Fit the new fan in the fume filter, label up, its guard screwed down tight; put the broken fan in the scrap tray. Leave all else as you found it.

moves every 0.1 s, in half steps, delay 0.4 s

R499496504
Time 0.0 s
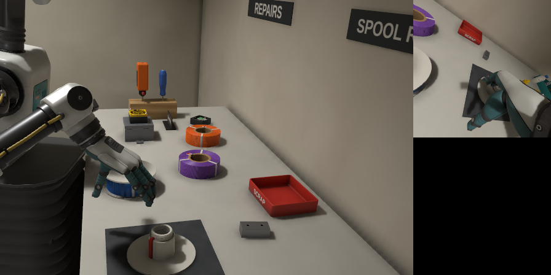C521 R459607437500600500600500496096t515488623i521606624m504606625r487607622l472604602e387582379

hold
Ri501500500r500489501l500498501
Ri502500500m501500500r500458494l502476507
Rm502500500r502436467l506446496
Rm502500500r503449447l507439468
Ri501500500r502476456l504462454
R501496504l502488463
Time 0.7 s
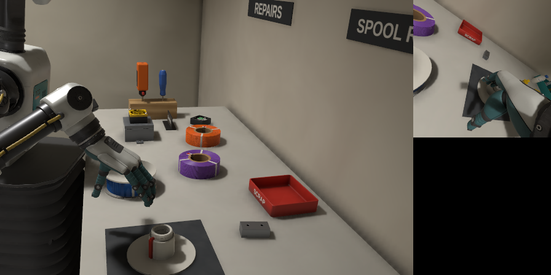C521 R459607437500600500600500496096t515488623i522605624m504606625r487600622l472602603e387581379

Rl500500483
Rr500501495l501500494
R499492504r500500498
R499484504r500500498e496490501
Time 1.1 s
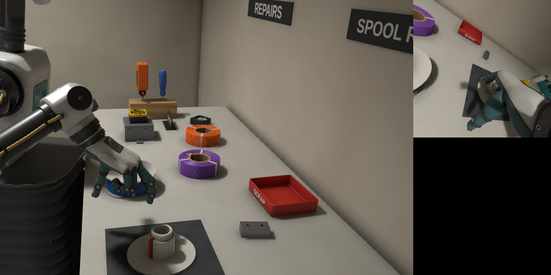C521 R459607437500600500600500496096t515488623i523605624m506606625r490540572l478538570e387581379

R499472504r500500498e497486503
R499462504r500500498e496480505
R498454506e498478508
R501446504499500498500e502476509
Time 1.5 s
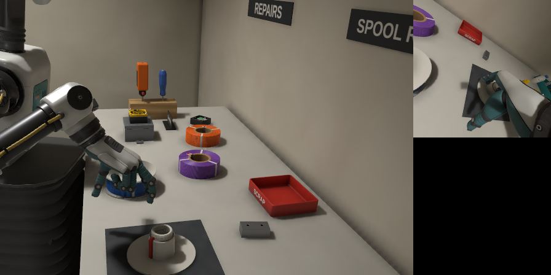C521 R459606437500600500600500496096t515488623i524605624m506606625r490540568l479539560e387581379

R501442504e503476509
R501446504e503474509
R501450504e498470508
R499454504e496466507
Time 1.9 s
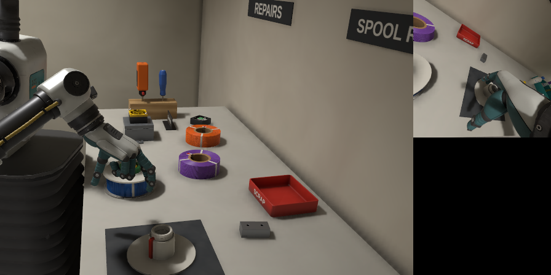C521 R459597437501600500600499496096t515488623i524605624m506606625r490540566l479539559e388578381

R499458504e494466505
R499456502e496466505
R501458502e496466505
R501460504e494466505
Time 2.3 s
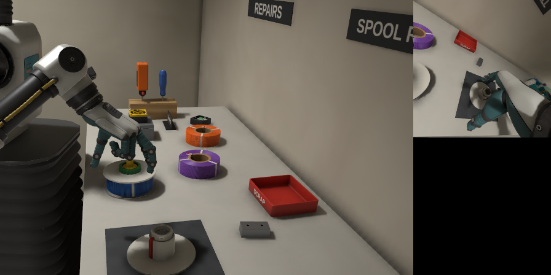C521 R459587437501600500600499496096t515488623i524605624m506606625r490540566l479539559e389574383

R501456504e494464505
R499456504e494462505
R501458504e495462503
R501458502e495462503
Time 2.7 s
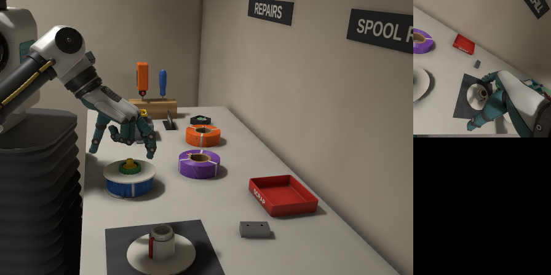C521 R459580437501600500600499496096t515488623i524605624m506606625r490540566l479539559e390570384

R501460502e493462502
R499460504499500502500e494462500
R499458504e491458502
R501454504e492452500
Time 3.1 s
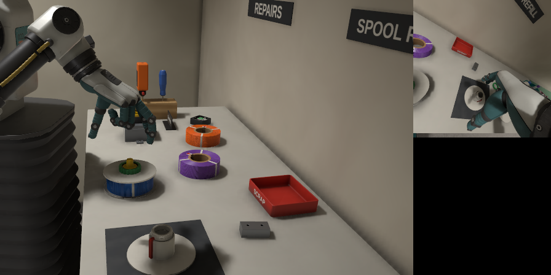C521 R459571437501600500600499496096t515488623i524605624m506606625r490540566l479539559e390563386

R501450504e492450500
R501452504e492450498
R501454502e490450497
R501462502e487452496
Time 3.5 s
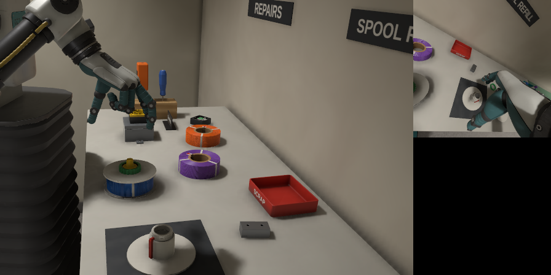C521 R459563437500600500600500496096t515488623i524605624m506606625r490540566l479539559e390557387

R501472504e487460496
R501484504
hold
hold
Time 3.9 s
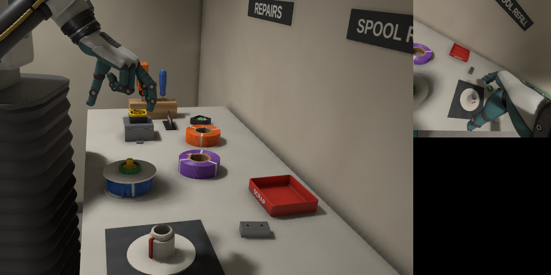C521 R459554437500600500600500496096t515488623i524605624m506606625r490540566l479539559e390548388

hold
hold
hold
hold
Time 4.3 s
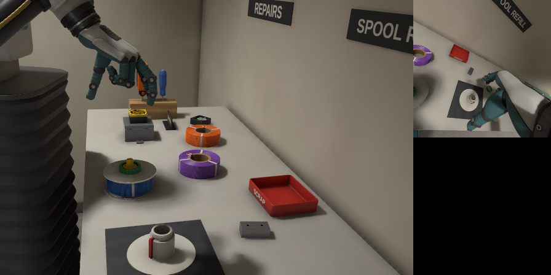C521 R459552437500600500600500496096t515488623i524605624m506606625r490540566l479539559e388543388

R501496504502500501500
R501496504502502501500
R503496505504504499500
R504496507507506498500
R506496508509508498500
R508496509511510499500
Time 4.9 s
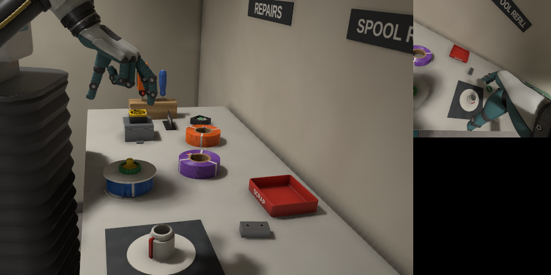C521 R459552437500600500600500496096t515488623i524605624m506606625r490540566l479539559e389544388

R511496512515512498500
R511496512518514497500
R513496512520516498500
R515494513521518498500
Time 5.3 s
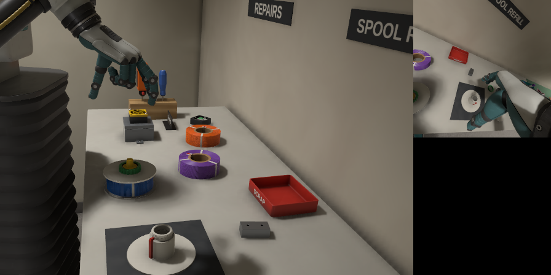C521 R460552438501600505600499491096t515488623i524605624m506606625r490540566l479539559e388543388

R516494515524518497500
R516494515526520497500
R519494514530524499500
R521494515532526497500
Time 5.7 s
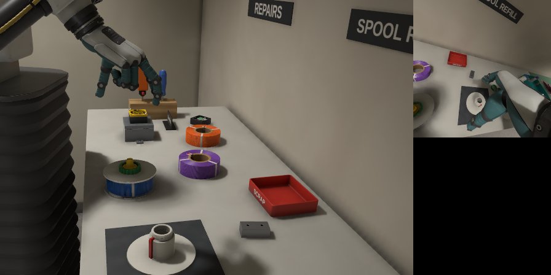C521 R462552440504598518598500481096t515488623i524605624m506606625r490540566l479539559e388544388

R523494515534528498500
R523492513536528498500
R524490511540530500500
R524490509542532500500
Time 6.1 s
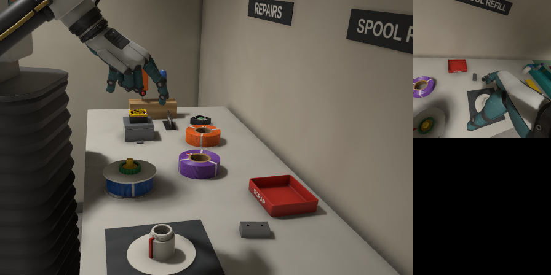C521 R466551443509593536594503466096t515488623i524605624m506606625r490540566l479539559e387545388

R526490510544532501500
R529488509548534502500
R530488505549536502500
R529486502551536503500
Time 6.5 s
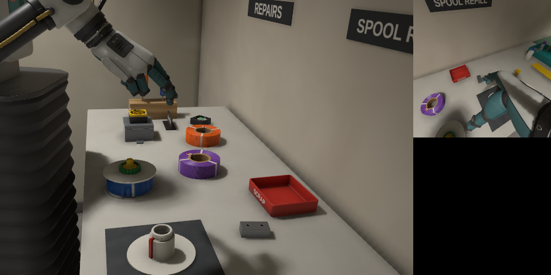C521 R471550446520580556586514450096t515488623i524605624m506606625r490540566l479539559e386545388

R530486499553536504500
R528486496555538504500
R530488492557540505500
R528488490559538505500
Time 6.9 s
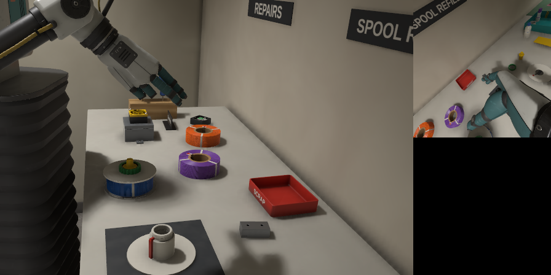C521 R478547448535559573571534439096t515488623i524605624m506606625r490540566l479539559e385546388

R529490486562538508500
R529490481562538508500
R528492477564540509500
R525494474566540510500
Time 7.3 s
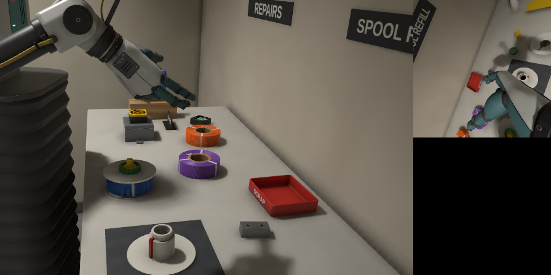C521 R485543446556526579551564442096t515488623i524605624m506606625r490540566l479539559e382547388

R523496472566538510500
R522498469569536508500
R521502467570536509500
R519504464572536509500
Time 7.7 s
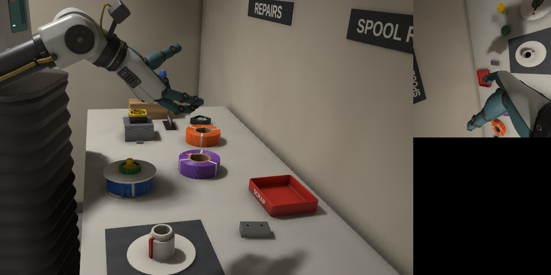C521 R491541441574500568535585462096t515488623i524605624m506606625r490540566l479539559e381548389

R517506463572534509500
R514508462572534509500
R512512462572532509500
R510514461573532507500
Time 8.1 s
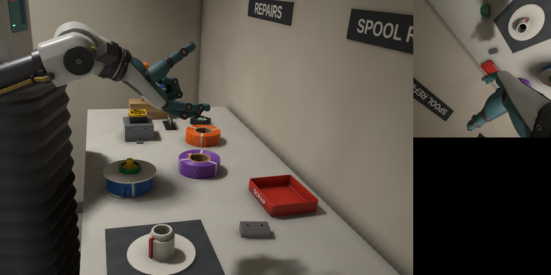C521 R496541433589478541524597500096t515488623i524605624m506606625r490540566l479539559e378549388

R508514461573530507500
R506516460574528506500
R505516464572526505500
R502518465572526505500
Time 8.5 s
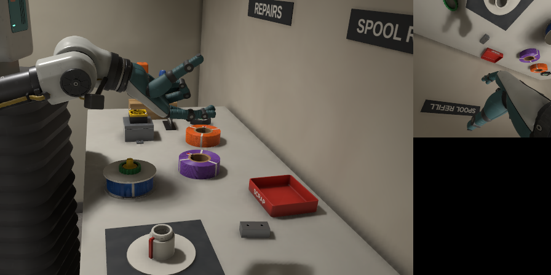C521 R499543423596472506523588542096t515488623i524605624m506606625r490540566l479539559e376549389

R502518467570524502500
R500518466569524500500
R499518468569522500500
R497516470567520499500
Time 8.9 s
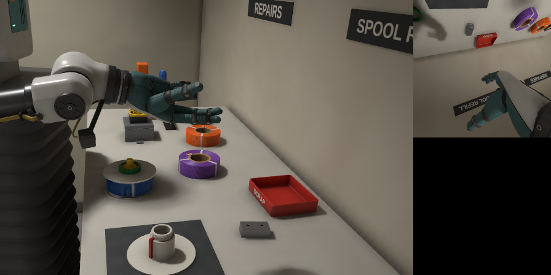C521 R500547413595481474532557575096t515488623i524605624m506606625r490540566l479539559e374550389

R495516474566518497500
R495514475564518496500e488504498
R495514475562516496500e489500501
R494510477559516493500e490500497
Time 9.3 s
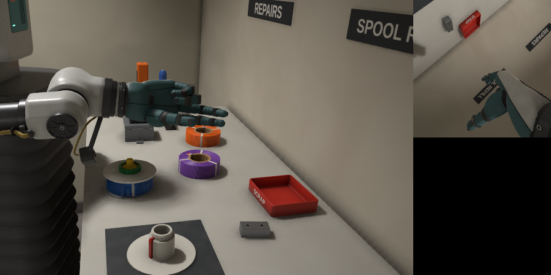C521 R500553405589500454545516588096t515488623i524605624m506606625r490540566l479539559e372550389

R492510479557514492500
R492508479555512492500
R492506479553512491500
R494506479551510490500
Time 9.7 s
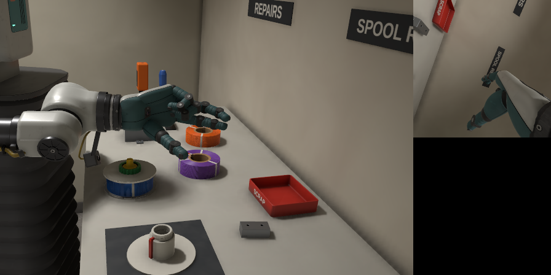C521 R499557398584520449555476580096t515488623i524605624m506606625r490540566l479539559e370551389

R494506479547510491500
R493502481543508490500
R491502483541508489500
R491502483539506489500
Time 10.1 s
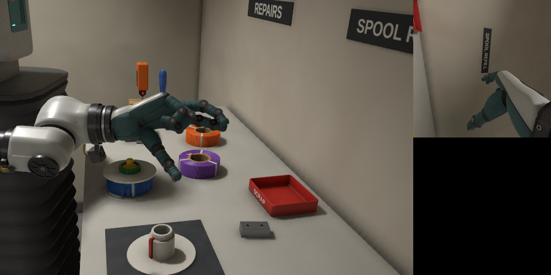C521 R498560393581535453558445560096t515488623i524605624m506606625r490540566l479539559e368551389

R492500485537506488500
R494498486535506490500
R494500486530504490500
R491500487528504492500
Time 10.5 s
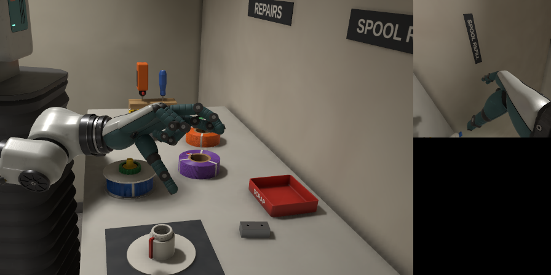C521 R496562389581542460556426536096t515488623i524605624m506606625r490540566l479539559e366551389

R493498489524504490500
R495498490521504492500
R494498492519502493500
R494498492516502494500
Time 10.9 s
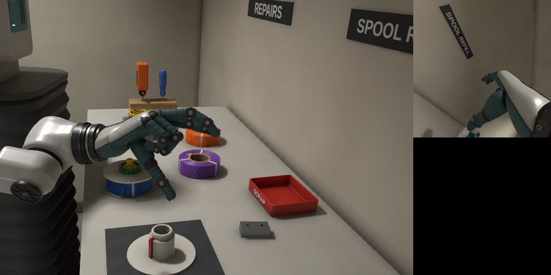C521 R495563386584545468551415516096t515488623i524605624m506606625r490540566l479539559e365551389

R495496494512502493500
R497496497510502495500
R498496499
R498496499504500499500
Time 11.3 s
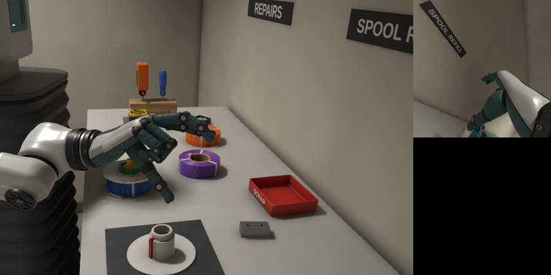C521 R494563383585545473547412501096t515488623i524605624m506606625r490540566l479539559e364551389

hold
hold
hold
hold
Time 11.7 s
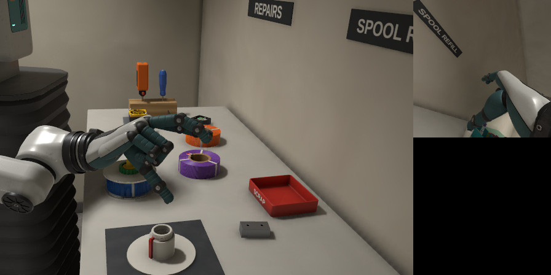C521 R493563382587544475544410495096t515488623i524605624m506606625r490540566l479539559e363551389

R501496504
R500494506
R500494506
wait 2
R494494500501508504500t500509501i500488501m500491500
R487494496503516509500t500512501i500485501m500488500
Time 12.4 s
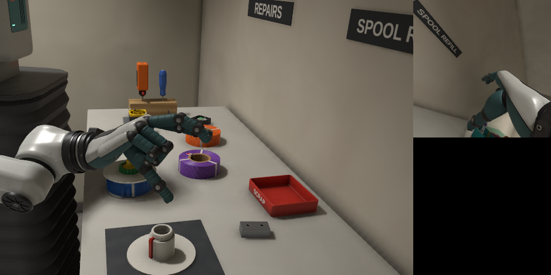C521 R493562382587544476544410494096t515488623i524605624m506606625r490540566l479539559e363551389

R478494491504522514500t500513501i500487500m500488500
R472496489506528516500t500507500i500496500m500490500
R471496487504530520500t500506500i500497500m500495500
R471500485506532523500t500502500i500499500m501500500
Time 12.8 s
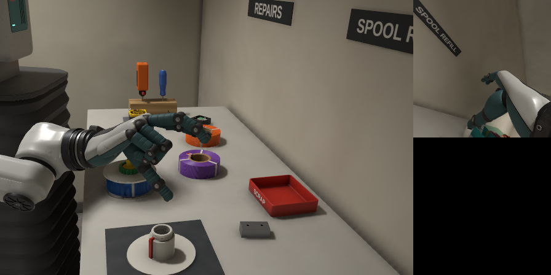C521 R492562382585546473545411493092t515493624i524598626m506602625r490540566l479539559e363551389

R471498485506532523500t500509500i500494500m500498500r500501499l500500499
R471498485506532523500t500502500i500499500r500501500l500501500
R471498485504532520500t500508500i500496500m500495500r500500499
R471498485506532521500t500497500i500502500m500499500r500500501l500500501
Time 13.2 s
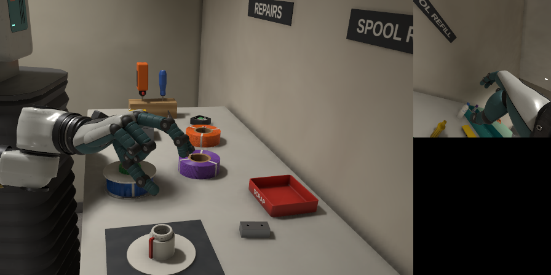C521 R485562378570558459554419478071t515504624i524589625m506591625r490540566l479539559e359555393

R471498485506532523500t500497500
R474498484506532523500
R474498484504532520500
R472496483504532520500
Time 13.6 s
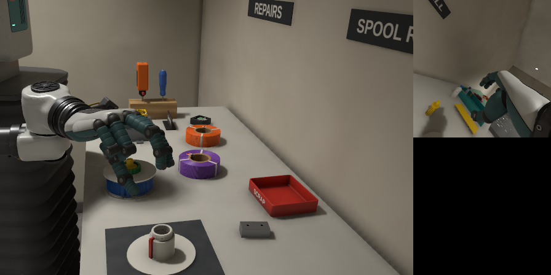C521 R479563374553568449558427464062t515509624i524586625m506588625r490540566l479540559e360559395

R472498483506532523500
R474498484506530521500
R479498487506524516500
R484496491502518513500
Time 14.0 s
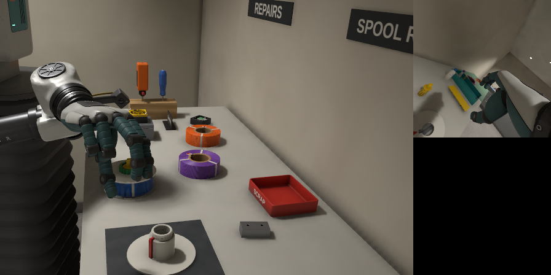C521 R472563370530577443558438448068t515505624i524588625m506588625r490540567l478539560e366566401

R490496497
R498496501499504502500
R499498502
hold
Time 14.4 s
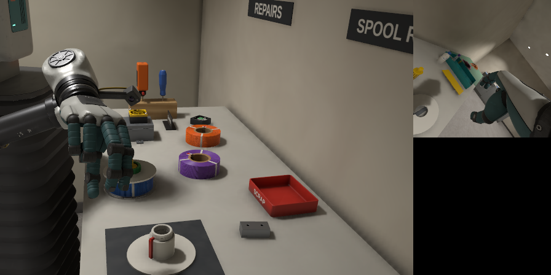C521 R467564367510582443555448435068t515505624i524588625m506588625r490540567l478539560e375570406

hold
hold
hold
B498503504
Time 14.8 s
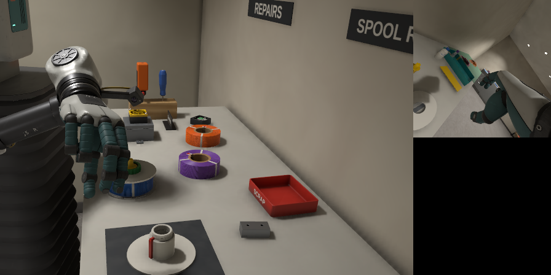C521 R466564367506582443554449433068t515505624i524588625m506588625r490540567l478539560e377571407

B495508511
B491514519
R497492510 B486519527
B482525534
B478530542
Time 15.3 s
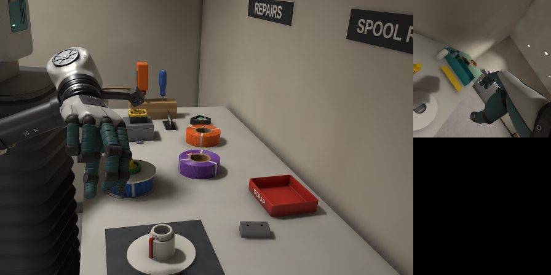C521 R467564368507582443555449433068t515505624i524588625m506588625r490540567l478539560e377570408

B475534548
B472538553
B469541558
B467543562
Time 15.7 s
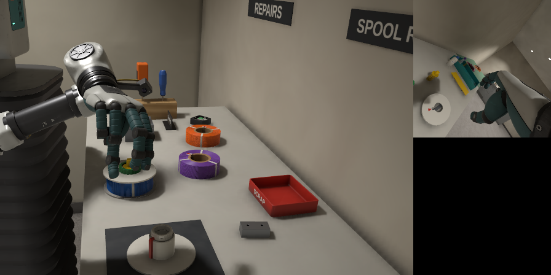C521 R472564387512582444560449438068t515505624i524588625m506588625r490540567l478539560e379571417

B465545565
B465546566
B464547567
B464547567
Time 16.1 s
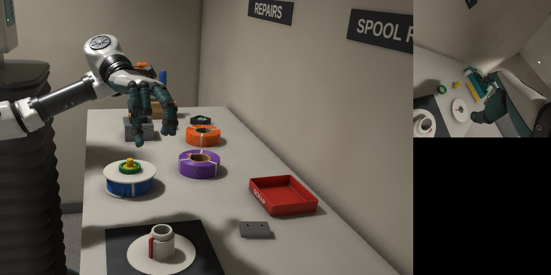C521 R478564429522582447571449451068t515505624i524588625m506588625r490540567l478539560e381571442

B465546566
B467544563
B469542560
B471539555
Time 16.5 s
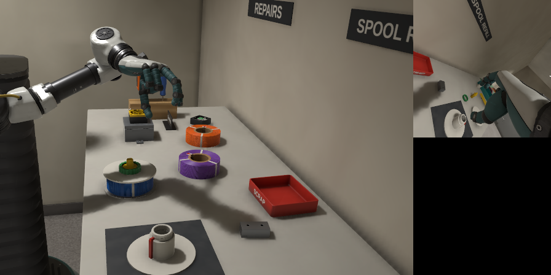C521 R476564467531582452578449464068t515505624i524588625m506588625r490540567l478539560e379570460

B473536550
B477531544
B481526537
B485521530
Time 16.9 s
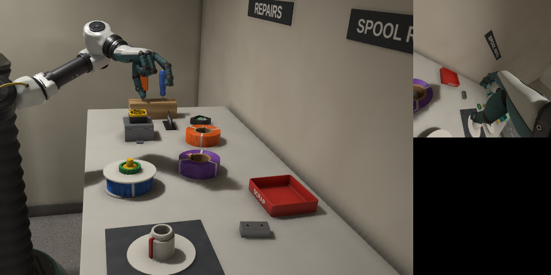C521 R467563508540582458584449480068t515505624i524588625m506588625r490540567l478539560e373570483

B489516522
B493510514
B497505506
hold
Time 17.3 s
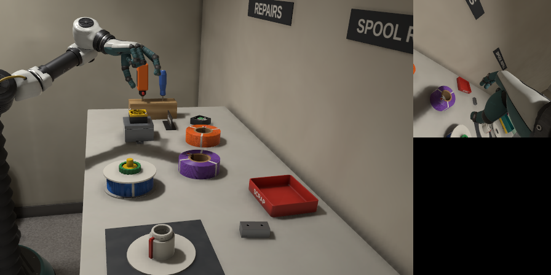C521 R456563533545582464585449490068t515505624i524588625m506588625r490540567l478539560e365570498

hold
hold
hold
hold
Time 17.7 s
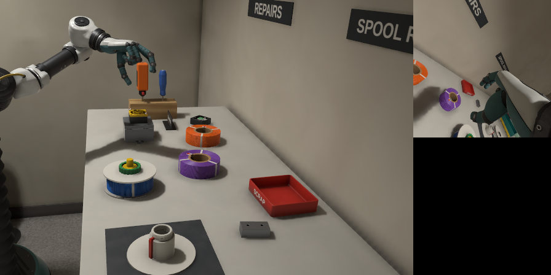C521 R452563540546582465586449494068t515505624i524588625m506588625r490540567l478539560e362570503

hold
hold
hold
R497498518499492504500
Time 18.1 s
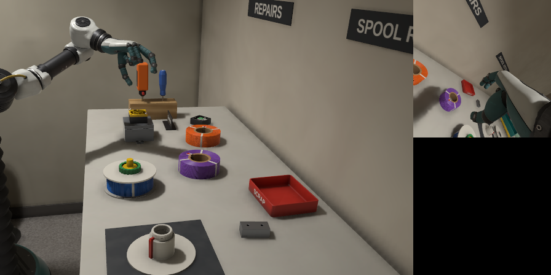C521 R453564540546582465586449494068t515505624i524588625m506588625r490540567l478539560e362570503

R493496536498482506500
R490496553497472510500
R487496563495466511500
R488498567496464513500
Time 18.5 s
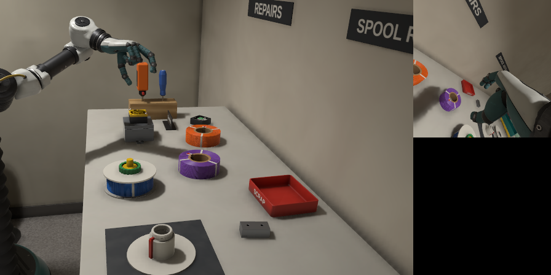C521 R453564540546582466586449494068t515505624i524588625m506588625r490540567l478539560e362570503

R489498570496462513500
R490496568496462513500
R488496567496462513500
R488498567496462513500
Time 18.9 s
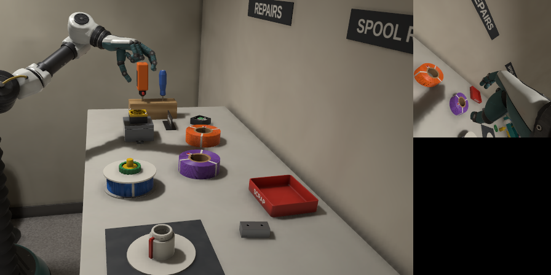C521 R451564551546584472589455513068t515505624i524588625m506588625r490540567l478539560e362573508

R490498568496464513500
R490498568496464513500
R490498568496462513500
R488496567497462511500
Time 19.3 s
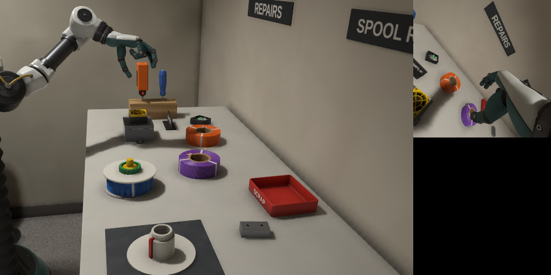C521 R449564567543588483585466540068t515505624i524588625m506588625r490540567l478539560e363575517

R490496568497464511500
R490498568496464513500
R490496568496464513500
R489496565496462513500
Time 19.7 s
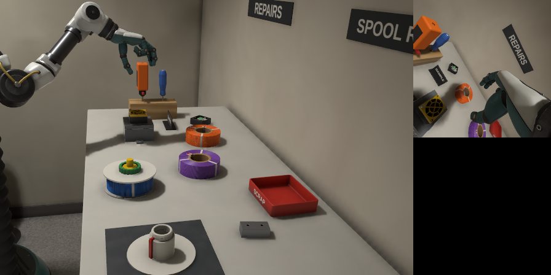C521 R447564579539591489576474560068t515505624i524588625m506588625r490540567l478539560e365575525

R489498565496462513500
R490496568496464513500
R490496568496464513500
R488496567496464513500
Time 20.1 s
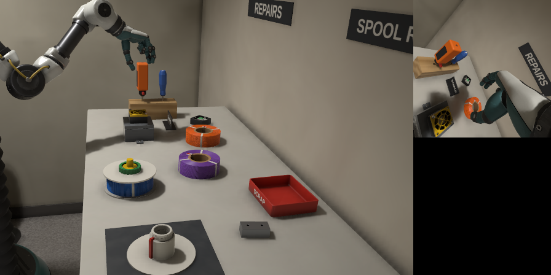C521 R445564593532595496560483578068t515505624i524588625m506588625r490540567l478539560e368572536

R488498567496464513500
R490496568496464513500
R490496566497464511500
R490496568498462512500
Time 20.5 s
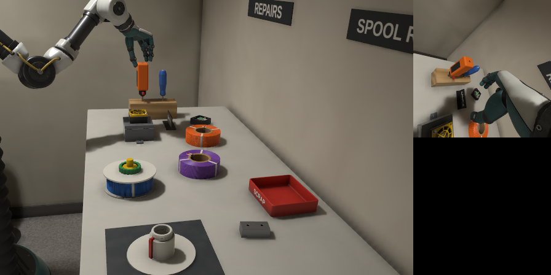C521 R443565607523597500539491592068t515505624i524588625m506588625r490540567l478539560e372567548

R489498565496464513500
R490496566496464513500
R489496565497466511500
R491496556497470510500
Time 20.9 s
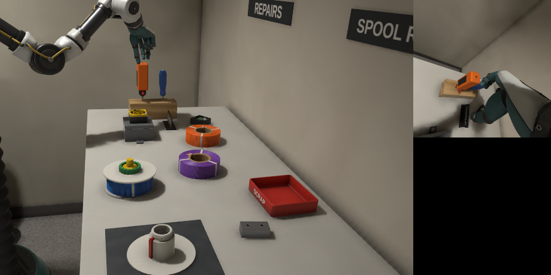C521 R442565621514599501515496599068t515505624i524588625m506588625r490540567l478539560e375559560

R490498545498476508500
R492496533498482506500
R493496523499488504500
R497496511499494502500
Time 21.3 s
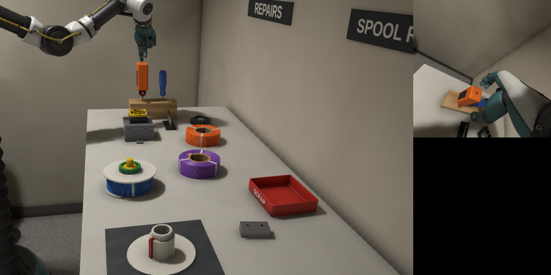C521 R440565635504600501490500599068t515505624i524588625m506588625r490540567l478539560e378546572

hold
R496496499
hold
hold
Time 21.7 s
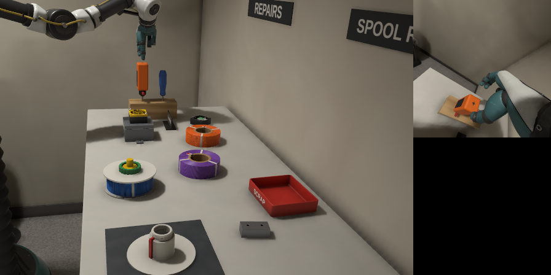C521 R439565641500600500478500598068t515505624i524588625m506588625r490540567l478539560e380534579

hold
hold
hold
hold
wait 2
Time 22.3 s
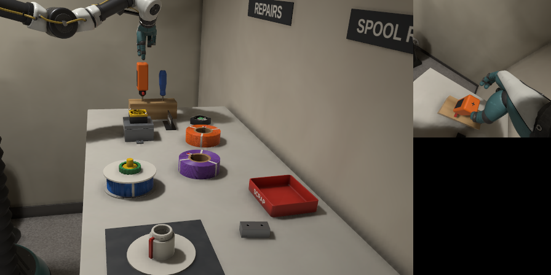C521 R439565641500600500478500598068t515505624i524588625m506588625r490540567l478539560e380533579

R495496496
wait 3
R497510489500494500500t500501500m500499500r500500499
R500528479500488500500i500499500
R499544481
R498550491
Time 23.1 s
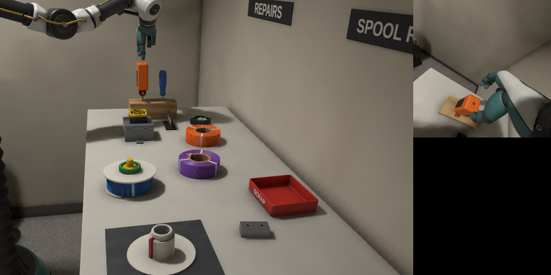C521 R439566641500600500478500598068t515505624i524588625m506588625r490540567l478539560e380533579

R494554498
R496552501
R496546501
R496538499
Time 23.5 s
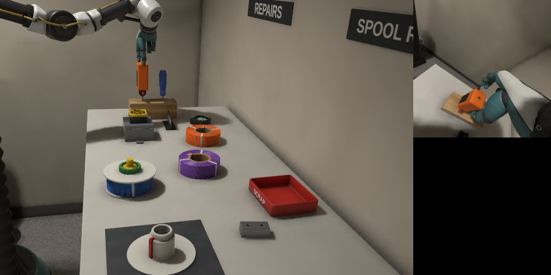C521 R439572638500600500473500596066t515506624i524587625m506587625r490540566l478539560e381535577

R496522499
hold
hold
Rt500505500i500495500m500495500
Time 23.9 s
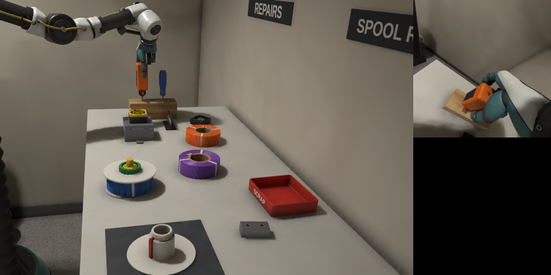C521 R439583638500600499473500596066t515506624i524587625m506587625r490540566l478539560e380537577

hold
Rt500505500i500495500m500495500
Rt500504500i500495500m500495500
Rt500504500i500495500m500495500
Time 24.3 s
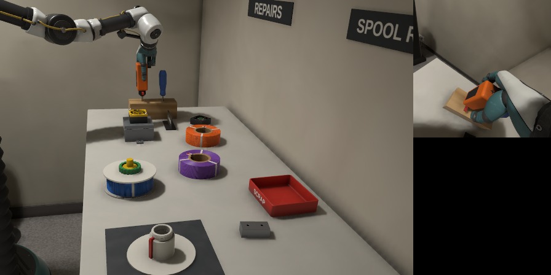C521 R439585638500600500473500596064t515507624i524586625m506586625r490540566l478539560e380538577

Rt500504500i500495500m500495500
Rt500504500i500495500m500495500
Rt500504500i500495500m500495500
Rt500504500i500495500m500495500
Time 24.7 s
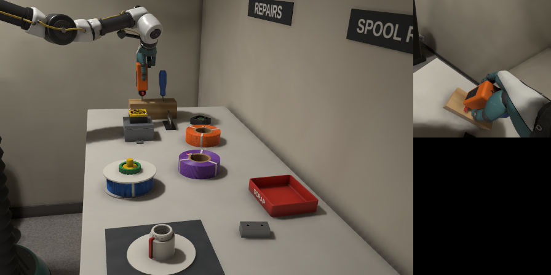C521 R439585638500600500473500596053t515512624i524580625m506580625r490540566l478539560e380538577

Rt500504500i500495500m500495500
Rt500504500i500501500m500495500
Rt500509499i500496499m500496499
Rt502527493i499487496m500488495r500500498l501500498
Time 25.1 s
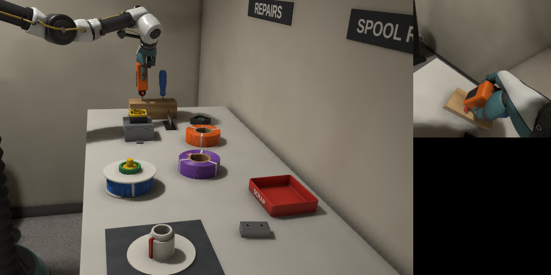C521 R439585638500600500473500596041t515517624i524574626m506574626r490540566l478539560e380538577

Rt504542484i498478494m499480491r500500497
Rt505545481i497477493m499478490l501500497
Rt505546480i497475492m499476490r500500497l501500497
Rr500500497
Rt505545480l500500498
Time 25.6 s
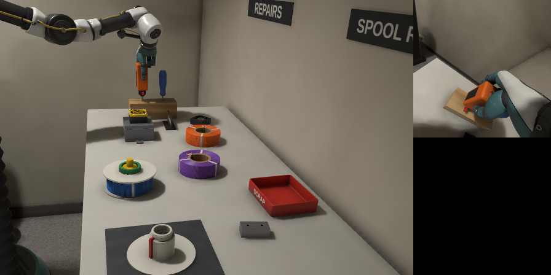C521 R439585638500600500473500596037t515520624i524572625m506572625r490540565l479539559e380538577

Rr500500497l500500498
hold
R494480500r500501497l500501498
R494454500
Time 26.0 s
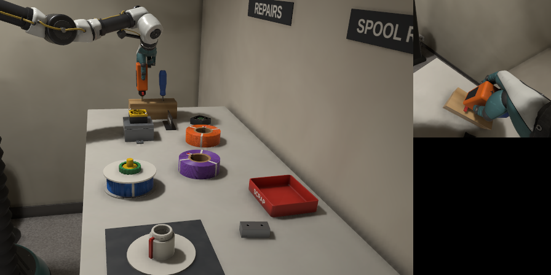C521 R439585638500600499473500596035t515521624i524571625m507571625r490540561l479539555e380538577

R496424501
R496404499r500501499l500501498
R501402490504504501500
R511416476511510505500
R522442461518518510500r499501499l500501499
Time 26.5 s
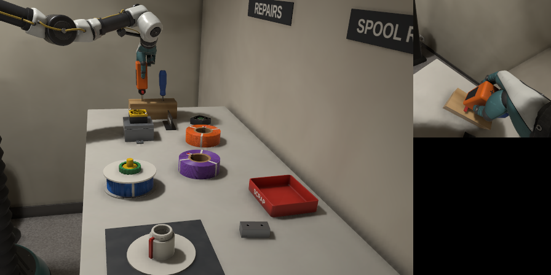C521 R439581638500600499473501596035t515521624i524571625m507572625r490541558l479540553e380537577

R530468449524526511500
R529488444526528512500
R528494444528528513500
R523496444528528513500
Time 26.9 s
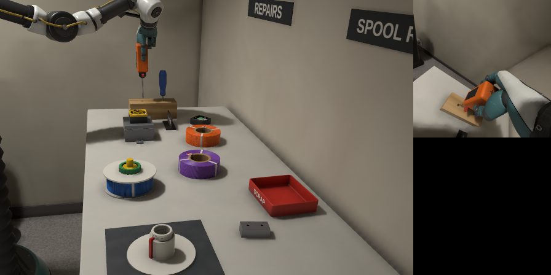C521 R441563635498600504477495597035t515521624i524571625m507572625r490541557l478541551e384536572

R521498444528528513500
R517500444525528514500
R516502446525528514500
R514506446525528514500
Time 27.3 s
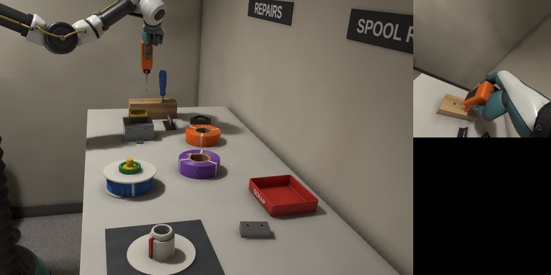C521 R447561626493597521495479598035t515521624i524571625m507571625r490542556l478542551e386544560

R513510443525528514500
R514512441524530516500
R514514441522530517500
R513516443521530519500
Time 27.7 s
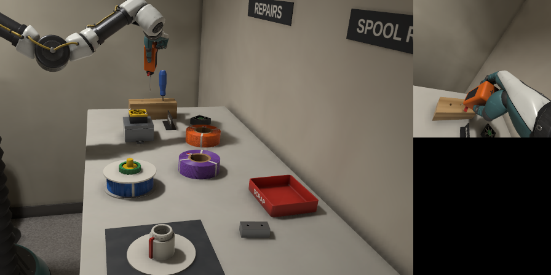C521 R451562616490591540517462591035t515521624i524571625m507571625r490542556l478542551e386552540

R514518441518528522500
R514520440516528524500
R517522438515528526500
R517524438515526527500
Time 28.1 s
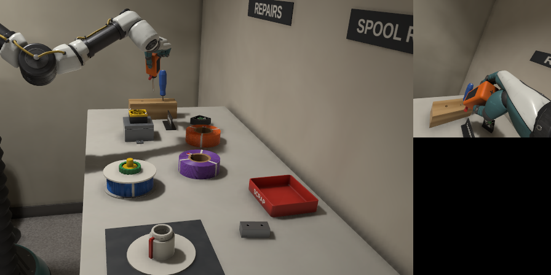C521 R455565604491582557539451578035t515521624i524571625m507571625r490542556l478542551e383556520

R517526436512524531500
R518528434509522532500
R520530433507522533500
R520530433507520533500
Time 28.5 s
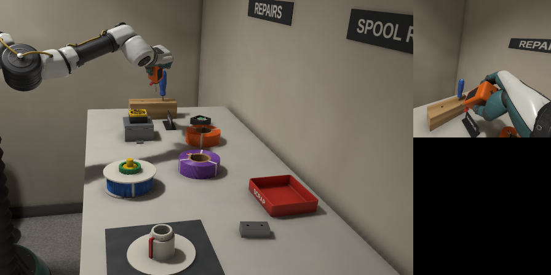C521 R458570593491573568561450561035t515521624i524571625m507571625r490542556l478542551e380555505

R521530431506520535500
R520532433504518537500
R522532434502516536500
R519530439500514534500
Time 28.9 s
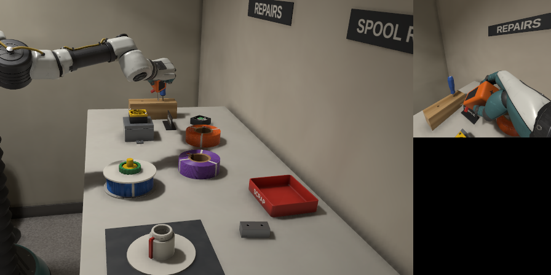C521 R463576580487565575580463546035t515521624i524571625m507571625r490542556l478542551e378550496

R516524448502512528500
R510518459501510523500
R504510472501506517500t507546480i497476493r500501499
R501504482500504508500
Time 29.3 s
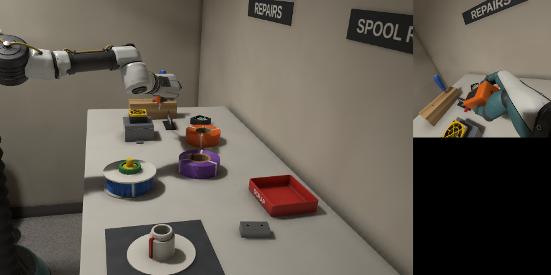C521 R468583566481558579593483534035t515521624i524571625m507571625r490542556l478542551e378548493

hold
R496496499500500500500
hold
hold
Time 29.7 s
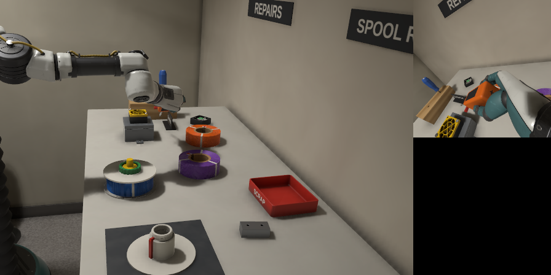C521 R470588557477554581596499527035t515521624i524571625m507571625r490542556l478542551e380547495

hold
hold
hold
hold
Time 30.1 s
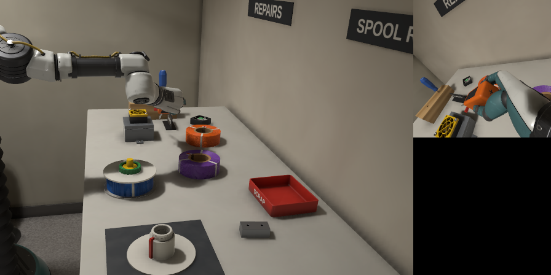C521 R471589556477553581596501527035t515521624i523571626m507571625r490543556l478542550e380547495

hold
hold
hold
R498492501
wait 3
R491508516506500502500
R486524533513500504500
R481536549519500506500
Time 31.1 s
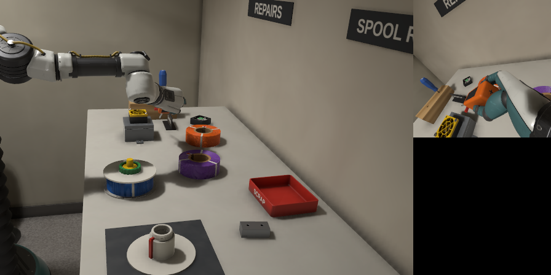C521 R471589556477553581596501527035t515521624i523571626m507571625r490543556l478542550e380547496

R480538552521500506500
R479540554521500506500
R479536548519500506500
R474522530
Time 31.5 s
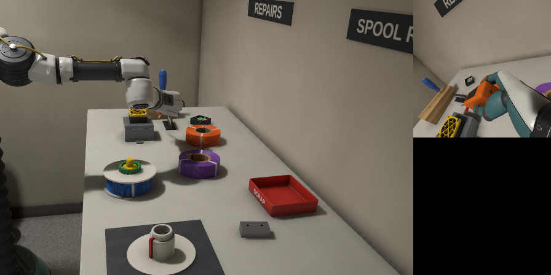C521 R470592560476548584596501527035t515521624i523571626m507571625r490543556l478542550e380549498

R470506508506500502500
R468496495
R473492492
R482492497
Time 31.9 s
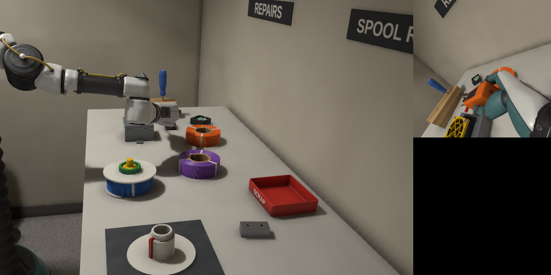C521 R466601571474535590596502527035t515521624i523571626m507571625r490543556l478542550e381555508

R490494499500498500500
hold
R498494501
hold
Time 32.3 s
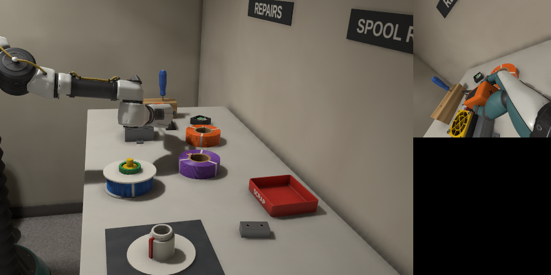C521 R461601570474534591596501527035t515521624i523571626m507571625r490543556l478542550e377557504

hold
hold
R513484506496500499500
R528472511490500497500
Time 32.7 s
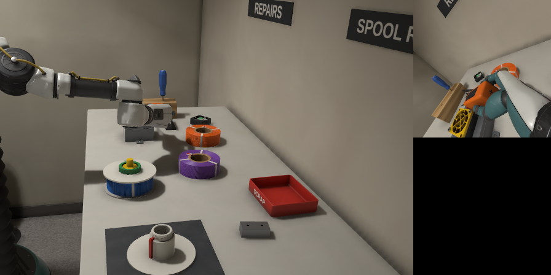C521 R461601570474534590596501528035t515521624i523571626m507571625r490543556l478542550e377557503

R525450514481500494500
R509434513471500491500
R498416512466496488500
R494410513465492485500
R492412512467486484500
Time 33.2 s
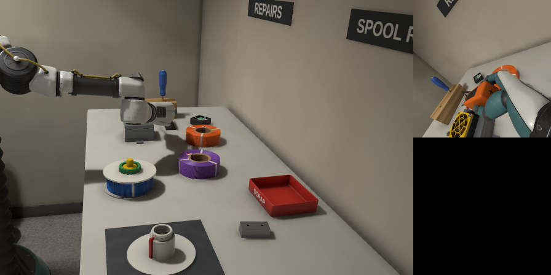C521 R464599571474536589596501528035t515521624i523571626m507571625r490543556l478542550e378556505

R490416512472482483500
R487420509474478482500
R483422507477474480500
R481428509477474480500
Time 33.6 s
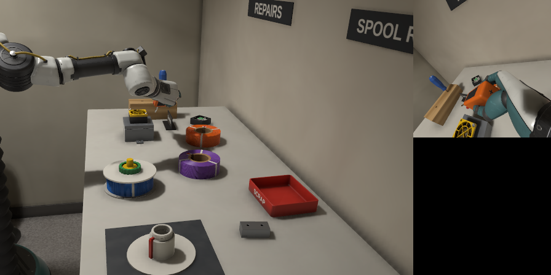C521 R466586573475557578595500530035t515521624i523571626m507571625r490543556l478542550e378553499

R481434509476474482500
R480442511476474482500
R479450513476474482500
R478460512477474480500
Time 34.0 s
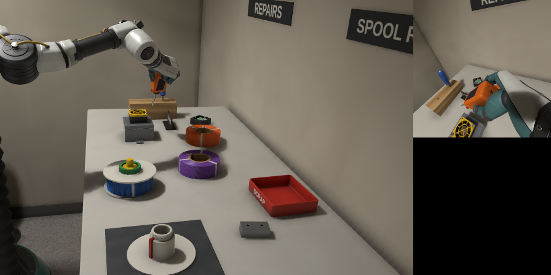C521 R464571574473574562590496544035t515521624i523571626m507571625r490543556l478542550e382548499

R478468512477476480500
R478478510476476482500
R478486510476474482500
R476492510476474482500
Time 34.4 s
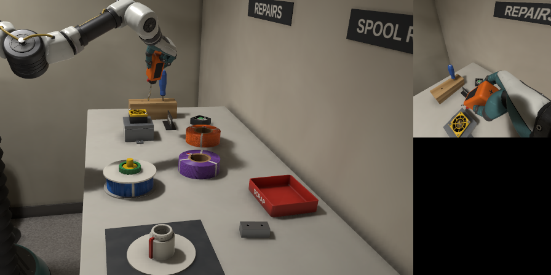C521 R460560576475588540578494562035t516521624i523571626m507571625r490543556l478542550e386545506

R476498510478476483500
R477500508480478483500
R480500504483482487500
R482498503486486490500
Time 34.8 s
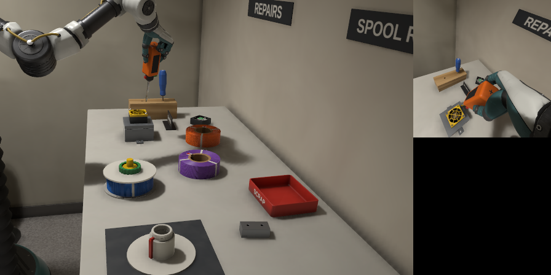C521 R457557577480595523567496574035t516521624i523571626m507571625r490543556l478542550e387546512

R487498502492490493500
R491498502495494496500
hold
hold
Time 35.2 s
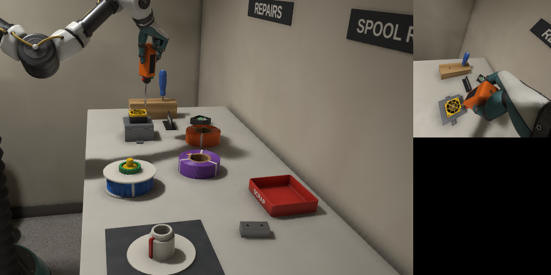C521 R453558578489599507554500584035t516521624i523571626m507571625r490543556l478542550e387549517

hold
hold
hold
hold
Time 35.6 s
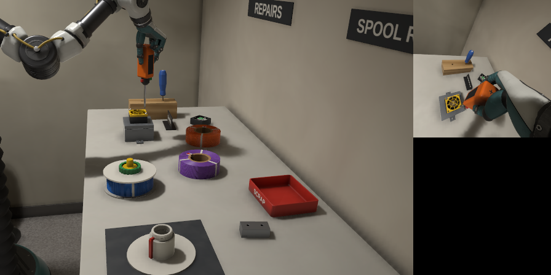C521 R452559578492600502550503587035t516521624i523571626m507571625r490543556l478542550e387550519

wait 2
R496498501499500498500
R496504501497500495500
R496508501
R498506501
R498504501
R496502499
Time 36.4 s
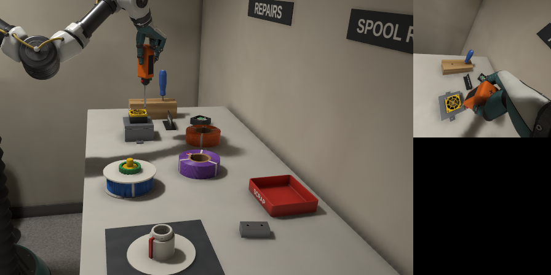C521 R452560578493600501550503586035t516521624i523571626m507571625r490543556l478542550e386551519

R496500499
R496500499
R496502501t504546479m499477491
R496504501
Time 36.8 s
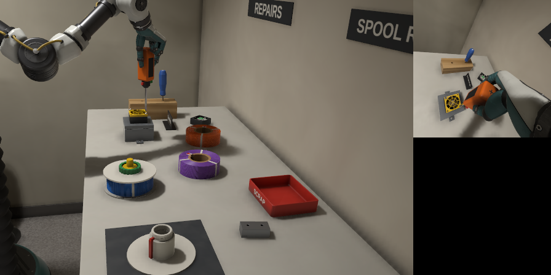C521 R452562578494600501550503586035t516521624i523571626m507571625r490543556l478542550e386552519

R498506501
R498510499
R496510499
hold
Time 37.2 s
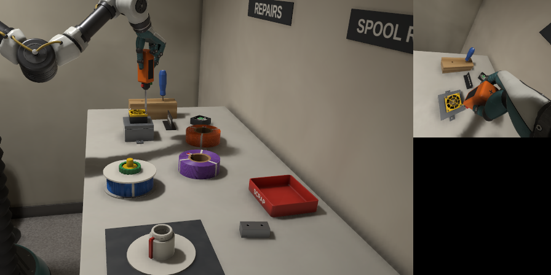C521 R452563578494600501550502586035t516521624i523571626m507571625r490543556l478542550e385552518

hold
hold
R498494501
R498478501
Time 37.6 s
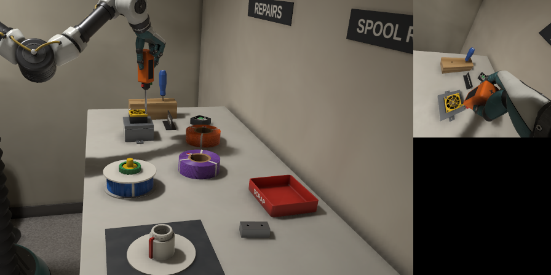C521 R452563578495600501550502586035t516521624i523571626m507571625r490543556l478542550e385553518

R498470501
R498468501
R494478500
hold
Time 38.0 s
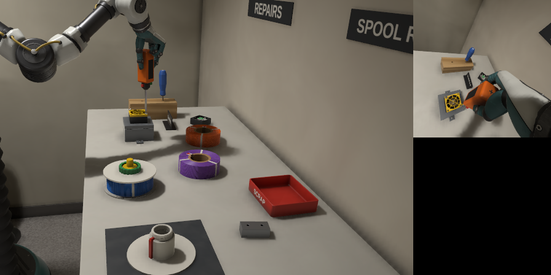C521 R452563578494600501550502586035t516521624i523572626m507572625r490543556l478542550e385552518

hold
hold
hold
hold
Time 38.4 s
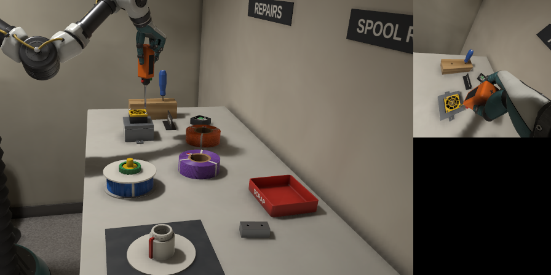C521 R452559578494600501550503586035t515521624i524572626m507572626r490543556l478542550e387551519

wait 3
R496500499499502498500
R496504501499502496500
R496506501
R496504501
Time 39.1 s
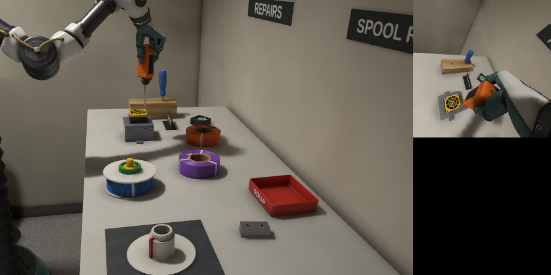C521 R452559578494600501550503586035t515521624i524572626m507572626r490543556l478542550e387551519

R496504499
R498502499
R498502501
R496500501
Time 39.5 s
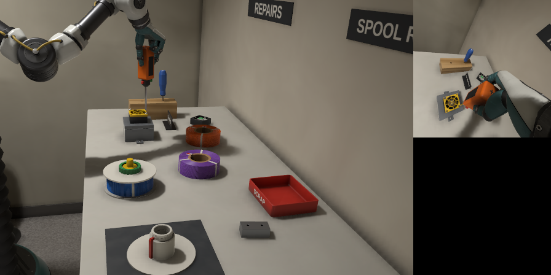C521 R452561578496600500551502586035t515521624i524572626m507572626r490543556l478542550e386552519

R496500501
R496502499
R496506501
R496510501
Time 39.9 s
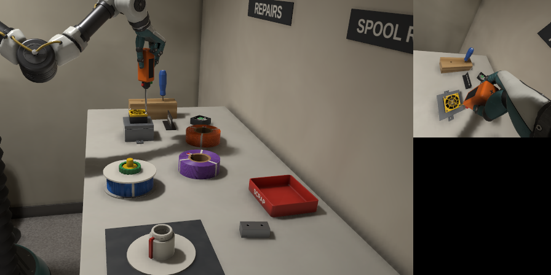C521 R452562578496600500551502586035t515521624i524572626m507572626r490543556l478542550e385552518

R496512501
hold
hold
hold
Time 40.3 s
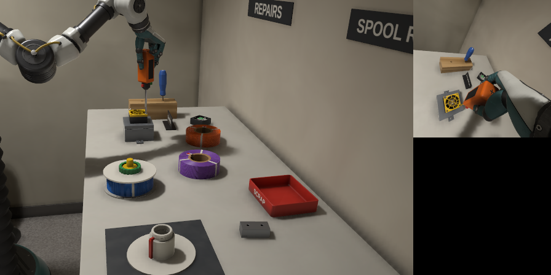C521 R452563578496600501551501586035t515521624i524572626m507572626r490543556l478542550e385553518

hold
hold
hold
hold
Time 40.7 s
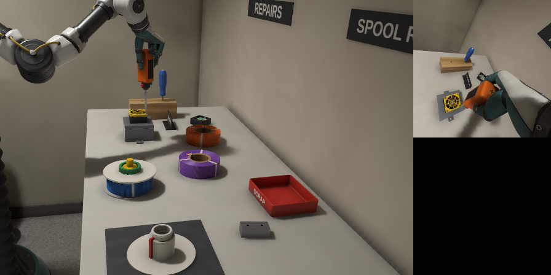C521 R452563578496600501551501586035t515521624i524572626m507572626r490543556l478542550e385553518

hold
hold
hold
hold
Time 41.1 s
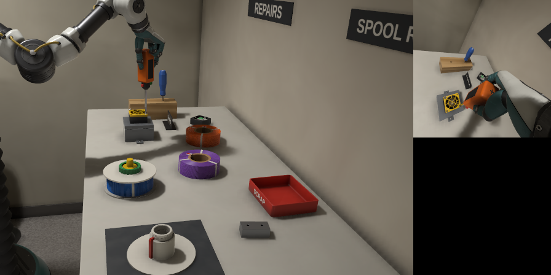C521 R452563578496600501551501586035t515521624i524572626m507572626r490543556l478542550e385553518

hold
hold
hold
hold
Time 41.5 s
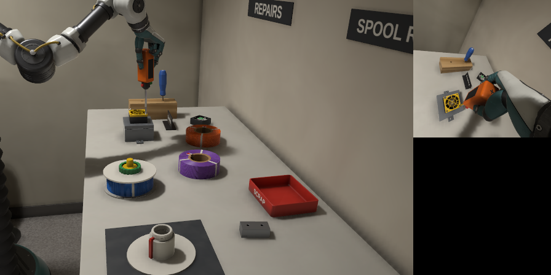C521 R452563578497600501551501586035t515521624i524572626m507572626r490543556l478542550e385553518

R498512499
hold
hold
R498514501
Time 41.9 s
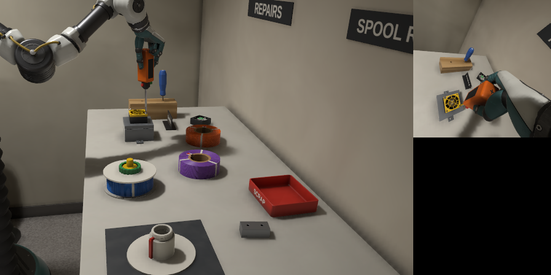C521 R452563578497600501551501586035t515521624i524572626m507572625r490543556l478542550e385553518

hold
R498514501
Rt505545480i498476492m498476490
R498514501
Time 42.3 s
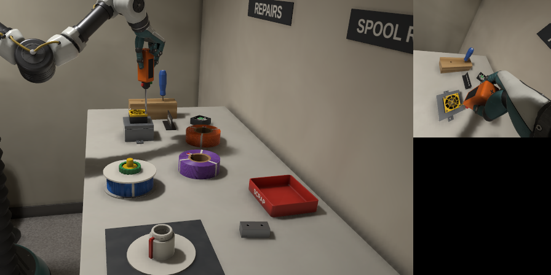C521 R452562578497600501551501586035t515521624i524572626m507572625r490543556l478542550e385553518

hold
R498512501
hold
hold
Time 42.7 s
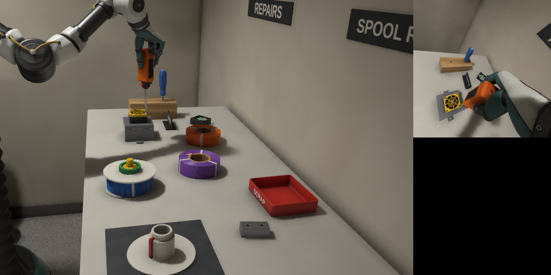C521 R452562578497600501551501586035t515521624i524571626m506572625r490543556l478542550e385553518

hold
hold
R498514501
hold
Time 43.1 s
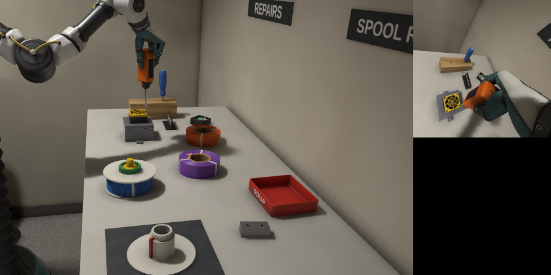C521 R452562578496600501551501586035t515521624i524571625m506571625r490543556l478542550e385553518

hold
R498512501
hold
hold
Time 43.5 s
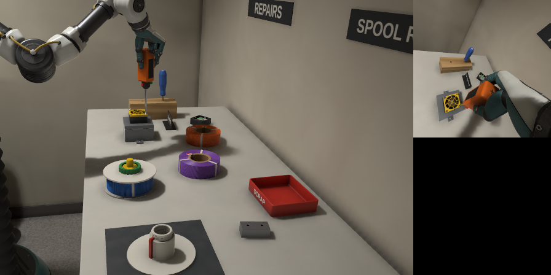C521 R452562578496600501551501586035t515521624i524571625m506571625r490543556l478542550e385553518

R496514501
hold
hold
hold
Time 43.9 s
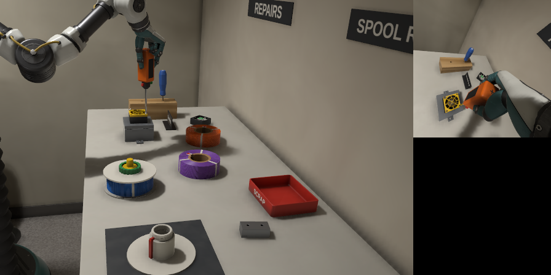C521 R452562578496600501551501586035t515521624i524571625m506571625r490543556l478542550e385553518

hold
R498490501
R495468503
R474460517
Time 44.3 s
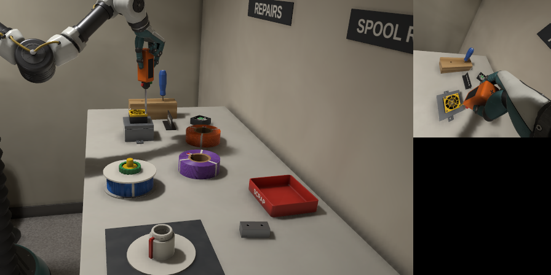C521 R452562578497600501551501586035t515521624i524571625m506571625r490543556l478542550e385553518

R447462530500498500500
R430478537
R430488537
R450502529
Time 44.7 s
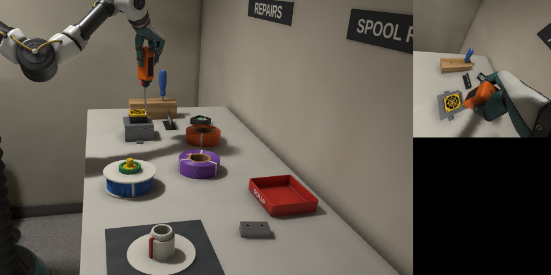C521 R452560578495600500551502586035t515521624i524571626m506571625r490543556l478542550e386552518

R470508516501500502500
R488506507
hold
hold
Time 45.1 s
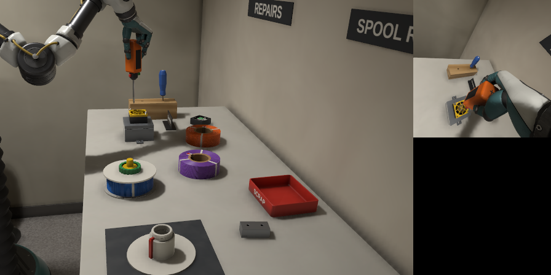C521 R439557586496600500550502586035t515521624i524571626m506571625r490543556l478542550e384555521

hold
hold
R496494501
hold
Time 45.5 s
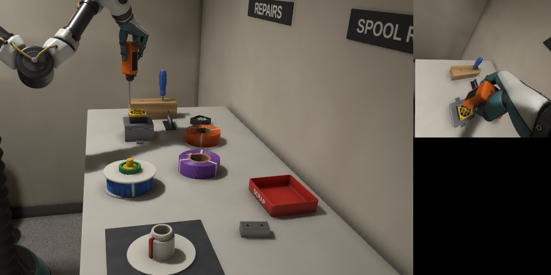C521 R437559587495600501550502586035t515521624i524571626m506571625r490543556l478542550e382558522

hold
hold
hold
R496496499
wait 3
R498500501
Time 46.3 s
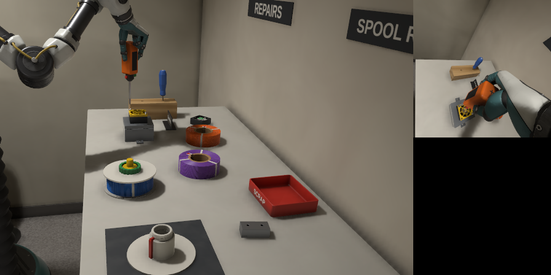C521 R437558587495600501550502586035t515521624i524571626m506571625r490543556l478542550e382558522

R496506501498500499500
R496508501
R496504501
R498502499
R496502499
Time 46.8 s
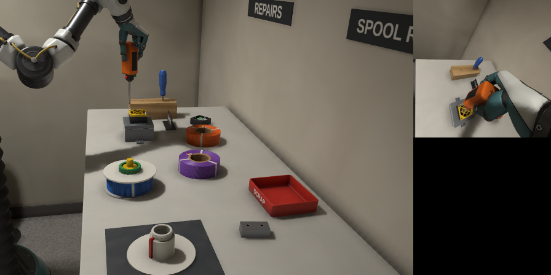C521 R437559587495600501550502586035t515521624i524571626m506571625r490543556l478542550e382558522

R496502499
R496502501
R498502501
R498502501
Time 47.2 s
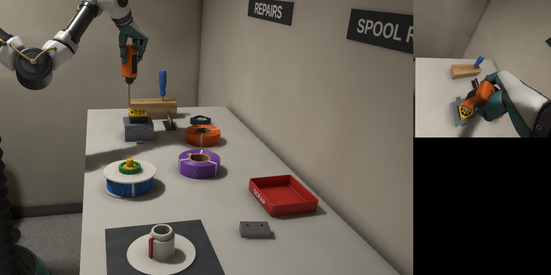C521 R437561587495600500550503586035t515521624i524571626m506571625r490543556l478542550e381559522

R496508501
R496514499
R498514499500500500500
hold
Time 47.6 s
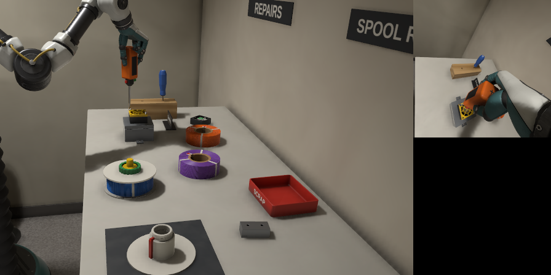C521 R437563587495600500550503586035t515521624i524571625m506571625r490543556l478542550e380560521

hold
hold
hold
R496498499
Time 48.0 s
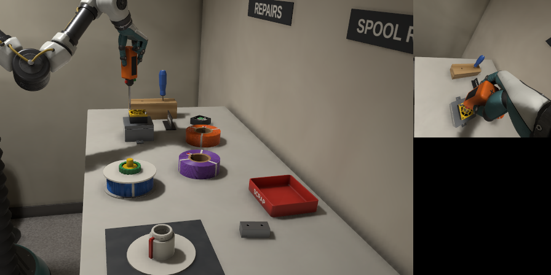C521 R437563587496600501550502586035t515521624i524571625m506571625r490543556l478542550e380560521

R496482501
R499474504
R498470506
R495478503
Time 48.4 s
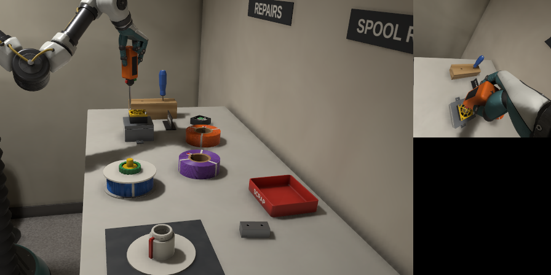C521 R437563587496600501550501586035t515521624i524571625m506571625r490543556l478542550e380560520

hold
hold
hold
hold
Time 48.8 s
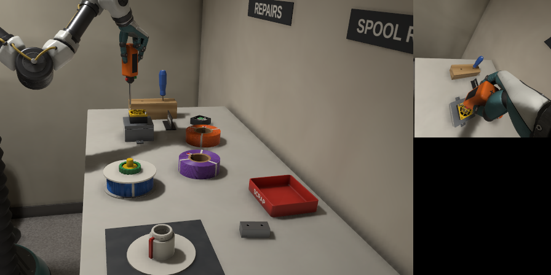C521 R437560587495600500550502586035t515521624i524571625m506571625r490543556l478542550e382558522

hold
Ri497475492m500477491
hold
hold
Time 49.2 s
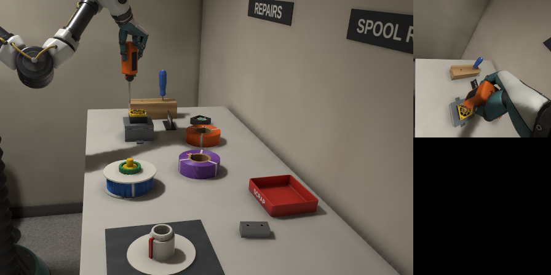C521 R437559587495600500550502586035t515521624i524571625m506571625r490543556l478542550e382558522

R496500501
R498506501
R498508501
R498504501
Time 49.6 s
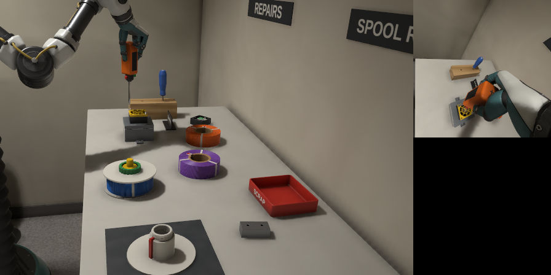C521 R437559587495600500550502586035t515521624i525571625m507572626r490543556l478542550e382558522

R498502501
R496502501
R496502501
R496500501
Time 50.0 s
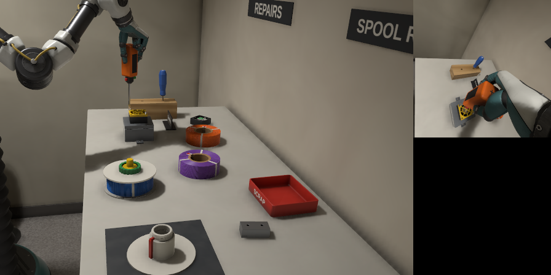C521 R437561587495600500550502586035t515521624i525571625m507572626r490543556l478542550e381559522

R498502499
R498504499t507545480m498476490
R496508499
R496514501
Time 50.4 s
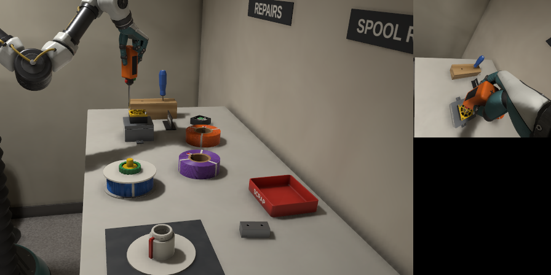C521 R437562587495600500550502586035t515521624i525571625m507572626r490543556l478542550e381560522

hold
hold
R500516500
hold
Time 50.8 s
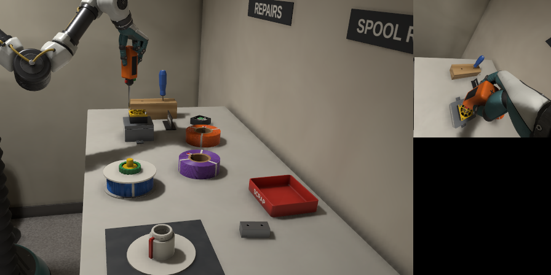C521 R437563587496600501550502586035t517521624i525571625m507571625r490543556l478542550e380560521

hold
R498516501
R498514501
Rt503546480
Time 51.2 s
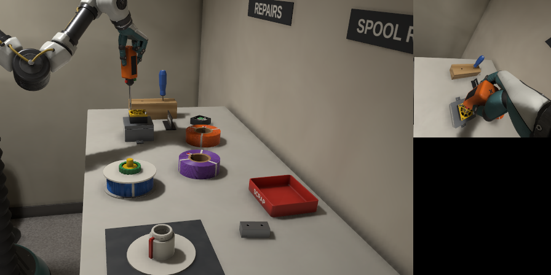C521 R437563587496600501550501586035t517521624i525571625m507571625r490543556l478542550e380560521

R499512502
hold
hold
hold
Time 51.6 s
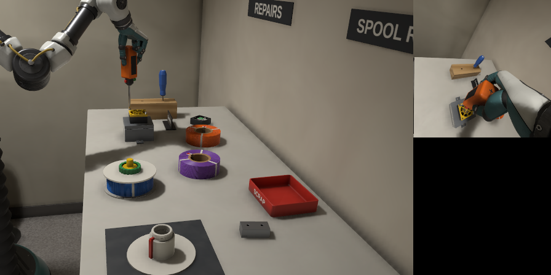C521 R437562587496600501550502586035t518521624i525571625m507571625r490543556l478542550e380560521

hold
R497512503
hold
hold
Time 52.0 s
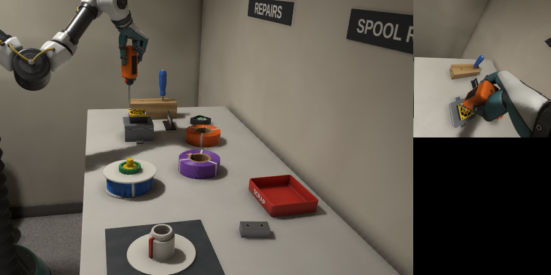C521 R437562587496600501550502586035t516521624i525571625m507571625r490543556l478542550e381560521

hold
hold
hold
R498512499
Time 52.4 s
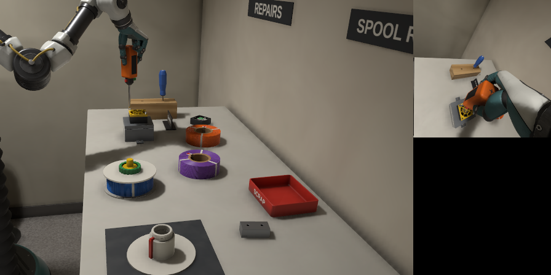C521 R437562587496600501550502586035t516521624i525571625m507571625r490543556l478542550e381560521

Rt506546480
R498508501t504545480
hold
R498510501
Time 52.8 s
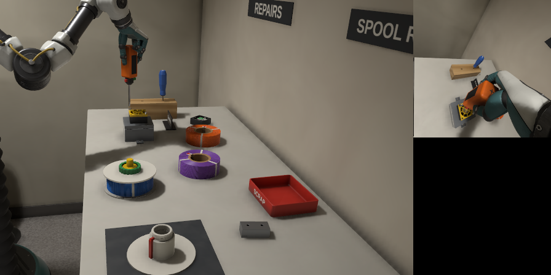C521 R437562587495600500550502586035t516521624i525571625m507571625r490543556l478542550e381560522

hold
hold
R498512501
hold
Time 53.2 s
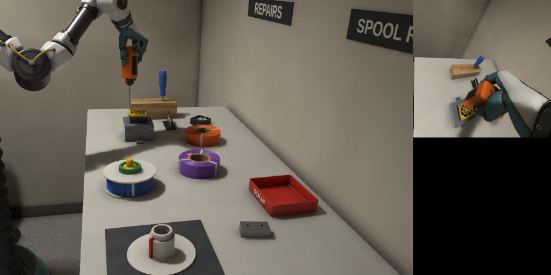C521 R437562587496600501550502586035t515521624i525571625m507571625r490543556l478542550e380560521

hold
hold
R498510501
hold
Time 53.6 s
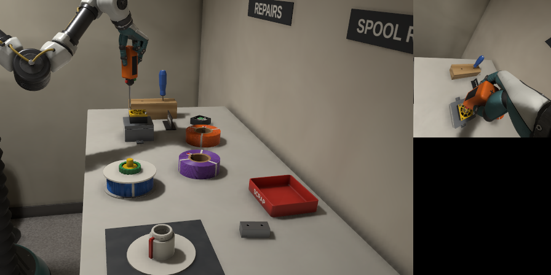C521 R437563587496600501550501586035t515521624i525571625m507571625r490543556l478542550e380560521

hold
R498512501
hold
Rt506546480
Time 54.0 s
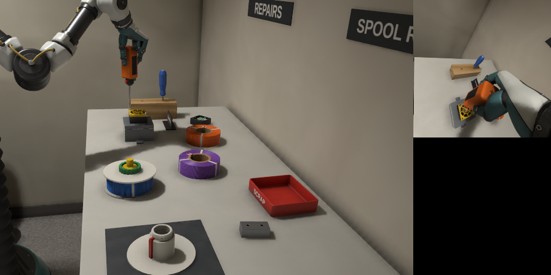C521 R437562587496600501550502586035t515521624i525571625m507571625r490543556l478542550e380560521

R498510499
hold
hold
hold
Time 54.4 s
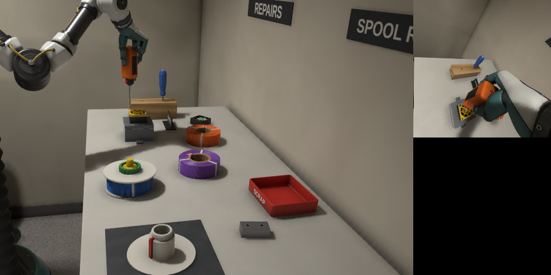C521 R437562587496600501550501586035t515521624i525571625m507571625r490543556l478542550e380560521

hold
R498494501
R498478501
R497470503
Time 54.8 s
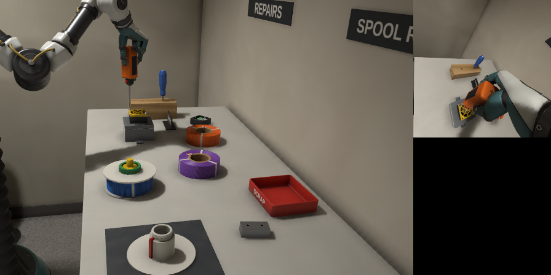C521 R437562587496600501550502586035t516521624i525571625m507571625r490543556l478542550e380560521

R495470503
R493478502
hold
hold
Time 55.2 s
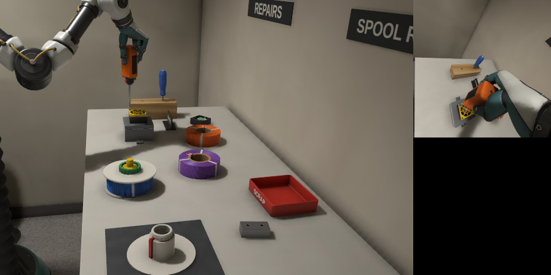C521 R437561587495600500550502586035t516521624i525571625m507571625r490543556l478542550e381559522

hold
hold
hold
hold
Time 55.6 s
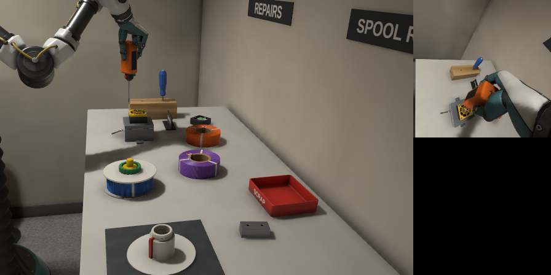C521 R437558587495600500550502586035t516521624i525571625m507571625r490543556l478542550e382558523

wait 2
R495480503505500497500
R492468506513500491500
R489478507523498486500
R487500509531498482500
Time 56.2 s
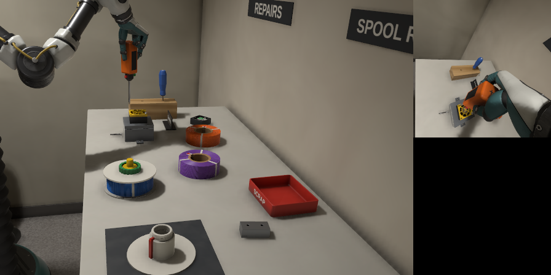C521 R437558587495600500550502586035t516521624i525571625m507571625r490543556l478542550e382558523

R485514508535498479500
R484520512537496480500
R485526514537496480500
R488530517535496479500
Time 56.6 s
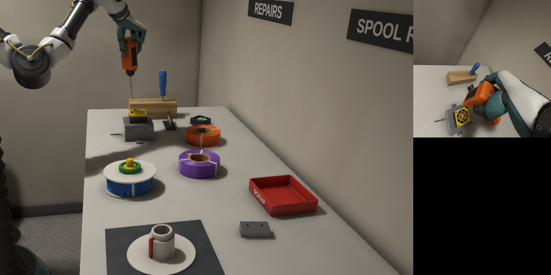C521 R436555589502599511549489586035t516521624i525571625m507571625r490543556l478542550e382557516

R490534520536496477500
R494540521536496477500
R496546522536496477500
R495544524535496479500
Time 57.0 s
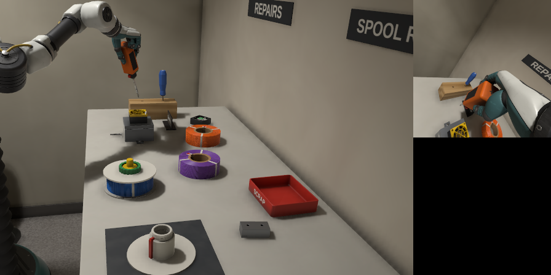C521 R434560592515592536544462581035t516521624i525571625m507571625r490543556l478542550e375553494

R496536520530498484500
R497526516522498488500
R499512510
hold
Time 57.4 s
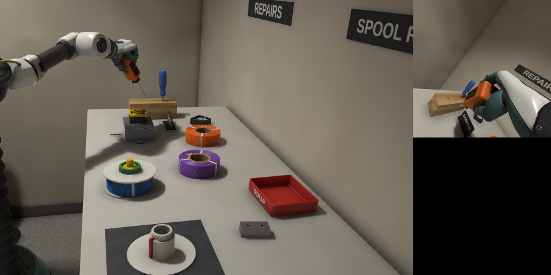C521 R434569597527578557534437570035t516521624i525571625m507571625r490543556l478542550e366560490

R498494501
hold
hold
hold
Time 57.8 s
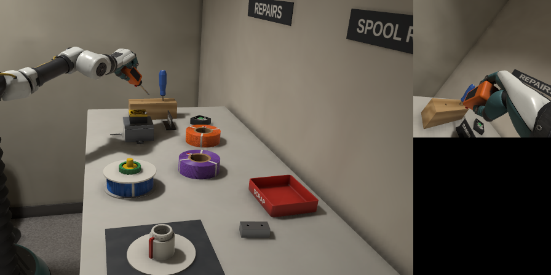C521 R434574600531567567528426561035t516521624i525571625m507571625r490543556l478542550e359567493

hold
hold
R497494503
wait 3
B500499501
B499495506
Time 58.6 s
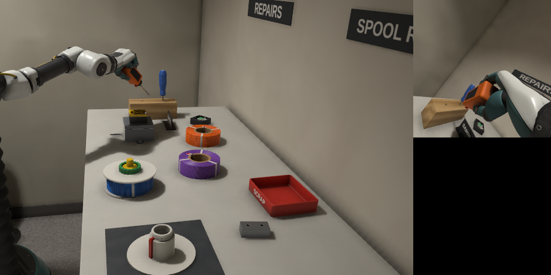C521 R434574600531568567528426562035t516521624i525571625m507571625r490543556l478542550e360567494

B498490512
B497485519
Rt507546480m498476490 B496480525
B496474531
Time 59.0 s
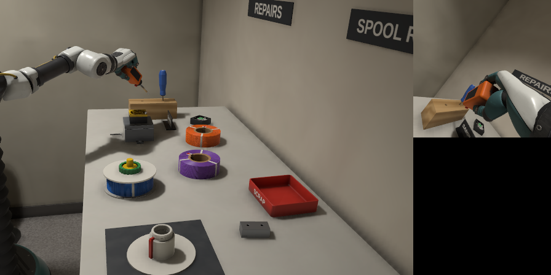C521 R434574600531568567528426562035t516521624i525571625m507571625r490543556l478542550e360567494

B495470536
B494467541
B494464545
B494461548
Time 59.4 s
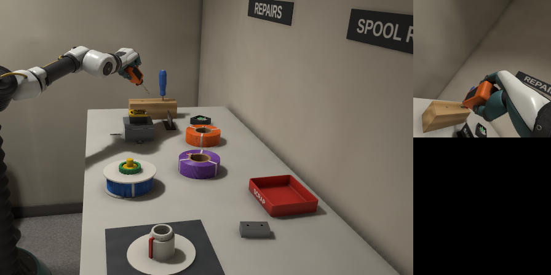C521 R436574604525568569523426564035t517520624i525571625m507570625r490543556l478542550e370567492

B494458552
B493457554
Rt503546480m499478490 B493456554
B493455556
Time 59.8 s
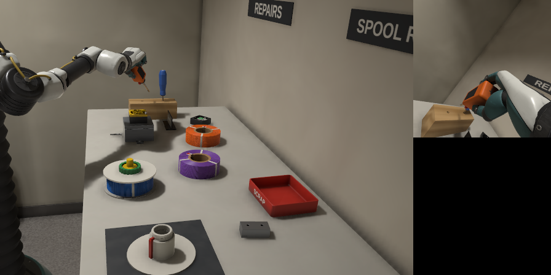C521 R438574611516568572515426566035t518520624i525571625m507570625r490543556l478542550e388567492

B493455556
R498496501 B493456554
B494458552
B494460550
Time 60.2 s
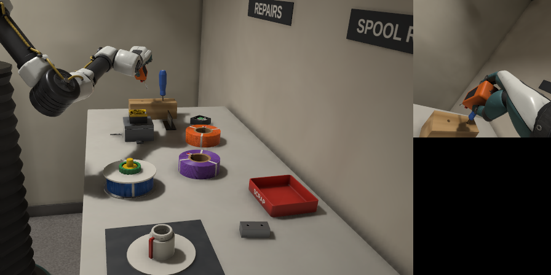C521 R440574619505568573505426567035t517520624i525571625m507570625r490543556l478542550e405567494

B494463546
B494466542
B495470537
B495474532
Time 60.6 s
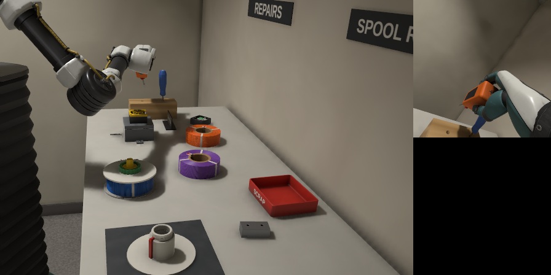C521 R440574629493568573494426567035t517520624i526570625m508570625r490543556l478542550e426567499

B496478527
B497483521
B498489514
B499494508
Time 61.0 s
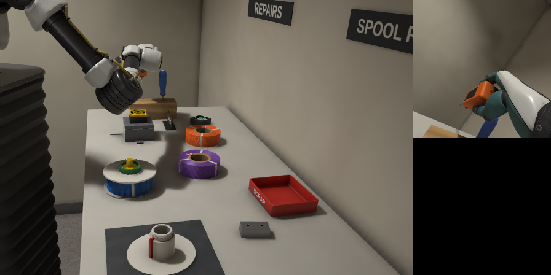C521 R440574636484568572486426566035t517520624i526570625m508570625r490543556l478542550e442567506

hold
hold
hold
hold
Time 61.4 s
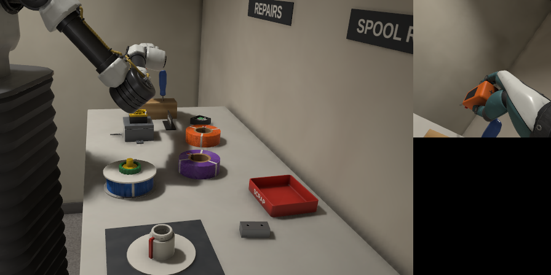C521 R439574640480568571482426565035t517520624i526570625m508570625r490543556l478542550e450568511

hold
R499486496492500498500
R499476496482500497500
R497468495475498494500
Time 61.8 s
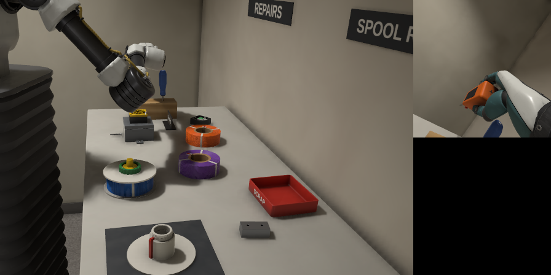C521 R438574640480568571482426565035t517520624i526570625m508570625r490543556l478542550e450567511

R499466496467498492500
R499466496465500491500
R501468498463500491500
R500472500463498491500
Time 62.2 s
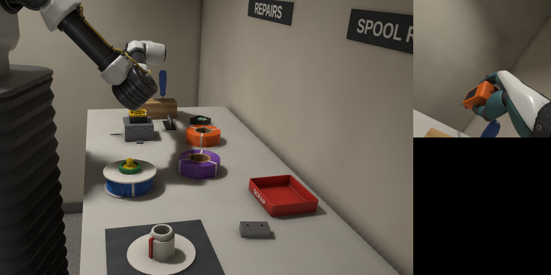C521 R439571639481575563480434573035t517520624i526570625m508570625r490543556l478542550e453565513

R498474501463498491500
R497478503463500491500
R496482505465500491500
R496486505465498491500
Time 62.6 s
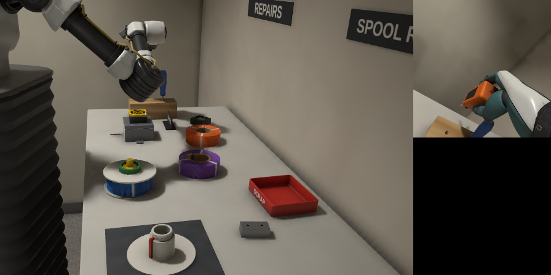C521 R440567638485588545476453585035t517520624i526570625m508570625r490543556l478542550e456562519

R496490505467498492500
R496492505471498491500
R497496503475500492500
R498496501481500494500
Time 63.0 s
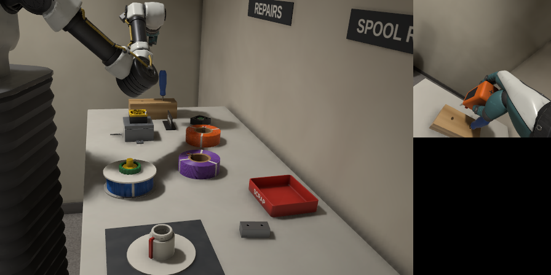C521 R440564638490597521474477594035t517520624i526570625m508571625r490543556l478542550e450564535

R496496499489500497500
R496494499494498498500
hold
R499494498500500500500
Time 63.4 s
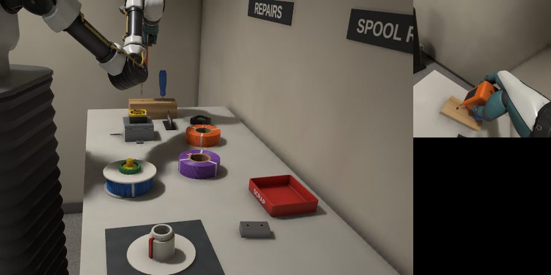C521 R440564638495600501473498596035t516520624i526570625m508571625r490543556l478542550e440564551

hold
Ri496477493m497477490
R496494499
hold
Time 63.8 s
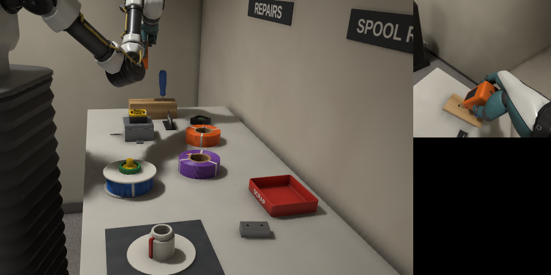C521 R440564638496600497472502596035t516520624i526570625m508571625r490543556l478542550e437563555

hold
hold
R498504499
R498516501501502498500
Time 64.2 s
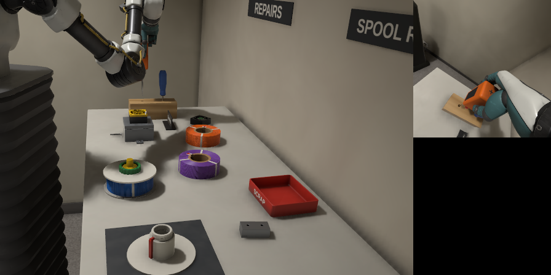C521 R440564638496600497472502596035t516520624i525571626m506571625r490543556l478542550e438563555

R498524501
R498526501
R498530499
R499536498
R497546497
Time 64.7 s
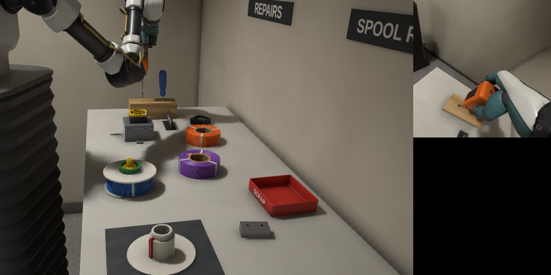C521 R440566639497600497473502596035t516520624i525571626m506571625r490543556l478542550e437564555

R497552497
R497550497t503546480i496476492
R498540499t502536487i497482495m500482493
R498520499t500513498i500494499m500494498
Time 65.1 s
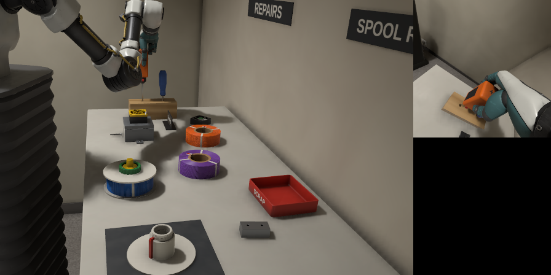C521 R440573639497600497473502596035t516520624i525571626m506571625r490543556l478542550e435567552

Rt501499500i501501500m500501500
Rt501497500i501503500m499503500
R497496497t501496500i500505500m500505500
Rt500486499i500516499m500516499r500498504l501498504
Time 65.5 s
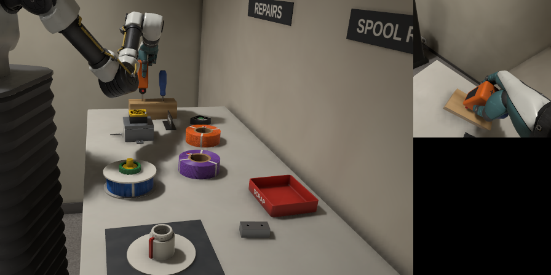C521 R440584639497600497473502596036t516520624i523571626m506571625r490543556l478542550e433570548

Rt499487499i499513499m500514499r500499503l500499503
Rt499492500i499508500m500509500r500498507l501498506
Rt499499500m500501500r500499504l500499503
Rl501498503
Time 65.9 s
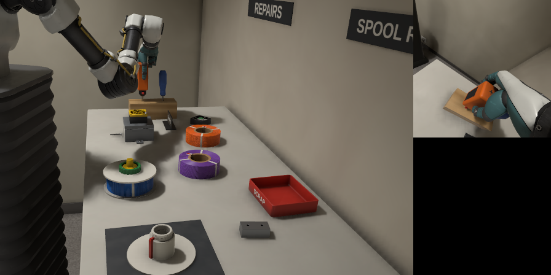C521 R440585639497600497473502596042t517517624i525574626m506574626r490543556l478542550e433571548

Rr500500502l501499503
Rt500501500r500500502
Rr500500502
Rr500500502
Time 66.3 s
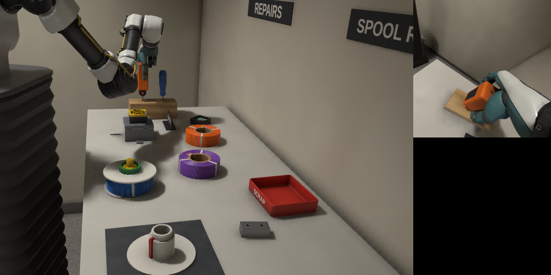C521 R440585639497600497473502596067t516505624i524587626m506587625r490541562l478540556e433571548

Rl500501501
hold
R499486498
R499466498
R498442499
R498420499
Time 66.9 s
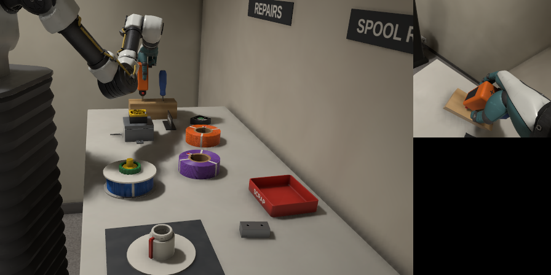C521 R440585639497600497473502596065t515507624i524586626m506586625r490540565l479539559e433571548

R496410499
R497408497
R497422497
R499440498
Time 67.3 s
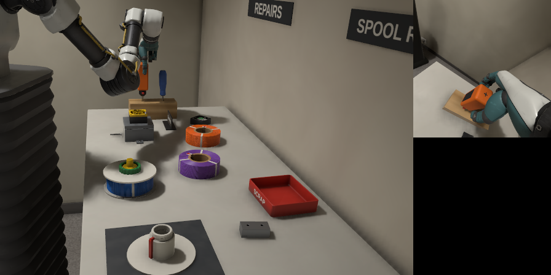C521 R440578639497600497473502596065t515507624i524586626m506586625r490540566l479539560e434569550

R498462499
R498482499
hold
hold
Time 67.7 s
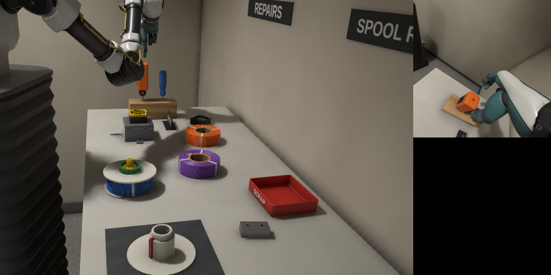C521 R440561639497600497473502596065t515507624i524586626m506586625r490540566l479539560e437563556

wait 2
Rt500498500i499503500m500495499
Rt500492501i497509501m499479490
Rt500486500i494515499m499464472
Rt500484499i493515498m500465460
Rt500489498m501479461
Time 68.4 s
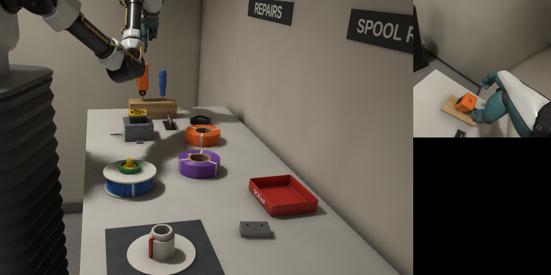C521 R440558639497600497473502596065t515507624i524586626m506586625r490540566l479539560e437561558

Rm501493480
Rm501498493
Rm500500496
R499496498t500510501i499496501
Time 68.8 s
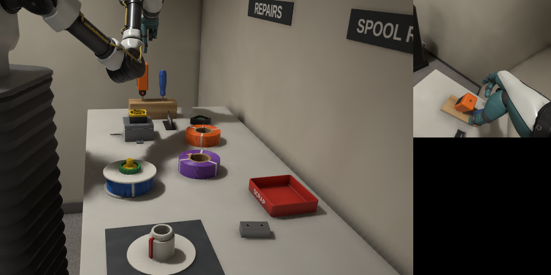C521 R440558639497600497473502596067t515494624i519601625m505551599r490540566l479539560e437561558

R509502492500504492500
R522508488503506484500t500509501i500494501
R534516483503510476500t500507500i500493500
R544520480503512470500t500507500i500494500
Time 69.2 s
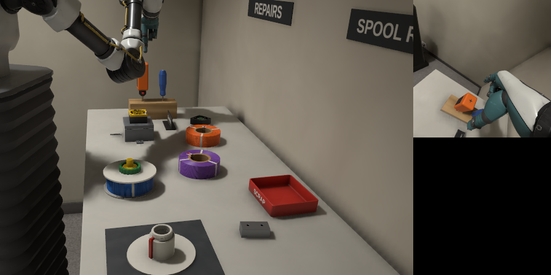C521 R440558639497600497473502596071t515488623i516605624m506543577r490540566l479539560e437561558

R548522479504514466500t500506500i500494500
R551524478504514466500t500507500i500494500
R548524479504514466500t500507500i500494500
R549524477504514466500i500494500
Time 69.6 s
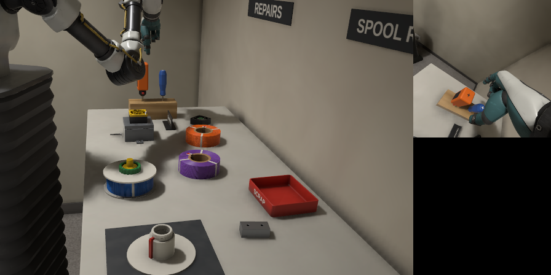C521 R445560637506600498477503597056t515499624i515598625m506544574r490540566l479539560e437562556

R548524479504514466500t500505500i500494500
R550526480502514465500t500504500i500494500
R550526480502514465500i500494500
R550526480504514466500t500503500i500494500
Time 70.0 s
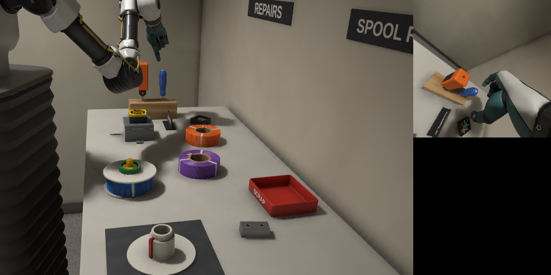C521 R456566633529596499488505599044t515508624i515590625m506544574r490540566l479539560e436568550

R550526480504514468500t500503500i500495500
R548524481503514470500t500503500i500495500
R538518484504512474500t500503500i500495500
R524512490504508480500t500503500i500496500
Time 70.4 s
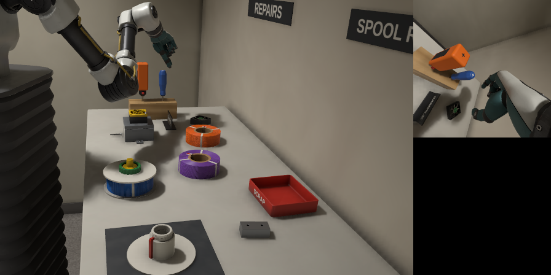C521 R468571629551586497499504600035t515513624i515583625m506544574r490540566l479539560e434573543

R510506495t500504500i500496500
Rt500504500i500496500
R499496498t500504500i500496500
Rt500504500i500496500
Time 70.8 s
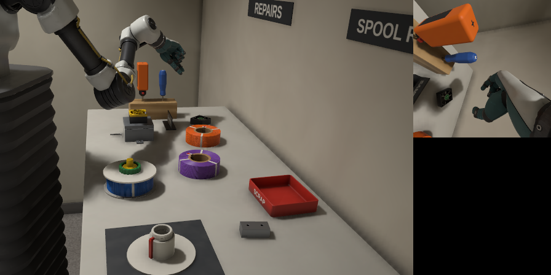C521 R478576625567574494509501600029t515516624i515576625m506544574r490540566l479539560e433576537

Rt500504500i500496500
Rt500504500i500496500
Rt500504500i500496500
Rt500504500i500496500 B499501501
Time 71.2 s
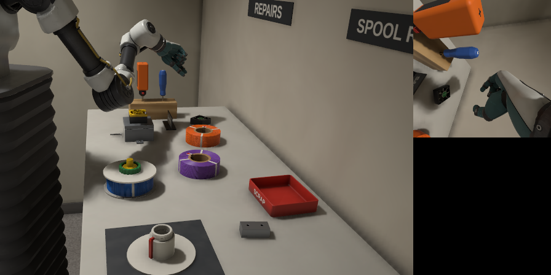C521 R480577625570571493510500599022t515521624i515572625m506544574r490540566l479539560e432577535

Rt500504500i500496500 B493504503
Rt500504500i500496500 B483510506
Rt500504500i500496500 B473516510
R491490489501500498500t500504500i500495500 B464521514
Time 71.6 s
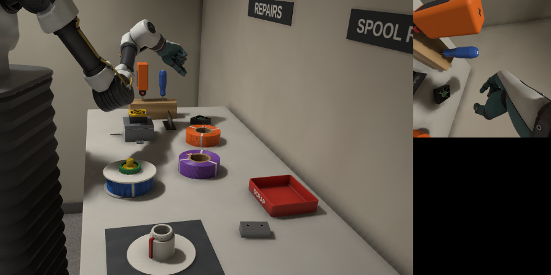C521 R480577625570571493510500599015t515525624i516567625m506544574r490540566l479539560e432577535

Rt499504500i500495500 B457525517
Rt499504500i500495500 B452527520
Rt499504500i500495500 B448529521
Rt500504500i500495500 B446531521
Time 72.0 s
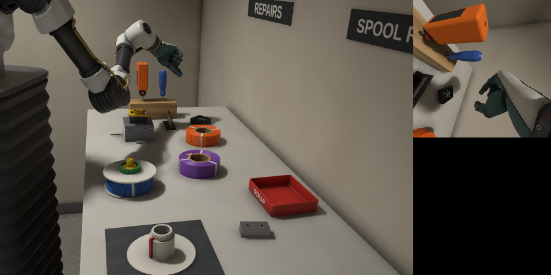C521 R472577620570571495508500600007t516530624i516562625m506544574r490540566l479539560e424577527

Rt500504500i500495500 B446531521
Rt500504500i500495500 B448529521
Rt500504500 B452527520
Rt500504500i500498499 B458524517
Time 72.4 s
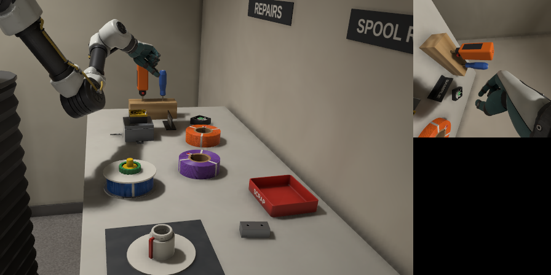C521 R451577606571571499502500600000t515535624i516556626m506544574r490540566l479539560e409577511

Rt500502499i500498499 B465520514
Rt501505499i501496499m500500498r500500499l500500499 B474515510
Rt500504499i500499500m500500499 B484510506
Rt500505499
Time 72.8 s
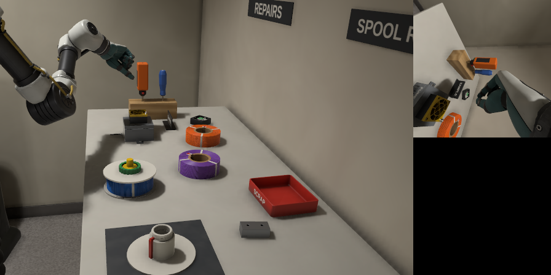C521 R433576593571571503496500600000t515539625i517551626m506544574r490540566l479539560e399577498

Rt500507498i500497499m500500499r500500499l501500499
Rt501507498i501495498m500500498r500500498l501500498
Rm500500497r500500497l500500497
Rm500500497
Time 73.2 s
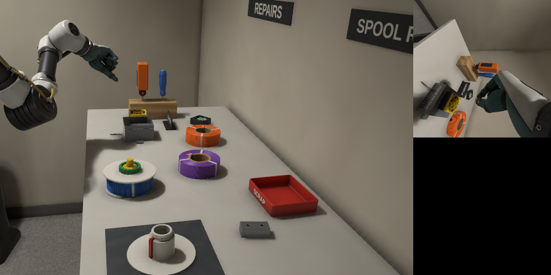C521 R423577583570571505493500600000t515539625i517550625m506544573r490540565l478539559e391577488

Rt501505498r500501498l500501498
Ri501495498m500500498
Ri501495499r500501499
Ri501496499
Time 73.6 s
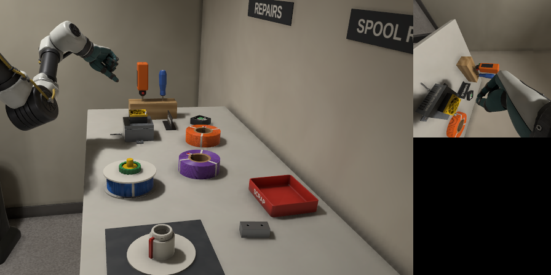C521 R424578585570571505493500600000t515540625i517551625m506544571r490540563l479539557e391577488

hold
Rt500504499
R497500497
R497520497
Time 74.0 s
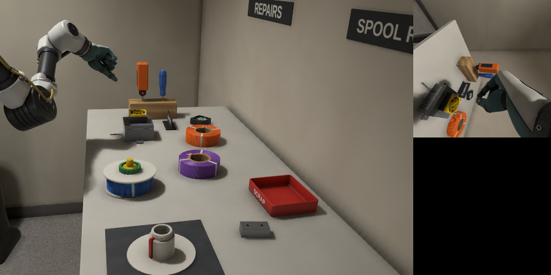C521 R423577584570571505493500600000t515541624i517552625m506544568r490541561l479540555e391577488

R499548498
R501578496
R501594496
R501602496t501504498
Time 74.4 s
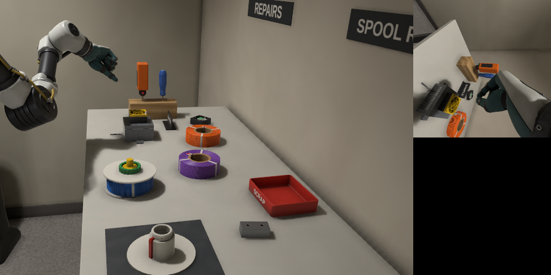C521 R423578584570571505493500600000t515540624i517552626m506544568r490541561l479540555e391577487

R501596496
R499584496
R499568496t500503499
R499548498i500496499
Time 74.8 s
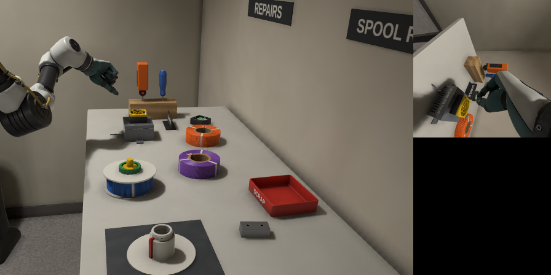C521 R424592584570571505493500600000t515541624i517552626m506544568r490541561l479540555e389580483

R499532498
R498514499
R498504499i501497499
hold
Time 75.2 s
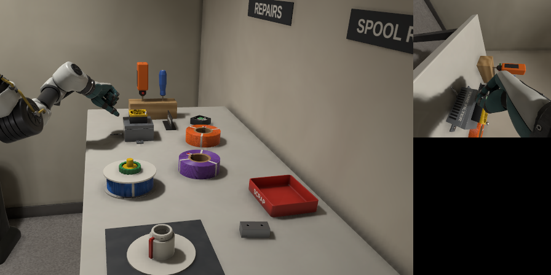C521 R424610584570571505493500600000t515540624i517552626m506544568r490541561l479540555e385582479

hold
hold
Rt500504498i500499499
Rm500500501
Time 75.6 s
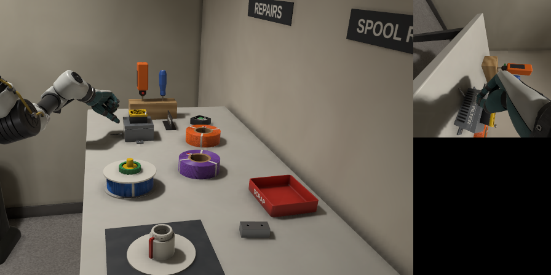C521 R424615584570571505493500600000t515539624i517550625m506544568r490541561l479540555e384583479

Rt500503499i500500499r500500501l500500501
Rt500505499
Rr499500500l501500500
Rm500500499r500500499
Rt500504498i500501500
Rm501500500r501500500
Rm500500501r500500501l500499501
hold
R501498498t501504499m499500500r499500500l500499500
Rm500500499l500500499
Rr500500499l500501499
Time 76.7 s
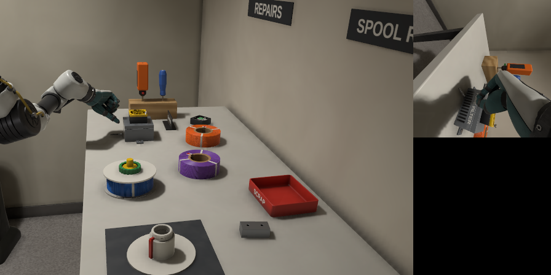C521 R424615584570571505493500600000t514538624i518549625m507544569r491541561l479540555e384583479

R498496499
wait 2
R498510499511502499500
R499524502521502500500
R500534500527500502500
R499532502527500502500
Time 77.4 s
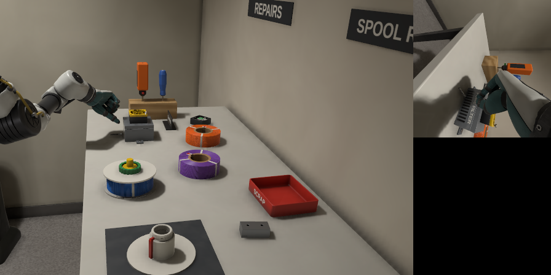C521 R424615583570571505493500600000t514538624i518549625m506544568r490541561l478540555e384583479

R498532499518500501500
R498526501
R498516499
Rt500504498i500502500
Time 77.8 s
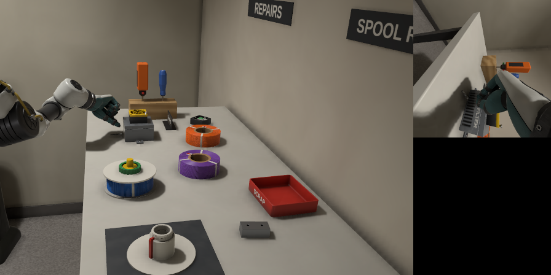C521 R425619584570570512494488599000t514538624i518549625m506544568r490541561l478540555e384584476

hold
hold
R498496499t500503499
Ri500502500
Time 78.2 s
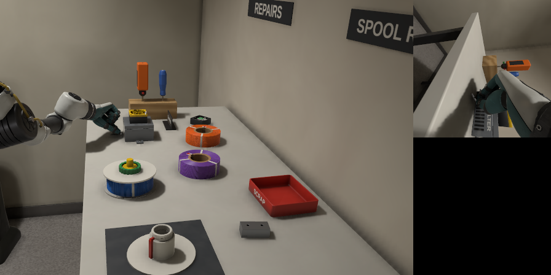C521 R425625585570569518494480598000t514538624i518549625m506544568r490541561l478540555e384584474

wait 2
R498498499
R498500499
R498500499i500502500
R498500499t500504499i500502500
R498500499i500502500
R498500499i500502500
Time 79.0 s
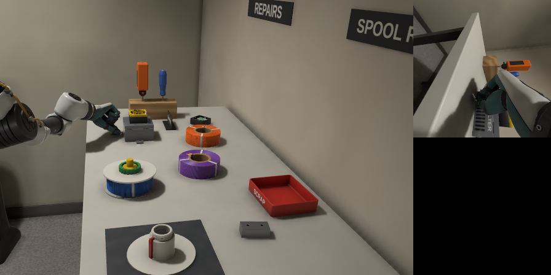C521 R425625585570569518494481598000t514537623i518549625m506544568r490541561l478540555e384584474

R498500499i500502500
Ri500502500
Rt501503499i500498498r500500499
Rt502504499m500500499
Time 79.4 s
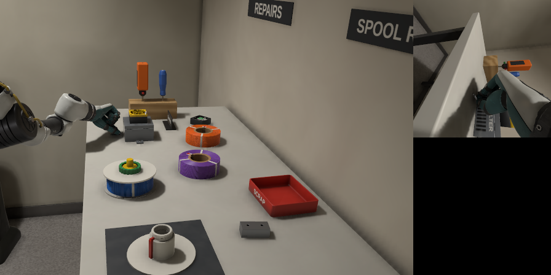C521 R425626585570569518494480598000t514538623i518549625m506544568r490541561l478540555e383584474

Rt502505499i500497498l501500499
Rt502506499i500496498r500501499
Rt503508499i501495498m500500499
Rt503508499i501495498m500501498r500501498l500501499
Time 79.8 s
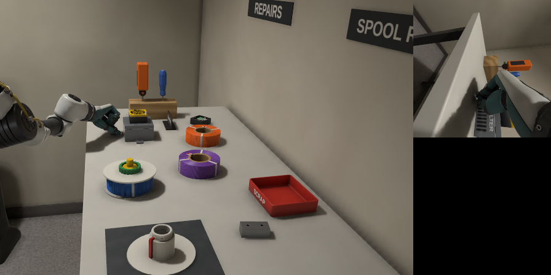C521 R424626585570569518494480598000t513539623i518548625m506544568r490541561l478540555e383584475

Rt503509498l500501498
R498500499
R494500498m500500499
R490500497r499500499
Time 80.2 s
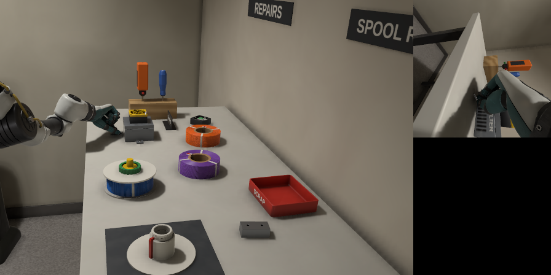C521 R424626585570569518494480598000t512539623i518546624m506544567r490542560l479540554e383584475

R488498498t505510498i500494498
R484498497t505510498
R482498499
R480500498
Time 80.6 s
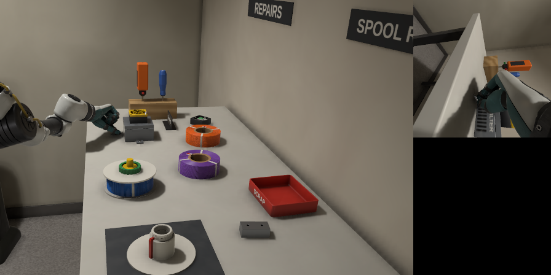C521 R424626585570569518494480598000t511539624i519546624m506545565r490542558l479541552e383584475

R480498498
R478498497
R480498498
R480500498
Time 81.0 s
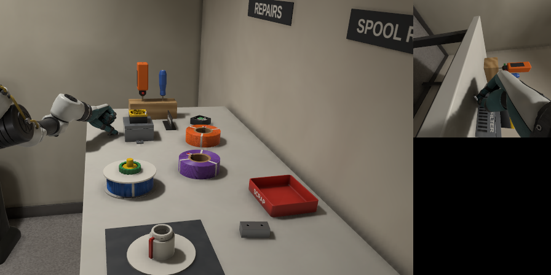C521 R421626584570569518494481598000t511541624i517548625m506545565r490542557l478541552e381585474

R480500498
R478498497
R478500497
R480500498
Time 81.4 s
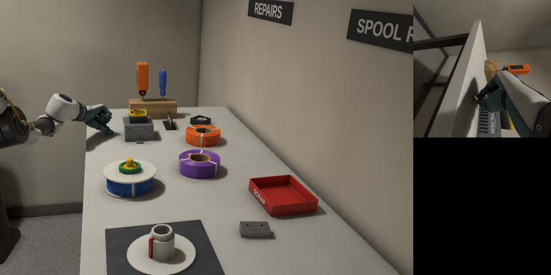C521 R417626584570569518494480598000t511541624i517548625m506545565r490542557l478541552e379586474

R484498499
R487498500t506500501i499503501m500500501r500500501l500499501
R491498502m500499504r500499504l501499503
R494498500t506501500i499502500m500499506r500499506l501498505
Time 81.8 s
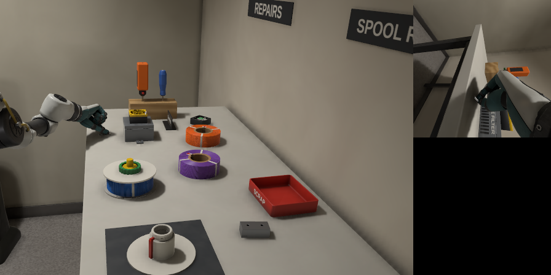C521 R413626584570569518494481598000t509542624i518547624m506545565r490542557l478541552e375587473

Rt506505499i500496499
Rt506508498i501493498m500500501r500500501l500500501
Rm500500497r500500497l500501498
Ri502490496
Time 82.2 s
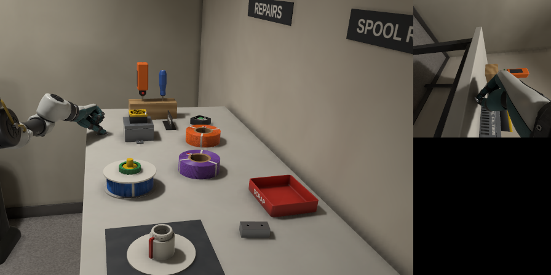C521 R411626584570569518494481598000t509541624i517550625m506544567r490541560l479540554e374587473

Rt506500501i500502501r500501498
Rt506508498i501492497m500500501r500500501l501500501
Rm500501500r500501499l501500499
Rt506501500i499503501m500500502r500500502l501500501
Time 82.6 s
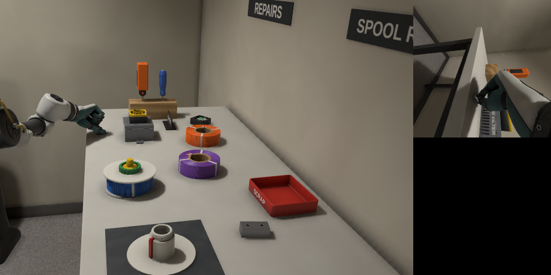C521 R411626584570569518494481598000t509542624i517548624m506544568r490541561l478540555e374587473

R498496499t507508498i502492497m500500503l500499502
R498490499t506501500i499503501m500500501r500500501l500500501
R498482499t506502500i499500500m500500502r500499501l500500501
R501476498498498506500t505501500i498503501m500500502r500499502l500500502
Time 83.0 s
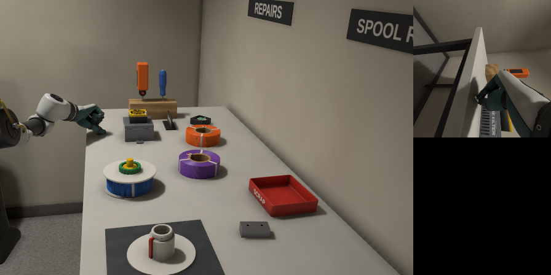C521 R411626584570569518494481598000t509542624i517547624m506544568r490541560l479540555e374587473

R504476499497498511500t505506499i500497499
R506478500494498521500i501496499r500500501l501500501
R507482498491498531500m500500499r500500499l501500499
R507482498489496536500t505504499i500498499
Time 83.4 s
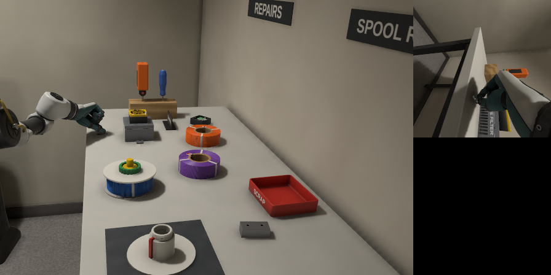C521 R411625583569570518494481598000t510541624i517550625m506544570r490541562l478540556e374587473

R507482498489496536500r500500499
R507482498489496536500t505504499i500497499
R507484498489496536500t505505499i501496499m500500499l500500499
R507484498488496538500i501496499m500500498r500501499
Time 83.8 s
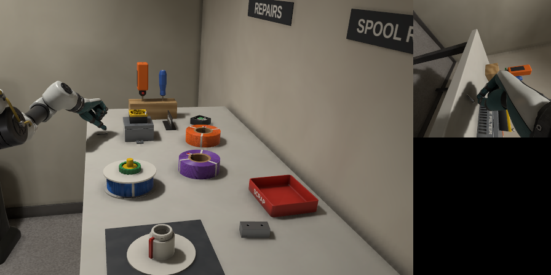C521 R412622583556581515495485599000t510542624i517550625m506544571r490540563l479540558e378586473

R507484498488496538500t505504499i501497499l500500499
R507484498489496536500t504502499i500501500m500500501
R507484498489496536500t504500499i500502500m500500502r500500501l500500501
R505486497491496531500t504500500i500503501m500500503r500499503l500500502
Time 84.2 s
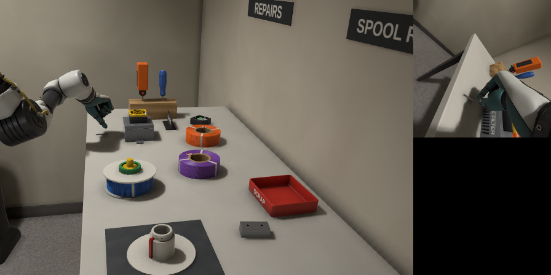C521 R413619583533594510495491599000t510541624i517550625m506544570r490540563l479540557e389582474

R505488497493498523500t504501500m500500503l500500503
R501494498496498513500t504503499i500502500m500500502
Rt503506498i500497499m500500499r500500499l501500500
R498496499m500500497r500501498l501500498
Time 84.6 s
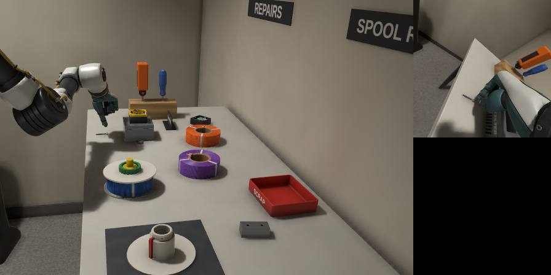C521 R414617582506600502494498600000t511539624i518549625m506544571r490541563l478540557e404573477

R498496499t502504499i500499499
Rt502505499
Rt502504499r500500499l500500499
Rt502503499i500503501
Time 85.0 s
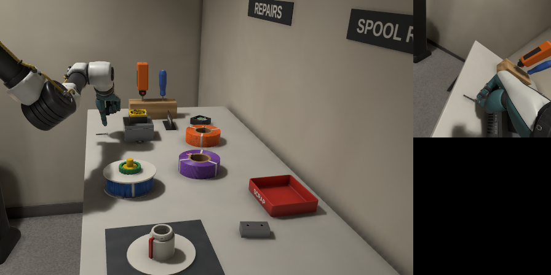C521 R414616582500600501493499600000t512540624i518550625m506544572r490540564l479540558e406571478

Rt502492501i499514503
Rt500474503i498534504m500500502r500500501
Rt499459502i498545501m500500503r500500502l500500501
Rt501458498i499542497m500500504l500500502
Rt502470496r500500502l500499502
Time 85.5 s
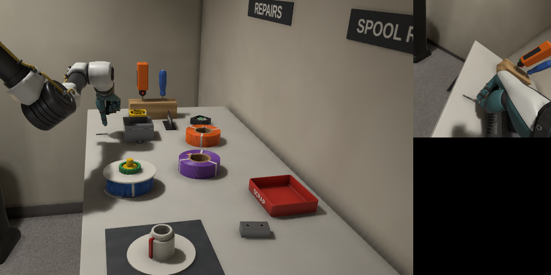C521 R414616582500600501493499600000t512539624i518550625m506543570r490541562l479540556e406571478

Ri500515496r500500502l500500502
hold
hold
Rt500504501i499498500
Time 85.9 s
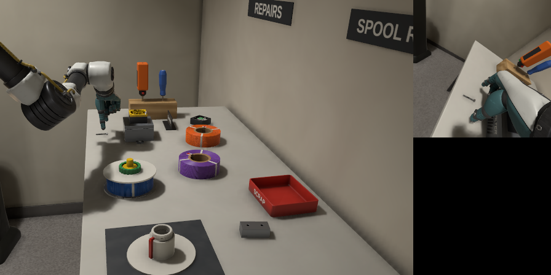C521 R414616582500600501493499600063t514493625i516599626m506543574r490541564l479539558e406571478

Rt500517501i499488502
Rt500518498i499488502
Rt501515494i500485495
Rt501512487i500488491
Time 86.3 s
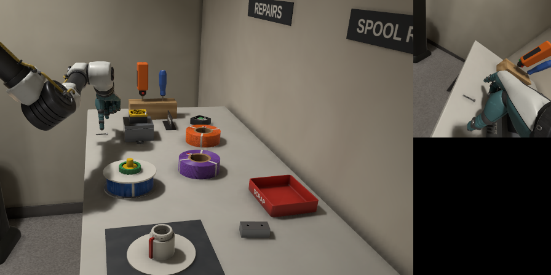C521 R414616582500600501493499600072t515488623i516605624m506543574r490541566l478539559e406571478

Rt501510486i501487483
Rt501510489i501490487
Rt500505494i500497492
Rt500503498i500497498
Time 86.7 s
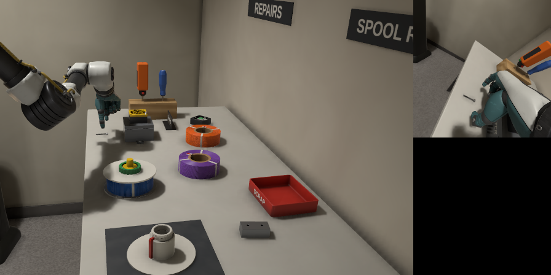C521 R414616582500600501493499600044t515507620i515588623m506543574r490541566l478539559e406571478

Rt500503499i500499499
Rt500501500i500500499
Rt500501500i500498499
Rt500499500i500499500
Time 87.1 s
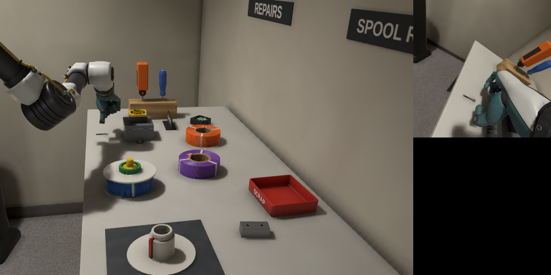C521 R414616582500600501493499600028t516518607i516577608m506543574r490541566l478539559e406571478

Rt500501500
Rt500503499i500497499m500500497r500500498l500500498
Rt500499500i500499500m499500500r500499500l501500500
Rt500499500m500500501
Rl500500501
R498500499t501507500i501492500
R498508499500498500500t501511500i501488500
R498516501498496501500
R497520503498494501500t501507500i501495500
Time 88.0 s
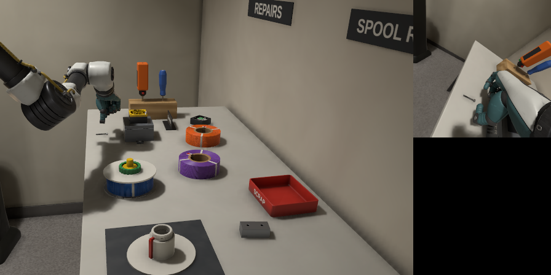C521 R414616582500600501493499600024t516519606i516574607m506543574r491540566l479539559e406571478

R497520503500494500500t500497500i500499500m500500499
R498520501500494500500t500494500i500499500
R498518499t500499500
R498508499500498500500t500503500
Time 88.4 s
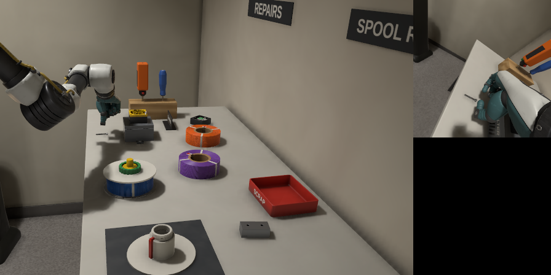C521 R414619582500600500491500600009t517529606i518563607m506543575r490540566l478539559e405571479

R498500499m500500501
hold
Rt500502499i500497499m500500499r500501499
Rt500502500i500500501m500501500r500501500
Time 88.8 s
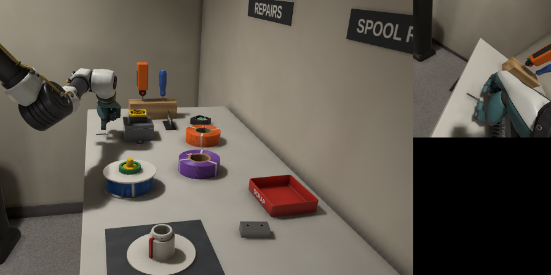C521 R414623583499600499488501599011t517527607i518562608m506543574r490540566l478539559e403572480

Rt500502499i500498499m500500499
Rt500501500i500501500m500500501
R498502499
R498510499i500501501
R496518499
R496520499
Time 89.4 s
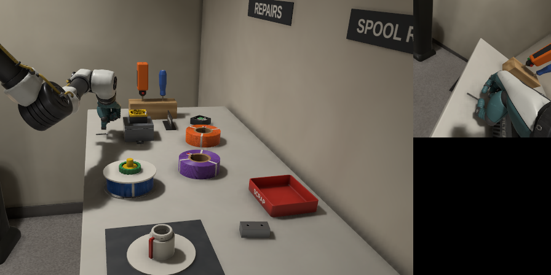C521 R414623583499600499488500599005t517532606i518561607m506544574r491541565l478539559e403572480

R496518499
R498514501
R498510499
hold
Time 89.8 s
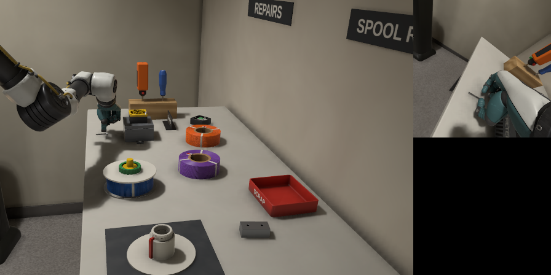C521 R414626583499600499488501599005t517532606i518562608m506543574r491541566l478539559e402573481

hold
hold
hold
hold
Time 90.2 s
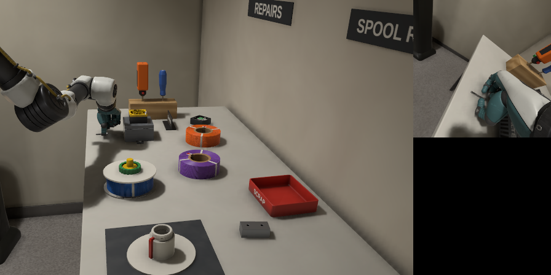C521 R414630583499600500488500599005t517532606i518562608m506543574r491541566l478539559e400574482

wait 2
R498498499
hold
R498500499
hold
R498500499
hold
R498500499
hold
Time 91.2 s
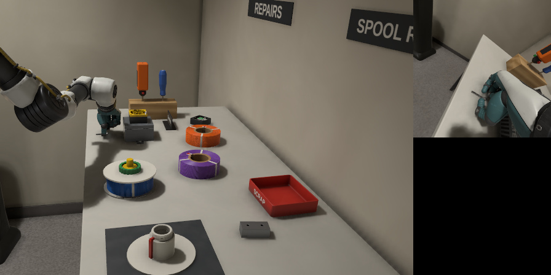C521 R414630583500600499488500599005t517532606i518562608m506543574r491541566l478539559e400574482

R497500497
hold
hold
R498500499t500502500i500498500
Rt500505500i500495500
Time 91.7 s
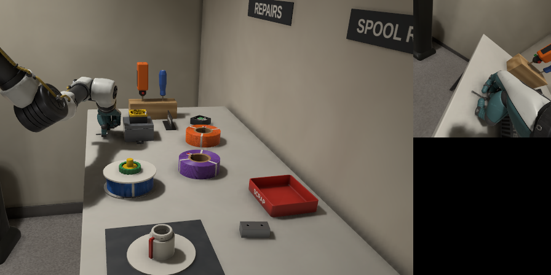C521 R414631583500600500488500599005t517532606i518562608m506543574r491541566l478539559e400574482

hold
Ri500496500
Ri500496500
Ri500496500
Rt500496500i500496500
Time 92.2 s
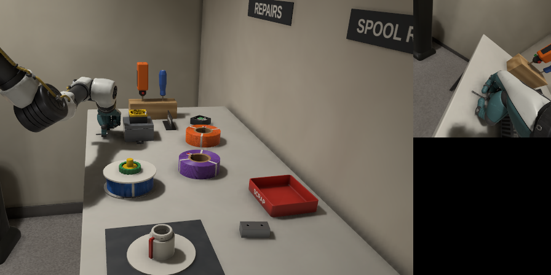C521 R414631583499600500488500599003t517534606i518560607m506543574r491541566l478539559e400574482

Ri500496500
Rt500501500i500499500m500500499
Rt500505499i500499499m500500497r499500497l501500498
Ri500499499
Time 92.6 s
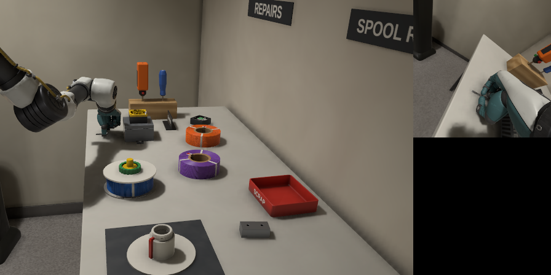C521 R414631583499600500488500599000t517537606i519555607m507543574r491541566l478539559e400574482

Rm500500497l501500497
Rt501503499m500500497r500500497
Ri501498500m500500497l500500498
Rm500500497r500500497l500500498
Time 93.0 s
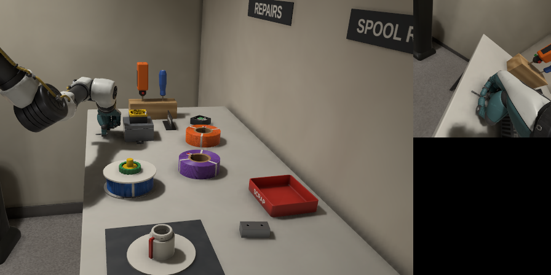C521 R414631583499600500488500599000t517537606i519552607m507543573r490541565l479539559e400574482

Rm500500497r500501497l500500498
R498500499i500497499m500500497l501501498
Rr500501498
R498494499t500503499m500501498r500501499l500501498
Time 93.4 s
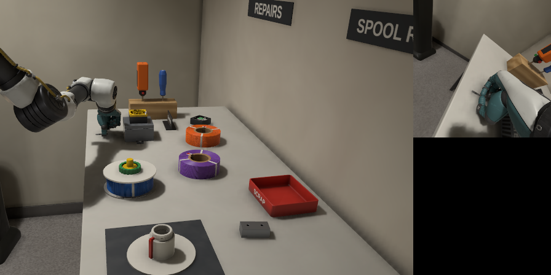C521 R414631583499600500488500599000t518538606i519552606m507544569r490540561l479540556e400574482

R498488499
R498484499
R498478499
R499476498
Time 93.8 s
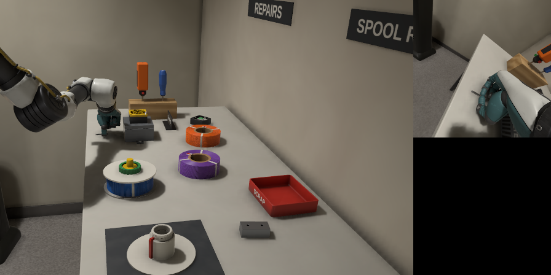C521 R414631583499600500488500599000t518538606i520552607m507544566r490541558l479540553e400574482

R499476498
R498478499
R498476499
R498476499
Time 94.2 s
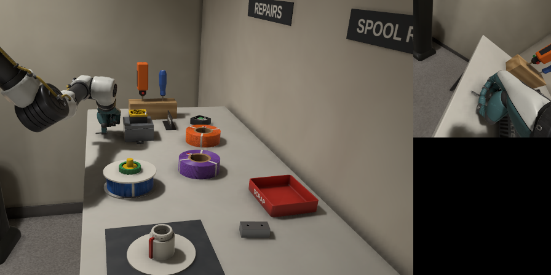C521 R414629583499600499488500599000t518539606i519552607m507545565r490542558l478541552e401574481

R498478499
R498480499
R498486499
hold
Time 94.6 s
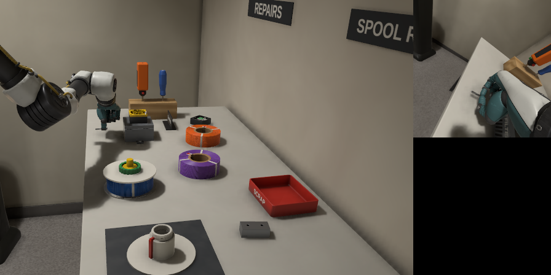C521 R414624583499600500488500599000t518539606i519552607m507545565r490542558l478541552e402573481

hold
hold
Ri500496497r500501499
hold
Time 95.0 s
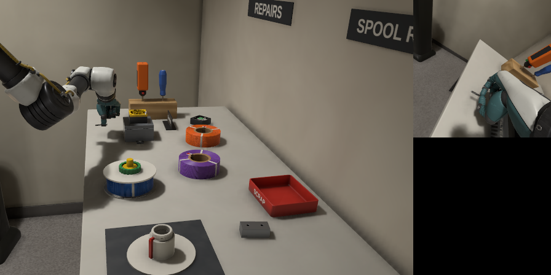C521 R414621583500600500488500599000t518539606i519552607m507545565r490542558l478541552e404572480

hold
R502484501501500490500
R506474500502500480500
R510464501503500470500
R514460502504502466500
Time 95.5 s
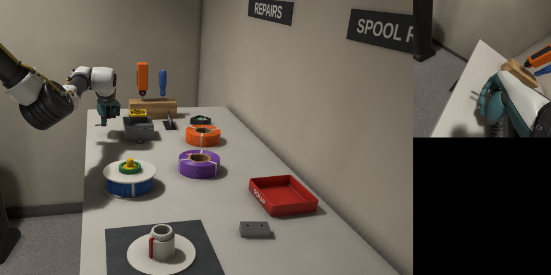C521 R414621583500600499488500599000t517539606i519552607m507545565r490543557l478541552e404572481

R515456505503502463500
R515456505503502461500
R516458503503502461500
R516460503504502459500
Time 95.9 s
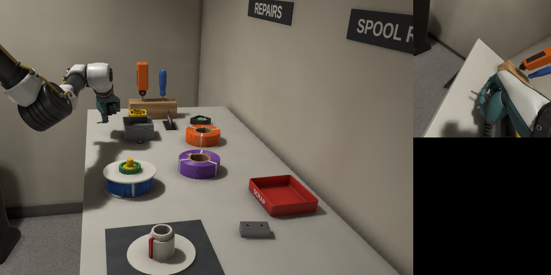C521 R416617583512599501488501599000t517539606i519552607m507545565r490543557l478541552e403573480

R516462503504500459500
R514466502503500461500
R516468503503502461500
R518470503503502461500
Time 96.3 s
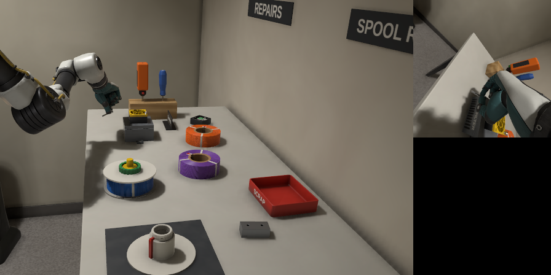C521 R420609584537593503489501599000t517539606i519552607m507545565r490543557l478541552e398576481

R517470505503502461500
R518472503503502461500
R516474503504502459500
R518476503504502459500
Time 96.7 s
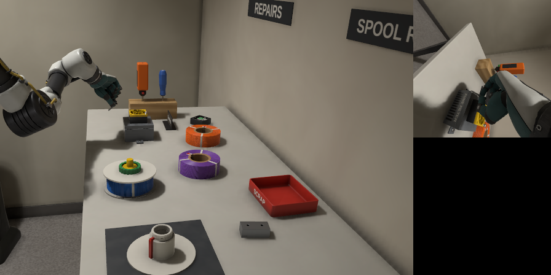C521 R425602585561579504491502600000t517539606i519552607m507545565r490543557l478541552e392578482

R518478503503502461500
R520478504503502461500
R518480503503500461500
R518482503503500463500
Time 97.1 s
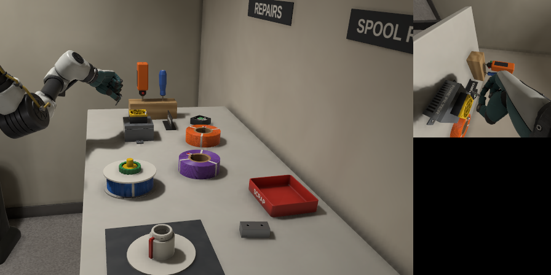C521 R430596586580560505492502600000t517539606i519552607m507545565r490543557l478541552e387580483

R515486500504500468500
R512490502504500474500
R508492500502500480500
R506492500500500485500
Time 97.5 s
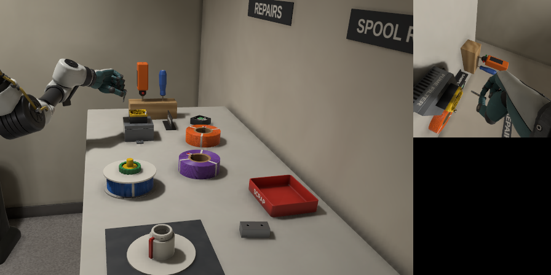C521 R434591587593536505494501600000t517539606i519552607m507545565r490543557l478541552e385581483

hold
hold
R498496499
hold
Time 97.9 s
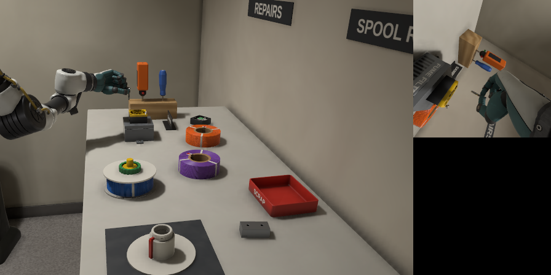C521 R437589588599516506494501600000t517539606i519552607m507545565r490543557l478541552e386581483

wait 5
R498514499
R498530499
R496534499
R496528501
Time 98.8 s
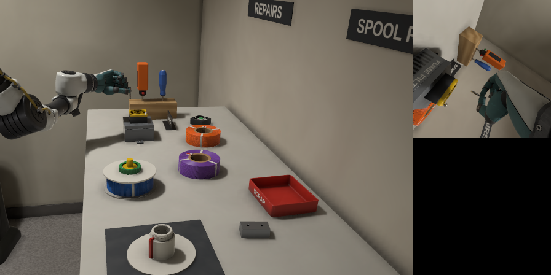C521 R438588588599514506494501600000t517539606i519552607m507545565r490543557l478541552e386581483

R498520501
R498516499
R499508498
hold
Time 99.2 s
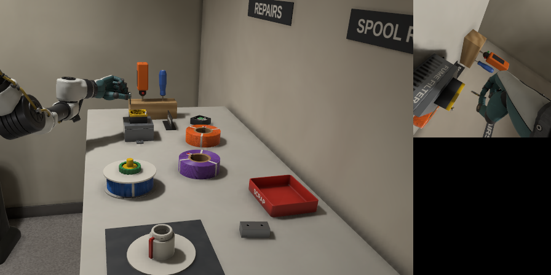C521 R438594588599514506494501600000t517539606i519552607m507545565r490543557l478541552e385581483

hold
hold
hold
hold
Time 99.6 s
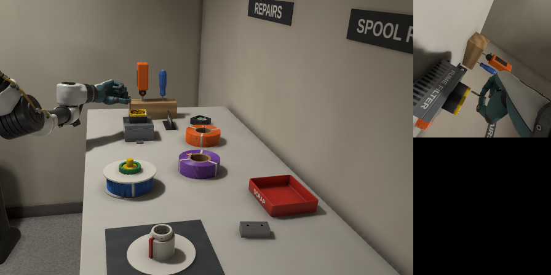C521 R438597588599514506494501600000t517539606i519552607m507545565r490543557l478541552e385581483

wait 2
R498498499
hold
R498500499
R498500499
R498500499
R498500499
hold
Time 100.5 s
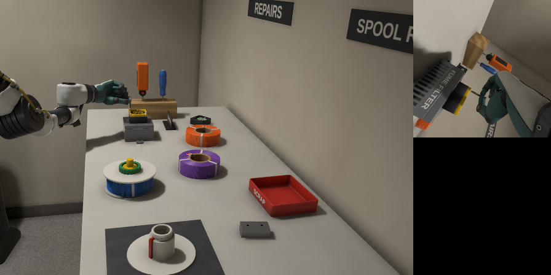C521 R438598588599514506494501600000t517539606i519552607m507545565r490543557l478541552e385581483

R499500498
R499500498
R499502498
R498502499
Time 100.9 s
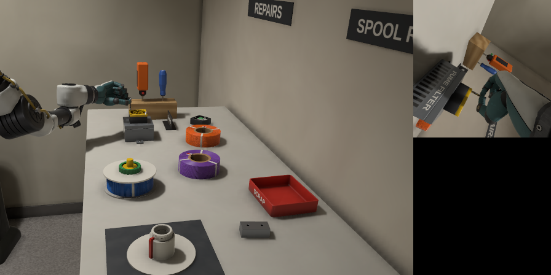C521 R438599588599514506494501600000t517539606i519552607m507545565r490543557l478541552e384581483

R496504499
R496504499
R498504499
R498502499
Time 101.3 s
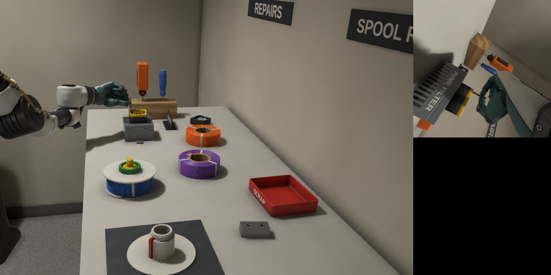C521 R438600588599514506494501600000t517539606i519552607m507545565r490543557l478541552e384581483

R498502499
R499504498
hold
hold
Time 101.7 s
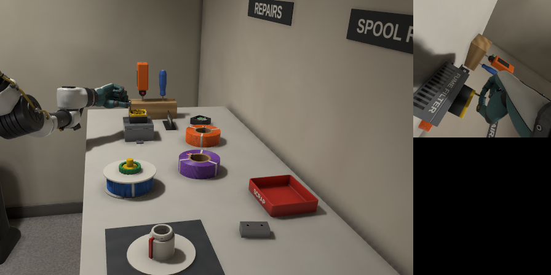C521 R438601588599514506494501600000t517539606i519552607m507545565r490543557l478541552e384581483

hold
Rt500501500i501496498
Ri500499499
Rt500499500i500501500
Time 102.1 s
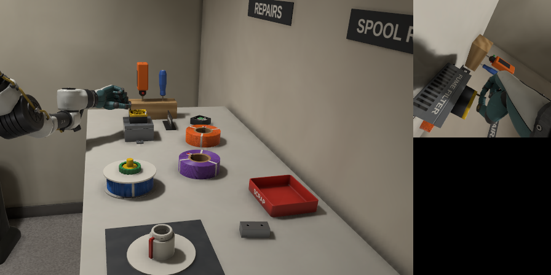C521 R438602588599514506494501600000t517539606i519552607m507545565r490543557l478541552e384581484

Rt500497500i499504500
Rt500494501i499505500
Rt499489500i498513500m500498503r500500503l500499503
Rt500491500m500498504r500500504
Rt500495500m500500506r500498506
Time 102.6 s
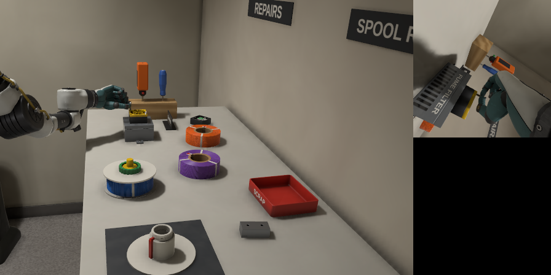C521 R438602588599514506494501600000t517538606i519552607m507545565r490543557l478541552e384581484

Rm499500506r500499503l501498503
Rm499501505r500500502l501498503
Rr500500502
Rl500500502
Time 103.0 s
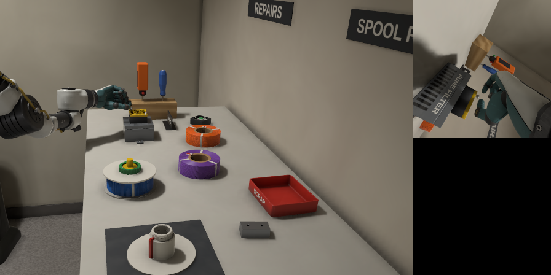C521 R438602588599514506494501600010t517529606i518564607m507543567r490542560l478540554e384581484

Rm500500501
Rr500499501
Rr500499501l500501501
Rr500499501
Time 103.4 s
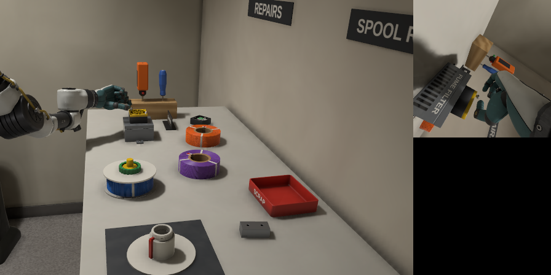C521 R438602588599514506494501600013t517528607i517567607m506543573r490542563l479538557e384581484

hold
hold
hold
hold
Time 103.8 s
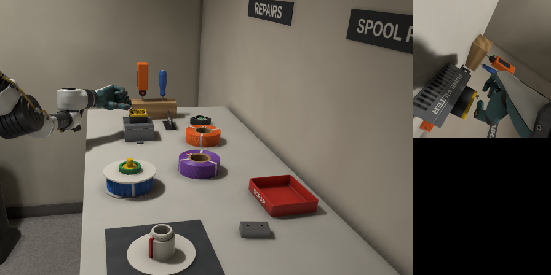C521 R438602588599514506494501600012t517528607i517567607m506543574r490541565l479538559e384581484

hold
hold
hold
hold
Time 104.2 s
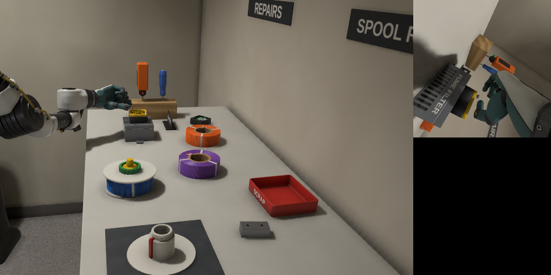C521 R438602588599514506494501600012t517527607i517567607m506543574r490540566l478539559e384581484

hold
hold
hold
hold
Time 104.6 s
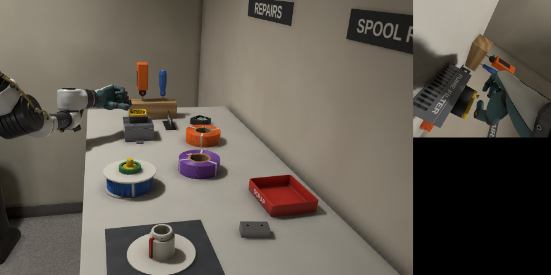C521 R438602588599514506494501600012t517527607i517567607m506543574r490540566l478539559e384581484

hold
hold
hold
hold
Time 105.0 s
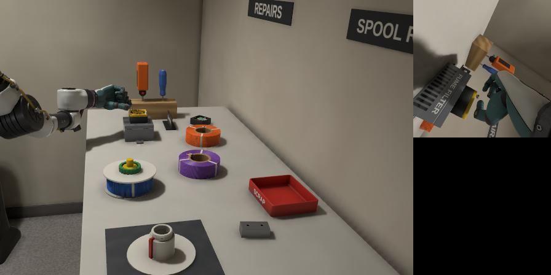C521 R438602588599514506494501600012t517527607i517567607m506543574r490540566l478539559e384581484

hold
hold
hold
hold
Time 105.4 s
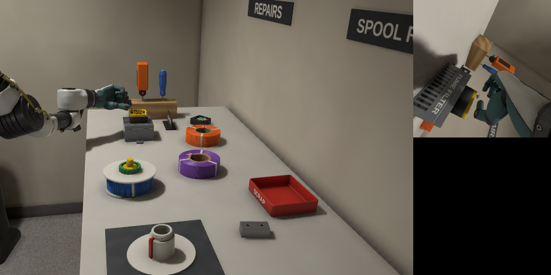C521 R438602588599514506494501600012t517527607i517567607m506543574r490540566l478539559e384581484

hold
hold
hold
hold
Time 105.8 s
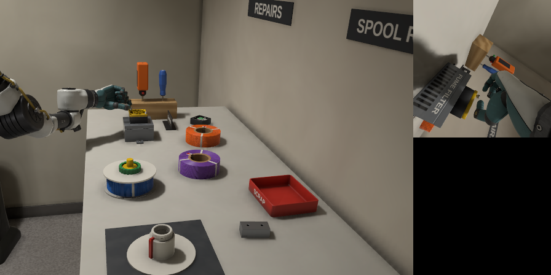C521 R438602588599514506494501600012t517527607i517567607m506543574r490540566l478539559e384581484

hold
hold
hold
R498480499
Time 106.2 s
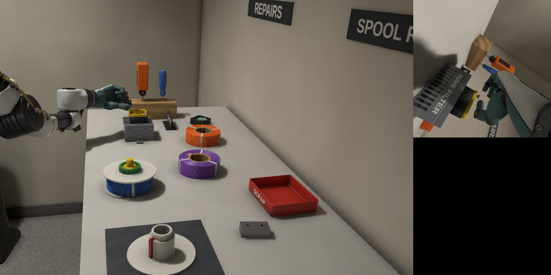C521 R438602588599514506494501600012t517527607i517567607m506543574r490540566l478539559e384581484

R496464499
R494452498
R489450497502502501500t499494500i499506500
R476446491505506506500t498485506i498517508
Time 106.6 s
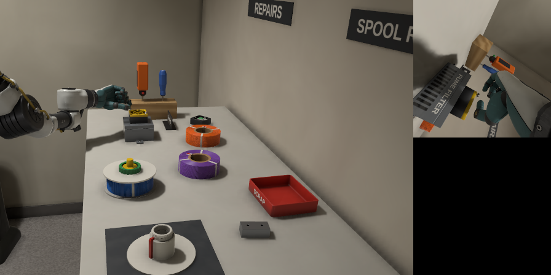C521 R438602588599514506494501600012t517527607i517567607m506543574r490540566l478539559e384581484

R463448483509510513500t498482514i497523518
R462464474513514521500t499483516i499517516
R466484469514518523500t500489511
R470496468515520526500t501495504
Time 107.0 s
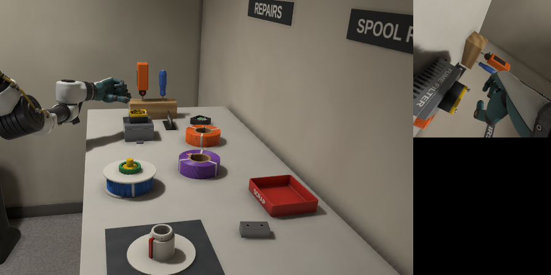C521 R437594588599515505494501600014t517526607i517568608m506543574r490540566l478539559e385581483

R471496466517520528500t500498501
R471496466517520528500t501499501
R469496465517520528500t499499501
R471496466517520526500t499500500
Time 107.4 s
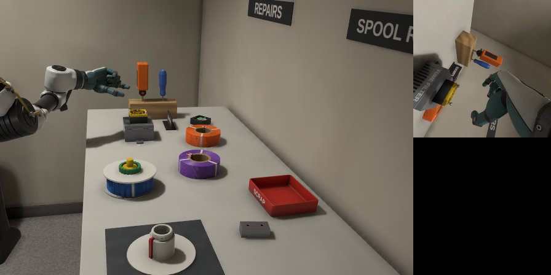C521 R430588583596527498504493600047t515505623i515591625m506543574r490540566l478539559e380583482

R471496466517520526500
R471496466517520528500
R473496465517520528500
R473496465517518528500
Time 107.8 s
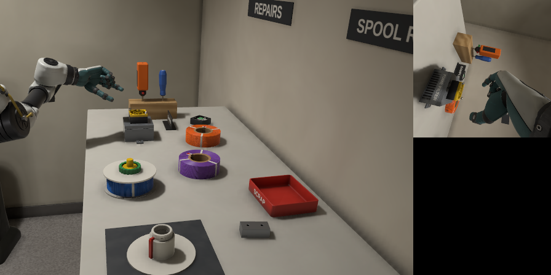C521 R423589575587548489522482596049t516503625i515590626m506543574r490540566l478539559e375585480

R474498467515518526500
R479496473513516521500
R483496480508512515500
R491496489504506507500
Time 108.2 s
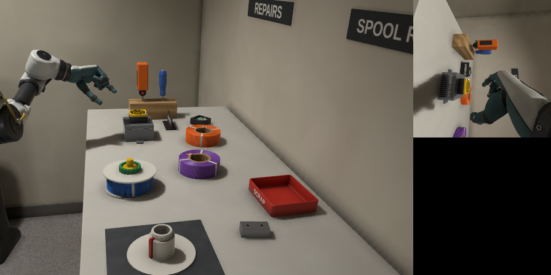C521 R418589569576564485536477590048t515504624i515590626m506543574r490540566l478539559e373586478

R495498496
hold
hold
hold
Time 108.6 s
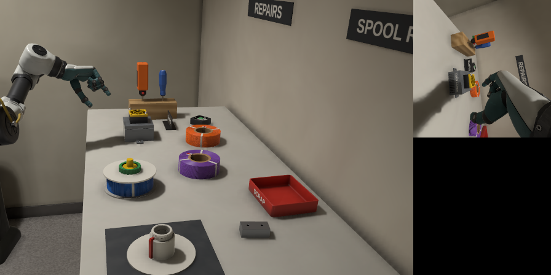C521 R414590563564576484549476584048t515504624i515590626m506543574r490540566l478539559e371587477

Rt500499500i500501500m500500501
Rt500496500i501505500m500501512r500499505l501500501
Rt500490500i503510500m499510532r499501525l501498515
Rt500487499i505513499m498538546r496528551l499510538
Rt500488498i505510498m498559537r496561549l494542547
Rt500493499m499545519r498561529l492562529
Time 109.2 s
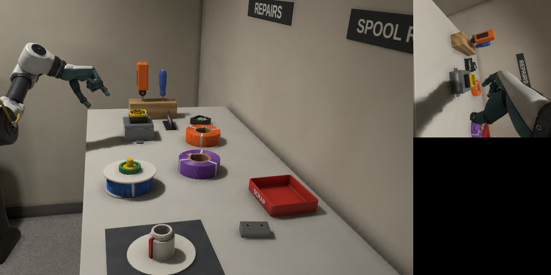C521 R413590563563576484550476583048t515504624i515590626m506543574r490540566l478539559e371587476

Rm500526502r501536506l494551506
Rm500512500r501515498l499525494
Rr500508499l500511495
Rm500504500r500506499l500507496
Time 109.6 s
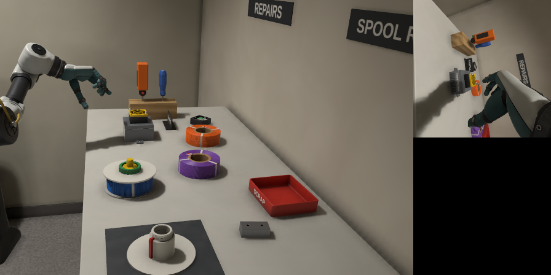C521 R413590563563576484550476583084t515491624i520604625m504576622r487564617l478549598e371587477

Rl499507496 B503498499
Rl499504498 B510494496
B518490492
B525485489
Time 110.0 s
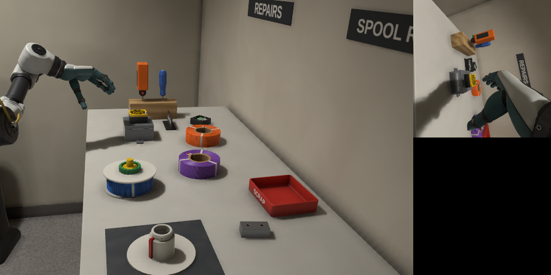C521 R413590563563576484550476583096t515488623i521606624m504606626r487604622l473598606e371587477

B532480487
B538476484
B542474482
B545473481
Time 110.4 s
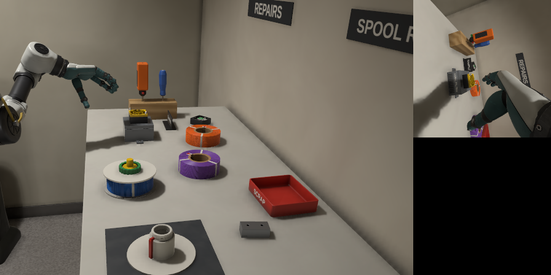C521 R416589565562576484551476582096t515488623i521606624m504606625r488607622l472603603e374587480

B547472480
B548471479
B546471480
B544473481
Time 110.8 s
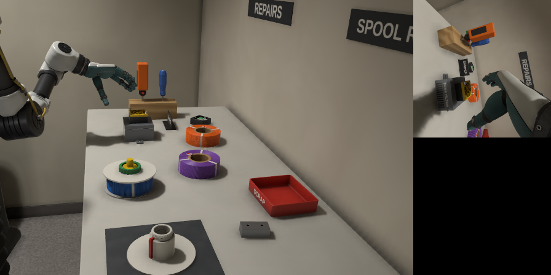C521 R430590577561576481555476580096t515488623i521606624m504606625r488607622l472604602e383587494

B541475483
B535478485
B530482487
B523486490
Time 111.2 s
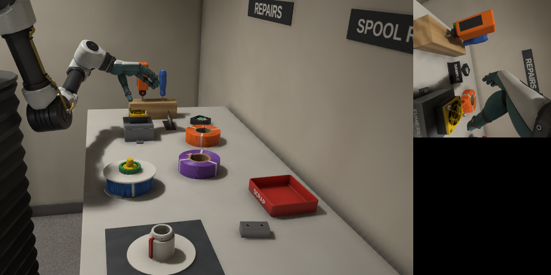C521 R449590591560576477560476577096t515488623i521606624m504606625r488607622l472604602e396587510

B515491493
B507495497
hold
hold
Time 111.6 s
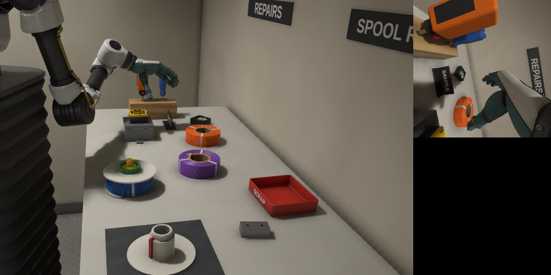C521 R464590602559576474563476574096t515488623i521606624m504606625r488607622l472604602e407587523

hold
hold
hold
hold
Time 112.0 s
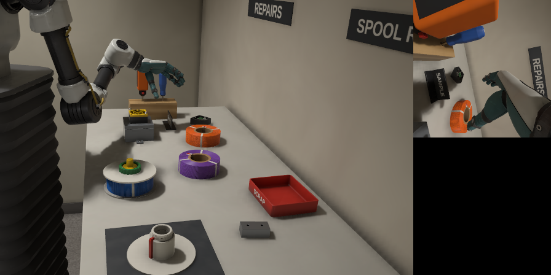C521 R468590604559576473564476573096t515488623i521606624m504606625r488607622l472604602e410587526

hold
hold
hold
hold
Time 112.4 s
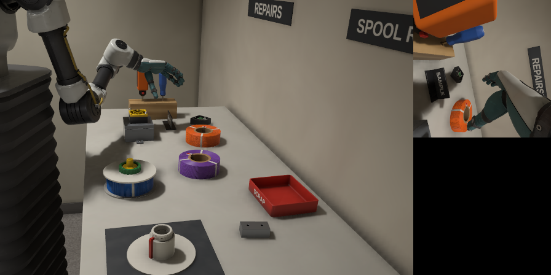C521 R468590604559576473564476573096t515488623i521606624m504606625r488607622l472604602e411587526

R490498493505504506500t500505501i500497501m500497500r500497500l500498501
R482498484511510514500t500516501i500485501m500488500r500488500l501491505
R474496475517516520500t500515501i500485501m500487500r500488500
R468496469522520523500t500506500i500494500m500488500r500489500
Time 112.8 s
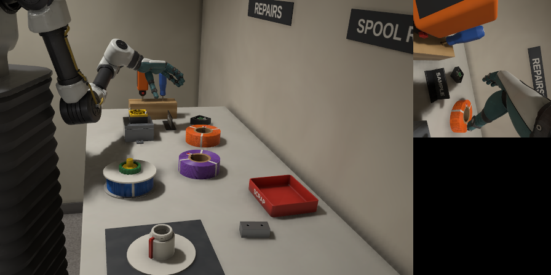C521 R468590604559576473564476573096t515488623i521606624m504606625r488607622l472604602e410587526

R464498466523520526500t500503500i500498500m500495500r500495500l500498501
R464498466523520526500i500499500m500497500r500497500l500497501
R466498467522520525500
R466498469522520525500
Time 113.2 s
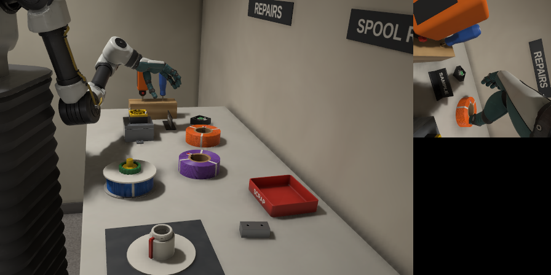C521 R464590601551583475570477567079t515501624i521593625m504596625r488597622l472597606e410587525

R466498469522520525500l500499501
R464498466523522526500l500498501
R466500467522520525500l500499501
R466500467522520525500l500501500
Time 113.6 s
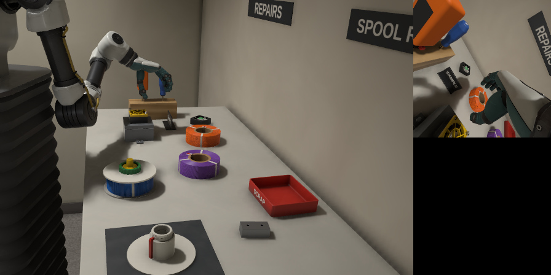C521 R457591595532594484583481553072t515503624i521591625m504591625r488591622l473593608e409588520

R471500472518518522500l500501500
R473500477515514519500
R480498483511510514500
R486498490508506509500
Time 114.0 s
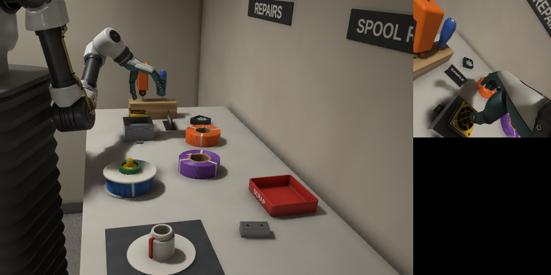C521 R450591588513599497592489537072t515503624i521591625m504590625r488591622l472592608e409588514

R493498496503504505500
R496498501
hold
hold
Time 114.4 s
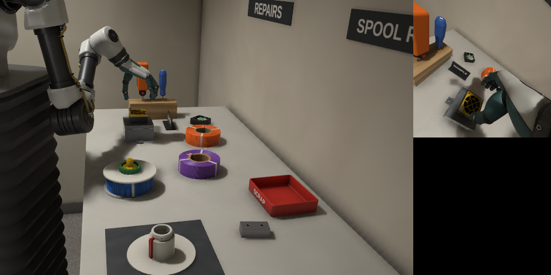C521 R444592584500600508596498527072t515503624i521591625m504590625r488591622l473592608e410588507

hold
hold
hold
hold
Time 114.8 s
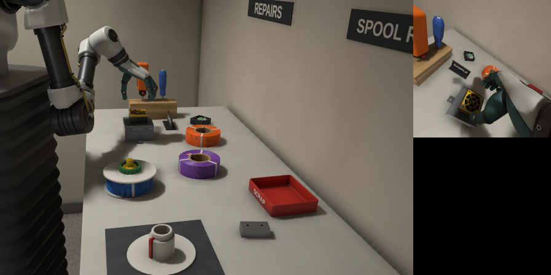C521 R443592583497600509597500525072t515503624i521591625m504590625r488591622l473591608e410588506

hold
hold
hold
R497498503
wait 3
R498520501t500501500i500499500m500499500r500499500l500501500
R498540499500498500500
R498550499i500499500
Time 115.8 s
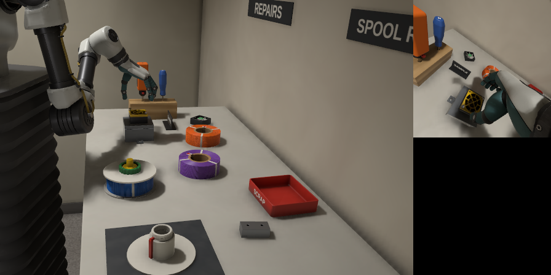C521 R443592583498600509597500525072t515503624i521591625m504590625r488591622l473591608e410588507

R498544501
R498540501
R498534501l500499500
R498520501
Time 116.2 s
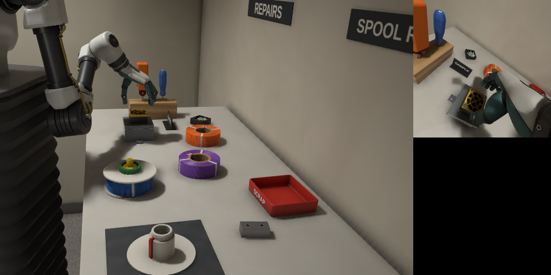C521 R443597583497600509597500526071t515504624i521590625m504590625r488591622l473592608e409588504

hold
Rl500499501
Rt500506500i500493500m500494500r500494500l500494501
Rt500512500i500487500m500488500r500488500l500492501
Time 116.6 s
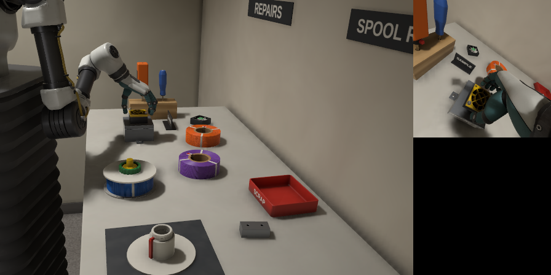C521 R443606583497600509597500526070t515504624i521590625m504589625r488590622l473591608e407588499

Rt500503500i500497500m500496500r500493500l500495500
Rt500510500i500496500m500498500r500494500l500496500
Rt501524497i500490499m500497499r500498500
Rt502537492i499482498m500492499r500495500
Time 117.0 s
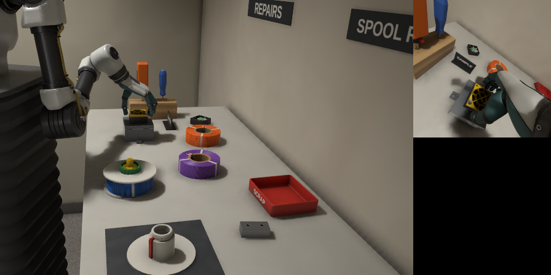C521 R443606583497600509597500526064t515507624i521586625m504586625r488587622l473587609e407588499

Rt502536491i499481497m500491498r500494499
Rt502537490i499478497m501488498l500497500
hold
hold
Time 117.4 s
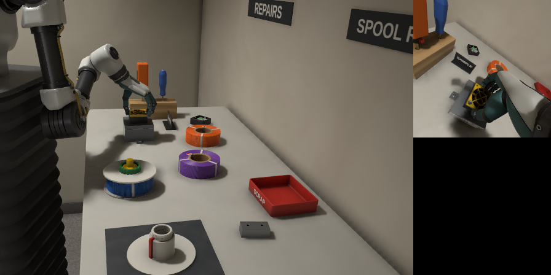C521 R443606583497600509597500526055t516512625i521582625m504583625r488582622l473582609e407588499

Rl500499500
Rt501535491i500480497
R498496501t500532492i500481497m500490498
R498494501t500530494i500482498m500491499
R498490501t500528494i500483498r501495500
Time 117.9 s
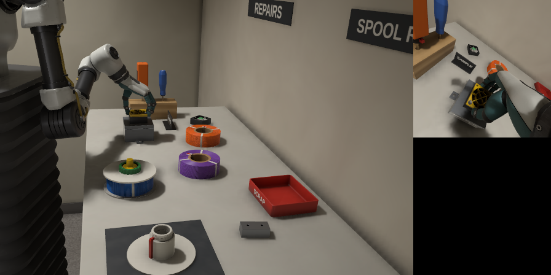C521 R443606583497600509596500526054t516513625i521582625m504582625r487582621l472578609e407588499

Ri500484498m500492499
R498492501t499524495i500485498r500496500
Rt499526495
R498492501t500528495i500484498
Rt500530493i500483497m501491498r501495499
R498492501t500531493i500482497
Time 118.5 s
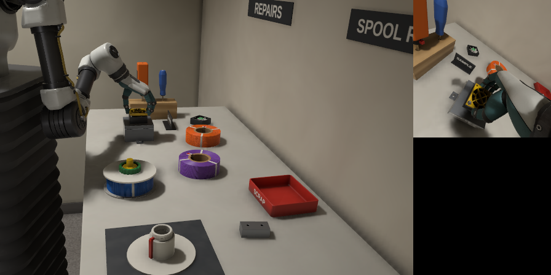C521 R443605583497600509596500526054t516513625i521582625m504582625r488582622l472578609e407588499

R498492499
R498492499t501533492i499482497m500490498
R498492499t501534492
R498488501
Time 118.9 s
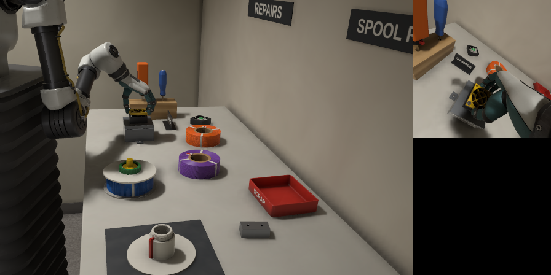C521 R443604583498600509597500526054t516512624i521582625m504582625r487582622l472578609e407588500

R498482501
R498470501
R498460501t501532493i500482498r500495500
R498456501
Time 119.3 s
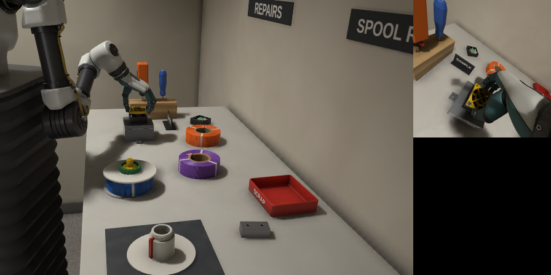C521 R443603583498600509597500526054t516513624i521581625m504582625r488582621l472578609e408588500

R498462501
R498474501
hold
Rt500531493i500483497m500491498
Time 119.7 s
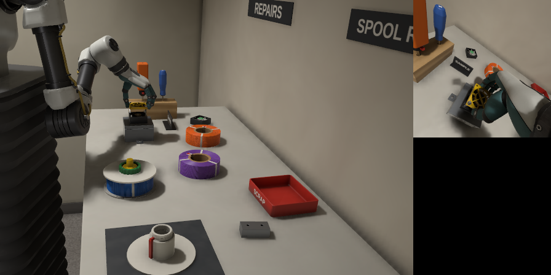C521 R443598583497600509597500526054t516512624i521581625m504582625r488581621l472578609e409588502

hold
hold
hold
R518496516500494500500t500528494i500485498m501492498
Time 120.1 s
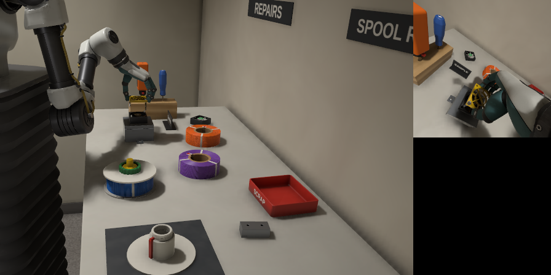C521 R443593583497600509597500526054t516512624i521582625m504582625r488581622l472578609e411588505

R541494531500488500500t500526495m501493499r500496500
R566496545500480500500t500525496i500486499
R580498553500476500500t500524496i499487499
R587500558500474500500t500523496
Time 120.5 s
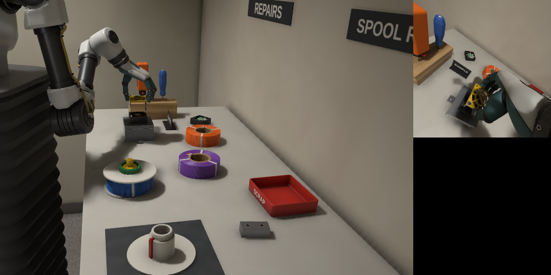C521 R443593583497600509597500526054t515512624i521581625m504582625r488582622l472578609e411588505

R586502560500474500500m500494499
R586504562502474499500t500522497i500488499
R583506563502474499500
R586510562502474499500
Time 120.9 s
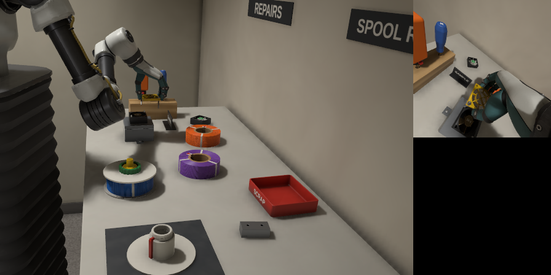C521 R456593591496600508593500538055t515512624i521582625m504582625r488582622l472578609e436578504

R588514562502474501500
R588518560501474498500
R586522560501474498500
R581526558502476499500
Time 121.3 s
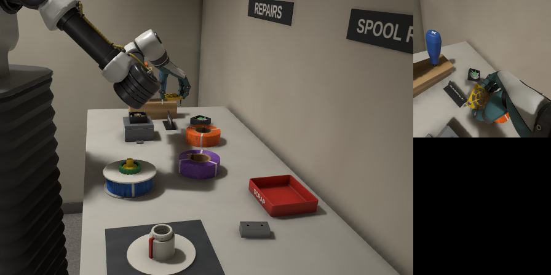C521 R474594603495600507584500554055t515512624i521582625m504582625r488582622l472578609e456562506

R577526555502478499500
R565524547501480498500
R553520539501482498500
R537514528501486498500
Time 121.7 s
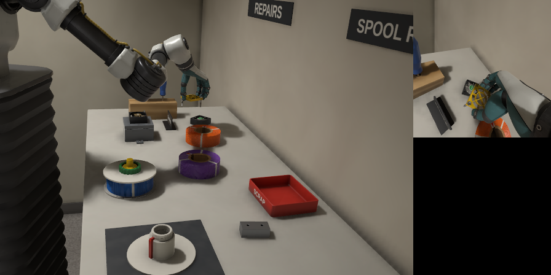C521 R492598615493600506573501568055t515512624i521582626m504582625r488582622l472578609e457561517

R523510520
R508502509501496498500
R499498502
hold
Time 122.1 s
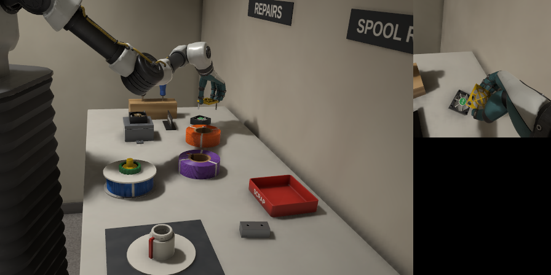C521 R506603624492600505563501578055t515512624i521582626m504582625r488582622l472578609e454560533

hold
hold
hold
hold
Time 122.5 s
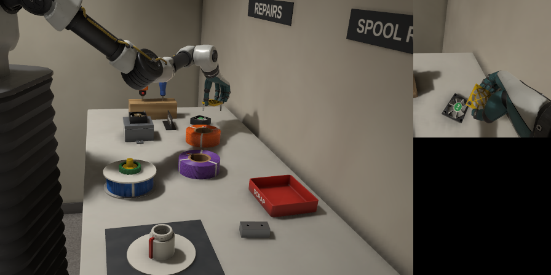C521 R510605627492600505560500580055t515512624i521582626m504582625r488582622l472578609e453559539

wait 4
R497494495
Rt501522497m500494499
hold
hold
R480500498
R463506497502498501500
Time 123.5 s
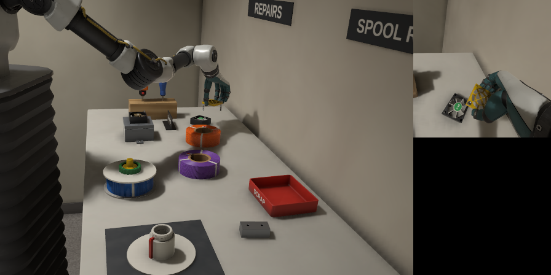C521 R510605627493600505560500580055t515512624i521582626m504582625r488582622l472578609e453559538

R453510496
R453508496500498500500
R463508497
R475510499
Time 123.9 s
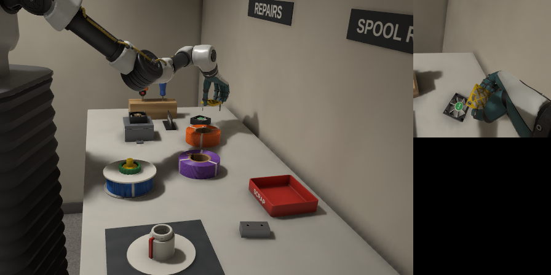C521 R508605627493600505559500580055t516512625i521582626m504582625r488582622l472578609e453559537

R488510498
R494512498
R496512499
R496512499
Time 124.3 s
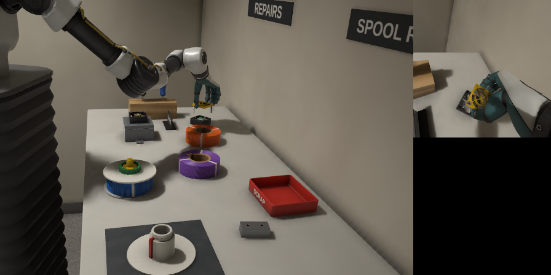C521 R500608626492600506559500581055t516512625i521582626m504582625r488581622l472578609e451563533

R498512499
R498514499
R498520499
R499528498
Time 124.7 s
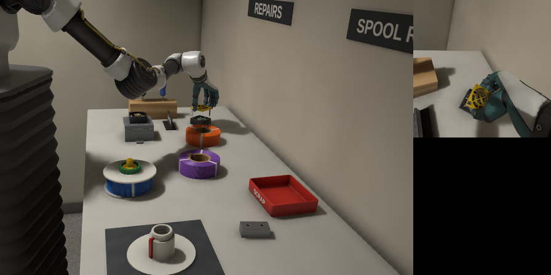C521 R499611626492600505559500581055t516512625i521582626m504582625r488581622l472578609e449565533

R497530497
R497524497
R496512499
R498502499
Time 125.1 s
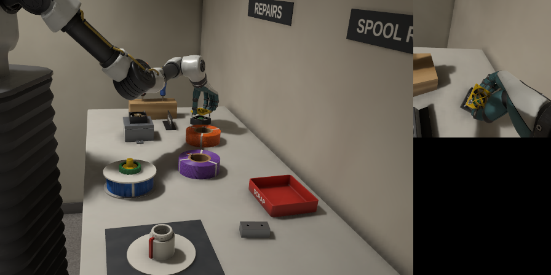C521 R499615626492600505559500581055t516512625i521582626m504582625r488581622l472578609e448566534

hold
hold
hold
hold
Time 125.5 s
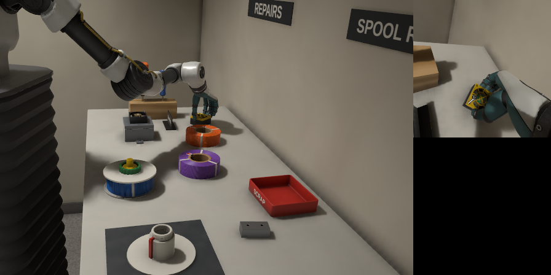C521 R499620626492600505558500581055t516512625i521582626m504582625r488581622l472578609e446567535

hold
hold
hold
hold
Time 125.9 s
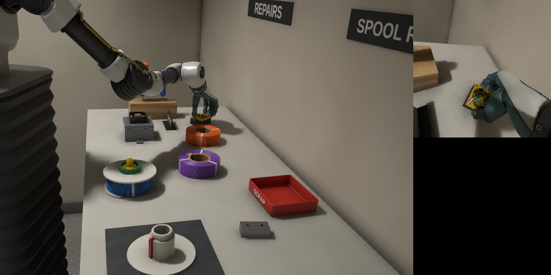C521 R499620626492600505559500581055t516512625i521582626m504582625r488581622l472578609e446567535

hold
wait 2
R498494499
hold
R498494501
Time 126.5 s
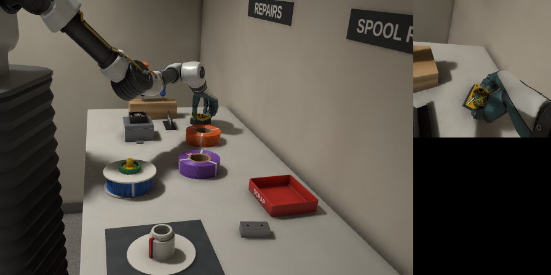C521 R499620626492600505559500581055t516512625i521582626m504582625r488581622l472578609e446567535

hold
R498496501
R498496501
hold
R496496501
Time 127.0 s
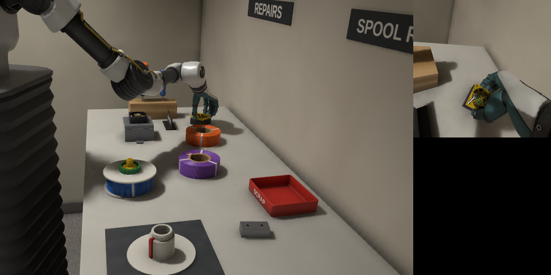C521 R499620627492600506559500581055t516512625i521582626m504582625r488581622l472578609e446567536

hold
R497496497
R498498493
hold
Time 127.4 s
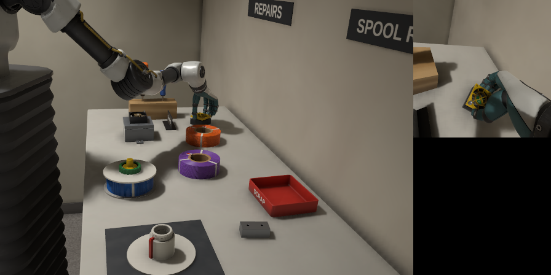C521 R499620627492600506559500581055t516512625i521582626m504582625r488581622l472578609e446567536

hold
R498496499
hold
hold
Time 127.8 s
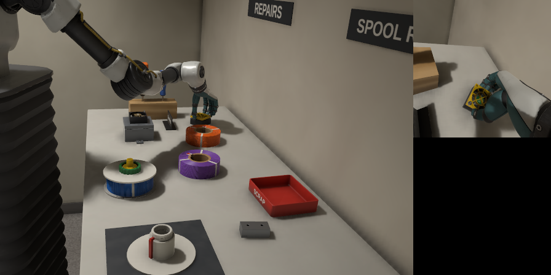C521 R499620627492600505559500581055t516512625i521582626m504582625r488581622l472578609e446567536

hold
hold
hold
hold
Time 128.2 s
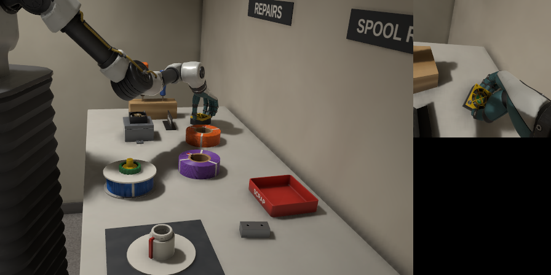C521 R499620627492600505559500581055t516512625i521582626m504582625r488581622l472578609e446567536

Rr501496499
hold
hold
Rt500514498i499492499m500496499r500498500
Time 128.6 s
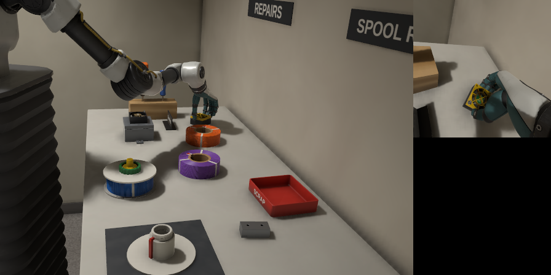C521 R499620627492600505559500581055t516512625i521582626m504582625r488581622l472578609e446567536

Rt500503500i500498500m500499500r500499500
Rt500498500i500502500m500502500r500502500l500502500
Rt500497500i500504500m500504500r500504500l500504500
Rt500494500i500507500m500507500r500507500l500508500
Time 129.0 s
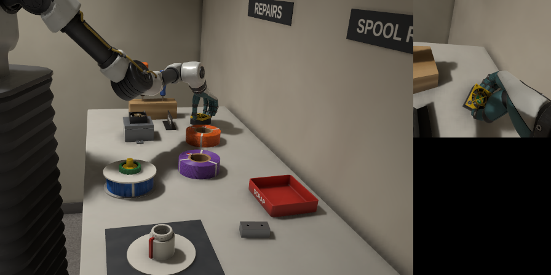C521 R499620627492600505559500581055t516512625i521582626m504582625r488581621l472578609e446567536

Rt500492500i500508500m500508500r500508500l500512499
Rt499494500i500505500m500505500
Rt499498500
R499488498
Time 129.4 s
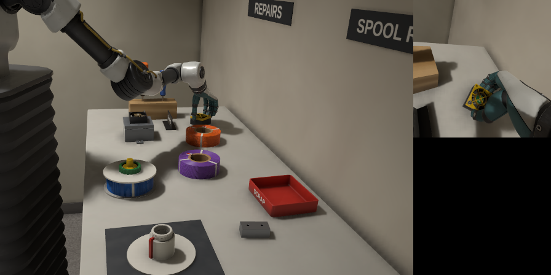C521 R499620627492600505559500581059t516509625i521584626m504584625r488583622l472580609e446567536

R497466497
R495442496t500499500m500501500l500501500
R485420493504502501500t500499500
R468416488507508504500
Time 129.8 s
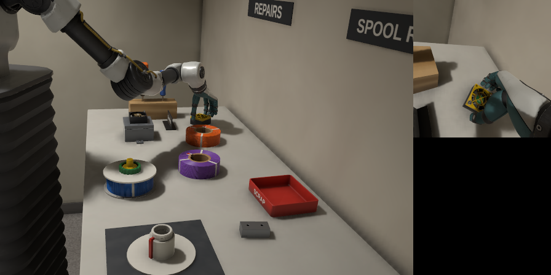C521 R499620627492600505559500581073t515502625i521591626m504591625r488591622l472592608e446567536

R436432483514516510500
R411454477518522516500
R399466474519524518500
R399466476519524518500
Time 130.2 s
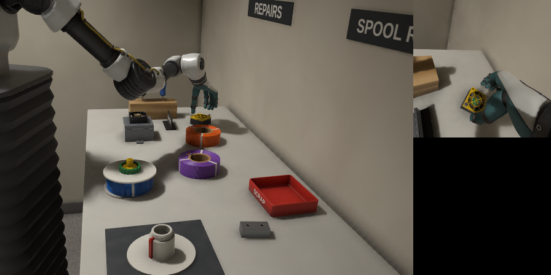C521 R498611626492599506559499581074t515502625i521591626m504591625r488591622l472593608e449565532

R396466477521524519500
R396468477521524519500
R399470476521524519500
R398470478519524518500
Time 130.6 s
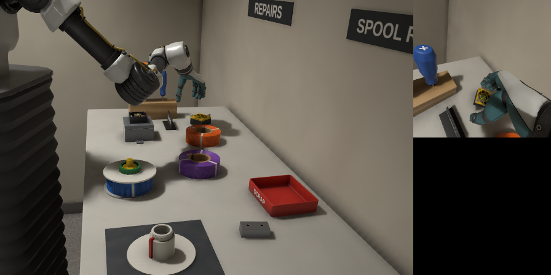C521 R483600623486597519570496572074t515502625i521591626m504592625r488591622l472593608e452565517

R398470478519524518500
R406472480518522516500
R427476484515518513500
R450484491510512509500
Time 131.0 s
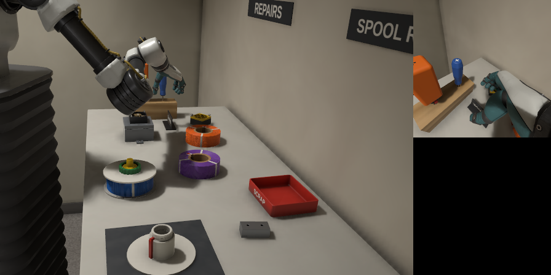C521 R459593618478589539583496556074t515502625i521591626m504592625r488591622l472593608e445572506

R476492497
hold
hold
R498498501
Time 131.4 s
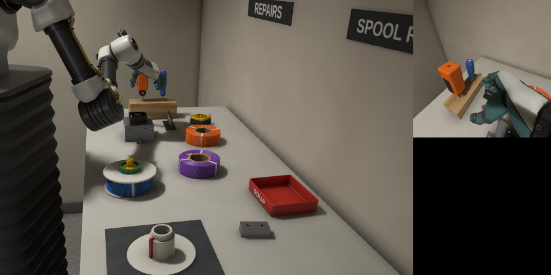C521 R442587614476582553590499543074t515502625i521591626m504592625r488591622l472593608e425583505

hold
R496496501i500502500
Rt500496500i501506500m501503500r500490499l501497501
Rt500491500i502510500m501508501r500464486l503475502
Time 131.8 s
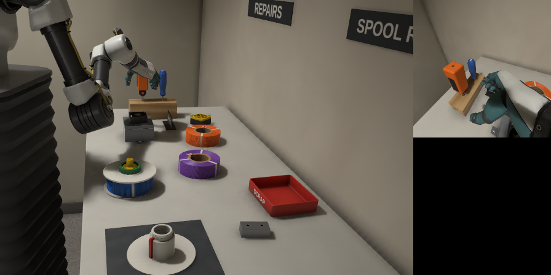C521 R441587614476581554591500542074t515502625i521591626m504592625r488591622l472593608e424584505

Rt500488499i502511499m502512500r502451462l507451487
Rt500490499i502509499m502512500r502464453l507450460
Rr502485461l503472454
Rt500498499l500495466
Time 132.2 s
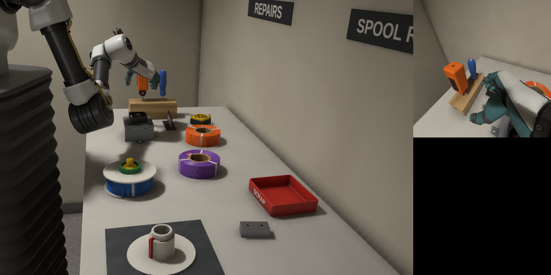C521 R441587614476581554591500542079t515500625i522595626m504593625r488585621l473591609e424584505

Rl500503487
Rr500500498
Rr500500498l501500498 B495502496
B484507488
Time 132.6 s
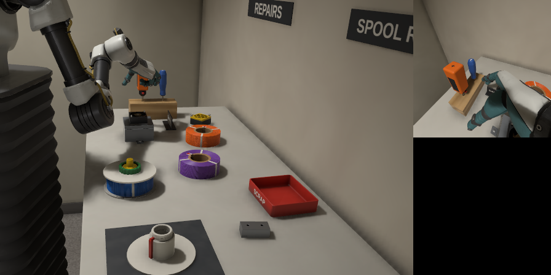C521 R441587614475581554591500542096t515488623i524605624m506606626r490541574l479536574e424584505

Rl500500499 B470514479
B459520470
B451523464
B450524463
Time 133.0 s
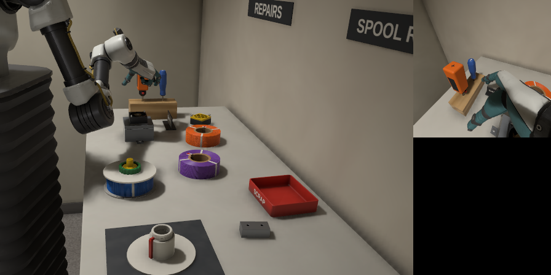C521 R441587614476581554591500542096t515488623i524604625m506607626r490540567l479539561e424584504

B451523465
B459519470
B471514478
B484508487
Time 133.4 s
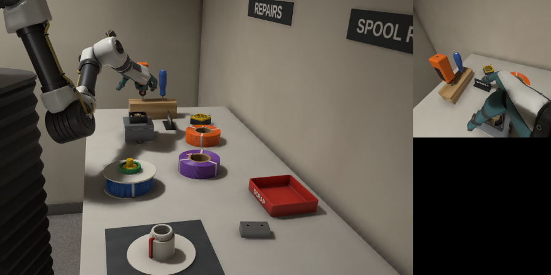C521 R439586590480581556594500534096t515488623i524604625m506607626r490540566l479539560e413584482

hold
hold
hold
hold
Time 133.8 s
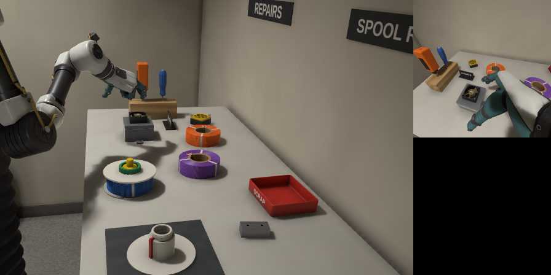C521 R435586563486581558597499525096t515488623i524604625m506607626r490540566l479539560e400584460

hold
hold
hold
hold
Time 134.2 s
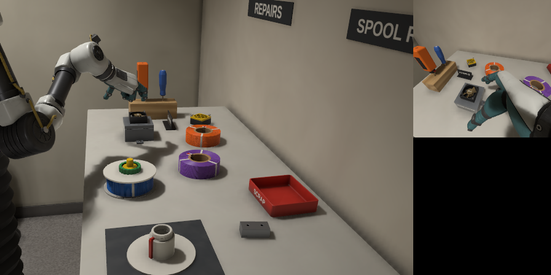C521 R436587564486581557597500524096t515488623i524604625m506607626r490540566l479539560e399584459

hold
hold
hold
R506504516t500514502i500488501m500488500
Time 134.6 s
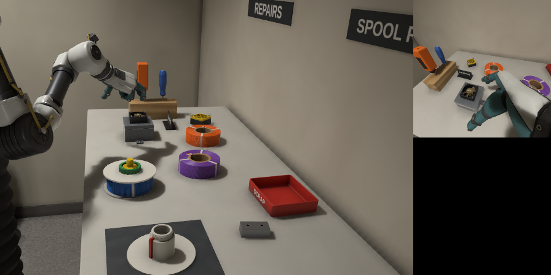C521 R435586562486581557597500524096t515488623i524604625m506607626r490540566l479539560e399584458

R517512534
R527520550i500489500m500489500
R531524557t500499501i500504500m500501500
R528522552t500506501i500498500m500494499r500500498l500500498
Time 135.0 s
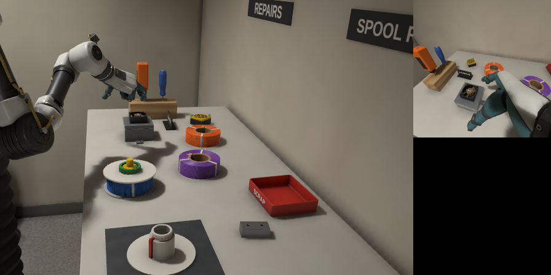C521 R435587563486581557597500524096t515488623i524604625m506607626r490540566l479539560e399584458

R523518542500498500500t500512499i500489499m500486499r500499500l501500500
R516512530t500500498i500496499m500496500r500500501
R513508521t500496498r500500501l500500501
R505502512
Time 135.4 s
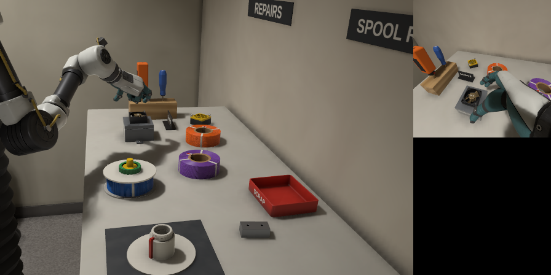C521 R440591571486581557597500525078t515501625i524593626m506595626r490540566l479539560e399585467

hold
hold
hold
hold
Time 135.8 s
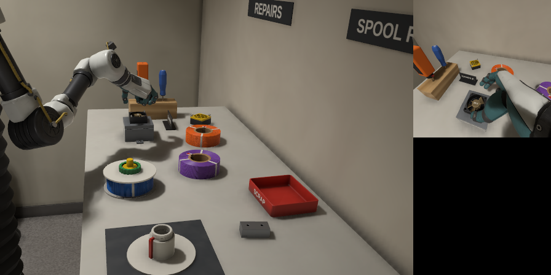C521 R445594578485581557597500526070t515504625i524589625m506589626r490540566l479539560e399584474

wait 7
R499498502
hold
hold
hold
R496518507t500501500i500499500m500499500
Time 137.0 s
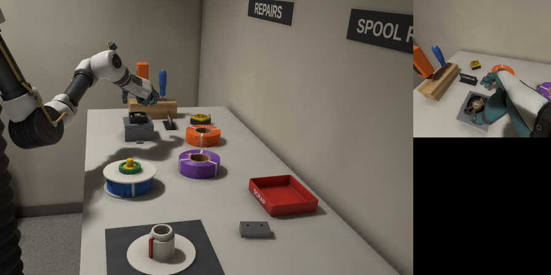C521 R445594579485581557597500525074t515502624i524591625m506591626r490540566l478539560e399584474

R494540513
R494554513
R495550509
R496546505
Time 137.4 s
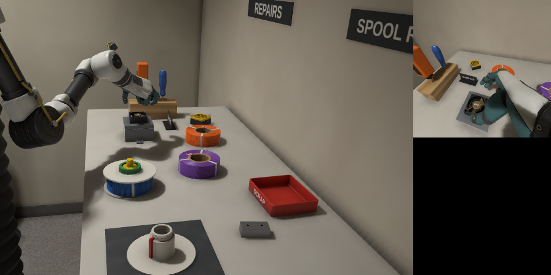C521 R445595579485581557597500525074t515502624i524591625m506591626r490540566l478539560e399584475

R498536501
R498522499
hold
hold
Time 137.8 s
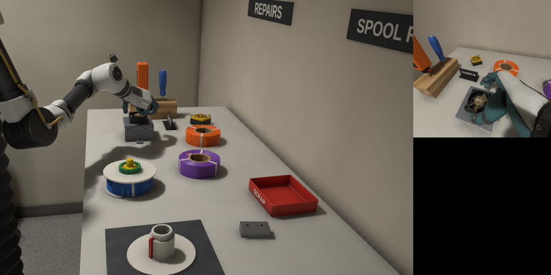C521 R444605581485581557597500526072t515503624i524590625m506590626r490540566l478539560e395586476

Rt500507500i500494500m500494500
Rt500513500i500488500m500488500
Rt500513500i500488500m500488500
Rt500504500i500499500m500499499
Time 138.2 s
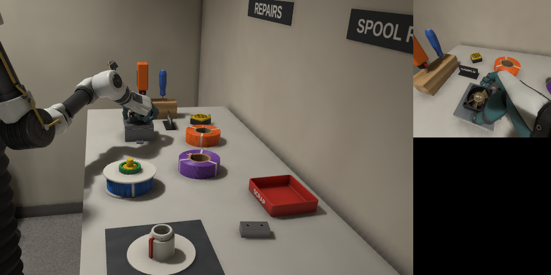C521 R444610581485581557597500526072t515503624i524590625m507590626r490540566l478539560e393586476

Rt501509500i499499500m500499499r500500498l501500498
Rt501518498i499495499m499495498r500500497l501500497
Rt501520498i499492500m499492499r500500497
Rt501522497i500489499m500490498r500500497l501500497
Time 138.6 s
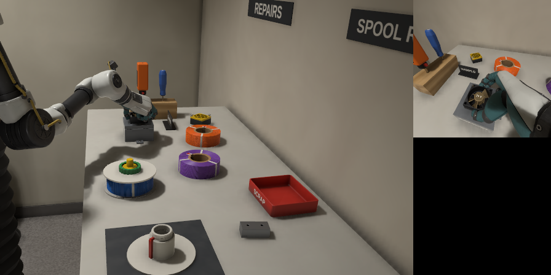C521 R444610581485581557597500525058t515510624i524582625m507583625r490540566l478539560e393586476

Rm500489498r500500497
Rm500490498r500500497l501500498
Rr500500497l500500498
Ri499490499l500500498
R498486501r500501497l500500498
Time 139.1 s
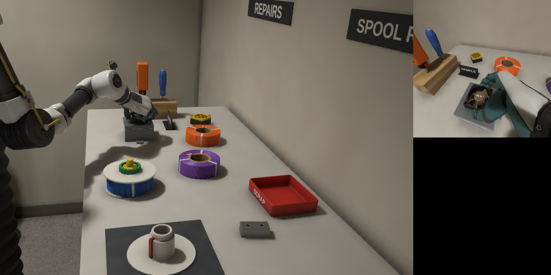C521 R444610581485581557597500526055t515512624i524581625m507582625r490540562l479539556e393586476

R498468501
R498452501t502522497l500501498
R498444499
R504446499r499501499l500501499
R513450498500502500500
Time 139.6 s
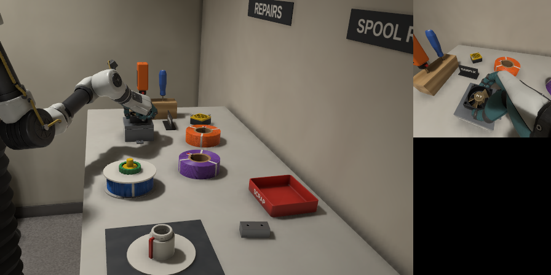C521 R444607581485581557597500525055t515512624i524581625m506581625r490540558l479539553e394586476

R533466493500506500500
R562484488500510500500r500501499l500501499
R582502483498514499500
R589506481500514500500
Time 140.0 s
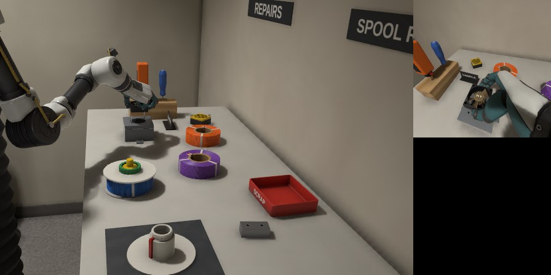C521 R445598581485581557597500525055t515512624i524581625m506581625r490541557l479540552e396585477

R580506484500514500500
R558504486500510500500
R533500493500506500500
R514496496
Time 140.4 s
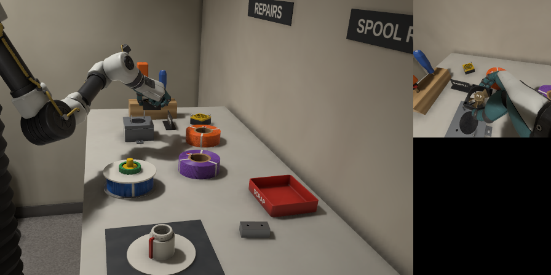C521 R459596579489581558598500518055t515512624i524581625m506581625r490542556l478541551e406581475

R502494501501502498500
hold
hold
B500500499
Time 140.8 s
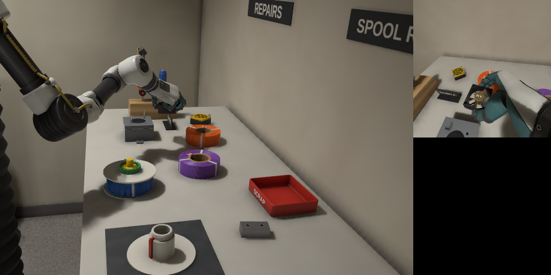C521 R470597577492581558599501512055t515512624i524581625m506581625r490542556l478541551e415577474

B501497492
B504491479
R501498498 B507484464
B509479451
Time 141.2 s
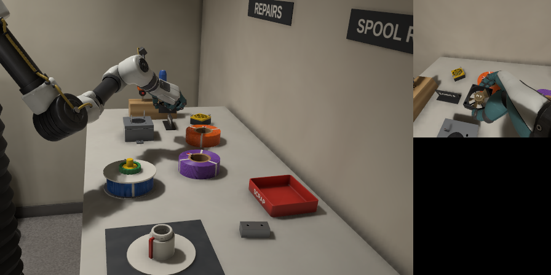C521 R470597577493581558599500511055t515512624i524581625m506581625r490542556l478541551e414577474

B510474441
B511471433
B511469429
B511469428
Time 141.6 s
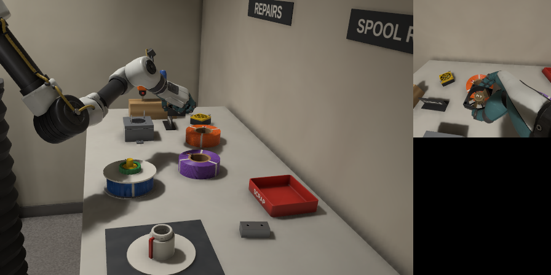C521 R482597566498581559600500504055t515512624i524581625m506581625r490542556l478541551e418577469

B511471432
B511473437
B509477447
B507482458
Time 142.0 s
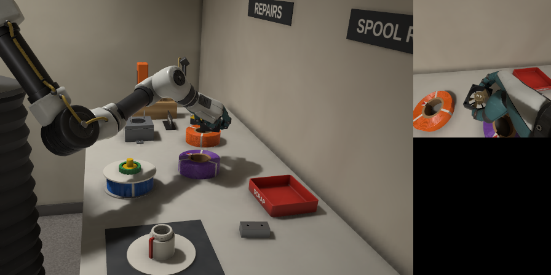C521 R510598533510581558599500483055t515512624i524581625m506581625r490542556l478541551e427577452

B505488471
B502495487
hold
hold
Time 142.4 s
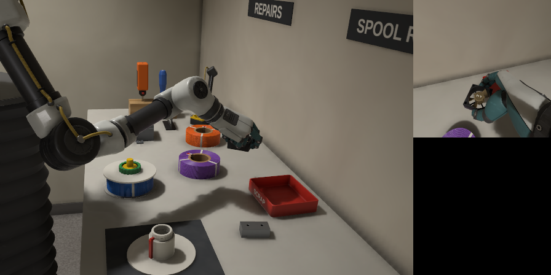C521 R529598500520581555594500466055t515512624i524581625m506581625r490542556l478541551e432577434

hold
hold
hold
Rm500491499r500501500l500501500
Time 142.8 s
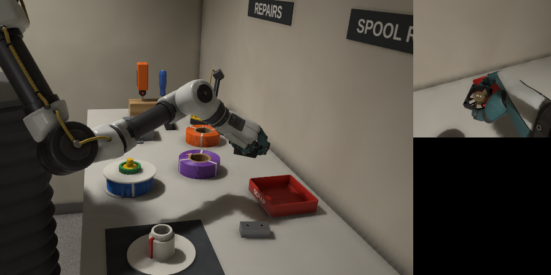C521 R530597493522581555593500463055t515512624i524581625m506581625r490542556l478541551e433577429

hold
hold
R515498484500504500500
R536500463500508500500
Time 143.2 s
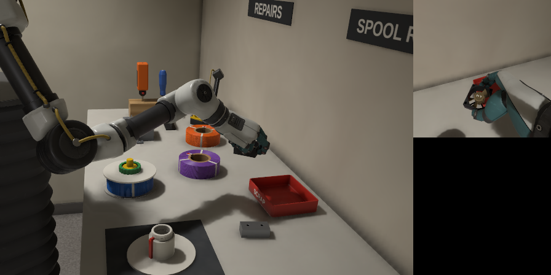C521 R531597492522581555593500463055t515512624i524581625m507581625r490542556l478541551e433577429

R557504442500512500500
R566504434500514500500
R565504438498514499500
R553502449501512498500
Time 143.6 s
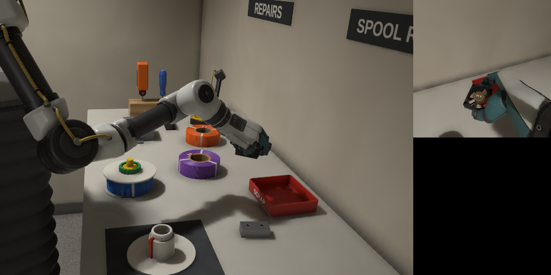C521 R533598490523581554592500461055t515512624i524581625m507582625r490543556l478542551e433577429

R536500463501510498500
R523498473
R510498488498504499500
R503496497
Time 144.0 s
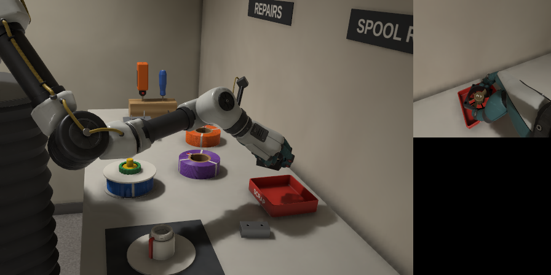C521 R546599478527581552588500453055t515512624i524581625m507582625r490543556l478542551e440571425

hold
hold
hold
hold
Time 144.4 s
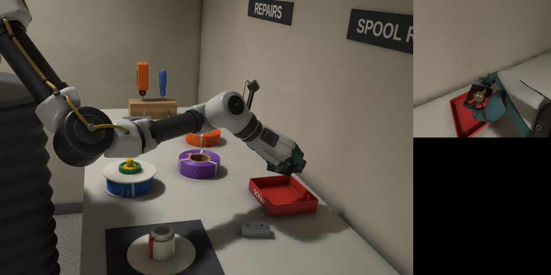C521 R551600473530581551586500450055t515512624i524581625m507582625r490543556l478542551e443569424

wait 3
R504520514
R510544528
R515568540501500502500
R514574542
R508574530
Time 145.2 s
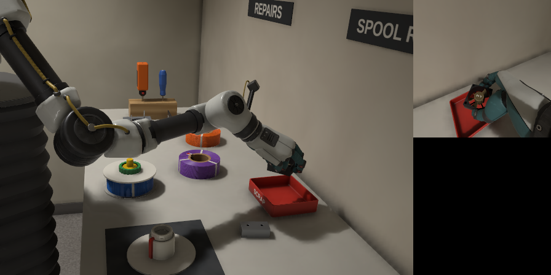C521 R551600473530581550586500449055t515512624i524581625m507582625r490543556l478542551e443569425

R502564515
R498544501
R496526499t502517498i499492499m499493499
R498510499t501506500i500497500m500498500
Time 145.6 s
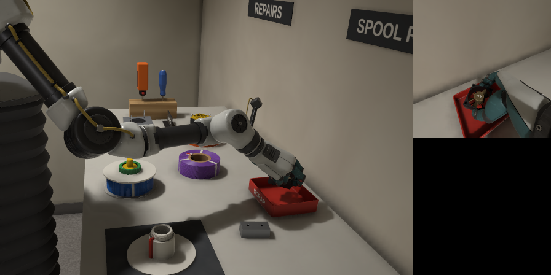C521 R554614481529581551586501450055t515512624i524581625m507582625r490543556l478542551e443572438

Rt500499500i500501500m500501500
Rt500497500i500503500m500503500
Rt500495500i500505500m500505500
R496496499i500505500m500505500r500499502l501498503
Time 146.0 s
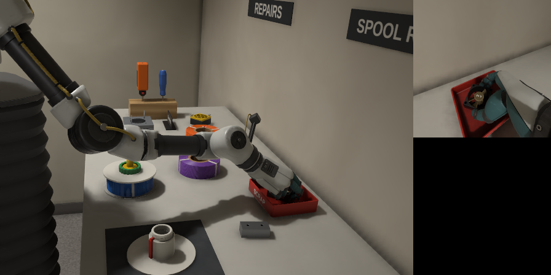C521 R555624482529581551586501450055t515511624i524582625m506582625r490543556l478542551e443573445

Ri500503500m500503500r500498506l500499503
Rt500499500r500499504l501498506
Rr500499503l500499503
Rr500500502l501498503
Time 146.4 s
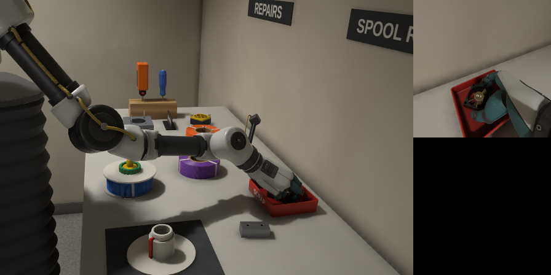C521 R555624482529581551586501450063t515508624i524586625m507586625r490543556l478542551e443573445

Rl501499503
Rr500500502
Rr500500502
Rr500500502l500500501
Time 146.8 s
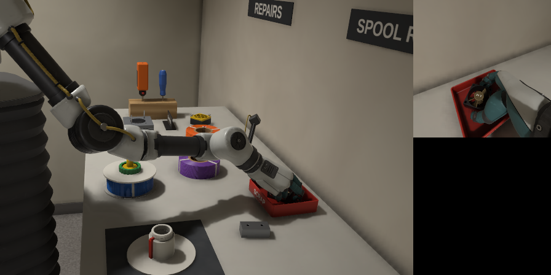C521 R555624482529581551586501449067t515506624i524587625m507588625r490541562l478539557e443573445

R498482501r500500502
R498460501
R498434501500498500500t500497500i500504500m500504500
R496414501498492499500r500499501
R491412502498484499500t500497500
R488428505498474499500
R488446507498466501500
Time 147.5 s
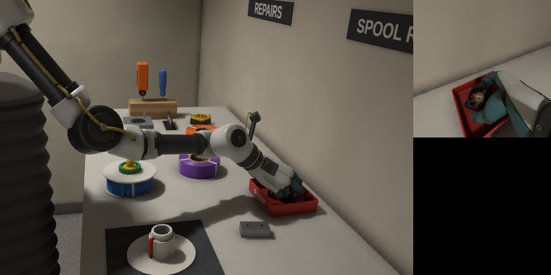C521 R555621482529581551586501449067t515506624i524587625m507588625r490541565l479539559e443573443

R487452509498462501500
R487454509498462499500
R487456509498464499500
R488460507498470499500
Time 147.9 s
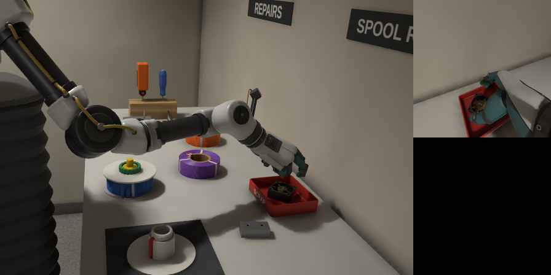C521 R554605482524581553591500458074t515503625i524591625m507591625r490540566l479539559e444571435

R490468505498476499500
R493480504500486500500
R495488503500494500500
hold
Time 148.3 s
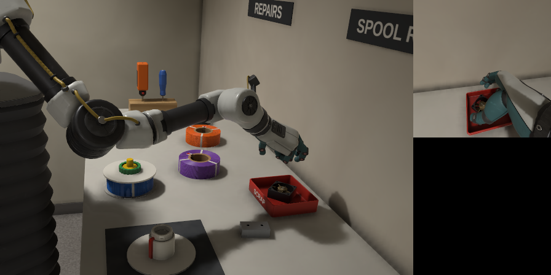C521 R551597484510583556599500483074t515503625i524591625m507591625r490540566l479539559e448565427

hold
hold
B502503505
B507510519
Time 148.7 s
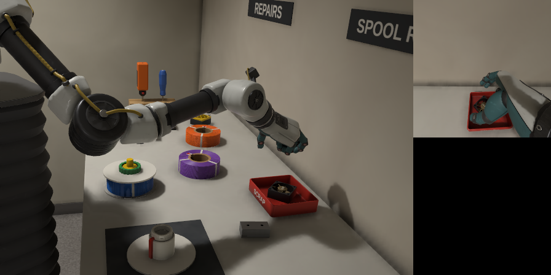C521 R550593485503583556600499495074t515503625i524591625m507591625r490540566l479539559e450563424

B513520536
B517527548
B518527549
B515522541
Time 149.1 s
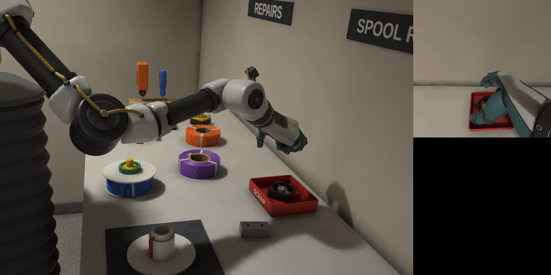C521 R549593487503583556600500496074t515503625i524591625m507591625r490540566l479539559e450563425

B509513523
B505507513
B508509520
B516517536
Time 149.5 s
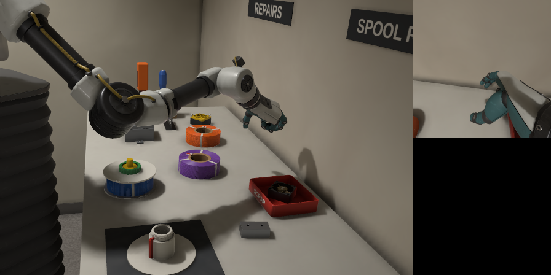C521 R542592528495583555600499509074t515503625i524591625m507591625r490540566l479539559e452563449

B522524548
B523525549
B518520537
B510511520
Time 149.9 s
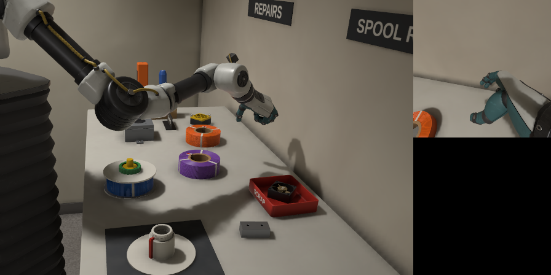C521 R539593541491583556599500516074t515503625i524591625m507591625r490540566l479539559e454562460

B506505513
B511508523
B520515539
B526520548
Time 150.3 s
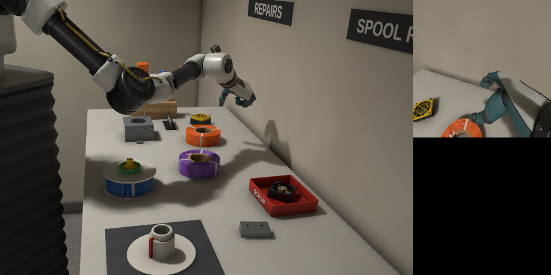C521 R526593583485583553596500528074t515503625i524591625m507591625r490540566l479539559e453563488

B526520547
B520515534
B509507515
hold
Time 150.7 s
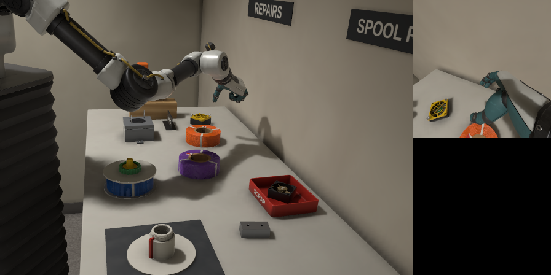C521 R520592599480582553593499536074t515503625i524591625m507591625r490540566l479539559e453562502

hold
hold
hold
hold
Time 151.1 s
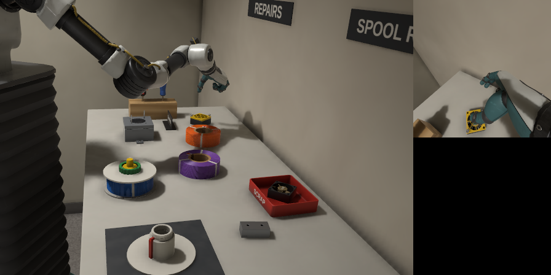C521 R507593627476583550590500544074t515503625i524591625m507591625r490540566l479539559e451562523

hold
hold
hold
hold
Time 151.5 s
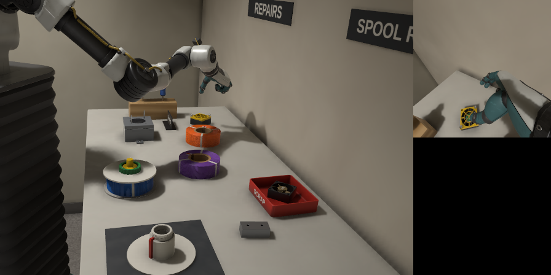C521 R509592623476583551590499544074t515503625i524591625m507591625r490540566l479539559e451563522

hold
R494506500500490500500
R489516503498480499500
R487526502499472498500
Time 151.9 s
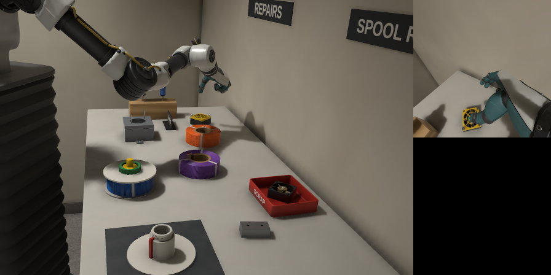C521 R509593624476583550590500544074t515503625i524591625m507591625r490540566l479539559e451563522

R487532502499466498500
R485534500498462499500
R485532500498462499500
R485528500499468498500
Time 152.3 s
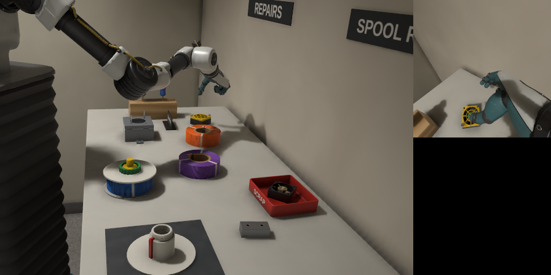C521 R507595624472583547586500552074t515503625i524591625m507591625r490540566l479539559e451562522

R487524500499474498500
R489516501499480498500
R491508502499486498500
R494502498498492499500
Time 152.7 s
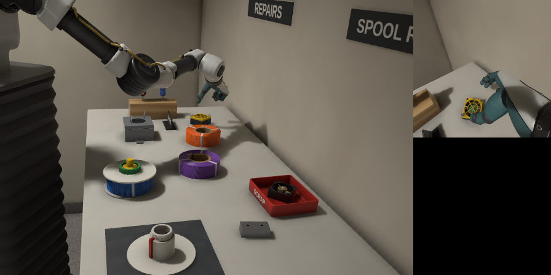C521 R505604624461584537568500573074t515503625i524591625m507591625r490540566l479539559e452560528

hold
R497496497500500500500
hold
hold
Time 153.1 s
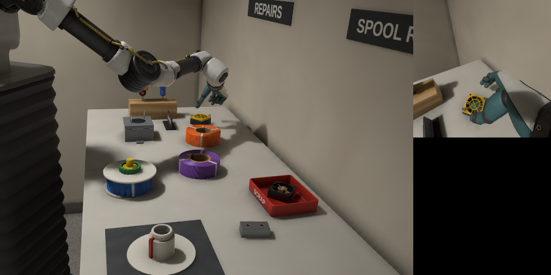C521 R503607624458585532560500580074t515503625i524591625m507591625r490540566l479539559e452559531

hold
R498496499
hold
hold
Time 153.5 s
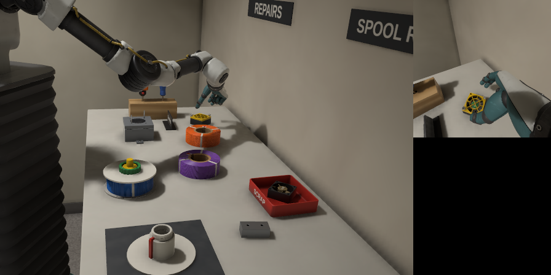C521 R503607624457585532560500580074t515503625i524591625m507591625r490540566l479539559e452559532

hold
R491522503t500503500i500498500m500498500
R485546508t500508500i500496500m500496499r500501498l500501499
R484562510t500503500i500498500m500498500r500501500l500501500
R489558507t500498500i500501500m500501500l500500501
R493552504r500500501
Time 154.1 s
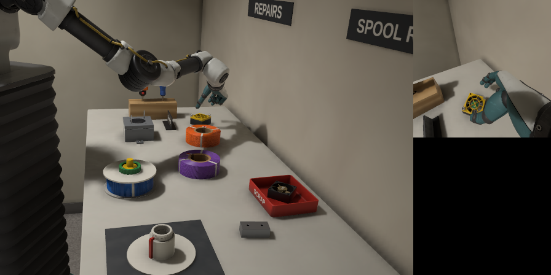C521 R503607624457585532560500580074t515503625i524591625m507591625r490540566l479539559e452559532

R494542498
R497522497
hold
hold
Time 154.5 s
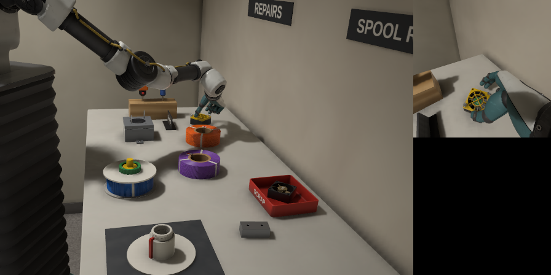C521 R501618626457585532560500580068t515506625i524589625m507589625r490541566l479539559e449560538

Rt500505500i500494500m500494500
Rt500511500i500488500m500488500
Rt500511500i500488500m500488500
Rt500501500i499500500m499500500
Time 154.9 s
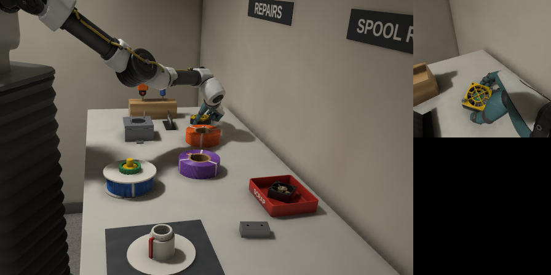C521 R501625626457585532560500580072t515504625i524590625m507590625r490541566l479539560e448559543

Rt501507500i499499500m500499500r500500499l500500499
Rt501516499i499495500m500495499r500500497l501500497
Rt501520498i500490499m500491498
Rm500491498r500500497l501501497
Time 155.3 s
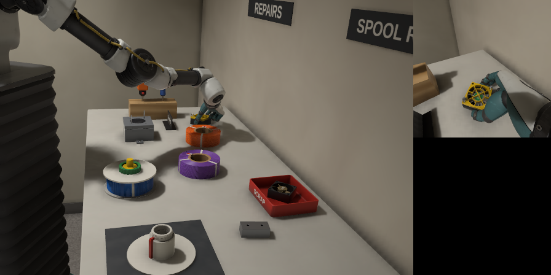C521 R501625626457585532560500580057t515510625i524581626m507581626r490541566l479539560e448559543

Rt501520497i499487499m499488498r500500497l501500497
Ri499488499
Rr500500497l500500498
Rr500500497l500500498
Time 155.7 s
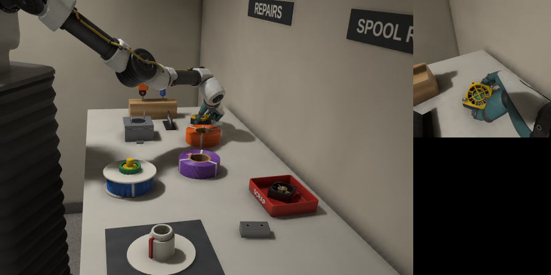C521 R501625626457585532560500580055t515512625i524582626m507582625r490541563l479539557e448559543

hold
Rr499501497l500501498
R495492496
hold
hold
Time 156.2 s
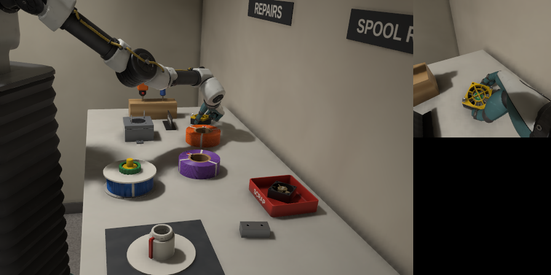C521 R501625626457585532560500580055t515512625i523581626m506581625r491540560l479539554e448559543

Rr500501499l500501499
hold
hold
R496474499
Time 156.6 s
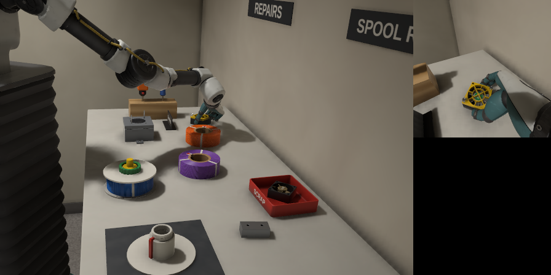C521 R501624625457585532560500580055t515511625i523581626m506581625r490542556l478541551e448559542

R495452496
R486436492500502500500
R474432488500506500500
R458430485500510500500
R447426482500512500500
R437422481500512500500
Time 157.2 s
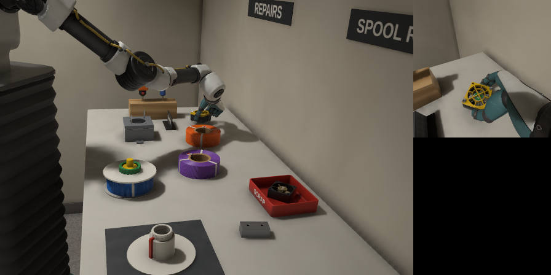C521 R501619625458585532560500580055t515511625i523581626m506581625r490542556l478541551e448560539

R433416480502514501500
R436422483501514502500
R448438486501510502500
R465460491499506502500
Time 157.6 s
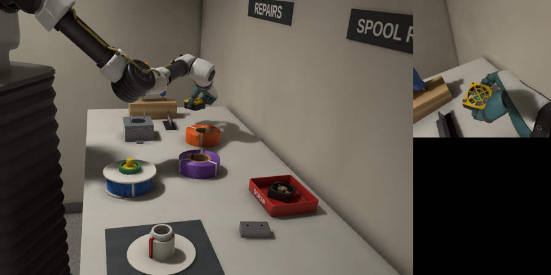C521 R491603622461585535566500575055t515511625i523581626m506581625r490542556l478541551e449564518

R484482497
R494492500
hold
hold
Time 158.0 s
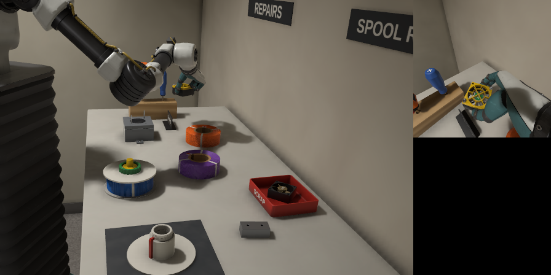C521 R482592619463585538572500570055t515511625i523581626m506581625r490542556l478541551e451562509

hold
hold
R499498502
R501498502
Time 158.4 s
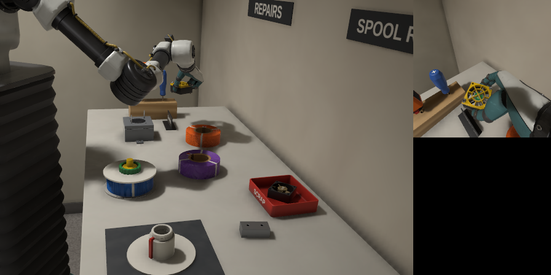C521 R481591619463585538572500569055t515511625i523581626m506581625r490542556l478541551e452561508

hold
hold
hold
hold
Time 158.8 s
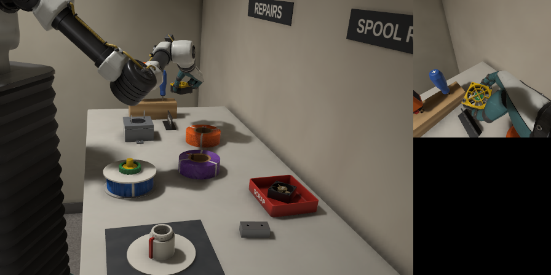C521 R481591619463585538572500569055t515511625i523581626m506581625r490542556l478541551e452562508

hold
B500501499
B500502498
B500502497
R496496501 B499502496
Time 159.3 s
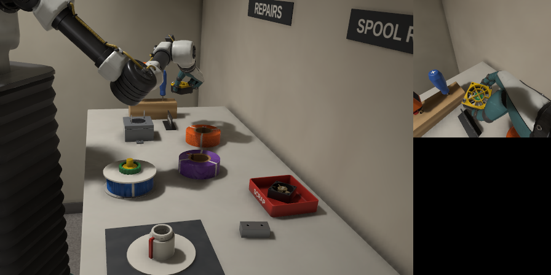C521 R481591619463585538572500569055t515511625i523581626m506581625r490542556l478541551e452562508

B499502496
B499503495
B499503495
B499504494
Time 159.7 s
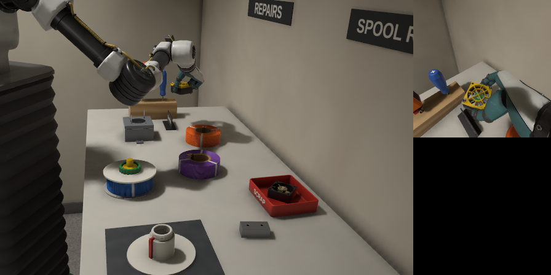C521 R481591618463585538573500569055t515511625i523581626m506581625r490542556l478541551e451562508

B499504494
B499504493
B499504493
B499505493
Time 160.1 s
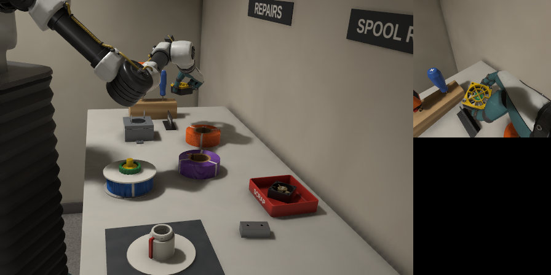C521 R481591616464585539574500568055t515511625i523581626m506581625r490542556l478541551e449562506

B499505492
B499505492
B499505492
B499505492
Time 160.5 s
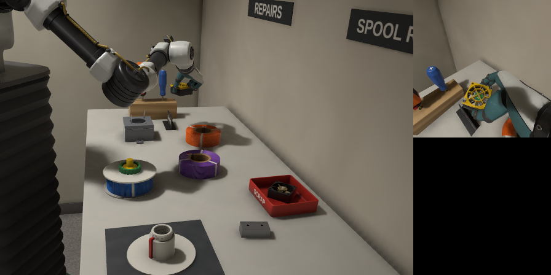C521 R481591613465585539575501566055t515511625i523581626m506581625r490542556l478541551e447562504

B499505491
B498505491
B498505492
B499505492
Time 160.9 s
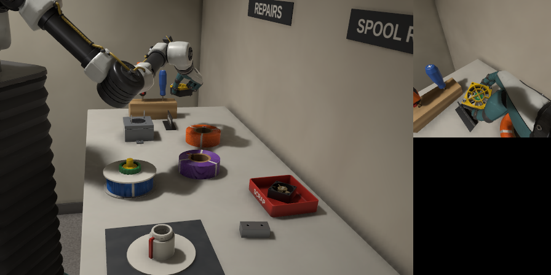C521 R481591610466585540577500564055t515511625i523581626m506581625r490542556l478541551e444562501

B499506492
B499505492
B499505492
B499505492
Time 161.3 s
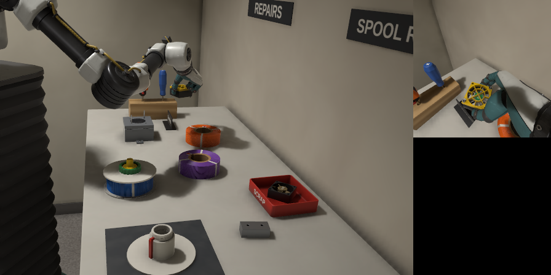C521 R481591607467585541578500562055t515511625i523581626m506581625r490542556l478541551e442562499

B499504493
B499504494
B499504494
B499504494
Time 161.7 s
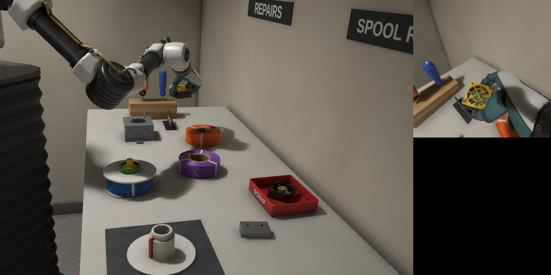C521 R481591604468585542580500560055t515511625i523581626m506581625r490542556l478541551e439562497

B499503495
B499502496
B499502496
B500502496
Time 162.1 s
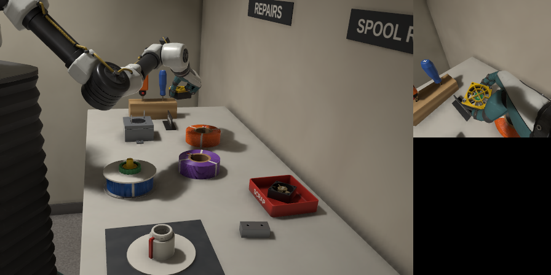C521 R480591601469585543581500559055t515511625i523581626m506581625r490542556l478541551e436562495

B500502497
hold
hold
B500500499
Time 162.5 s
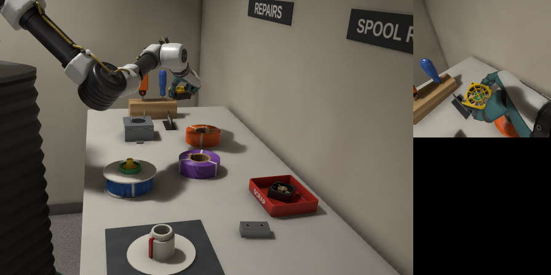C521 R480591599469585543582501558055t515511625i523581626m506581625r490542556l478541551e435562494

hold
B500501499
B499501499
B499502498
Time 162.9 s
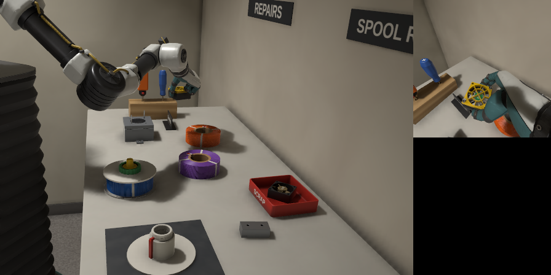C521 R480591599469585543582500557055t515511625i523581626m506581625r490542556l478541551e434562494

B499502497
B500502496
B500503495
B499503495
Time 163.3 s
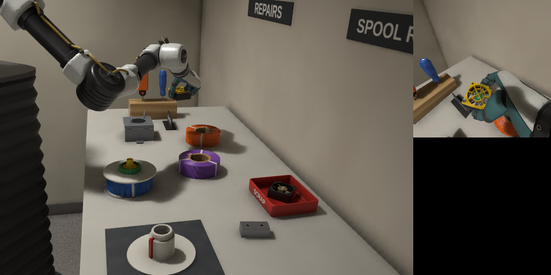C521 R480591598470585543582501557055t515511625i523581626m506581625r490542556l478541551e433562493

B499503495
B499504494
B499504493
B499504493
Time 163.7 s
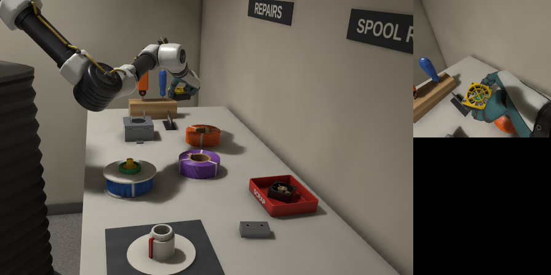C521 R480591596470585544583501556055t515511625i523581626m506581625r490542556l478541551e432562492

B499505493
B499505492
B499505492
B499505492
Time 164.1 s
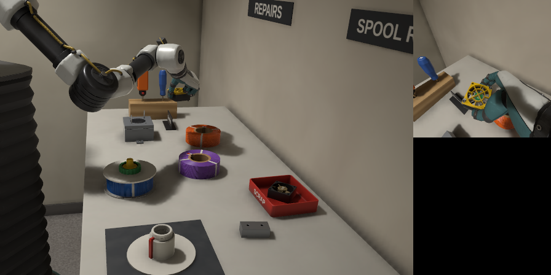C521 R479591594471585544584500554055t515511625i523581626m506581625r490542556l478541551e430562491

B498505492
B498505491
B499505491
B499505492
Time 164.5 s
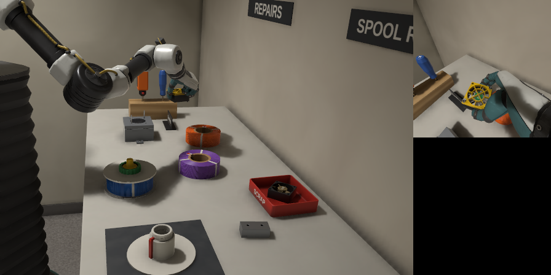C521 R479591591472585545585500552055t515511625i523581626m506581625r490542556l478541551e427562489

B499505492
B499505492
B499505492
B498505492
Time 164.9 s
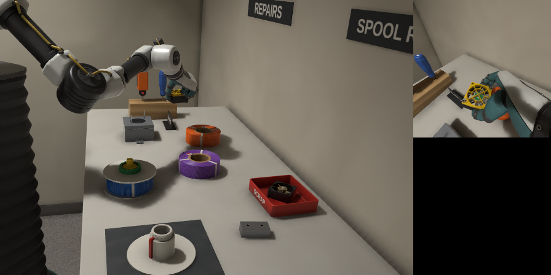C521 R478591587473585546587500550055t515511625i523581626m506581625r490542556l478541551e423562486

B498505493
B499505493
B499504493
B499504494
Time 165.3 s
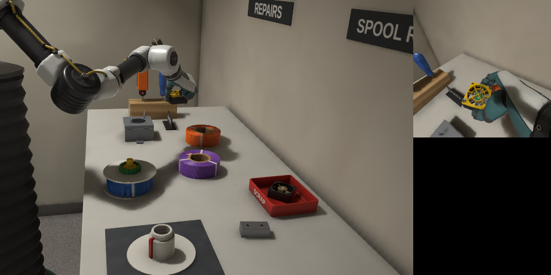C521 R478591584474585546588500548055t515511625i523581626m506581625r490542556l478541551e421562485

B499503495
B500503495
B500503495
B499503496
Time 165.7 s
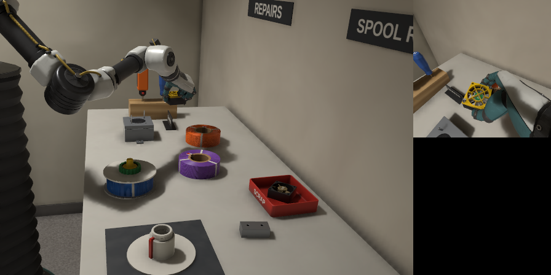C521 R477591581475585547589500546055t515511625i523581626m506581625r490542556l478541551e418562483

B499502497
B500501497
B500501498
hold
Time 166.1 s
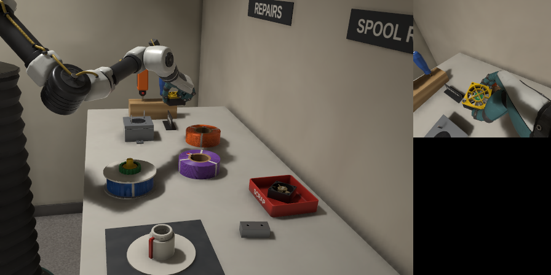C521 R476591579476585547589501545055t515511625i523581626m506581625r490542556l478541551e415562482

hold
B500501499
B499502497
B499502495
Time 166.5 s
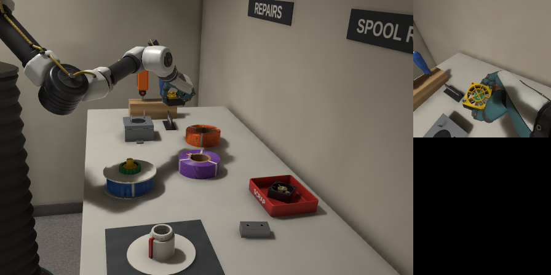C521 R476591578476585547590500544055t515511625i523581626m506581625r490542556l478541551e415562482

B499503494
B499504494
B499505493
B499505493
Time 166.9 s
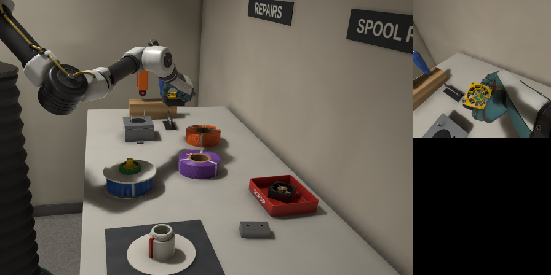C521 R476591578476585547590501544055t515511625i523581626m506581625r490542556l478541551e414562482

B499505493
B499504493
B499503494
B499502495
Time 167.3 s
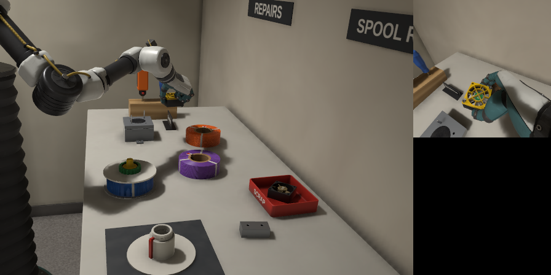C521 R475591575478585548591500542055t515511625i523581626m506581625r490542556l478541551e411562480

hold
hold
hold
R478502504500504500500
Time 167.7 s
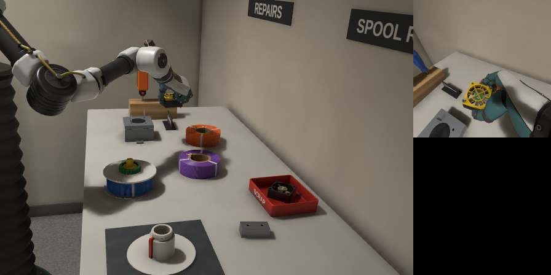C521 R474591573478585548592500540055t515511625i523581626m506581625r490542556l478541551e409562479

R454508507500508500500
R431514508500514500500
R420514507500516500500
R427514507500514500500
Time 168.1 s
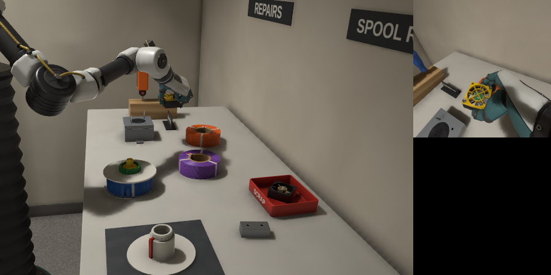C521 R474591572479585548592500540055t515511625i523581626m506581625r490542556l478541551e408562479

R439512509500512500500
R456508508500508500500
R469504505500506500500
hold
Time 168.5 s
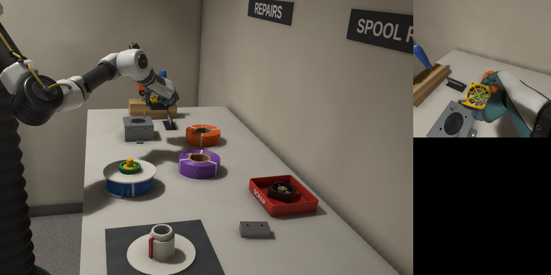C521 R461594574483585550595500531055t515511625i523581626m506581625r490542556l478541551e400568477

hold
R498498501m501490498r500501499
hold
hold
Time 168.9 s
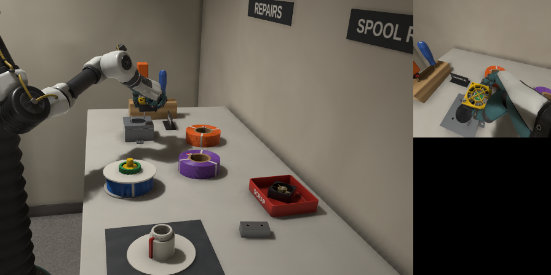C521 R453596575487585551597500525055t515511625i523581626m506581625r490542556l478541551e391575478

hold
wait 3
R484500512
R468502522
R460506530500502500500
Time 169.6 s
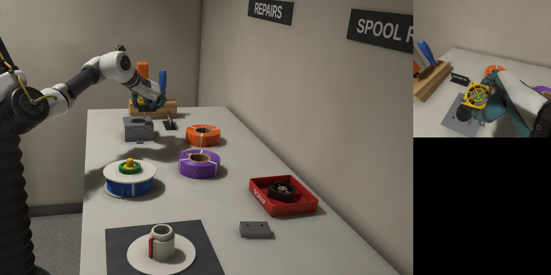C521 R453596575486585551597500525055t515511625i524581626m507581625r490543556l478541551e390575479

R460508530
R470512522
R484516512
hold
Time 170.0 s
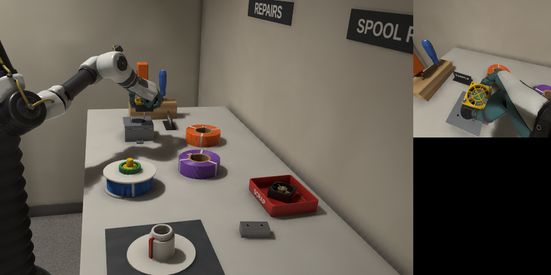C521 R449597577486585551597500525055t515511625i524581626m507581625r490543556l478541551e387578482

R498504499
R498498501
hold
hold
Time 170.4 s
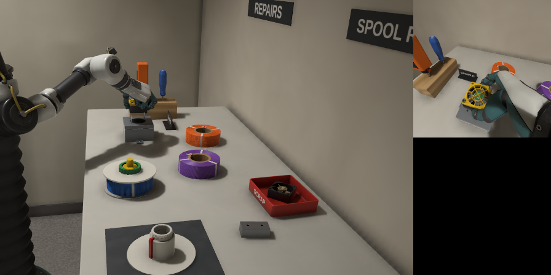C521 R444600581487585551597501524055t515511625i524581626m507581625r490543556l478541551e378584489

hold
Rt503521497
R500502500
R500506500
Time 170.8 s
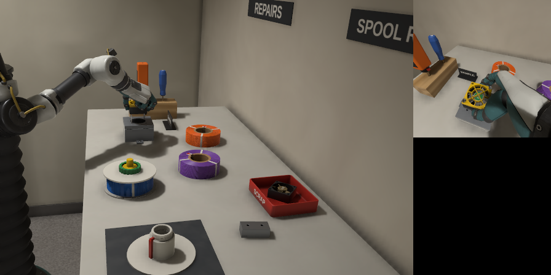C521 R444601581487585551597500524055t515511625i524581626m507581625r490543556l478541551e378584490

R498510501
R498508501
R498508501
R498510501500502500500
R498510501
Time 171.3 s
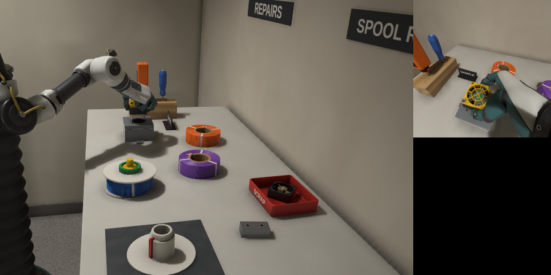C521 R444602581487585551597500524055t516511625i524581626m507581625r490543556l478541551e378584489

R498508501
R498508501
R498508501
hold
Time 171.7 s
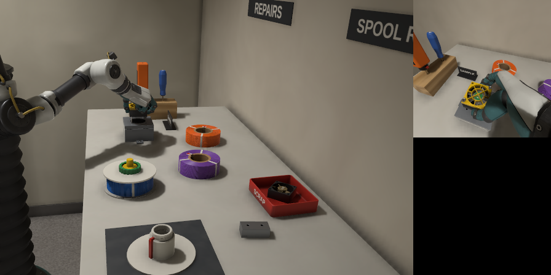C521 R444604581487585551597501524055t516512625i524581626m507581625r490543556l478541551e376585490

R498500501
hold
hold
hold
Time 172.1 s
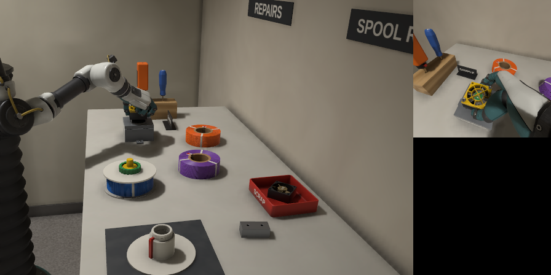C521 R444606581487585551597501524055t516512625i524581626m507581625r490543556l478541551e375585490

R498498499t500521497m499490499
R498500499500498500500
R496500499
R498500499
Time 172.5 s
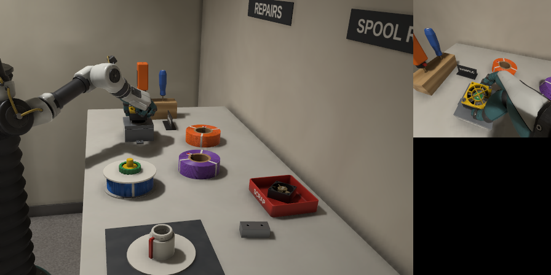C521 R444607581487585551597500524055t516512625i524581626m507581625r490543556l478541551e375585490

R498500499
R498502499
hold
R498502499
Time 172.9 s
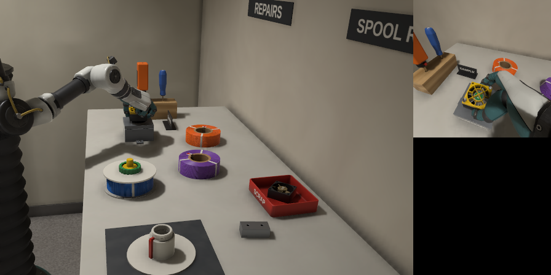C521 R444607581487585551597500525055t515512625i524581626m507582626r490543556l478541551e375585489

R498502499
R498504499
R498504499
R498506501
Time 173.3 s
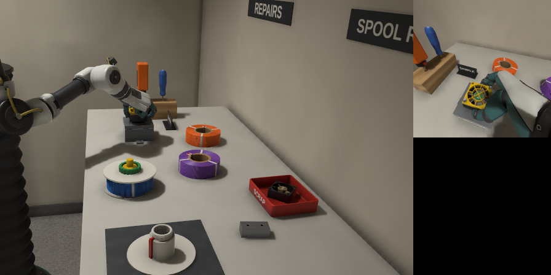C521 R444608581487585551597501525055t515512625i524581626m507582626r490543556l478541551e375585489

hold
R498500499
R498500499t502521497m499489498
R498500499499500502500
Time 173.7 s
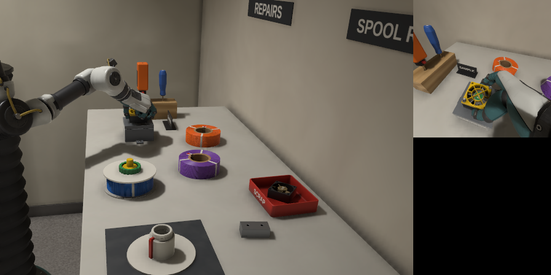C521 R444609581487585551597501525055t515512625i524581626m507582626r490543556l478541551e375585489

hold
hold
R498496501500500500500
hold
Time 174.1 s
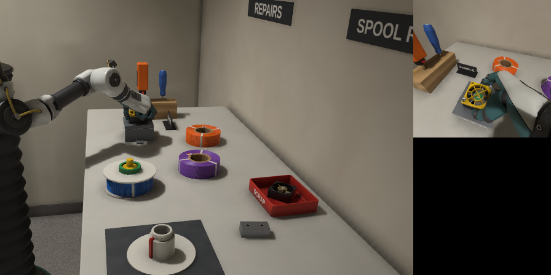C521 R444610581487585552597500525055t515512625i524581626m507582626r490543556l478541551e374585490

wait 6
Rt502520497
Rt501509499i500495499m500495499
Rt500499500i500501500m500501500
Rt500498500i500502500m500502500
Rt500496500i500504500m500504500
Rt500493500i500507500m500508500r500499502l500499501
Rt500494500r500499503l500499503
Rt500497500i500503500m500503500r500498507l501497504
Rm500500499r500500505l501499506
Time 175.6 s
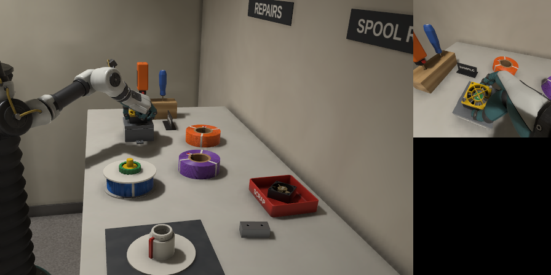C521 R444609581486585552597501525059t515510625i524583626m506584626r490543556l478541551e374585489

Rr500499503l500500504
Rr500500502l500500502
Rr500500502l500500502
Rr500500502
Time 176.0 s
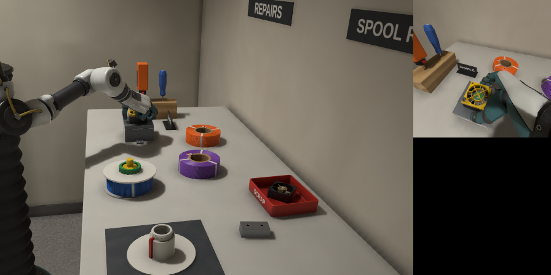C521 R444609581486585552597501525071t515504625i524589626m507590626r490541562l479539555e374585489

Rr500500502
R499492502l501500501
R498468501r500500502
R497440503500498500500t500501500m500499500
R498416512499492498500t500506500i500497500m500497500r500499500l500500499
R499412525495482494500t500501500i499500500m500499500l499500500
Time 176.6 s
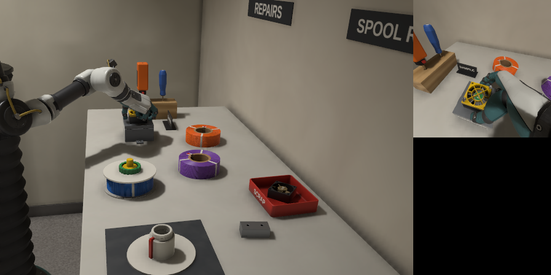C521 R444609581486585552597501525070t515504625i524589626m507590625r490541564l478539559e374585489

R496424541495472490500t500507500i500496500m500496500r500500499l500500499
R496446549493464488500t500498500i500501500m500501500r500500501l500500501
R494454555491462487500r500500501
R494456553491462487500
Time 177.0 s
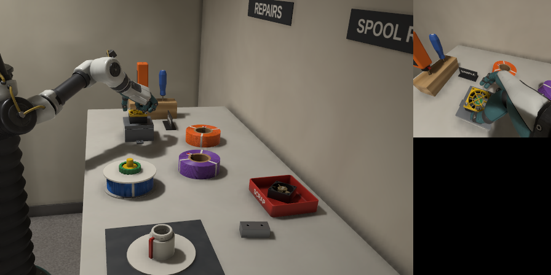C521 R444600581486585551596500527068t515505625i524589626m506589625r490541566l479539559e379584489

R494458553494462486500
R494458553494460486500
R494460553493462488500
R494460553493462488500
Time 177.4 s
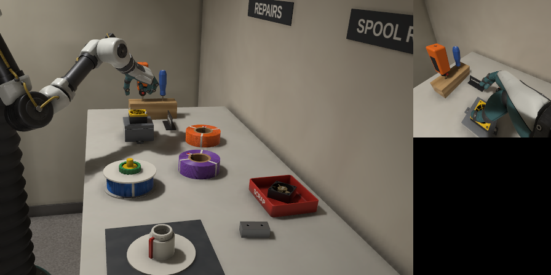C521 R443586591481589542586494550067t515506625i524588626m507588625r490540566l478539560e387582504

R493464552492462485500
R493464552492462485500
R493468552494462486500
R493470552494462486500
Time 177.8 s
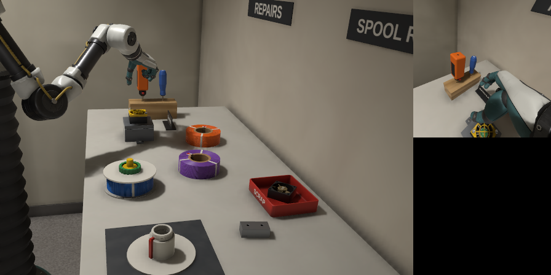C521 R442580600480592533571490570068t515506625i524588626m507589625r490540566l478539560e391580514

R493472552493462488500
R491474550491462487500
R491476550492462485500
R491478552494462486500
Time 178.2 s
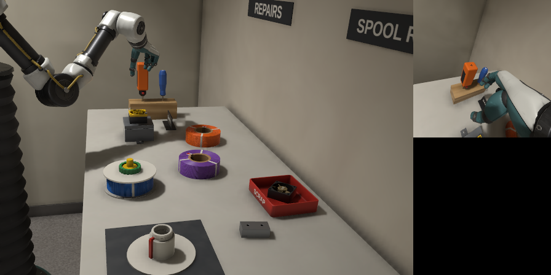C521 R442573612482596522545488588068t515506625i524588626m507589625r490540566l478539560e394573534

R491480550494462486500
R491480550494462486500
R491482550494462486500
R492482548493464488500
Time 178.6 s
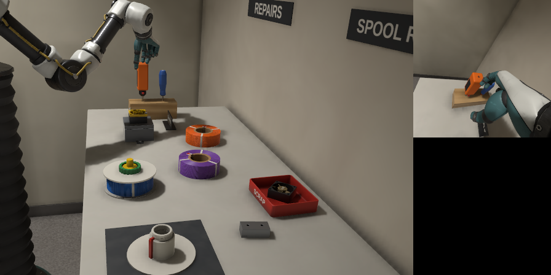C521 R441569621485598513522491597068t515506625i524588626m507589625r490540566l478539560e395566544

R492484541493468488500
R492486533495474490500
R493490523498482493500
R495492515499488496500
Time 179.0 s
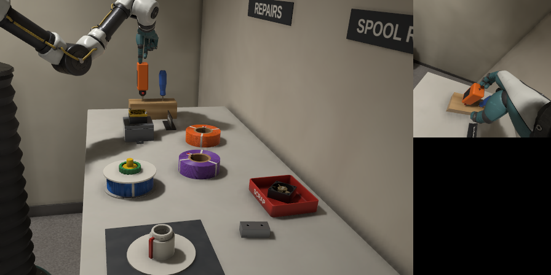C521 R440566631492600505495494600068t515506625i524588626m507589625r490540566l478539560e396555556

R496494507
hold
hold
hold
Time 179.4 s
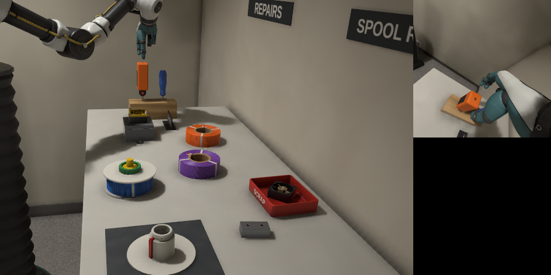C521 R439564638499600500474499597068t515506625i524588626m507589625r490540566l478539560e396545565

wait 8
R497496497
hold
hold
hold
R498518499t500501500m500499500
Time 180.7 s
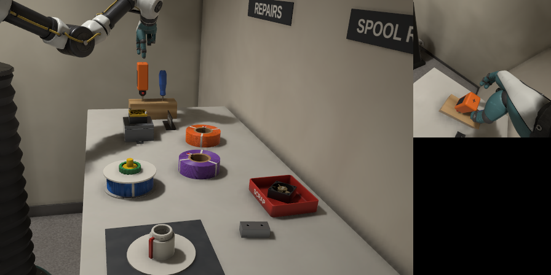C521 R439563639499600500473500596068t515506625i524588626m507589625r490540566l478539560e396544565

R501540498499502498500t500506500i500498500m500497500r500500499l501500499
R501556498t501500500i500501500m500499500r499500500l501500500
R498554499t500499500i500499500
R496556499
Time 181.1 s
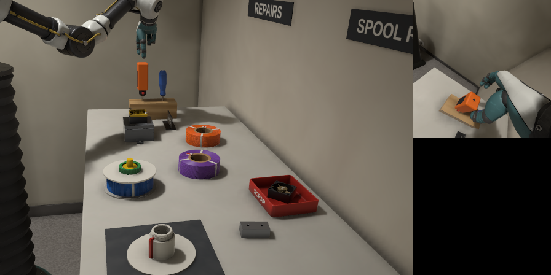C521 R439564639499600500473500596068t515506625i524588626m507589625r490540566l478539560e396545565

R496554499
R496550499r501500500
R496538501
R496522499
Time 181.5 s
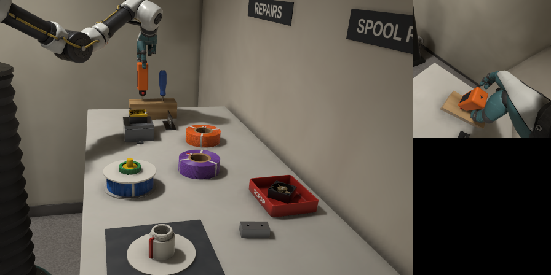C521 R440575638500600499474501597066t515507625i524588626m506587625r490540566l479539560e395548563

R496506499
hold
Rt500504500i500496500m500495500
hold
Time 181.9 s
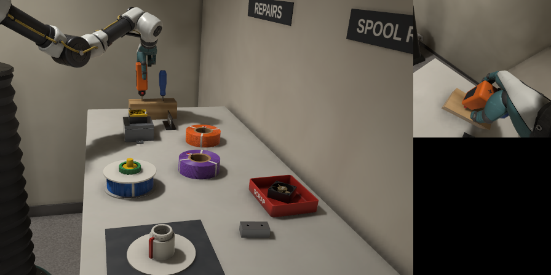C521 R439586638500600499474501596066t515506625i524587626m506587625r490540566l479539560e393552561

Rt500504500i500496500m500495500
Rt500504500i500495500m500495500
Rt500504500i500495500m500495500
Rt500504500i500495500m500495500
Rt500504500i500495500m500495500
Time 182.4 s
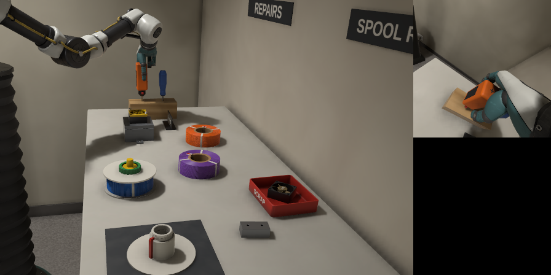C521 R440585638500600500474501597059t515509625i524584626m506583625r491540566l479539560e393552561

Rt500504500i500495500m500495500
Rt500504500i500495500m500495500
Rt500504500i500495500m500495500
Rt500505500i500494500m500495500
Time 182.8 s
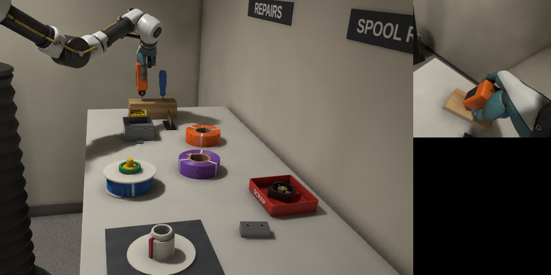C521 R440585638500600500474501597050t515513625i524579626m506578625r491540566l479539560e393552561

Rt500500499i500494500m500501500
Rt500509499i500496499m500497499
Rt502528493i499489497m499488496r500500497l500500498
Rt504544484i498481493m499480492l500500497
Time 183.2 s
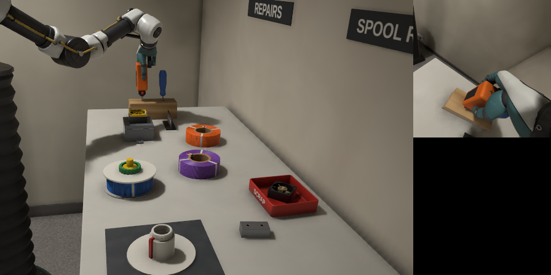C521 R440585638500600500474501597041t515517625i524573626m506572625r491540566l479539560e393552561

Rt505547481i497477492m499478491
Rt505546480i497475491m499476490r500500497l501500497
hold
Rr499500497l501501498
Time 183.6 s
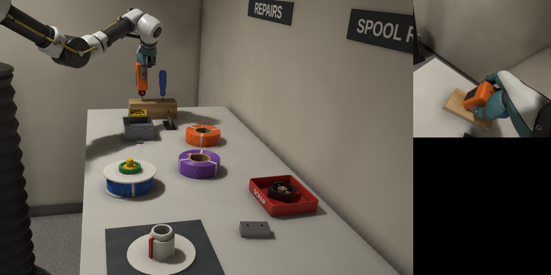C521 R440585638500600500474500597037t515519624i524571626m506571625r491540566l479539559e393552561

Rr499500497l500500498
hold
Rr500501497l500500498
R498482499
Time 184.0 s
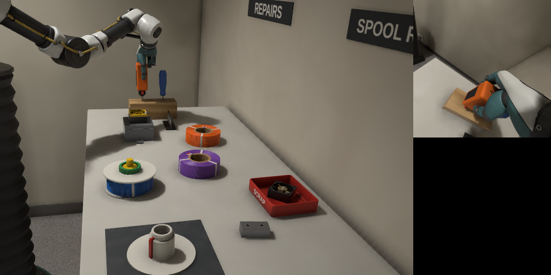C521 R440585638500600500474501597035t515520624i524571625m506571625r491540561l479539555e393552561

R498456499
R498426499r500501498l500501499
R496406499
R502406494501504504500
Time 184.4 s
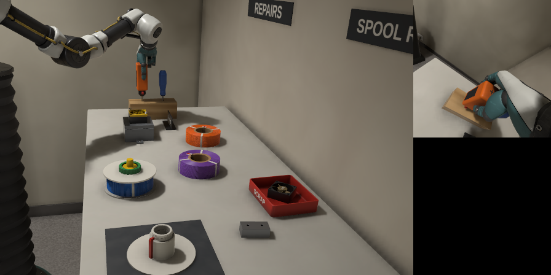C521 R440585638500600499474501597035t515520624i524571625m506571625r490540558l479539553e393552561

R516416488503510509500r500502499l500501499
R532440478506518516500
R543466469508524521500
R547486462509528526500
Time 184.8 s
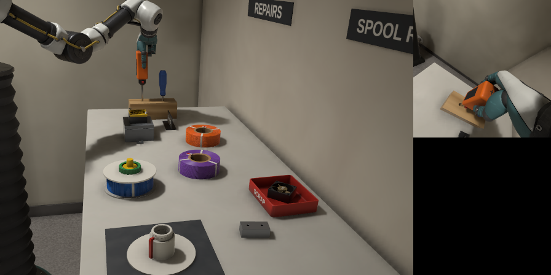C521 R440569638500600500475500597035t515520624i524571625m506571625r490541556l478541552e396547564

R546496460509530526500
R543496461509530526500
R539498460510528524500
R540500458511528524500
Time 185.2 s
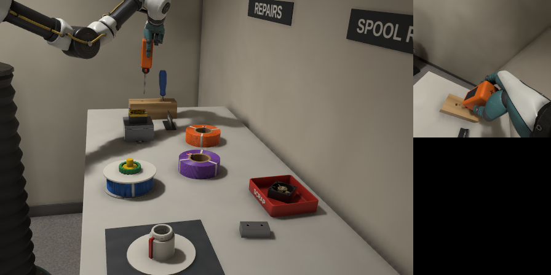C521 R448562633486599506490493599035t515520624i524571625m506571625r490543556l478541551e404545558

R539502455511528524500
R537504453509528526500
R533506452509528526500
R531508453509530526500
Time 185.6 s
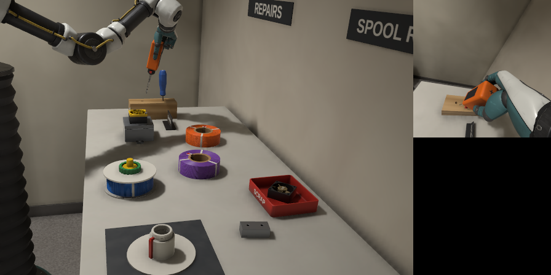C521 R456562626473595515510487599035t515520624i524571625m506571625r490543556l478541551e409548550

R527508452509530526500
R525510451509528526500
R523512451510528524500
R519512451510528524500
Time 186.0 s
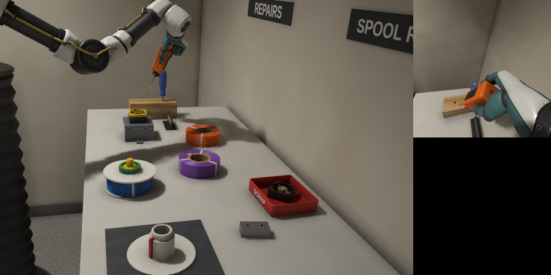C521 R463564617461587529532484593035t515520624i524571625m506571625r490543556l478541551e414552537

R517514451509530526500
R513516450511530526500
R511516451511528526500
R509516450509528526500
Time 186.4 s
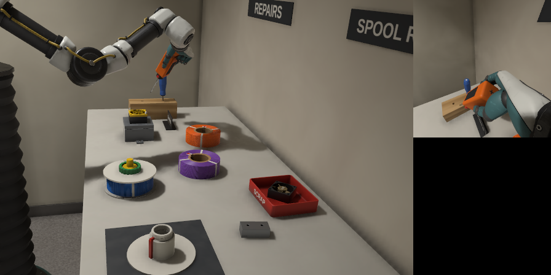C521 R469567607453576545556486582035t514520624i524570625m506571625r490543556l478541551e417557518

R506516452509528526500
R502516459508526521500
R499510468507520517500t507546480
R498504480503512509500
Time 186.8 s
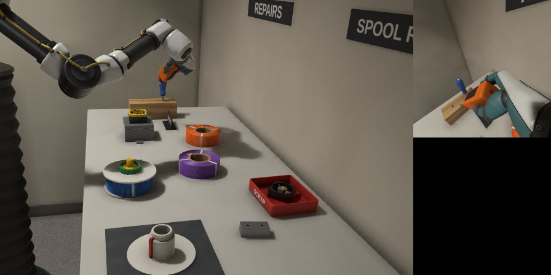C521 R472570599451565558571492570035t514520624i524570625m506571625r490543556l478541551e417559506

hold
hold
hold
hold
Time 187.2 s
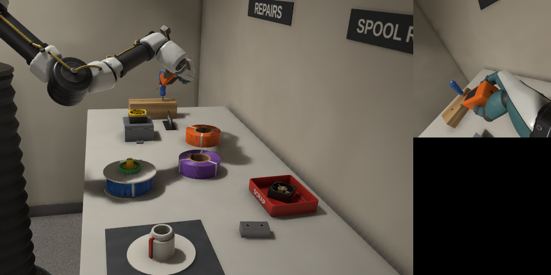C521 R473573591453555569582499557035t514520624i524570625m506571625r490543556l478541551e415559492

hold
R496494501502500501500
hold
hold
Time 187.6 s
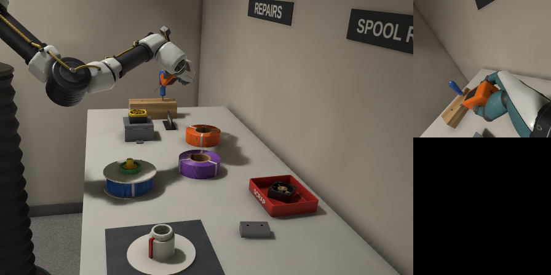C521 R473574591453555569583500556035t515520624i524571625m506571625r490543556l478541551e415559490

R496494499
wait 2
B499502497
B494509490
B488519480
B483529469
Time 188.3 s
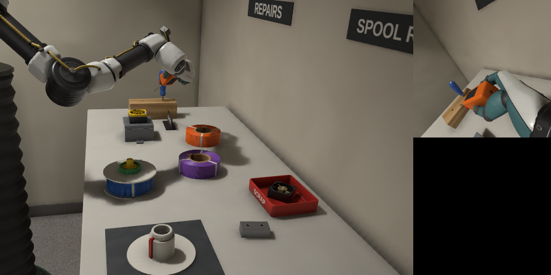C521 R473574591453554570583500556035t515520624i524571625m506571625r490543556l478541551e415559490

B479536460
B476542454
B474545452
B473547450
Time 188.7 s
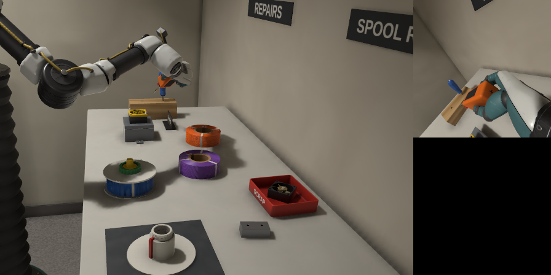C521 R469574583457554572586500551035t515520624i524571625m506571625r490543556l478541551e404559484

B475544452
B477541455
B480535462
B485526471
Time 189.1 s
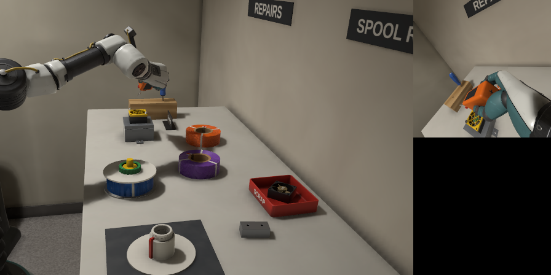C521 R453573565467554577592500540035t515520624i524571625m506571625r490543556l478541551e382559477

B490517481
B495507491
hold
hold
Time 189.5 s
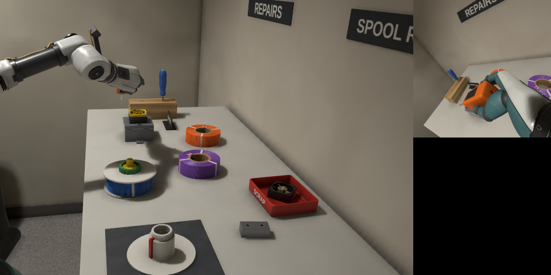C521 R437573550477554581596499528035t515520624i524570625m506571625r490543556l478541551e354559471

hold
hold
hold
hold
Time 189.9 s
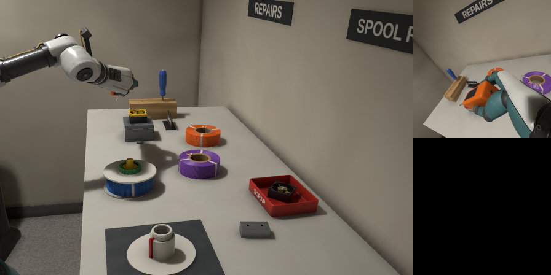C521 R435574546479554582597500525035t515520624i524571625m506571625r490543556l478541551e347559470

hold
hold
hold
hold
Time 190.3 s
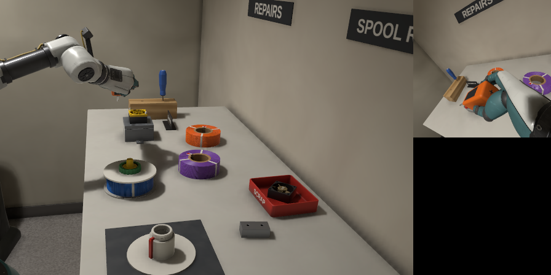C521 R435573547479554581597500526035t515520624i524571625m506571625r490543556l478541551e347559470

R494518500t507546480i497474491
R492540500
R492556500
R494552498
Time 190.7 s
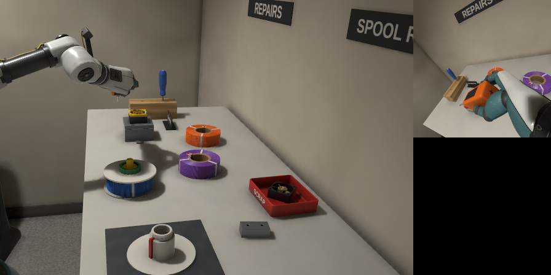C521 R435574547478554581597500526035t515520624i524571625m506571625r490543556l478541551e347559470

R494542498500502500500
R494528498
R496512501
R496500501
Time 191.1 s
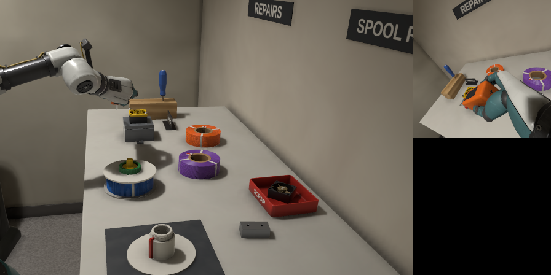C521 R434584546478554581597500526035t515520624i524570625m506570625r490543556l478541551e345562472

hold
hold
hold
hold
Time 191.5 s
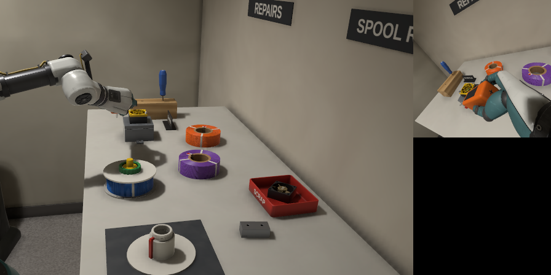C521 R434589546479554582597500525035t515520624i524570625m506570625r490543556l478541551e344564473

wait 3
R493508517506498502500
R490524533511498503500
R487538548517498505500
R488540555519498506500
R488542555517498505500
R489536549516498503500
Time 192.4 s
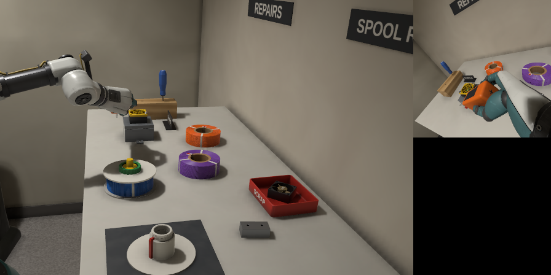C521 R433590548478552583597500526035t515520624i524570625m506570625r490543556l478541551e343565476

R500524534510498501500
R516506517506500502500
R520496508
R517494505
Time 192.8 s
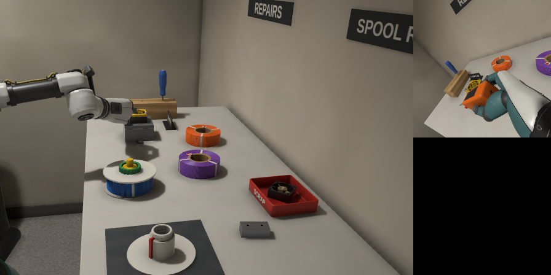C521 R431599559475541588596501527035t515520624i524570625m506570625r490543556l478541551e343570486

R507494504
R503494503
hold
hold
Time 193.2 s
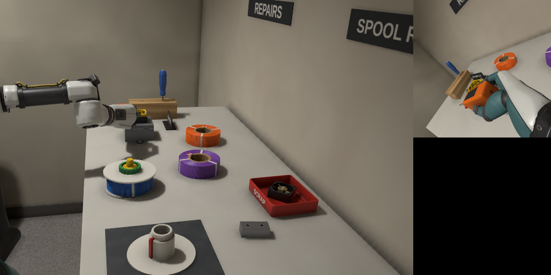C521 R434601563474537589596500527035t515520624i524570625m506570625r490543556l478541551e346568491

hold
hold
hold
R480484496494500498500
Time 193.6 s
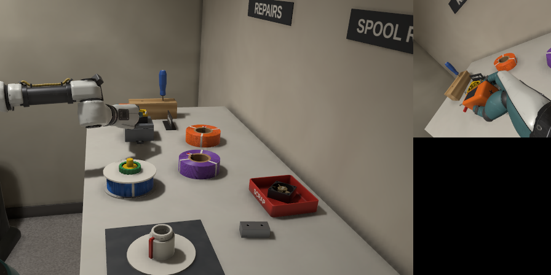C521 R436602563474537589596501528035t515520624i524570625m506570625r490543556l478541551e348567493

R464470493489500497500
R463446499479498494500
R477424508469498491500
R490412518464498489500
R497412524462496486500
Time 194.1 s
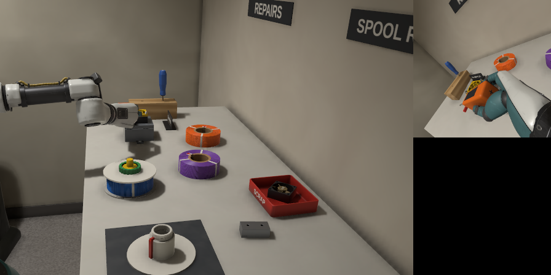C521 R434600563475539588596501527035t515520624i524570625m506570625r490543556l478541551e347568492

R503414530462494486500
R507418533463492485500
R509422538463490485500
R509426540463488485500
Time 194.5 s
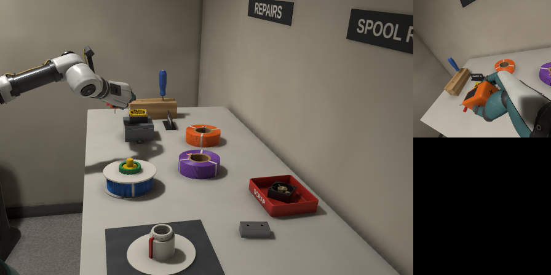C521 R430587564477559577596501528035t516520624i524570625m506570625r490543556l478541551e343571488

R508432542465488485500
R506440542465490485500
R506448542463490485500
R506454542463490485500t504546480i496474491m500477490
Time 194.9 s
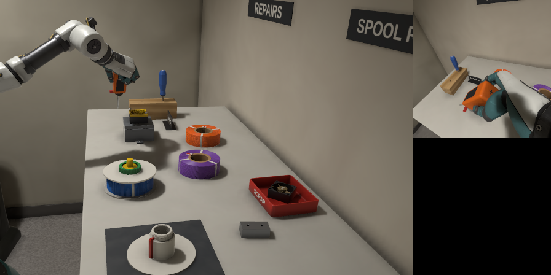C521 R432573570480579557594499534035t516520624i524570625m506570625r490543556l478541551e349568502

R506464542465490485500
R504470541467490486500
R502478536469490486500
R501482530474492488500
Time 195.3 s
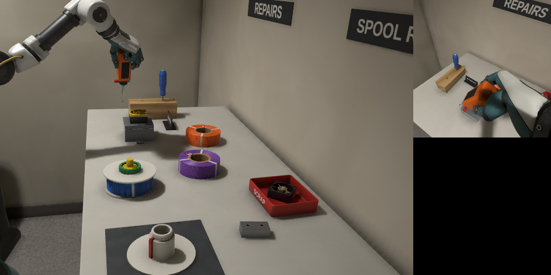C521 R434563577486593534591499541035t516520624i524570625m506570625r490543556l478541551e354560523

R500488521481494492500
R500490515487496494500
R498492508
hold
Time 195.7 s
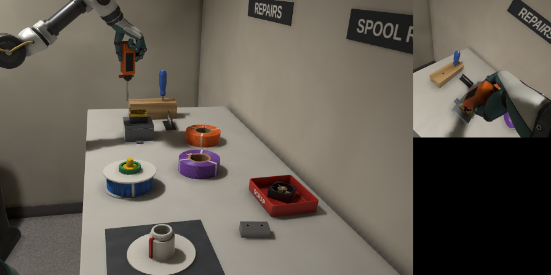C521 R436558584493599511588501548035t515520624i522570625m507570625r490543556l478541551e355550540

hold
hold
hold
hold
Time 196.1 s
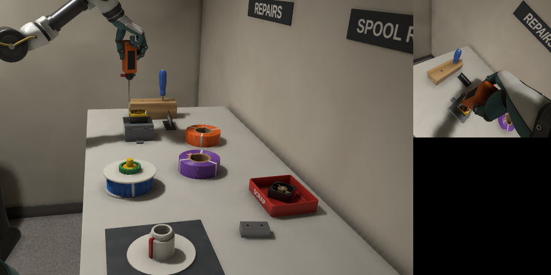C521 R437558587496600503587502550035t515520624i522570625m507570625r490543556l478541551e354547545

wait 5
R496494499
hold
hold
hold
R496500499498500499500
R497506497497500497500
R496508499
R498506501
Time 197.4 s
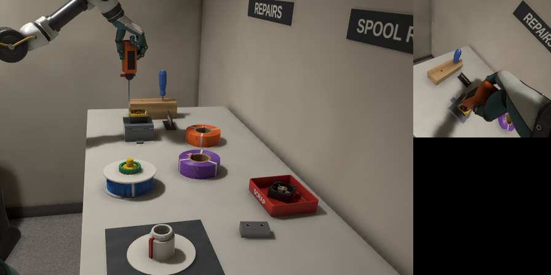C521 R437558586496600503587502550035t515520624i522570625m507570625r490543556l478541551e354547545

R498502501
R496502501
R496500499t503546480i499475491
R496500499
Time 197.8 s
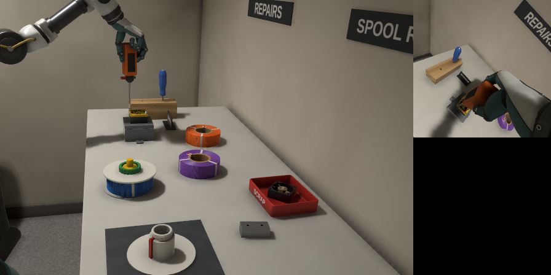C521 R437560586497600502587502549035t515520624i522570625m507570625r490543556l478541551e353548545

R496500501
R496504501
R498506501
R496510501
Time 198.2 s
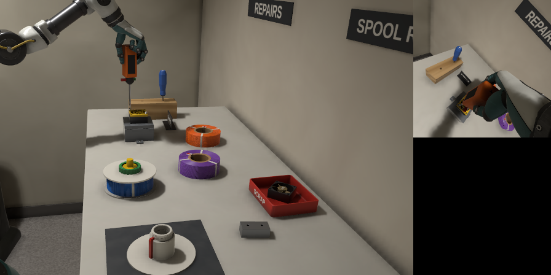C521 R437561586497600502587502550035t515520624i523570625m507570625r490543556l478541551e353549545

R496510501
Rt507546480i496476492
hold
hold
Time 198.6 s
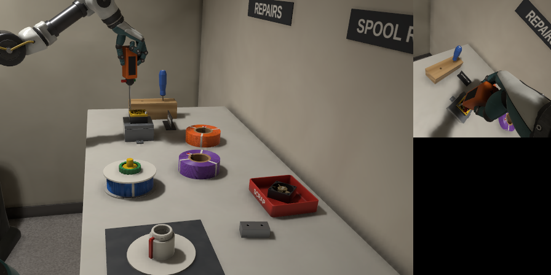C521 R437562586498600502587501549035t513520624i524570625m508571625r490543556l478541551e353549544

Rt509546480
R496510499
R496512499
hold
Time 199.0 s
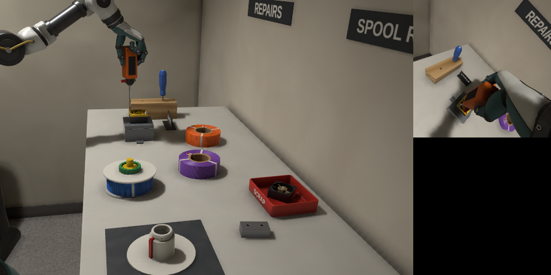C521 R437562586498600502587501549035t512520624i523570625m508571625r490543556l478541551e353549544

R494514500
hold
R496514501
hold
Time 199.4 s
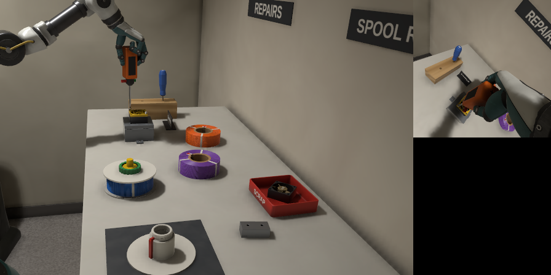C521 R437562586498600502587501549035t514520624i523570625m508570625r490543556l478541551e353549544

R496516501
hold
hold
hold
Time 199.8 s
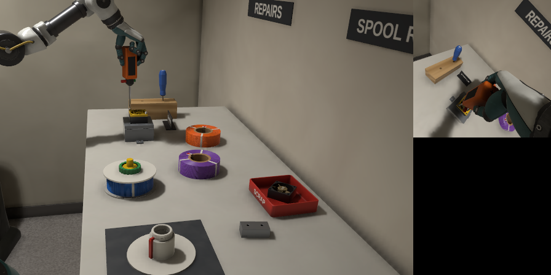C521 R437563586498600502587501549035t515520624i523570625m508570625r490543556l478541551e353549544

hold
R496514501499502502500
R496516501
hold
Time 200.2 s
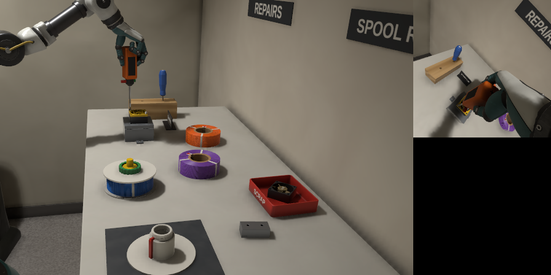C521 R437563586498600502587501549035t515520624i523570625m508570625r490543556l478541551e353550544

hold
hold
hold
hold
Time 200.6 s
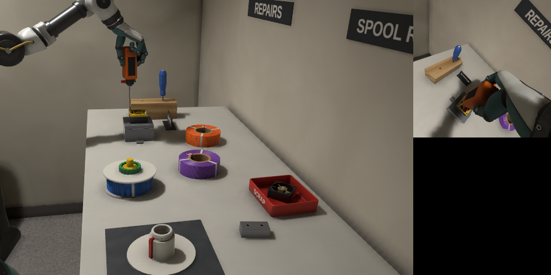C521 R437563586498600502587501549035t515520624i523570625m508570625r490543556l478541551e352550544

hold
R496516501
hold
Rt508547480i498476492
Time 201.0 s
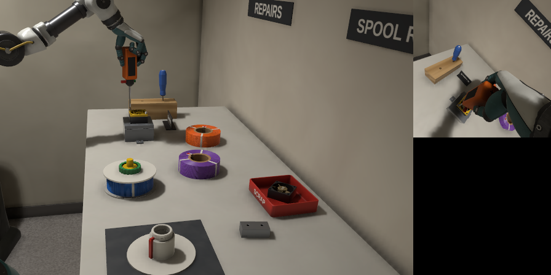C521 R437563586498600502587501549035t515520624i523570625m508570625r490543556l478541551e352550544

hold
hold
hold
hold
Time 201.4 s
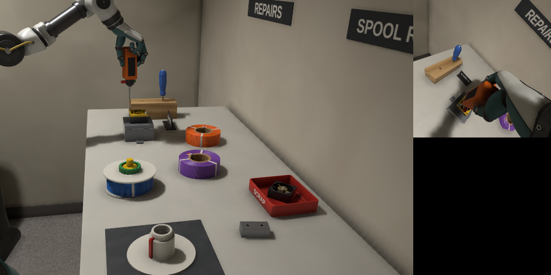C521 R437563586498600502587501549035t515520624i523570625m508570625r490543556l478541551e352550544

R496516501
hold
R496514501498502501500
hold
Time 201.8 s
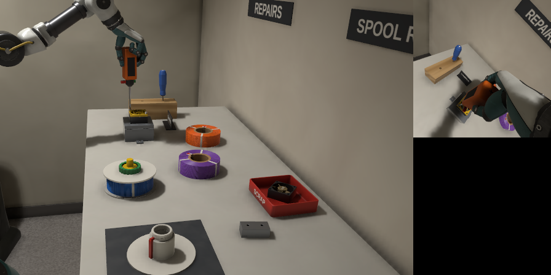C521 R437563586498600502587501549035t517520624i523570625m508570625r490543556l478541551e352550544

R499514498t515546480m496474489
R500496500500500500500t518547480i496479493
hold
Rt519547479
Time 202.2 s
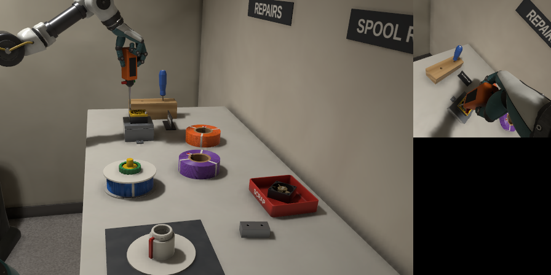C521 R437564587498600502587501549034t508520624i525568625m509572625r490543556l478541551e352550544

hold
Rt520548478
R497496497497498497500
R496496499497482497500
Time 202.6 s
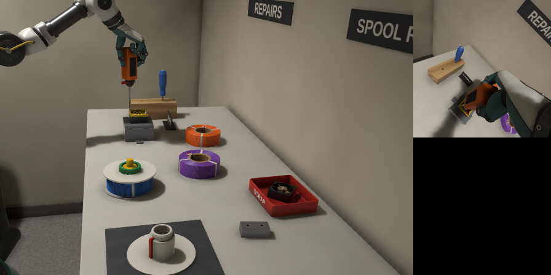C521 R437563587497600503586501551035t507520624i524567625m507571625r490543556l478541551e353550544

R499496498499472498500t521548478i496478492m498474488
R499496502498472499500
R498496501498478499500
R498494501500482500500
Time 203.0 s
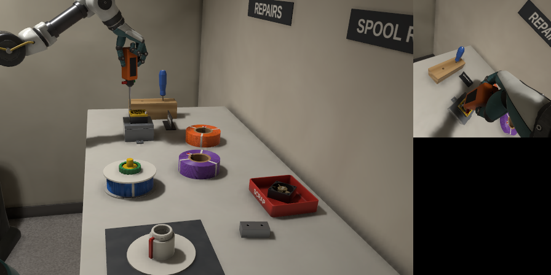C521 R437563587497600503584501554035t509520624i524568625m507572625r490543556l478541551e353550544

R497490503500488500500t512548478i498476491m498476489
R497486503500492500500
R497478503
R496466501
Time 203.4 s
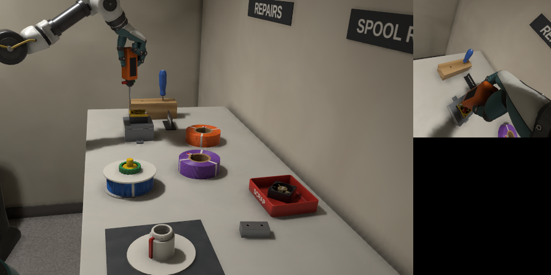C521 R437563586497600501571501570035t517519624i523570626m508570625r490543556l478541551e355548541

R496458501t507548479
Rt500547479m497479490
hold
hold
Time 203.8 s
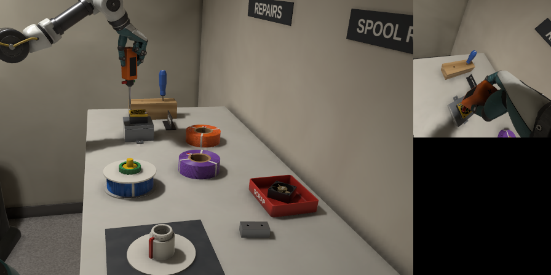C521 R437563587496600500566502575035t521519625i524570626m508569625r490543556l478541551e357546541

hold
R499504502
hold
R498500501500500500500
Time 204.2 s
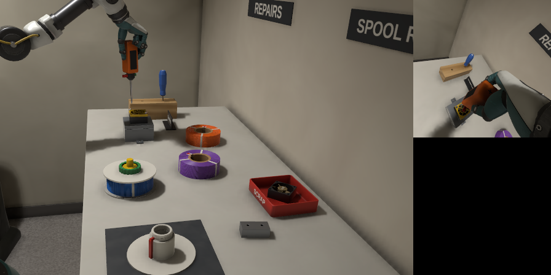C521 R437557587498600501567500574035t519519625i523570625m507569625r490543556l478541551e357545541

R496500501
R496500501
hold
hold
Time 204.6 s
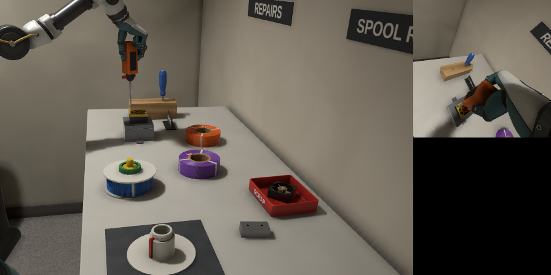C521 R438559587497600501567501574035t518519625i523570625m507569625r490543556l478541551e357544541

R498494501t504547479m499479491
hold
R498492499
R506482494500506500500
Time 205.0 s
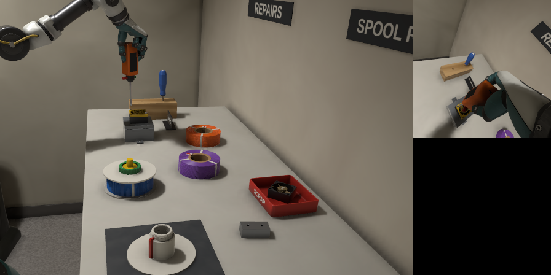C521 R438559587497600501567501574035t518519625i523570625m507569625r490543556l478541551e357545541

R520472483500514500500
R538474472500526500500
R548484464500532500500
R548492464500532500500
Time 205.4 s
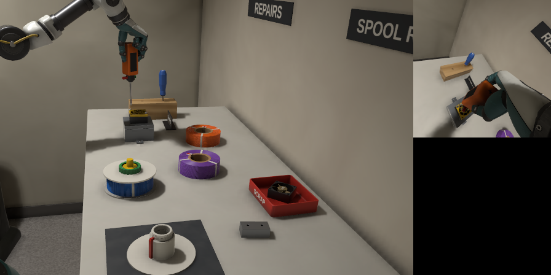C521 R438559587497600501567501574035t519519625i523570625m507569625r490543556l478541551e357545541

R540494472500528500500
R526500483498520499500
R513502491498512499500
R503502497
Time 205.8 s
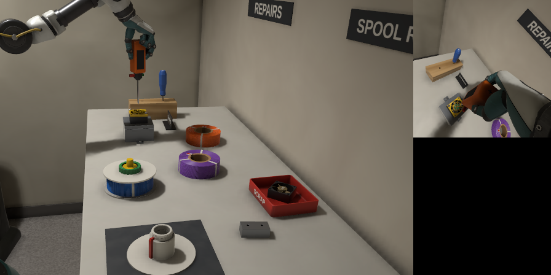C521 R446556581497600502580501560035t519519625i523570625m507569625r490543556l478541551e360540540

hold
hold
hold
hold
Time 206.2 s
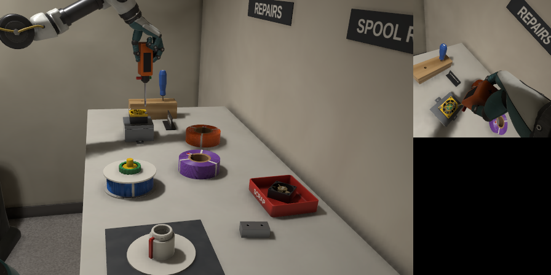C521 R452557578497600501587502550035t519519625i523570625m507569625r490543556l478541551e362536540

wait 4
R494492500
R492488500
hold
hold
hold
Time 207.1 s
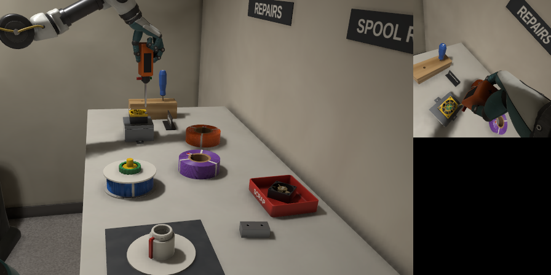C521 R452558578497600501587502550035t519519625i523570625m507569625r490543556l478541551e362536540

R499502498502502501500
R501510496
R501514496
R498508499t505547479
R496504501
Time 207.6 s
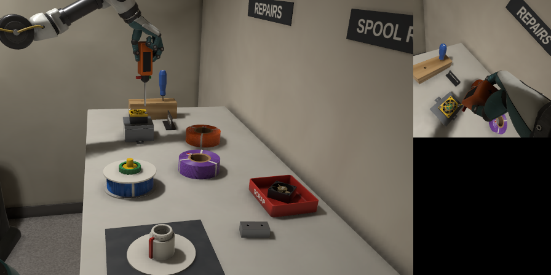C521 R452557578497600501587502550035t519519625i523570625m507569625r490543556l478541551e362536540

R496500501
R496500501
R496500501
R496502501
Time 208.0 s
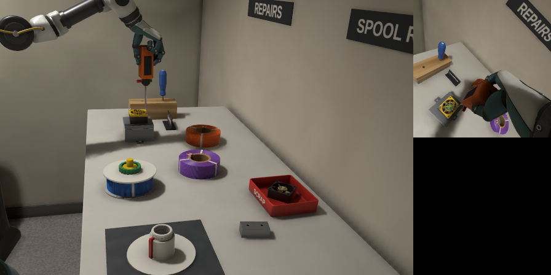C521 R453560577496600502587502549035t519519625i523570626m507569625r490543556l478541551e362537539

R496502501
R496506501
R496508501t501547479
R496510499
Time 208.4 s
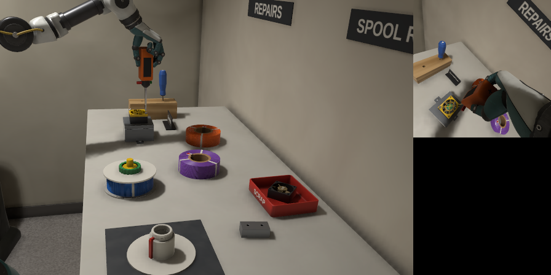C521 R452562577497600502587502549035t521519624i523570626m507569625r490543556l478541551e362538539

hold
hold
hold
R496510501
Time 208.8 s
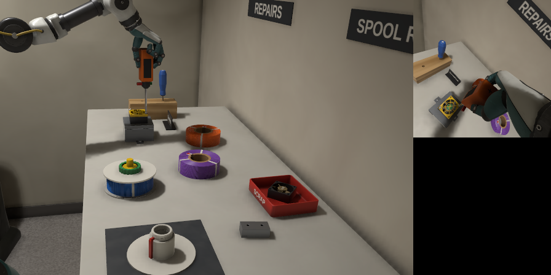C521 R452562577497600502587501549035t521520624i523570626m507569625r490543556l478541551e362539539

R494512500
hold
R496514501
R496514501
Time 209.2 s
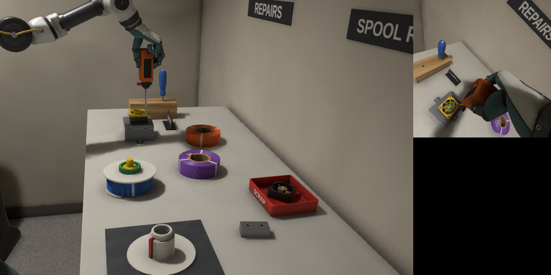C521 R453562577497600503587501549035t521520624i523570625m507569625r490543556l478541551e362538539

hold
R494514500
hold
R496516501
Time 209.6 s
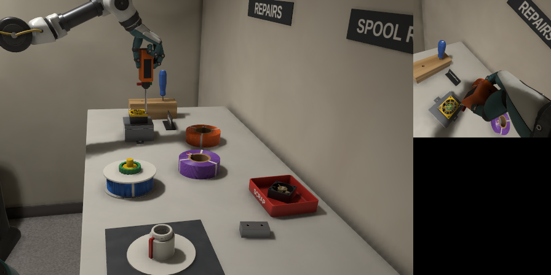C521 R453563577497600503587501549035t521520624i523570625m507569625r490543556l478541551e362538539

R494516500500502500500t500547479
hold
hold
hold
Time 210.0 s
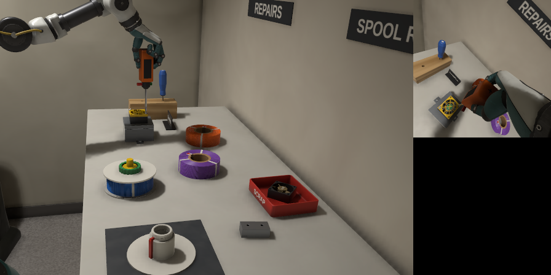C521 R453563577497600503587501549035t521520624i523570625m507569625r490543556l478541551e362538539

hold
R494516500
hold
hold
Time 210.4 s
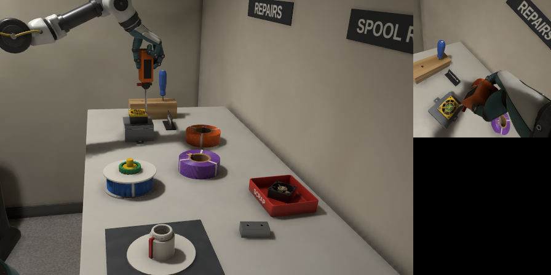C521 R452563577498600503587500548035t519519624i523570625m507569625r490543556l478541551e362539539

hold
R496516501
hold
hold
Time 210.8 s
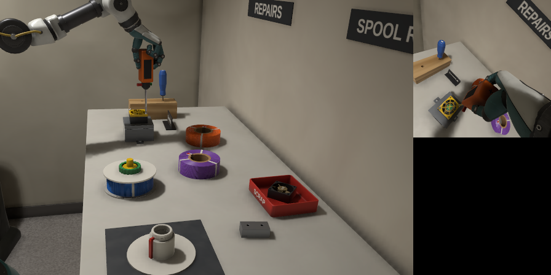C521 R452563577498600503587500548035t519519624i523570625m507569625r490543556l478541551e362539539

R494516500t504547480
hold
R494516500
hold
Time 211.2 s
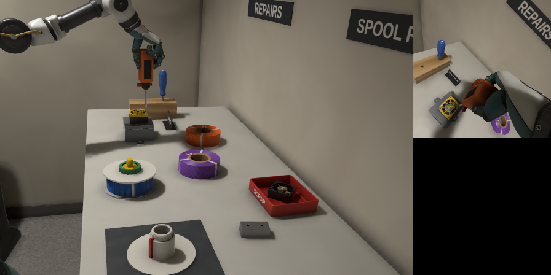C521 R452563577498600503587500548035t519519624i523570625m507569625r490543556l478541551e362539539

R496516501
R496516499499502502500
hold
hold
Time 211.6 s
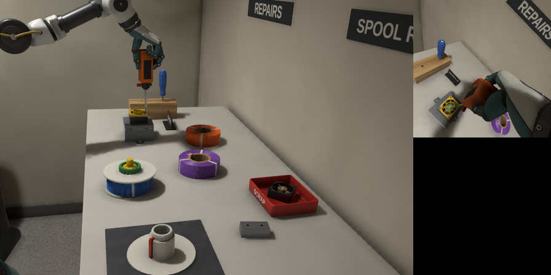C521 R452563577498600503587500548035t520519624i523570625m507569625r490543556l478541551e361540539

R496516501
R496516501
hold
Rm497477490
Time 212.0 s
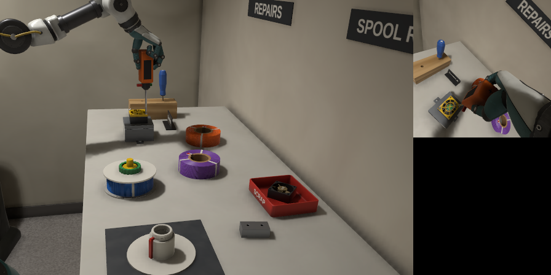C521 R452564577498600503588500548035t520519624i523570625m507569625r490543556l478541551e361540539

Rt513546480m497475489
Rt517547479i497478492
R500496500500500500500
Rt520548478
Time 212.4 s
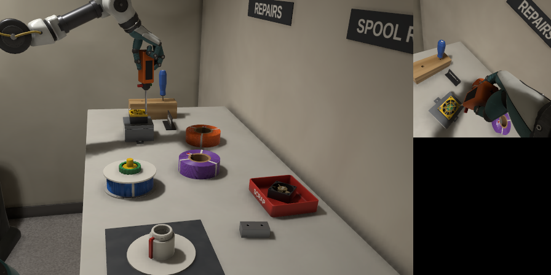C521 R452564577498600503587500548035t511520624i524569625m509572625r490543556l478541551e361540539

hold
Rt520548478i496478492m495474489
hold
R494496500499500498500
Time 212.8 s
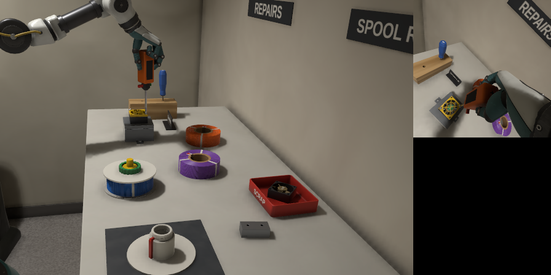C521 R452564577497600504587501550035t508520624i525568625m510571625r490543556l478541551e362539538

R496496501499488498500
R498496501499478498500
R500496500500476500500
R500496500500480500500t518548477i496476491m500475489
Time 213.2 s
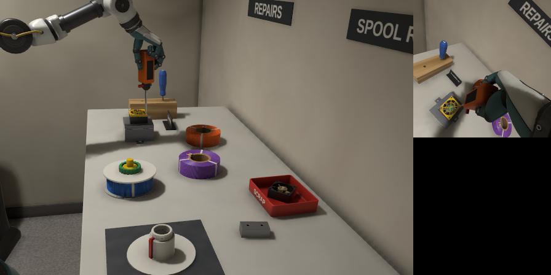C521 R453564578497600504586501551035t509520624i525568625m507572625r490543556l478541551e362539538

R496494501501486498500
R498490501501490498500
R499486502500494500500
R499478504500498500500t514548478i499476492m501478490
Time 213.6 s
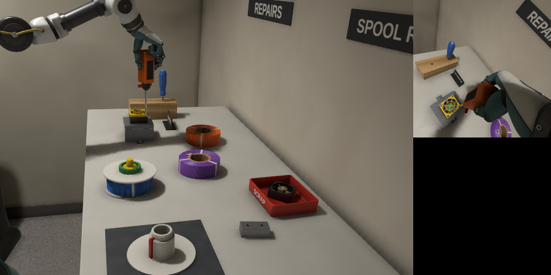C521 R453563578497600503577500563035t514519624i524569625m505570625r490543556l478541551e363537537

R497466503
R496458501
R493458502501504496500t501547479i499476491
hold
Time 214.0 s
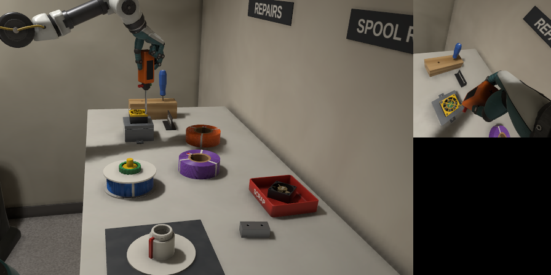C521 R453563577496600502570501572035t518519624i521569625m505569625r490543556l478541551e365534536

hold
hold
hold
hold
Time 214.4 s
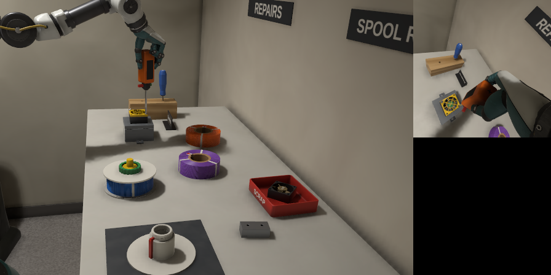C521 R453563578496600502569502572035t520519624i523570626m507569625r490543556l478541551e365535536

R500502500
R498500499
R499500498
hold
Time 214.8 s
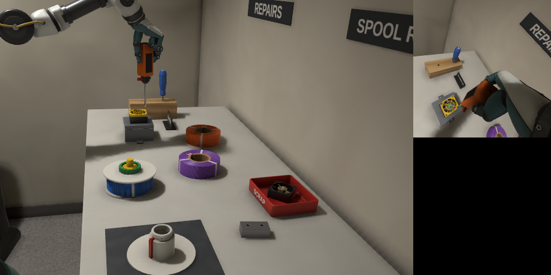C521 R452558578497600503570500571035t518519624i524570625m507569625r490543556l478541551e365532537

R496496499t504547479
hold
hold
hold
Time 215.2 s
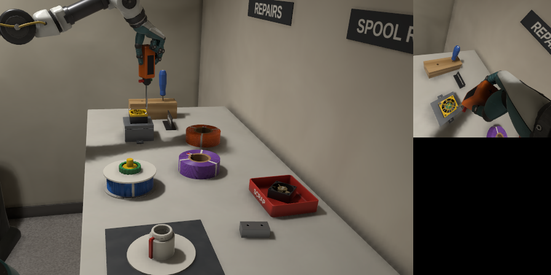C521 R453559578497600503570500571035t518519624i524570625m507569625r490543556l478541551e365532537

R490476499503498497500
R481460494509496492500
R467460490515492484500t505547479
R457476485521490479500
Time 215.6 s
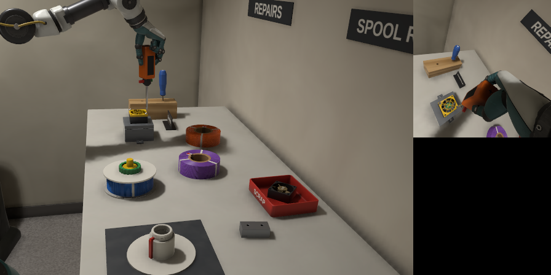C521 R454560578497600503570500571035t518519624i524570625m507569625r490543556l478541551e365532537

R453488484523488478500
R454492480526486477500
R455496482526486477500
R457500483526486477500
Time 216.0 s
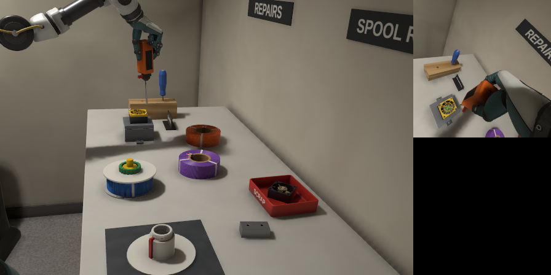C521 R451555577503600508568492573035t518519624i524570625m507569625r490543556l478541551e364539533

R457504485527486475500
R459508483527486475500
R463508485526486477500
R465510483526486477500
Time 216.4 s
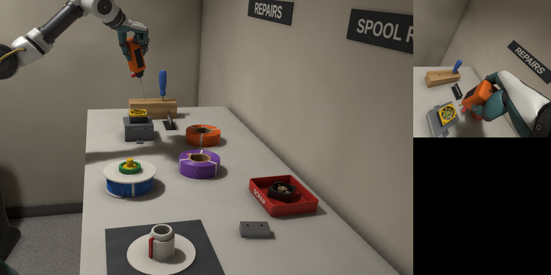C521 R443554574518595526558469575035t519519624i524570625m507569625r490543556l478541551e358557519

R467516486526486477500
R471518487524486476500
R478514491520490481500
R483508493515492486500
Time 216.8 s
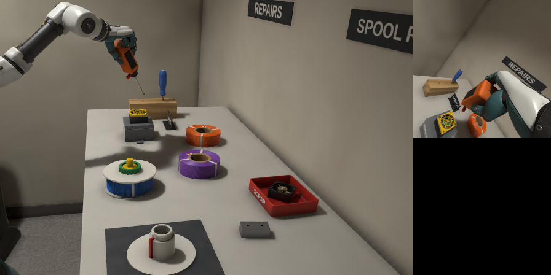C521 R436555571530584544543446572035t519519624i524570625m507569625r490543556l478541551e350567500

R490502497509496492500
R494498500
hold
hold
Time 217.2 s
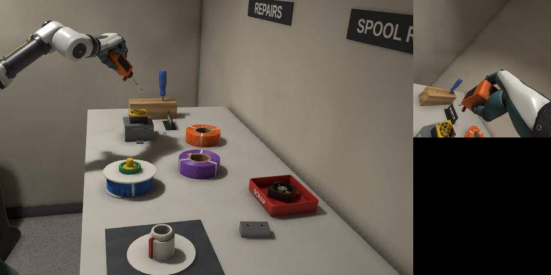C521 R430559569538569561526428565035t520519624i524570625m507569625r490543556l478541551e342569483

hold
hold
hold
R496490501
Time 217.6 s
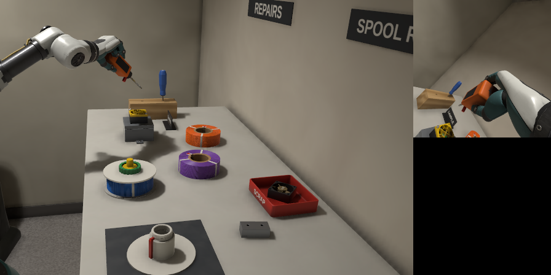C521 R430560569539567563524426563035t520519624i524570625m507569625r490543556l478541551e342569482

R494488500
R493488502
R494492500
hold
R496494501
hold
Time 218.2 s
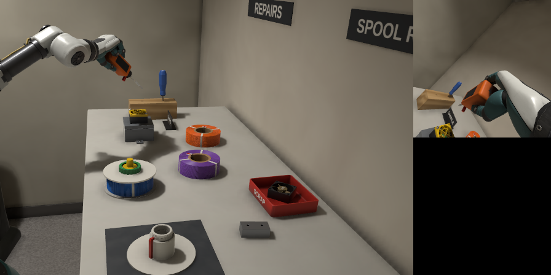C521 R430559569539567563524426563035t520519624i524570625m507569625r490543556l478541551e342569482

B500500501
B504498510
B512495525
B520491542
B525489555
B529487563
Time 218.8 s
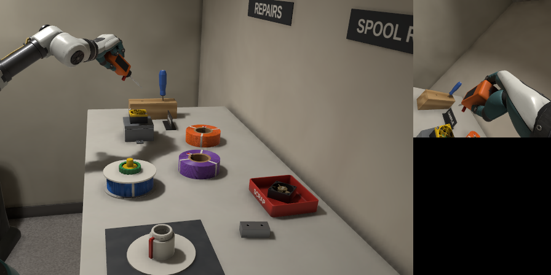C521 R429559569539567563524426563035t520519624i524570625m507569625r490543556l478541551e343569483

B530487565
B529488563
B525490554
Rt505548479m498479491 B518492539
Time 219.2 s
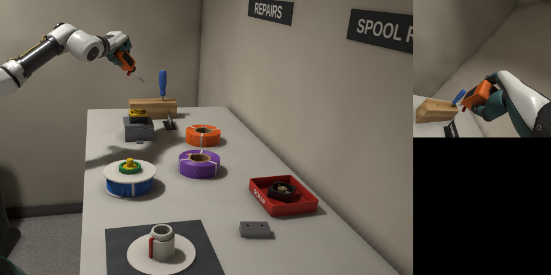C521 R432558589532567567516426565035t520519624i524570625m507569625r490543556l478541551e357569493

B510496523
hold
hold
hold
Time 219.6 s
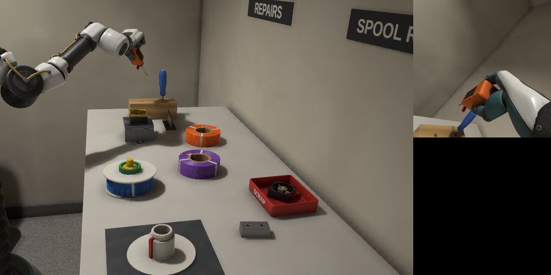C521 R435559626517567572503426568035t520519624i524570625m507569625r490543556l478541551e379569517

hold
Rt500548479
hold
hold
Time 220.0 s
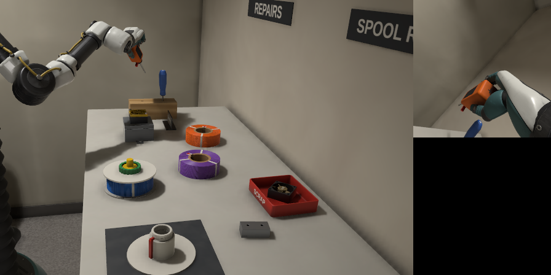C521 R433559630516567573501426568035t523519624i523570625m507568625r490543556l478541551e380569518

hold
hold
hold
hold
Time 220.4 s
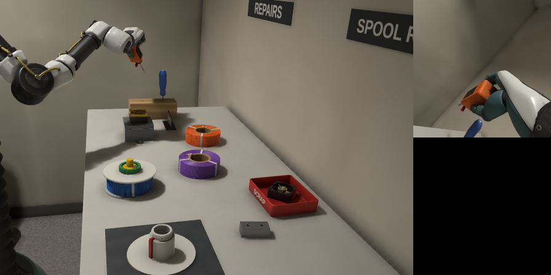C521 R434559630516567573502426568035t522519624i523570625m507568625r490543556l478541551e380569519

R502492501492496500500
R505488504481492501500
R511484505472488502500
R512486510466486502500t500548479
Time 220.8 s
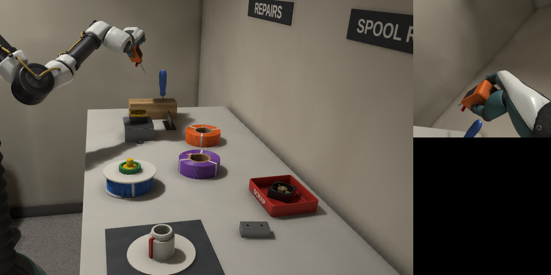C521 R433559630516567573501426568035t522519624i523570625m507568625r490543556l478541551e380569519

R514486510464484502500
R513490512464482502500
R511494514464484502500
R507496517464484502500
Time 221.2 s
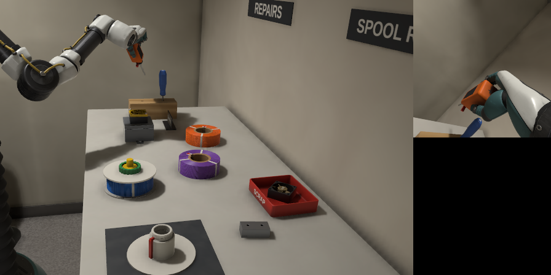C521 R435558630511577563498437577035t522519624i523570625m507568625r490543556l478541551e385565527

R506498521462484501500
R510502522463484504500
R506506523464484502500
R504510522466484502500
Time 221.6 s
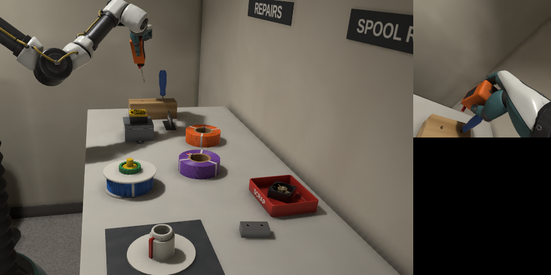C521 R438558632504589545489455589035t520519624i523570625m507568625r490543556l478541551e388560540

R499508523468486501500
R497508518473490500500
R495506511482492499500
R496504505487494500500
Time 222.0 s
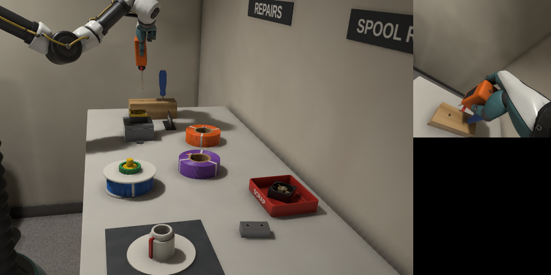C521 R440560636498598521479479596035t520519624i523570625m507568625r490543556l478541551e389548560

hold
hold
hold
Rt500547479m499480491
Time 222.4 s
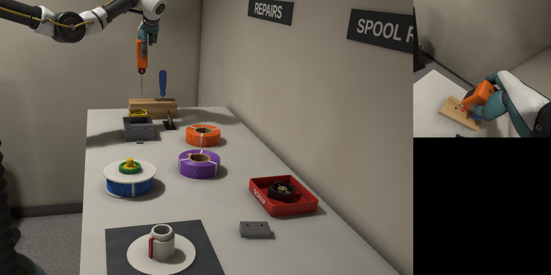C521 R440563639496600502471497596035t520519624i523570625m507568625r490543556l478541551e388534572

R496494499
hold
hold
hold
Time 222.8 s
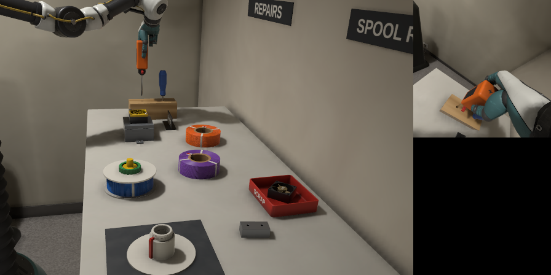C521 R441564639496600499470500595035t520519624i523570625m507568625r490543556l478541551e388531574

hold
Rt505547479
hold
R495494496
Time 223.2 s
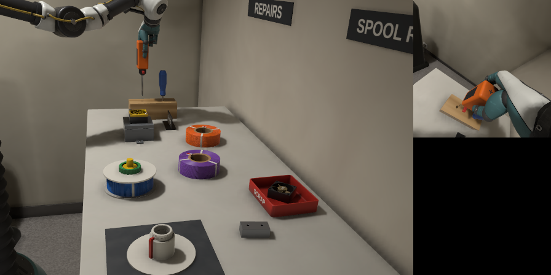C521 R441564639496600499470500595035t517519624i524570625m507570625r490543556l478541551e388531574

hold
hold
hold
R492504498499502498500
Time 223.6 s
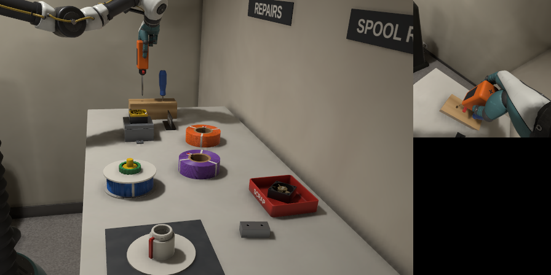C521 R441564639496600499470500595035t517520624i524570625m507570625r490543556l478541551e388531574

R492516498
R495524496t506547479i497475491m498478490
R499524498500502500500
R499530498
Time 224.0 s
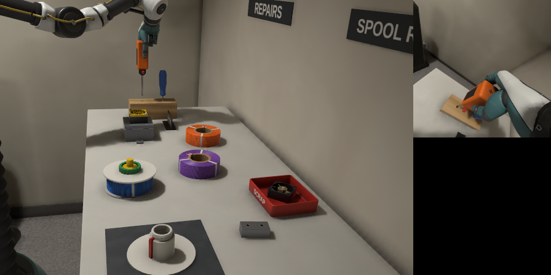C521 R441564639496600499470500596035t517520624i524570625m507570625r490543556l478541551e388532574

R496536499
R494546498
R493560496
R495578496t502547480i498476492
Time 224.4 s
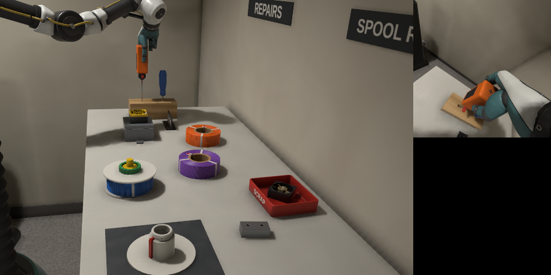C521 R440569639497600499472500596035t519519624i523570625m507569625r490543556l478541551e387535573

R495590496t500537488i498482495m499484494
R504530501t499513498i499494499m500494499
Rt500499500i500501500m500501500
R491492495t500497500i500503500m500503500
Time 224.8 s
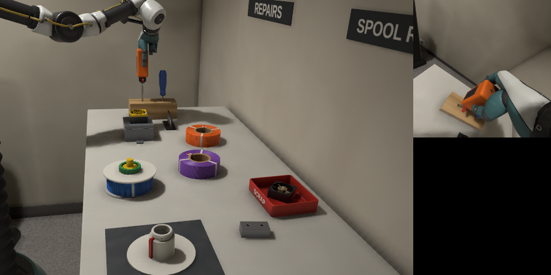C521 R441573639499600500472499596035t520520624i523570625m506569625r490543556l478541551e387535573

Rt501496499i500505500m500505499
Rt498486499i500517499m500517499r500498504l500500503
Rt497489500i501514500m500515500r500499503l500499503
Rt497494500i501509500m500510500r500498507l501498506
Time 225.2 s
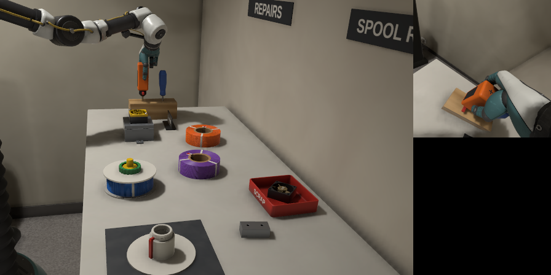C521 R441585639496600499472500596038t519517625i523571625m506570625r490543556l478541551e386538573

Rt498500500r500500504l500499504
Rr500500504l500500503
Rt499501500r500500502l500500502
Rr500500502
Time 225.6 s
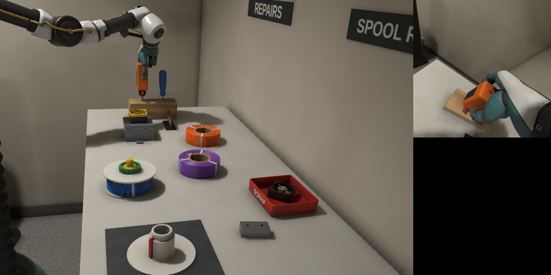C521 R440585639497600499472500596063t518506624i523585625m506584625r490542559l478541553e386538573

hold
Rr500499502l501500501
hold
hold
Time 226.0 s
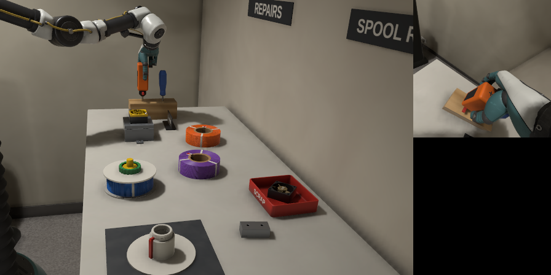C521 R440585639497600499472500596065t516506624i524586625m506586625r490541564l478540557e386538573

R496468499
R494436498
R493406496503500497500
R490398493507500496500t500495500i500505500m500506500
R488422486516500494500t500491500i500509500m500510500
R481456480525500493500
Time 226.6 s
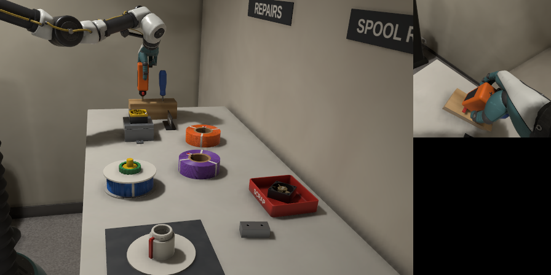C521 R440584639497600499472500596064t515507624i524586625m506586625r490540566l479540559e386538573

R477480474533500489500i500505500
R473488473537500488500
R473492473538500486500
R471494472539502487500
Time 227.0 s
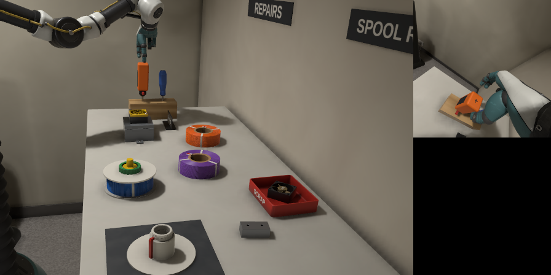C521 R439566638500600505472496596073t515503624i524591626m506591625r490540566l479540559e387541569

R473494473539502487500
R473496473539500489500
R473496473538500486500
R472494475538500486500
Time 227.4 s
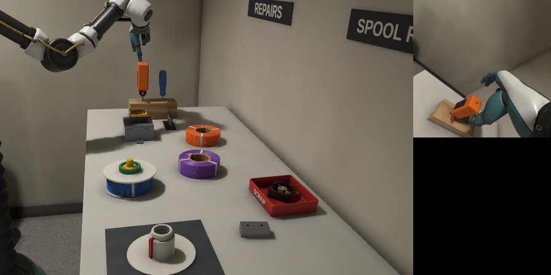C521 R435563633510594531471473592083t515498624i524596625m506596625r490540566l479540559e386560547

R475494478533500489500
R482496484526500491500
R490498491516500494500
hold
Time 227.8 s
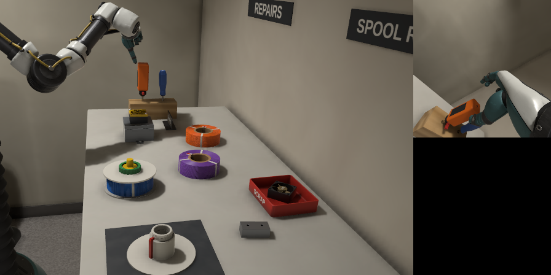C521 R431562629517584552468455583083t515498624i524596625m506596625r490540566l479540559e385565530

hold
hold
hold
hold
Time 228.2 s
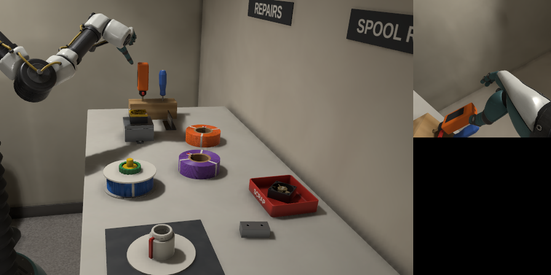C521 R427561626523571566465442574083t515498624i524596625m506596625r490540566l479540559e384566515

hold
R496496501
hold
R497498503
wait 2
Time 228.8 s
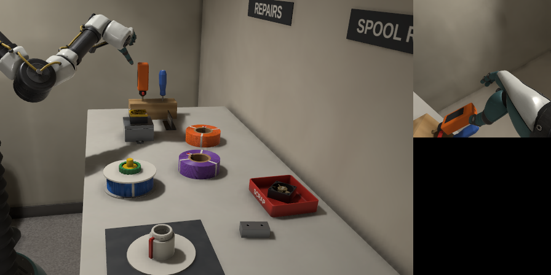C521 R428561626523571567465442573083t515498624i524596625m506596625r490540566l479540559e384565515

R498496499
hold
hold
hold
hold
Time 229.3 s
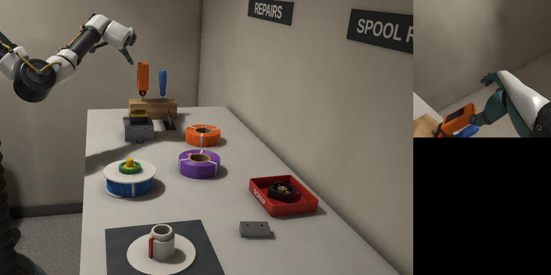C521 R428561626523571567465442573083t515498624i524596625m506596625r490540566l479540559e383566515

hold
hold
hold
hold
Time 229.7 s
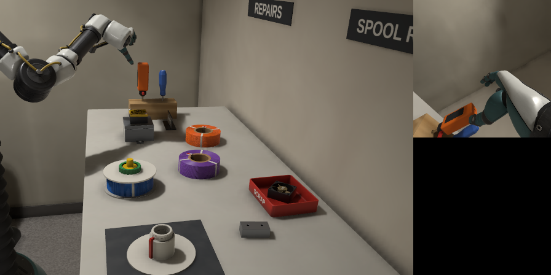C521 R428561626523571567465442573083t515498624i524596625m506596625r490540566l479540559e384566515

hold
hold
hold
hold
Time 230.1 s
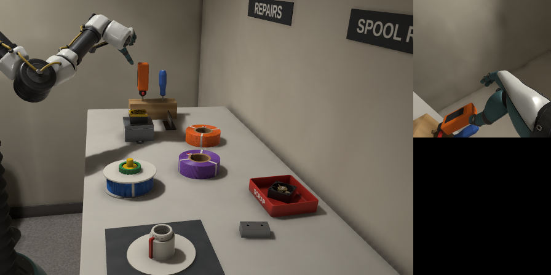C521 R428561626523571567465442573083t515498624i524596625m506596625r490540566l479540559e384566515

done
